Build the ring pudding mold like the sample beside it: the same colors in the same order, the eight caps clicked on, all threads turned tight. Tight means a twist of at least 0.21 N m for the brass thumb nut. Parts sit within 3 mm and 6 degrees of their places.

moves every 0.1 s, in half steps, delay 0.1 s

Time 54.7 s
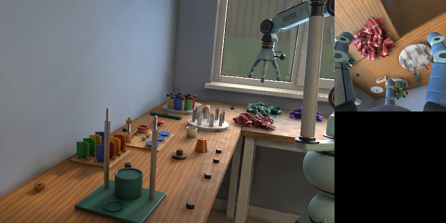C515 R626563675500600499402500480142t500418647i571541647m429541647e679475611

hold
R500492500
R499476503e500478500
R499460503e498456501
R498452505503500501500e497444499
R500464504500500500500e496448502
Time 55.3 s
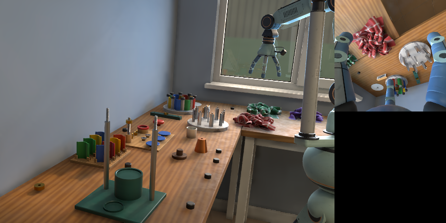C515 R625556675500600500402500480142t500418647i571541647m429541647e679470611

R501476497e495460503
R501492493497500499500e497478504
R500504496
hold
R501496497
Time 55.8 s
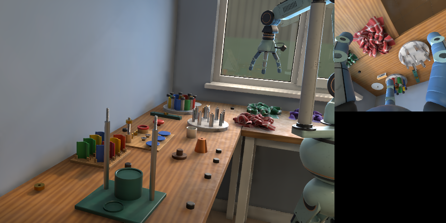C515 R625553675500600499402500480142t500418647i571541647m429541647e678462611

hold
R501500506500502500500t500505500i495497500m505497500
R507510519500512500500t500512500i490494500m510494500
R516522534500528500500i490494500m510494500
R526538556500554500500t500510499i491495499m509495499
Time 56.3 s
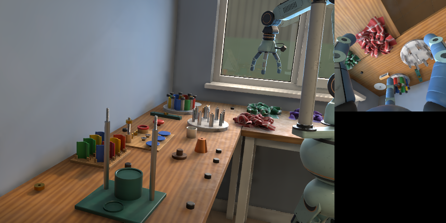C515 R627554678500600499400500490127t500428647i562536647m438536647e677463614

R536550576502576499500t500506500i491495500m509495500
R541558589502590499500t500506500i490495500m510495500
R544562594502596499500t500505500i490494500m510494500
R544562594503596501500t500506500i490494500m510494500
R542558591503590501500t500507500i490494500m510494500
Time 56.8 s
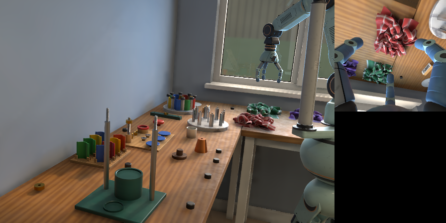C515 R637569699500600499420501559103t500437647i550529647m450529647e673468627

R536550578502574499500t500508500i490494500m510494500
R530542563502558499500t500509500i490494500m510494500
R521530545502536499500t500509500i490494500m510494500
R514520531502518499500t500509500i489494500m511494500
R508510516t500509500i489494500m511494500
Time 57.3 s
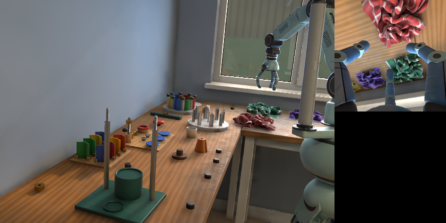C515 R645581717500600499464501593069t500451647i534520647m466520647e672477645

R503502505503502501500t500512500i489494500m511494500
Rt500512500i495497500m505497500
Rt500512500i496497500m504497500
Rt500512500
Rt500510497i485491494m515491494 B501501501
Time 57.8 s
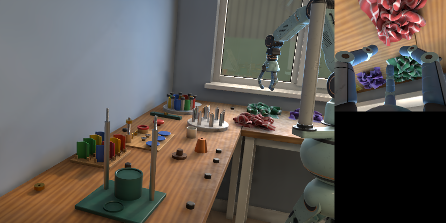C515 R646581718500600500465500594045t500466647i525514647m475514647e672477645

Rt500505500i499500500m501500500 B503504504
B506509508
B509515513
B512520518
B514524522
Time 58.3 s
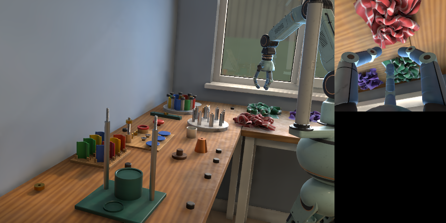C515 R635581719500600500461500592037t500473647i523513647m477513647e663477647

B517528525
B519531528
B520534530
B521536532
B522537534
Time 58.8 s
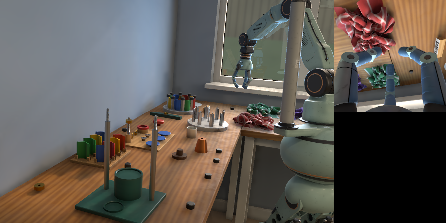C515 R606581718500600500452500588038t500473647i523514647m477514647e645477649

B522537533
B522537533
B521536532
B520534531
B518531528
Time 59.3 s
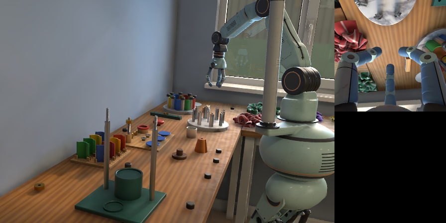C515 R569581714500600500442500581038t500473647i523514647m477514647e616477650

B516527525
R504498499500500500500 B514524521
B512520518
R500500500 B509514513
B506509509
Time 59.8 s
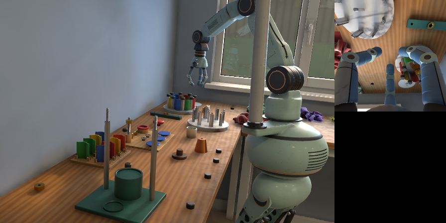C515 R544581708500600500435500576038t500473647i523514647m477514647e595477648

hold
hold
hold
hold
hold
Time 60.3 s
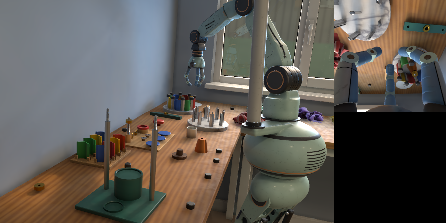C515 R542581707500600500434500575038t500473647i523514647m477514647e592478648

R511510515500510500500
R529522530500520500500
R540532541500528500500
R542534547500532500500
R533528539500528500500
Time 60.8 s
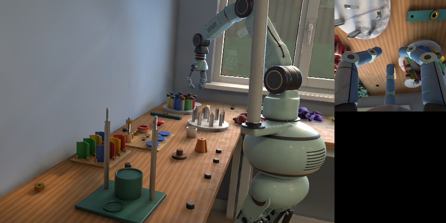C515 R549587715500600500450500587038t500473647i523514647m477514647e593480653

R524520528500518500500
R513510513500508500500
R504502504
hold
R500500500
B500500501
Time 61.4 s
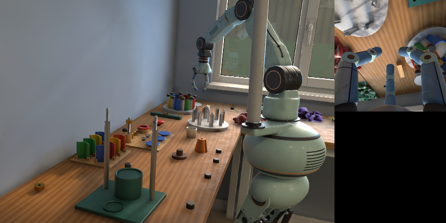C515 R552590719500600500458500591038t500473647i523514647m477514647e593482656

B501500509
B502501523
B504501539
B505502552
B506503563
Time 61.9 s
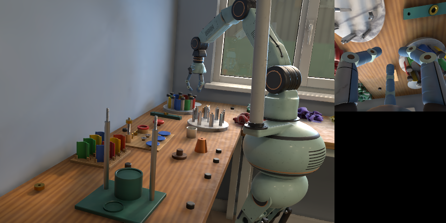C515 R542590713500600500450500587038t500473647i523514647m477514647e589482654

B506503568
B507503570
B506503566
B505503558
B504502547
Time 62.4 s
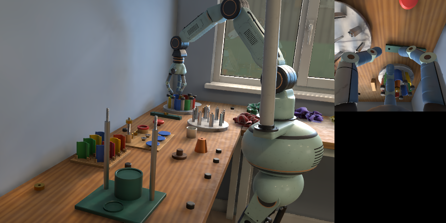C515 R513590689500600500428500570038t500473647i523514647m477514647e573482644

B503501533
B502500517
hold
hold
hold
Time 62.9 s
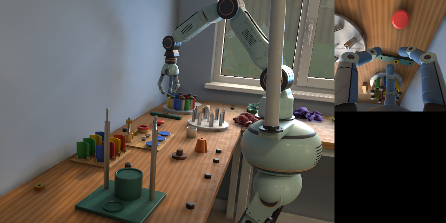C515 R507590682500600500424500565038t500473647i523514647m477514647e570482641

hold
hold
R507500522504504501500t500498500i502501500m498501500
R516502546507508505500
R527502573512516508500
R535502593517524512500
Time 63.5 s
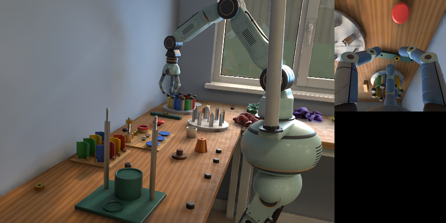C515 R509590687499600502426497567041t500472647i524514647m476514647e571482643

R541504608518530515500
R542504616517534517500
R543504619519534519500
R542504621519534519500
R544504622518536521500
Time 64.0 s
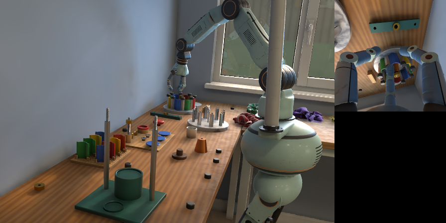C515 R519591717488597519449477583042t500471647i525515647m475515647e578482651

R544504622517536523500
R543504619515534524500
R541504618514532526500
R543504619514532526500
R543504619513532528500
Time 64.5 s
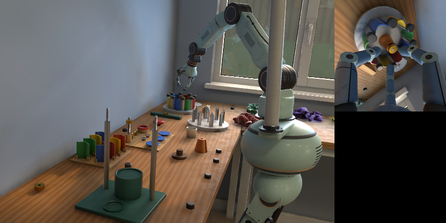C515 R530592750477589538485458589042t500471647i525515647m475515647e583488664

R542506621513530530500
R542506621512530532500
R541508618512528532500
R541512618512526532500
R539526618510524533500
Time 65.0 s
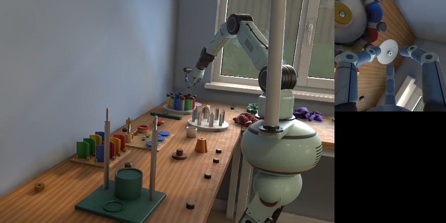C515 R542593783467577555523450584042t500471647i525515647m475515647e590500678

R535544612508524532500
R529566593506522532500
R520584571503518529500
R511586546502514520500
R502576524502508511500
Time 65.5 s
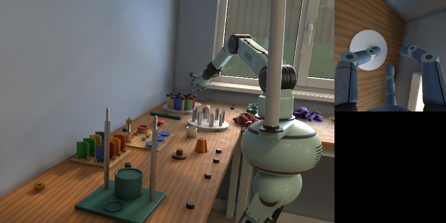C515 R551607810460564566553458573042t500471647i525515647m475515647e595526694

R499558510502504507500
R499538504
R499522502
R498512499
hold
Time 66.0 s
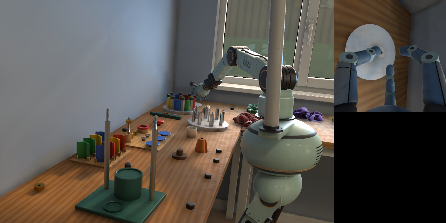C515 R552621813460561568559461571042t500471647i525515647m475515647e596539697

hold
R500500500
hold
R498502499
R493512495
R489522494
R486524504
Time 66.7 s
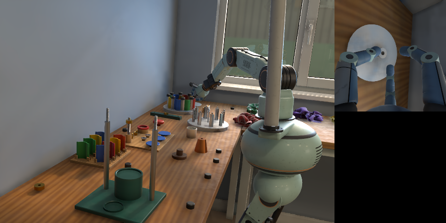C515 R551622812459561568559460571042t500471647i525515647m475515647e595540697

R486522514t500506500i495497500m505497500
R490516516t500511500
R494510511500502500500t500506500m505497500
R496504505t500506500i495497500m505497500
R499500502500500500500i495497500m505497500
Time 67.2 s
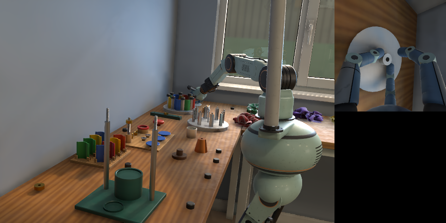C515 R548628815460561568559461570030t500479647i521512647m480512647e594549698

Rt500506498i494496497m506496497
Rt500510495i489494494m512493493
Rt500512494i488493493m514491492
hold
Rt500511495m512488493
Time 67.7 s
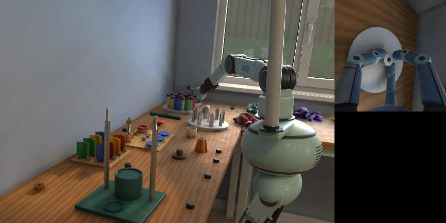C515 R548628815460562568559461571017t500482646i510506642m484513646e594549698

Rm511486492
R500498500
R498486499
R499472497
R506454489m510485493
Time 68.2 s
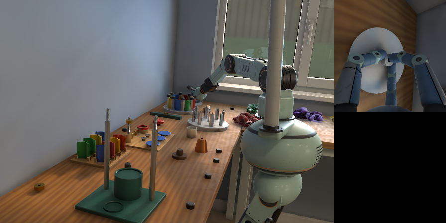C515 R548627815460562568559461571013t500483646i505503640m485513645e594548698

R513444475500498500500
R523450453500496500500
R533464435
R542478423500496500500m509484493
R544488416
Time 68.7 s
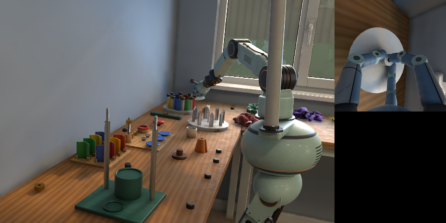C515 R553614806459561567558460571013t500483646i505503640m485513645e596526694

R546494412498496499500
R544498410498494499500
R546502410498494499500
R546502412498494499500
R543502413500494500500
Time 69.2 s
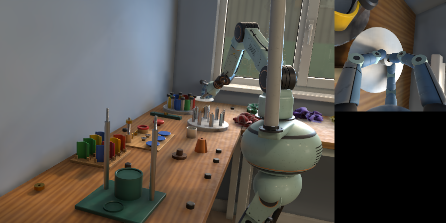C515 R566612780456562565554460574013t500483646i505503640m484512646e603503685

R544504412500494500500
R544506412
R546508412497494501500
R543514413
R542524417498494499500
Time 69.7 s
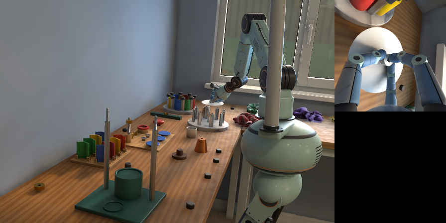C515 R579613756453561563551461576013t500483646i505503640m484512646e609495680

R534536433m509484493
R525548452
R514550473500498500500
R506544489
R501532496
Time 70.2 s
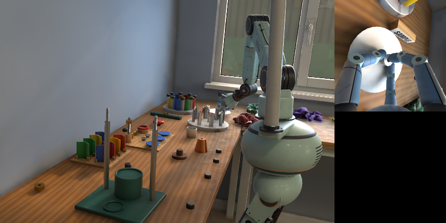C515 R585623743452562562549460578013t500482646i505503640m483511646e612499684

R500520500t501510495m511489493
R500508500t500505498m504494497
R500502500t500499500m499500500
Rt500497500i502501500m498501500
Rt500495500i504503501m496501500
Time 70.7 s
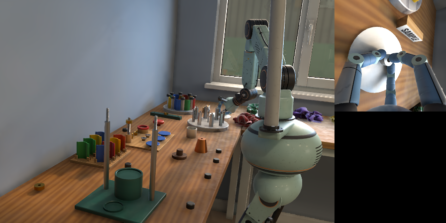C515 R586628742451562562549460578014t500482646i505503640m482512646e612503687

Rt500490500i513507504m492503500
Rt500489501i515509505m492503500
Rt500488501i514508505m492503500
Rt500489502i510506504m493502501
Rt500489502m494501501
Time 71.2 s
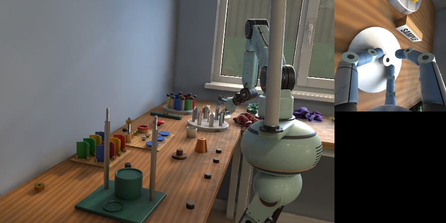C515 R586627742451561562549460578036t500474645i520512645m475516646e612503686

Ri504502501
Rt500498501i497498499m502497499
Rt500505499i490494496m509493497
Rt500510497i484491493m515490494
hold
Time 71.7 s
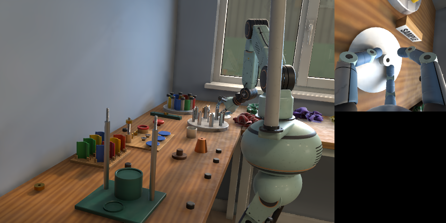C515 R586627742451562562549461578031t500476644i519511644m478513645e612503686

Rt500494503i509505503m494503503
Rt500491504m490505504
Rt500489504m489506504
Rt500492504i505503502m496502502
R498494499496500499500t500492504
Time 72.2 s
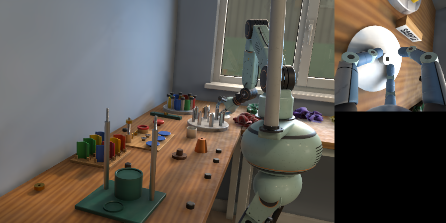C515 R586627742451561562549460578038t500475645i524514646m476515646e612503686

R498478499495500496500t500500501i495497499m504496499
R497472501487498489500t500508497i488493496m512492495
R497476501476498479500t500502498i500500501m501499499
R497482501469498474500t500499500i503502501m497502501
R496486501466496471500
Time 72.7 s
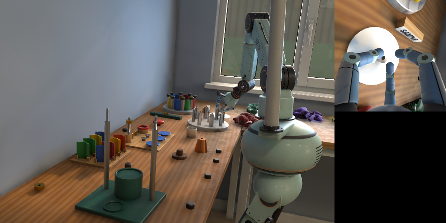C515 R585622742460577550543468584032t500475646i520512646m480512645e610493678

R497488501469498474500
R501492503478500479500
R502494501483498483500
R500494500482498485500
R498494499482498485500
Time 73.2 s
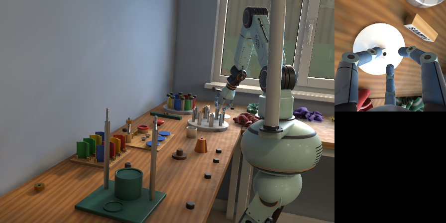C515 R585620742474591533536478591038t500473647i523513646m476514647e606489675

R498494499480498485500
R501494498478500484500
R503496499476500479500
R502500501471498475500
R502506501473498476500
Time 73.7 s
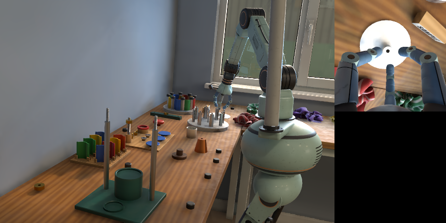C515 R585618742488598513532491594038t500473647i523513646m476514647e603491675

R502514501479498482500
R500518500489498490500
R500514500495500496500
R500508500
hold
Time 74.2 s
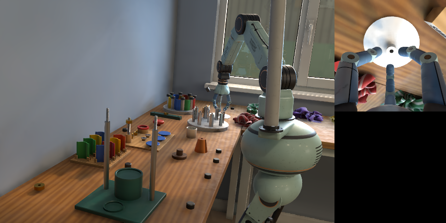C515 R586622742500600500531500595038t500473647i523513646m476514647e599498680

hold
hold
R497516501
R497532503t500505500i496498500m504498500
R497534503
R497524501t500505500i496498500m504498500
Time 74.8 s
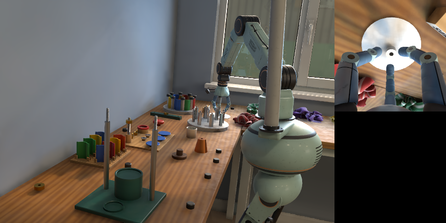C515 R586625742500600500531500595037t500474647i523513646m477513647e599500682

R499510502t500505500i496498500m504497500
R500502500502500501500t500505500i496498500m504497500
Rt500505500i496497500m504497500
Rt500505500i496497500m505498500
Rt500503500i496497500m505498500
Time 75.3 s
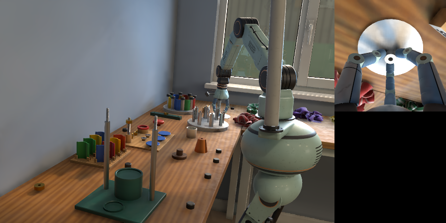C515 R585628742500600500531500595022t500482647i517510647m483510647e598502683

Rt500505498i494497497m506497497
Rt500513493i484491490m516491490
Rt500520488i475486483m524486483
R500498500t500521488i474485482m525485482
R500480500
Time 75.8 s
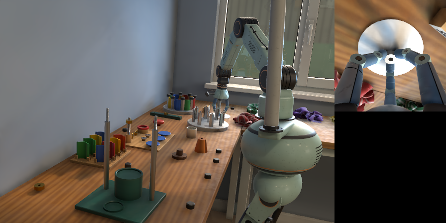C515 R585628742500600500531500595017t500485646i515509646m485509646e598502683

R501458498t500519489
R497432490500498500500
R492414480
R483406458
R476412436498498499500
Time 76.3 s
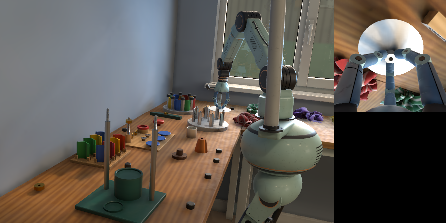C515 R584612739499600501530499595017t500485646i515509646m485508646e599489673

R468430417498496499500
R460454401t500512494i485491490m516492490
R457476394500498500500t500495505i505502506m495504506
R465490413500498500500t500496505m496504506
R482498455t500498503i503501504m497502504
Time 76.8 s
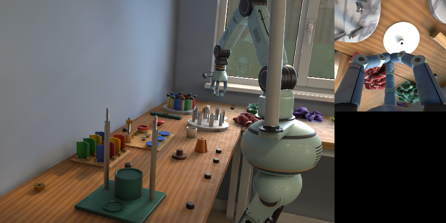C515 R575598717500600501528499596000t500493643i506504642m493503642e598476656

Rt500503501i498499502m501500502
Rt500505500i496498500m504498500
R502500507500500500500t500490500i508505500m493504500
R507502522t500481500i516509500m485509500
R513506543500498500500i516509500
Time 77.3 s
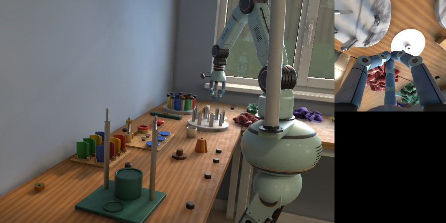C515 R573598712500600501527499596003t500491647i508505647m491505647e597474653

R520516569m490506500
R524530583500498500500
R520558571498496499500
R513578547500496500500
R506578525
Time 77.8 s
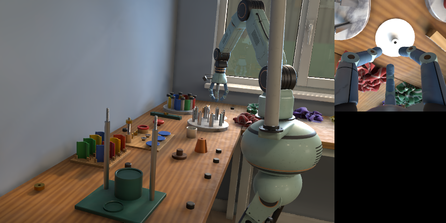C515 R578605728500600500525500597038t500473647i523514647m477513646e597484666

R503564510502498501500
R501546503500498500500
R500528500
R500514500
R501508498
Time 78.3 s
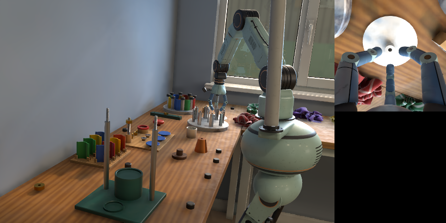C515 R579621732500600500523500597038t500473647i524514647m477514646e596493675

hold
hold
R498518499
R496534499t500505500i495497500m504498500
R496534499
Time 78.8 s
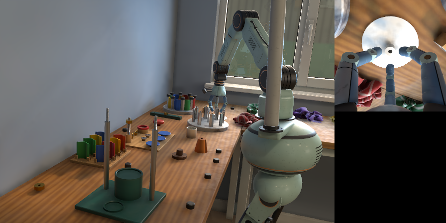C515 R579624732500600500524500597038t500473647i524514647m477514646e595496677

R500522500t500505500i495497500m504498500
R500512500t500505500i495497499m504497500
Rt500505500i495497499m504497500
Rt500505500i495497500m504497500
Rt500505500i496497500m504498500
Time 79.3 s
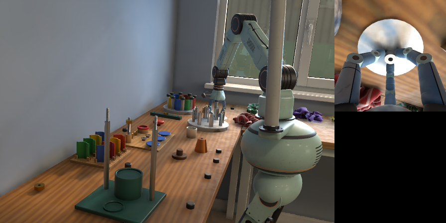C515 R579629731500600500524500597024t500481647i517510647m482510647e594498679

Rt500501499i499499499m501499499
Rt500509495i489494493m511494494
Rt500516491i480488487m521488487
Rt500521488i474485482m526485482
R500496500i476486483m525486483
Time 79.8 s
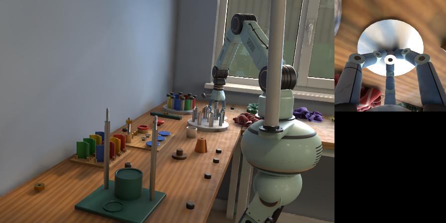C515 R579629732500600500524500597017t500484646i514508646m485509646e594498679

R500478500t500520489m524486484
R501456498
R499430491
R494412481501498498500
R486404461
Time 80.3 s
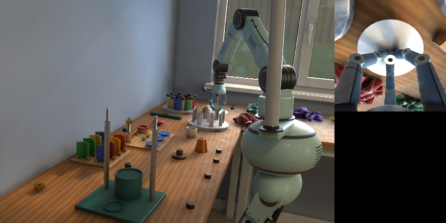C515 R578617730500600500523500597017t500484646i514508645m485509646e595492674

R478410437500498500500
R470432415
R466456399498498499500
R460478391
R459492388498498499500
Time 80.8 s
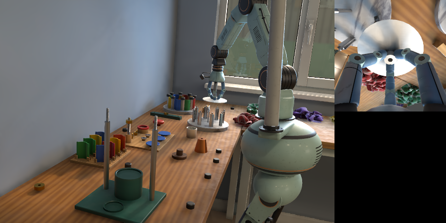C515 R571598709500600501521499598017t500484646i514508645m485509646e596475654

R460500391
R465502401499498502500
R471508420
R477516439
R487522466
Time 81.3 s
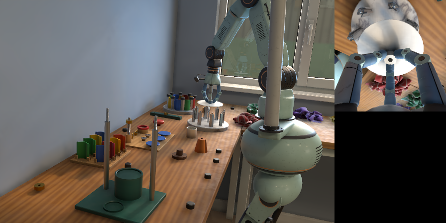C515 R561600682500600501520499598017t500484646i514508645m485509646e595468638

R496522488
R500518500
R500510500
hold
hold
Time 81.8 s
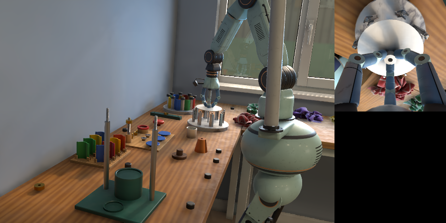C515 R561603680500600501520499598017t500484646i514508645m485509646e593470639

R499500502
hold
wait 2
R502502501498500499500
R506502502496500499500
R505504504496500499500
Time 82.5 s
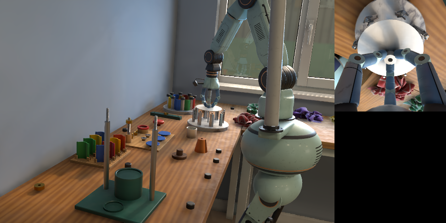C515 R561603681500600500520500598017t500484646i514508645m485509646e592470640

R503508503
R500510500
R500508500
R500508500
R500510500
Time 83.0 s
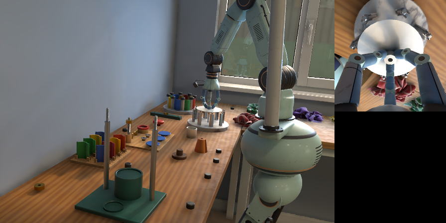C515 R562606681501600499520501598017t500484646i514508645m485509646e591471642

R500510500
R500510500
R500506500
hold
hold
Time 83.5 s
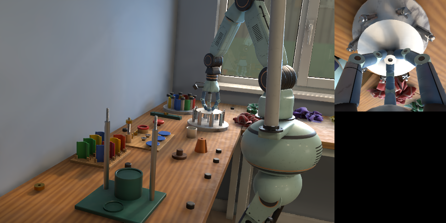C515 R561608681501600499520501598017t500484646i514508645m485509646e590472643

R500518500
R500536500
R500548500
R500550500
R500546500
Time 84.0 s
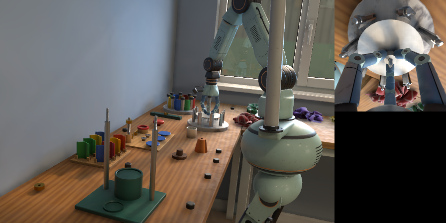C515 R562615681501600498520501598017t500484646i514508645m485509646e587476648

R500538500t500515493i481490489m519489489
R500524500t500505498i493496497m507496497
R500514500t500499500i501500500m499500500
R500506500t500497500i503501500m497502500
Rt500496500i504502500m496502500
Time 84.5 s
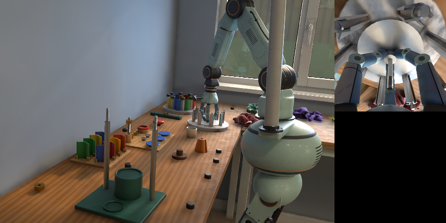C515 R562623681501600499520501598020t500483646i515509646m484509646e583481653

Rm497502500
Rt500496500
R501500498i503502501m497502501
R501484498t500496501
R500460500t500499501i503502501
R500430500t500499500
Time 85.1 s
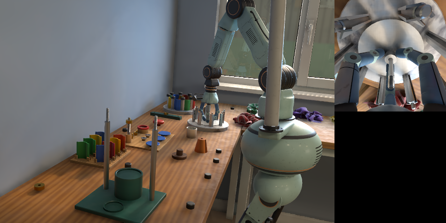C515 R562622681501600499520501598028t500478646i518511646m480511646e583480652

R497412497t500499501
R477416481t500504499i494496498m506496498
R452432462500504500500t500502501i498499501m502499501
R425462442500506500500t500507497i491495496m509495496
R409488432500506500500t500499501i501501501m499501501
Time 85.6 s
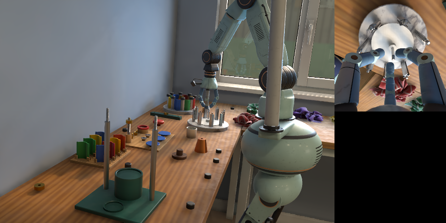C515 R557602677500600499521501598024t500480646i517510645m483510645e591470638

R404500428500506500500i502501501
R405500426500506500500
R403500426499506502500
R403502426499506502500
R408502430499506502500
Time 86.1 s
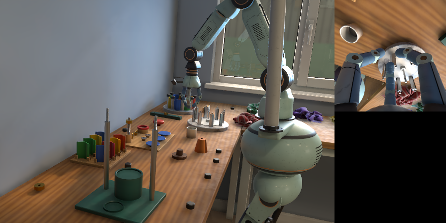C515 R531600658501600500527499596025t500479647i518510646m482510646e582471630

R413502433499506502500
R425502442
R440500454497504501500
R456500468
R469500479
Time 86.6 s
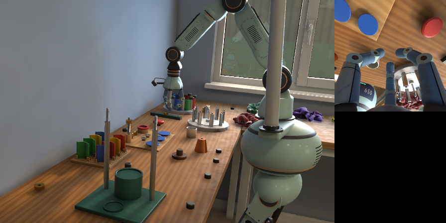C515 R509600640501600500532500595026t500479647i518510647m482510646e569477624

R485500488499500502500
hold
hold
hold
hold
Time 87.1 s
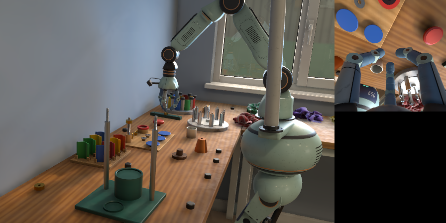C515 R506600638500600500532500595026t500479647i518510647m482511646e568478624

B499503501
B498507502
B496512503
B495517503
B494522504
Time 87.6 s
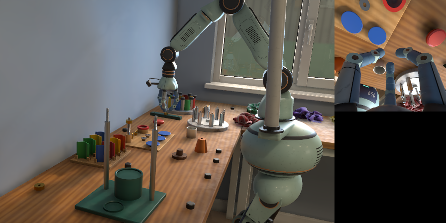C515 R505600634500600499531500595026t500479647i518510647m482511646e567478621

B492526506
B491529507
B490532507
B490534508
B489535508
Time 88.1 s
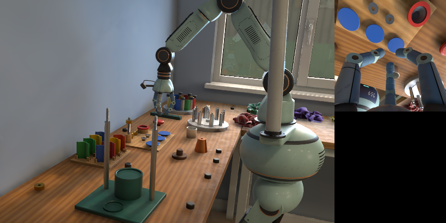C515 R499600613500600500529500596026t500479647i518510647m482511646e561478601

B489536508
B489537508
B489536509
B489535508
B490533507
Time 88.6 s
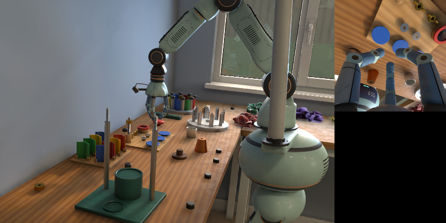C515 R493600591500600500526500597026t500479647i518510647m482511646e557478583

B491530507
B492526506
B493523505
B494519504
B495514504
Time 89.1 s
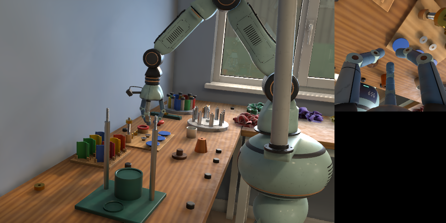C515 R489600572500600500524500597026t500479647i518510647m482511646e552478564

B497509502
hold
hold
hold
hold
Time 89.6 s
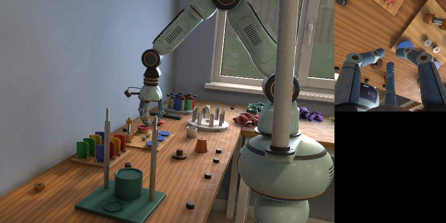C515 R489600570500600500523500597026t500479647i518510647m482511646e552478561

hold
R486498487
R470496473
R453498454500502500500
R438498439
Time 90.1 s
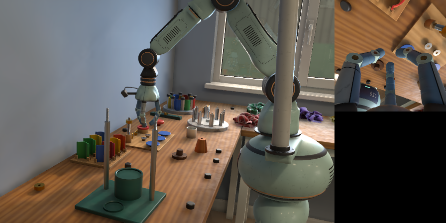C515 R485600566500600500524500597026t500479647i518510647m482511646e550479560

R425500428500504500500
R418500423
R417500421499504502500
R417500421499504502500
R423502428
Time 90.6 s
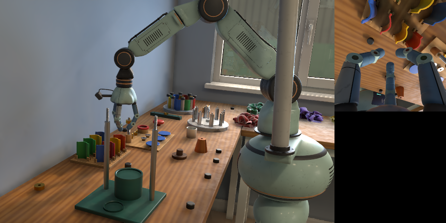C515 R464600546500600500527500596026t500479647i518510647m482511646e538489551

R433506434499502502500
R452522452
R469536471499502502500
R483534488
R495526498
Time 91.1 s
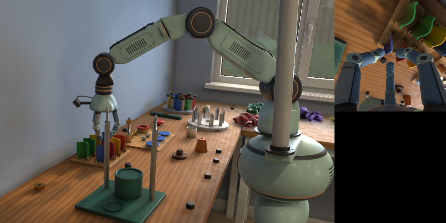C515 R450606532500600500529500596026t500479647i518510647m482511646e527504543

R500516500
R502508501
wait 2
R500500500
hold
R500502500
R506512505
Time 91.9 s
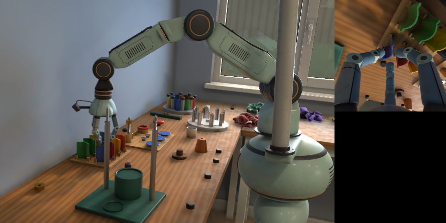C515 R450608532500600500529500596026t500479647i518510647m482511646e526505543

R511522509
R510528507
R505530504t500506500i496498500m504498500
R500524500
R498514499503502499500t500506500i496498500m504498500
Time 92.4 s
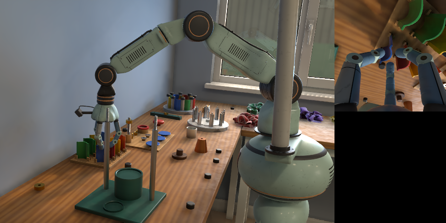C515 R452614534500600500529500596025t500480647i518510647m482510646e526506544

R500506500t500506500i496497500m504498500
R500502500500500500500t500506500i496497500m504498500
Rt500506500i496497500m504497500
Rt500506500i495498500m504497500
Rt500506500i495498500m504497500
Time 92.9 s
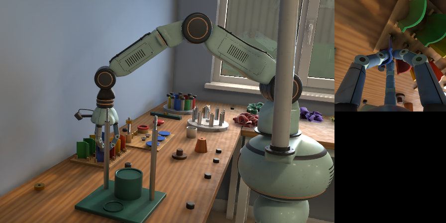C515 R452616533500600501529499596009t500490647i512506647m488507647e525507544

Rt500502499i498499499m501499499
Rt500505496i494496496m506496496
Rt500509494i489492492m511493493
R500496500t500512493i486491491m514492491
R500478500t500511494i488492492m513492492
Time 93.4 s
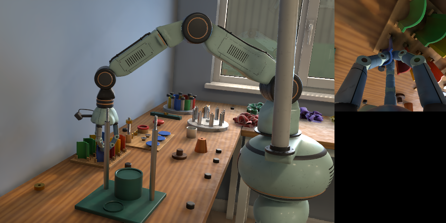C515 R452616533500600501529499596004t500492647i509506646m490506646e525507544

R502456501500498500500m511492493
R505430504500492500500i489492493
R510408511500484500500
R527404532500466500500
R546416554501450498500
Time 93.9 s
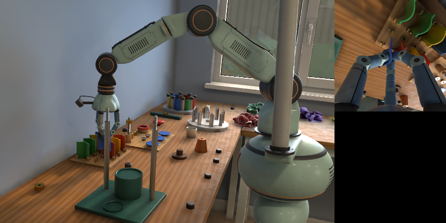C515 R452601535500600500523500597002t500492646i508505646m492506645e530499545

R561442574501436498500
R572466588501428498500i490491493m509491494
R578488595502426496500
R578498595502428496500
R578500595502430496500
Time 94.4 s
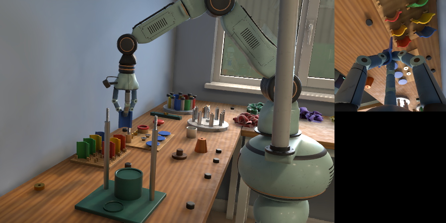C515 R471588558500600501458499591002t500492646i508505646m492506645e548480557

R578500595502432496500
R580500596501432498500
R578500595501432498500
R578500595502432496500i491490493
R577502592502432496500
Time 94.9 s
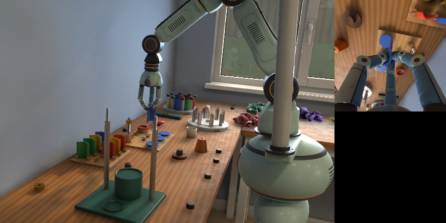C515 R493587584500600501412500548002t500492646i508505646m492506645e562472566

R576502594502432496500
R578500595502432496500
R578500595502430496500
R576500594502432496500
R578500595502432496500t500512494m508491494
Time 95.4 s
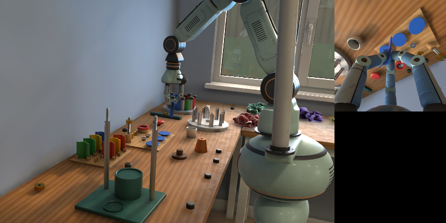C515 R514588609501600501401501485002t500492647i508505646m492506645e571469573

R577498597500432496500
R577500597500430496500
R577500597502430496500
R576500594502432496500
R578500595500434496500
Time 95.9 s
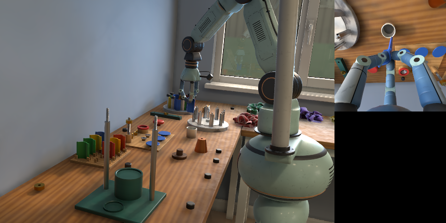C515 R533588633502600501425502433002t500492647i508504646m492505645e576470580

R575500591500444496500
R568500586502456496500
R555506571501470498500
R541514554501482498500
R523520530501492498500t500513493i492491494m507491494
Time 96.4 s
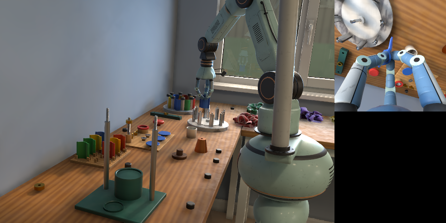C515 R552588656502600502464502407002t500492647i508504646m492505645e581473592

R508522512503496499500
R501518503
R500510500
hold
R500502500
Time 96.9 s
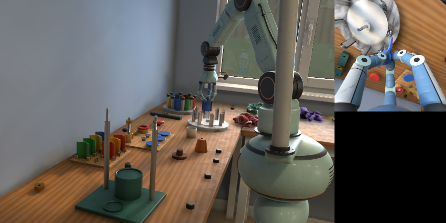C515 R555593660503600503468504405002t500492647i508504646m492505645e581475596

hold
hold
Rm506491495
R497502503503502499500
R494504504507502499500
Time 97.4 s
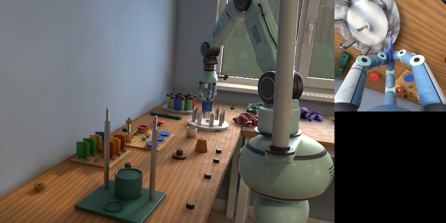C515 R555593660503600503468504406002t500492647i508504646m492505645e581475596

R497506503505502498500
R499508502
R499510502
R500512500
R500512500
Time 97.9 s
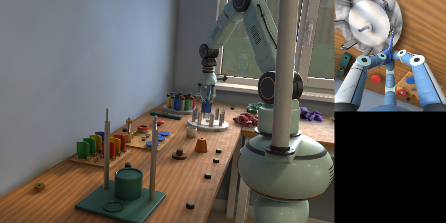C515 R555596661504600506466507406002t500492647i508504646m492505645e579476597

R500510500t500513492i493490494
R500510500
R500510500
R500506500
hold
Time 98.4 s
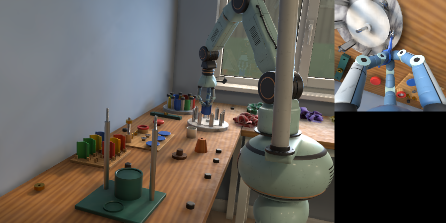C515 R554598661504600506466507406003t500492646i509504646m492505645e579477598

hold
R500516500i493491495m505491496
R500534500
R500546500
R500548500
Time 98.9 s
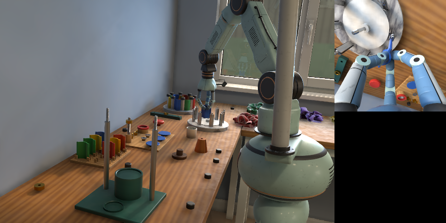C515 R555604661504600506466507406003t500492646i509504646m491505646e577480601

R500546500
R500536500t500510495i495493496m505494497
R498524499t500504498i498498499m501498499
R498514499t500499500i501500500m499501500
R500506500t500497500i503502500m497502500
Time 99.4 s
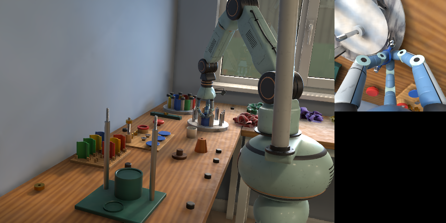C515 R555613660504600506466507406004t500490647i509505646m491505646e575484605

Rt500495500i504502500m495502500
Rt500488499i510506500m489506500
Rt500490500i508505501m493504501
Rt500494500i505504500m495503501
R500496500
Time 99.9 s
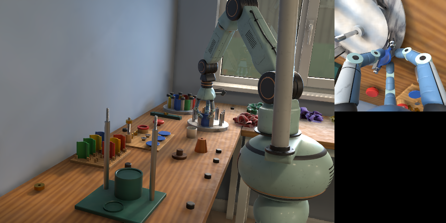C515 R555613660504600506466507406025t500479647i517510646m483510646e575484605

R500480500
R496458498
R480442482500496500500
R461438460500490500500
R438460439498482499500
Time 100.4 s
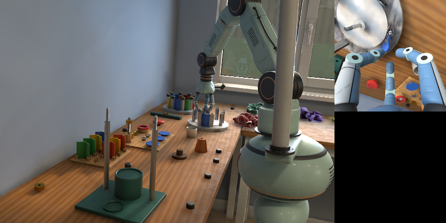C515 R552604658504600506468507405026t500479647i518511646m482510646e576480600

R419486422496478498500
R411498416496476498500
R411500416497476501500
R412502414497476501500
R412500414496476500500
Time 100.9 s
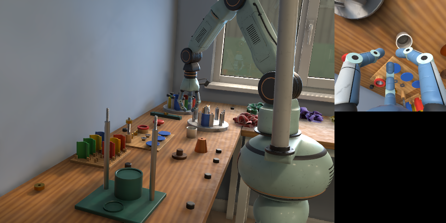C515 R530600636504600506489506401026t500479647i518511646m482510646e570475588

R411500416496478500500
R411502416497478503500
R413502416497476503500
R413500416497476501500
R413500416497478501500
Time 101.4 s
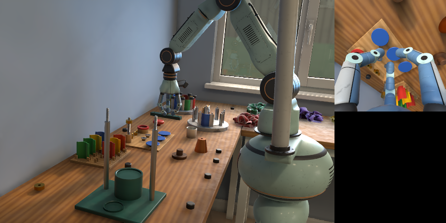C515 R503600611503600504513504401026t500479647i518511646m482510646e558478577

R411500416497478501500
R411500416497476501500
R413500416497476501500
R411500416497478503500
R412500414497478503500
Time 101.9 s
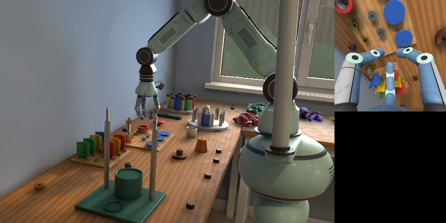C515 R479600587502600503535502406026t500479647i518511646m482510646e545484568

R414500415497478501500
R413500416497476501500
R413500416497476501500
R411500416497476501500
R412500414497478503500
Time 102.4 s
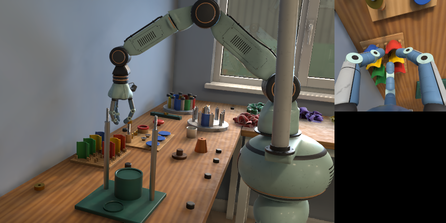C515 R458600566502600502553500415026t500479647i518511646m482510646e535494560

R412500414497478503500
R416500420498482504500
R423504428499488502500
R439518441499492502500
R458532461499494502500
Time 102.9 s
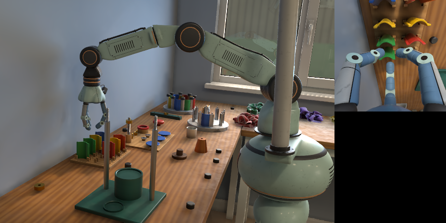C515 R436601544501600501566500425026t500479647i518511646m482510646e521515549

R478534481
R493528497
R497518501499500502500
R500510500
R500504500
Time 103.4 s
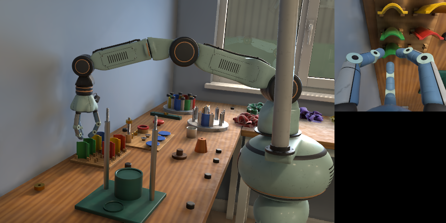C515 R432608541500600500567500426026t500479647i518511646m482510646e516527546

hold
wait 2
R504512495
R506524492
R503530493
R501530498t500505500i497498500m504498500
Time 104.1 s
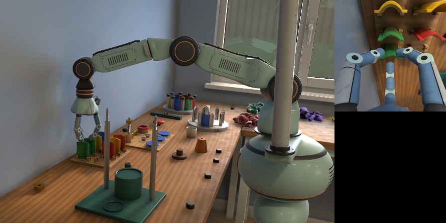C515 R432612540500600500567500426026t500479647i518511646m482510646e516527546

R500522500
R500512500t500505500i497498500m504498500
R500506500t500505500i496498500m504497500
Rt500505500i496498500m504497500
Rt500505500i496498500m504497500
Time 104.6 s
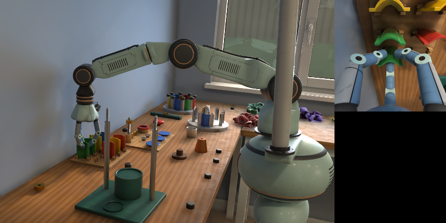C515 R432616539500600500567500426016t500485647i515509646m486508647e516529546

Rt500505500i496498500m505498500
Rt500505500i496498500m505498500
Rt500506500i496498500m505498500
Rt500500499i496497500m500499499
Rt500503498i497498498m505496497
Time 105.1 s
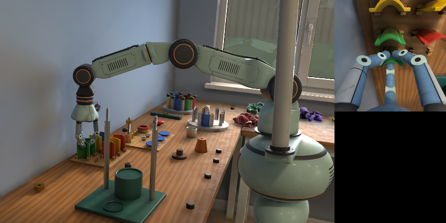C515 R432616539500600500567500426005t500491647i510506647m491506648e516529546

R500498500t500507496i492495495m510493494
R500478500t500512494i488494492m515491491
R502452501499502502500m515491490
R505424504499506502500
R515406511500512500500
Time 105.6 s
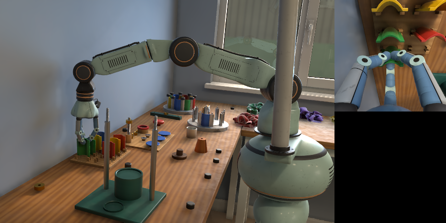C515 R432611539500600500567500426001t500493646i508504646m492505647e517526546

R537404530501524498500m514491491
R560416551501536498500
R580444571500546500500
R592472579500550500500
R596490583501552498500
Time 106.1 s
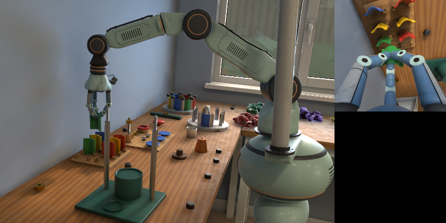C515 R444589550499600500545501411001t500493646i508504646m492505647e528501552

R594498582501550498500
R596502583500548500500i488496493
R596500583500548500500
R596500583501548498500
R594500582501546498500
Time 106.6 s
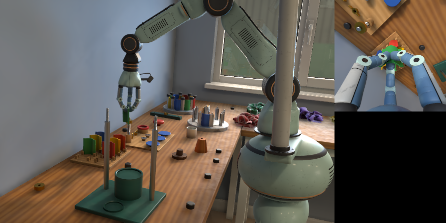C515 R473588575499600500495500400001t500493646i508504645m492505647e550480563

R596500583501548498500
R596500583501548498500
R594500582503548499500
R594500582503548499500i488497494m514490491
R594500582500546500500
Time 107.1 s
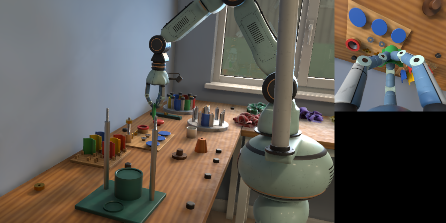C515 R497588596499600501455501411001t500493646i508504645m492505647e562473569

R593500584500546500500
R594500582503548499500
R594500582503548499500
R594500582500546500500
R595500585500548500500
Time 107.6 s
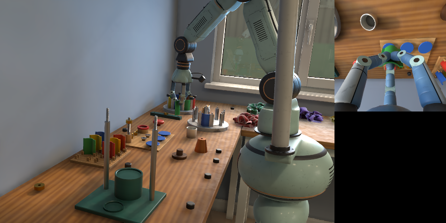C515 R523588618499600502421500439001t500493646i507505646m491505647e575468575

R595500585503548499500
R595498585503548499500
R595498585502548501500
R593500584500546500500
R591500581501538498500
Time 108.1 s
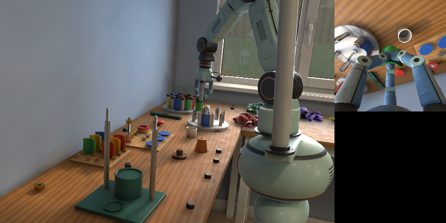C515 R549588641499600502402499480001t500493646i507505646m491505647e583468582

R586500577503530499500
R573506566503520499500
R556512552501512498500
R532520532501506498500t499509495i489497494m515490490
R510524511
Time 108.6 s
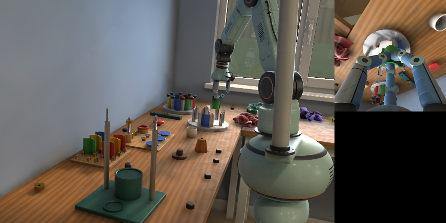C515 R570589660499600503400499506001t500493646i507505646m491505647e588471593

R501520503
R500510500
R500504500
hold
hold
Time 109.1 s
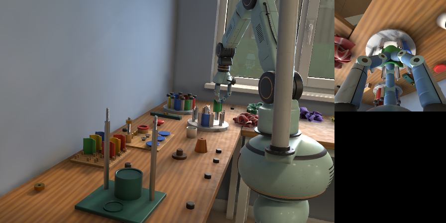C515 R571593661500600503400500507001t500493646i507505646m491505647e588473595

hold
R502502501503498499500
R501504503507498499500
R501506503505498498500
R502508501
R500510500
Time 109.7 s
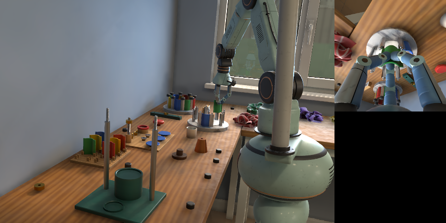C515 R572594662501600506400500505001t500493646i507505646m491505647e588473595

R500510500
R500508500t499509495i490498495m516489489
R500508500t499509495
R500510500t499509495
R500510500t499509495
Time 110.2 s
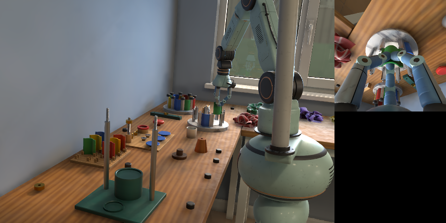C515 R572597662501600506400501505001t500493646i507505646m491505647e587474597

Rt499509495
Rt499509495
Rt499509495
R500500500t499509495
R500502500t499509495
R500516500t498509495
R500534500t498509495
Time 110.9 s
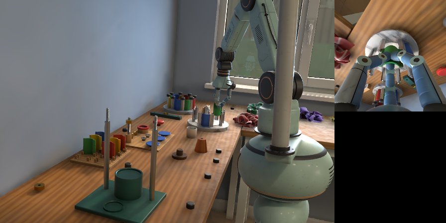C515 R572598662501600506400501505001t500493646i507505646m491505647e587474597

R500546500t498509495
R500548500t498508495
R500544500t498508495
R500536500t499506497i493499497m512492492
R500524500t500502499i498500499m504497498
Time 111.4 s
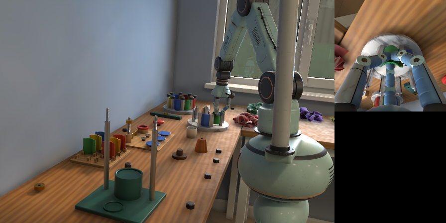C515 R572610662501600506400501505001t500493646i507505646m491505647e585479604

R500514500t500499500i501501500m499501500
R500506500t500497500i503502500m497502500
Rt500495500i504503500m496502500
Rt500486500i512507500m490505499
Rt500488500i509505500m492504499
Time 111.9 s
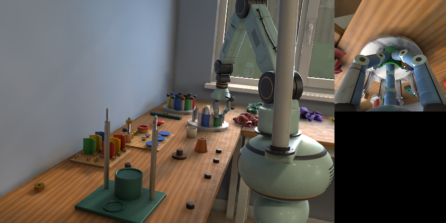C515 R572613662501600506400501505013t500487646i512508646m487508647e584481606

Rt500492500i506503501m495503500
hold
R500484500
R498462499
R483446484500492500500
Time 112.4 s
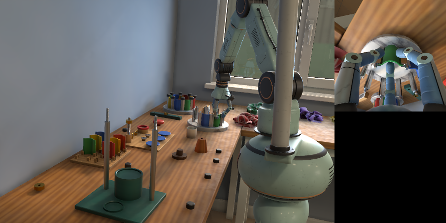C515 R572609662501600506400501505027t500479646i518511647m482511647e585479604

R463438461500480500500
R440456440499466497500
R421482422497450497500
R412498414497444497500
R411500411496444498500
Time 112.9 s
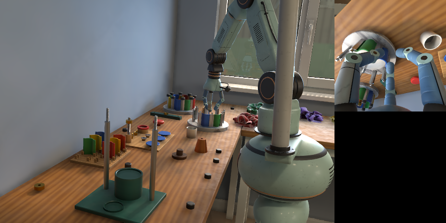C515 R555600645501600506405503469027t500479646i518511647m482511647e581472589

R411500411496446498500
R409500410496446498500
R409500410496446498500
R407502409496446498500
R409502410498446499500
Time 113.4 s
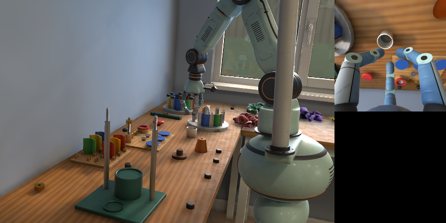C515 R533600623501600505429504430027t500479646i518511647m482511647e574471581

R411500411498446499500
R409500410496446500500
R407502409496446500500
R406502411496446500500
R407500409496444498500
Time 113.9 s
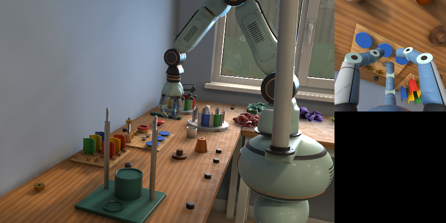C515 R508600598501600503472503404027t500479646i518511647m482511647e564473572

R411500411498446499500
R409500410497446501500
R409500410496446500500
R408500412497446501500
R408500412497446501500
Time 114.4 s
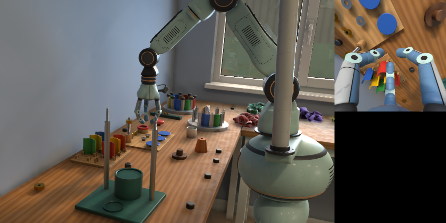C515 R484600573501600502523501403027t500479646i518511647m482511647e550479563

R409500410497448501500
R413502412497454501500
R416502418497462501500
R429512430497472501500
R447528447497482501500
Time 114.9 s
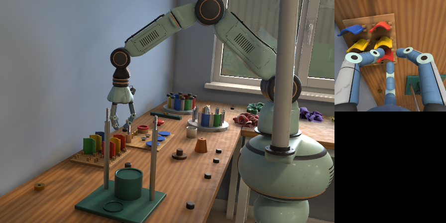C515 R460600550501600501562500421027t500479646i518511647m482511647e536491553

R469534471499490502500
R489532491499496502500
R498522499
R499514502
hold
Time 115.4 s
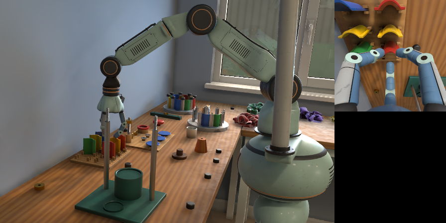C515 R455608544500600500567500426027t500479646i518511647m482511647e529500549

hold
hold
hold
R502514501500498500500
R504526502
R501532503
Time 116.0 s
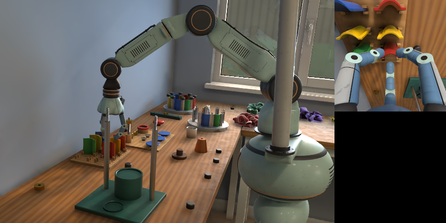C515 R455611545500600500567499426027t500479646i518511647m482511647e528501550

R499528502t500504500i496497500m505497500
R500520500501500503500
R501514498t500504500i496497500m505497500
Rt500504500i495497500m505497499
R500502500t500504500i495498500m505497499
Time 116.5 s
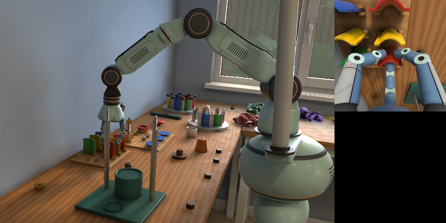C515 R455616545499600500567500426016t500483646i514508647m487508647e527503549

Rt500504500i495498500m505497500
Rt500504500i495497500m504498500
Rt500504500i495497500m504498500
Rt500504501i495497500m505497500
Rt500503500i500500499m501500499
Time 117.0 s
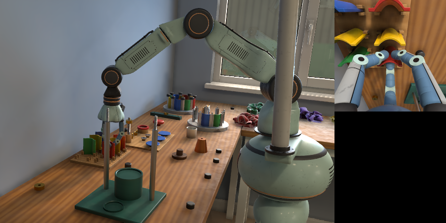C515 R455616545499600500567501426005t500489647i509505648m491505648e527503550

Rt500503498i494497496m506497496
R500498500t500507495i488494492m511494492
R500478500t500509494i484491490m515491490
R500454500i486493491
R505426504500502500500i487494492
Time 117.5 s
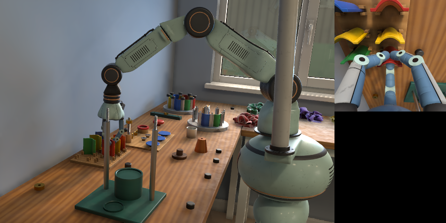C515 R455613545499600500567501426002t500490646i507503646m492504646e528502550

R512406512500508500500
R533404533500516500500i487495493
R555418553501522498500
R572442573501530498500
R583472584500536500500
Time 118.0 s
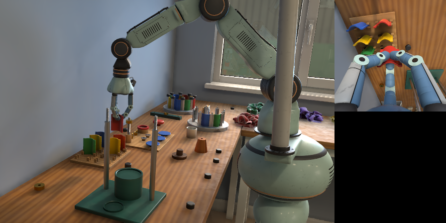C515 R463590553499600500557501418001t500491645i507503646m492504646e540487553

R587490590500536500500
R589498589500532500500
R589500589501532498500i487496493
R589500589501532498500
R587502588500532500500
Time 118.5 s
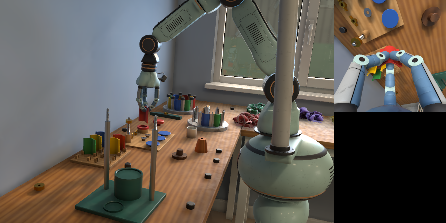C515 R490588580498600500525501403002t500491645i507503646m492504646e560473564

R587502588500532500500
R588500591501532498500
R588500591501532498500i486497493
R589500589501532498500
R589500589501532498500
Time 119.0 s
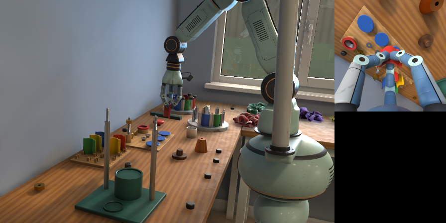C515 R511588602498600500497500400002t500491645i507503646m492504646e570469569

R587500590500532500500
R588500591500532500500
R588500591501532498500
R588500591501532498500
R587500590501532498500
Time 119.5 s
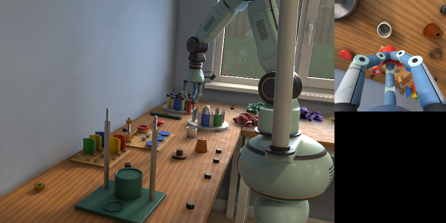C515 R538588629498600500464499407002t500491645i507503646m492504646e581467578

R587500590503532499500
R588500591503532499500
R588500591500532500500
R588502591500532500500
R588500593501530498500
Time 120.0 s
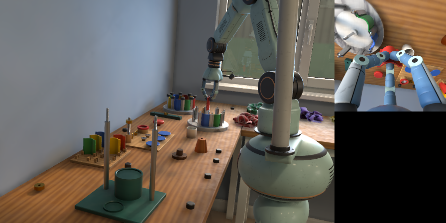C515 R562588653497600500438498422002t500491645i507503646m492504646e587470589

R586500587501526498500
R578500579501520498500
R567506570501514498500
R552512554501508498500
R530520531
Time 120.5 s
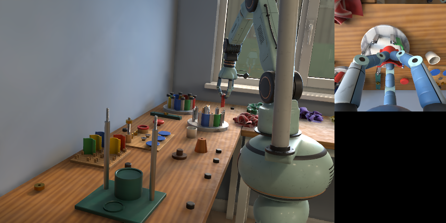C515 R580589672497600500426498433002t500491645i507503646m492504646e592475600

R510522511
R502518501
R500510500
Ri486498493m515492491
R498502499
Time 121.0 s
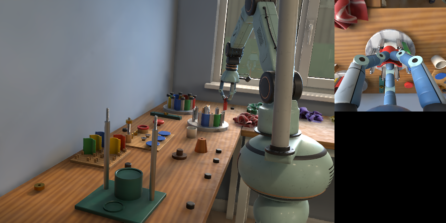C515 R583593675498600501425499433002t500491645i507503646m492504646e593478605

hold
R500500500t499507497m516492490
hold
hold
R498500499499498502500
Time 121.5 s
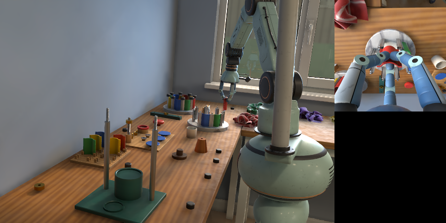C515 R583593675498600501425499433002t500491646i506504646m492504647e593478605

R496502498498494505500
R498506499498494505500
R500508500
R500510500
R500510500
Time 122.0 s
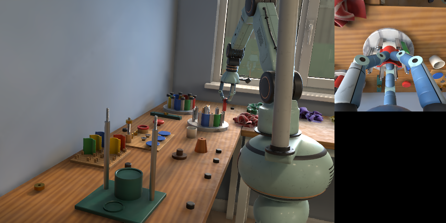C515 R582594674495600499428496431002t500491646i506504646m492505647e593479606

R500510500
R500510500
R500510500
R498510499
R498508499
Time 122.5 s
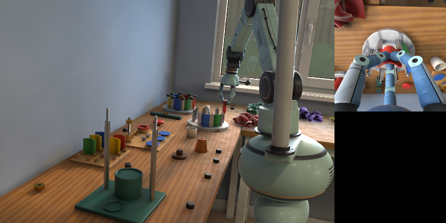C515 R582598674495600499428496431002t500491646i506504646m492505647e593480607

hold
hold
Rt499507496i487498493
Rt499507496
R500508500t499506496
R500524500t499506497
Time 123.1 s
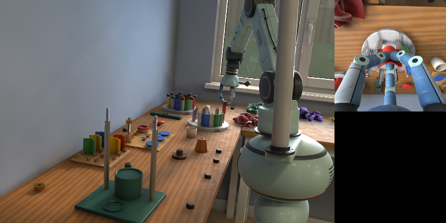C515 R582598674495600499428496431002t500491645i506504646m492505647e593480607

R500540500t499506497
R501548503t499506497i488498494
R500548500t499506497m517492490
R500542500t499506497
R500530500500500500500t499503498i494499497m509496495
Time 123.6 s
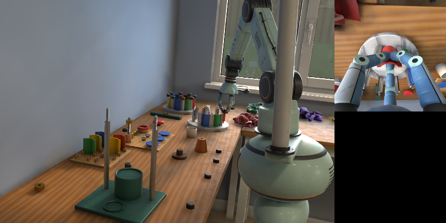C515 R582610674495600499428496431002t500491645i506504646m492505647e592486614

R500518500t500501500i499500500m500499500
R500510500t500498500i502501500m498501500
Rt500496500i503502500m496502500
R500500500t500489500i511507499m491506499
Rt500488500i511507499m490506499
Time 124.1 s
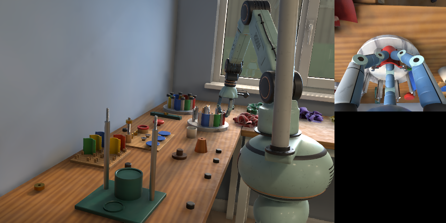C515 R582613674495600499428496431008t500488646i509505646m489506647e592487615

Rt500493501i508505500m493504500
R500498500m497502501
R500482500i501500501
R499460497m501500500
R484444482500502500500
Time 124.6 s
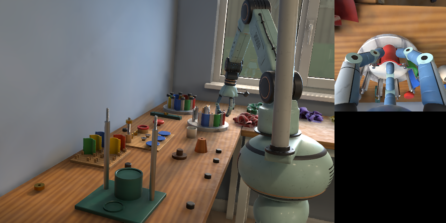C515 R582610674495600499428496431027t500479647i518511646m481511647e592486614

R465438460498504499500
R443456437498506499500
R425484420500510500500
R417498412500512500500
R417500412498512499500
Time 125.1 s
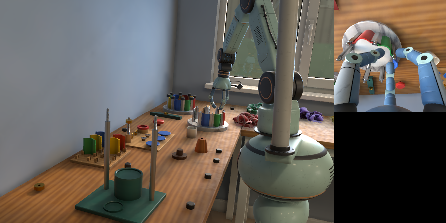C515 R569600659496600500423496436027t500479647i518510647m482511647e588476601

R414500413498510499500
R413500412497510501500
R414500415497510501500
R415500415498510499500
R412500418500510500500
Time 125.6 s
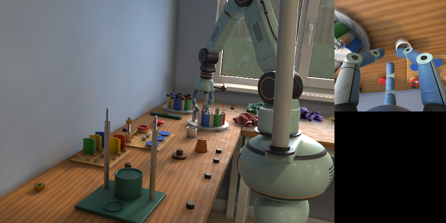C515 R545600635497600499417497444027t500479647i518510647m482511647e579472588

R409500419499512502500
R407500420497512501500
R406500422497510501500
R405502424497510501500
R402502425499510502500
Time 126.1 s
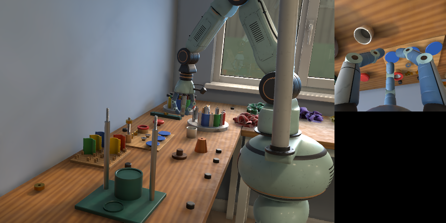C515 R518600611498600499411498454027t500479647i518510647m482511647e567472577

R399500428500510500500
R399500428498512499500
R397500431497512501500
R396500433499510502500
R396500435499510502500
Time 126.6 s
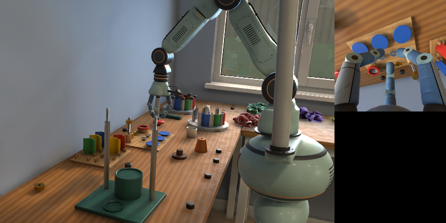C515 R491600592499600500407499463027t500479647i518510647m482511647e553478570

R397500438500510500500
R397500438498510499500
R394500439497512501500
R393500440499512502500
R393500440500510500500
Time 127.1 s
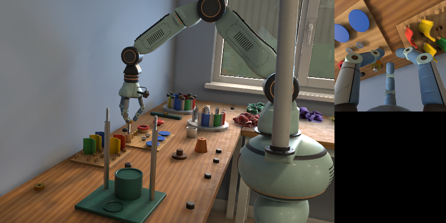C515 R463600574500600500404500473027t500479647i518510647m482511647e537492564

R398500445500508500500
R406504451499506502500
R425518462
R449532472499502502500
R474534486
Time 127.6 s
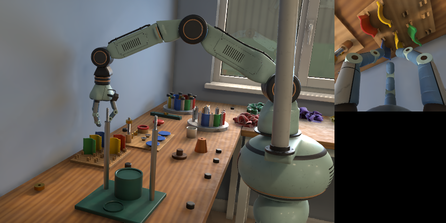C515 R442603563500600500403500477027t500479647i518510647m482511647e524508558

R491528496
R497518501
R500510500
R500504500
hold
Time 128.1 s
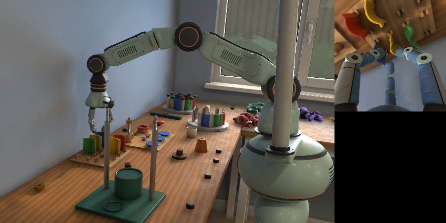C515 R439608562500600500402500478027t500479647i518510647m482511647e521515558

hold
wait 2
R498512499
R496526500502502501500
R496532500
R498528499t500505500i496498500m504497500
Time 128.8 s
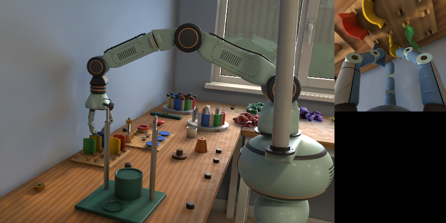C515 R439612562499600500402500479027t500479647i518510647m482511647e520517557

R500520500
R502514501t500505500i495497500m504497500
Rt500505500i495497500m505497500
R500502500t500505500i495497500m505498500
Rt500505500i495497500m505498500
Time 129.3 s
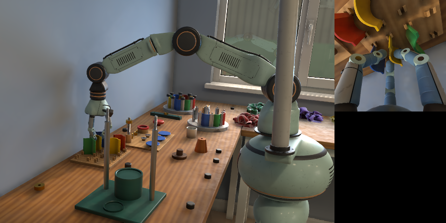C515 R439616562499600500402500479014t500485647i513507647m487507647e519518557

Rt500505500i495497500m505497500
Rt500505500i495497500m505497500
Rt500501500i499499500m505497500
Rt500502499i496498498m503498498
Rt500506496i491495494m508496495
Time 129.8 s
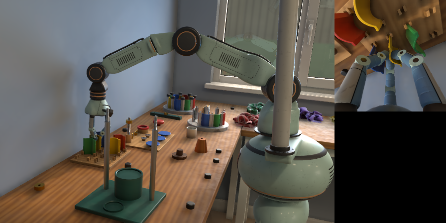C515 R439616562499600500402499479004t500490647i509505648m492505648e519518557

R500498500t500511494i486492491m511494492
R500478500t500508496i489493493m509495494
R502454501m509496495
R505426502500502500500
R514408508500504500500
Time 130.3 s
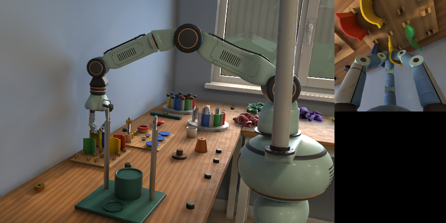C515 R439609562499600500402499479002t500491646i508505647m493503646e521516557

R538404524500508500500
R563416540501510498500
R584444556500514500500i488492493m509498495
R598470564498516499500t500509496i487492492m511497494
R603488569498516499500t500510495i486491491m512496493
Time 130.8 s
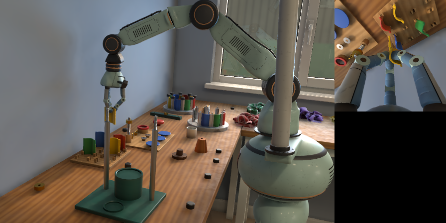C515 R457588574499600500401499490001t500491646i508505647m493503646e538491563

R601496568500516500500i485490490m513496493
R604500571501516498500
R603500573501516498500
R601500572500516500500
R600500574500514500500
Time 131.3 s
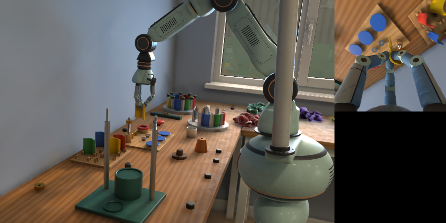C515 R485588593498600500400498505001t500492646i508505647m493503646e556477569

R598500575501514498500
R597500577499516497500
R596500579499516497500
R597502581500516500500
R594500582500514500500
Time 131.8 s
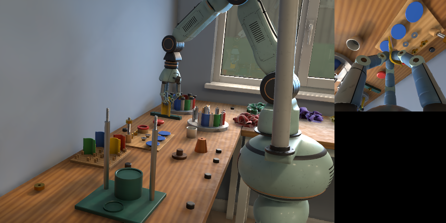C515 R512588615497600499402498520001t500492646i508505647m493503646e570471575

R590500583501514498500i486489490m513497493
R590500587501516498500
R587500588501516498500
R586500587501514498500
R587500590500514500500
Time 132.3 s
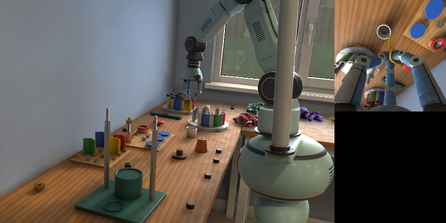C515 R534588636497600499405498532001t500492646i509505647m494504646e577470581

R583500593500516500500
R582500595501516498500
R582500595501516498500
R580500594501516498500t501509495i485490490m512498494
R578500595501514498500
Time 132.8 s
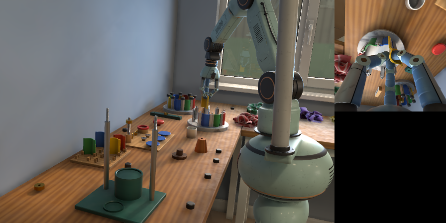C515 R557588661497600499411498546001t500492646i509505647m494504646e583473594

R579500597500514500500
R576500594502512501500
R570500587503510499500
R557504572501506498500
R542512557
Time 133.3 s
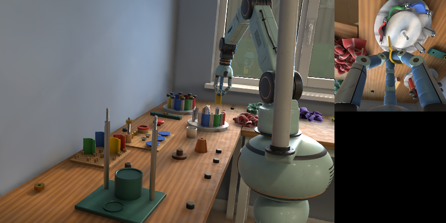C515 R578588687496600498417498555001t500492646i509505647m494504646e591484612

R524520533
R508522510
R502518501502502501500
R500512500
hold
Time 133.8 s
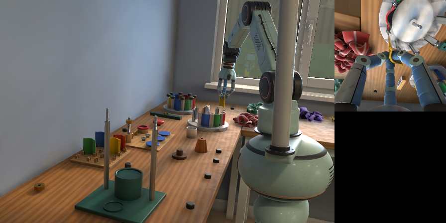C515 R581593692496600499417497556001t500492646i509505647m494504646e593488616

hold
hold
R498500499500498500500
R496502498497494501500
R496504498497490503500
R498506499497492503500t501509495i484489489m511499494
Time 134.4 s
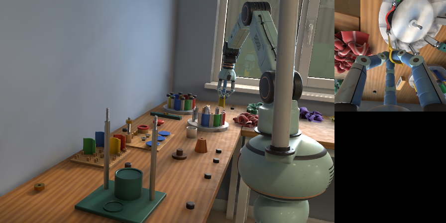C515 R581593691496600498416497554001t500492646i509505647m494504646e593488616

R500508500
R500508500
R500508500
R500510500
R500510500
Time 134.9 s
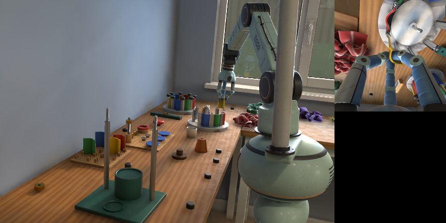C515 R581595691495600497414497552001t500492646i509505647m493504646e593489618

R500510500
R500510500
Rt501508495m511499495
Rt501508496
Rt501508496
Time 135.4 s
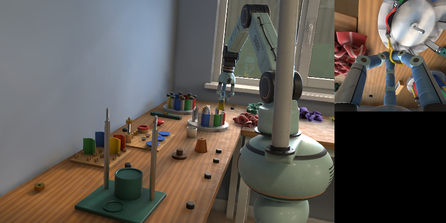C515 R581598691495600497414497552001t500492646i508505647m493504646e592490619

Rt501508496
R500502500t501509496
R500516500t501508495
R500532500t501508495
R500544500t501508495
R500550500t501508496
R500546500t501508496
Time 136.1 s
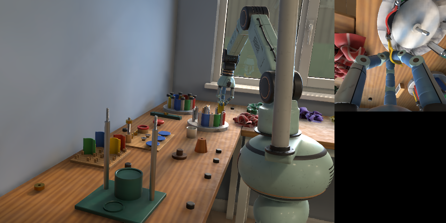C515 R581604691495600497414497552001t500492646i508505647m493504646e592493621

R498536499t501506497i488491492m508499497
R498524499t500502499i496497498m503500499
R498516499t500499500i501501500m499501500
Rt500497500i503502500m498502500
Rt500495500i504502500m496503500
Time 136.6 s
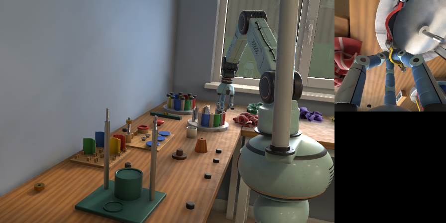C515 R581613691495600497414497552004t500490646i509506647m492504646e592497624

Rt500488500i510506500m490507500
Rt500488500i508504500m489508500
Rt500493500m493505500
Rm497501500
R500484500
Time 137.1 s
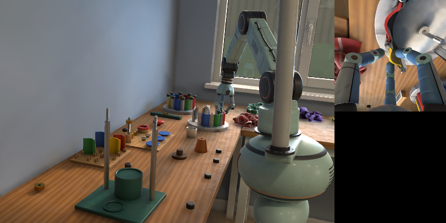C515 R581613691495600497414497552027t500478646i518510647m482511646e592497624

R500464500
R487448485500498500500
R467440465500494500500
R443454441500490500500
R426480422503486499500
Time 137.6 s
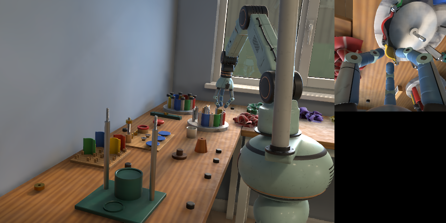C515 R576601686495600497413497549027t500478646i518511647m481510646e589488615

R414496413503482499500
R413500410500482500500
R413500410500484500500
R416500414500484500500
R415500411500484500500
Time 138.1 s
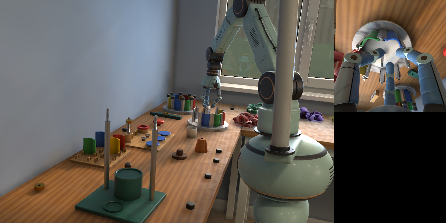C515 R555600665496600498407497536027t500478646i518511647m481510646e581480603

R413500410500484500500
R414500413500484500500
R413500412500484500500
R414500413500484500500
R415500411500484500500
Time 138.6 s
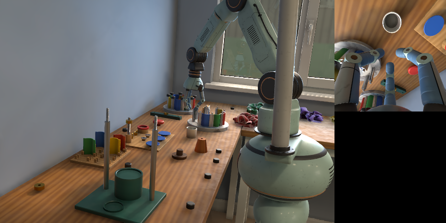C515 R530600638497600499402498520027t500478646i518511647m481510646e570476589

R413500410500484500500
R414500413499484502500
R416500414498484499500
R414500413498484499500
R414500413500484500500
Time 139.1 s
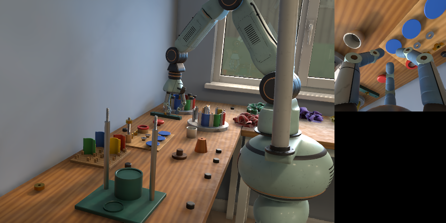C515 R509600616499600499400499506027t500478646i518511647m481510646e562476580

R414500413500482500500
R415500411500482500500
R416500414499484502500
R415500411499484502500
R414500413500484500500
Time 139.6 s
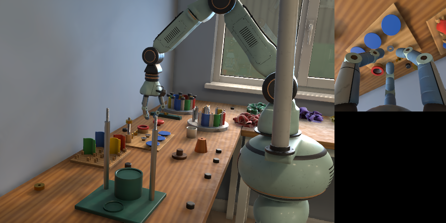C515 R486600592500600500400500491027t500478646i518511647m481510646e550481571

R417500416500488500500
R423502419500490500500
R438514434500492500500
R455530453
R474534475499498502500
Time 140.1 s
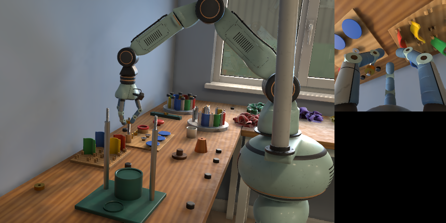C515 R464602568501600501402501479027t500478646i518511647m481510646e535493560

R491530491
R498522499
R501512503
hold
R500502500
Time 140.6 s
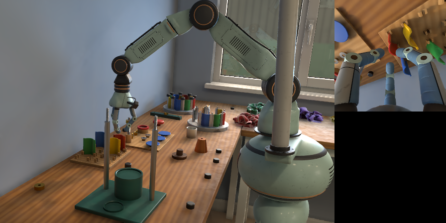C515 R461608566500600501402500479027t500478646i518511647m481510646e533495560

hold
hold
R501512503
R500526504
R501530503498502499500
R500526500t500504500i495497499m504498500
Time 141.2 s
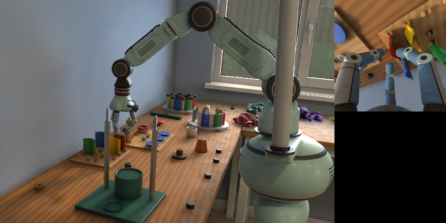C515 R462612567500600500402500479027t500478646i518511647m481510646e532497560

R500520500
R500514500t500504501i495497500
Rt500504500i496498500m504498500
Rt500505500i496498500m504498500
R500500500t500505500i496497500
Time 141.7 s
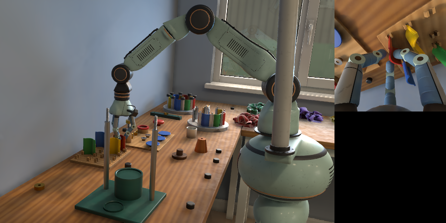C515 R462616567500600500402500479014t500485647i512507647m486508646e530499561

Rt500505500i496498500m504498500
Rt500505500i496498500m504498500
Rt500505500i495498500m504498500
Rt500501500i499500500m504498500
Rt500501499i498498499m501499499
R500498500t500505497i493495495m506496496
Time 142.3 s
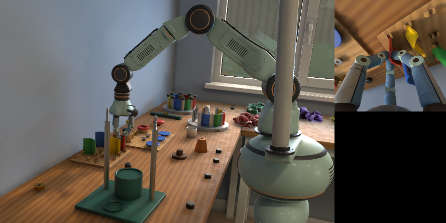C515 R462616567500600500402500479005t500490647i509506648m491505647e530499561

R500478500t500510495i487492492m511494493
R501452503t500512494i485491490m513493492
R504424506m512494493
R511404514t500510495m512495493
R532404536t500509495
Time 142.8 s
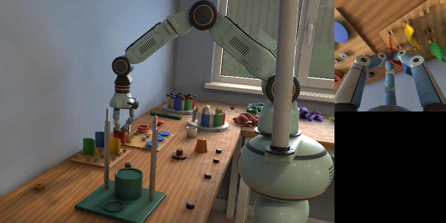C515 R462606567500600500402500479001t500492646i508505646m492503645e534494561

R551418563
R567446583498500499500
R576474594
R579490602500500500500
R578498599500500500500m512497494
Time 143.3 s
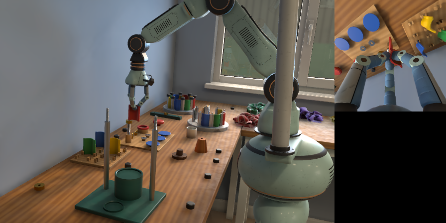C515 R478588588499600499402499479001t500492646i508505646m492503645e552479569

R580502600
R580502600
R579500602500500500500
R578498599
R579500597
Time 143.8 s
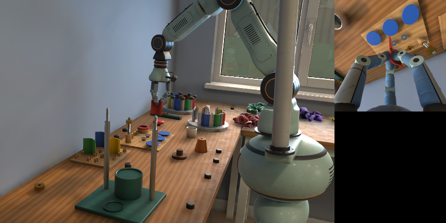C515 R498588613498600498402498479001t500492646i508505647m492504645e561476577

R578500599501500498500
R580500600i487490490
R579500602498502499500
R580500600
R578502599
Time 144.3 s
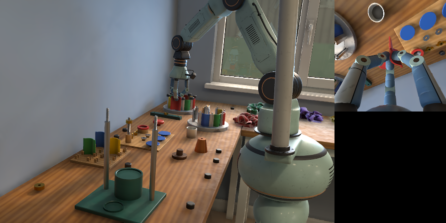C515 R519588640498600496402498480001t500492646i508505646m492504645e569476588

R578500599i486490491m512498494
R578500599
R580498600500500500500
R580500600
R580500600
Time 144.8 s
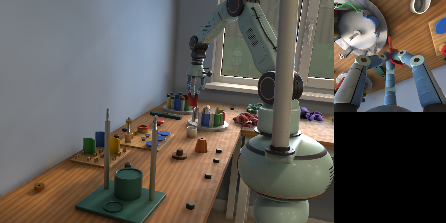C515 R541588667498600496402497480001t500493646i508505646m493505645e576481602

R580500600
R575500596500500500500
R571502590
R562506576
R548512559501500498500
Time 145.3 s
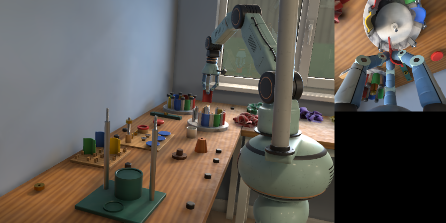C515 R561588694497600495402496480001t500493646i509505646m493505645e584493619

R526520534
R509524513
R501520503
R500512500
hold
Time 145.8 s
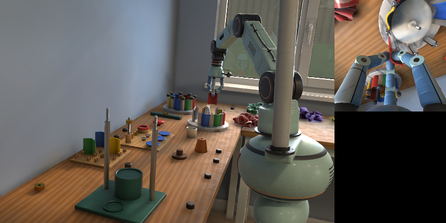C515 R568593703498600495402497480001t500493646i509505646m493505645e586501626

hold
hold
R498500499501498503500
R497502497506496507500
R499504497506496507500
R499508497503496503500
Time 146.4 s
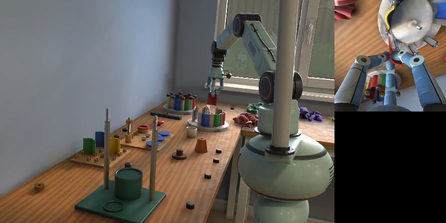C515 R568594703496600497402495479001t500493646i509505646m493505645e587499625

R498512499t501508496i485490490m511498495
R499510502
R500510500
R500510500
R500510500
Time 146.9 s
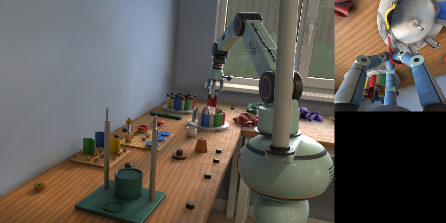C515 R568596702494600498403494477002t500492646i509505646m493505646e587500625

R500510500
R500500500
hold
Rt501508496
Rt501508496
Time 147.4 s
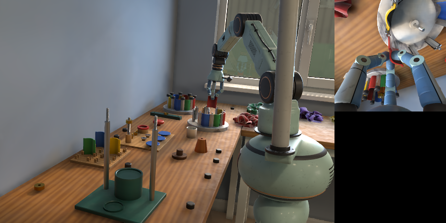C515 R568597702494600498403494477001t500492646i509505646m493505646e587500625

Rt501508496m510498495
Rt501508496i484491490
Rt501508496
R500490500t501508496
R500476500t501508496
R500470500t502508496
R500476500t502508496
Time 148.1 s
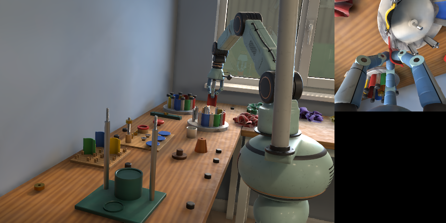C515 R568594702494600498403494477002t500492646i508505646m493505646e587499624

Rt502508496
R500504500t502508496
R500510500t502508496
R500508500t502508496
R500504500t502508496
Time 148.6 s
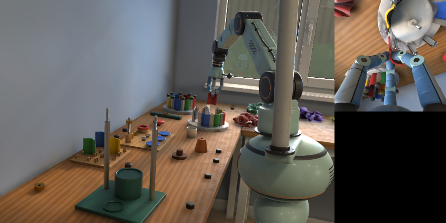C515 R568593702494600498403494477001t500492646i508505646m493505646e587498624

R500502500t502508496
Rt502508496
Rt502508496
Rt502508496
R500502500504500506500t502508496
R499504502514498513500t502508496
R499504502515498511500t502508496
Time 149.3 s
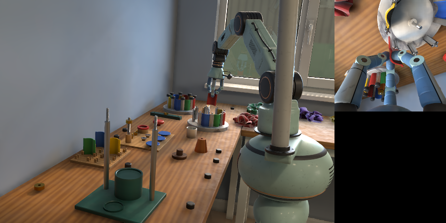C515 R568594703491600500403491476001t500493646i508505646m493505646e588496623

R500506500506498505500t502508496m510499495
R500510500t502508496
R500512500t502507496
R500510500t502507496
R500498500t502508495
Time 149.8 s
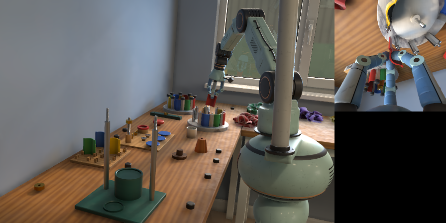C515 R568595703487599505404489475001t500493646i508505646m493505646e589495622

Rt502508496
Rt502508496
Rt502507496i484490489
Rt502507496
Rt502507496
R500494500t502508496
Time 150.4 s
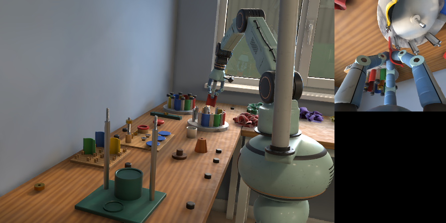C515 R568595703487599505404489475002t500492646i508505646m493505645e589495622

R500476500t502508496
R501468498t502508496
R501490498t502507496
R501512498t502507496
R500516500t502507496
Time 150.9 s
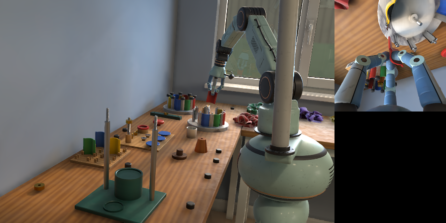C515 R568592703487599505404489475002t500492646i508505646m493505646e589494621

R500508500t502508496
Rt502508496
Rt502507496
Rt502507496
Rt502507496
R500502500502500501500t502507496
R503504499503500503500t502507496
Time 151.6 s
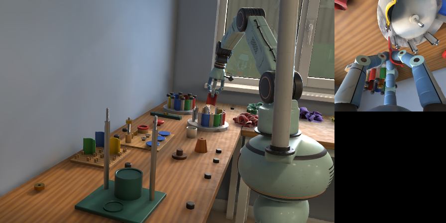C515 R568594703487599505404489475002t500492646i508505646m493505646e589494621

R503504499505500504500t502507496
R503506499t502507496
R500508500t502507496
R500510500t502507496
R500512500t502507496
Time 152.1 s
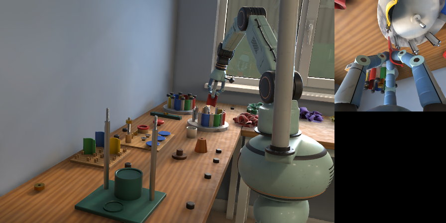C515 R568595702485599507404488474002t500492646i508505646m493505646e590494621

R500500500t501508496
Rt501508496
Rt501508496
Rt501508496
Rt501508496
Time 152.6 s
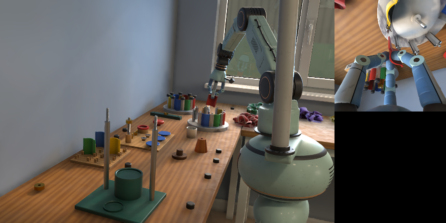C515 R568595703485599507404488474002t500492646i508505646m493505645e590494621

Rt501508496
Rt501508496
R498488499t501508496m510500496
R498468499t501508496
R499474502t501508496
R499500502t501508496i484490489
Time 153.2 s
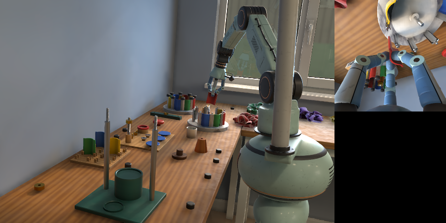C515 R568591703485599508404488474002t500492646i508505646m492505646e590492620

R499516502t501507496
R499512502t501507496
R500506500t501507496
Rt501507496
Rt501507496m510499495
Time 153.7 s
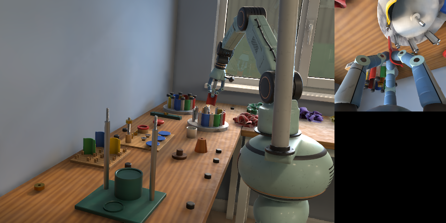C515 R568594703485599507404488474002t500492646i508505646m492505646e590493621

Rt501507496
Rt501507496
R498500499505502504500t501507496
R496502498508504510500t501507496
R498504499507504510500t501507496
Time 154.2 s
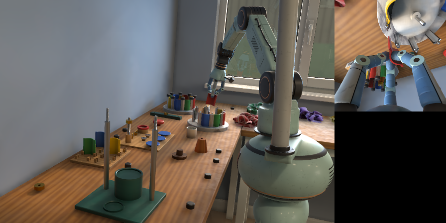C515 R567594703482598511404485475002t500492645i508505646m493505645e590492619

R500510500t501507496
R500512500t501507496
R500512500t501507496
R500510500t501507497
R500510500t501507497
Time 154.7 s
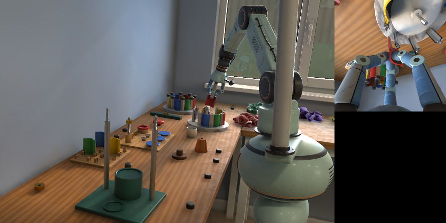C515 R567596703480597512404483476002t500492645i508505646m493505645e590492620

R500510500t501507497
R500510500t501508496
R500508500t501508496
Rt501508496
Rt501507496
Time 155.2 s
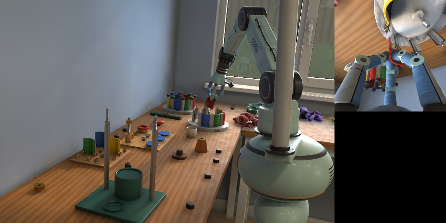C515 R567599703480597512404483476002t500492646i508505646m493505645e590493621

Rt501507496
Rt501507496
R500510500t501507496
R500526500t501507496
R500542500t501507496
R500550500t501507496m510500496
R500548500t501507497
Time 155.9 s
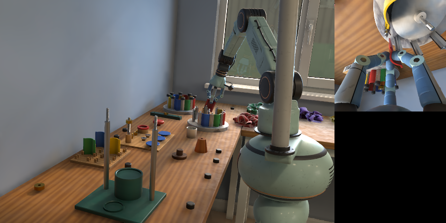C515 R567604703480597512404483476002t500492646i508505646m492504645e590495622

R499542497t501507497i485490490m510499496
R499530497t501503499i493495496m505501498
R499518497t500500499i501500500m500501500
R499510497t500497500i504500501m499502500
Rt500495500i506501501m498503500
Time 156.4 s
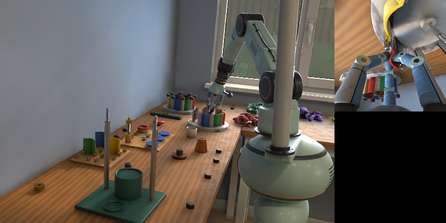C515 R567613703480597512404483476003t500492646i506507646m490503646e589500626

R500504500t500488500i511503500m493507500
Rt500490501i511504500m491509500
Ri508503500m491508500
Rt500497501i503501501m496503501
R500494500
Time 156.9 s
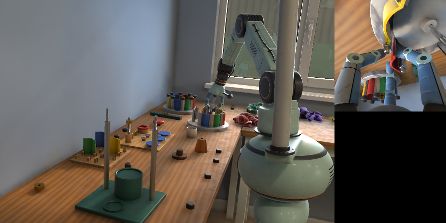C515 R567614703480597512404483476025t500481646i518511646m481511646e589500626

R500476500m502499500
R497454497m502499500
R489430486
R473418472
R447430447499500497500
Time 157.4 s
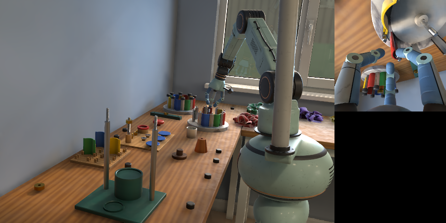C515 R566605702480597512404483476027t500479647i518511647m481511647e589495622

R428454426497500497500
R417478416497500497500
R413494412497500497500
R413500412495500496500
R414500413495500496500
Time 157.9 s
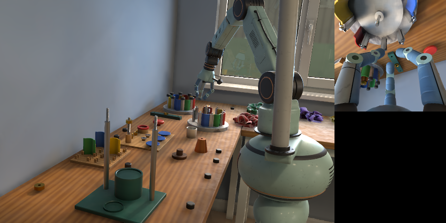C515 R547594682483598511404486477026t500479647i518511647m481511647e581483607

R413500412497500497500
R415500411497500497500
R413500410496500498500
R414502413496500498500
R413500412495500496500
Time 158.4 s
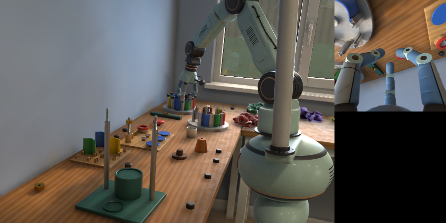C515 R524594658487599509403489477026t500479647i518511647m481511647e571478595

R413500412
R413500410496500498500
R415500411497500497500
R413500412497500497500
R413500412495500498500
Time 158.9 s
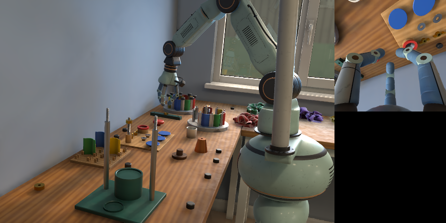C515 R498594631491599507403493478026t500479647i518511647m481511647e559480583

R413500412495500498500
R413500412497500497500
R415500411497500497500
R415500411496500498500
R413500412496500498500
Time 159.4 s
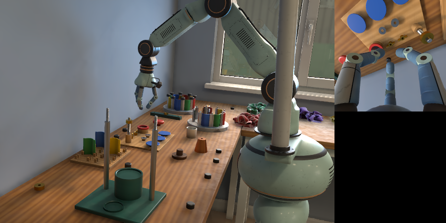C515 R475593606495600504402496478026t500479647i518511647m481511647e546486575

R413500412497500497500
R414500413497500497500
R416504414496502498500
R421516418496502498500
R430532431496500498500
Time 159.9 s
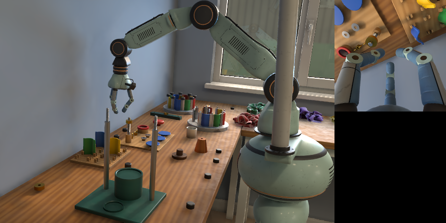C515 R454594584499600502402499479026t500479647i518511647m481511647e533497567

R452548452
R475556473
R491546491
R498532499
R500520500500500500500
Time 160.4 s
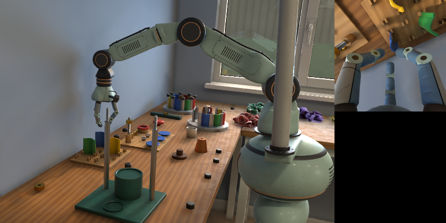C515 R442606573500600500402500479026t500479647i518511647m482511647e523511563

R500510500
hold
hold
R500502500
R500512500
R500524500500502500500
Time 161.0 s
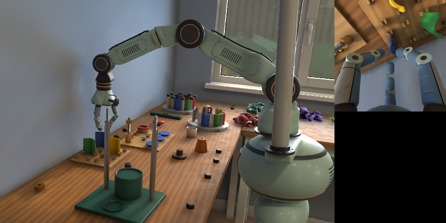C515 R443608572500600500402500479026t500479647i518511647m482511647e523512563

R500530500
R500528500t500505500i495497500m504497500
R500520500
R500512500t500505500i494497499m504497500
R500506500t500505500i494497499m505497500
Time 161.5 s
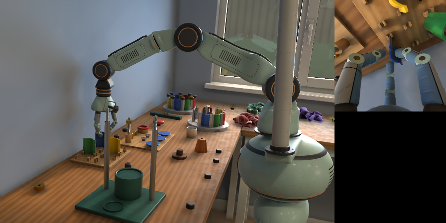C515 R443615572500600500402500480020t500483647i516509647m484509647e521515563

Rt500505500i495497500m505498500
Rt500505500i496497500m505498500
Rt500505500i496497500m505497500
Rt500505500i495497500m505497500
Rt500501500i499500500m505497500
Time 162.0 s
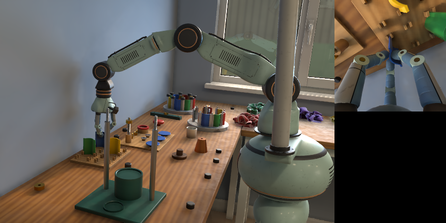C515 R443616572500600500402500480006t500489647i509505647m490506647e521516563

Rt500503498i495497497m504498497
Rt500507496i490494493m509495494
R500498500t500509495i488493492m509495493
R500480500t500508496
R502456501i489494494m509497495
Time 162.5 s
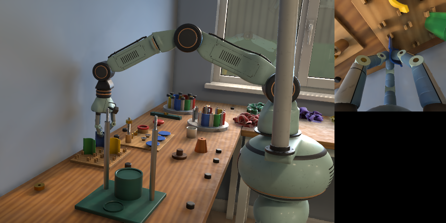C515 R443616572500600500402500480002t500491647i508505647m492504646e521516563

R503428503500498500500
R510406507498496499500i489493493
R526396521498492499500
R543400535500488500500
R566420554500486500500i488492493m510497495
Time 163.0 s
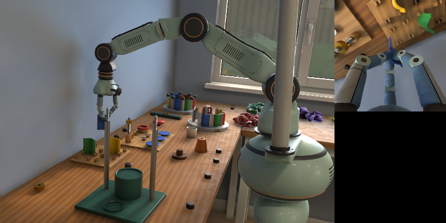C515 R446592576500600500403500475002t500492646i508505647m492504646e530500564

R580446565499486497500t500509496i487492492m511496494
R589468576499484497500t500510495i485491491m512496493
R592486579499482497500i485491490m513496493
R592494582499484497500
R592498582499484497500
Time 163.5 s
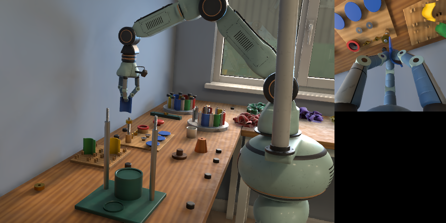C515 R469582595500600499408499461001t500492646i508505647m493504646e547484572

R590500583501484498500
R589500584501484498500
R586500585499484497500
R586500587498484499500
R582500590500486500500
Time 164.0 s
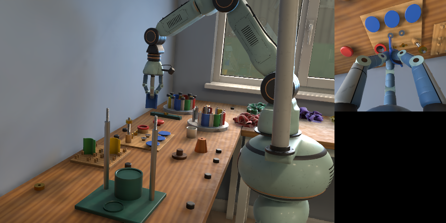C515 R493581618501600498415499448001t500492646i508505647m493504646e560477580

R581500592501486498500
R579500593501484498500
R577500597501484498500
R574500598501484498500
R572500599499484497500i486490490m513497493
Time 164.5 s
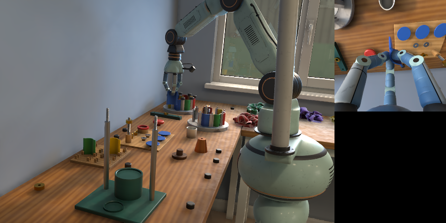C515 R513581641501600497422499437001t500492646i508505647m493504646e566477588

R569500600498484499500
R568500601500484500500
R567500603503484499500
R564500601501486498500
R563500603500486500500
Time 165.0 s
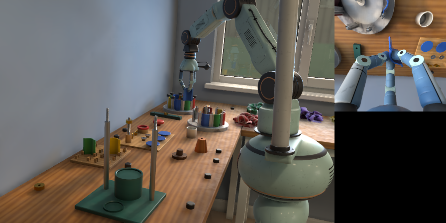C515 R532581669501600496433498426001t500493646i509505647m493504646e572483602

R563502603500486500500
R558506599501488498500
R552516589501490498500
R538534566500492500500
R521548540t501509495i485490490m512498494
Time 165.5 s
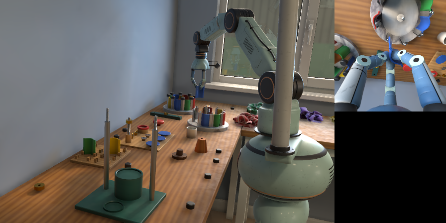C515 R548583696502600495442497418001t500493646i509505647m493504646e577498620

R509542519503498499500
R502530505
R501518498
R498510499
R498504499
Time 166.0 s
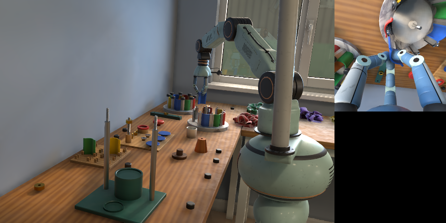C515 R551593702502600496444498417001t500493646i509505647m493505646e577505625

hold
hold
hold
R501502498
R501504498497500501500
R501506498
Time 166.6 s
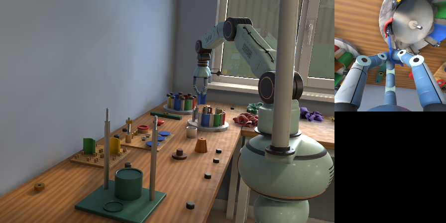C515 R551593701503600496444498417001t500493646i509505647m493505646e577505625

R500510500
R500510500
R500508500t501508495i484490489
R500508500
R500508500
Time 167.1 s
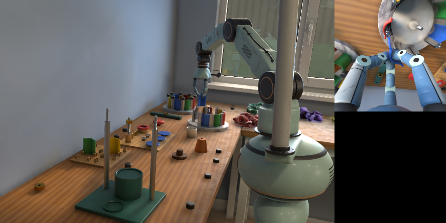C515 R551596701502600495444497417001t500493646i509505647m493505646e577506626

R500508500
R500508500
R500506500t501508496m511498495
hold
hold
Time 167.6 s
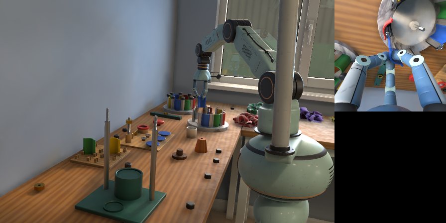C515 R551598701502600495444497417001t500492646i509505647m493505646e577507626

R500516500
R500534500t501508496
R500546500t501508496
R500548500t501508496
R500544500t501508496
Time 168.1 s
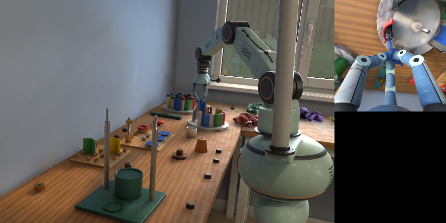C515 R551605701502600495444497417001t500492646i509505647m493505646e576510628

R500536500t501506497i487492492m509499496
R500524500t500502499i496497498m503500499
R500514500t500499500i501500500m499501500
R500506500t500497500i503501500m497502500
R500502500t500495500i504502500m496503500
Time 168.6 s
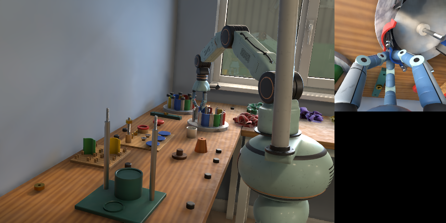C515 R551613701502600495444497417004t500491646i510506647m492505646e576513629

Rt500487500i509506499m489506500
Rt500489500i508505499m491505500
Rt500493500i505503499m494503500
Ri502501500
R500490500
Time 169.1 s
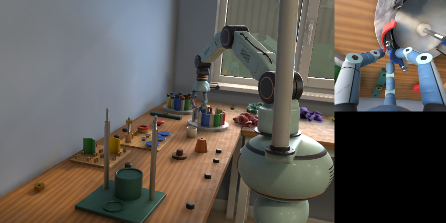C515 R551613701502600495444497417026t500479646i518510646m482511646e576513629

R500470500
R494444493500498500500
R485424480500494500500
R467424456500486500500
R446444429500480500500
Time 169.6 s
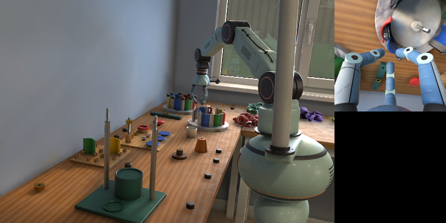C515 R549600698502600495447497415026t500479646i518511646m482511646e575503623

R432470412499476502500
R428488408499474502500
R427498405499474502500
R425500404499476502500
R425500404499476502500
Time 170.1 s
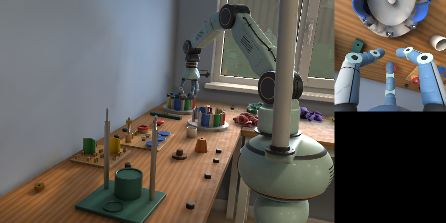C515 R532594676502600496466497406026t500479646i518511646m482511646e569492610

R425500404499474502500
R426500402499474502500
R425500404499476502500
R425500404499476502500
R425500404499476502500
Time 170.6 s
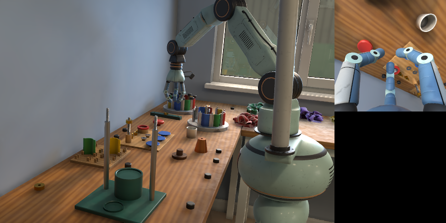C515 R510594648502600497491497400026t500479646i518511646m482511646e560485594

R426500402499476502500
R427500405499476502500
R425500404499474502500
R425500404499474502500
R427500405499476502500
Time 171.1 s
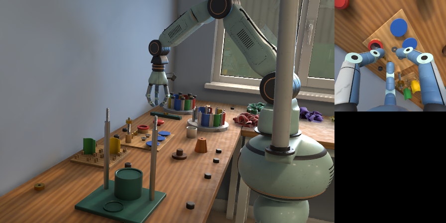C515 R492594623502600498512497401026t500479646i518511646m482511646e553484585

R427500405499476502500
R425500404499476502500
R425500404499476502500
R427500405499476502500
R426500402499476502500
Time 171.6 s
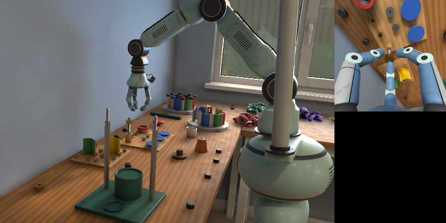C515 R472594597501600498535498406026t500479646i518511646m482511646e543488574

R425500404501476503500
R425500404501474503500
R425500404499476502500
R426500402499478502500
R430510409499482502500
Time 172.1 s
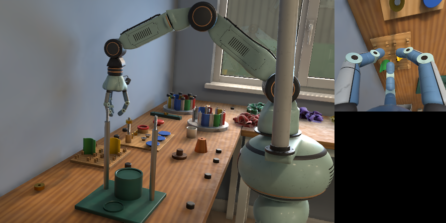C515 R451594571501600499556499417026t500479646i518511646m482511646e531498562

R435524416499484502500
R448540435500488500500
R467552461502492501500
R486552483499494502500
R496540494
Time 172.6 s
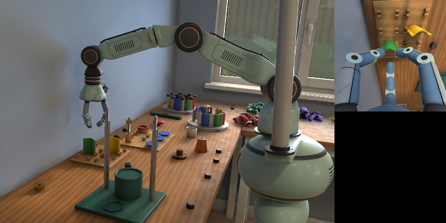C515 R436603551501600500567499426026t500479646i518511646m482511646e520518552

R498524499
R500514500
R500506500
hold
hold
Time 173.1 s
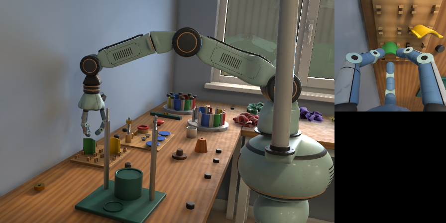C515 R436608550500600499567499426026t500479646i518511646m482511646e519519552

R499514502502500501500
R499528502
R500532500
R500528500t500504500i496498500m503498500
R500522500
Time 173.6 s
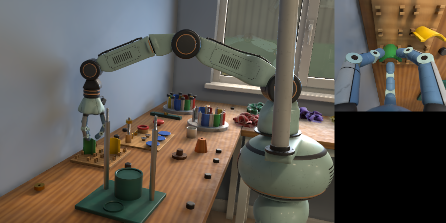C515 R436613551500600500567500426026t500479646i518511646m482511646e518522552

R500514500502502501500t500504500i496498500m504498500
R500506500t500504500i496498500m504498500
Rt500504500i496498500m504498500
Rt500504500i496498500m504497500
Rt500504500i496497500m504497500
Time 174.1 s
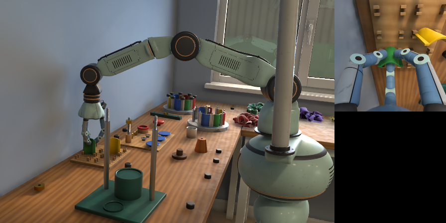C515 R436616551500600501567501426014t500485646i513508646m487508646e518522552

Rt500504500i496497500m504497500
Rt500504500i496497500m504498500
Rt500504500i496497500m504498500
Rt500501499i497499498m503498498
R500496500t500505497i492496495m508495495
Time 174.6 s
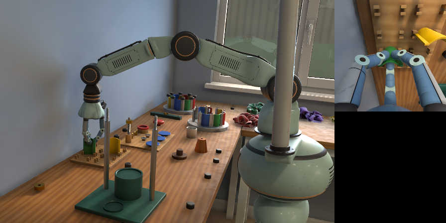C515 R436616551499600501567501426005t500490647i509505647m491505647e518522552

R500480500t500509494i487494491m513492491
R502456501t500510495i487494492m514492491
R505428502500510500500
R514408508498524499500
R538404524498548499500
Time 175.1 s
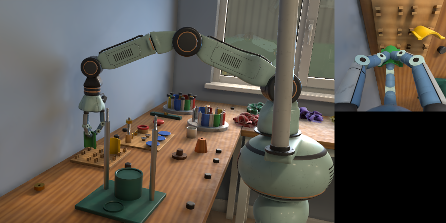C515 R436604551499600501563501422001t500492646i507503645m492505646e521514552

R563416540500570500500
R583442555501586498500
R593470562499596497500
R597488566499600497500
R596498568499598497500
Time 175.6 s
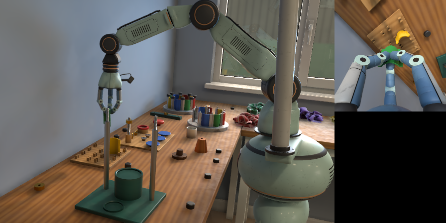C515 R453588562500600500503500400001t500492646i507503645m492505646e535493558

R598500573499596497500i488496493
R599500576499596497500
R596500579501596498500
R592502582501598498500
R591500585499598497500
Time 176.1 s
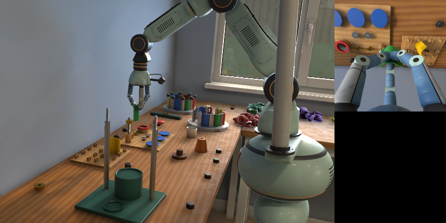C515 R482588585501600499417500445001t500492646i507503645m492505646e555477567

R586500587500594496500
R582500590502594496500
R578500595502596496500i487497494m513491491
R574500598502596496500
R571500600502596496500
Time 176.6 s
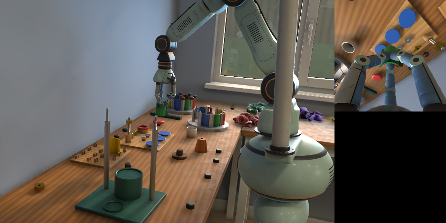C515 R503588607502600498403502523001t500492646i507504646m492505646e564473574

R566500607502598496500
R560500609502596496500
R558500610503596497500
R553500610503596497500
R550500613503598497500
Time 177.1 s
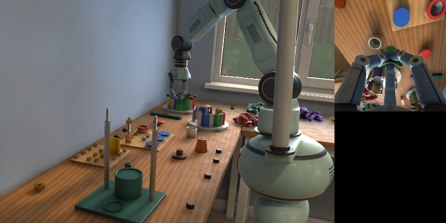C515 R521588636502600497459504591001t500492646i507504646m491504646e569475586

R548500616503598497500
R544500617503594497500
R540500615503592497500
R535500611503578497500
R534500603503560497500
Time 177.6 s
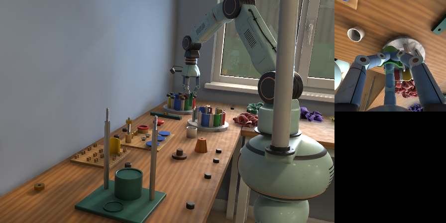C515 R534588670502600496553502585001t500492646i507504646m491504646e572487606

R530504588503540499500
R520512566503522499500
R510520540503510499500
R504522515500504500500
R499518502500502500500
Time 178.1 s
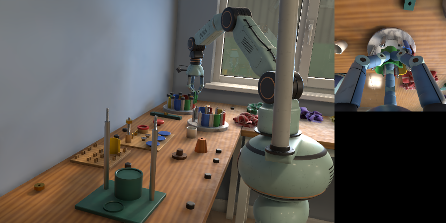C515 R540591689502600497574501567001t500492646i507504646m491504646e572496617

R498510499
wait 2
R500500500
Rt499507496i488498494m515492491
hold
R501502498500498500500
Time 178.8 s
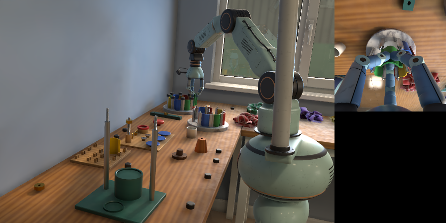C515 R540593689502600497575500566001t500492646i507504646m491505646e572497617

R501504498501496498500
R501506498
R501510498
R500512500
R500510500
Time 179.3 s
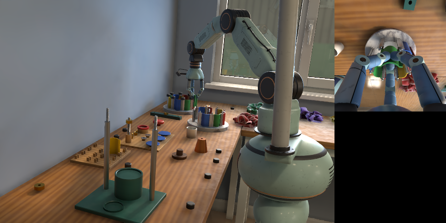C515 R540595688503600497573500568001t500492645i507504646m491505646e572497617

R500510500
R500512500
R500512500
R500510500
hold
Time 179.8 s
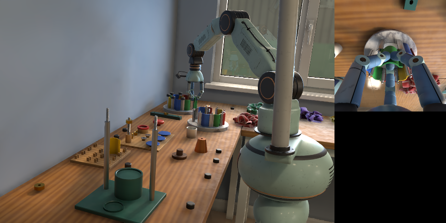C515 R540598688503600497574500568001t500492645i507504646m491505646e571498618

hold
R500500500
hold
R500502500
R500516500t499507497i489497494m515491490
R500532500
R500544500t499507497
R500550500t499507496i489498494
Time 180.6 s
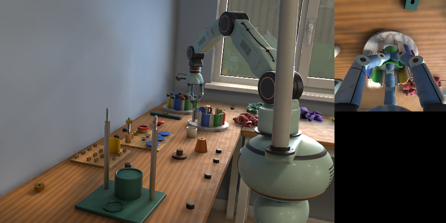C515 R540602688503600497574500568002t500492646i507504646m491504646e571500619

R500546500
R499536502t499505497i492498496m512494493
R500524500t500502499i497499499m504498498
R500514500t500499500i501500500m499500500
Rt500497500i502502500m497501500
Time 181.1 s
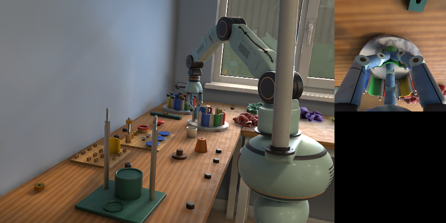C515 R540613688503600497574500568002t500491646i507504646m491505646e569505622

R500502500t500495500i504503500m496502500
Rt500488501i511507500m491506500
Rt500490501i510506500m492505500
Ri507504500m495504500
Rt500498500m498501500
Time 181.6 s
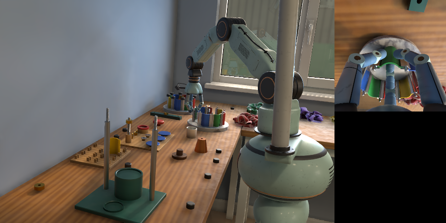C515 R540613688503600497574500568022t500481647i516509646m484509647e569505622

R500490500
R500472500
R495452487
R486438463499496502500
R476444436499492502500
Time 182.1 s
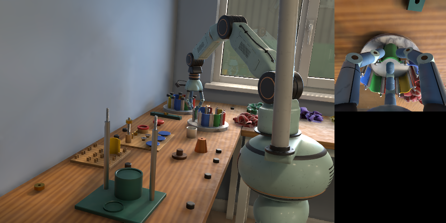C515 R540608687503600497574500568026t500479647i518511646m482510647e570502620

R465468407500490500500
R457492391500488500500
R453500386499488502500
R453500386499488502500
R452500388498488499500
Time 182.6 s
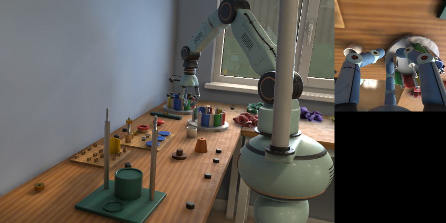C515 R530600663502600498567500574026t500479647i518511646m482510647e568487604

R449500389498488499500
R445500389499488502500
R446500392499488502500
R443500393499488502500
R441500394499488502500
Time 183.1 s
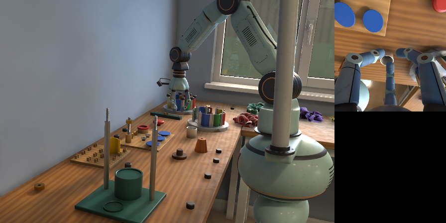C515 R515600629502600499557500582026t500479647i518511646m482510647e562478585

R437500397499488502500
R434500400499488502500
R432500399499488502500
R430500402499488502500
R427500405499488502500
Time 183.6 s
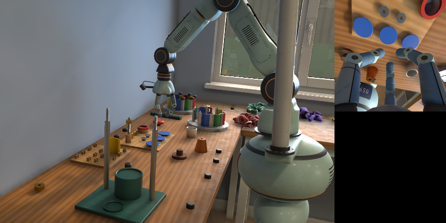C515 R499600603501600500548500588026t500479647i518511646m482510647e556478575

R424500406499488502500
R422500405499490502500
R420500406499490502500
R419500408499488502500
R419500413499488502500
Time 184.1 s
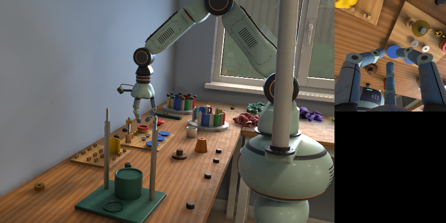C515 R476600575501600500537499593026t500479647i518511646m482510647e543485562

R423500419499492502500
R435510431499494502500
R452526447499496502500
R470536469
R486532487499498502500
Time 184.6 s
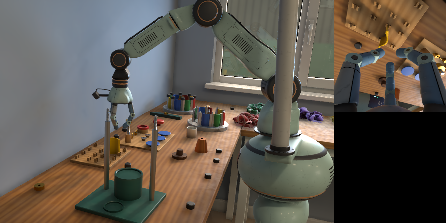C515 R460603557500600501531499595026t500479647i518511646m482510647e534494555

R497524497
R500516500
hold
R500502500
hold
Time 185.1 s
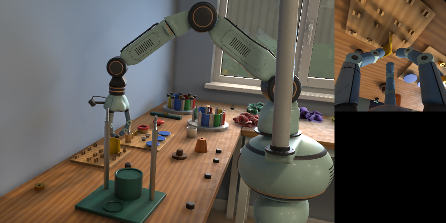C515 R458609555500600500530500595026t500479647i518511646m482510647e531497555

hold
hold
R501518503
R500536504500498500500t500505500i497498500m504498500
R498536504
R500522500t500505500i497498500m505498500
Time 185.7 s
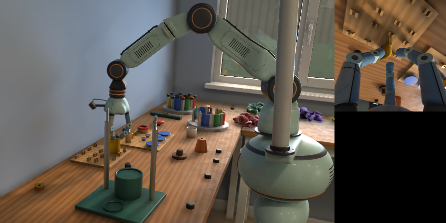C515 R458614556500600500529500596023t500481647i517510646m483510647e529500555

R500512500t500505500i496498500m505497500
R500504500t500505500i496498500m505497500
Rt500505500i496498500m505497500
Rt500505500i496498500m505497500
Rt500505500i496498500m505497500
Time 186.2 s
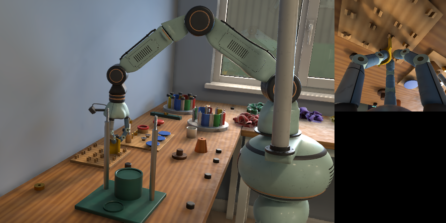C515 R458616556500600500529500596010t500488647i513508646m489506647e529501555

Rt500505500i496498500m503498500
Rt500500499i496497500m500499499
Rt500503498i498498498m505497497
R500498500t500507496i493495495m510493494
R500480500t500512494i489494492m515491491
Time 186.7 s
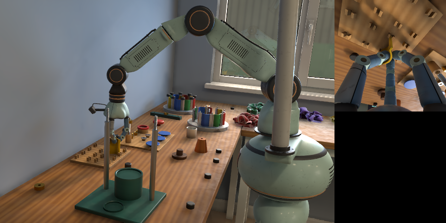C515 R458616556500600500529500596005t500490647i509506647m491505647e529501555

R502454501500498500500i490494494m513492493
R505424504500492500500m511492493
R511404514501484498500i492494495
R527404537501468498500m510491493
R546418563501452498500t500512494i491493494m512490492
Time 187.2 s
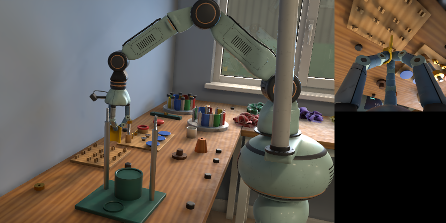C515 R460598558500600500520500598002t500491647i508505645m494505647e537490557

R562446585499442497500i490492494
R570472598499436497500m512490491
R573490601501438498500i491492494m512489491
R574498602501440498500
R574500602502440496500
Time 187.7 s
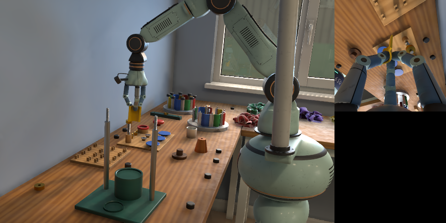C515 R477588582500600500466500594001t500491647i507505645m494505647e552479567

R574500602502440496500
R573500601501440498500
R574500602501438498500
R574500602502438496500
R573500601500440496500
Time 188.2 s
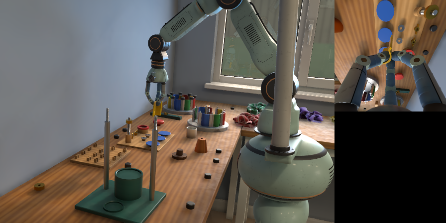C515 R498588611501600500420501561001t500491647i507505645m494505647e561475577

R573500601499442497500m511489492
R573500601501440498500
R573500601501440498500
R573500601500440496500
R573500601500440496500t500513493i492491494m511488491
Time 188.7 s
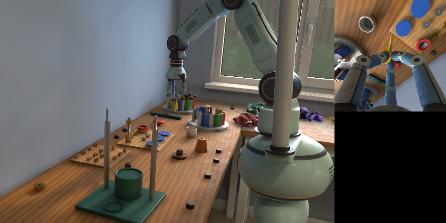C515 R516588636502600500401502515001t500491647i507505645m494504647e567476586

R574500604501440498500
R572500599501446498500
R568502592501454498500
R553506577501470498500
R543510559501482498500
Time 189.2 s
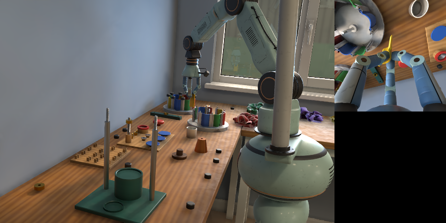C515 R537588665503600500408503462001t500491647i508505645m494504647e573481601

R524518533
R509522515501496498500
R499520502i493492495m510488492
R498512499
hold
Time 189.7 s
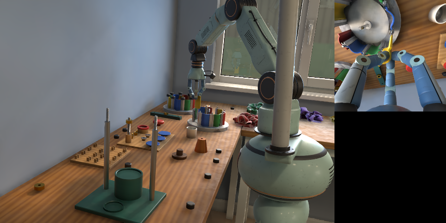C515 R541593671504600500410504456001t500491647i508505645m494504647e573484605

hold
hold
R500500500502500501500
R502502501505500502500
R501506503507500503500
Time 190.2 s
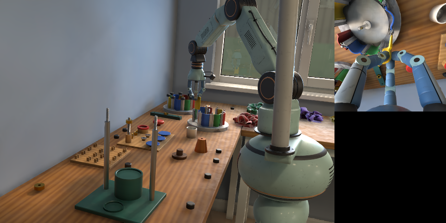C515 R541593671503600501410504456001t500491647i508505645m494504647e573484605

R502508501
R500510500
R499510502
R499510502
R500508500
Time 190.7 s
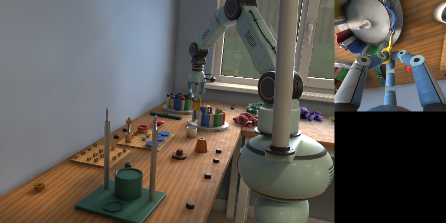C515 R542596672502600504410504456001t500491647i508505645m494504647e574484604

R501510498
R500510500
R500508500
Rt500514492i494492495m509488492
hold
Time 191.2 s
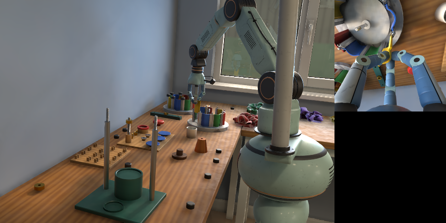C515 R542598672502600504410504456001t500491647i508505645m494504647e573485605

hold
R500516500
R500534500
R498546499
R498550499
R500546500
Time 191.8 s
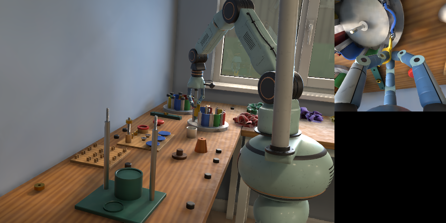C515 R542604672502600504410504456001t500491647i508505645m494504647e572488608

R500536500t500511494i496494497m507492495
R500524500t500504498i499498499m502497498
R500514500t500499500i501501500m499501500
Rt500497500i503502500m497502500
Rt500495500i504502500m496502500
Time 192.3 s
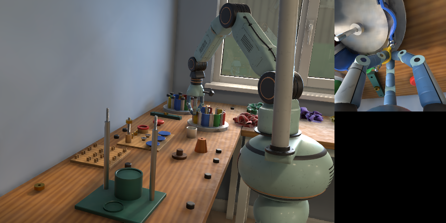C515 R542613672502600504410504456003t500490647i508505646m493505647e570492611

Rt500488499i512506500m488506499
Rt500490500i508504501m490505500
Rt500494500
Rt500499500
R500492500t500502499m501499500
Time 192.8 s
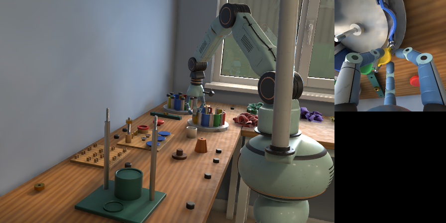C515 R542613672502600504410504456026t500478647i518510646m482510647e570492611

R500472500500504500500t500506498i495497498m506496498
R503458503499524502500t500502499i499499499m501499499
R507454508501562503500t500505498i494497497m506497497
R514458513501590503500t500499501i501501501m500500501
R519470517500598504500t500503499i496498498m505497498
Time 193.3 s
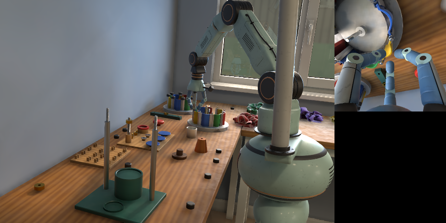C515 R543604673502600504401503486017t500483645i514508645m486508645e573488608

R522480523502602505500t500506498i492495497m508495497
R525488527500602504500t500501501i500500501m499500501
R527494528500600504500t500500501i500500501m500500501
R529498528501598503500t500497502i504503503m495503503
R529500528501600503500
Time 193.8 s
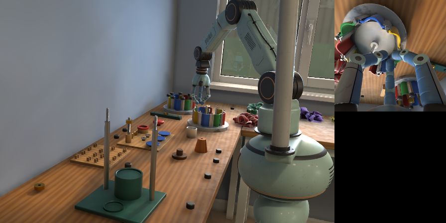C515 R548600679501600503425499566012t500485646i512507645m489506645e576488610

R529500528500600504500
R527500528500600504500
R527498528501600503500
R527500528501600503500
R529500528501600503500
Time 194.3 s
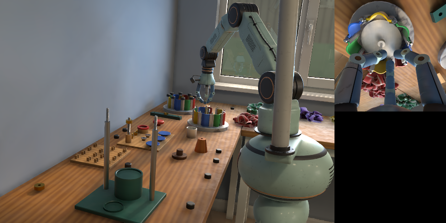C515 R556600686501600502509498600016t500484646i514508646m486508646e579491615

R529500528499600502500
R529500528499600502500
R529502528499598502500
R532502532500596500500
R527508528500580500500
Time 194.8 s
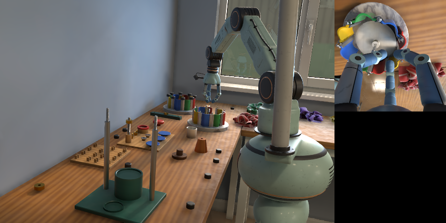C515 R564600694500600500586500552016t500484646i514508646m486508646e583495620

R515516516500546500500
R505518504502518501500
R500514500
R500506500500500500500
hold
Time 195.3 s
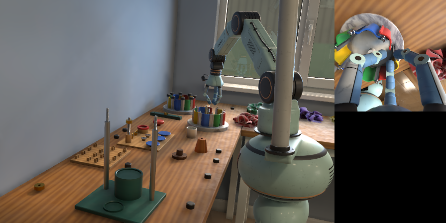C515 R568603698500600500599500514016t500484646i514508646m486508646e585498623

hold
hold
R498502499
R498508499
R498512499
R498512499
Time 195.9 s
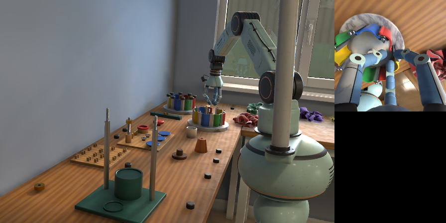C515 R567604698500600500599500515016t500484646i514508646m486508646e584499623

R498510499
R498510499
R500512500
R500512500
R500512500
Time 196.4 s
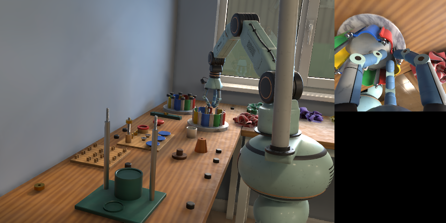C515 R567607698500600500599500515016t500484646i514508646m486508646e584500624

R500510500
R500510500
R500512500
R500512500
R500512500
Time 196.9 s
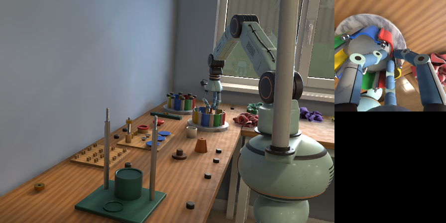C515 R567611698500600500599500515016t500484646i514508646m486508646e584502625

R500508500
hold
hold
Rt500504500i497498500m504498500
hold
Rt500504500i497498500
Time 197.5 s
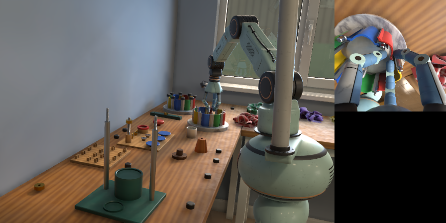C515 R567612698500600500599500515013t500486646i513508646m487507646e584502626

Rt500504500i496498500m504498500
Rt500504500i497498500m504498500
Rt500504500i496498500m504498500
Rt500499500i501500500m504498500
Rt500501500i499499500m501500500
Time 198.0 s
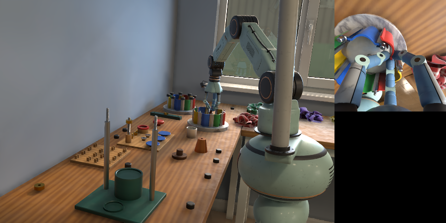C515 R567612698500600500599500515004t500490647i509506647m492505647e584502626

Rt500505498i494496497m505497497
Rt500509495i488493493m510494493
Rt500511494i486491491m513492491
hold
hold
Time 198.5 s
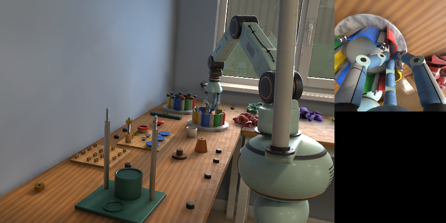C515 R567612698500600500599500515000t500492646i507505646m494503646e584502626

Rt500507496i491493494m508497495
Rt500506497i492494495m507498496
hold
hold
R500490500
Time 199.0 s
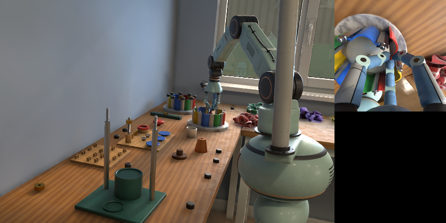C515 R567612698500600500599500515000t500492646i508505646m495502645e584502626

R501480503
R504474506501500503500
R509472515
R517480530500496500500
R523494541498486499500i493493495m507498497
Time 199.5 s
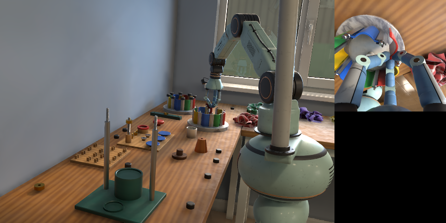C515 R568607699499600501599501515000t500492646i508505646m495502645e585501625

R526502545500470500500
R524502544500456500500
R522508539501452498500
R521516536501452498500
R515524529500462500500
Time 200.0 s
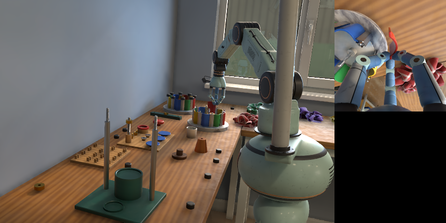C515 R574607711500600500590501543000t500492646i508505646m495503645e588510632

R511528520502476501500
R506528511502488501500
R503522503
R500516500
R500510500
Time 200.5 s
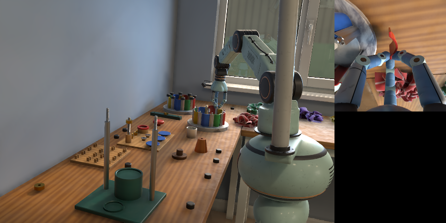C515 R577614715499600500579501561000t500492646i508505646m495503645e589517636

R500506500
R500502500
hold
Ri492492495m506499497
R500500500
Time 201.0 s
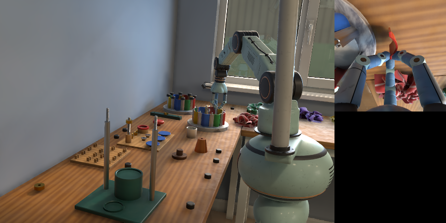C515 R577615715499600500579500561000t500492646i508505646m495503645e589518636

R500504500
R500508500
R500510500
R500508500
R500506500
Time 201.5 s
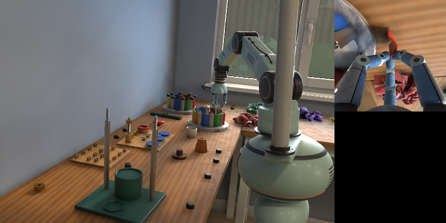C515 R577617715499600500579500561000t500492646i508505646m495503645e589519636

R500506500499500497500t500505498i493494496m504499498
Rt500502499i498498498m501500499
Rt500499500i501501500m499501500
Rt500497500i503502500m497502500
Rt500495500i504502500m496502500
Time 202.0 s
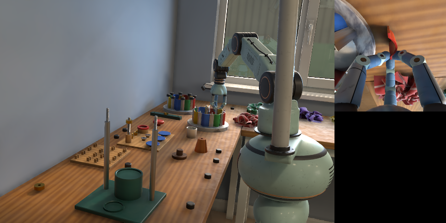C515 R577618715500600500579500561002t500491646i509506647m494504646e589520636

Rt500488500i509505500m489506500
Rt500491500i507503500m490505501
hold
hold
hold
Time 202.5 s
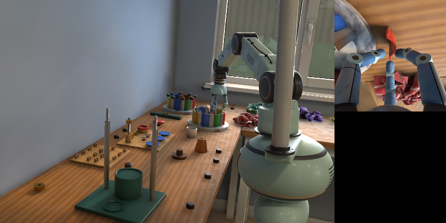C515 R577618715500600500579500561022t500480646i517510646m484509646e589520636

Rm499501500
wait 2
R500482500t500499500i501501500m499501500
R500466500500508500500
R500462500502542501500
R497470503502578501500
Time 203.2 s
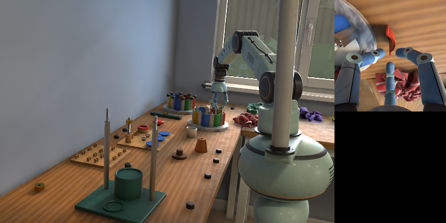C515 R577613716500600500583500556026t500479646i518510646m482511646e589518636

R493476506500594500500
R491482509499596502500
R487486514502598501500
R484490515502598501500
R483498514500596500500
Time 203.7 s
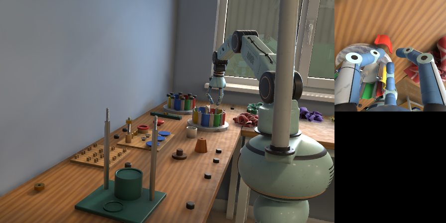C515 R574607718500600501596500471026t500479646i518511646m482511646e588518635

R484506515500590500500
R491514509500556500500
R496518505502524501500
R500514500
R500508500
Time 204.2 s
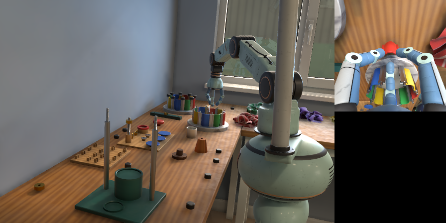C515 R572610720500600501567500426026t500479646i518511646m482511646e587524637

hold
hold
hold
R502512501
R502526501
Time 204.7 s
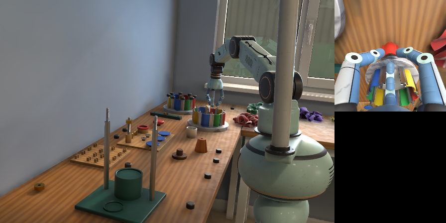C515 R572612720500600501568500426026t500479646i518511646m482511646e587524638

R502530501
R500528500499500502500t500504500i496498500m504498500
R500520500
R500514500i496498500m504498500
Rt500504500i496497500m504497500
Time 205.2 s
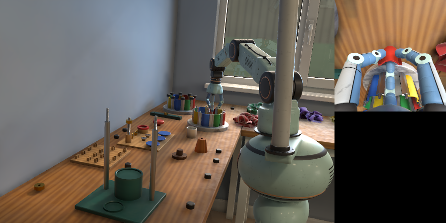C515 R572618721500600500568501426020t500482646i516509647m485509646e587528639

Ri496497500m504497500
Rt500504500i496497500m504497500
Rt500504501i495498500m504498500
Rt500504501i495498500m504498500
Rt500504500i495498500m504498500
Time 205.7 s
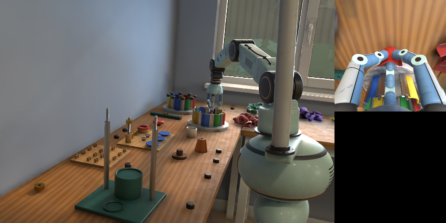C515 R572618720500600500568501426008t500488647i510506647m490506647e587528639

Rt500506500i495497500m505497500
Rt500503498i497498498m503498498
R500498500t500506497i492495495m508495495
R500482500t500509494i487493491m513492491
R500460500t500511494i486493491m515491490
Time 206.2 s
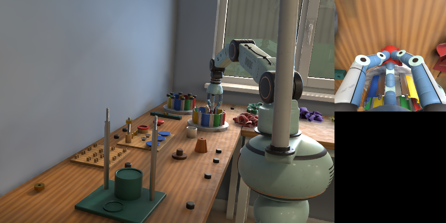C515 R572618720500600500568500426003t500491647i508504647m491505647e587528639

R500432500498502499500
R500414496t500509495i487495492
R498400486497500501500m514492491
R495398472495500502500
R489422447
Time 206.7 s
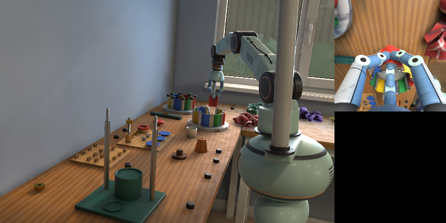C515 R571594717499600498567499426001t500492646i507503646m492505647e588515634

R484458429496502500500
R486490430
R491512448
R495522472i487496493m514491491
R497522492
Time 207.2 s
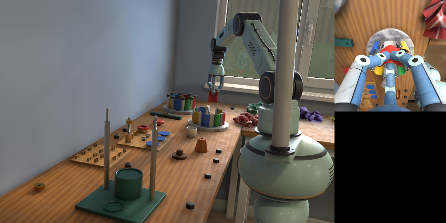C515 R568590703499600497566498425001t500492646i507503646m492505647e586499624

R498516499497500501500
R500510500
Ri487497493
hold
hold
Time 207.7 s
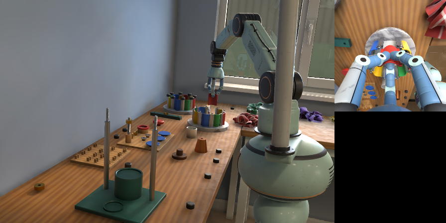C515 R568593702499600496566498425001t500492646i507503646m492505647e586500625

R499500502500502500500
R499502502
R499506502499502502500
R500508500
R500510500i486498493
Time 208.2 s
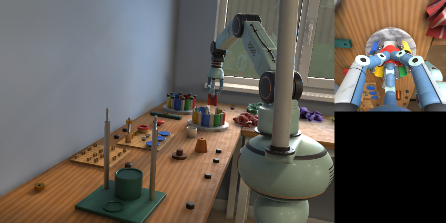C515 R568594703498600495565498424001t500492646i507503646m492505647e586500625

R500512500
R500512500
R500510500
R500510500
R500512500
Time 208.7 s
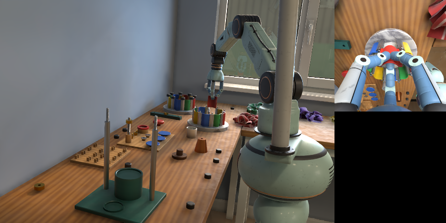C515 R568597703498600495565498424001t500492646i506504646m491505647e586501626

R500510500t500508496m515490490
hold
hold
hold
R498516499
R498532499
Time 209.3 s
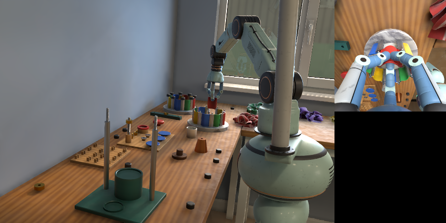C515 R568599703498600495565498424001t500492646i506504646m491505647e586502626

R500544500
R500548500
R500544500
R500534500t500505497i490498495m512493492
R500524500t500502499i496499498m504497497
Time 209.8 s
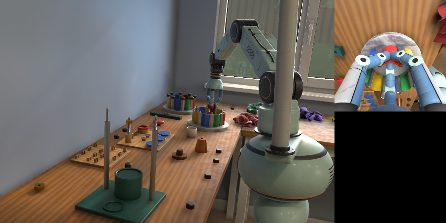C515 R568610702498600495565498424001t500492646i506504646m491505647e585507629

R500514500t500499500i501501500m499500500
R500506500t500497500i503502500m497501500
Rt500495500i504503500m496502500
Rt500487500i511507500m491505500
Rt500490501m492505500
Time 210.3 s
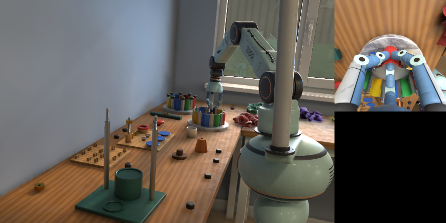C515 R568613702498600495565498424007t500489646i509505646m489506647e585508630

Ri507504500m495503500
hold
R500490500t500493500i507503500m494504500
R500470500
R492450488500498500500
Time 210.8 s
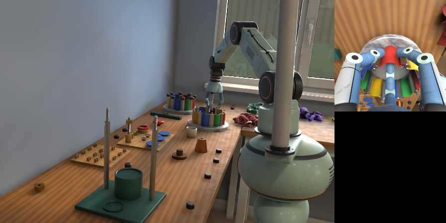C515 R568612702498600495565498424031t500476647i520512646m480512647e585507629

R480440462500492500500
R464446435500484500500
R448470411500476500500
R440492396502472501500
R436500390502470501500
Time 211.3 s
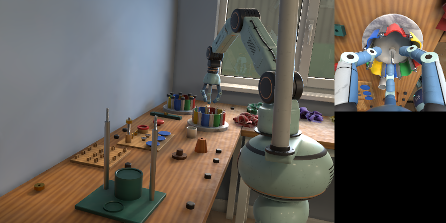C515 R561600689498600496573499432040t500472647i524513646m476514647e582494619

R438500390500470500500
R438502390499472502500
R437500392499472502500
R437500392500470500500
R437500392500472500500
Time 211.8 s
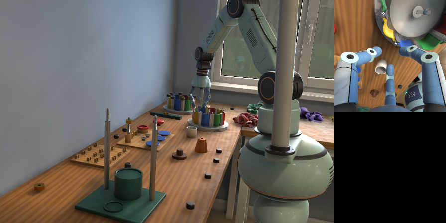C515 R544600659498600497589500455040t500472647i524514646m476514647e575481601

R438500390499472502500
R438500390499472502500
R439500393500472500500
R438500390500470500500
R438500390499470502500
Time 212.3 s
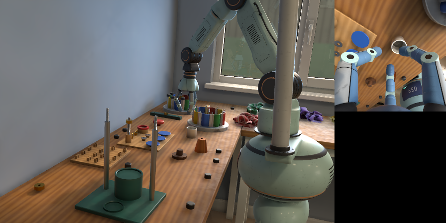C515 R527600630499600498598500480040t500472647i524514646m476514647e569475586

R437500392499472502500
R437500392499472502500
R436500390500472500500
R437500392500472500500
R435500391499470502500
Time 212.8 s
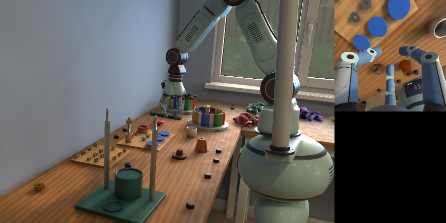C515 R510600600499600499600501507040t500472647i524514646m476514647e564473573

R437500392497470501500
R437500392498472499500
R436500390500472500500
R436500390499472502500
R437500392499474502500
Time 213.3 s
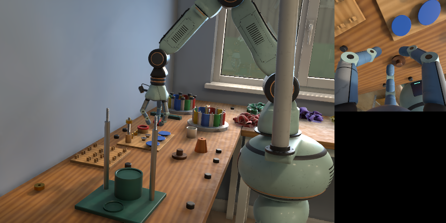C515 R493600570500600500594500535040t500472647i524514646m476514647e555476561

R436504394499476502500
R438512395500474500500
R442530401500474500500
R452554417497478501500
R463570437497484501500
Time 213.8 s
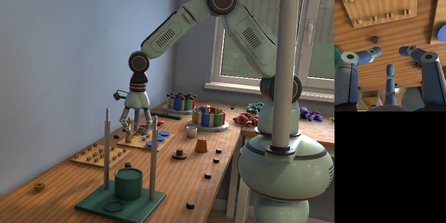C515 R477603541500600501583499556040t500472647i524514646m476514647e543484548

R477574463499490502500
R490566484499492502500
R497546497
R499528502
R501516503
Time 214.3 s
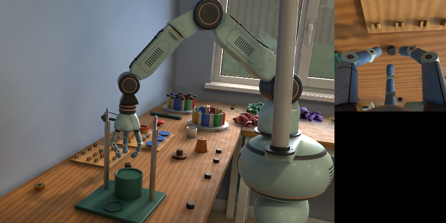C515 R472620531500600500576500565040t500472647i524514646m476514647e533496543

R499508502
R500502500
hold
hold
R509510500
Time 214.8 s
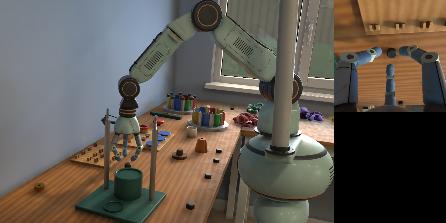C515 R472622531500600500576500564040t500472647i524514646m476514647e532497543

R515522500
R511528501501500498500
R504528500t500505500i496498500m504497500
R501522498
R500514500t500505500m504497500
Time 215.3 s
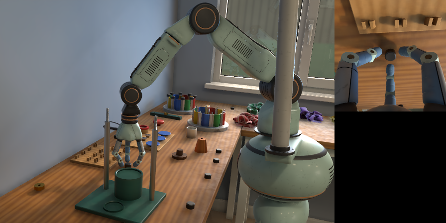C515 R474629531500600500576500564034t500476647i522512646m478512647e530500542

Rt500505500i496498500m505497500
Rt500505500i496498500m505498500
R500502500t500505500m505498500
Rt500505500i496498500m505498500
Rt500505500i496498500m505497500
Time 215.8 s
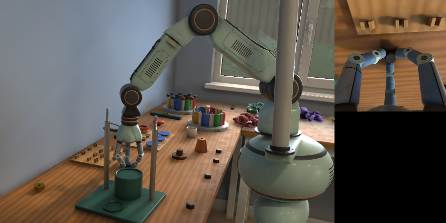C515 R474629531500600500576500564023t500482647i518510646m483510647e530500542

Rt500501499i499500499m502499499
Rt500509495i489493494m512493493
Rt500517490i478487486m522487485
Rt500523487i472484481m528484480
Rt500521488
R500490500
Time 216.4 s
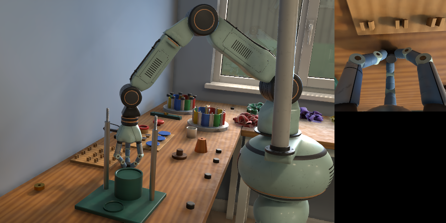C515 R474630531500600500576500564017t500485645i516509645m486508646e529500542

R500470500
R504442506500498500500m527487482
R509418515500496500500
R516408533500494500500
R526410558500492500500
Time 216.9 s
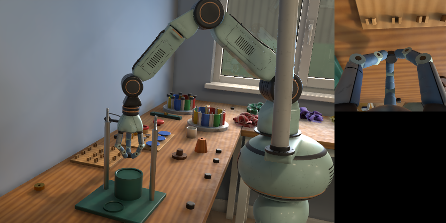C515 R475618533500600500576500566017t500486645i516509645m486507645e535493544

R535424577501492498500
R543444594501492498500
R547466605501490498500
R548484607500490500500
R549494610500490500500
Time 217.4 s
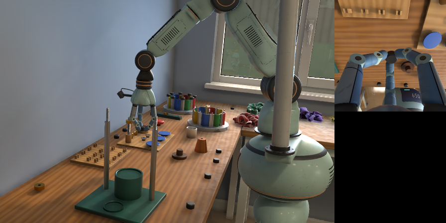C515 R486600558500600500569500572017t500486645i516509645m486507645e552477557

R551498611501490498500
R551500611501492498500m528488482
R551500611503492499500
R551500611503490499500
R550500613503490499500
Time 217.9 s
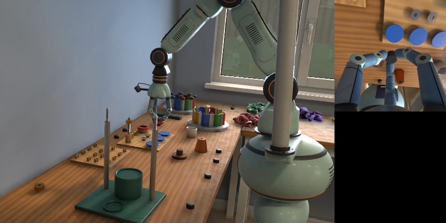C515 R499599588500600500563501578017t500486645i517509646m486508645e559475569

R550502613501492498500
R550500608501492498500
R551500611501490498500
R549500610502490501500
R549500610502492501500
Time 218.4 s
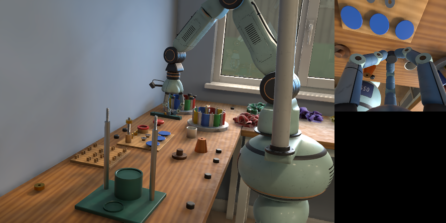C515 R512599615500600499556501583017t500486645i517508646m486508645e563475580

R549500610503492499500
R551500611501490498500t500519489i472486481m527487482
R551500611501490498500
R551500611503490499500
R551500611503492499500
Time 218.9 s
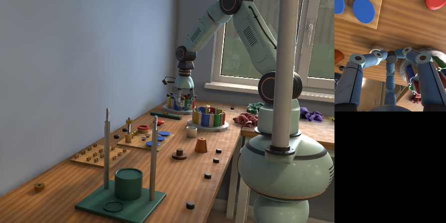C515 R525599645500600499549501587017t500486645i517509646m486508645e567480594

R548500607501492498500
R548500603500494500500
R541502589502496501500
R531508571i471487481
R522514549503498499500
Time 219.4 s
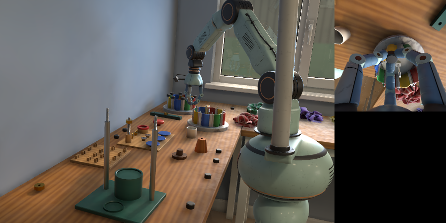C515 R538599674500600499543501590017t500486645i517509646m486508645e571489609

R512520523
R502520505
R500514500
R498508499
hold
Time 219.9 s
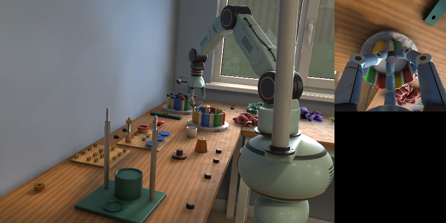C515 R541604680500600500542500591017t500486645i516509646m486508646e572493614

R500500500m528488482
hold
hold
R501500498498500499500
R502502495
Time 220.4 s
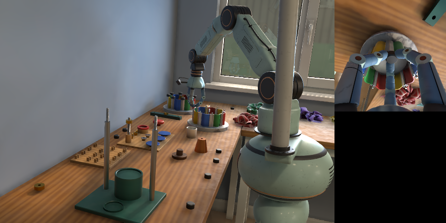C515 R541604680500600500542500591017t500486645i516510646m486508646e572494614

R502506495498500499500
R502510496
R501512498t501518490i472486480m529489481
R500510500
R500510500
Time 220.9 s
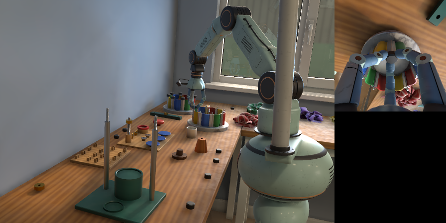C515 R541606679501600499542501591017t500486645i516509646m486509646e571494615

R500512500
R500512500
R500512500
R500514500
R500518500
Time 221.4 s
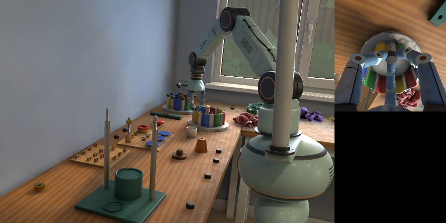C515 R541608679501600499542501591017t500486645i516509645m487510645e571495615

R500522500
R499524502t501518490m527486482
R499526502t500520488i474485483m525483481
R498502504500500500500
R499502502498500499500
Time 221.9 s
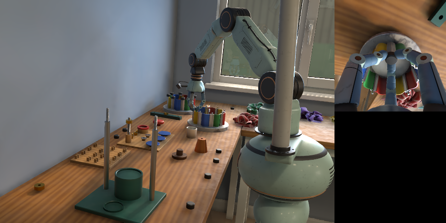C515 R541609679500600499542500591017t500486645i516509644m487510645e571496616

hold
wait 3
R500504500
R500500500
R498496499
R498494499
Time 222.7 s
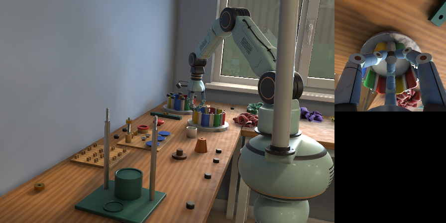C515 R541608679501600499542501591017t500485645i516508645m487509645e571495615

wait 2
Rt500511495i486492493m514491492
R500494500t500499500i499500500m501500500
R500492500t500498500i502501500m498501500
Rt500496500i503502500m497502500
R500494500t500497499i503502499m497502499
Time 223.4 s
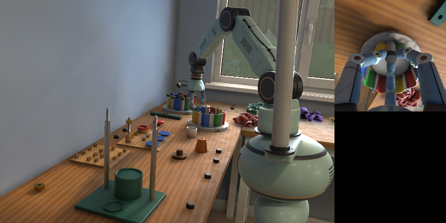C515 R541608679501600499542501591021t500483646i517510646m485510646e571495615

R500494500
R499482497t500497500i501500500m498501500
R494468495500496500500t500496501i501500501m497501501
R470466475499488502500t500496501i501501501
R440472453499478502500t500497501i501501501m497500501
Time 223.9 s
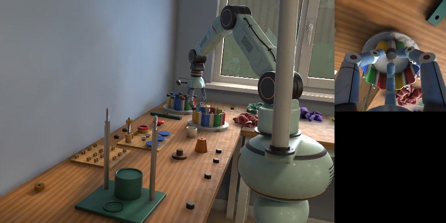C515 R541603679501600499541501591029t500478645i520511645m481512646e572493613

R417484436501468503500
R405496428501462503500
R402500425499460502500
R402500425501460503500t500499500
R403500427501460503500
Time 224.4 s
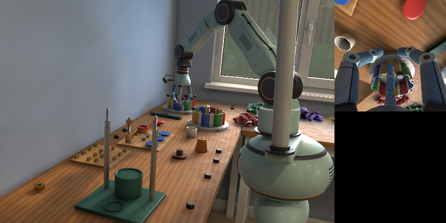C515 R516599660499600499509501600033t500476646i521512646m479512647e561489601

R402500427501460503500
R403500427501460503500
R402500425501460503500
R402500425501460503500
R404500426501460503500
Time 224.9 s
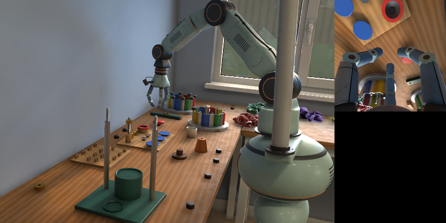C515 R492599642498600500475499597033t500475646i521512646m479512647e551491594

R404502426501460503500
R405502428503462503500
R406512426503462503500
R409524430501462503500
R420546439502464501500
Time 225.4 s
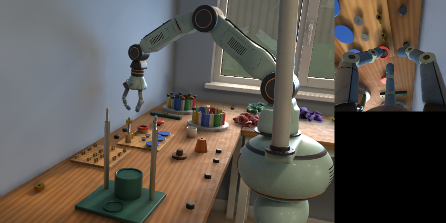C515 R466600621496600501441497581033t500475646i521512646m479512647e539499585

R439566455502470501500
R462574472501478503500
R483566488501486503500
R495548496
R498532499
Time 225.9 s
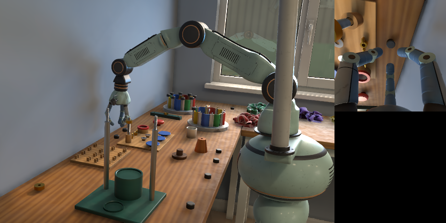C515 R452617610495600501423495563033t500475646i521512646m479512647e527513582

R499518502
R499510502
hold
R500500500500498500500
hold
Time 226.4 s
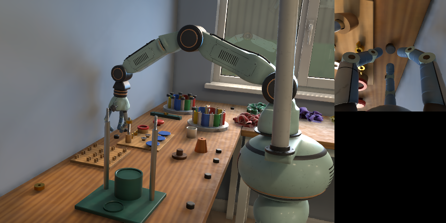C515 R452622610495600501422495563033t500475646i521512646m479512647e526516582

R500500500500500500500
R501502498
R499514497
R495524496
R496532498
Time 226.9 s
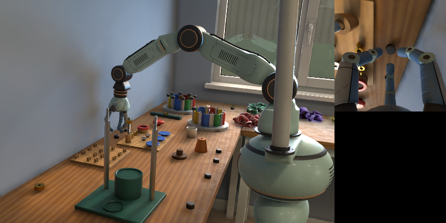C515 R452623610495600501422495562033t500475646i521512646m479512647e526517582

R498528499t500504500i497498500m504498500
R500522500
R500514500t500504500i496498500m504497500
R500506500t500504500i496498500m505497500
R500502500t500504500i496498500
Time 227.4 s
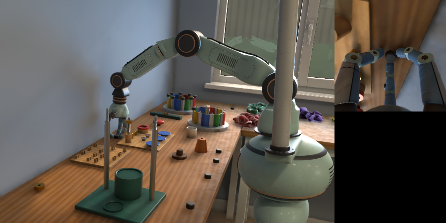C515 R451629610495600501422495562026t500479646i519510646m482510647e524521583

Rt500504500i496498500m505498500
Rt500500501i499500500m501499499
Rt500508496i489494494m512493493
Rt500516491i479488486m522487485
Rt500523487i472484480m529484479
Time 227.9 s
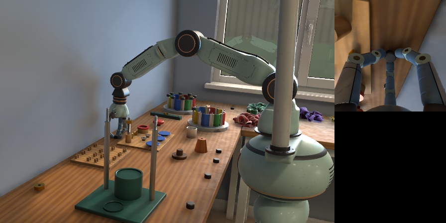C515 R451629610495600501422495563019t500482646i516509646m485508646e524521583

Rt500521488m528485480
R500496500i474484482m527485481
R500480500
R503456503
R511428509
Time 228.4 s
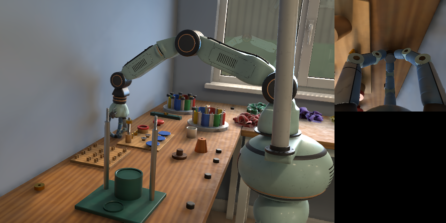C515 R451628610495600501422495563017t500483645i515509645m486507646e525520582

R521410516
R540406533500502500500
R558414551
R575436567
R585458574
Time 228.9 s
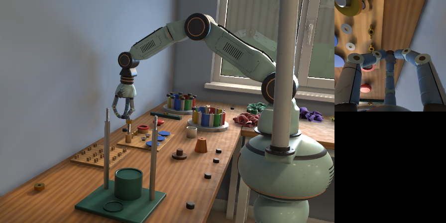C515 R459606617494600502423494563017t500483645i515509645m486507646e534503584

R590478578499502497500
R591490581
R592498582
R593500584501502498500
R592500582
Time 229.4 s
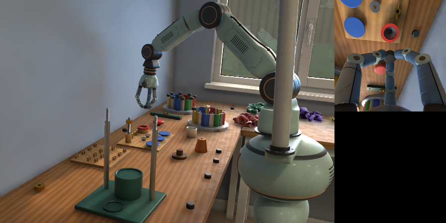C515 R484599639494600501423495564017t500483645i515509645m486507646e548493593

R592500582
R594500582
R592500582500502500500i475484482m527486481
R592500582
R592500582501502498500
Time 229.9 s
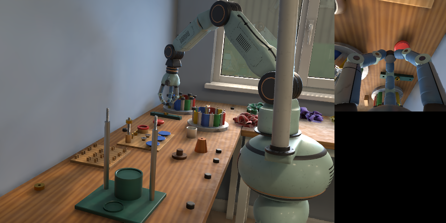C515 R509599661494600501424495565017t500483645i515509645m486507646e560491603

R594500582
R592500582501502498500
R590500578
R581502572
R568506562
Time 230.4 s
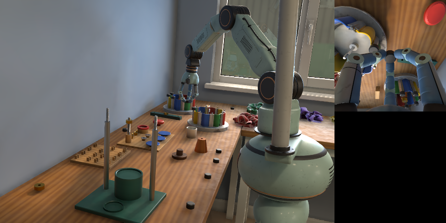C515 R534599684495600501425496566017t500483645i515508645m486508645e571494614

R553510548
R531518527
R511524509
R502518501
R498510499
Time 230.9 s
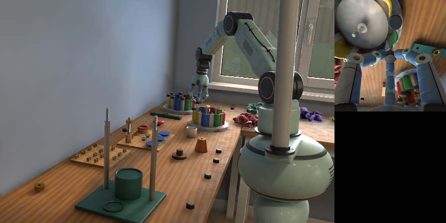C515 R546604694495600501425496566017t500483645i515508645m486508645e576500621

hold
hold
R500500500
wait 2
R499502502
R498504504497500501500
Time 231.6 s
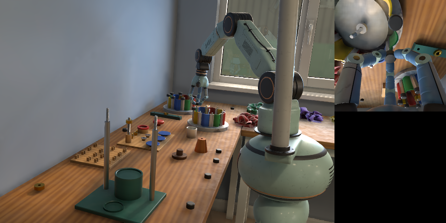C515 R546604694495600501425495566017t500483645i515508645m486508645e576500621

R498508504
R501510503
R500510500
R500510500
R500512500
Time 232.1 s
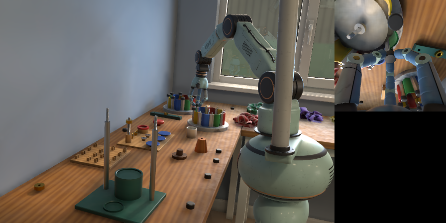C515 R546607695495600500425496566017t500483645i515508645m486508645e576502623

R500512500
R500510500
R500512500m526486483
R500516500
R500520500
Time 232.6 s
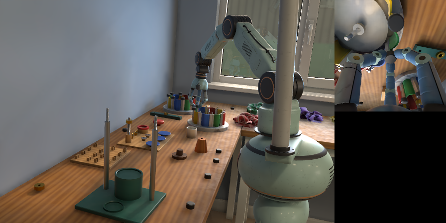C515 R546608695495600501425496566017t500484645i515508645m487508645e575503623

R500524500
R499528502i473486482m526484481
R499526502
R499502502500500500500
hold
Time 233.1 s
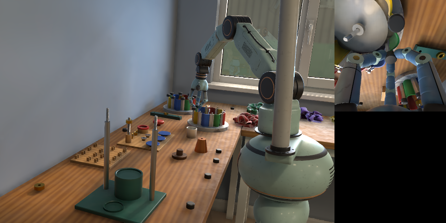C515 R546608695494600501425495566017t500484645i516508645m487508645e575503623

hold
hold
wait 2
R500500500
R500494500
hold
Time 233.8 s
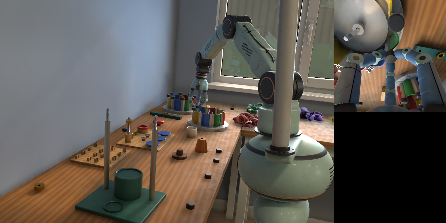C515 R546608695495600501425495566017t500483645i516508645m487508645e575502623

hold
Rt500516492i479488487m521488487
R500494500t500505498i492496497m508496497
R500492500t500499500i501500500m499500500
Rt500497500i503502500m498501500
R500494500t500497499i503502499m497502499
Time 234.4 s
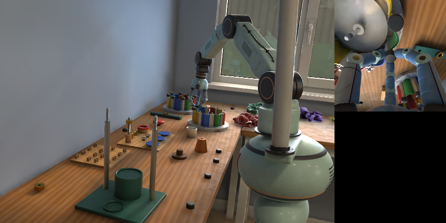C515 R546608695494600501425495566021t500481646i517509646m485508646e576502623

R500492500t500498499
R501480498
R494468495t500499500i502501500m496502500
R462466476500498500500t500498501i502501501m496502501
R429474454500496500500t500497501i502502501m496502501
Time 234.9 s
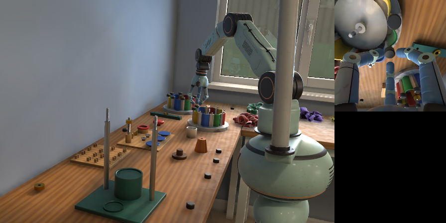C515 R546603695494600501425495566027t500478645i519510645m483510645e576500621

R407486438500492500500
R398496434501492503500t500498501
R395500432501492503500
R391500431501492503500
R393502431501492503500
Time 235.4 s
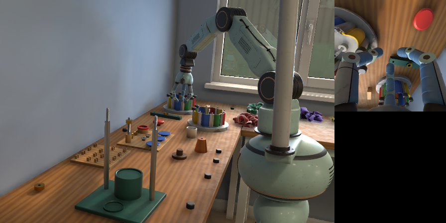C515 R518599677493600502421494560033t500475646i521512646m479512646e563495610

R393500431501492503500
R395500432501492503500
R393500431501492503500
R393500431501490503500
R393500431501490503500
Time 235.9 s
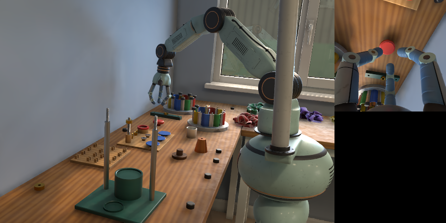C515 R492599660492600502417492555033t500475647i521512646m479512646e552498603

R395508432501492503500
R396518433503492503500
R408542441501492503500
R423564452501494503500
R452574471501496503500
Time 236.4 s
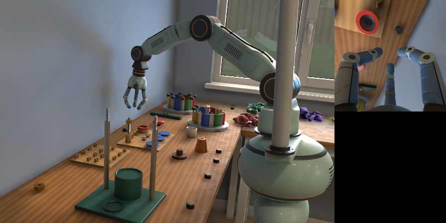C515 R464604642491599503413490548033t500475647i521512646m479512646e538508595

R476570485501496503500
R492556494
R498536499
R499520502
R502512501
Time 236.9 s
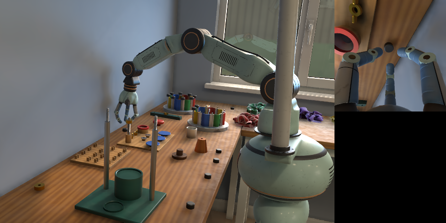C515 R457620637489599504412489545033t500475647i521512646m479512646e531519595

hold
R500500500
hold
hold
R500514500
R498526499
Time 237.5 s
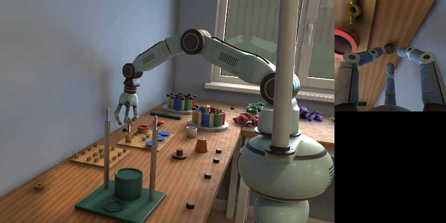C515 R457622637489599504412489545033t500475647i521512646m479512646e531520595

R498532499
R498528499t500505500i497498500m504498500
R500524500
R500514500t500505500i497498500
R500506500t500505500i496498500m504498500
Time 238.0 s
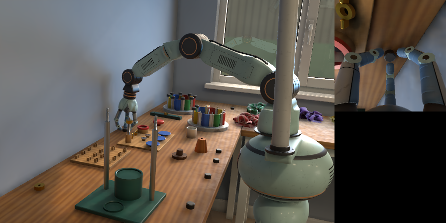C515 R457629637489599504412489545028t500478647i520511646m481511646e530524596

Rt500505500m504498500
Ri496498500
Rt500501500i499500500m501499500
Rt500508496i489493494m511493494
R500504500498500499500t500517491i479487487m522487486
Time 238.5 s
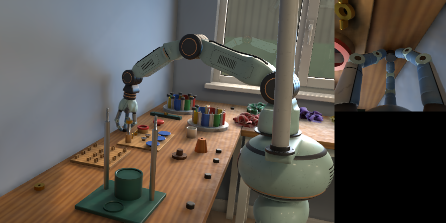C515 R457629637489599504412489545021t500483647i517510647m484510647e530525596

Rt500523487i472484480m528483479
Ri473485481m527484480
R500498500t500521488m526484482
R500482500
R501458503500502500500
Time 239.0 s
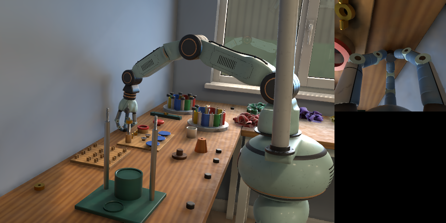C515 R457628637490599503412490545016t500484646i514508645m486509645e530524596

R510430507500508500500t500519490i478488486m522486485
R521412512500516500500t500514492i483491490m517488489
R542408524498522499500
R562416537498526499500
R581432550498528499500t500516492i481490489m518487488
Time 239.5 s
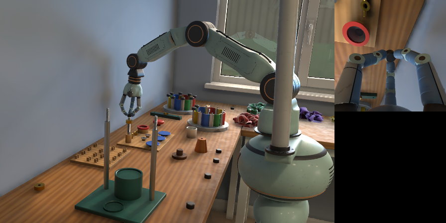C515 R466606643490599504420490559017t500484645i515508645m486509645e538508596

R591456557498528499500t500518490i478488486m521486486
R599474563499528497500t500516492i481490488m518487488
R601488563499528497500t500515492i482490489m517488489
R602496562499528497500
R602500562499528497500
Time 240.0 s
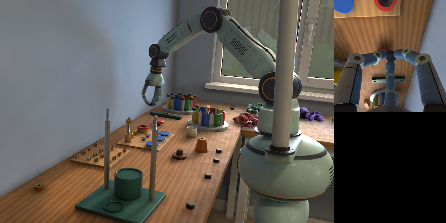C515 R489599657492600505436491576017t500484645i515508645m486508645e550497600

R603500564501528498500
R603500564501528498500
R602500562499528497500
R602500562500528500500
R601500563500528500500
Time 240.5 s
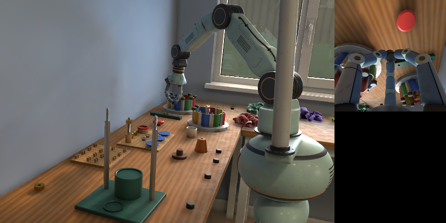C515 R520599676494600507461492592017t500484645i515508645m486508645e565493609

R603500564501528498500
R601500563501526498500
R600500561501526498500
R596502559501526498500
R588502553503520499500i483489489
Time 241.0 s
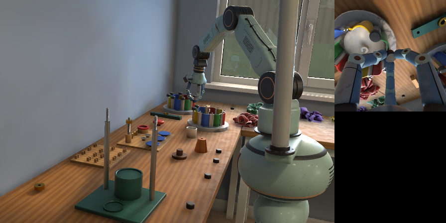C515 R548599694496600508485492599017t500484645i514509645m486508645e577494617

R572506544503514499500
R555512534501508498500
R531520519
R510522507
R502516501
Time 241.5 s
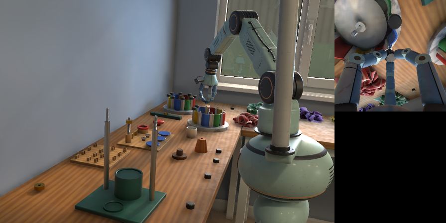C515 R560603701498600508492491599017t500484645i515508645m486508645e582498622

R500508500
hold
R498502499
hold
R500500500500502500500
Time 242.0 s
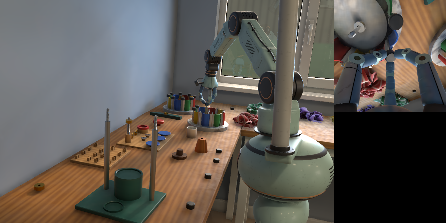C515 R560605701498600509492491599017t500484645i515508645m486508645e582499623

hold
hold
hold
R499502502502500501500
R499504502504500502500
R502506501
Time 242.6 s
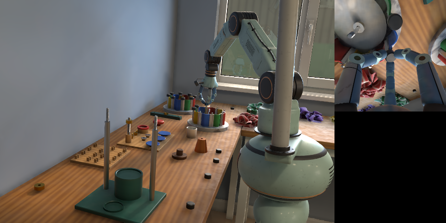C515 R560605702497600510493490599017t500484645i515508645m486508645e582499623

R502508501
R500512500t500516492i481488488m518488489
R500514500t500518490i478486485m520486486
R502514501t500519489i477485484m521486485
R502512501t500521488i476485483m523485484
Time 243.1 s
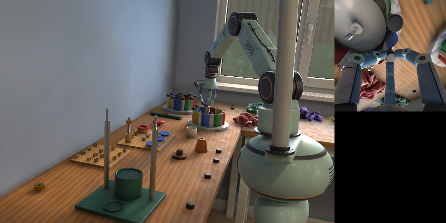C515 R560607702497599510493489599017t500484646i515508645m486508645e581499623

R502516501501500498500i475484482m524485483
R502518501
R502522501i476484483
R502524501
R502528501i475486484m526486482
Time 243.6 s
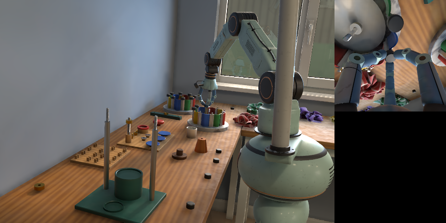C515 R560607702497599512493488599016t500484646i514508644m486507645e581499623

R502532501
R499502502500500500500
R501500503498500499500
hold
Ri477486485
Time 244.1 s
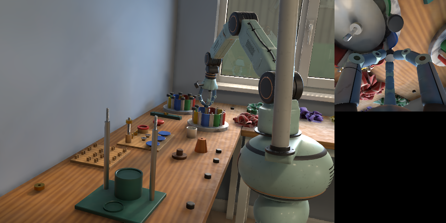C515 R560607702497599511493488599017t500483646i513508644m485507645e581499623

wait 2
R502500501
R502496501
R502496501
R500496500498500499500
R499498502t500521488i477488485m520488486
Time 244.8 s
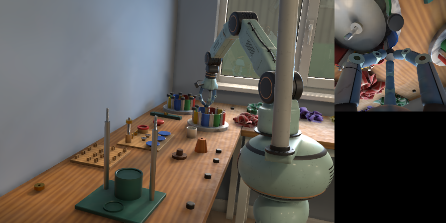C515 R560607702497599511493488599015t500483646i514508644m488506644e582499622

Rt500517492i482490490m515491491
Rt500513494i487493493m509494495
R500496500t500509497i493496497m504497498
R500494500t500506498i497498499m500499500
hold
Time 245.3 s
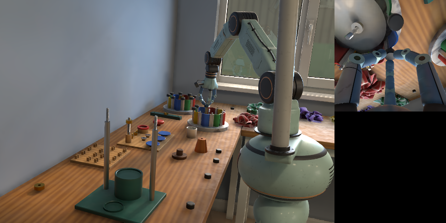C515 R560606701497599511493489599015t500483647i513508645m488506645e582498622

Rt500506497
Rt500507497i496497498m501498499
hold
R499500502t500505498m501499500
R499496502
R501492503
R501492503m504500499
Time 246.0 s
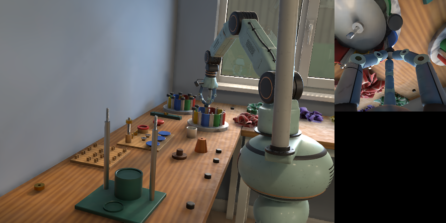C515 R560605702497599511493489599008t500488644i510506643m488505645e582498622

R500494500t500502500i498499500m505499498
Rt500502499i497499499m506499497
Rt500500503i502501504m500501503
R500500500i502501504
Rt500500502i501501503m498501503
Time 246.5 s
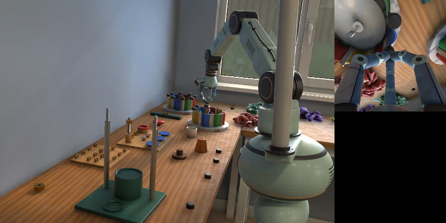C515 R560604702497599511493489599004t500490645i509505645m492505645e582498622

Rt500504501i497498501m503498501
R501502498t500505500i496497500m504497500
R503506499t500505500i496497500m504497500
R502508501t500504500i495497500m504498500
R500500500t500510494i488493492m513493492
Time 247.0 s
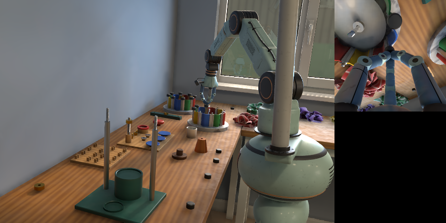C515 R560604702497599511493489599000t500493647i508504647m493504648e582498622

Rt500519489i477487483m523486483
Rt500525483i470483474m530482474
hold
R500500500t500523484i472484476m528483475
Rt500522484i473484476m528484475
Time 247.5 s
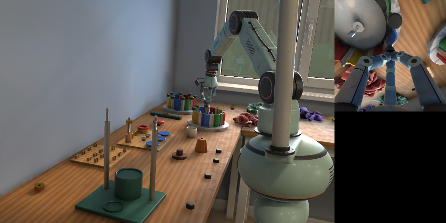C515 R560604702497599511493489599000t500495646i505504646m495504647e582498622

Ri473485476
Rt500516487i478488480m522487480
Rt500499495i495498492m505497492
Rt500481500i513509500m486509500
Rt500476501i519512502m480512502
Rt500480503
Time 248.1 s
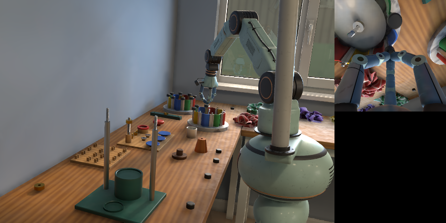C515 R560604702497599511493489599009t500486644i509507644m491507644e582498622

Rt500491501i511506502m489506502
hold
Rt500501500i501500500m500500499
Ri500499500m501499500
R500504500t500499501
R499500502493500497500t500503501i496497500m503497500
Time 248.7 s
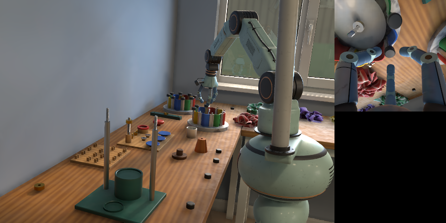C515 R560604702497599511493489599040t500473646i524515647m477515647e582498622

R499492502481500494500m504497500
R499492502482500496500t500505500i496497500m505497500
Rt500506500i495497500m505497500
Rt500506500i495497500m505497500
R500498500t500506500i495497500m505497500
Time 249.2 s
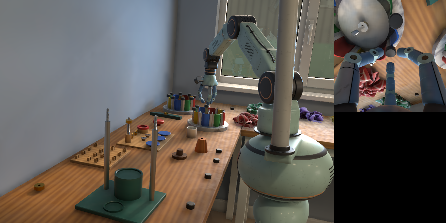C515 R560603702500600500493500600027t500478647i519511647m482511647e581502625

R500498500498500499500t500506500i495497500m505497500
Rt500506500i495497500m505497500
R500500500500500500500t500506500i495497500m505496500
R500500500t500506500i495497500m505496500
Rt500506499i495497499m505497499
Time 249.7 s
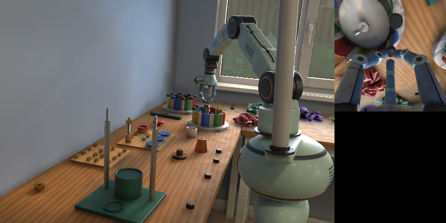C515 R560603702500600500493500600011t500487647i512507647m489507647e581503625

Rt500506499i495497499m506497499
Rt500505500i495497500m506497500
R500502500t500504500i496497500
R500506500t500501499i498499499m502498498
R500510500t500506497i493496496m507496495
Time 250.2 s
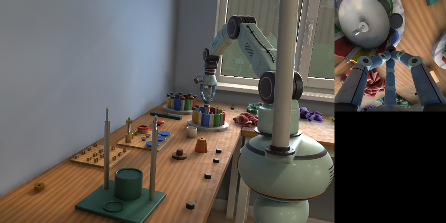C515 R560603702500600500493500600000t500493648i507504648m493504649e581503625

R500512500
R498512499t500506498m507496497
R498516499t500510495i488493493m513493493
R500522500t500518490i478487485m523487484
R499526502t500525484i471483475m531482474
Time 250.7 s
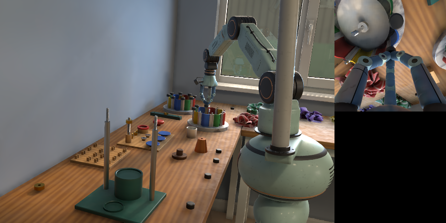C515 R560604702500600501493499600000t500494647i506504647m494504647e581503626

R497530501t500524484
R497536501
R497540501m529483475
R497544501
R498504505500500500500
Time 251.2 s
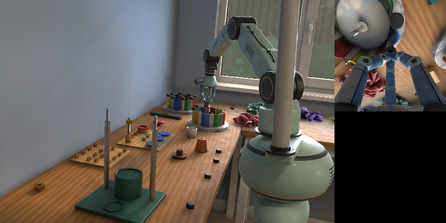C515 R561604702500600501493499600000t500495646i505503646m495503646e581504626

R497504503498500499500
hold
hold
hold
Ri472483476
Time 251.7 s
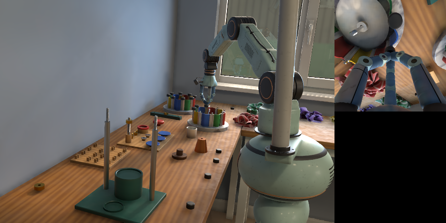C515 R560604702500600501493499600000t500495646i505504646m495503646e581504626

Rt500523485
R500502496502500501500t500516489i479487483m522487482
R500498496505500502500t500497497i498498495m502498495
R500496496507500503500t500481500i515508500m485508500
R501496498510500502500t500479501i519511501m481511501
R500500500510500502500
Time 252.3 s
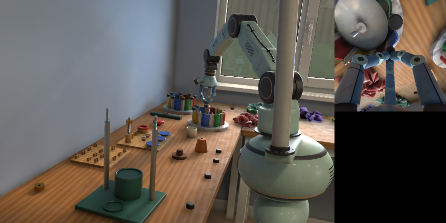C515 R560604701499600505493495600010t500485645i510506645m490505645e581501624

R500500500508500501500i510506501m490506501
R500500500506500501500
R500500500
R503506499
R504514500
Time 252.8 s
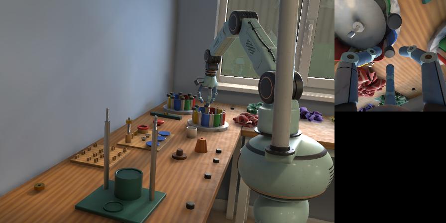C515 R560604702498599511493489599040t500472647i524514646m476514647e582498622

R502518501
R500516500t500504500i497499500m503498500
R500514500t500506500i496498500m504498500
R500512500m504498500
Rt500506500i496498500m504498500
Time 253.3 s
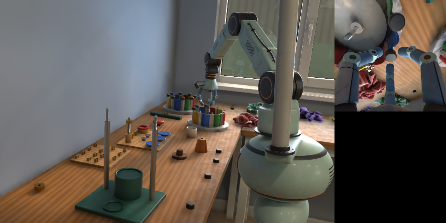C515 R560608702498599511493489599032t500477647i521512646m479512647e581500623

Rt500506500i496498500m504498500
Rt500506500i496498500m504498500
Rt500503500i496497500m504497500
Rt500500499i496497500m504497500
Ri501500500m504497500
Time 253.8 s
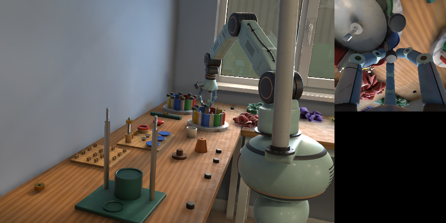C515 R560608702498599511493489599022t500482647i518510647m484509647e581500623

Ri501500499m505498500
Rm503499500
Rt500508497i488494495m509496495
Rt500516493i479488489m517490489
Rt500519490i474485485m522487484
R500498500t500516492i478487488m519489487
R500494500i479488488
hold
Rt500518491i476486485m522487485
Rt500520489i474485482m524486482
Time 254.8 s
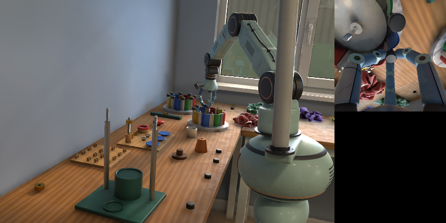C515 R560608702498599510493490599017t500483646i516509646m487507646e581500623

Rt500522488i471483480m526485480
hold
R501492498
R503490499i472484480
R502488501
hold
R501490498
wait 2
R501494498
R501500498
R501500498
Rt500521488i473484481m525486481
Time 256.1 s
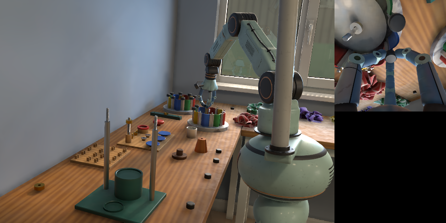C515 R560608702498599511493489599017t500483646i516509646m488507646e581500623

Rt500515492i479488487m519489487
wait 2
R500500500
Rt500509496i487492493m512493493
R500498500t500502499i498499499m502499499
Rt500498500i501501500m499501500
R500496500t500497500i503502500m497502500
Rt500494500i505503500m492505500
R501496498t500493500i505503500m492505500
R501492498t500491500i507504500m490506500
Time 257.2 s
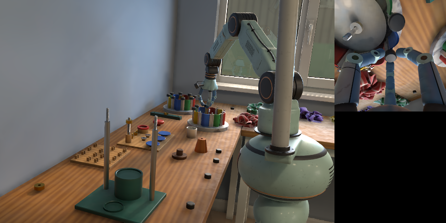C515 R560608702498599511493489599028t500478646i520511647m482510646e581499623

R501476498t500488500i510506500m488507500
R496464485498500499500
R483464451496500500500
R469476418494500499500
R461488397494500499500t500499500
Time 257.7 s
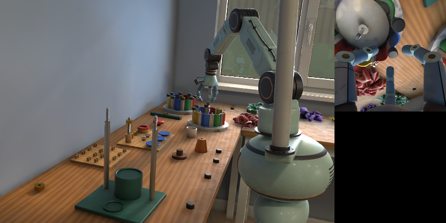C515 R558601694498600509493491599054t500465646i530518647m469518646e580491616

R459498387492500499500
R462500390492500499500
R464500400492500499500
R469500413492500499500
R477502430494500499500
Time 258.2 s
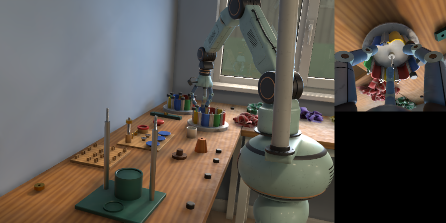C515 R549600668499600504493496600056t500464646i531518647m469518646e577482604

R483500451496500500500
R487500470
R493500486
R499500497498500499500
hold
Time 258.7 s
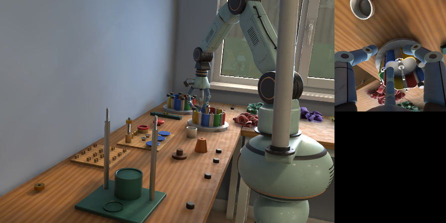C515 R545600656500600501493499600056t500464646i531518647m469518646e576478598

hold
B498499501
B488496507
B474491517
R508498497 B460486526
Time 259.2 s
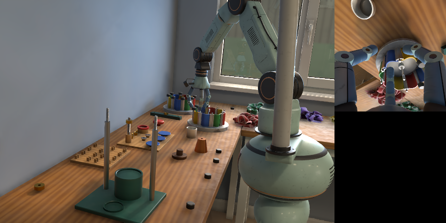C515 R545600655500600500492500600056t500464646i531518647m469518646e577479598

B451482531
B449481531
B453483529
B462486525
B475491517
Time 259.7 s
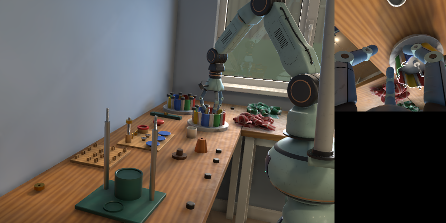C515 R563600644500600500480500598056t500464646i531518647m469518646e602479590

B490496507
hold
hold
hold
hold
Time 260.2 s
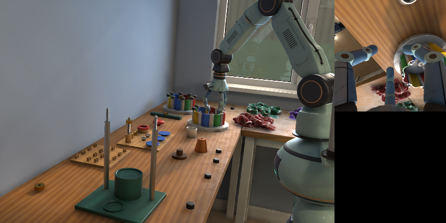C515 R564600642500600500478500598056t500464646i531518647m469518646e603479590

hold
hold
hold
hold
hold
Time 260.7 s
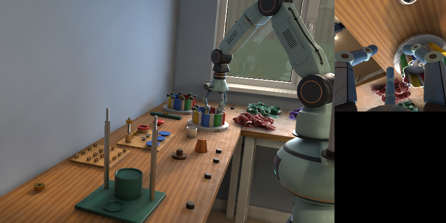C515 R565600642500600500478500598056t500464646i531518647m469518646e604479590

R492500478
R483500456
R473500428
R466500405
R461500391
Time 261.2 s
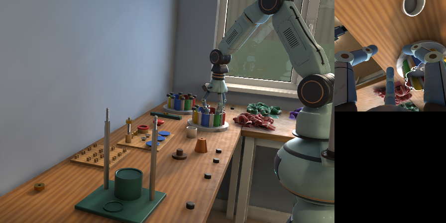C515 R562600633500600500478500598056t500464646i531518647m469518646e603477585

R458500385
R457500379
R457502382
R459510386
R462522397
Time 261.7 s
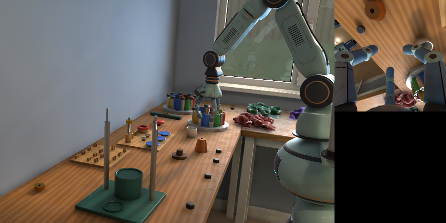C515 R551600602500600501478499598056t500464646i531518647m469518646e600472571

R471542427
R485556457497500501500
R493550481
R498536496
R500520500
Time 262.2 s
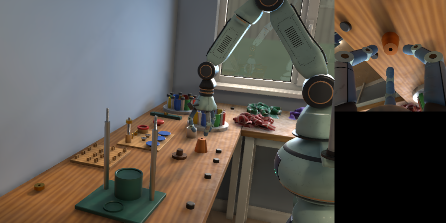C515 R545611585501600500478500598056t500464646i531518647m469518646e591476566

R500510500
hold
hold
hold
R501520503
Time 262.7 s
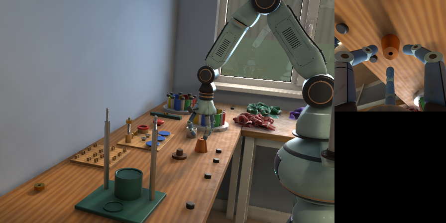C515 R545614585500600500478500598056t500464646i531518647m469518646e589478567

R501538503t500505500i495497500m504498500
R499536502
R500522500m504498500
R500510500t500505500i495497500m504498500
R500504500i495497500m504498500
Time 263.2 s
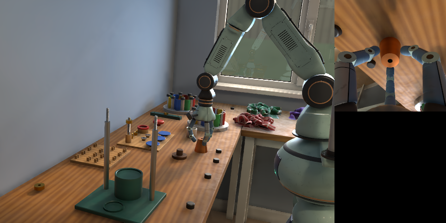C515 R545621585500600500478500598045t500470646i526515647m473516646e585482569

Rt500504500i495497500m504498500
Rt500504500i495497500m504498500
Rt500505500i499500499m504498500
Rt500499500m504497500
Rt500503499i494496498m504497499
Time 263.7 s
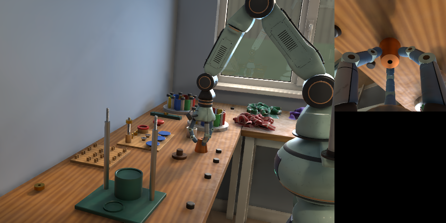C515 R545621585500600500478500598037t500474647i523514647m477514647e585482569

Rt500509496i486491494m511493495
R500496500t500513495i483489492m513492493
R502480501i484491493m514493493
R501456503
R502430511i486491493
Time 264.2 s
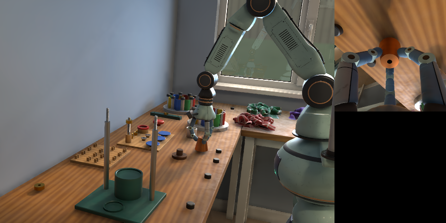C515 R545616585500600500478500598034t500474646i520512646m478512646e588479568

R506408523i485490493m515494494
R511404550t500514494i483489491m517493492
R514412574500500500500t500515494i481488490m519491491
R518436595t500516493i480487489m519490490
R519458610
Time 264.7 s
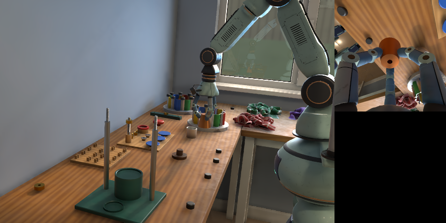C515 R547595598499600500478500598033t500475646i520512646m479512646e601471567

R521478618
R522490621500502500500
R523496622
R523500622
R523500619
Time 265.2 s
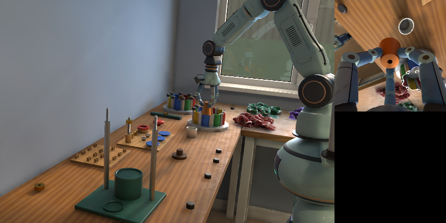C515 R553590630499600499479501598033t500475646i520512646m479512646e603474580

R522500621
R522500621
R523500619
R522500614
R519502607
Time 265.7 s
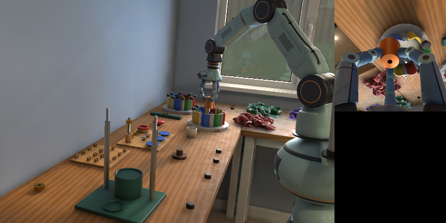C515 R559591666499600499479501598033t500475646i520512646m479512646e602488601

R516506589i481486490m519491491
R513510568500500500500
R507516538
R502522516
R499516502
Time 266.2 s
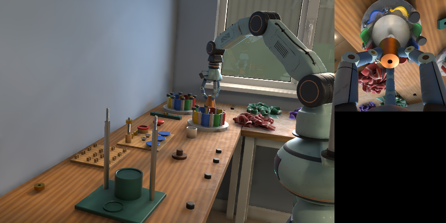C515 R562594682499600498479502598033t500475646i521512646m479512646e602497611

R498510499
hold
hold
hold
R498520499502500501500
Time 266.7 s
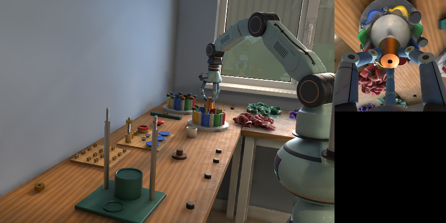C515 R562596682499600499479501598033t500475646i521512647m479512646e601499612

R496542500
R496556500501500503500
R498560499
R502558501
R500552500t500512495i485490492m514493493
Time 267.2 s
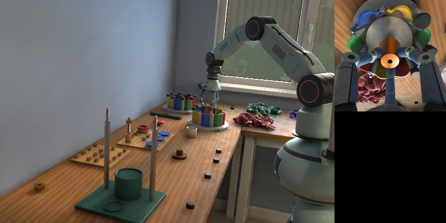C515 R561610681498600499479500598033t500475646i521512647m479512646e599504615

R500536500t500504499i495496498m505497498
R501520498t500499500i501500500m499501500
R500508500t500497500i503501500m497502500
Rt500495500i504502500m496503500
Rt500493500i507505500m494503500
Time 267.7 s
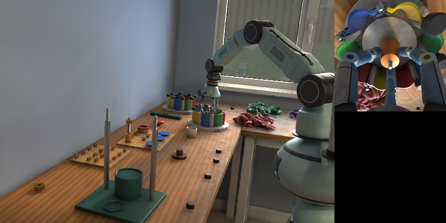C515 R561616681498600499479500598040t500472646i524513647m476514646e599507617

Rt500495500
Rt500498500i504503500
R500492500i501501500
R500472500
R500448493t500504501i495497500m503498501
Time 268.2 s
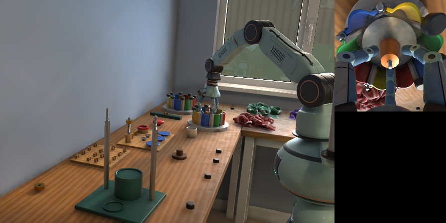C515 R561614681498600499479500598050t500467646i529517647m472516646e599507616

R501426477
R500428448500498500500t500504500m504498500
R501460410500496500500t500504499i495497499m504498499
R501488384500494500500t500501500i499499500m502499500
R500498374499494497500
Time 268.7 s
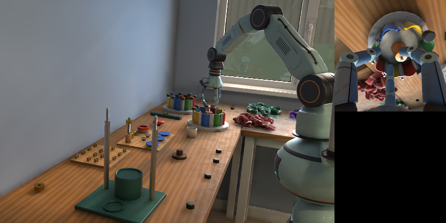C515 R562600667497600500477499597039t500472646i523514647m476514646e601492606

R500500374499494497500
R500502374
R500500374498496499500
R501500372498494499500
R500500374498494499500
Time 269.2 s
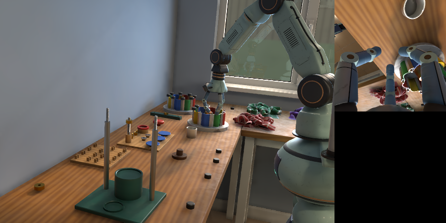C515 R562600632499600501472499596040t500472647i524513647m476514647e603477586

R499502376498494499500
R499504373498494499500
R500510374498494499500
R500524381
R498550399498496499500
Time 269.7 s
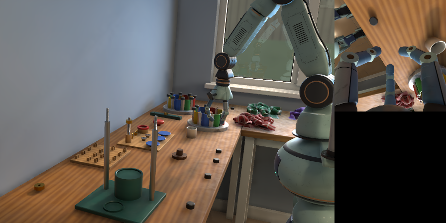C515 R563601598499600501467499594040t500472647i524513647m476514647e606469569

R498570422498494499500
R497574453
R498566477
R500550493
R501532498
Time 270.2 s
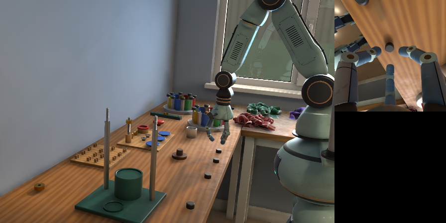C515 R562619583500600501464499593040t500472647i524513647m476514647e595475568

R500516500
R499508502
hold
hold
hold
R504512500
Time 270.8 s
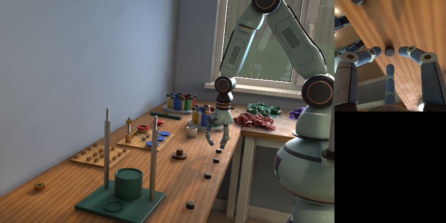C515 R562622583500600501464499593040t500472647i524513647m476514647e591478570

R506524502
R503530502
R502526501t500506500i495497500m505497500
R502520501499500502500
R500514500t500506500m505497500
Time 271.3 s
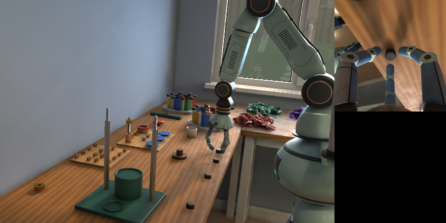C515 R563628583500600501464499593038t500473647i523513647m477513647e586481572

Rt500506500i495497500m505497500
Rt500506500i495497500m505497500
Rt500506500i495497500m505497500
Rt500506500i495497500m505497500
Rt500502499i498499499m502499499
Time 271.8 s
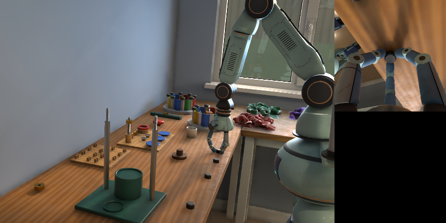C515 R564629583500600500464500593022t500481647i516509647m483509647e586482573

R499506502t500510495i487494493m513494493
Rt500518490i477488485m523488485
Rt500524486i470484478m529484479
R499500502i471484479m528484480
R499482502t500522488i472485480m527484481
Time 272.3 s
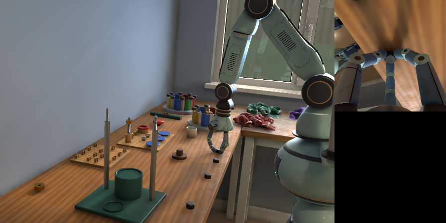C515 R563629583500600500464500593017t500484646i515508646m485509646e585482573

R501456503500498500500t500521488
R504428512
R507408526500496500500
R511404553500494500500
R517416577499494497500
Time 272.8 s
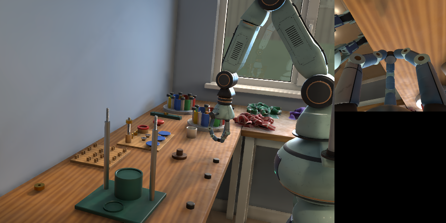C515 R564615586499600500463500593017t500484646i515508646m485509646e598473569

R519436600499494497500
R520458613501494498500
R521480618501494498500
R522492624501492498500
R523498627501492498500
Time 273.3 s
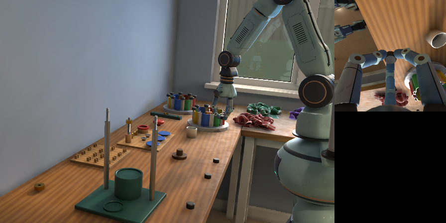C515 R569599613500600499457501590017t500484646i515508646m485509646e609469574

R523500627501494498500
R523502627501494498500
R524502625503494499500
R524502625503494499500
R524500625500492500500
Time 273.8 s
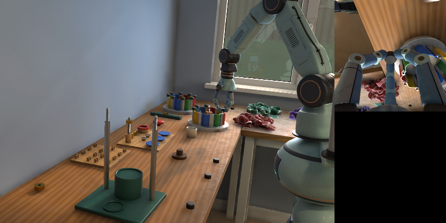C515 R575599646500600499452501587017t500484646i515508646m485509646e608478591

R521502618500492500500
R521502611503494499500
R519506593
R513510572
R506518542
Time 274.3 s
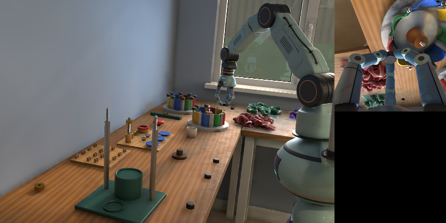C515 R581599677500600498447501585017t500484646i515508646m485509646e609491609

R502524516
R501520503
R500512500
hold
hold
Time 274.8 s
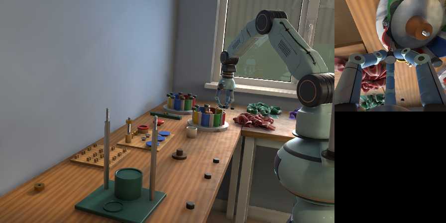C515 R582604683500600499447501585017t500484646i515508646m485509646e609496614

R498500499500498500500i471485480m527483481
hold
R500500500
hold
R502502501
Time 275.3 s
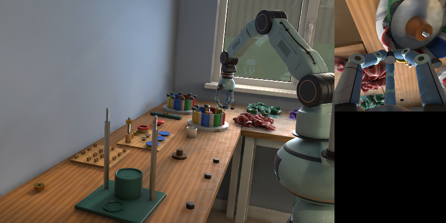C515 R582604683500600499446501584017t500484646i514508646m485508646e609496614

R502504501499500502500
R502506501
R502510501
R500512500
R498512499
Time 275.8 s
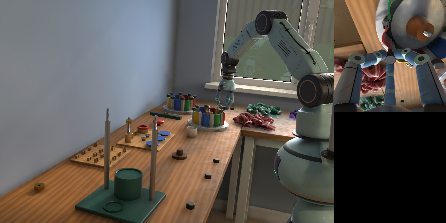C515 R582606683499600499446501584017t500484646i514508646m485508646e609497615

R500510500
R500512500
R500512500
R501512498
R500516500
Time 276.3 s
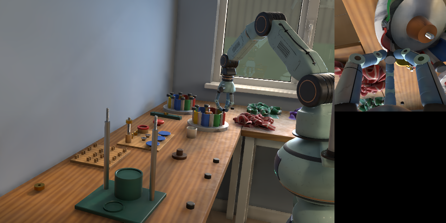C515 R582608683499600499446501584017t500484646i514508646m485508646e609498615

R500520500
R500524500
R502526501
Ri473484481m528485481
R499502502
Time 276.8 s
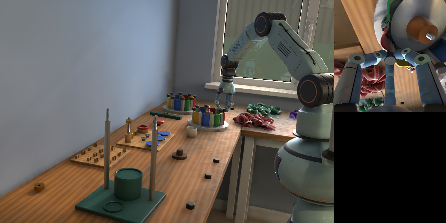C515 R582609683499600499446500584016t500484645i514508645m485508645e609498616

hold
R499506502500500500500
R500504500
hold
hold
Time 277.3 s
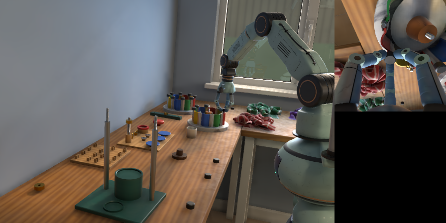C515 R582608683499600499446500584017t500484646i514508646m485508646e609498615

R503500499
R503496499
R500496500
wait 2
R500494500t500511495i485492492m515491492
Rt500499500i499500500m501500500
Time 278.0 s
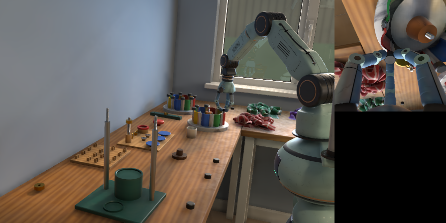C515 R582608683499600499446501584017t500484646i514508646m485508646e609498615

R503494499t500498500i502501500m498501500
R503494499t500496500i503502500m497502500
R500494500t500494499i505503499m495503499
R500494500t500498500i501501500m499501500
R499482497t500493500i506504500m494503500
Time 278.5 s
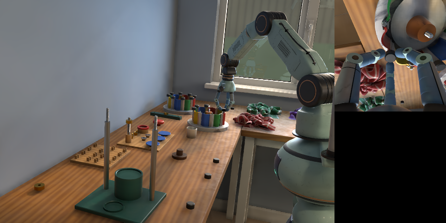C515 R582607683499600499446500584027t500478646i518510646m481511646e609497615

R498470489t500495501
R492472454500494500500m496503500
R484480418500488500500
R477490395500486500500t500499500
R474498381500484500500i501500500
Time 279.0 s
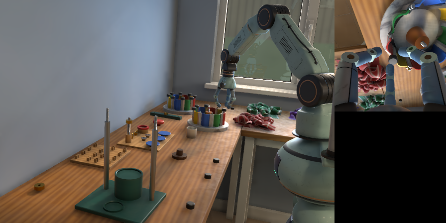C515 R580601674499600499442500582038t500473647i523514646m476514646e609489607

R474500378500482500500
R475500379498480499500
R475500379498480499500
R474502378497482501500
R474502378497482501500
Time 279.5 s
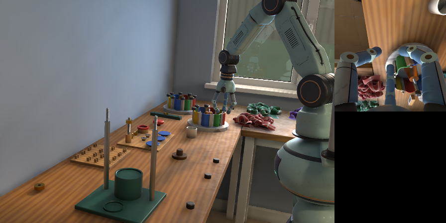C515 R573601637500600500428500569040t500472646i524514647m476514646e607474585

R475500379498482499500
R474500378500482500500
R474500378499482502500
R474500378497482501500
R473500380497482501500
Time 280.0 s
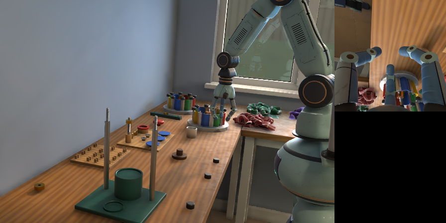C515 R566601604500600501417500556040t500472646i524514647m476514646e608468569

R473500380497482501500
R474502378497482501500
R473510380498482499500
R473522383498482499500
R477544399499482502500
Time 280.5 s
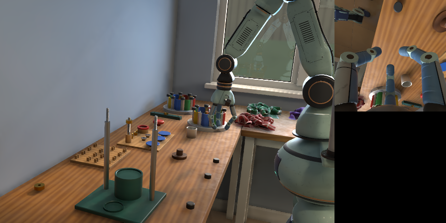C515 R560601574500600501410500543040t500472646i524514647m476514646e607467559

R482564421499486502500
R487574451497490501500
R492570476497494501500
R497552491
R499534497
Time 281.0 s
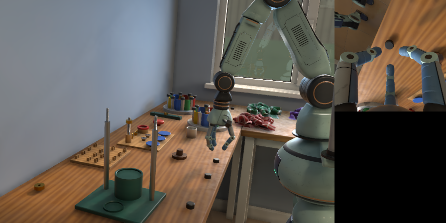C515 R556617556500600501405500532040t500472646i524514647m476514646e591474554

R500520500
R497510501
R499504502500498500500
R500502500
hold
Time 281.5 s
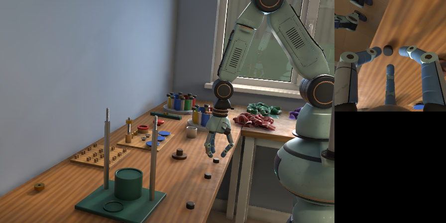C515 R556623556500600500405500531040t500472646i524514647m476514646e586478554

hold
R506516502
R511532502t500505500i496498500m503498500
R506532502
R502524501t500505500i496498500m503498500
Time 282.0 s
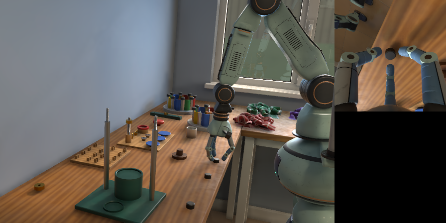C515 R557627556500600500405500531036t500474647i523513647m477513646e583480555

R500512500t500505500i496498500m504498500
Rt500505500i496498500m503498500
Ri496498500m503498500
Rt500505500i496497500m504498500
Rt500505500i496497500m504498500
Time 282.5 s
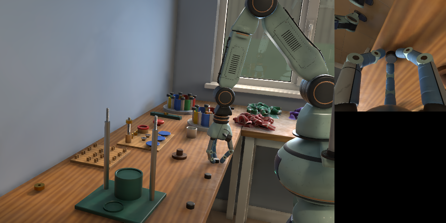C515 R558629556500600500405500531025t500481646i518510646m482511646e581482555

Ri496498500m504498500
Rt500503499i495497498m504497498
Rt500512494i484491491m515491491
R499502502t500520488i475486483m525485483
R497482501t500522487i472485480m527485481
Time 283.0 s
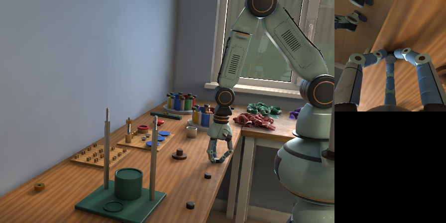C515 R558629556500600500405500531018t500485646i515508646m484509646e581482555

R498456503500498500500i473485481
R504428512500494500500
R507410526500490500500i474485482
R511406553500484500500
R514416578500482500500
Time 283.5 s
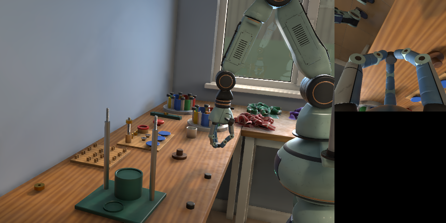C515 R558610562499600500403499523017t500485645i514508645m485509645e599470556

R517436599500482500500
R518458612501480498500
R520478620501480498500
R521492623501482498500
R524498625501482498500
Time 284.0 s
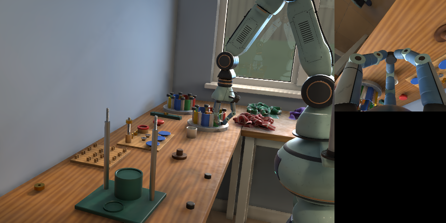C515 R563599592499600499400499506017t500485645i514508645m485509645e609467565

R524502625501482498500
R524502625503482499500
R521502626503480499500
R522502624503480499500
R523502627501480498500
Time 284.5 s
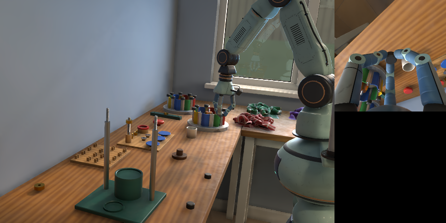C515 R569599625499600498401499488017t500485645i514508645m485509645e608472580

R521502626501482498500
R522502624503482499500
R522502617503482499500
R521502611503484499500
R517506592503490499500
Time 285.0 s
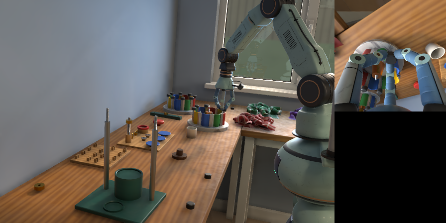C515 R574599655500600498404499472017t500485645i514508645m485509645e608480595

R514510571
R506518542501498498500
R501524517
R501518503502500501500
R500510500
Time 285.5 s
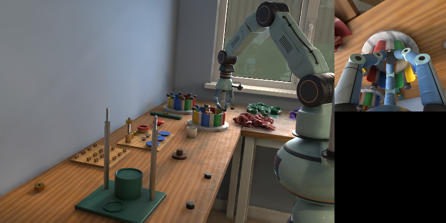C515 R577603668500600498405500469017t500485645i514508645m485509645e607488606

R501504498
hold
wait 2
R502502501
R504504500
R504508500
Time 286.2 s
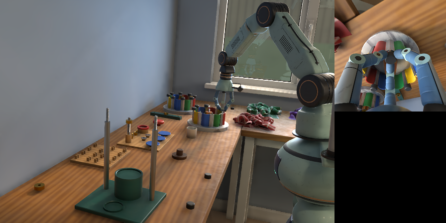C515 R577604668500600499405499469017t500485645i514508645m485509645e607489606

R503508499
R500510500
R500510500
R500510500
R500508500
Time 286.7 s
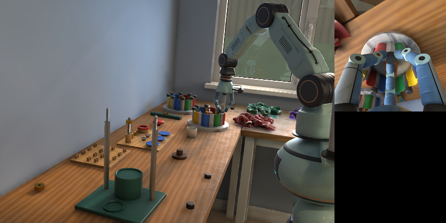C515 R577607668500600499405499469017t500485645i514508645m485509645e607490607

R500510500
R500510500
R500510500
R500514500t500520489i473486481m527486482
R500518500
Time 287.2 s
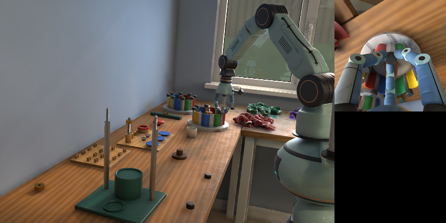C515 R577608668500600499405499469017t500485645i515508645m485509645e606490607

R500520500
R500524500t500520488i474485482m526485482
R500526500
R499502502500500500500
hold
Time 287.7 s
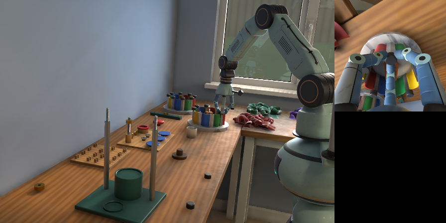C515 R577609668499600500405499469016t500486645i515509645m485509645e606491608

hold
hold
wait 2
R500498500
R500494500
hold
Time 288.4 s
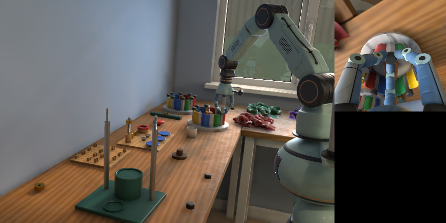C515 R577608668499600500405499469017t500486645i515508645m485509645e607490607

hold
R500494500t500515492i479488487m520488488
Rt500505498i493496497m507496497
R500492500t500499500i501500500m499500500
R500492500t500497500i502502500m498502500
R500494500t500496499i504502499m497502499
R500492500t500501499i499500499m501500499
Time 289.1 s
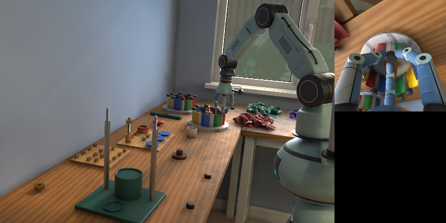C515 R577608668499600500405499469022t500483646i517509646m483510646e607490607

R501480498t500494500i505503500m495503500
R499468490498498499500t500493501i505503501
R491470459t500492501m494503501
R482482422500498500500t500495501i503502501
R475490396500496500500m498501501
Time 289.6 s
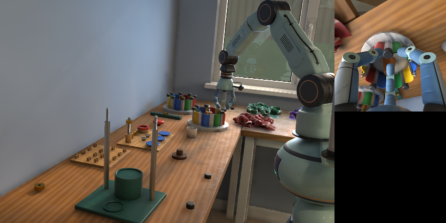C515 R577602665500600499405499468035t500475646i522512646m478513646e607486603

R472498384500494500500
R473500380500494500500t500499500i501501500
R473500380498494499500
R473500383498494499500
R472502382497494501500
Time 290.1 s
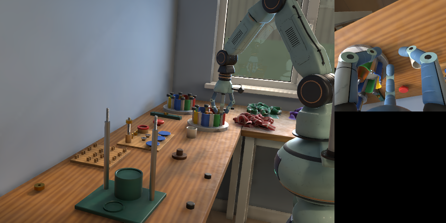C515 R570600634500600500407500464039t500473646i524514647m476514647e606475585

R472502382499494502500
R473500380
R472500382498494499500
R471500379497494501500
R472500382497494501500
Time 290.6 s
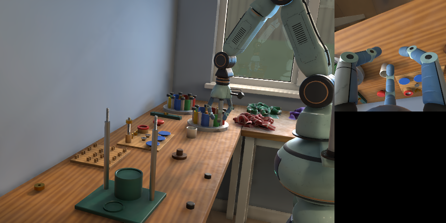C515 R562600598500600501409501458040t500472646i524514647m476514647e606468566

R472500382497494501500
R472500382497494501500
R472500382497494501500
R471502379
R470502381497496501500
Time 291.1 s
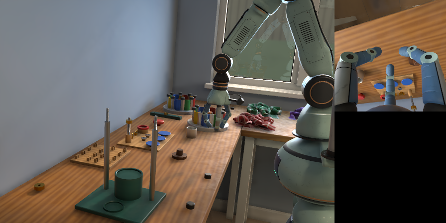C515 R555600569500600501411500454040t500472646i524514647m476514647e605467557

R470500381497494501500
R470502381498494499500
R471510383498494499500
R471524386497494501500
R475546403497496501500
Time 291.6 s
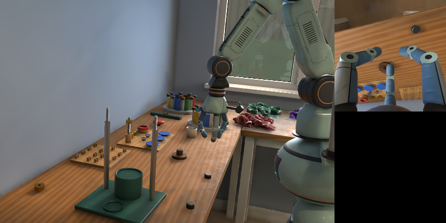C515 R548601537501600501414501449040t500472646i524514647m476514647e600469545

R479566422499496502500
R485574453
R492568478
R498552492
R498532499
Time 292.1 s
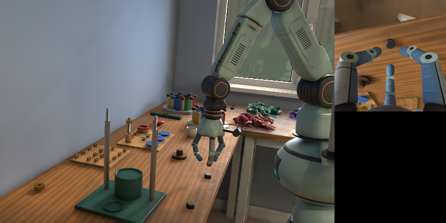C515 R544618519500600501415501447040t500472646i524514647m476514647e585479534

R500518500
R498510499
hold
hold
hold
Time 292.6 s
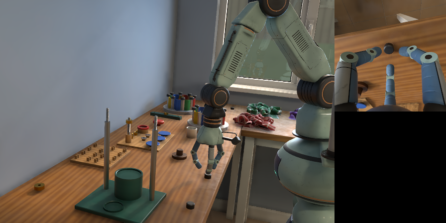C515 R544623519500600500415500447040t500472646i524514647m476514647e582482533

R506512502
R511522502
R508528503498500499500
R502526501t500504500i496497500m504497500
R500520500
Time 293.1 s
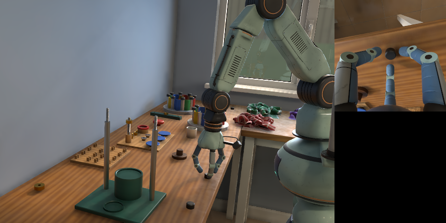C515 R545627519500600500415500447040t500472646i524514647m476514647e579484533

R500512500t500504500m504497500
Rt500504500i496498500m504498500
Rt500504500i496498500m504498500
Rt500504500i496498500m504498500
Rt500504500i496498500m504498500
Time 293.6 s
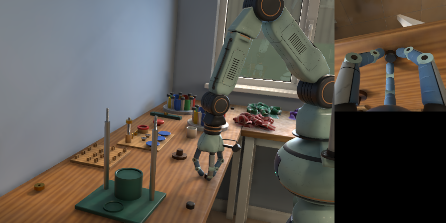C515 R545629519500600500415500447027t500479646i519510647m481510647e577486532

Rt500504500i496498500m504498500
Rt500504500i496498500m504498500
Rt500500499i498499499m502499499
Rt500508496i488493494m512493494
R502500501t500517491i478487486m522487486
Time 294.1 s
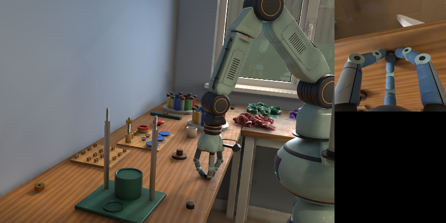C515 R545629519500600500415500447020t500482646i516509646m485509646e577486532

R502480501t500523487i472484480m528484480
R501456503500498500500t500522488
R500426514500496500500i474485481m526485481
R502406530500496500500
R504402557500496500500
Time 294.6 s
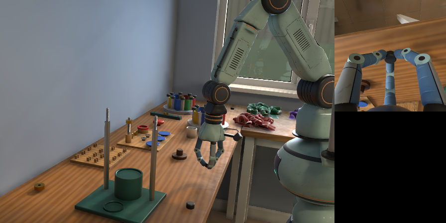C515 R545615522500600499416500445017t500484645i515508645m486508646e588477537

R502414585501494498500
R503440606501492498500
R501460620501492498500
R502480625501492498500
R503494628502492501500
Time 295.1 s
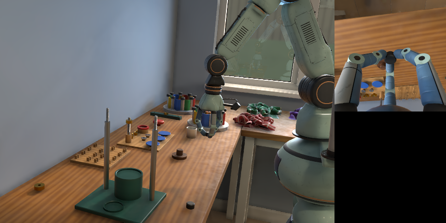C515 R546599547500600499420499440017t500484645i514508645m486508646e600469548

R504500631502492501500
R504500631503494499500
R504502631503494499500
R504502631503492499500
R504502631503492499500
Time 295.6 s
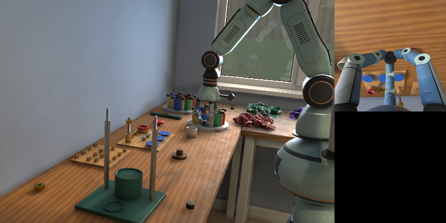C515 R547599582500600498424499435017t500484645i514508645m486507646e601470561

R504502631503492499500
R503502633503492499500
R502502630503494499500
R504502631503494499500
R504502631502492501500
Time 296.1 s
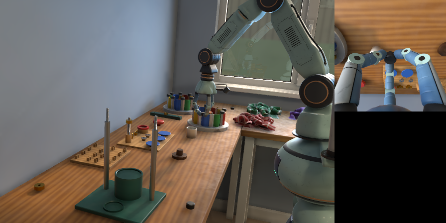C515 R548599621500600499430499429017t500484645i514508645m485507646e597477580

R504502631502492501500i475485482m527487481
R504502631503494499500
R504502624503494499500
R503502616502494501500
R503504599
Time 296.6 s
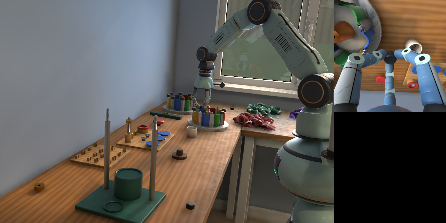C515 R548599655500600498435499424017t500484645i514508645m485507646e595490598

R501508579
R500516548
R500524519
R501520503503498499500
R500512500
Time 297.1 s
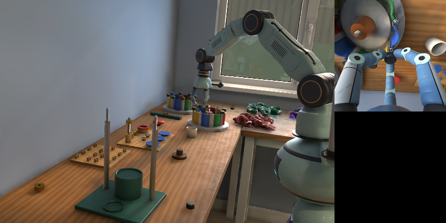C515 R549603667500600499435499424017t500484645i515507645m487509646e594497606

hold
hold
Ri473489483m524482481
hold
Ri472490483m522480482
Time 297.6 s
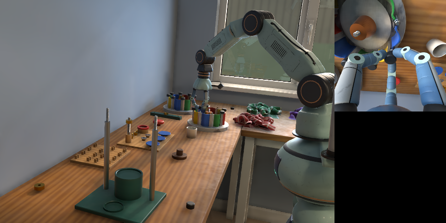C515 R549604667500600500435500424017t500484645i516505645m488511645e594498606

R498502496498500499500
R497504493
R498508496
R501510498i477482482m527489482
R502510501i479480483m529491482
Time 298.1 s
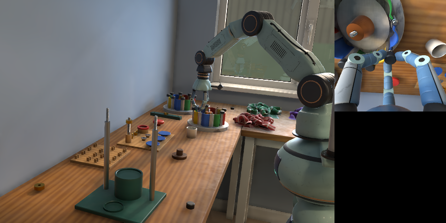C515 R548605666500600499435499424016t500484645i510515645m486500644e593498606

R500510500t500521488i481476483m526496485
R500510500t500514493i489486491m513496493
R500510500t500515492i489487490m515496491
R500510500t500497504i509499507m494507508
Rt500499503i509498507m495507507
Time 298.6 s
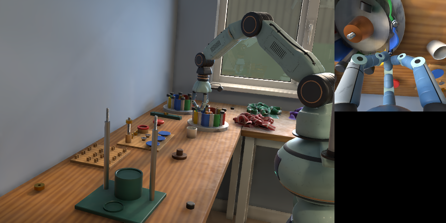C515 R548607666500600499435499424000t500490644i501507640m495498639e593499606

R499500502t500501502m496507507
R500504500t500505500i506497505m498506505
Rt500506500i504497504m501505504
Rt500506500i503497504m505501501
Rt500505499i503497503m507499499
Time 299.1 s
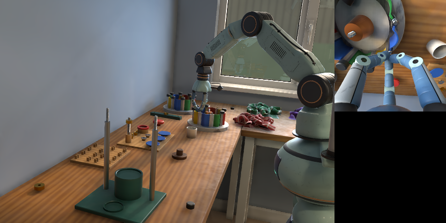C515 R548606666500600499435499424001t500491647i501505643m490503648e593499606

R502504501t500491499i514504503m496505498
R502492501t500481498i528511502m486511498
R503472499t500481499i531512501
R501444498t500487500i516507501
R501430498502500501500i503502500
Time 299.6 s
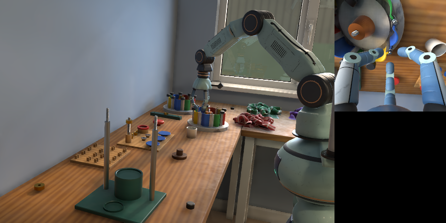C515 R548602666500600499435499424036t500475646i526514646m479512647e594497605

R500426500
R500428500501500498500
R500438500i498499500
R500454500
R500468500
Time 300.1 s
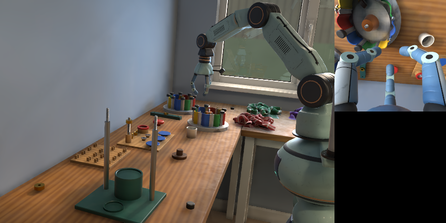C515 R548584666500600500435500424040t500472647i525514646m476514647e597490601

R500480500
R500492500
hold
hold
E497500
E484498
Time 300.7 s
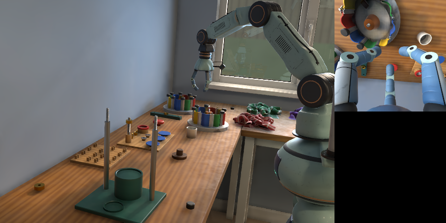C515 R548580666500600500435500424040t500472647i524514646m476514647e598489600

E460495
E431492
E402489
E376486
E355484
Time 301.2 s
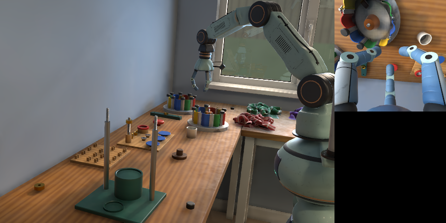C515 R548580666500600500435500424040t500472647i524514646m476514647e598489600

E342482
E335481
E335481
E344482
E358484
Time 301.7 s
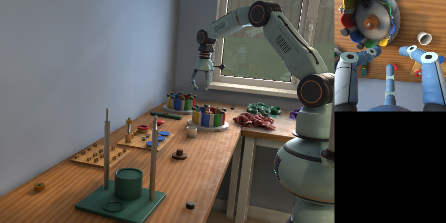C515 R548580666500600500435500424040t500472647i524514646m476514647e598489600

E379486
E405489
E437493
hold
hold
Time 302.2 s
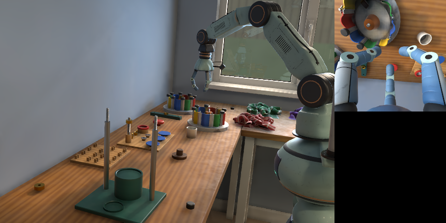C515 R548580666500600500435500424040t500472647i524514646m476514647e598489600

hold
hold
hold
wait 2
R497502480500502500500
R494506455
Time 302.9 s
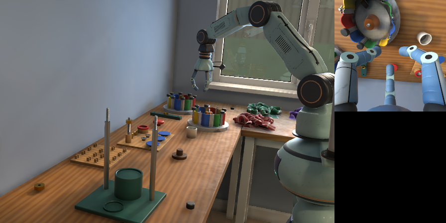C515 R548580666500600500435500424040t500472647i524514646m476514647e598489600

R491506425500504500500
R488508405500508500500
R486510389500510500500
R487512381499510502500
R486512378497512501500
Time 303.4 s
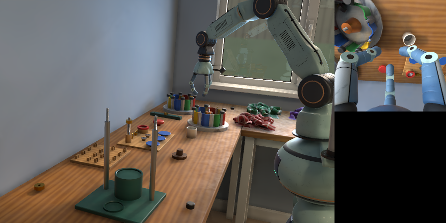C515 R545582642500600501431501428040t500472647i524514646m476514647e600478584

R485514376498512499500
R484514378498512499500
R486512378500512500500
R486512378499512502500
R484512378497512501500
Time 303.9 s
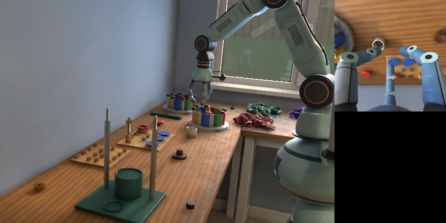C515 R542586608500600501423501437040t500472647i524514646m476514647e602471569

R483512379498512499500
R484512378498512499500
R486514376497512501500
R485512380497512501500
R484512378497514501500
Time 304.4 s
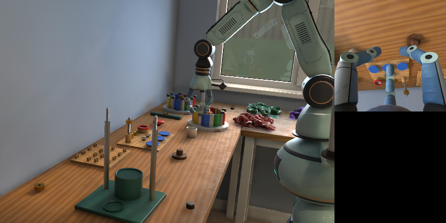C515 R538589574500600501416501446040t500472647i524514646m476514647e602469557

R484514378497512501500
R484514378497512501500
R483512379498512499500
R482512377498512499500
R484512378497512501500
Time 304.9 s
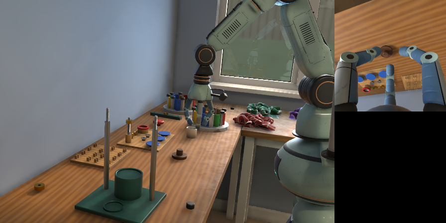C515 R534593541500600501410501456040t500472647i524514646m476514647e597471545

R484512378497512501500
R482512377497512501500
R482512377497512501500
R482512377498512499500
R481512379498512499500
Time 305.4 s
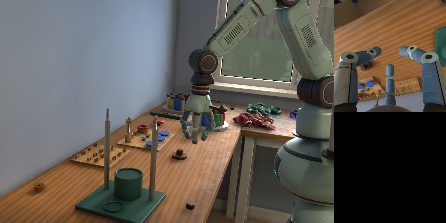C515 R530596507500600501406500467040t500472647i524514646m476514647e590476531

R483516379497512501500
R483524379497510501500
R485534385497510501500
R485554402497510501500
R488572427497508501500
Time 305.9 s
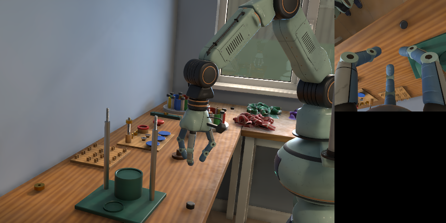C515 R527602478500600501403500476040t500472647i524514646m476514647e584485517

R492578454498506499500
R494570476
R497552492
R498534499
R499520502
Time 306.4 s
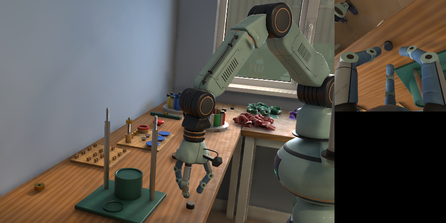C515 R525619466500600501402501481040t500472647i524514646m476514647e577499506

R499512502
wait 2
R500500500
hold
R501502498
R507510498
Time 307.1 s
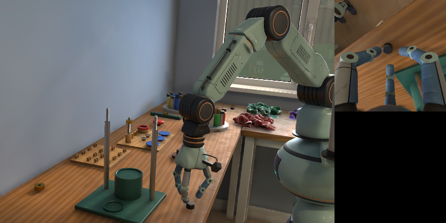C515 R525622466500600500402500481040t500472647i524514646m476514647e576500506

R513520501
R511524500
R504526500t500505500i496498500m505497500
R502522501
R500512500t500505500i496498500
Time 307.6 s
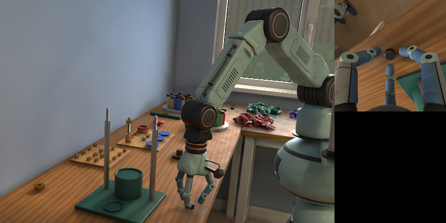C515 R527628466500600500402500481036t500474647i523513646m478513647e574503504

R500506500499500502500t500505500i496498500m505497500
Rt500505500i496498500m505497500
Rt500505500i496498500m505497500
Rt500505500i496498500m505497500
Rt500501500i496497500m501500500
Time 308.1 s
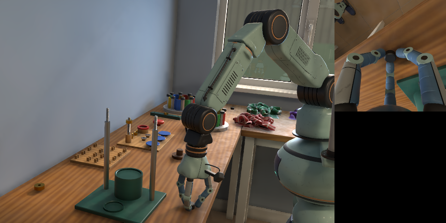C515 R527629466499600500402499481023t500481647i518511646m484509647e574503504

Rt500502499i499499499m503499498
Rt500510495i489493494m513492493
Rt500519490i479488486m523486485
R500496500t500521489i476486484m525485483
R500478500500502500500m523486484
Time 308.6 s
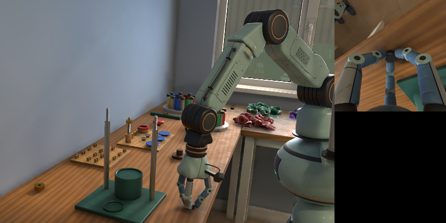C515 R527629466499600500402499481018t500483646i516509646m487508646e574503504

R501454503500504500500i476486484
R503426514500506500500t500520489i475485484m523487484
R503406529500512500500i475485483m524487484
R506404556500518500500t500522488i474484482m525486482
R508416583501522498500i473484481m526486482
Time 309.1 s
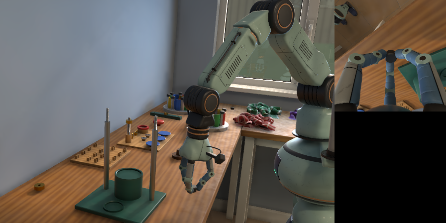C515 R528614469499600500401499486017t500483646i516510646m487507646e580493510

R512438606501526498500
R514462617501528498500i473483481
R514482622501528498500
R512492627500528500500
R512498627502528501500
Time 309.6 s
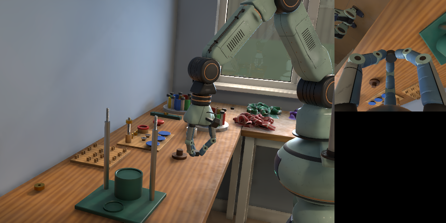C515 R531599501500600499401500513017t500484646i516510646m487507646e590476531

R513500625503526499500
R515502626503526499500
R515502626502526501500
R515502626500526500500
R512500627501526498500
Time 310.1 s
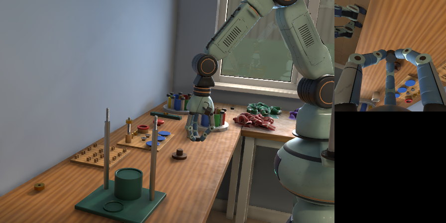C515 R535599535499600499407499537017t500484646i516510646m487507646e594472546

R513500625503526499500
R513500625503526499500
R515500626503526499500
R515500626502524501500
R512500627502526501500
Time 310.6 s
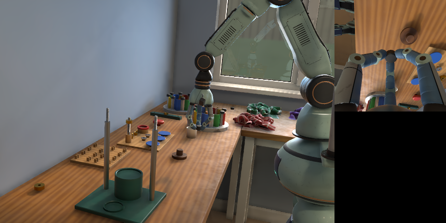C515 R538599570500600499419500559017t500484646i516510646m487507646e597472559

R512500627503526499500
R512502627503526499500
R512502627502526501500
R512500627502526501500
R512500627501526498500
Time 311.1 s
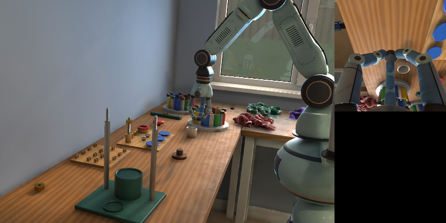C515 R542599604499600499436500577017t500484646i516510646m487507646e596476574

R513500625501526498500t501522487i473482480m525486483
R513500625503526499500
R513500625502524501500
R515500626502524501500
R512500621503520499500
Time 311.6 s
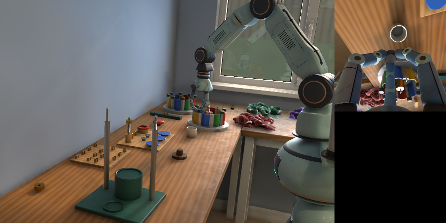C515 R545599639499600499456501590017t500484646i516509646m487507646e595485591

R511500614503516499500
R511504597502510501500
R509510576502506501500
R504518545
R502522518
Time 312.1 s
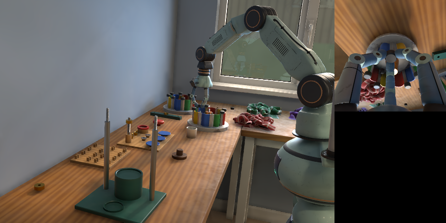C515 R548601665500600499467500594017t500484646i516509646m487507646e594496604

R501518503
R500510500
R500504500
hold
hold
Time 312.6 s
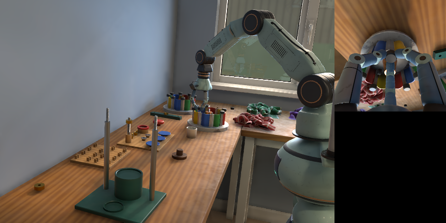C515 R548604666500600500466500594017t500484646i516509646m487507646e594497605

hold
R500502500
R500504500498502499500
R501506498
R500508500498500499500
R500510500
R500512500
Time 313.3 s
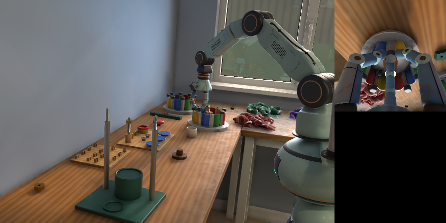C515 R548605666500600499467501594017t500484646i516509646m487507646e593498606

R500510500t501522488m525487484
R500512500
R500516500
R500520500t501522487
R498522499
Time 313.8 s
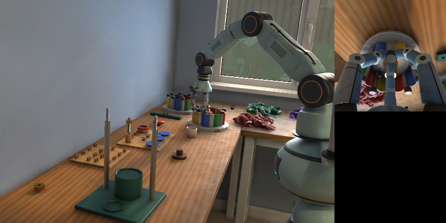C515 R549607666500600499467501594017t500484646i516509646m488508646e593499606

R498516499
R498520499t501522488
R498524499t501521488
R498526499i473484482m526485480
hold
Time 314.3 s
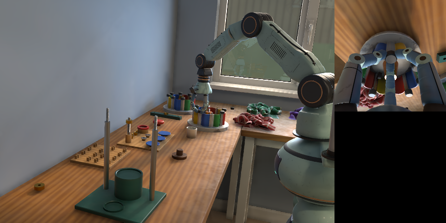C515 R549609666500600499467500594017t500484645i516510645m487507645e593500607

R497502501
hold
hold
hold
hold
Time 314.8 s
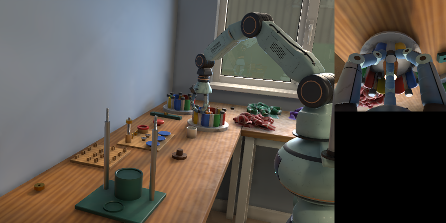C515 R549608666500600499467501594017t500484645i516510645m488507645e593500607

hold
R496500499
R497494497
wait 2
R498494499t500517492i479487487m521488487
Rt500506498i492495497m507496497
R496492499t500499500i501500500m499500500
Rt500497500i503502500m498501500
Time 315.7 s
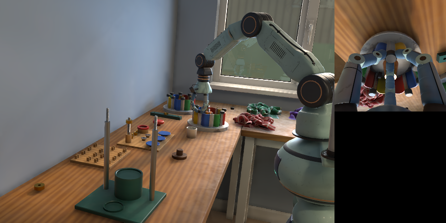C515 R549608666500600499467501594018t500484646i516510646m487507646e593499607

R498494499t500495499i504503499m497502499
R500492500t500499499i501500500m499501499
R500480500t500493500i506503500m493504499
R503466503t500486501i512506501m486508500
R519452518500502500500t500486501m487508501
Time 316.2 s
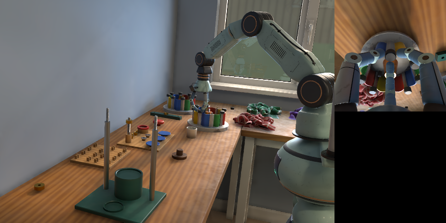C515 R548604666500600499467501594030t500477646i521513646m481511646e594497605

R537450538501504498500
R549470556503506499500t500496500
R555504563502506501500m498501500
R543532549
R525544529500502500500
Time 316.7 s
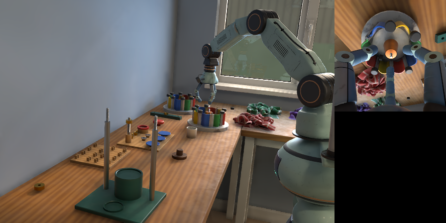C515 R558597677500600500471500596055t500465647i531518647m470518647e599497609

R508540512503502499500
R501528503
R500516500
R500508500500500500500
R500504500
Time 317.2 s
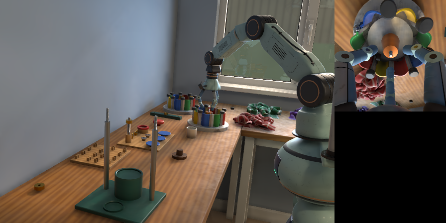C515 R561606681500600501472499596056t500464647i531518647m469518646e599502613

hold
hold
R502514501
R501528503
R501534503
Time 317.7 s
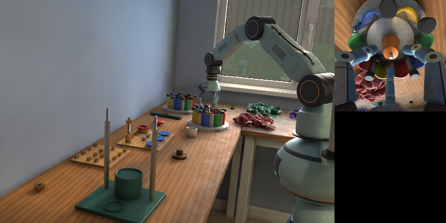C515 R562609681500600500472500596056t500464647i531518647m469518646e599503614

R499530502t500505500i496497500m504498500
R500524500
R500516500499500502500t500505500i496497500m504498500
Rt500505500i496497500m504498500
Rt500505500i496498500m504498500
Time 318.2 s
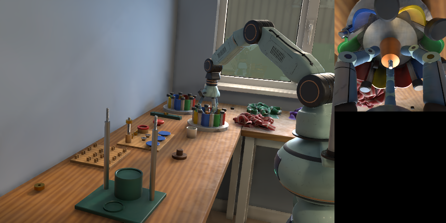C515 R562615681500600500472500596045t500470646i526515647m473516646e598506616

R500500500t500505500i496498500m504498500
Rt500505500i495498500m504498500
Rt500505500i496498500m504498500
Rt500499500i498499500m504497500
Rt500503499i496497498m503498499
Rt500509496i488493494m511493495
R500500500t500513495i484491493m514492493
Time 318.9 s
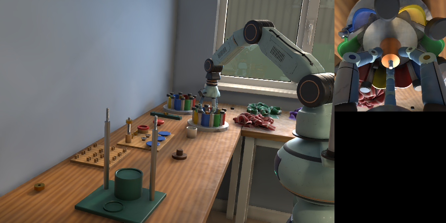C515 R562615681499600500472500596036t500474647i522513647m478513647e598506616

R500494500
R500486500i486491494
R500478500
R500470500
R500456500t500512495i485491493m514492493
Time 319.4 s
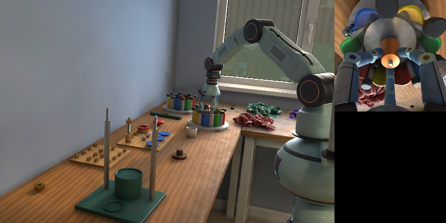C515 R562612681499600500472500596033t500476646i521512646m478512646e598505615

R501448498t500514494i483490492m516491492
R501440498t500516493i482488490m518490491
R499438497i481488489m519490490
R488434493
R472438483500498500500i481488490
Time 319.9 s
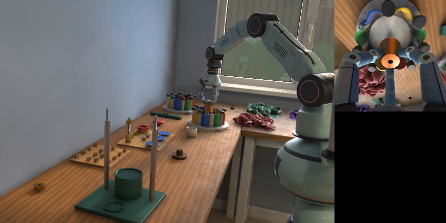C515 R561596681499600500472500596032t500476646i521512646m479512646e601497611

R444460463500494500500
R416484445500492500500
R402498438499490497500
R402506438498490499500
R404520438500490500500
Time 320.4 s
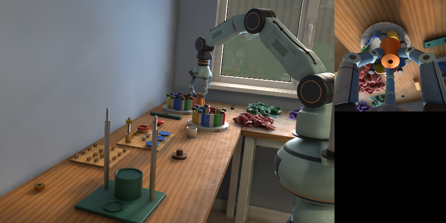C515 R545589670500600500466500594032t500476646i521512646m479512646e594496605

R411538441500490500500
R426564454499492502500
R445584465499492502500
R467586480499492502500
R483580489501494503500
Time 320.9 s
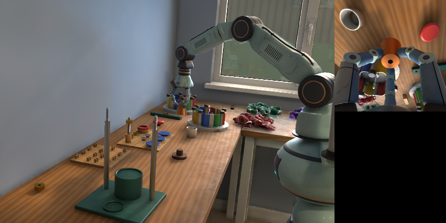C515 R523603656500600500458500591032t500476646i521512646m479512646e581505601

R493562495
R498546499500498500500
R500530500
R500516500
hold
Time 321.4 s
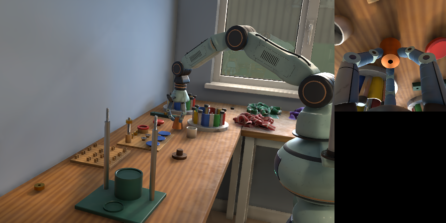C515 R521619654500600500455500590032t500476646i521512646m479512646e577514603

hold
hold
R500502500
R500506500
R500510500
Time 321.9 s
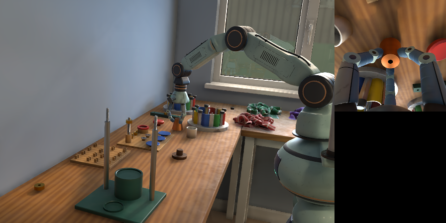C515 R521620654500600500455500590032t500476646i521512646m479512646e577514603

R500508500
R500506500
R500504500
R500498500
hold
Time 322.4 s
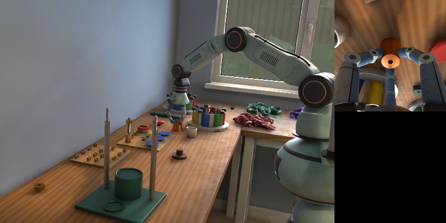C515 R521621654500600500455500590032t500477646i521512646m479512646e577515603

hold
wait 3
Rt500511496i488491495m513493495
Rt500503499i497498499m503498499
R500498500t500498500i501501500m499501500
R500496500t500496500i503502500m497502500
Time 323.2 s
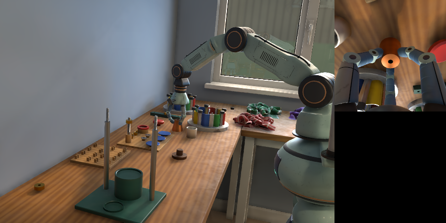C515 R521621654500600500455500590034t500476646i522513647m478513646e577515603

Rt500493500i505503500m494503500
R500494500t500489500i509505500m490505500
R500482500t500492500m493504500
R502462501i505503500
R509436504500496500500t500491500i509505500m492505500
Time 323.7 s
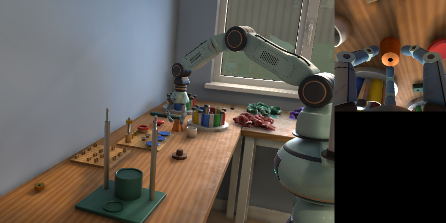C515 R521618655500600500455500590055t500465646i530518647m469518646e578512603

R520416508500492500500
R549420522500486500500
R580440538500482500500
R599466550500480500500
R608486553499480497500
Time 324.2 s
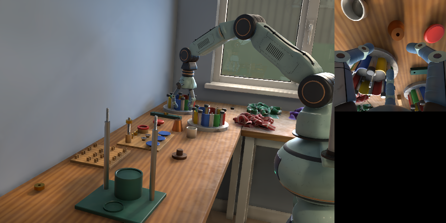C515 R533599661499600500445499584071t500457646i538522647m462522646e589499603

R610498554499480497500
R608502553500480500500
R609500551500480500500
R609500551501480498500
R603500549501482498500
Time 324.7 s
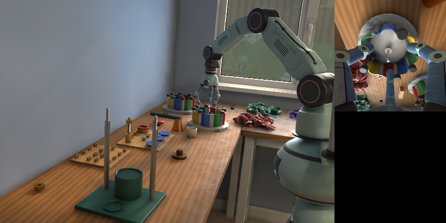C515 R560599674499600500432499573071t500456646i538522647m462522646e600495608

R594500546501484498500
R581504540501488498500
R563510531501492498500
R535518516
R511522504
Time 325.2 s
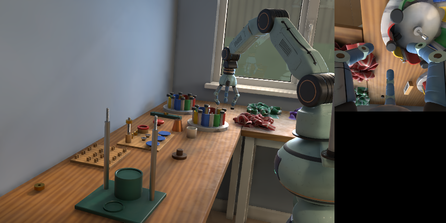C515 R584600686499600500422499563071t500456646i538522647m462522646e611495614

R500518500
R497510501
R500504500
hold
hold
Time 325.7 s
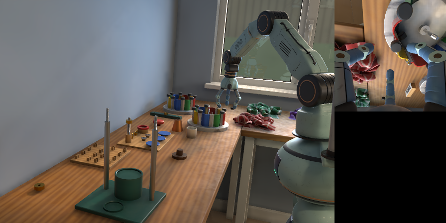C515 R585603686500600500422500563071t500456646i538522647m462522646e611496615

hold
R498516499
R498532499
R504542501
R509544506
R509538506
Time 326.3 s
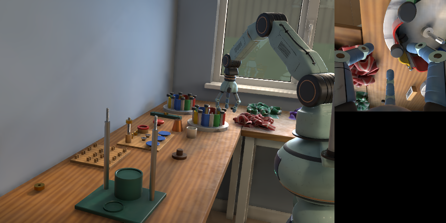C515 R586609686500600500422500563071t500456646i538522647m462522646e610499617

R506530502
R502520501
R502514501
hold
hold
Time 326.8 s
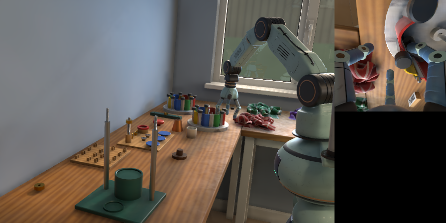C515 R587617687500600500422500563071t500456646i538522647m462522646e610503620

hold
R498500499
R498502499
R500504500
R500504500
R500504500
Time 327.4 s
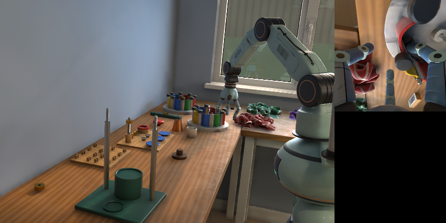C515 R587617687500600500422500563071t500456646i538522647m462522646e610503620

R500500500
hold
hold
hold
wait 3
R500502500
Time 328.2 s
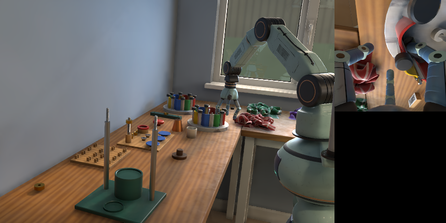C515 R587617687500600500422500563071t500456646i538522647m462522646e610503620

R498502499
R494502498
R491502496
R487502495i501501500
R487504495
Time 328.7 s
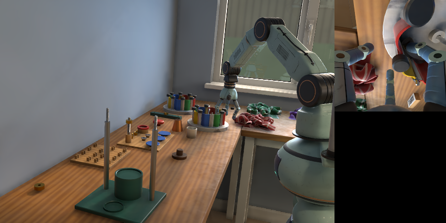C515 R585617686500600500422500563071t500456646i538521646m462522646e609503620

R487504495i500502500
R488504493500498500500
R488504493
R487502495i500499500
R489502496
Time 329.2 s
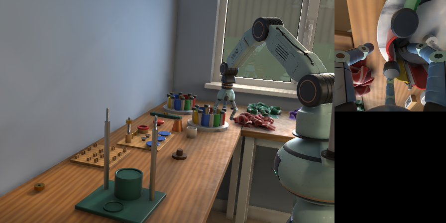C515 R582618684500600500422500562072t500456646i538523646m462522646e608503619

R493502497
R494500498
R496498499
R498494499
R500488500
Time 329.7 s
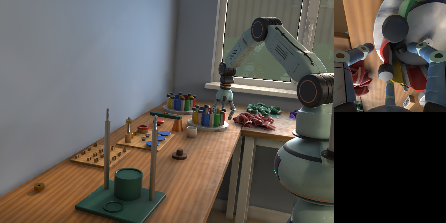C515 R580618684500600500422500562072t500456646i539522646m462522646e607503618

R502480501
R507466503
R510454502
R506448502
R500448500t500506500i495497500m505497500
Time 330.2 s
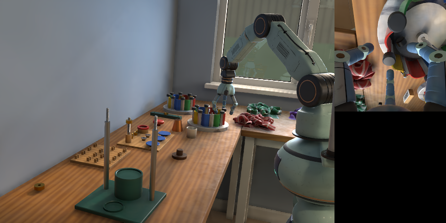C515 R582610684499600500422499562072t500456646i539522646m462522646e608499616

R494458498497498497500t500512500i490494500m510494500
R489472496495496491500t500512500i490494500m510494500
R483486495493494486500t500512500i490494500m510494500
R479492494490490483500t500510500i490494500m510494500
R475496492488490482500t500505500i494497500m504498500
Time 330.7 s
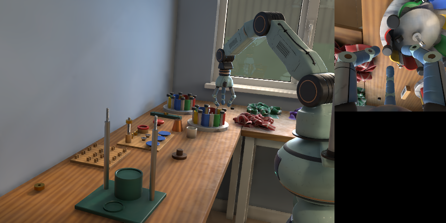C515 R578601683509599495419510558042t500472647i526515647m474515647e605499615

R475498492488490482500t500504500i496498500m504498500
R477502493488488482500i498499499m502499499
R479508494488488482500t500507498i492495497m509495497
R479512494489490485500t500503499i496498499m504498499
R483516495490494487500t500508497i490494496m510494496
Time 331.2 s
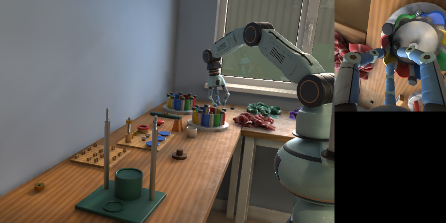C515 R573602681524596486417528548028t500478646i519511645m481511645e599509618

R487520495494496493500t500497501i502501502m498501502
R491522496497498497500i503502502m497502502
R494520498
R496520499
R496520499
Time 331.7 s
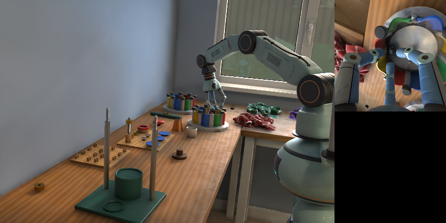C515 R570607680529594483417534545030t500477646i520511646m480511646e594518620

R498518499
R498514499
R500510500
R500506500
hold
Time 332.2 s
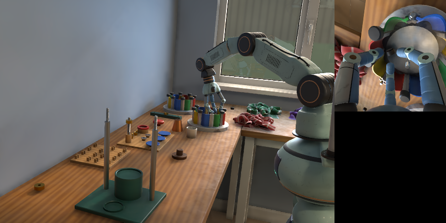C515 R570611680529594483417534545030t500477646i520512647m480512646e594519621

hold
R502518501i499500500m500499500
R504536500503502499500t500504499i494497498m506496498
R504542500504502500500t500500501i499500500m501500500
R502540501504502500500t500506498i492495497m508496497
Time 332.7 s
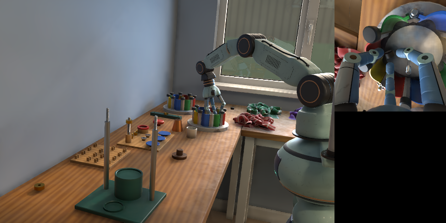C515 R571617680529594484418533546025t500479646i517510646m483510646e593521621

R500530500t500499501i502501501m498501501
R500520500
R500508500
Rt500499500
hold
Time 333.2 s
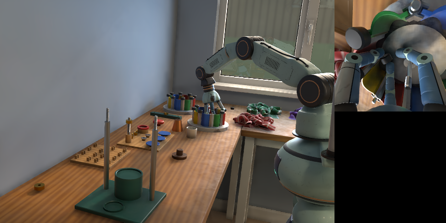C515 R571621680529594485418533547027t500478647i519511647m482510646e593524622

hold
R500502500
R500504500
R500504500
R500504500
R500504500
hold
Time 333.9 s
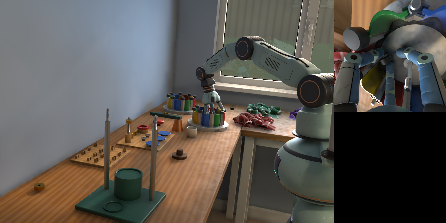C515 R571622680529594485418533547028t500478646i519511647m481511647e593524622

R500500500
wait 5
Rt500505500i496498500m504498500
hold
Rt500505500i496498500m504498500
hold
Rt500503499i496497498m505497498
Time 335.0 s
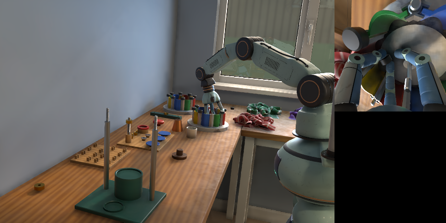C515 R571622680529594485418533547019t500483647i515509646m485509647e593524622

Rt500506497i492495496m508495496
hold
hold
R500502500
Rt500504499m504494497
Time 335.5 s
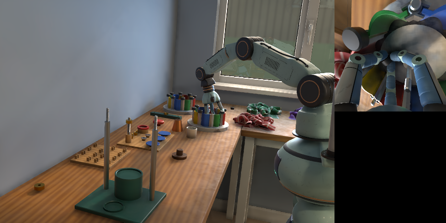C515 R571622680529594485418533547009t500485645i508504643m488509646e593524622

hold
hold
R500496500
R500492500
R500486500
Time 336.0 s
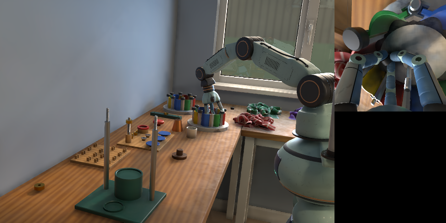C515 R571622680529594485418533547009t500485646i508504643m488509646e593524622

R500480500
R500470500
R500466500m503493497
R500466500
R500472500
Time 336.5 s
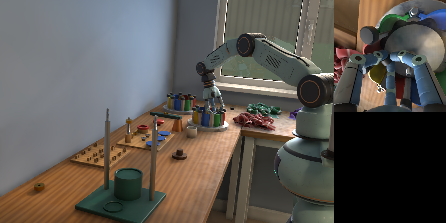C515 R571614680529594485418533547009t500485646i507504643m488508646e594519621

R500480500
R500490500
hold
R500500500
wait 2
R500484500
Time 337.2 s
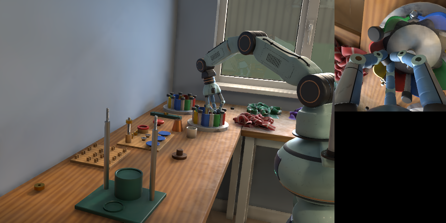C515 R571611680529594485418533547009t500485646i507504643m487508646e594518620

R500466500
R501446498
R500436489500498500500
R496448462500492500500
R490468432500486500500
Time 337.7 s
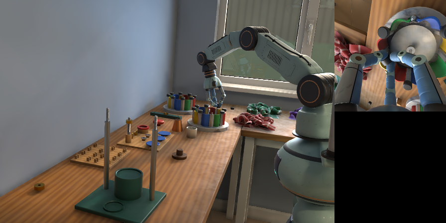C515 R571599678529595486417532546009t500485646i507504643m487508646e595508615

R489486414503484499500
R488496409503484499500
R489500408500482500500
R489502408500482500500
R488508409500482500500
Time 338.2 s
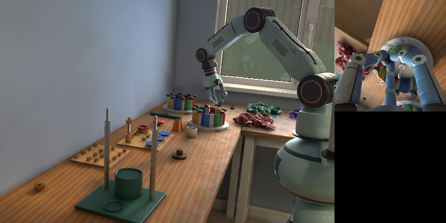C515 R568597654531595492411532533009t500485646i507504643m487508646e594490599

R488518411500482500500
R489534418498484499500
R490550427499484497500
R492564443498484499500
R493574458497484501500
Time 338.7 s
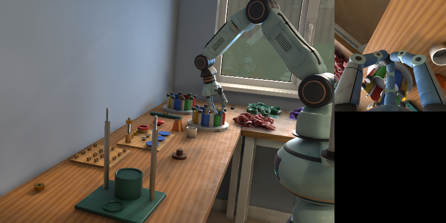C515 R565606632533594498407533518009t500485646i507504643m487508646e590487590

R496574473496486500500
R497568486496490499500
R498556493498494499500
R501542498
R500528500
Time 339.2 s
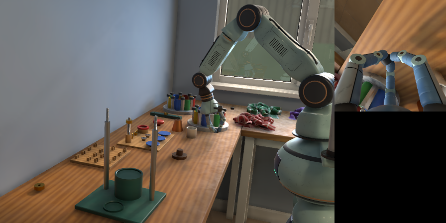C515 R565622627534594499406534508009t500485646i507504643m487508646e584494592

R500518500
R500508500
hold
hold
R500502500
R500504500t500505498m503493498
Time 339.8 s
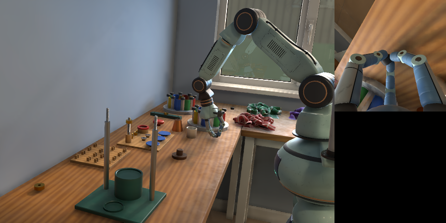C515 R565627627534594499406533508009t500485646i507504643m487508646e582497594

R500506500
R500506500
R500506500
R500506500
R500506500
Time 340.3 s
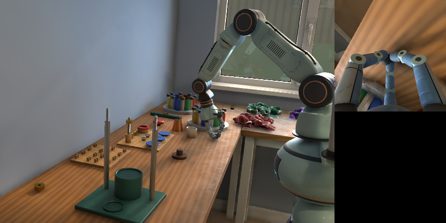C515 R565628627534594499406534508009t500486646i507504643m486507646e582498594

R500500500
Rt500504498m505494496
hold
hold
hold
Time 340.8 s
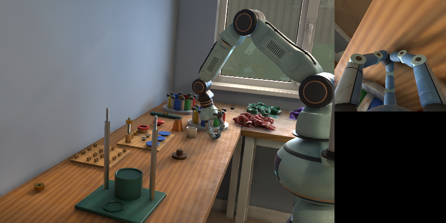C515 R565628627534594499406533508009t500486646i507504643m486507646e582498594

hold
R500498500t500502499m504496498
Rt500501500m501499500
R500498500t500498500i501501500m499501500
R500496500t500496500i503502500m497502500
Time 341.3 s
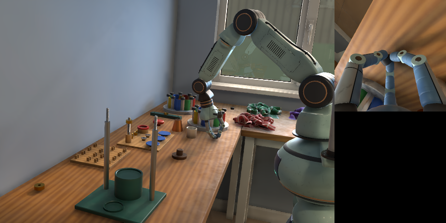C515 R565628627534594499406533508010t500485646i507504643m486508646e582498594

Rt500493500i508504501m494503500
R500496500t500482500i518510503m484509500
R500488500501502503500i518510503m487508500
R500478500502504505500t500489501i514509503
R502478501504514512500i508505501
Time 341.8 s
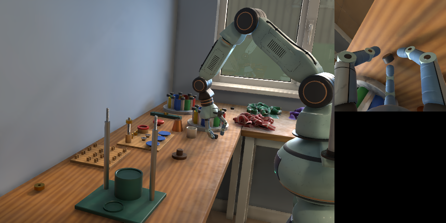C515 R564626627532595499406532509044t500468646i523513645m473515646e583496593

R504482501507524520500i504503501
R506486502508526523500
R506486502506528524500
R507488503503528525500
R509492506503528525500
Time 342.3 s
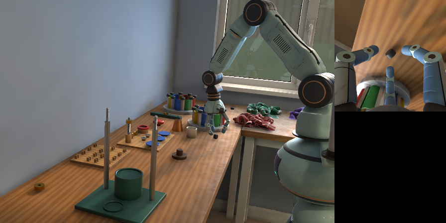C515 R565621628511599500407511534051t500466647i529517647m471517646e592487592

R509496506503524520500
R508498507501516513500
R505500504500508506500
hold
R500500500
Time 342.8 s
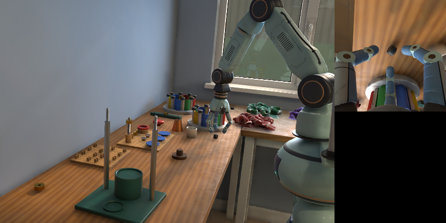C515 R567621629500600500412500547051t500466647i529517647m471517646e596484592

hold
R499500502500502500500
R491506507500516500500
R485514511500530500500
R485522511500528500500
R488526508502520501500
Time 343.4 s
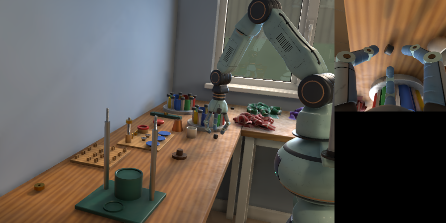C515 R564623631500600500419500559051t500466647i529517647m471517646e595486594

R494526504
R497518501499502502500
R496508505
R493502508
R490498509
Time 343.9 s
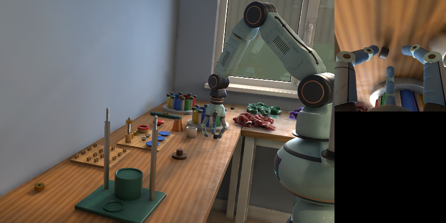C515 R563627632500600500423500564051t500466647i529517647m471517646e593490596

R491494507
R491492507
R490492509
R490494509
R490492509
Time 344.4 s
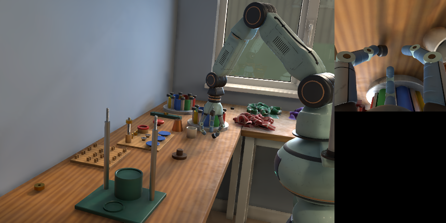C515 R560626634500600500423500564051t500466647i529517647m471517646e592491597

R490486509
R494482504t500506500i496497500m504498500
R511486489
R528492477i496497500m504498500
R524496482m501499500
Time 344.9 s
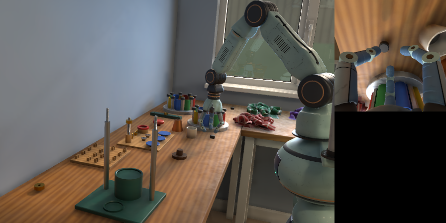C515 R560622634500600500423500564044t500471647i526515647m474516646e593489595

Rt500505498i494497498m506497498
Rt500500499i499500500m501499500
Rt500499500
R500504500i502501501
R500520496
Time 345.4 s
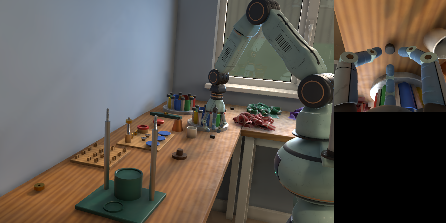C515 R562622632500600500423500564039t500473646i523513646m476514646e594487594

R498534495t500504500i496498500m503498500
R499534497
R501524498t500505500
R500512500t500504500i496497500m503498500
R500504500501500498500t500504500i496498500m503498500
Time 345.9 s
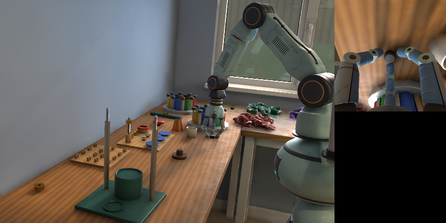C515 R562629632500600500423500564031t500477646i520512646m479512646e592491597

Rt500504500i496498500m503498500
Rt500504500i496498500m503498500
Rt500504500i496498500m503498500
Rt500504500i496498500m503498500
Rt500501500i499499500m501500500
Rt500508496i489493494m511494495
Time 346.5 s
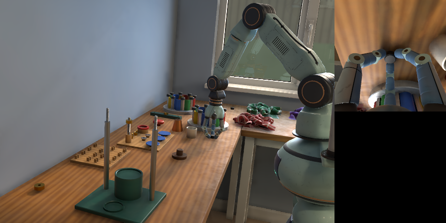C515 R562629632500600500423500564022t500482647i516509647m482510647e591491597

R500498500t500517491i479487486m521488487
R500480500t500522487i472484479m528484480
R502454501500496500500i473485481
R502426505500492500500m526485482
R501404513500488500500i474485482
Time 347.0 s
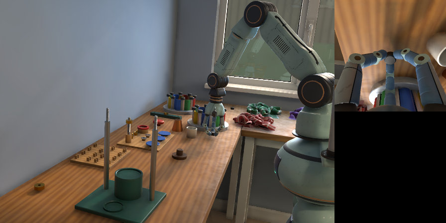C515 R562624632500600500422500563017t500484645i513508645m484509645e593488595

R501396537500484500500
R502402561498482499500
R502436587498484499500
R503472602500484500500
R503498596500488500500
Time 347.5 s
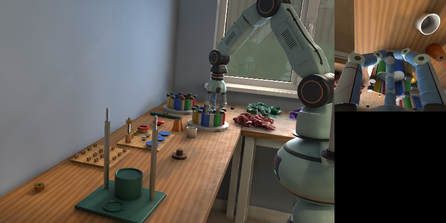C515 R563600644500600500414500551017t500484645i513508645m484509645e602480592

R502508576501490498500
R501518546
R500524517502498501500
R500518504
R500510500
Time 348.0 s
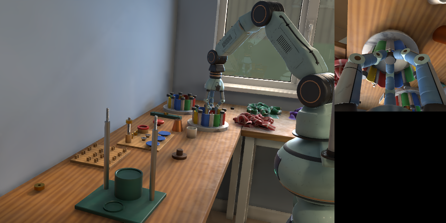C515 R563603661500600500410500544017t500484645i513508645m484509645e601489602

hold
R500502500
hold
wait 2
R501502496
R502504494
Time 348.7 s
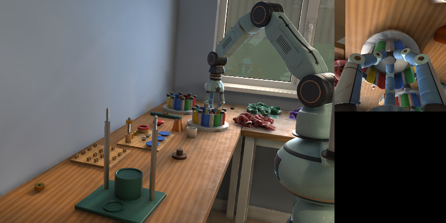C515 R563604661500600500410500544017t500484645i513508645m484509645e601489602

R501506496
R501510498498500499500
R500512500
R500510500
R500510500
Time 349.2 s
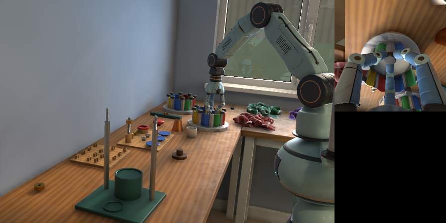C515 R563607661500600499410501544017t500484645i513508645m484509645e600490603

R500512500
R500512500
R500512500
R500516500
R500520500
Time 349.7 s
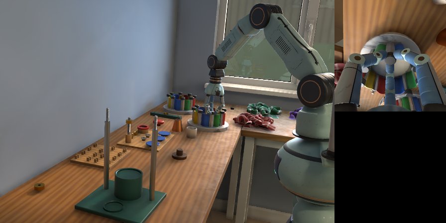C515 R563608661500600500410500544017t500485645i513508645m484509645e600491603

R500524500i475485482m526487483
R501524498i474485482m526486483
R501524498
R500502500
hold
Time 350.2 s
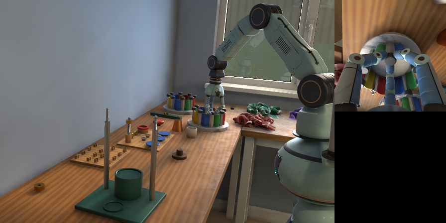C515 R563609661500600500410500544016t500485645i513508645m484509645e599491604

R499504502500500500500
hold
hold
hold
R501500498
R501496498
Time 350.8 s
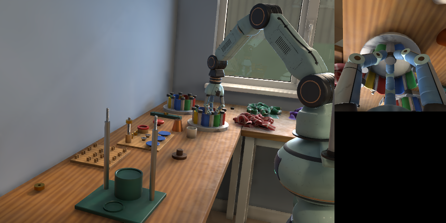C515 R563608661500600500410500544017t500485645i513508645m484509645e600491603

R500494500
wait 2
Rt500510495i486492492m514492493
R500494500t500500499i499500500m501500500
Rt500498500i502501500m498501500
R501494498t500496500i503502500m497502500
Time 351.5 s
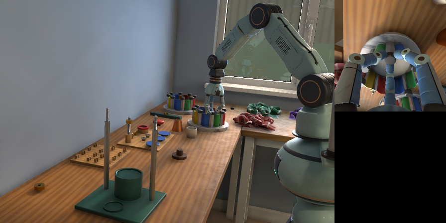C515 R563608661500600500410500544019t500484645i514509646m483509646e600490603

R501494498i503502499m497502499
R500492500t500501499i499500499m501500499
R498480499t500488500i511506500m490506500
R488468497t500485501i514507501m490506501
R452470492t500485502m490506501
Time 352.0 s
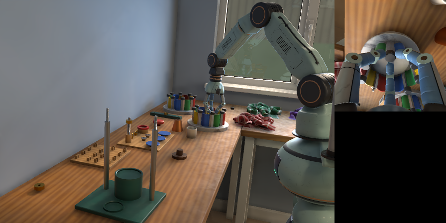C515 R563605661500600500410500544027t500480645i517511645m480512645e600489602

R413482487t500492501
R386494485
R375500485i502501500m498501500
R377510484
R393520483
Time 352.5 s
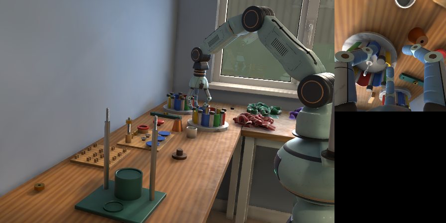C515 R539601657501600500410501544054t500464646i530518646m470517646e590495600

R421540488
R451556494
R477552498
R494536500
R500520500
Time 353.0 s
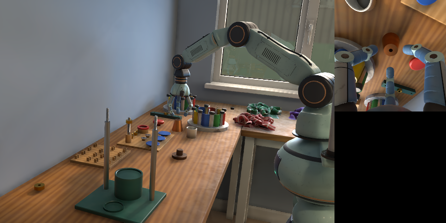C515 R521612654501600500410501544056t500464646i531518646m469518646e578511602

R502512501
hold
R500502500
hold
hold
R500518500
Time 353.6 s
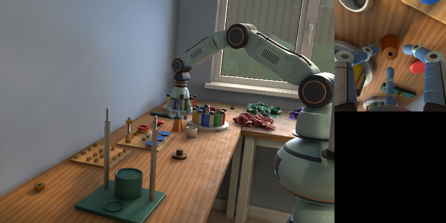C515 R521614654500600500410500544056t500464646i531518646m469518646e578511602

R501534503502500501500t500505500i496498500m504498500
R499534502
R500522500i496498500
R500512500t500505500i496498500m504498500
Ri496497500m504498500
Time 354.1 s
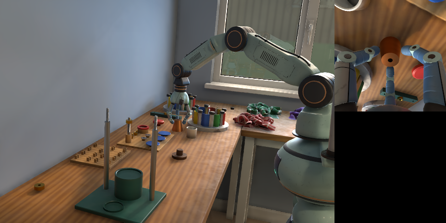C515 R521621655500600500410500544048t500469646i528516646m472516646e577514603

Rt500504500i496497500
Rt500504500i496497500m504498500
Rt500504500i496498500m504498500
Rt500504500i496498500m504498500
Rt500499500i500501500m504498500
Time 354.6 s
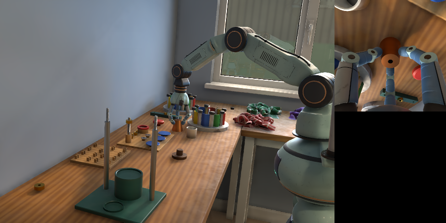C515 R521621655500600500410500544036t500475647i523513647m477513647e577515603

Rt500504499i495497498m504498499
R500496500t500510496i487492494m511493495
R500480500t500513495i484491493m514492493
R502460501
R506434502i486492494
R514416508t500512495i485491493m514492493
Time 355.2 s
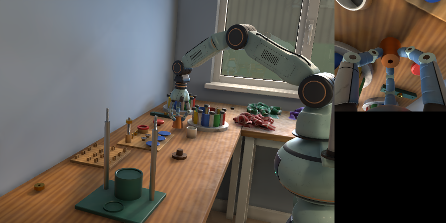C515 R521615655500600500410500544033t500476646i521512646m479512646e578512603

R529406518t500513494i483490491m516491492
R548408530t500515494i481489491m518490491
R569426542t500516493i480488489m519489490
R583450552
R591476559i482489490
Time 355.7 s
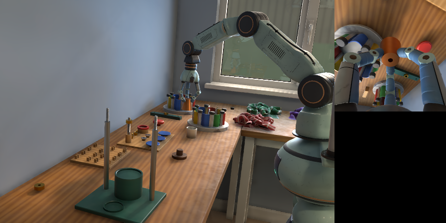C515 R536592664499600501410499544030t500477646i520512646m480512646e590498602

R594492561
R591498558
R581500551500502500500
R566506541
R546514531501500498500
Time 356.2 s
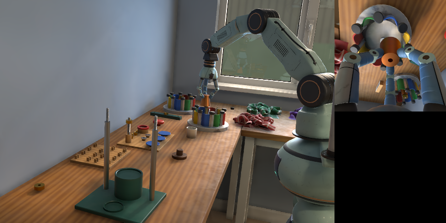C515 R557591678499600500411499545030t500477646i520512646m480512646e599496608

R524520516
R509520506
R502514501
R500508500
hold
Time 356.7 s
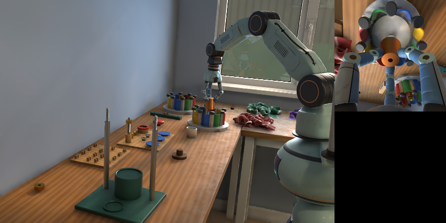C515 R562596681500600500411500545030t500477646i520512646m480512646e601498611

hold
hold
R498520499
R496540500498500499500
R496554500
R497558501
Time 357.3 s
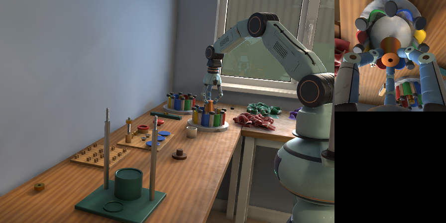C515 R561602681500600500411500545030t500477646i520512646m480512646e600501613

R500554500
R500548500t500511495i486491493m514492493
R500532500t500504499i495497498m505497498
R500518500t500499500i501501500m499501500
R500506500t500497500i503502500m497502500
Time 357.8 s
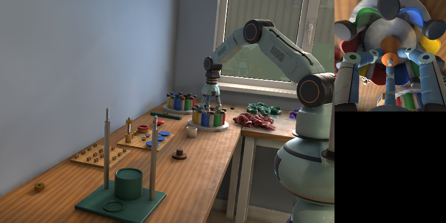C515 R561614681500600499411501545031t500477646i520512646m479512646e598506616

Rt500495500i504502500m496502500
R500502500498500499500t500491500i507504500m493504500
hold
Rt500496500
R500498500
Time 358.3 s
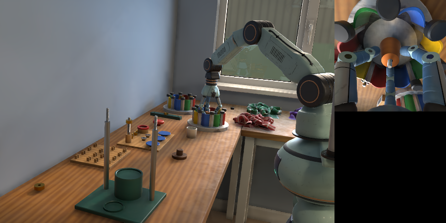C515 R561614681501600499411501545047t500468646i527516646m473516646e598507616

R500482500
R501460498t500504500i497498500m503498500
R503438488500498500500
R505430470500494500500t500504500
R513452434500490500500t500500501i500500501m500500501
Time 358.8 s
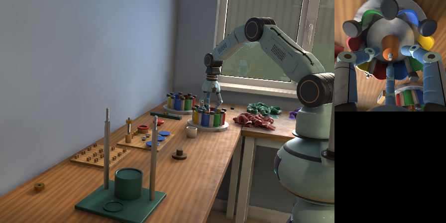C515 R562604679500600499410501544045t500471646i526515646m473515646e600499611

R519480402500486500500t500504499i495497499m505497499
R521496388500484500500t500501500i498499500m502499500
R520500385500482500500t500507498i492496498m507496498
R519502391500484500500t500499501i501500501m500500501
R517500401498486499500i501501501
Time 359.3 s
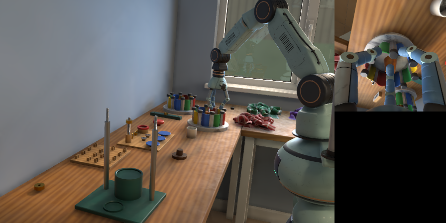C515 R566600655500600500405500532037t500474646i523513646m477513646e604483597

R517500414498488499500
R513500430498490499500
R510502448
R507502466500498500500
R503500482
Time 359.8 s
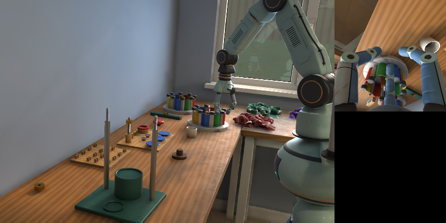C515 R571600634500600500403500522039t500472647i524514647m476514647e607475585

hold
R499500502498500499500
R499500502
hold
hold
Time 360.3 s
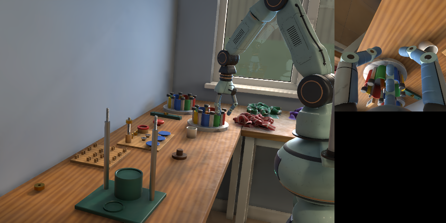C515 R571600632500600500402500522039t500472647i524514647m476514647e607474584

B501499496
B503496489
B505493481
B507490473
B508487465
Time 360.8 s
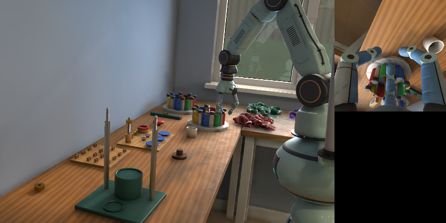C515 R575600638500600500404500527039t500472647i524514647m476514647e608474588

B510484458
B511482452
B513480445
B514478439
B515476434
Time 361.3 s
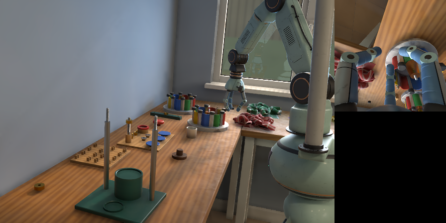C515 R589600658500600500410500543039t500472647i524514647m476514647e613474601

B516474430
B517472426
B517472423
B518471420
B519469418
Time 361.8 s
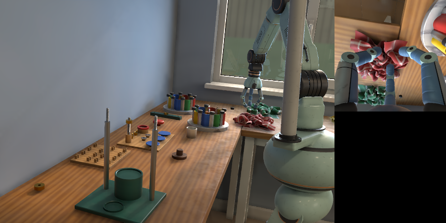C515 R619600685500600500425500566039t500472647i524514647m476514647e626474623

B518469419
B518469417
B518469417
B518470418
B518471421
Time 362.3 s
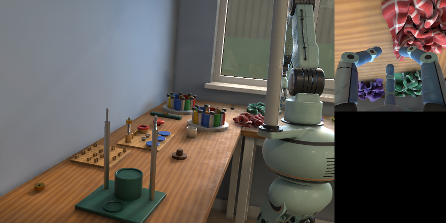C515 R661600704500600500449500586039t500472647i524514647m476514647e648474643

B517472425
B516473429
B515475433
B515478438
B513480444
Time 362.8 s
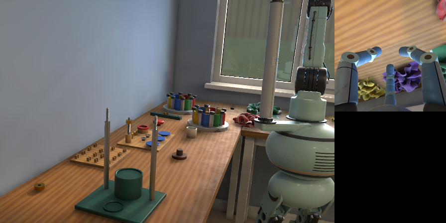C515 R704600709500600500477500597039t500472647i524514647m476514647e677474655

B512481449
B511483455
B509487463
B507490470
B505492478
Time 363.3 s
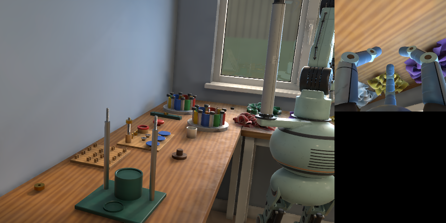C515 R726600707500600500492500600039t500472647i524514647m476514647e690474658

B503495486
B502498494
hold
hold
hold
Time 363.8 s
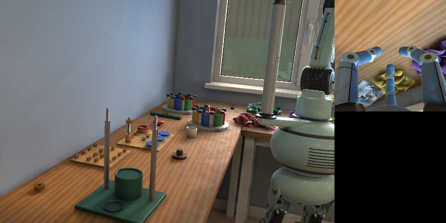C515 R730600706500600500495500600039t500472647i524514647m476514647e694474658

hold
R483500512500496500500
R460500530500490500500
R437500547502484501500
R419500561502476501500
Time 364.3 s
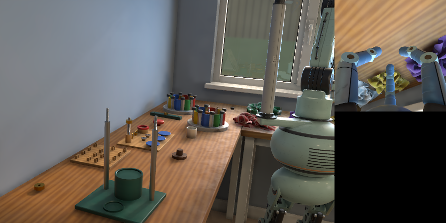C515 R722600712500600500488500599039t500472647i524514647m476514647e691474660

R407500570502468501500
R401500575503464500500
R398500576503464500500
R398500576503464502500
R398500576503462502500
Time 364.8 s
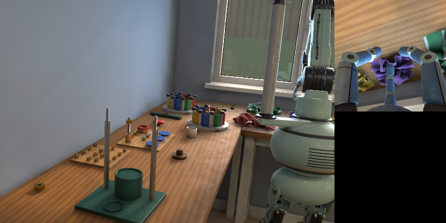C515 R698600730500600501460499592039t500472647i524514647m476514647e682476667

R398500579503462500500
R398500579503462500500
R398500576503464502500
R398500576503464502500
R399500577503462500500
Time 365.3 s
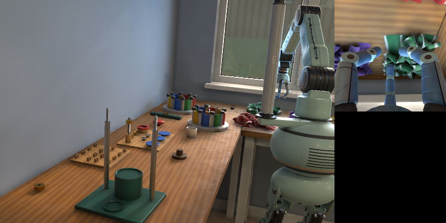C515 R667600753499600503428497570039t500472647i524514647m476514647e668485681

R398500579503462500500
R398500576504464501500
R399500574504464501500
R399500577503464500500
R399506577504464498500
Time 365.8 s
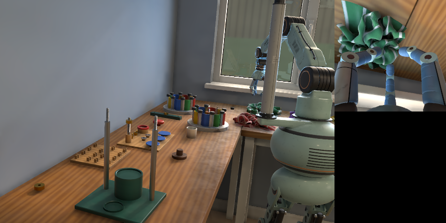C515 R639600774499600504409497541039t500472647i524514647m476514647e655501693

R401518575506466499500
R409540567504468501500
R429562554503470500500
R454574538503478500500
R476572522503486500500
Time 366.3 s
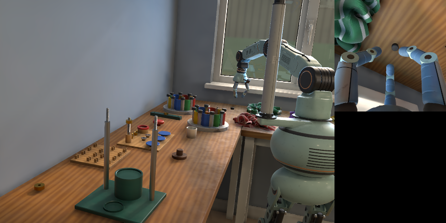C515 R619610789499600505401498514039t500472647i524514647m476514647e645526703

R492554511
R498538503502498501500
R499520502
R502510501
R502504501
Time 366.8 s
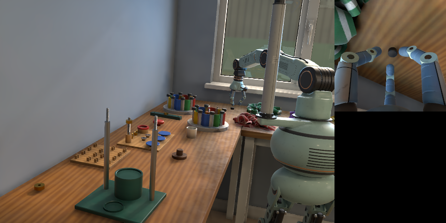C515 R617622790498600506401498510039t500472647i524514647m476514647e642540705

R500502500
hold
hold
R492508507502500501500
R486518512
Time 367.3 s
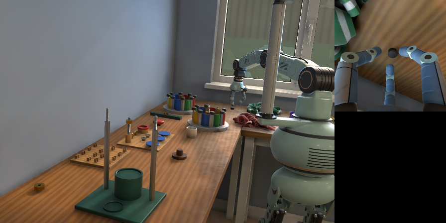C515 R617622791498600507401497510039t500472647i524514647m476514647e642540705

R487528510503500500500
R494530505504500501500t500506500i495497500m505497500
R497522500
R500514500502500501500t500506500
R500508500502500501500t500506500i495497500m505497500
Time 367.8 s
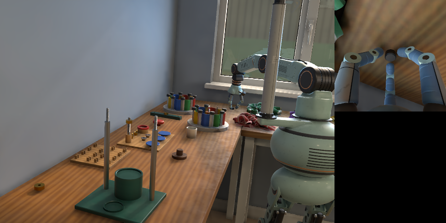C515 R614629792497600509401496510029t500478647i520512647m481511647e641547706

Rt500506500i495497500m505497500
Rt500506500m505497500
Rt500506500i495497500m505497500
Rt500506497i493496496m507496496
Rt500514492i482489489m518489489
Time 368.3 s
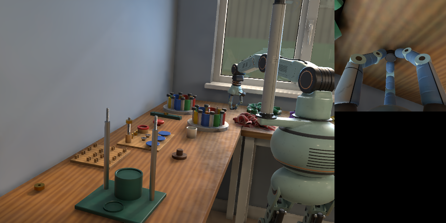C515 R614629792497599509401496510021t500483648i516510648m484510648e641546706

Rt500521486i473484480m527484479
Rt500523486i472484480m528483479
R500496500t500522487
R500478500500496500500
R497454498500490500500
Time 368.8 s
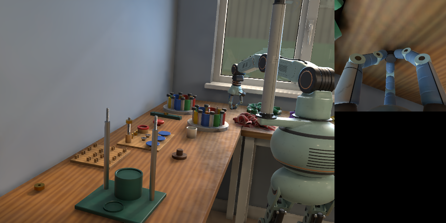C515 R614628792497600509400496509017t500485646i515509646m485509646e641545705

R494426488500476497500
R488408473498460496500
R479404449497446498500
R467414425495438496500
R458436406495434496500
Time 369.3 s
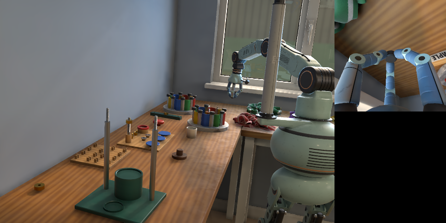C515 R610605782496600507405498470017t500485646i515509646m485509646e640518699

R453460392497432498500
R450480387497432498500
R448492386496434499500
R448500386496436499500
R448500383497434500500
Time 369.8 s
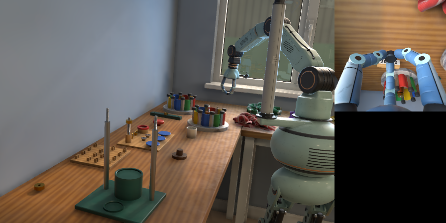C515 R596599751495600502441498419017t500485646i515509646m485509646e636495683

R448500383496434502500
R449500384496434502500
R448502386498434503500
R447500387498436503500
R449500389498438503500
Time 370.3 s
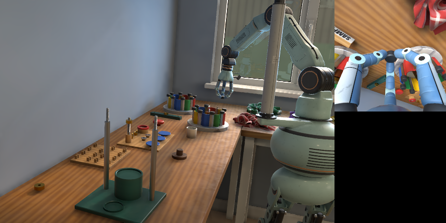C515 R582599719493600496500496400017t500485646i515509646m485509646e632484668

R453500397498444503500t500521488i472486480m527484480
R461504413498460503500
R469510432498476503500
R482518461499488502500
R494524485499494502500
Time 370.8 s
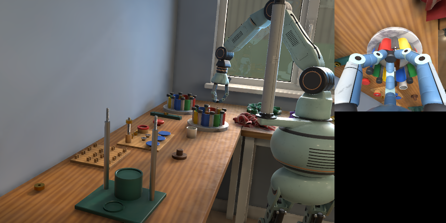C515 R573601699493600493532496405017t500485646i514509646m485508646e628481660

R498520499
R500510500
R500504500
hold
hold
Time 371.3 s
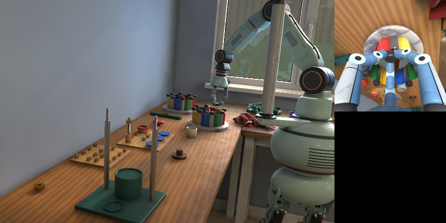C515 R572604698492599493534496406017t500485646i514509646m485508646e627482661

hold
R507486498
R514476495498500499500
R514492495
R508512499i473485481m528485480
R502518501
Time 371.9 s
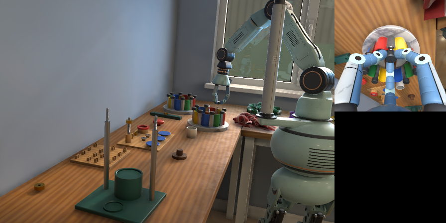C515 R575602697493599492534495406017t500485646i514509646m485508646e628480660

R499510502
hold
hold
R500502500
hold
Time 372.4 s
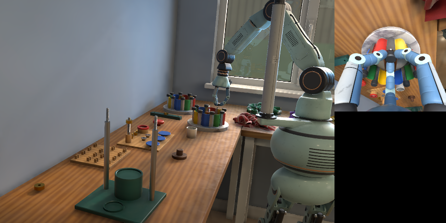C515 R575604697493599492534495406017t500485646i515509646m485509646e628481661

R501504498
R501508498499500502500
R500510500
R500510500
R500510500
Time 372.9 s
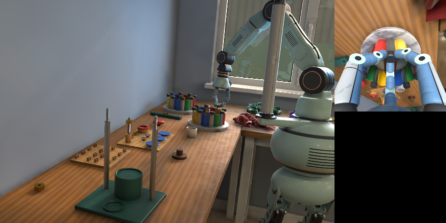C515 R575606697492599492534495406017t500485646i515509646m485509646e627482662

R500512500
R500512500
R500510500
R500514500
R500518500
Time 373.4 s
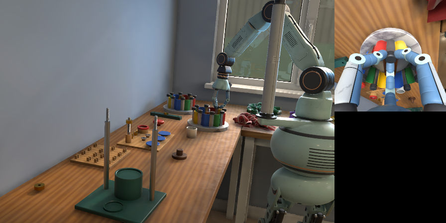C515 R575608697492599492534495406017t500485645i514509645m485509646e626483662

R498522499
R498524499
R498526499
R498500499
R498500499
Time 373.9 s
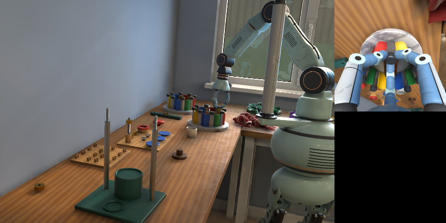C515 R575608697492599492534495406017t500486645i514510645m485509646e626484663

hold
hold
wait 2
R500498497
R500494497
hold
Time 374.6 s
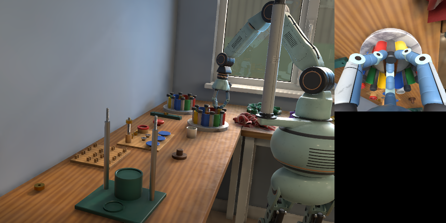C515 R575608697492599492534495406017t500485645i514509645m485508646e626483662

R500494500
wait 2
Rt500511494i486491492m515492492
R498492499t500499500i499500500m501500500
Rt500498500i502501500m498501500
R500492500t500496500i503502500m497502500
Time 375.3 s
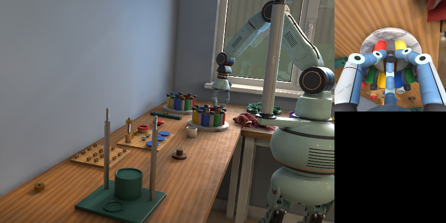C515 R575607697492599492534495406020t500483646i516510646m484509647e626483662

Rt500494499i504503499m495503499
R501494498t500497500i501500500m498501500
R501482498t500490500i508504500m492505500
R506470505501502498500t500491501i507503501
R530470530500512497500i507503501
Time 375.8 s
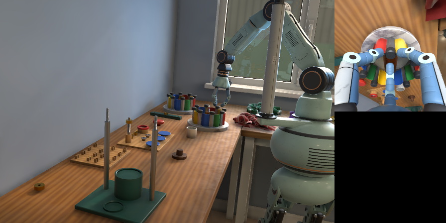C515 R575603697492599492533495406038t500472646i523514646m477513646e628481660

R557476558500522497500
R572484577501530496500i502501500m498501500
R582488584499534494500
R582490584499536494500
R582490584502536494500
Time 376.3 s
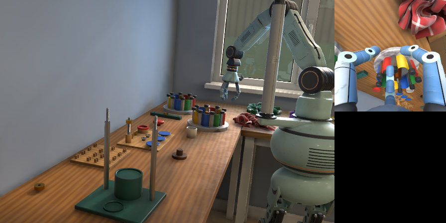C515 R592598715493600493509494401046t500469646i527515647m473515646e636480665

R582488587502536494500
R585488587502536494500
R583490585501534496500
R581490586502534497500
R582490587504536495500
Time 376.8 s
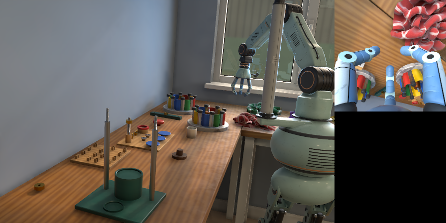C515 R617595741496600496472495404046t500469646i527515646m473515646e647484676

R582490584502536494500
R583490585502536494500
R583490585502536497500
R579490582502534497500
R572490577502530497500
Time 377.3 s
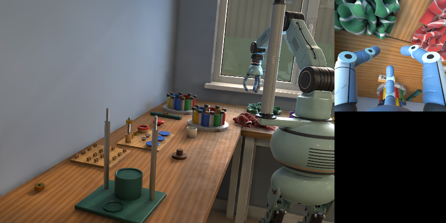C515 R640592765498600498441497419046t500469646i527516646m473515646e656494688

R562492564504520498500
R552494554504512498500
R538494539502508497500
R528496529
R514498515
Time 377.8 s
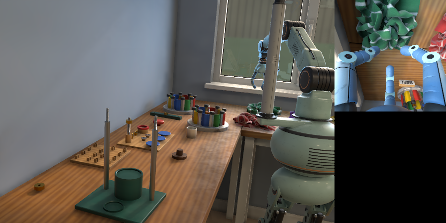C515 R652590778500600500432500427046t500469646i527516646m473515646e660502694

hold
hold
hold
B496501502
B490503506
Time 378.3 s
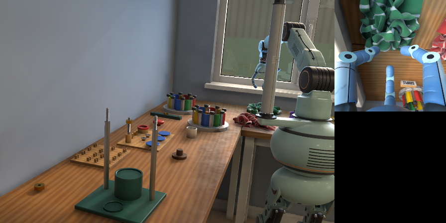C515 R653590779500600500432500426046t500469646i527516646m473515646e661504695

B482506510
B474509515
B467511519
B461512522
B455513525
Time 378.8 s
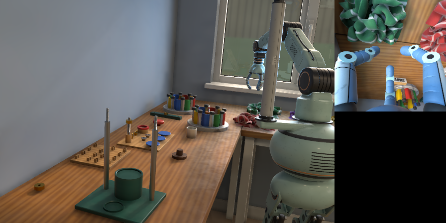C515 R639591765500600500436500423046t500469646i527516646m473515646e653504684

B450515529
B445517532
B441518534
B437519536
B435519537
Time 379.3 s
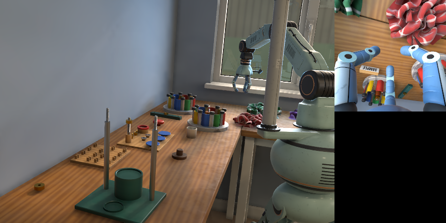C515 R611591732500600500446500416046t500469646i527516646m473515646e636504654

B433519538
B432520538
B433520539
B433520539
B435519537
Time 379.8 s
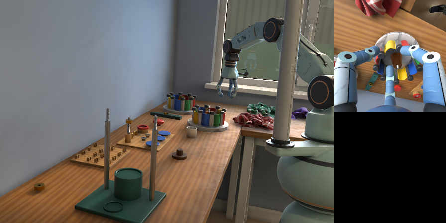C515 R580590681500600500460500408046t500469646i527516646m473515646e615504605

B436519536
B440518534
B445517532
B450515529
B455514526
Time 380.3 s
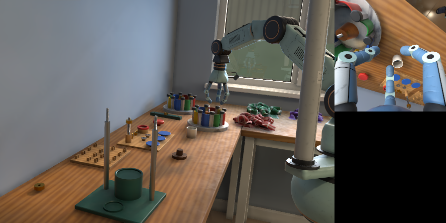C515 R563590641500600500471501404046t500469646i527516646m473515646e607504573

B460512523
B466510519
B474508515
B481507511
B488504507
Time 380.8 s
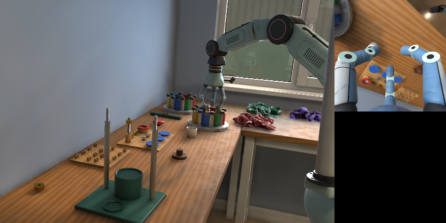C515 R555590615500600500478501402046t500469646i527516646m473515646e604504549

hold
B500502501
B501505503
B500508506
B499511508
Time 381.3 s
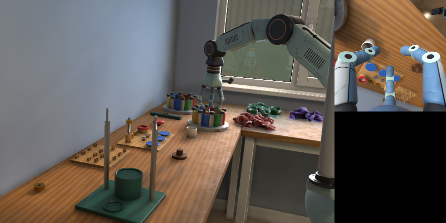C515 R551591612500600500480500402046t500469646i527516646m473515646e601504544

B499514510
B499516512
B500519514
B500523516
B499525518
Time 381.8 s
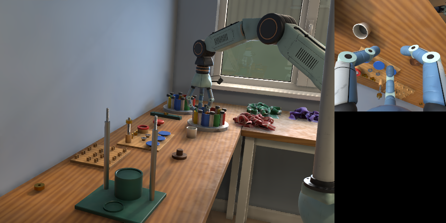C515 R539590603500600500484500401046t500469646i527516646m473515646e593504539

B499527520
B499529521
B499531522
B499533524
B500534525
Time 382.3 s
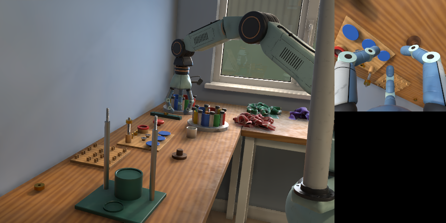C515 R515590587500600500492500400046t500469646i527516646m473515646e575504527

B500536526
B499537527
B498538527
B499539528
B499539528
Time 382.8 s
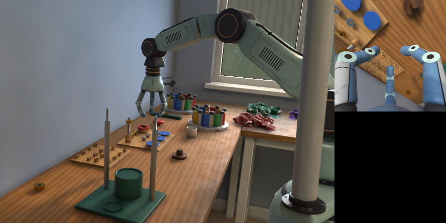C515 R485590560500600500503500400046t500469646i527516646m473515646e549504506

B499539528
B499539528
B499539529
B499538528
B499537527
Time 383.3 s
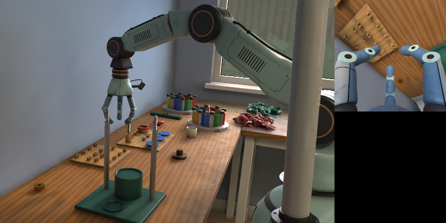C515 R461590535500600500513500401046t500469646i527516646m473515646e532504489

B499536526
B499535525
R500500500 B499534524
B499531522
B499529521
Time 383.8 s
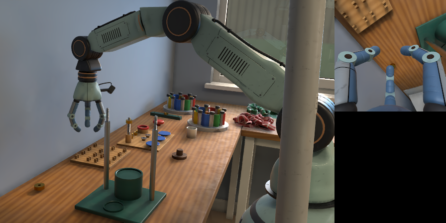C515 R440590507500600500522500402046t500469646i527516646m473515646e515504469

B499527520
B500525518
B500522516
B500519514
B500517512
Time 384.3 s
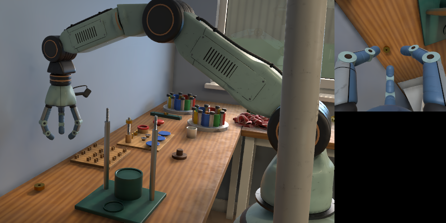C515 R426590486500600500529500404046t500469646i527516646m473515646e503504452

B500514510
B500511508
B500508506
B500505504
hold
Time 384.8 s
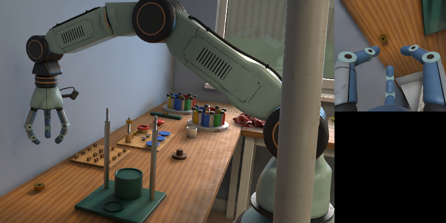C515 R421590476500600500532500405046t500469646i527516646m473515646e498504444

hold
hold
hold
hold
R483502506500500502500
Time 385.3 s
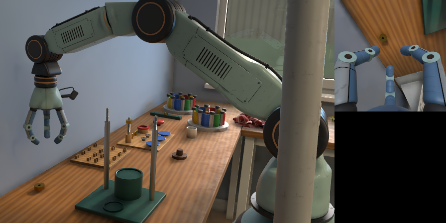C515 R420590476500600500532500405046t500469646i527516646m473515646e498504443

R466510513501502504500
R466542513502504502500
R473576508502504502500
R483596506500504502500
R492594503500504502500
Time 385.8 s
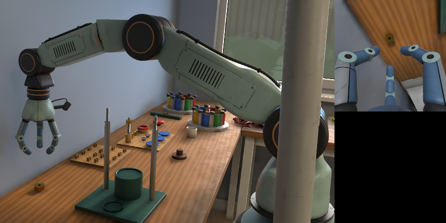C515 R413602478498600501530501405046t500469646i527516646m473515646e493514445

R498584502500504502500
R498566500
R500546500
R500530500
R500516500
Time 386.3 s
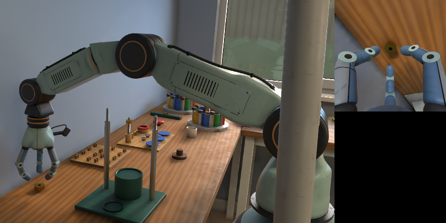C515 R413621479498600501528501404046t500469646i527516646m473515646e489525447

R500510500
hold
hold
hold
R502518502502502500500
R502536502t500505500i496498500m504498500
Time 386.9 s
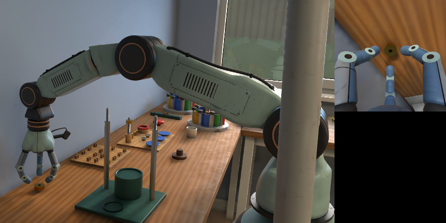C515 R413622479497600501528501404046t500469646i527516646m473515646e489526447

R500536500500500500500
R500524500t500505500i496498500
Rt500505500i496498500m504498500
R500502500t500505500i496498500m504498500
Rt500505500i496497500
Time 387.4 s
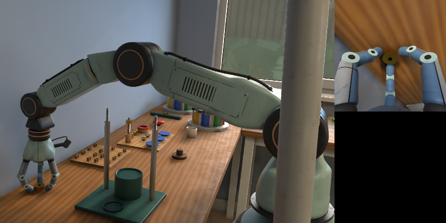C515 R413629479497600501527502404035t500476646i522513646m478513646e488529447

Rt500505500i496497500m504498500
Rt500505500i496497500m504498500
Rt500499500i499500500
Rt500504498i494496497m505497498
Rt500514493i482490490m516490491
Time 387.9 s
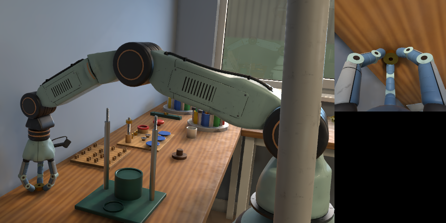C515 R413629479497600501527502404027t500480647i519511647m481511647e488529447

R500498500t500519491i478487487m521488488
R500480502
R504456503t500516492
R511428508500502500500
R520410517500504500500
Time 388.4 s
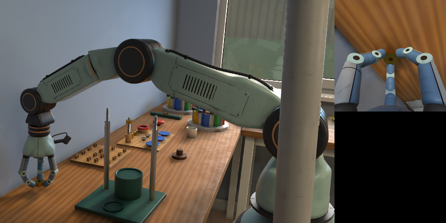C515 R413625479497600501527502404023t500482646i518510646m483511646e488526447

R537404534500506498500t500518490i477487485m522486486
R557412551500506498500t500521489i474485483m525485484
R573434565498506498500t500523487i471484480m527483481
R584456577498508498500
R587476582500506498500
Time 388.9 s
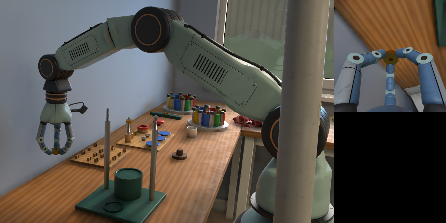C515 R425602490498600501522502402023t500482646i517510646m483510646e499508451

R589488582500506498500i472483481
R591496582500506498500
R591500584500506498500t500520490i475485484m525485484
R591500582498506498500t500518491i478486486m522487486
R589500582500506498500t500515492i480488488m520488488
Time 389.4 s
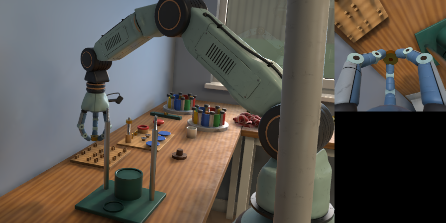C515 R452599515499600501516501401023t500482646i517510646m482510646e514500463

R589500582500506498500
R582500575500506498500
R569500565
R557498553500504498500
R543500539t500518491i478486486m523487486
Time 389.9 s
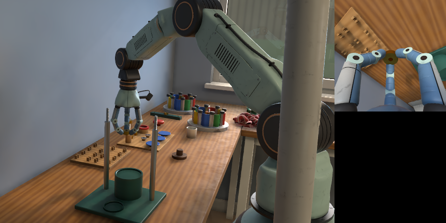C515 R472599534499600500511501401023t500482646i517510646m482510646e522500471

R528500526t500521489i475485484m525485484
R514500512t500523487i472484481m528484481
hold
R500500500m527484481
hold
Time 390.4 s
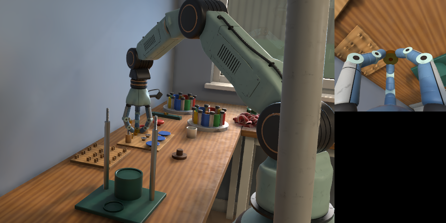C515 R479599540500600500510500400023t500482646i517510646m483510646e525501474

hold
B499497500
B499493499
B498489499
B497484498
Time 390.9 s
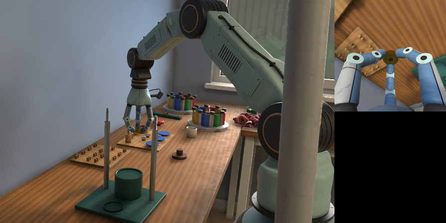C515 R481599541500600501510501400023t500482646i517510646m483510646e526501475

B495479498
B494476498
B494472497
B494469497
B493467497
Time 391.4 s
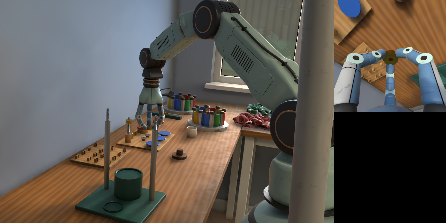C515 R491599551500600501509501400023t500482646i517510646m483510646e535501483

B492465496
B492463496
B492463496
B492463496
B492463496
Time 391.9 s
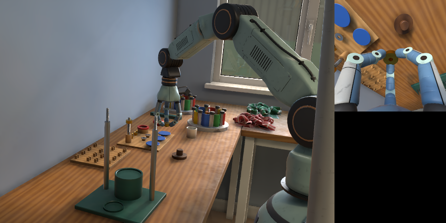C515 R508599566500600500507500400023t500482646i517510646m483510646e550501498

B493464497
B493467497
B493469497
B494472497
B495475497
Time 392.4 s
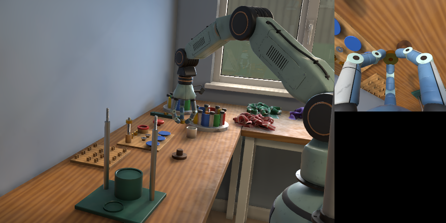C515 R523599580500600500506500400023t500482646i517510646m483510646e565501511

B496479498
B496482498
B497487499
B498492499
hold
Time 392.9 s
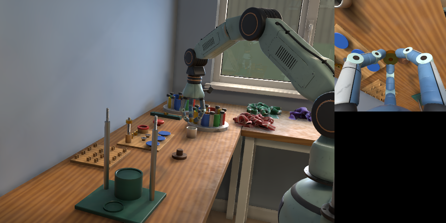C515 R532599588500600500505500400023t500482646i517510646m483510646e574501519

B502497500
B507493499
Rt500522488m527483481 B512487498
B516481498
B520476497
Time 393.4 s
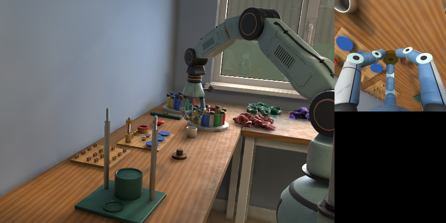C515 R532598593500600501505501400023t500482646i517510646m483510646e574501524

B524472496
B527469496
B529466496
B530464495
B530464495
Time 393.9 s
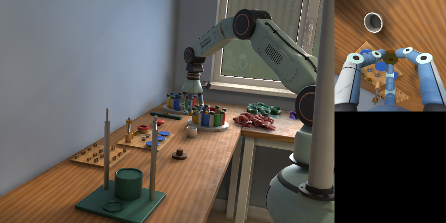C515 R532599616500600501504501400023t500482646i517510646m483510646e573501545

B530465495
B530465496
B528468496
B526470496
B522475496
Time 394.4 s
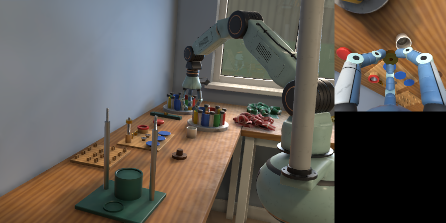C515 R533599645500600500502500400023t500482646i517510646m483510646e573501575

B518479497
B514484498
B509489499
B504495500
hold
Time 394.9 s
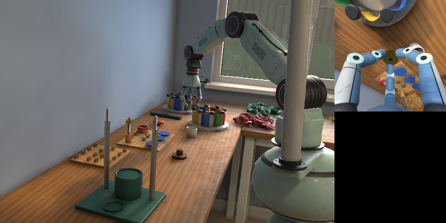C515 R534599656500600500501500400023t500482646i517510646m483510646e573501585

hold
hold
hold
R517500517
R536500532500502500500
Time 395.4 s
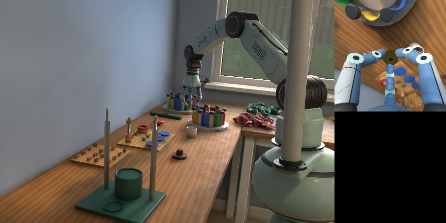C515 R535599656500600501501501400023t500482646i517510646m483510646e574501586

R557500551500504502500
R572500566500504502500
R582500575500504502500
R580500575500506502500
R572504566
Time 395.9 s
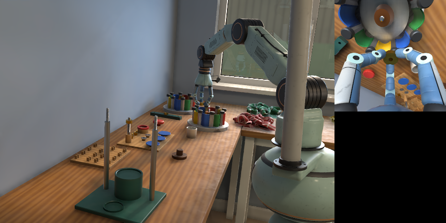C515 R552599672499600500498500400023t500482646i517510646m483510646e581507593

R557510551502504502500
R532518530i473483481m527483480
R511522511
R500518502
R500510500
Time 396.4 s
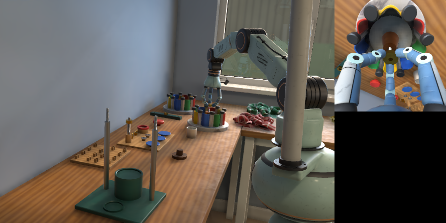C515 R562603681497600501495500400023t500482646i518509646m483510645e587515600

R500504500
hold
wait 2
R500500500
R498502500500500498500
R494504500502500496500
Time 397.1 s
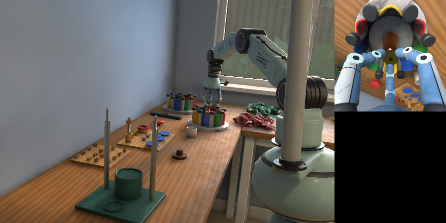C515 R562604681498600501495501400023t500482646i518509646m483510645e587516601

R494508502
R498508500
R502510500t500517492i478488488m520486487
R502510500t500516493i480489489m518487489
R500512500
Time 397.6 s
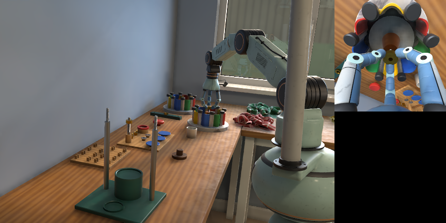C515 R561606682499600502495502400023t500481646i518509646m483510645e586517601

R498496500t500518491i479488487m520487487
Rt500517492i480489489m519488489
hold
hold
hold
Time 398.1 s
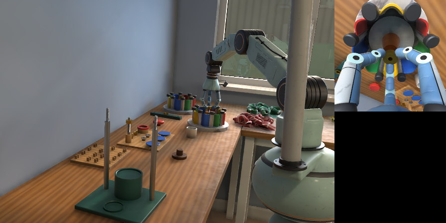C515 R561606682499600502495502400023t500481646i518509646m483509645e586517601

hold
Rt500521489i476487485m522486485
R500500500t500523488i473486483m525484483
R500502500t500524486i472485481m526484481
R500504500t500523488i473485483m525484483
R500508500t500517492i480489489m518488489
R500510500
R500508500
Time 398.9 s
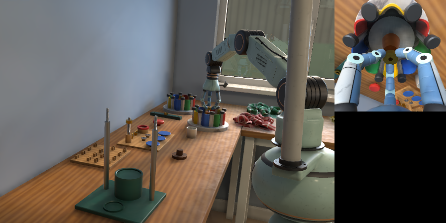C515 R561607682499600502495502400023t500481646i518509646m483510645e586518601

R500508500
R500510500
R500510500
R500500500t501520490i476487486m522486486
Rt501520489i476486485
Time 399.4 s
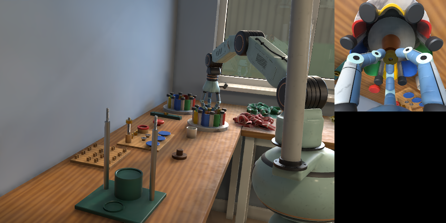C515 R561608682499600502495502400023t500481646i518510646m483510645e586518601

hold
Rm522485485
hold
hold
R500500500500530500500t501516492i480489489m518488489
R500500500498564502500
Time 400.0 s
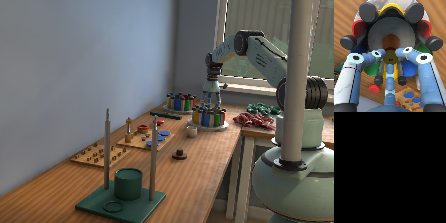C515 R561608682499600502492502400023t500482646i518509646m483510645e586518601

R500500500498590502500
R500500500498606502500t501517492
R500500500498614500500t501518491i478488487m519486488
R500500500498616500500t501520490i475487485m522485486
R500500500498614502500t501522488i473485482m525483483
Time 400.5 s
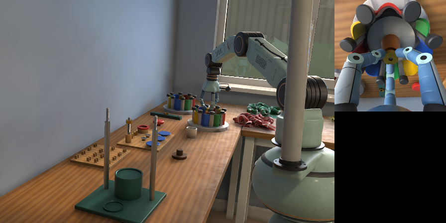C515 R561608682500600500416500446023t500482646i518509646m483510645e586519602

R500500500500614502500t501523487i472485481m526483482
R500500500500614500500t501523487
R498500498500614500500t501523487
R498500500500614502500
R500500500502616502500
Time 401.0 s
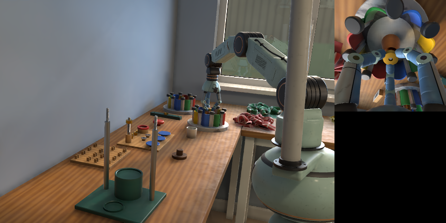C515 R561608681500600500412500548023t500482646i517509646m483510645e586519602

R500500500502614500500
R498500500500614500500
R500500500500614502500
R500500500500616502500
R500500500500614502500
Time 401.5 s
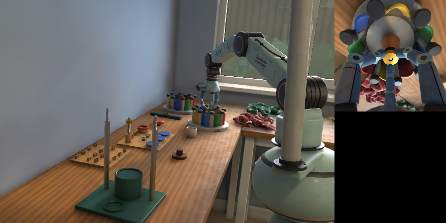C515 R561608681500600500511500599023t500482646i518510646m483510645e586519602

R500500500502616500500
R500500500502614500500
R500500500500614500500
R500500500500614502500
R500500500500614500500
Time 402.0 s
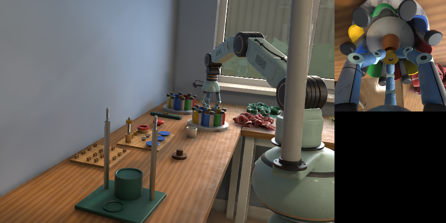C515 R561609681500600500588500547023t500482646i518510646m483510645e586519602

R500500500500616500500
R500500500500614500500
R500500500502616500500
R500500500500610500500
R500500500500594500500
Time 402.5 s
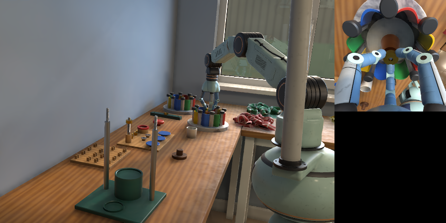C515 R561609682500600500583500445023t500482646i518509646m483510645e586520602

R500500500500574500500
R500500498500542500500t501520489i474486484m522483485
R500500498500514500500t501517491i478489487m518486488
Rt501520490i475487485m521484486
Rt501522488i473486483m524483484
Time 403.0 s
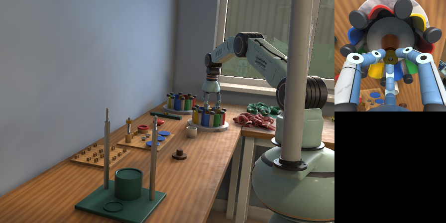C515 R561609682500600500550500414023t500481646i518509646m483509645e586520602

Rt501518491i478488487m520487488
Rt500506498i492496497m507495497
R500498500t500499500i501501500m499501500
Rt500497500i503502500m497502500
R500498500500494500500t500495500i504502500m496502500
R500500498500468500500t500492500i506504500m493504500
R500502498500438500500i504503500m495503501
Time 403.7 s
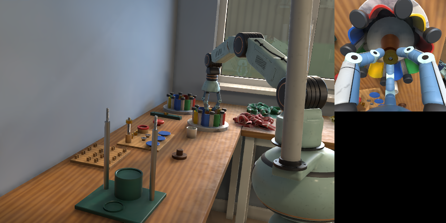C515 R561608681500600500555500417031t500477646i521511646m479511646e586520602

R500502500500412500500m497502501
R500502500500392500500t500499500i501501500
R502500500500384500500
R502500500500382498500
R500500500500384498500
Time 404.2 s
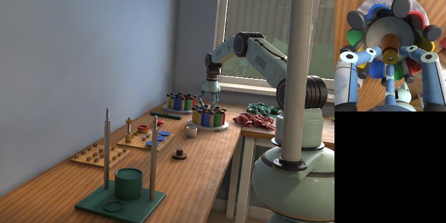C515 R561609681500600500600500493041t500472646i524514646m475514647e586519602

R498500500500384500500
R500500500500384500500
R502500500500384500500
R500500500498384500500
R500500500498384498500
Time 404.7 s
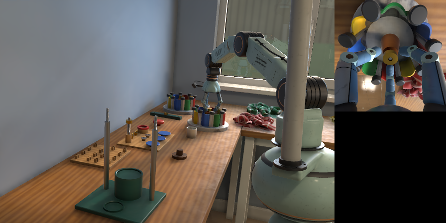C515 R561609681500600500561500579041t500472646i525514646m475514647e586519602

R500500500500384498500
R500500500500384500500
R500500500500384500500
R500500500500384500500
R500500500500384500500
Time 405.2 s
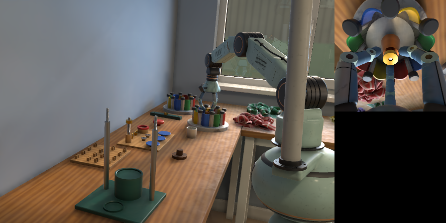C515 R561609681500600500448500585041t500472646i525514646m475514647e586519602

R500500500500384498500
R500500500500384498500
R500500500500384498500
R500500500500384500500
R500500500498384500500
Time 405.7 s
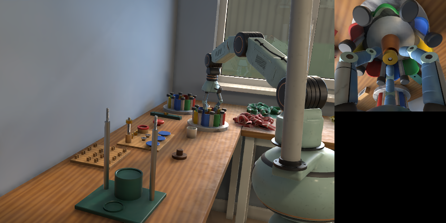C515 R561609681500600500400500493041t500472646i525514646m475514647e586519602

R500500500500384498500
R500500500500384498500
R500500500500384500500
R500500500500388500500t500505500i496498500m504498500
R500500500500402500500
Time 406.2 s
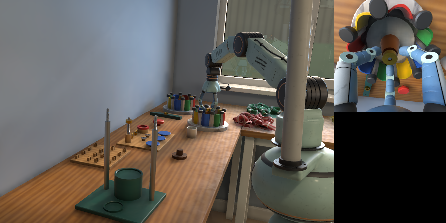C515 R561609681500600500460500408041t500472646i525514646m475514647e586519602

R500500500500424500500m505498500
R500500500500458500500t500505500i496498500m505498500
Rt500505500i496498500m504497500
R500500500500498500500i496498500m504497500
Rt500499500i496498500m500499500
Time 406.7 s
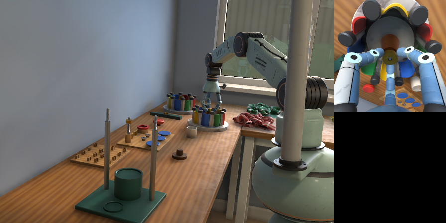C515 R561609681500600500505500400027t500479647i519511646m481511647e586519602

Rt500505498i496497498m506497497
Rt500514493i484491491m517490490
Rt500523489i476486484m527485483
Rt500522489
R500498500500506500500i477486485
R500498500500532500500m525485484
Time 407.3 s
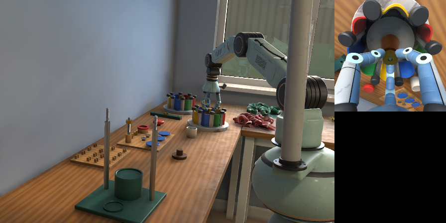C515 R561609681500600500505500400023t500481646i517510646m483510646e586520602

R500498500500562500500
R500498500500590500500
R500498500500606500500
R500498500500614500500t500521489i474486484m524483484
R500500500500618500500t500524487i472485481m527481481
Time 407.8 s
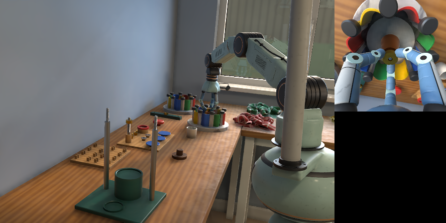C515 R561609681500600500436500423023t500481646i517509646m484511646e586520602

R500500500500618500500
R500498500500616500500
R500498500500616502500
R500500498502616502500
R500500498500616500500
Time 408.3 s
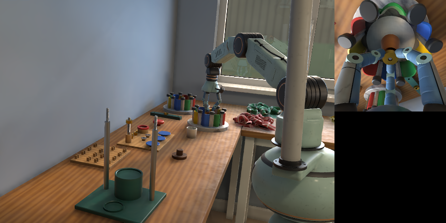C515 R561609682500600500402500522023t500481646i517509646m484510646e586519602

R500498500500618500500
R500498500500618500500
R500500500500616502500
R500500500500616502500
R500498500500618500500
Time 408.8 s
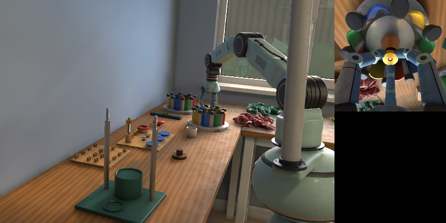C515 R561609681500600500464500593023t500481646i517509646m484510646e586520602

R500500500500618500500
R500500500502618500500
R500498500502618500500
R500498500500616502500i471486481m526481480
R500500500500616502500
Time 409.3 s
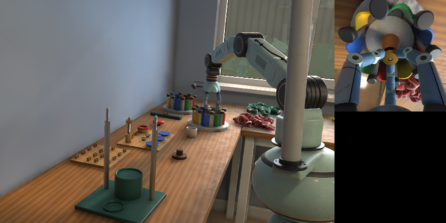C515 R561609681500600500567500574023t500481646i517509646m484510646e586520602

R500500500500616500500
R500498500500616500500
R500500500502618500500
R500500500502618500500
R500498500500612500500
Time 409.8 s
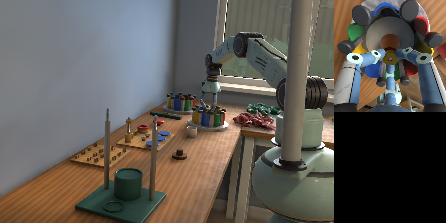C515 R561609681500600500597500474023t500481646i516510646m483510646e586520602

R500500500500598500500
R500500500500574500500
R500498500500542500500
hold
hold
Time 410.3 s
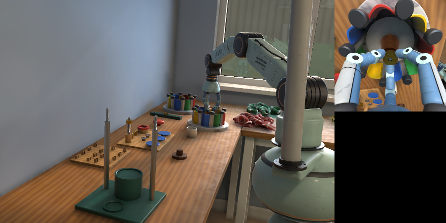C515 R561609681500600500551500414023t500481646i516510646m483510646e586520602

hold
Ri473484481
hold
hold
R500498500
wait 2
R500496500t500512495i485491492m515490492
Rt500499500i499500500m501500500
R500494500t500498500i502501500m498501500
R500496500500496500500t500496500i503502500m497502500
R500498500500470500500t500493499i506503499m494503499
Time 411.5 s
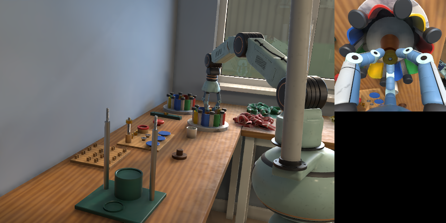C515 R561609681500600500551500414027t500479647i518511646m482511647e586520602

R500500500500438500500t500493500i507504500m493504500
R500502500500410500500t500496500i505502500m495503500
R500502500500392500500i502501501
R500500500500386500500
R500500500500384500500
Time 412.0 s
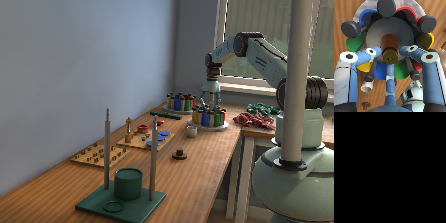C515 R561609681500600500596500471041t500472646i525514646m475515646e586520602

R500500500500384500500
R500500500500384500500
R500500500500384500500
R500500500500384498500
R500500500500384498500
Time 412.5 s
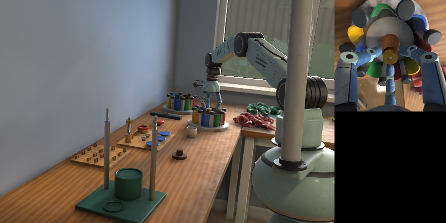C515 R561608681500600500569500572041t500472646i524514647m475515646e586520602

R500500500500386500500
R500500500498384500500
R502500500498382498500
R500500500500382498500
R500500500500382500500
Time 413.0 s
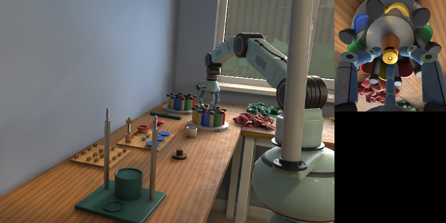C515 R561608682500600500468501595041t500472646i524514647m475515646e586520602

R500500500500384500500
R500500500500386500500
R500500500500386500500
R500500500500384498500
R500500500500384498500
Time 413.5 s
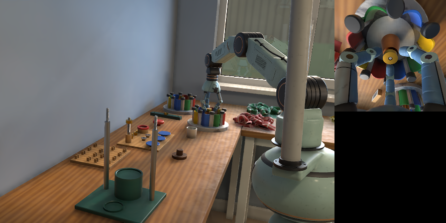C515 R561609681500600500403500526041t500472646i524514647m475515646e586520602

R498500500500384498500
R500500500500384500500
R500500500500384500500
R500500500500384498500
R500500500500386498500t500504500i495497500m504497500
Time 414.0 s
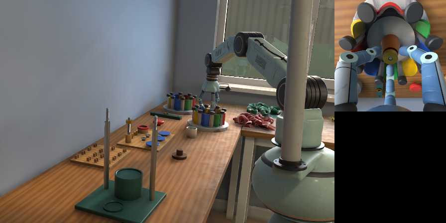C515 R561609682500600500432500426041t500472646i524514647m475515646e586519602

R500500500500402500500
R500500500500426500500t500504500
R500500500500460500500t500504500i495497500m504498500
R500500500500486500500t500504500i495497500m504498500
Rt500504500i495497500m504498500
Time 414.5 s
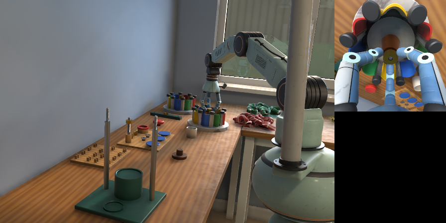C515 R561608682500600501503501400031t500477646i520511647m479512647e586519602

Rt500504500i500500499m504498500
Rt500503499i493496497m505497498
Rt500512494i481489489m517490491
Rt500516491i476486485m522487486
Rt500516492i477486486m521488487
R500498500500506500500
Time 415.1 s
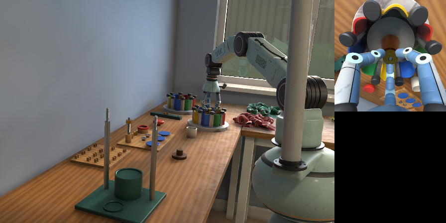C515 R561609681500600501504501400023t500481646i517510646m482510646e586519602

R500498500500532500500t500515493
R500500500500562500500i478487487
R500498500500588500500
R500498500500608500500
R500500500500616500500t500516492i476488486m521487487
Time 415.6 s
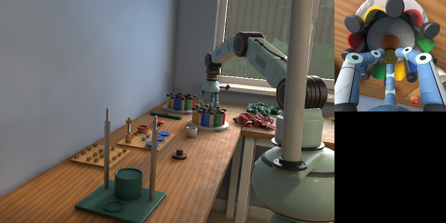C515 R561609681500600500454500411023t500481646i517509646m483510646e586519602

R500498500500616502500t500519490i473486483m524486485
R500498500500616502500t500521488i471485480m526484482
R500500500500616500500t500522488i469484479m527484481
R500498500500618500500
R500498500502618500500
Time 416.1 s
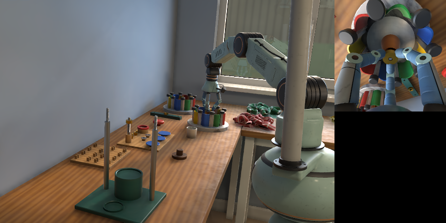C515 R561609681501600500400501500023t500481645i517509646m483510646e586520602

R500498500502616500500
R500498500500616502500
R500498502500616502500
R500498502500616500500
R500498500500616500500
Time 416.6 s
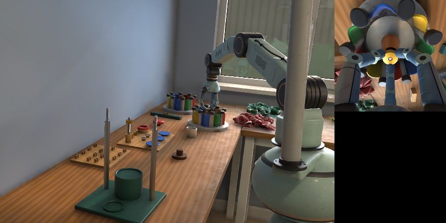C515 R561609681500600499465501594023t500481645i517509646m483510646e586520602

R500500500502616500500
R500498500502614500500
R500498500500616502500
R502498500500618502500
R502498500500616500500
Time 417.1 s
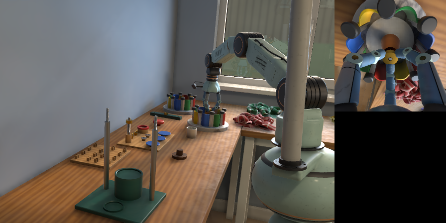C515 R561609681499600500567501575023t500481645i517509646m483510646e586520602

R500498500500616500500
R500498500500616500500
R500498500500618500500
R500500500500616500500
R500498500502616500500
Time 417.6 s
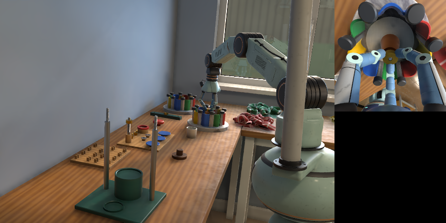C515 R561609681500600500599500486023t500481645i517509646m483510646e586520602

R500498500502614500500
R500498500500598500500
R500498500500574500500
R500498500500542500500t500519490i472486483m525485484
Rt500515493i478489487m519488488
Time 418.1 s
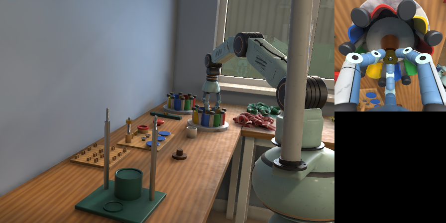C515 R561609682500600500552500414023t500481645i517510646m483510646e586520602

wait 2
Rt500508497i488494495m510493495
Rt500501500i499500500m501500500
R500496500t500498500i502501500m499501500
R500496500500494500500t500496500i503502500m497502500
R500500500500468500500t500493499i507504499m495503499
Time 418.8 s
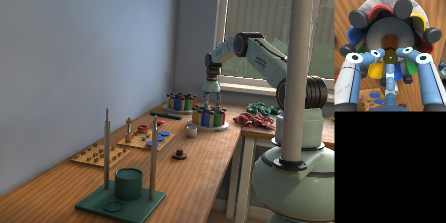C515 R561609682500600500551500414027t500479646i519511647m481511647e586520602

R502504498500438500500t500493500i507504499m494503500
R502504498500412500500i505503500
R500502500500394500500t500498501i502501500m498501501
R500502500498384500500
R500500500498384500500
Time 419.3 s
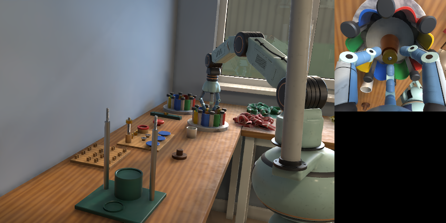C515 R561609681500600500596500472042t500472646i525515646m475514647e586520602

R500500500500386500500
R500500500500382500500
R500500500500384500500
R500500500500384500500
R500500500500384500500
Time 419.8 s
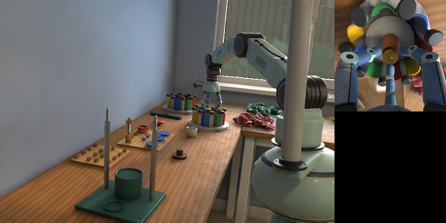C515 R561609681500600499570501572041t500472647i525515646m476514647e586520602

R500500500500382498500
R500500500500384498500
R498500500500386500500
R500500500500384500500
R500500500500382500500
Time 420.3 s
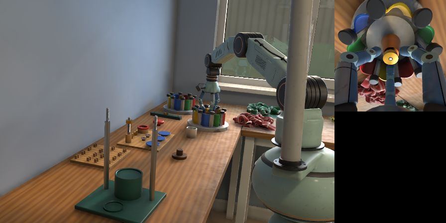C515 R561609681500600500479500598041t500472647i525515646m476514647e586520602

R500498500500384498500
R500500500500384498500
R500500500498384498500
R500500500498386500500
R500500500500384500500
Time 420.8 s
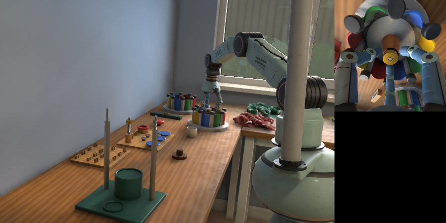C515 R561609681501600500401501514041t500472647i525515646m476514647e586520602

R500500500500384500500
R500500500500382498500
R500500500500384498500
R500500500500384500500
R500500500500386500500t500505500i496498500m505497500
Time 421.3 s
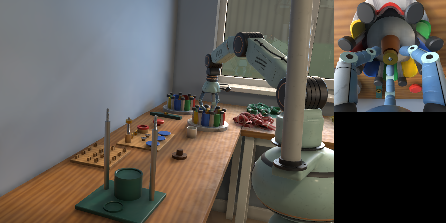C515 R561609681500600500441501419041t500472647i525515646m476514647e586519602

R500500500500402500500
R500500500500426500500t500505500i496498500m505497500
R500500500500458500500t500505500i496498500m505497500
R500500500500486500500t500505500i496498500m505497500
Rt500505500i496498500m505497500
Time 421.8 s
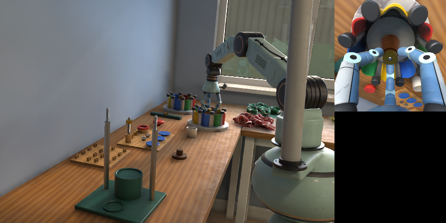C515 R561609681500600500505500400029t500478647i521512647m481511647e586519602

Rt500500499i496497500m501500499
Rt500502499i499499499m503498498
Rt500511495i488493494m514492492
Rt500520491i479488487m525486485
Rm524486486
R502498500500504500500
R502498500500532500500
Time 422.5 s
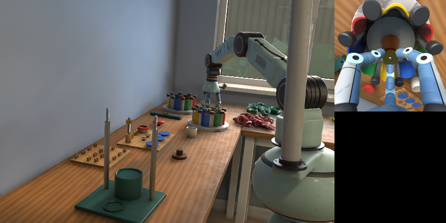C515 R561609681500600500504500400023t500481646i517510646m483510646e586519602

R500498500500564500500
R500498500500590500500t500520490i477487486m525484484
R502500500500606500500t500518491i478488488m523485486
R502500498500614500500
R502498498500618500500t500521489i475487485m526483483
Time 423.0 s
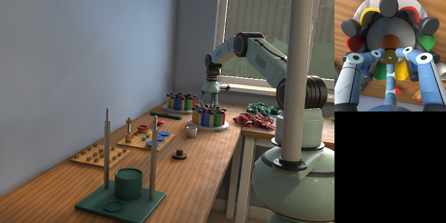C515 R561609682500600500436500423023t500481646i518510646m484510646e586519602

R500500500500616500500t500523487i473486482m528481480
R500500500500616500500t500524487i472485481m530481479
R500498498500616502500
R500498500500616502500
R500500500500616500500
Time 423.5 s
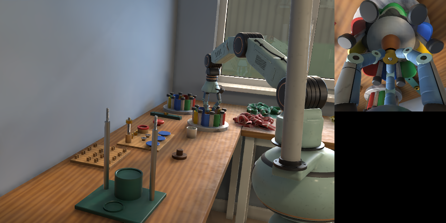C515 R561609681500600500402500522023t500481646i517510646m484510647e586520602

R500500500500616500500
R500498500500618500500
R500500500500618502500i471485481m528480479
R500500500502618502500
R500498500502616500500
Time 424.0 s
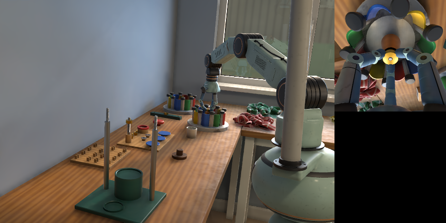C515 R561609681500600499475501597023t500481646i517510646m484510646e586520602

R500498500500616500500
R500500500500616502500
R500500500500616502500
R500498500500616500500
R500500500500616500500
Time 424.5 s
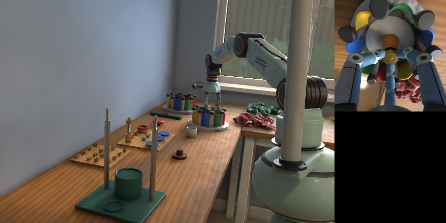C515 R561609681500600499567501575023t500481646i517510646m484510646e586520602

R500500500502616500500
R500498500502616500500
R500500500500618500500
R502500500500616502500
R502500500500614502500
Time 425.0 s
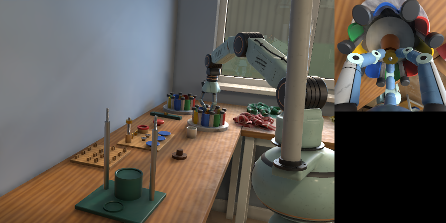C515 R561609681500600500597500475023t500481646i517510646m484510646e586520602

R502500500500598500500
R500500500500574500500
R500500500500542500500
Rt500522489i474487484m526482482
Rt500517491i479490488m521485487
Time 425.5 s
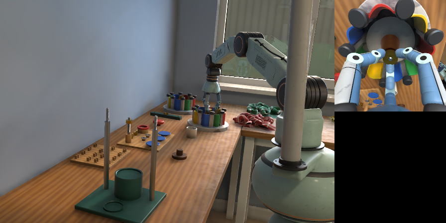C515 R561609681499600500551501414022t500481646i517510646m483509647e586520602

hold
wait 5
Rt500509496i489495495m511492494
Rt500501500i499500500m501500500
R500498500t500498500i502501500m498501500
R500498500500496500500t500496500i503502500m497502500
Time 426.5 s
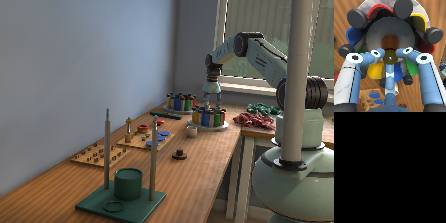C515 R561609681499600500551501414025t500479647i518511646m482510647e586519602

R500500500500472498500t500492499i507504499m492504499
R500502500500442498500t500492500i507504500m493504499
R500502500500416498500t500496500i505502500m495503499
R502500500500400500500i502501501m499501500
R500500500500394500500
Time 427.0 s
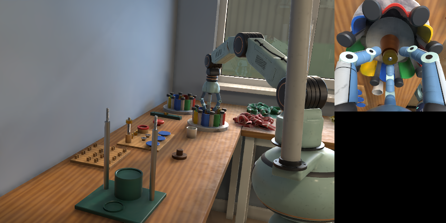C515 R561609681500600500586500448042t500471646i525514646m475514646e586520602

R500500500500392500500
R500500500500394500500
R500500500500392500500
R500500500500392500500
R500500500500392498500
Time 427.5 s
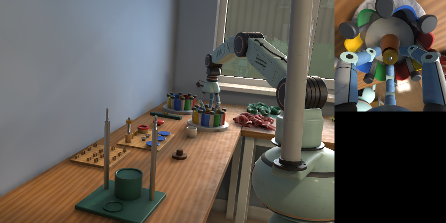C515 R561609681499600500593500536041t500472646i525515647m475514646e586520602

R500500502500392498500
R500500500500392500500
R500500500500394500500
R500500500500392500500
R500500500498392498500
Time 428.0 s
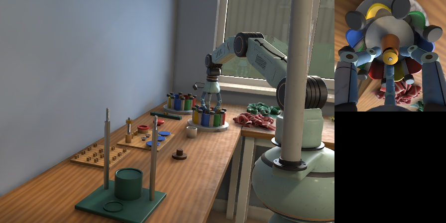C515 R561609681499600500509500600041t500472646i525515647m475514646e586520602

R500500500500392498500
R500500500500392500500
R500500500500392500500
R500500500500392500500
R500500500500392498500
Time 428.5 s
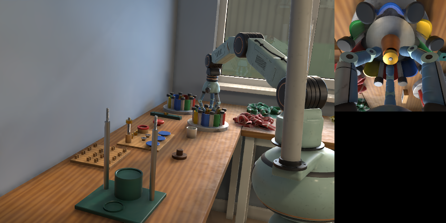C515 R561609681500600500427500568041t500472646i525515647m475514646e586520602

R500500500500392498500
R500500500500394498500t500505500i496497500m504498500
R500500500500410500500
R500500500498432500500i495497500m504498500
R500500500500462500500t500505500i495497500m504498500
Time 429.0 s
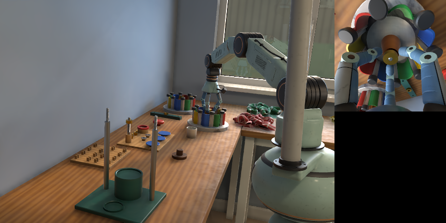C515 R561609681500600500402500479035t500475646i523513647m478513647e586520602

R500500500500486500500i495498500m504498500
R500500500t500504500i495497500m504498500
Rt500500501i495497500m504498500
Rt500508496i489493494m511494495
Rt500517491i478488486m521488487
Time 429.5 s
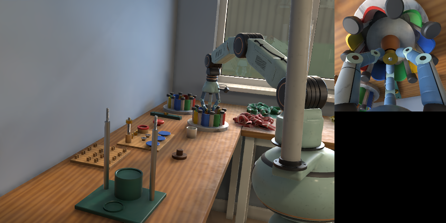C515 R561609681500600499408500462026t500479647i518510648m482510647e586520602

Rt500518491i478488486m521488487
hold
R500498500500506500500i478488486m520488487
R500500500500528500500m521487487
R500500500500556500500t500517491i477487485
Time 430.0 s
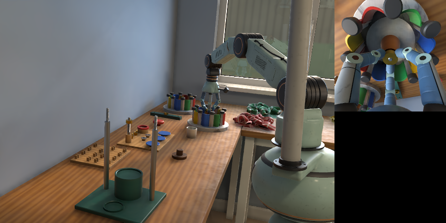C515 R561610681500600499406500466023t500481646i517509646m483510646e586521602

R500498500500582500500t500518491i476487485m522487486
R500500500500598500500m522486486
R500500500502604500500t500520490i474486483m524485484
R502498500502604500500t500522488i472485480m526484481
R502498500500606502500i471484480m527484481
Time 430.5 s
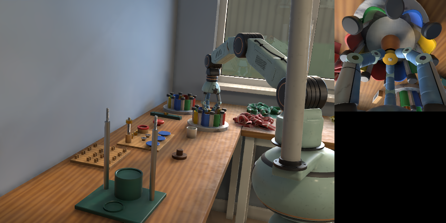C515 R561610681500600500412500547023t500481646i517509646m483510646e586520602

R500500502500604502500t500522488
R500498500500588500500
R500498500500566500500
R502500502500538500500
hold
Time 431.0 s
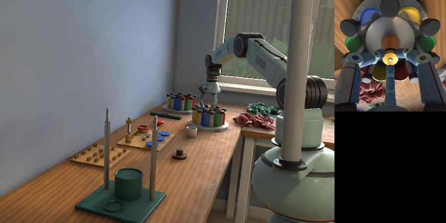C515 R561610681500600500471500596023t500481646i517509646m483510646e586520602

hold
hold
R500498500500512500500
R500498500500522500500
R502498500500526500500
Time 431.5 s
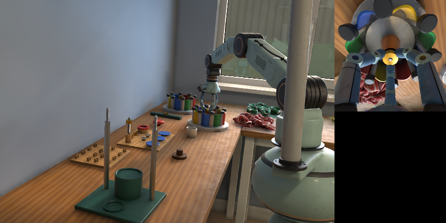C515 R561610681500600499480501598023t500481646i517509646m483510646e586520602

R502498500500528500500
R502498500500528500500
R502498500502528500500m526483482
R502498500502526500500
R500498500500526500500
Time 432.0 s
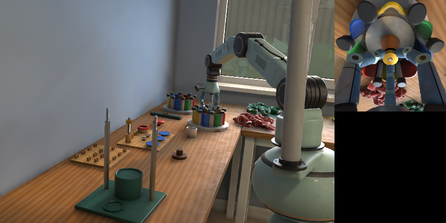C515 R561610681500600500508500600023t500481646i517509646m483510646e586520602

R502498500500528500500
R502498500500528500500
R502498500500528500500
R502498500500526500500
R502498500500528500500
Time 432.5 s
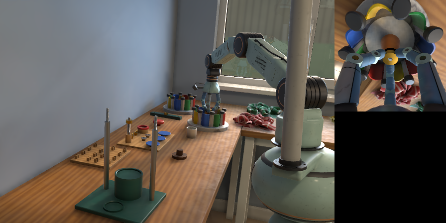C515 R561610681500600500533500594023t500481646i517509646m483510646e586520602

R502498500500528500500
R502498500500528500500
R502498500500526500500i470485479
R502498500500526500500
R502498500500528500500
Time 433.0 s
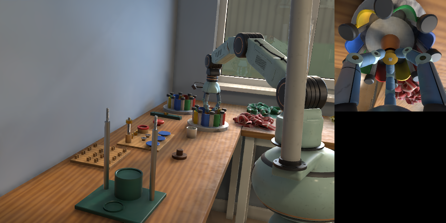C515 R561610681500600500554501584023t500481646i517509646m483510646e586520602

R502498500500528500500
R502498500502528500500
R502498500502528500500
R502498500500528500500
R502498500500528500500
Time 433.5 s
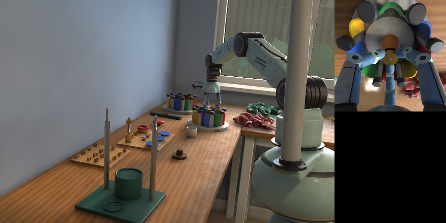C515 R561610681499600500576500565023t500481646i517509646m483510646e586520602

R502498500500528500500
R502498500500528500500
R502498500500528500500
R502498500500526500500
R502498500500528500500
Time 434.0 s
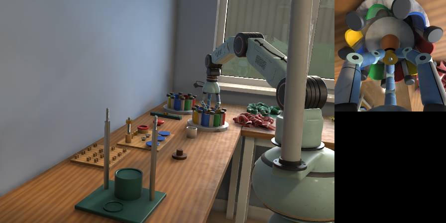C515 R561610681499600500589500546023t500481646i517509646m483510646e586520602

R502498500500528500500
R502498500500528500500m525482482
R502498500500528500500
R502498500500528500500
R502498500500528500500
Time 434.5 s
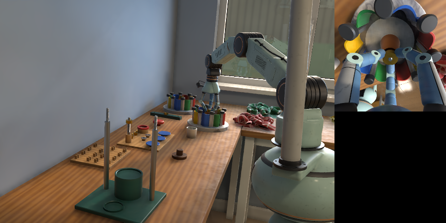C515 R561610681499600500598501521023t500481646i517508646m483510646e586520602

R502498500500528500500
R502498500500520500500i469487480m525481482
R502498500500514500500
R502498500500510498500
R502498500500510498500
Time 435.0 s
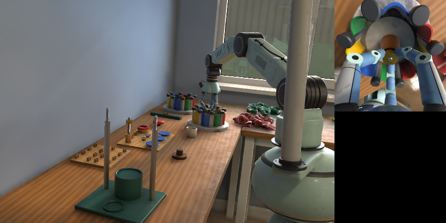C515 R561610681499600500600501503023t500481646i518508646m484510646e586520602

R502498500500510500500i468488480m524480482
R502498500500510500500
R502498500500510500500
R502498500500510500500
R502498500500510500500
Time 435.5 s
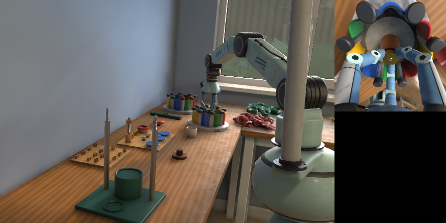C515 R561610681500600500600500494023t500481646i518508646m484510646e586520602

R502498500500510500500i468489479m523479482
R500500500500498500500
hold
hold
R500500500500502500500
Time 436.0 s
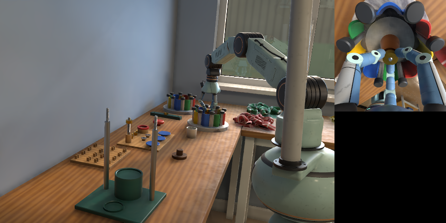C515 R561610681500600500600500493023t500481646i518508646m484510646e586520602

hold
Rt501519490i475489484m521485486
R500498500t500507497i489496495m508493496
Rt500499500i501500500m499500500
R502496500t500497500i502502500m497501500
Rt500495500i503503500m496502500
R500496500t500490500i508507500m491504500
R500496500t500494500i505504500m495502500
R500484500t500485500i513508500m486507500
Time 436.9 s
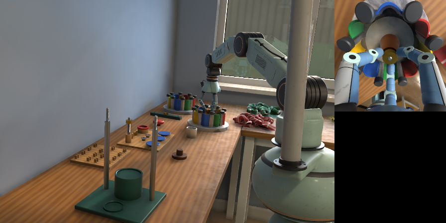C515 R561609681500600500600500493034t500475646i522511647m479513646e586519602

R500468498500494500500t500486500i513508500m487507500
R500442496500462500500i511507500
R503424490500428500500
R507416478500410498500m497502500
R510422465500402498500
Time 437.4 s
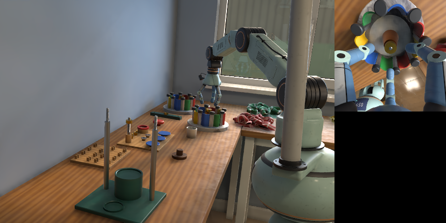C515 R562597681499600500598501521068t500457646i536521647m464521646e587513599

R515438449498398500500
R520456435498400500500
R524476423500402498500
R525492417500404498500
R522498425498418498500
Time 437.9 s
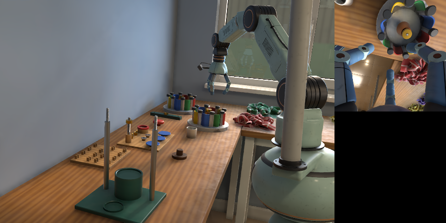C515 R566582666500600501542499591070t500457646i537521647m463521646e590492586

R520500439498434498500
R515500457498458500500
R507500474498480500500
R503502488
R500500496
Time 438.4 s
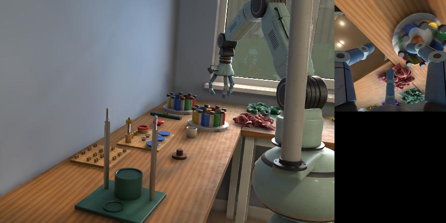C515 R571582651500600501491499600070t500457646i537521647m463521646e593481575

hold
hold
hold
hold
hold
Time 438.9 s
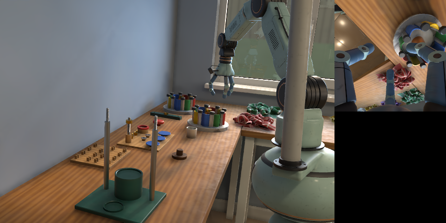C515 R571582650500600500491500600070t500457646i537521647m463521646e593481575

hold
hold
hold
hold
hold
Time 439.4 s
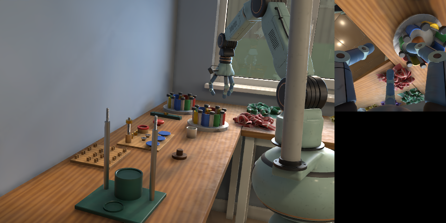C515 R571582650500600500491500600070t500457646i537521647m463521646e593481575

done
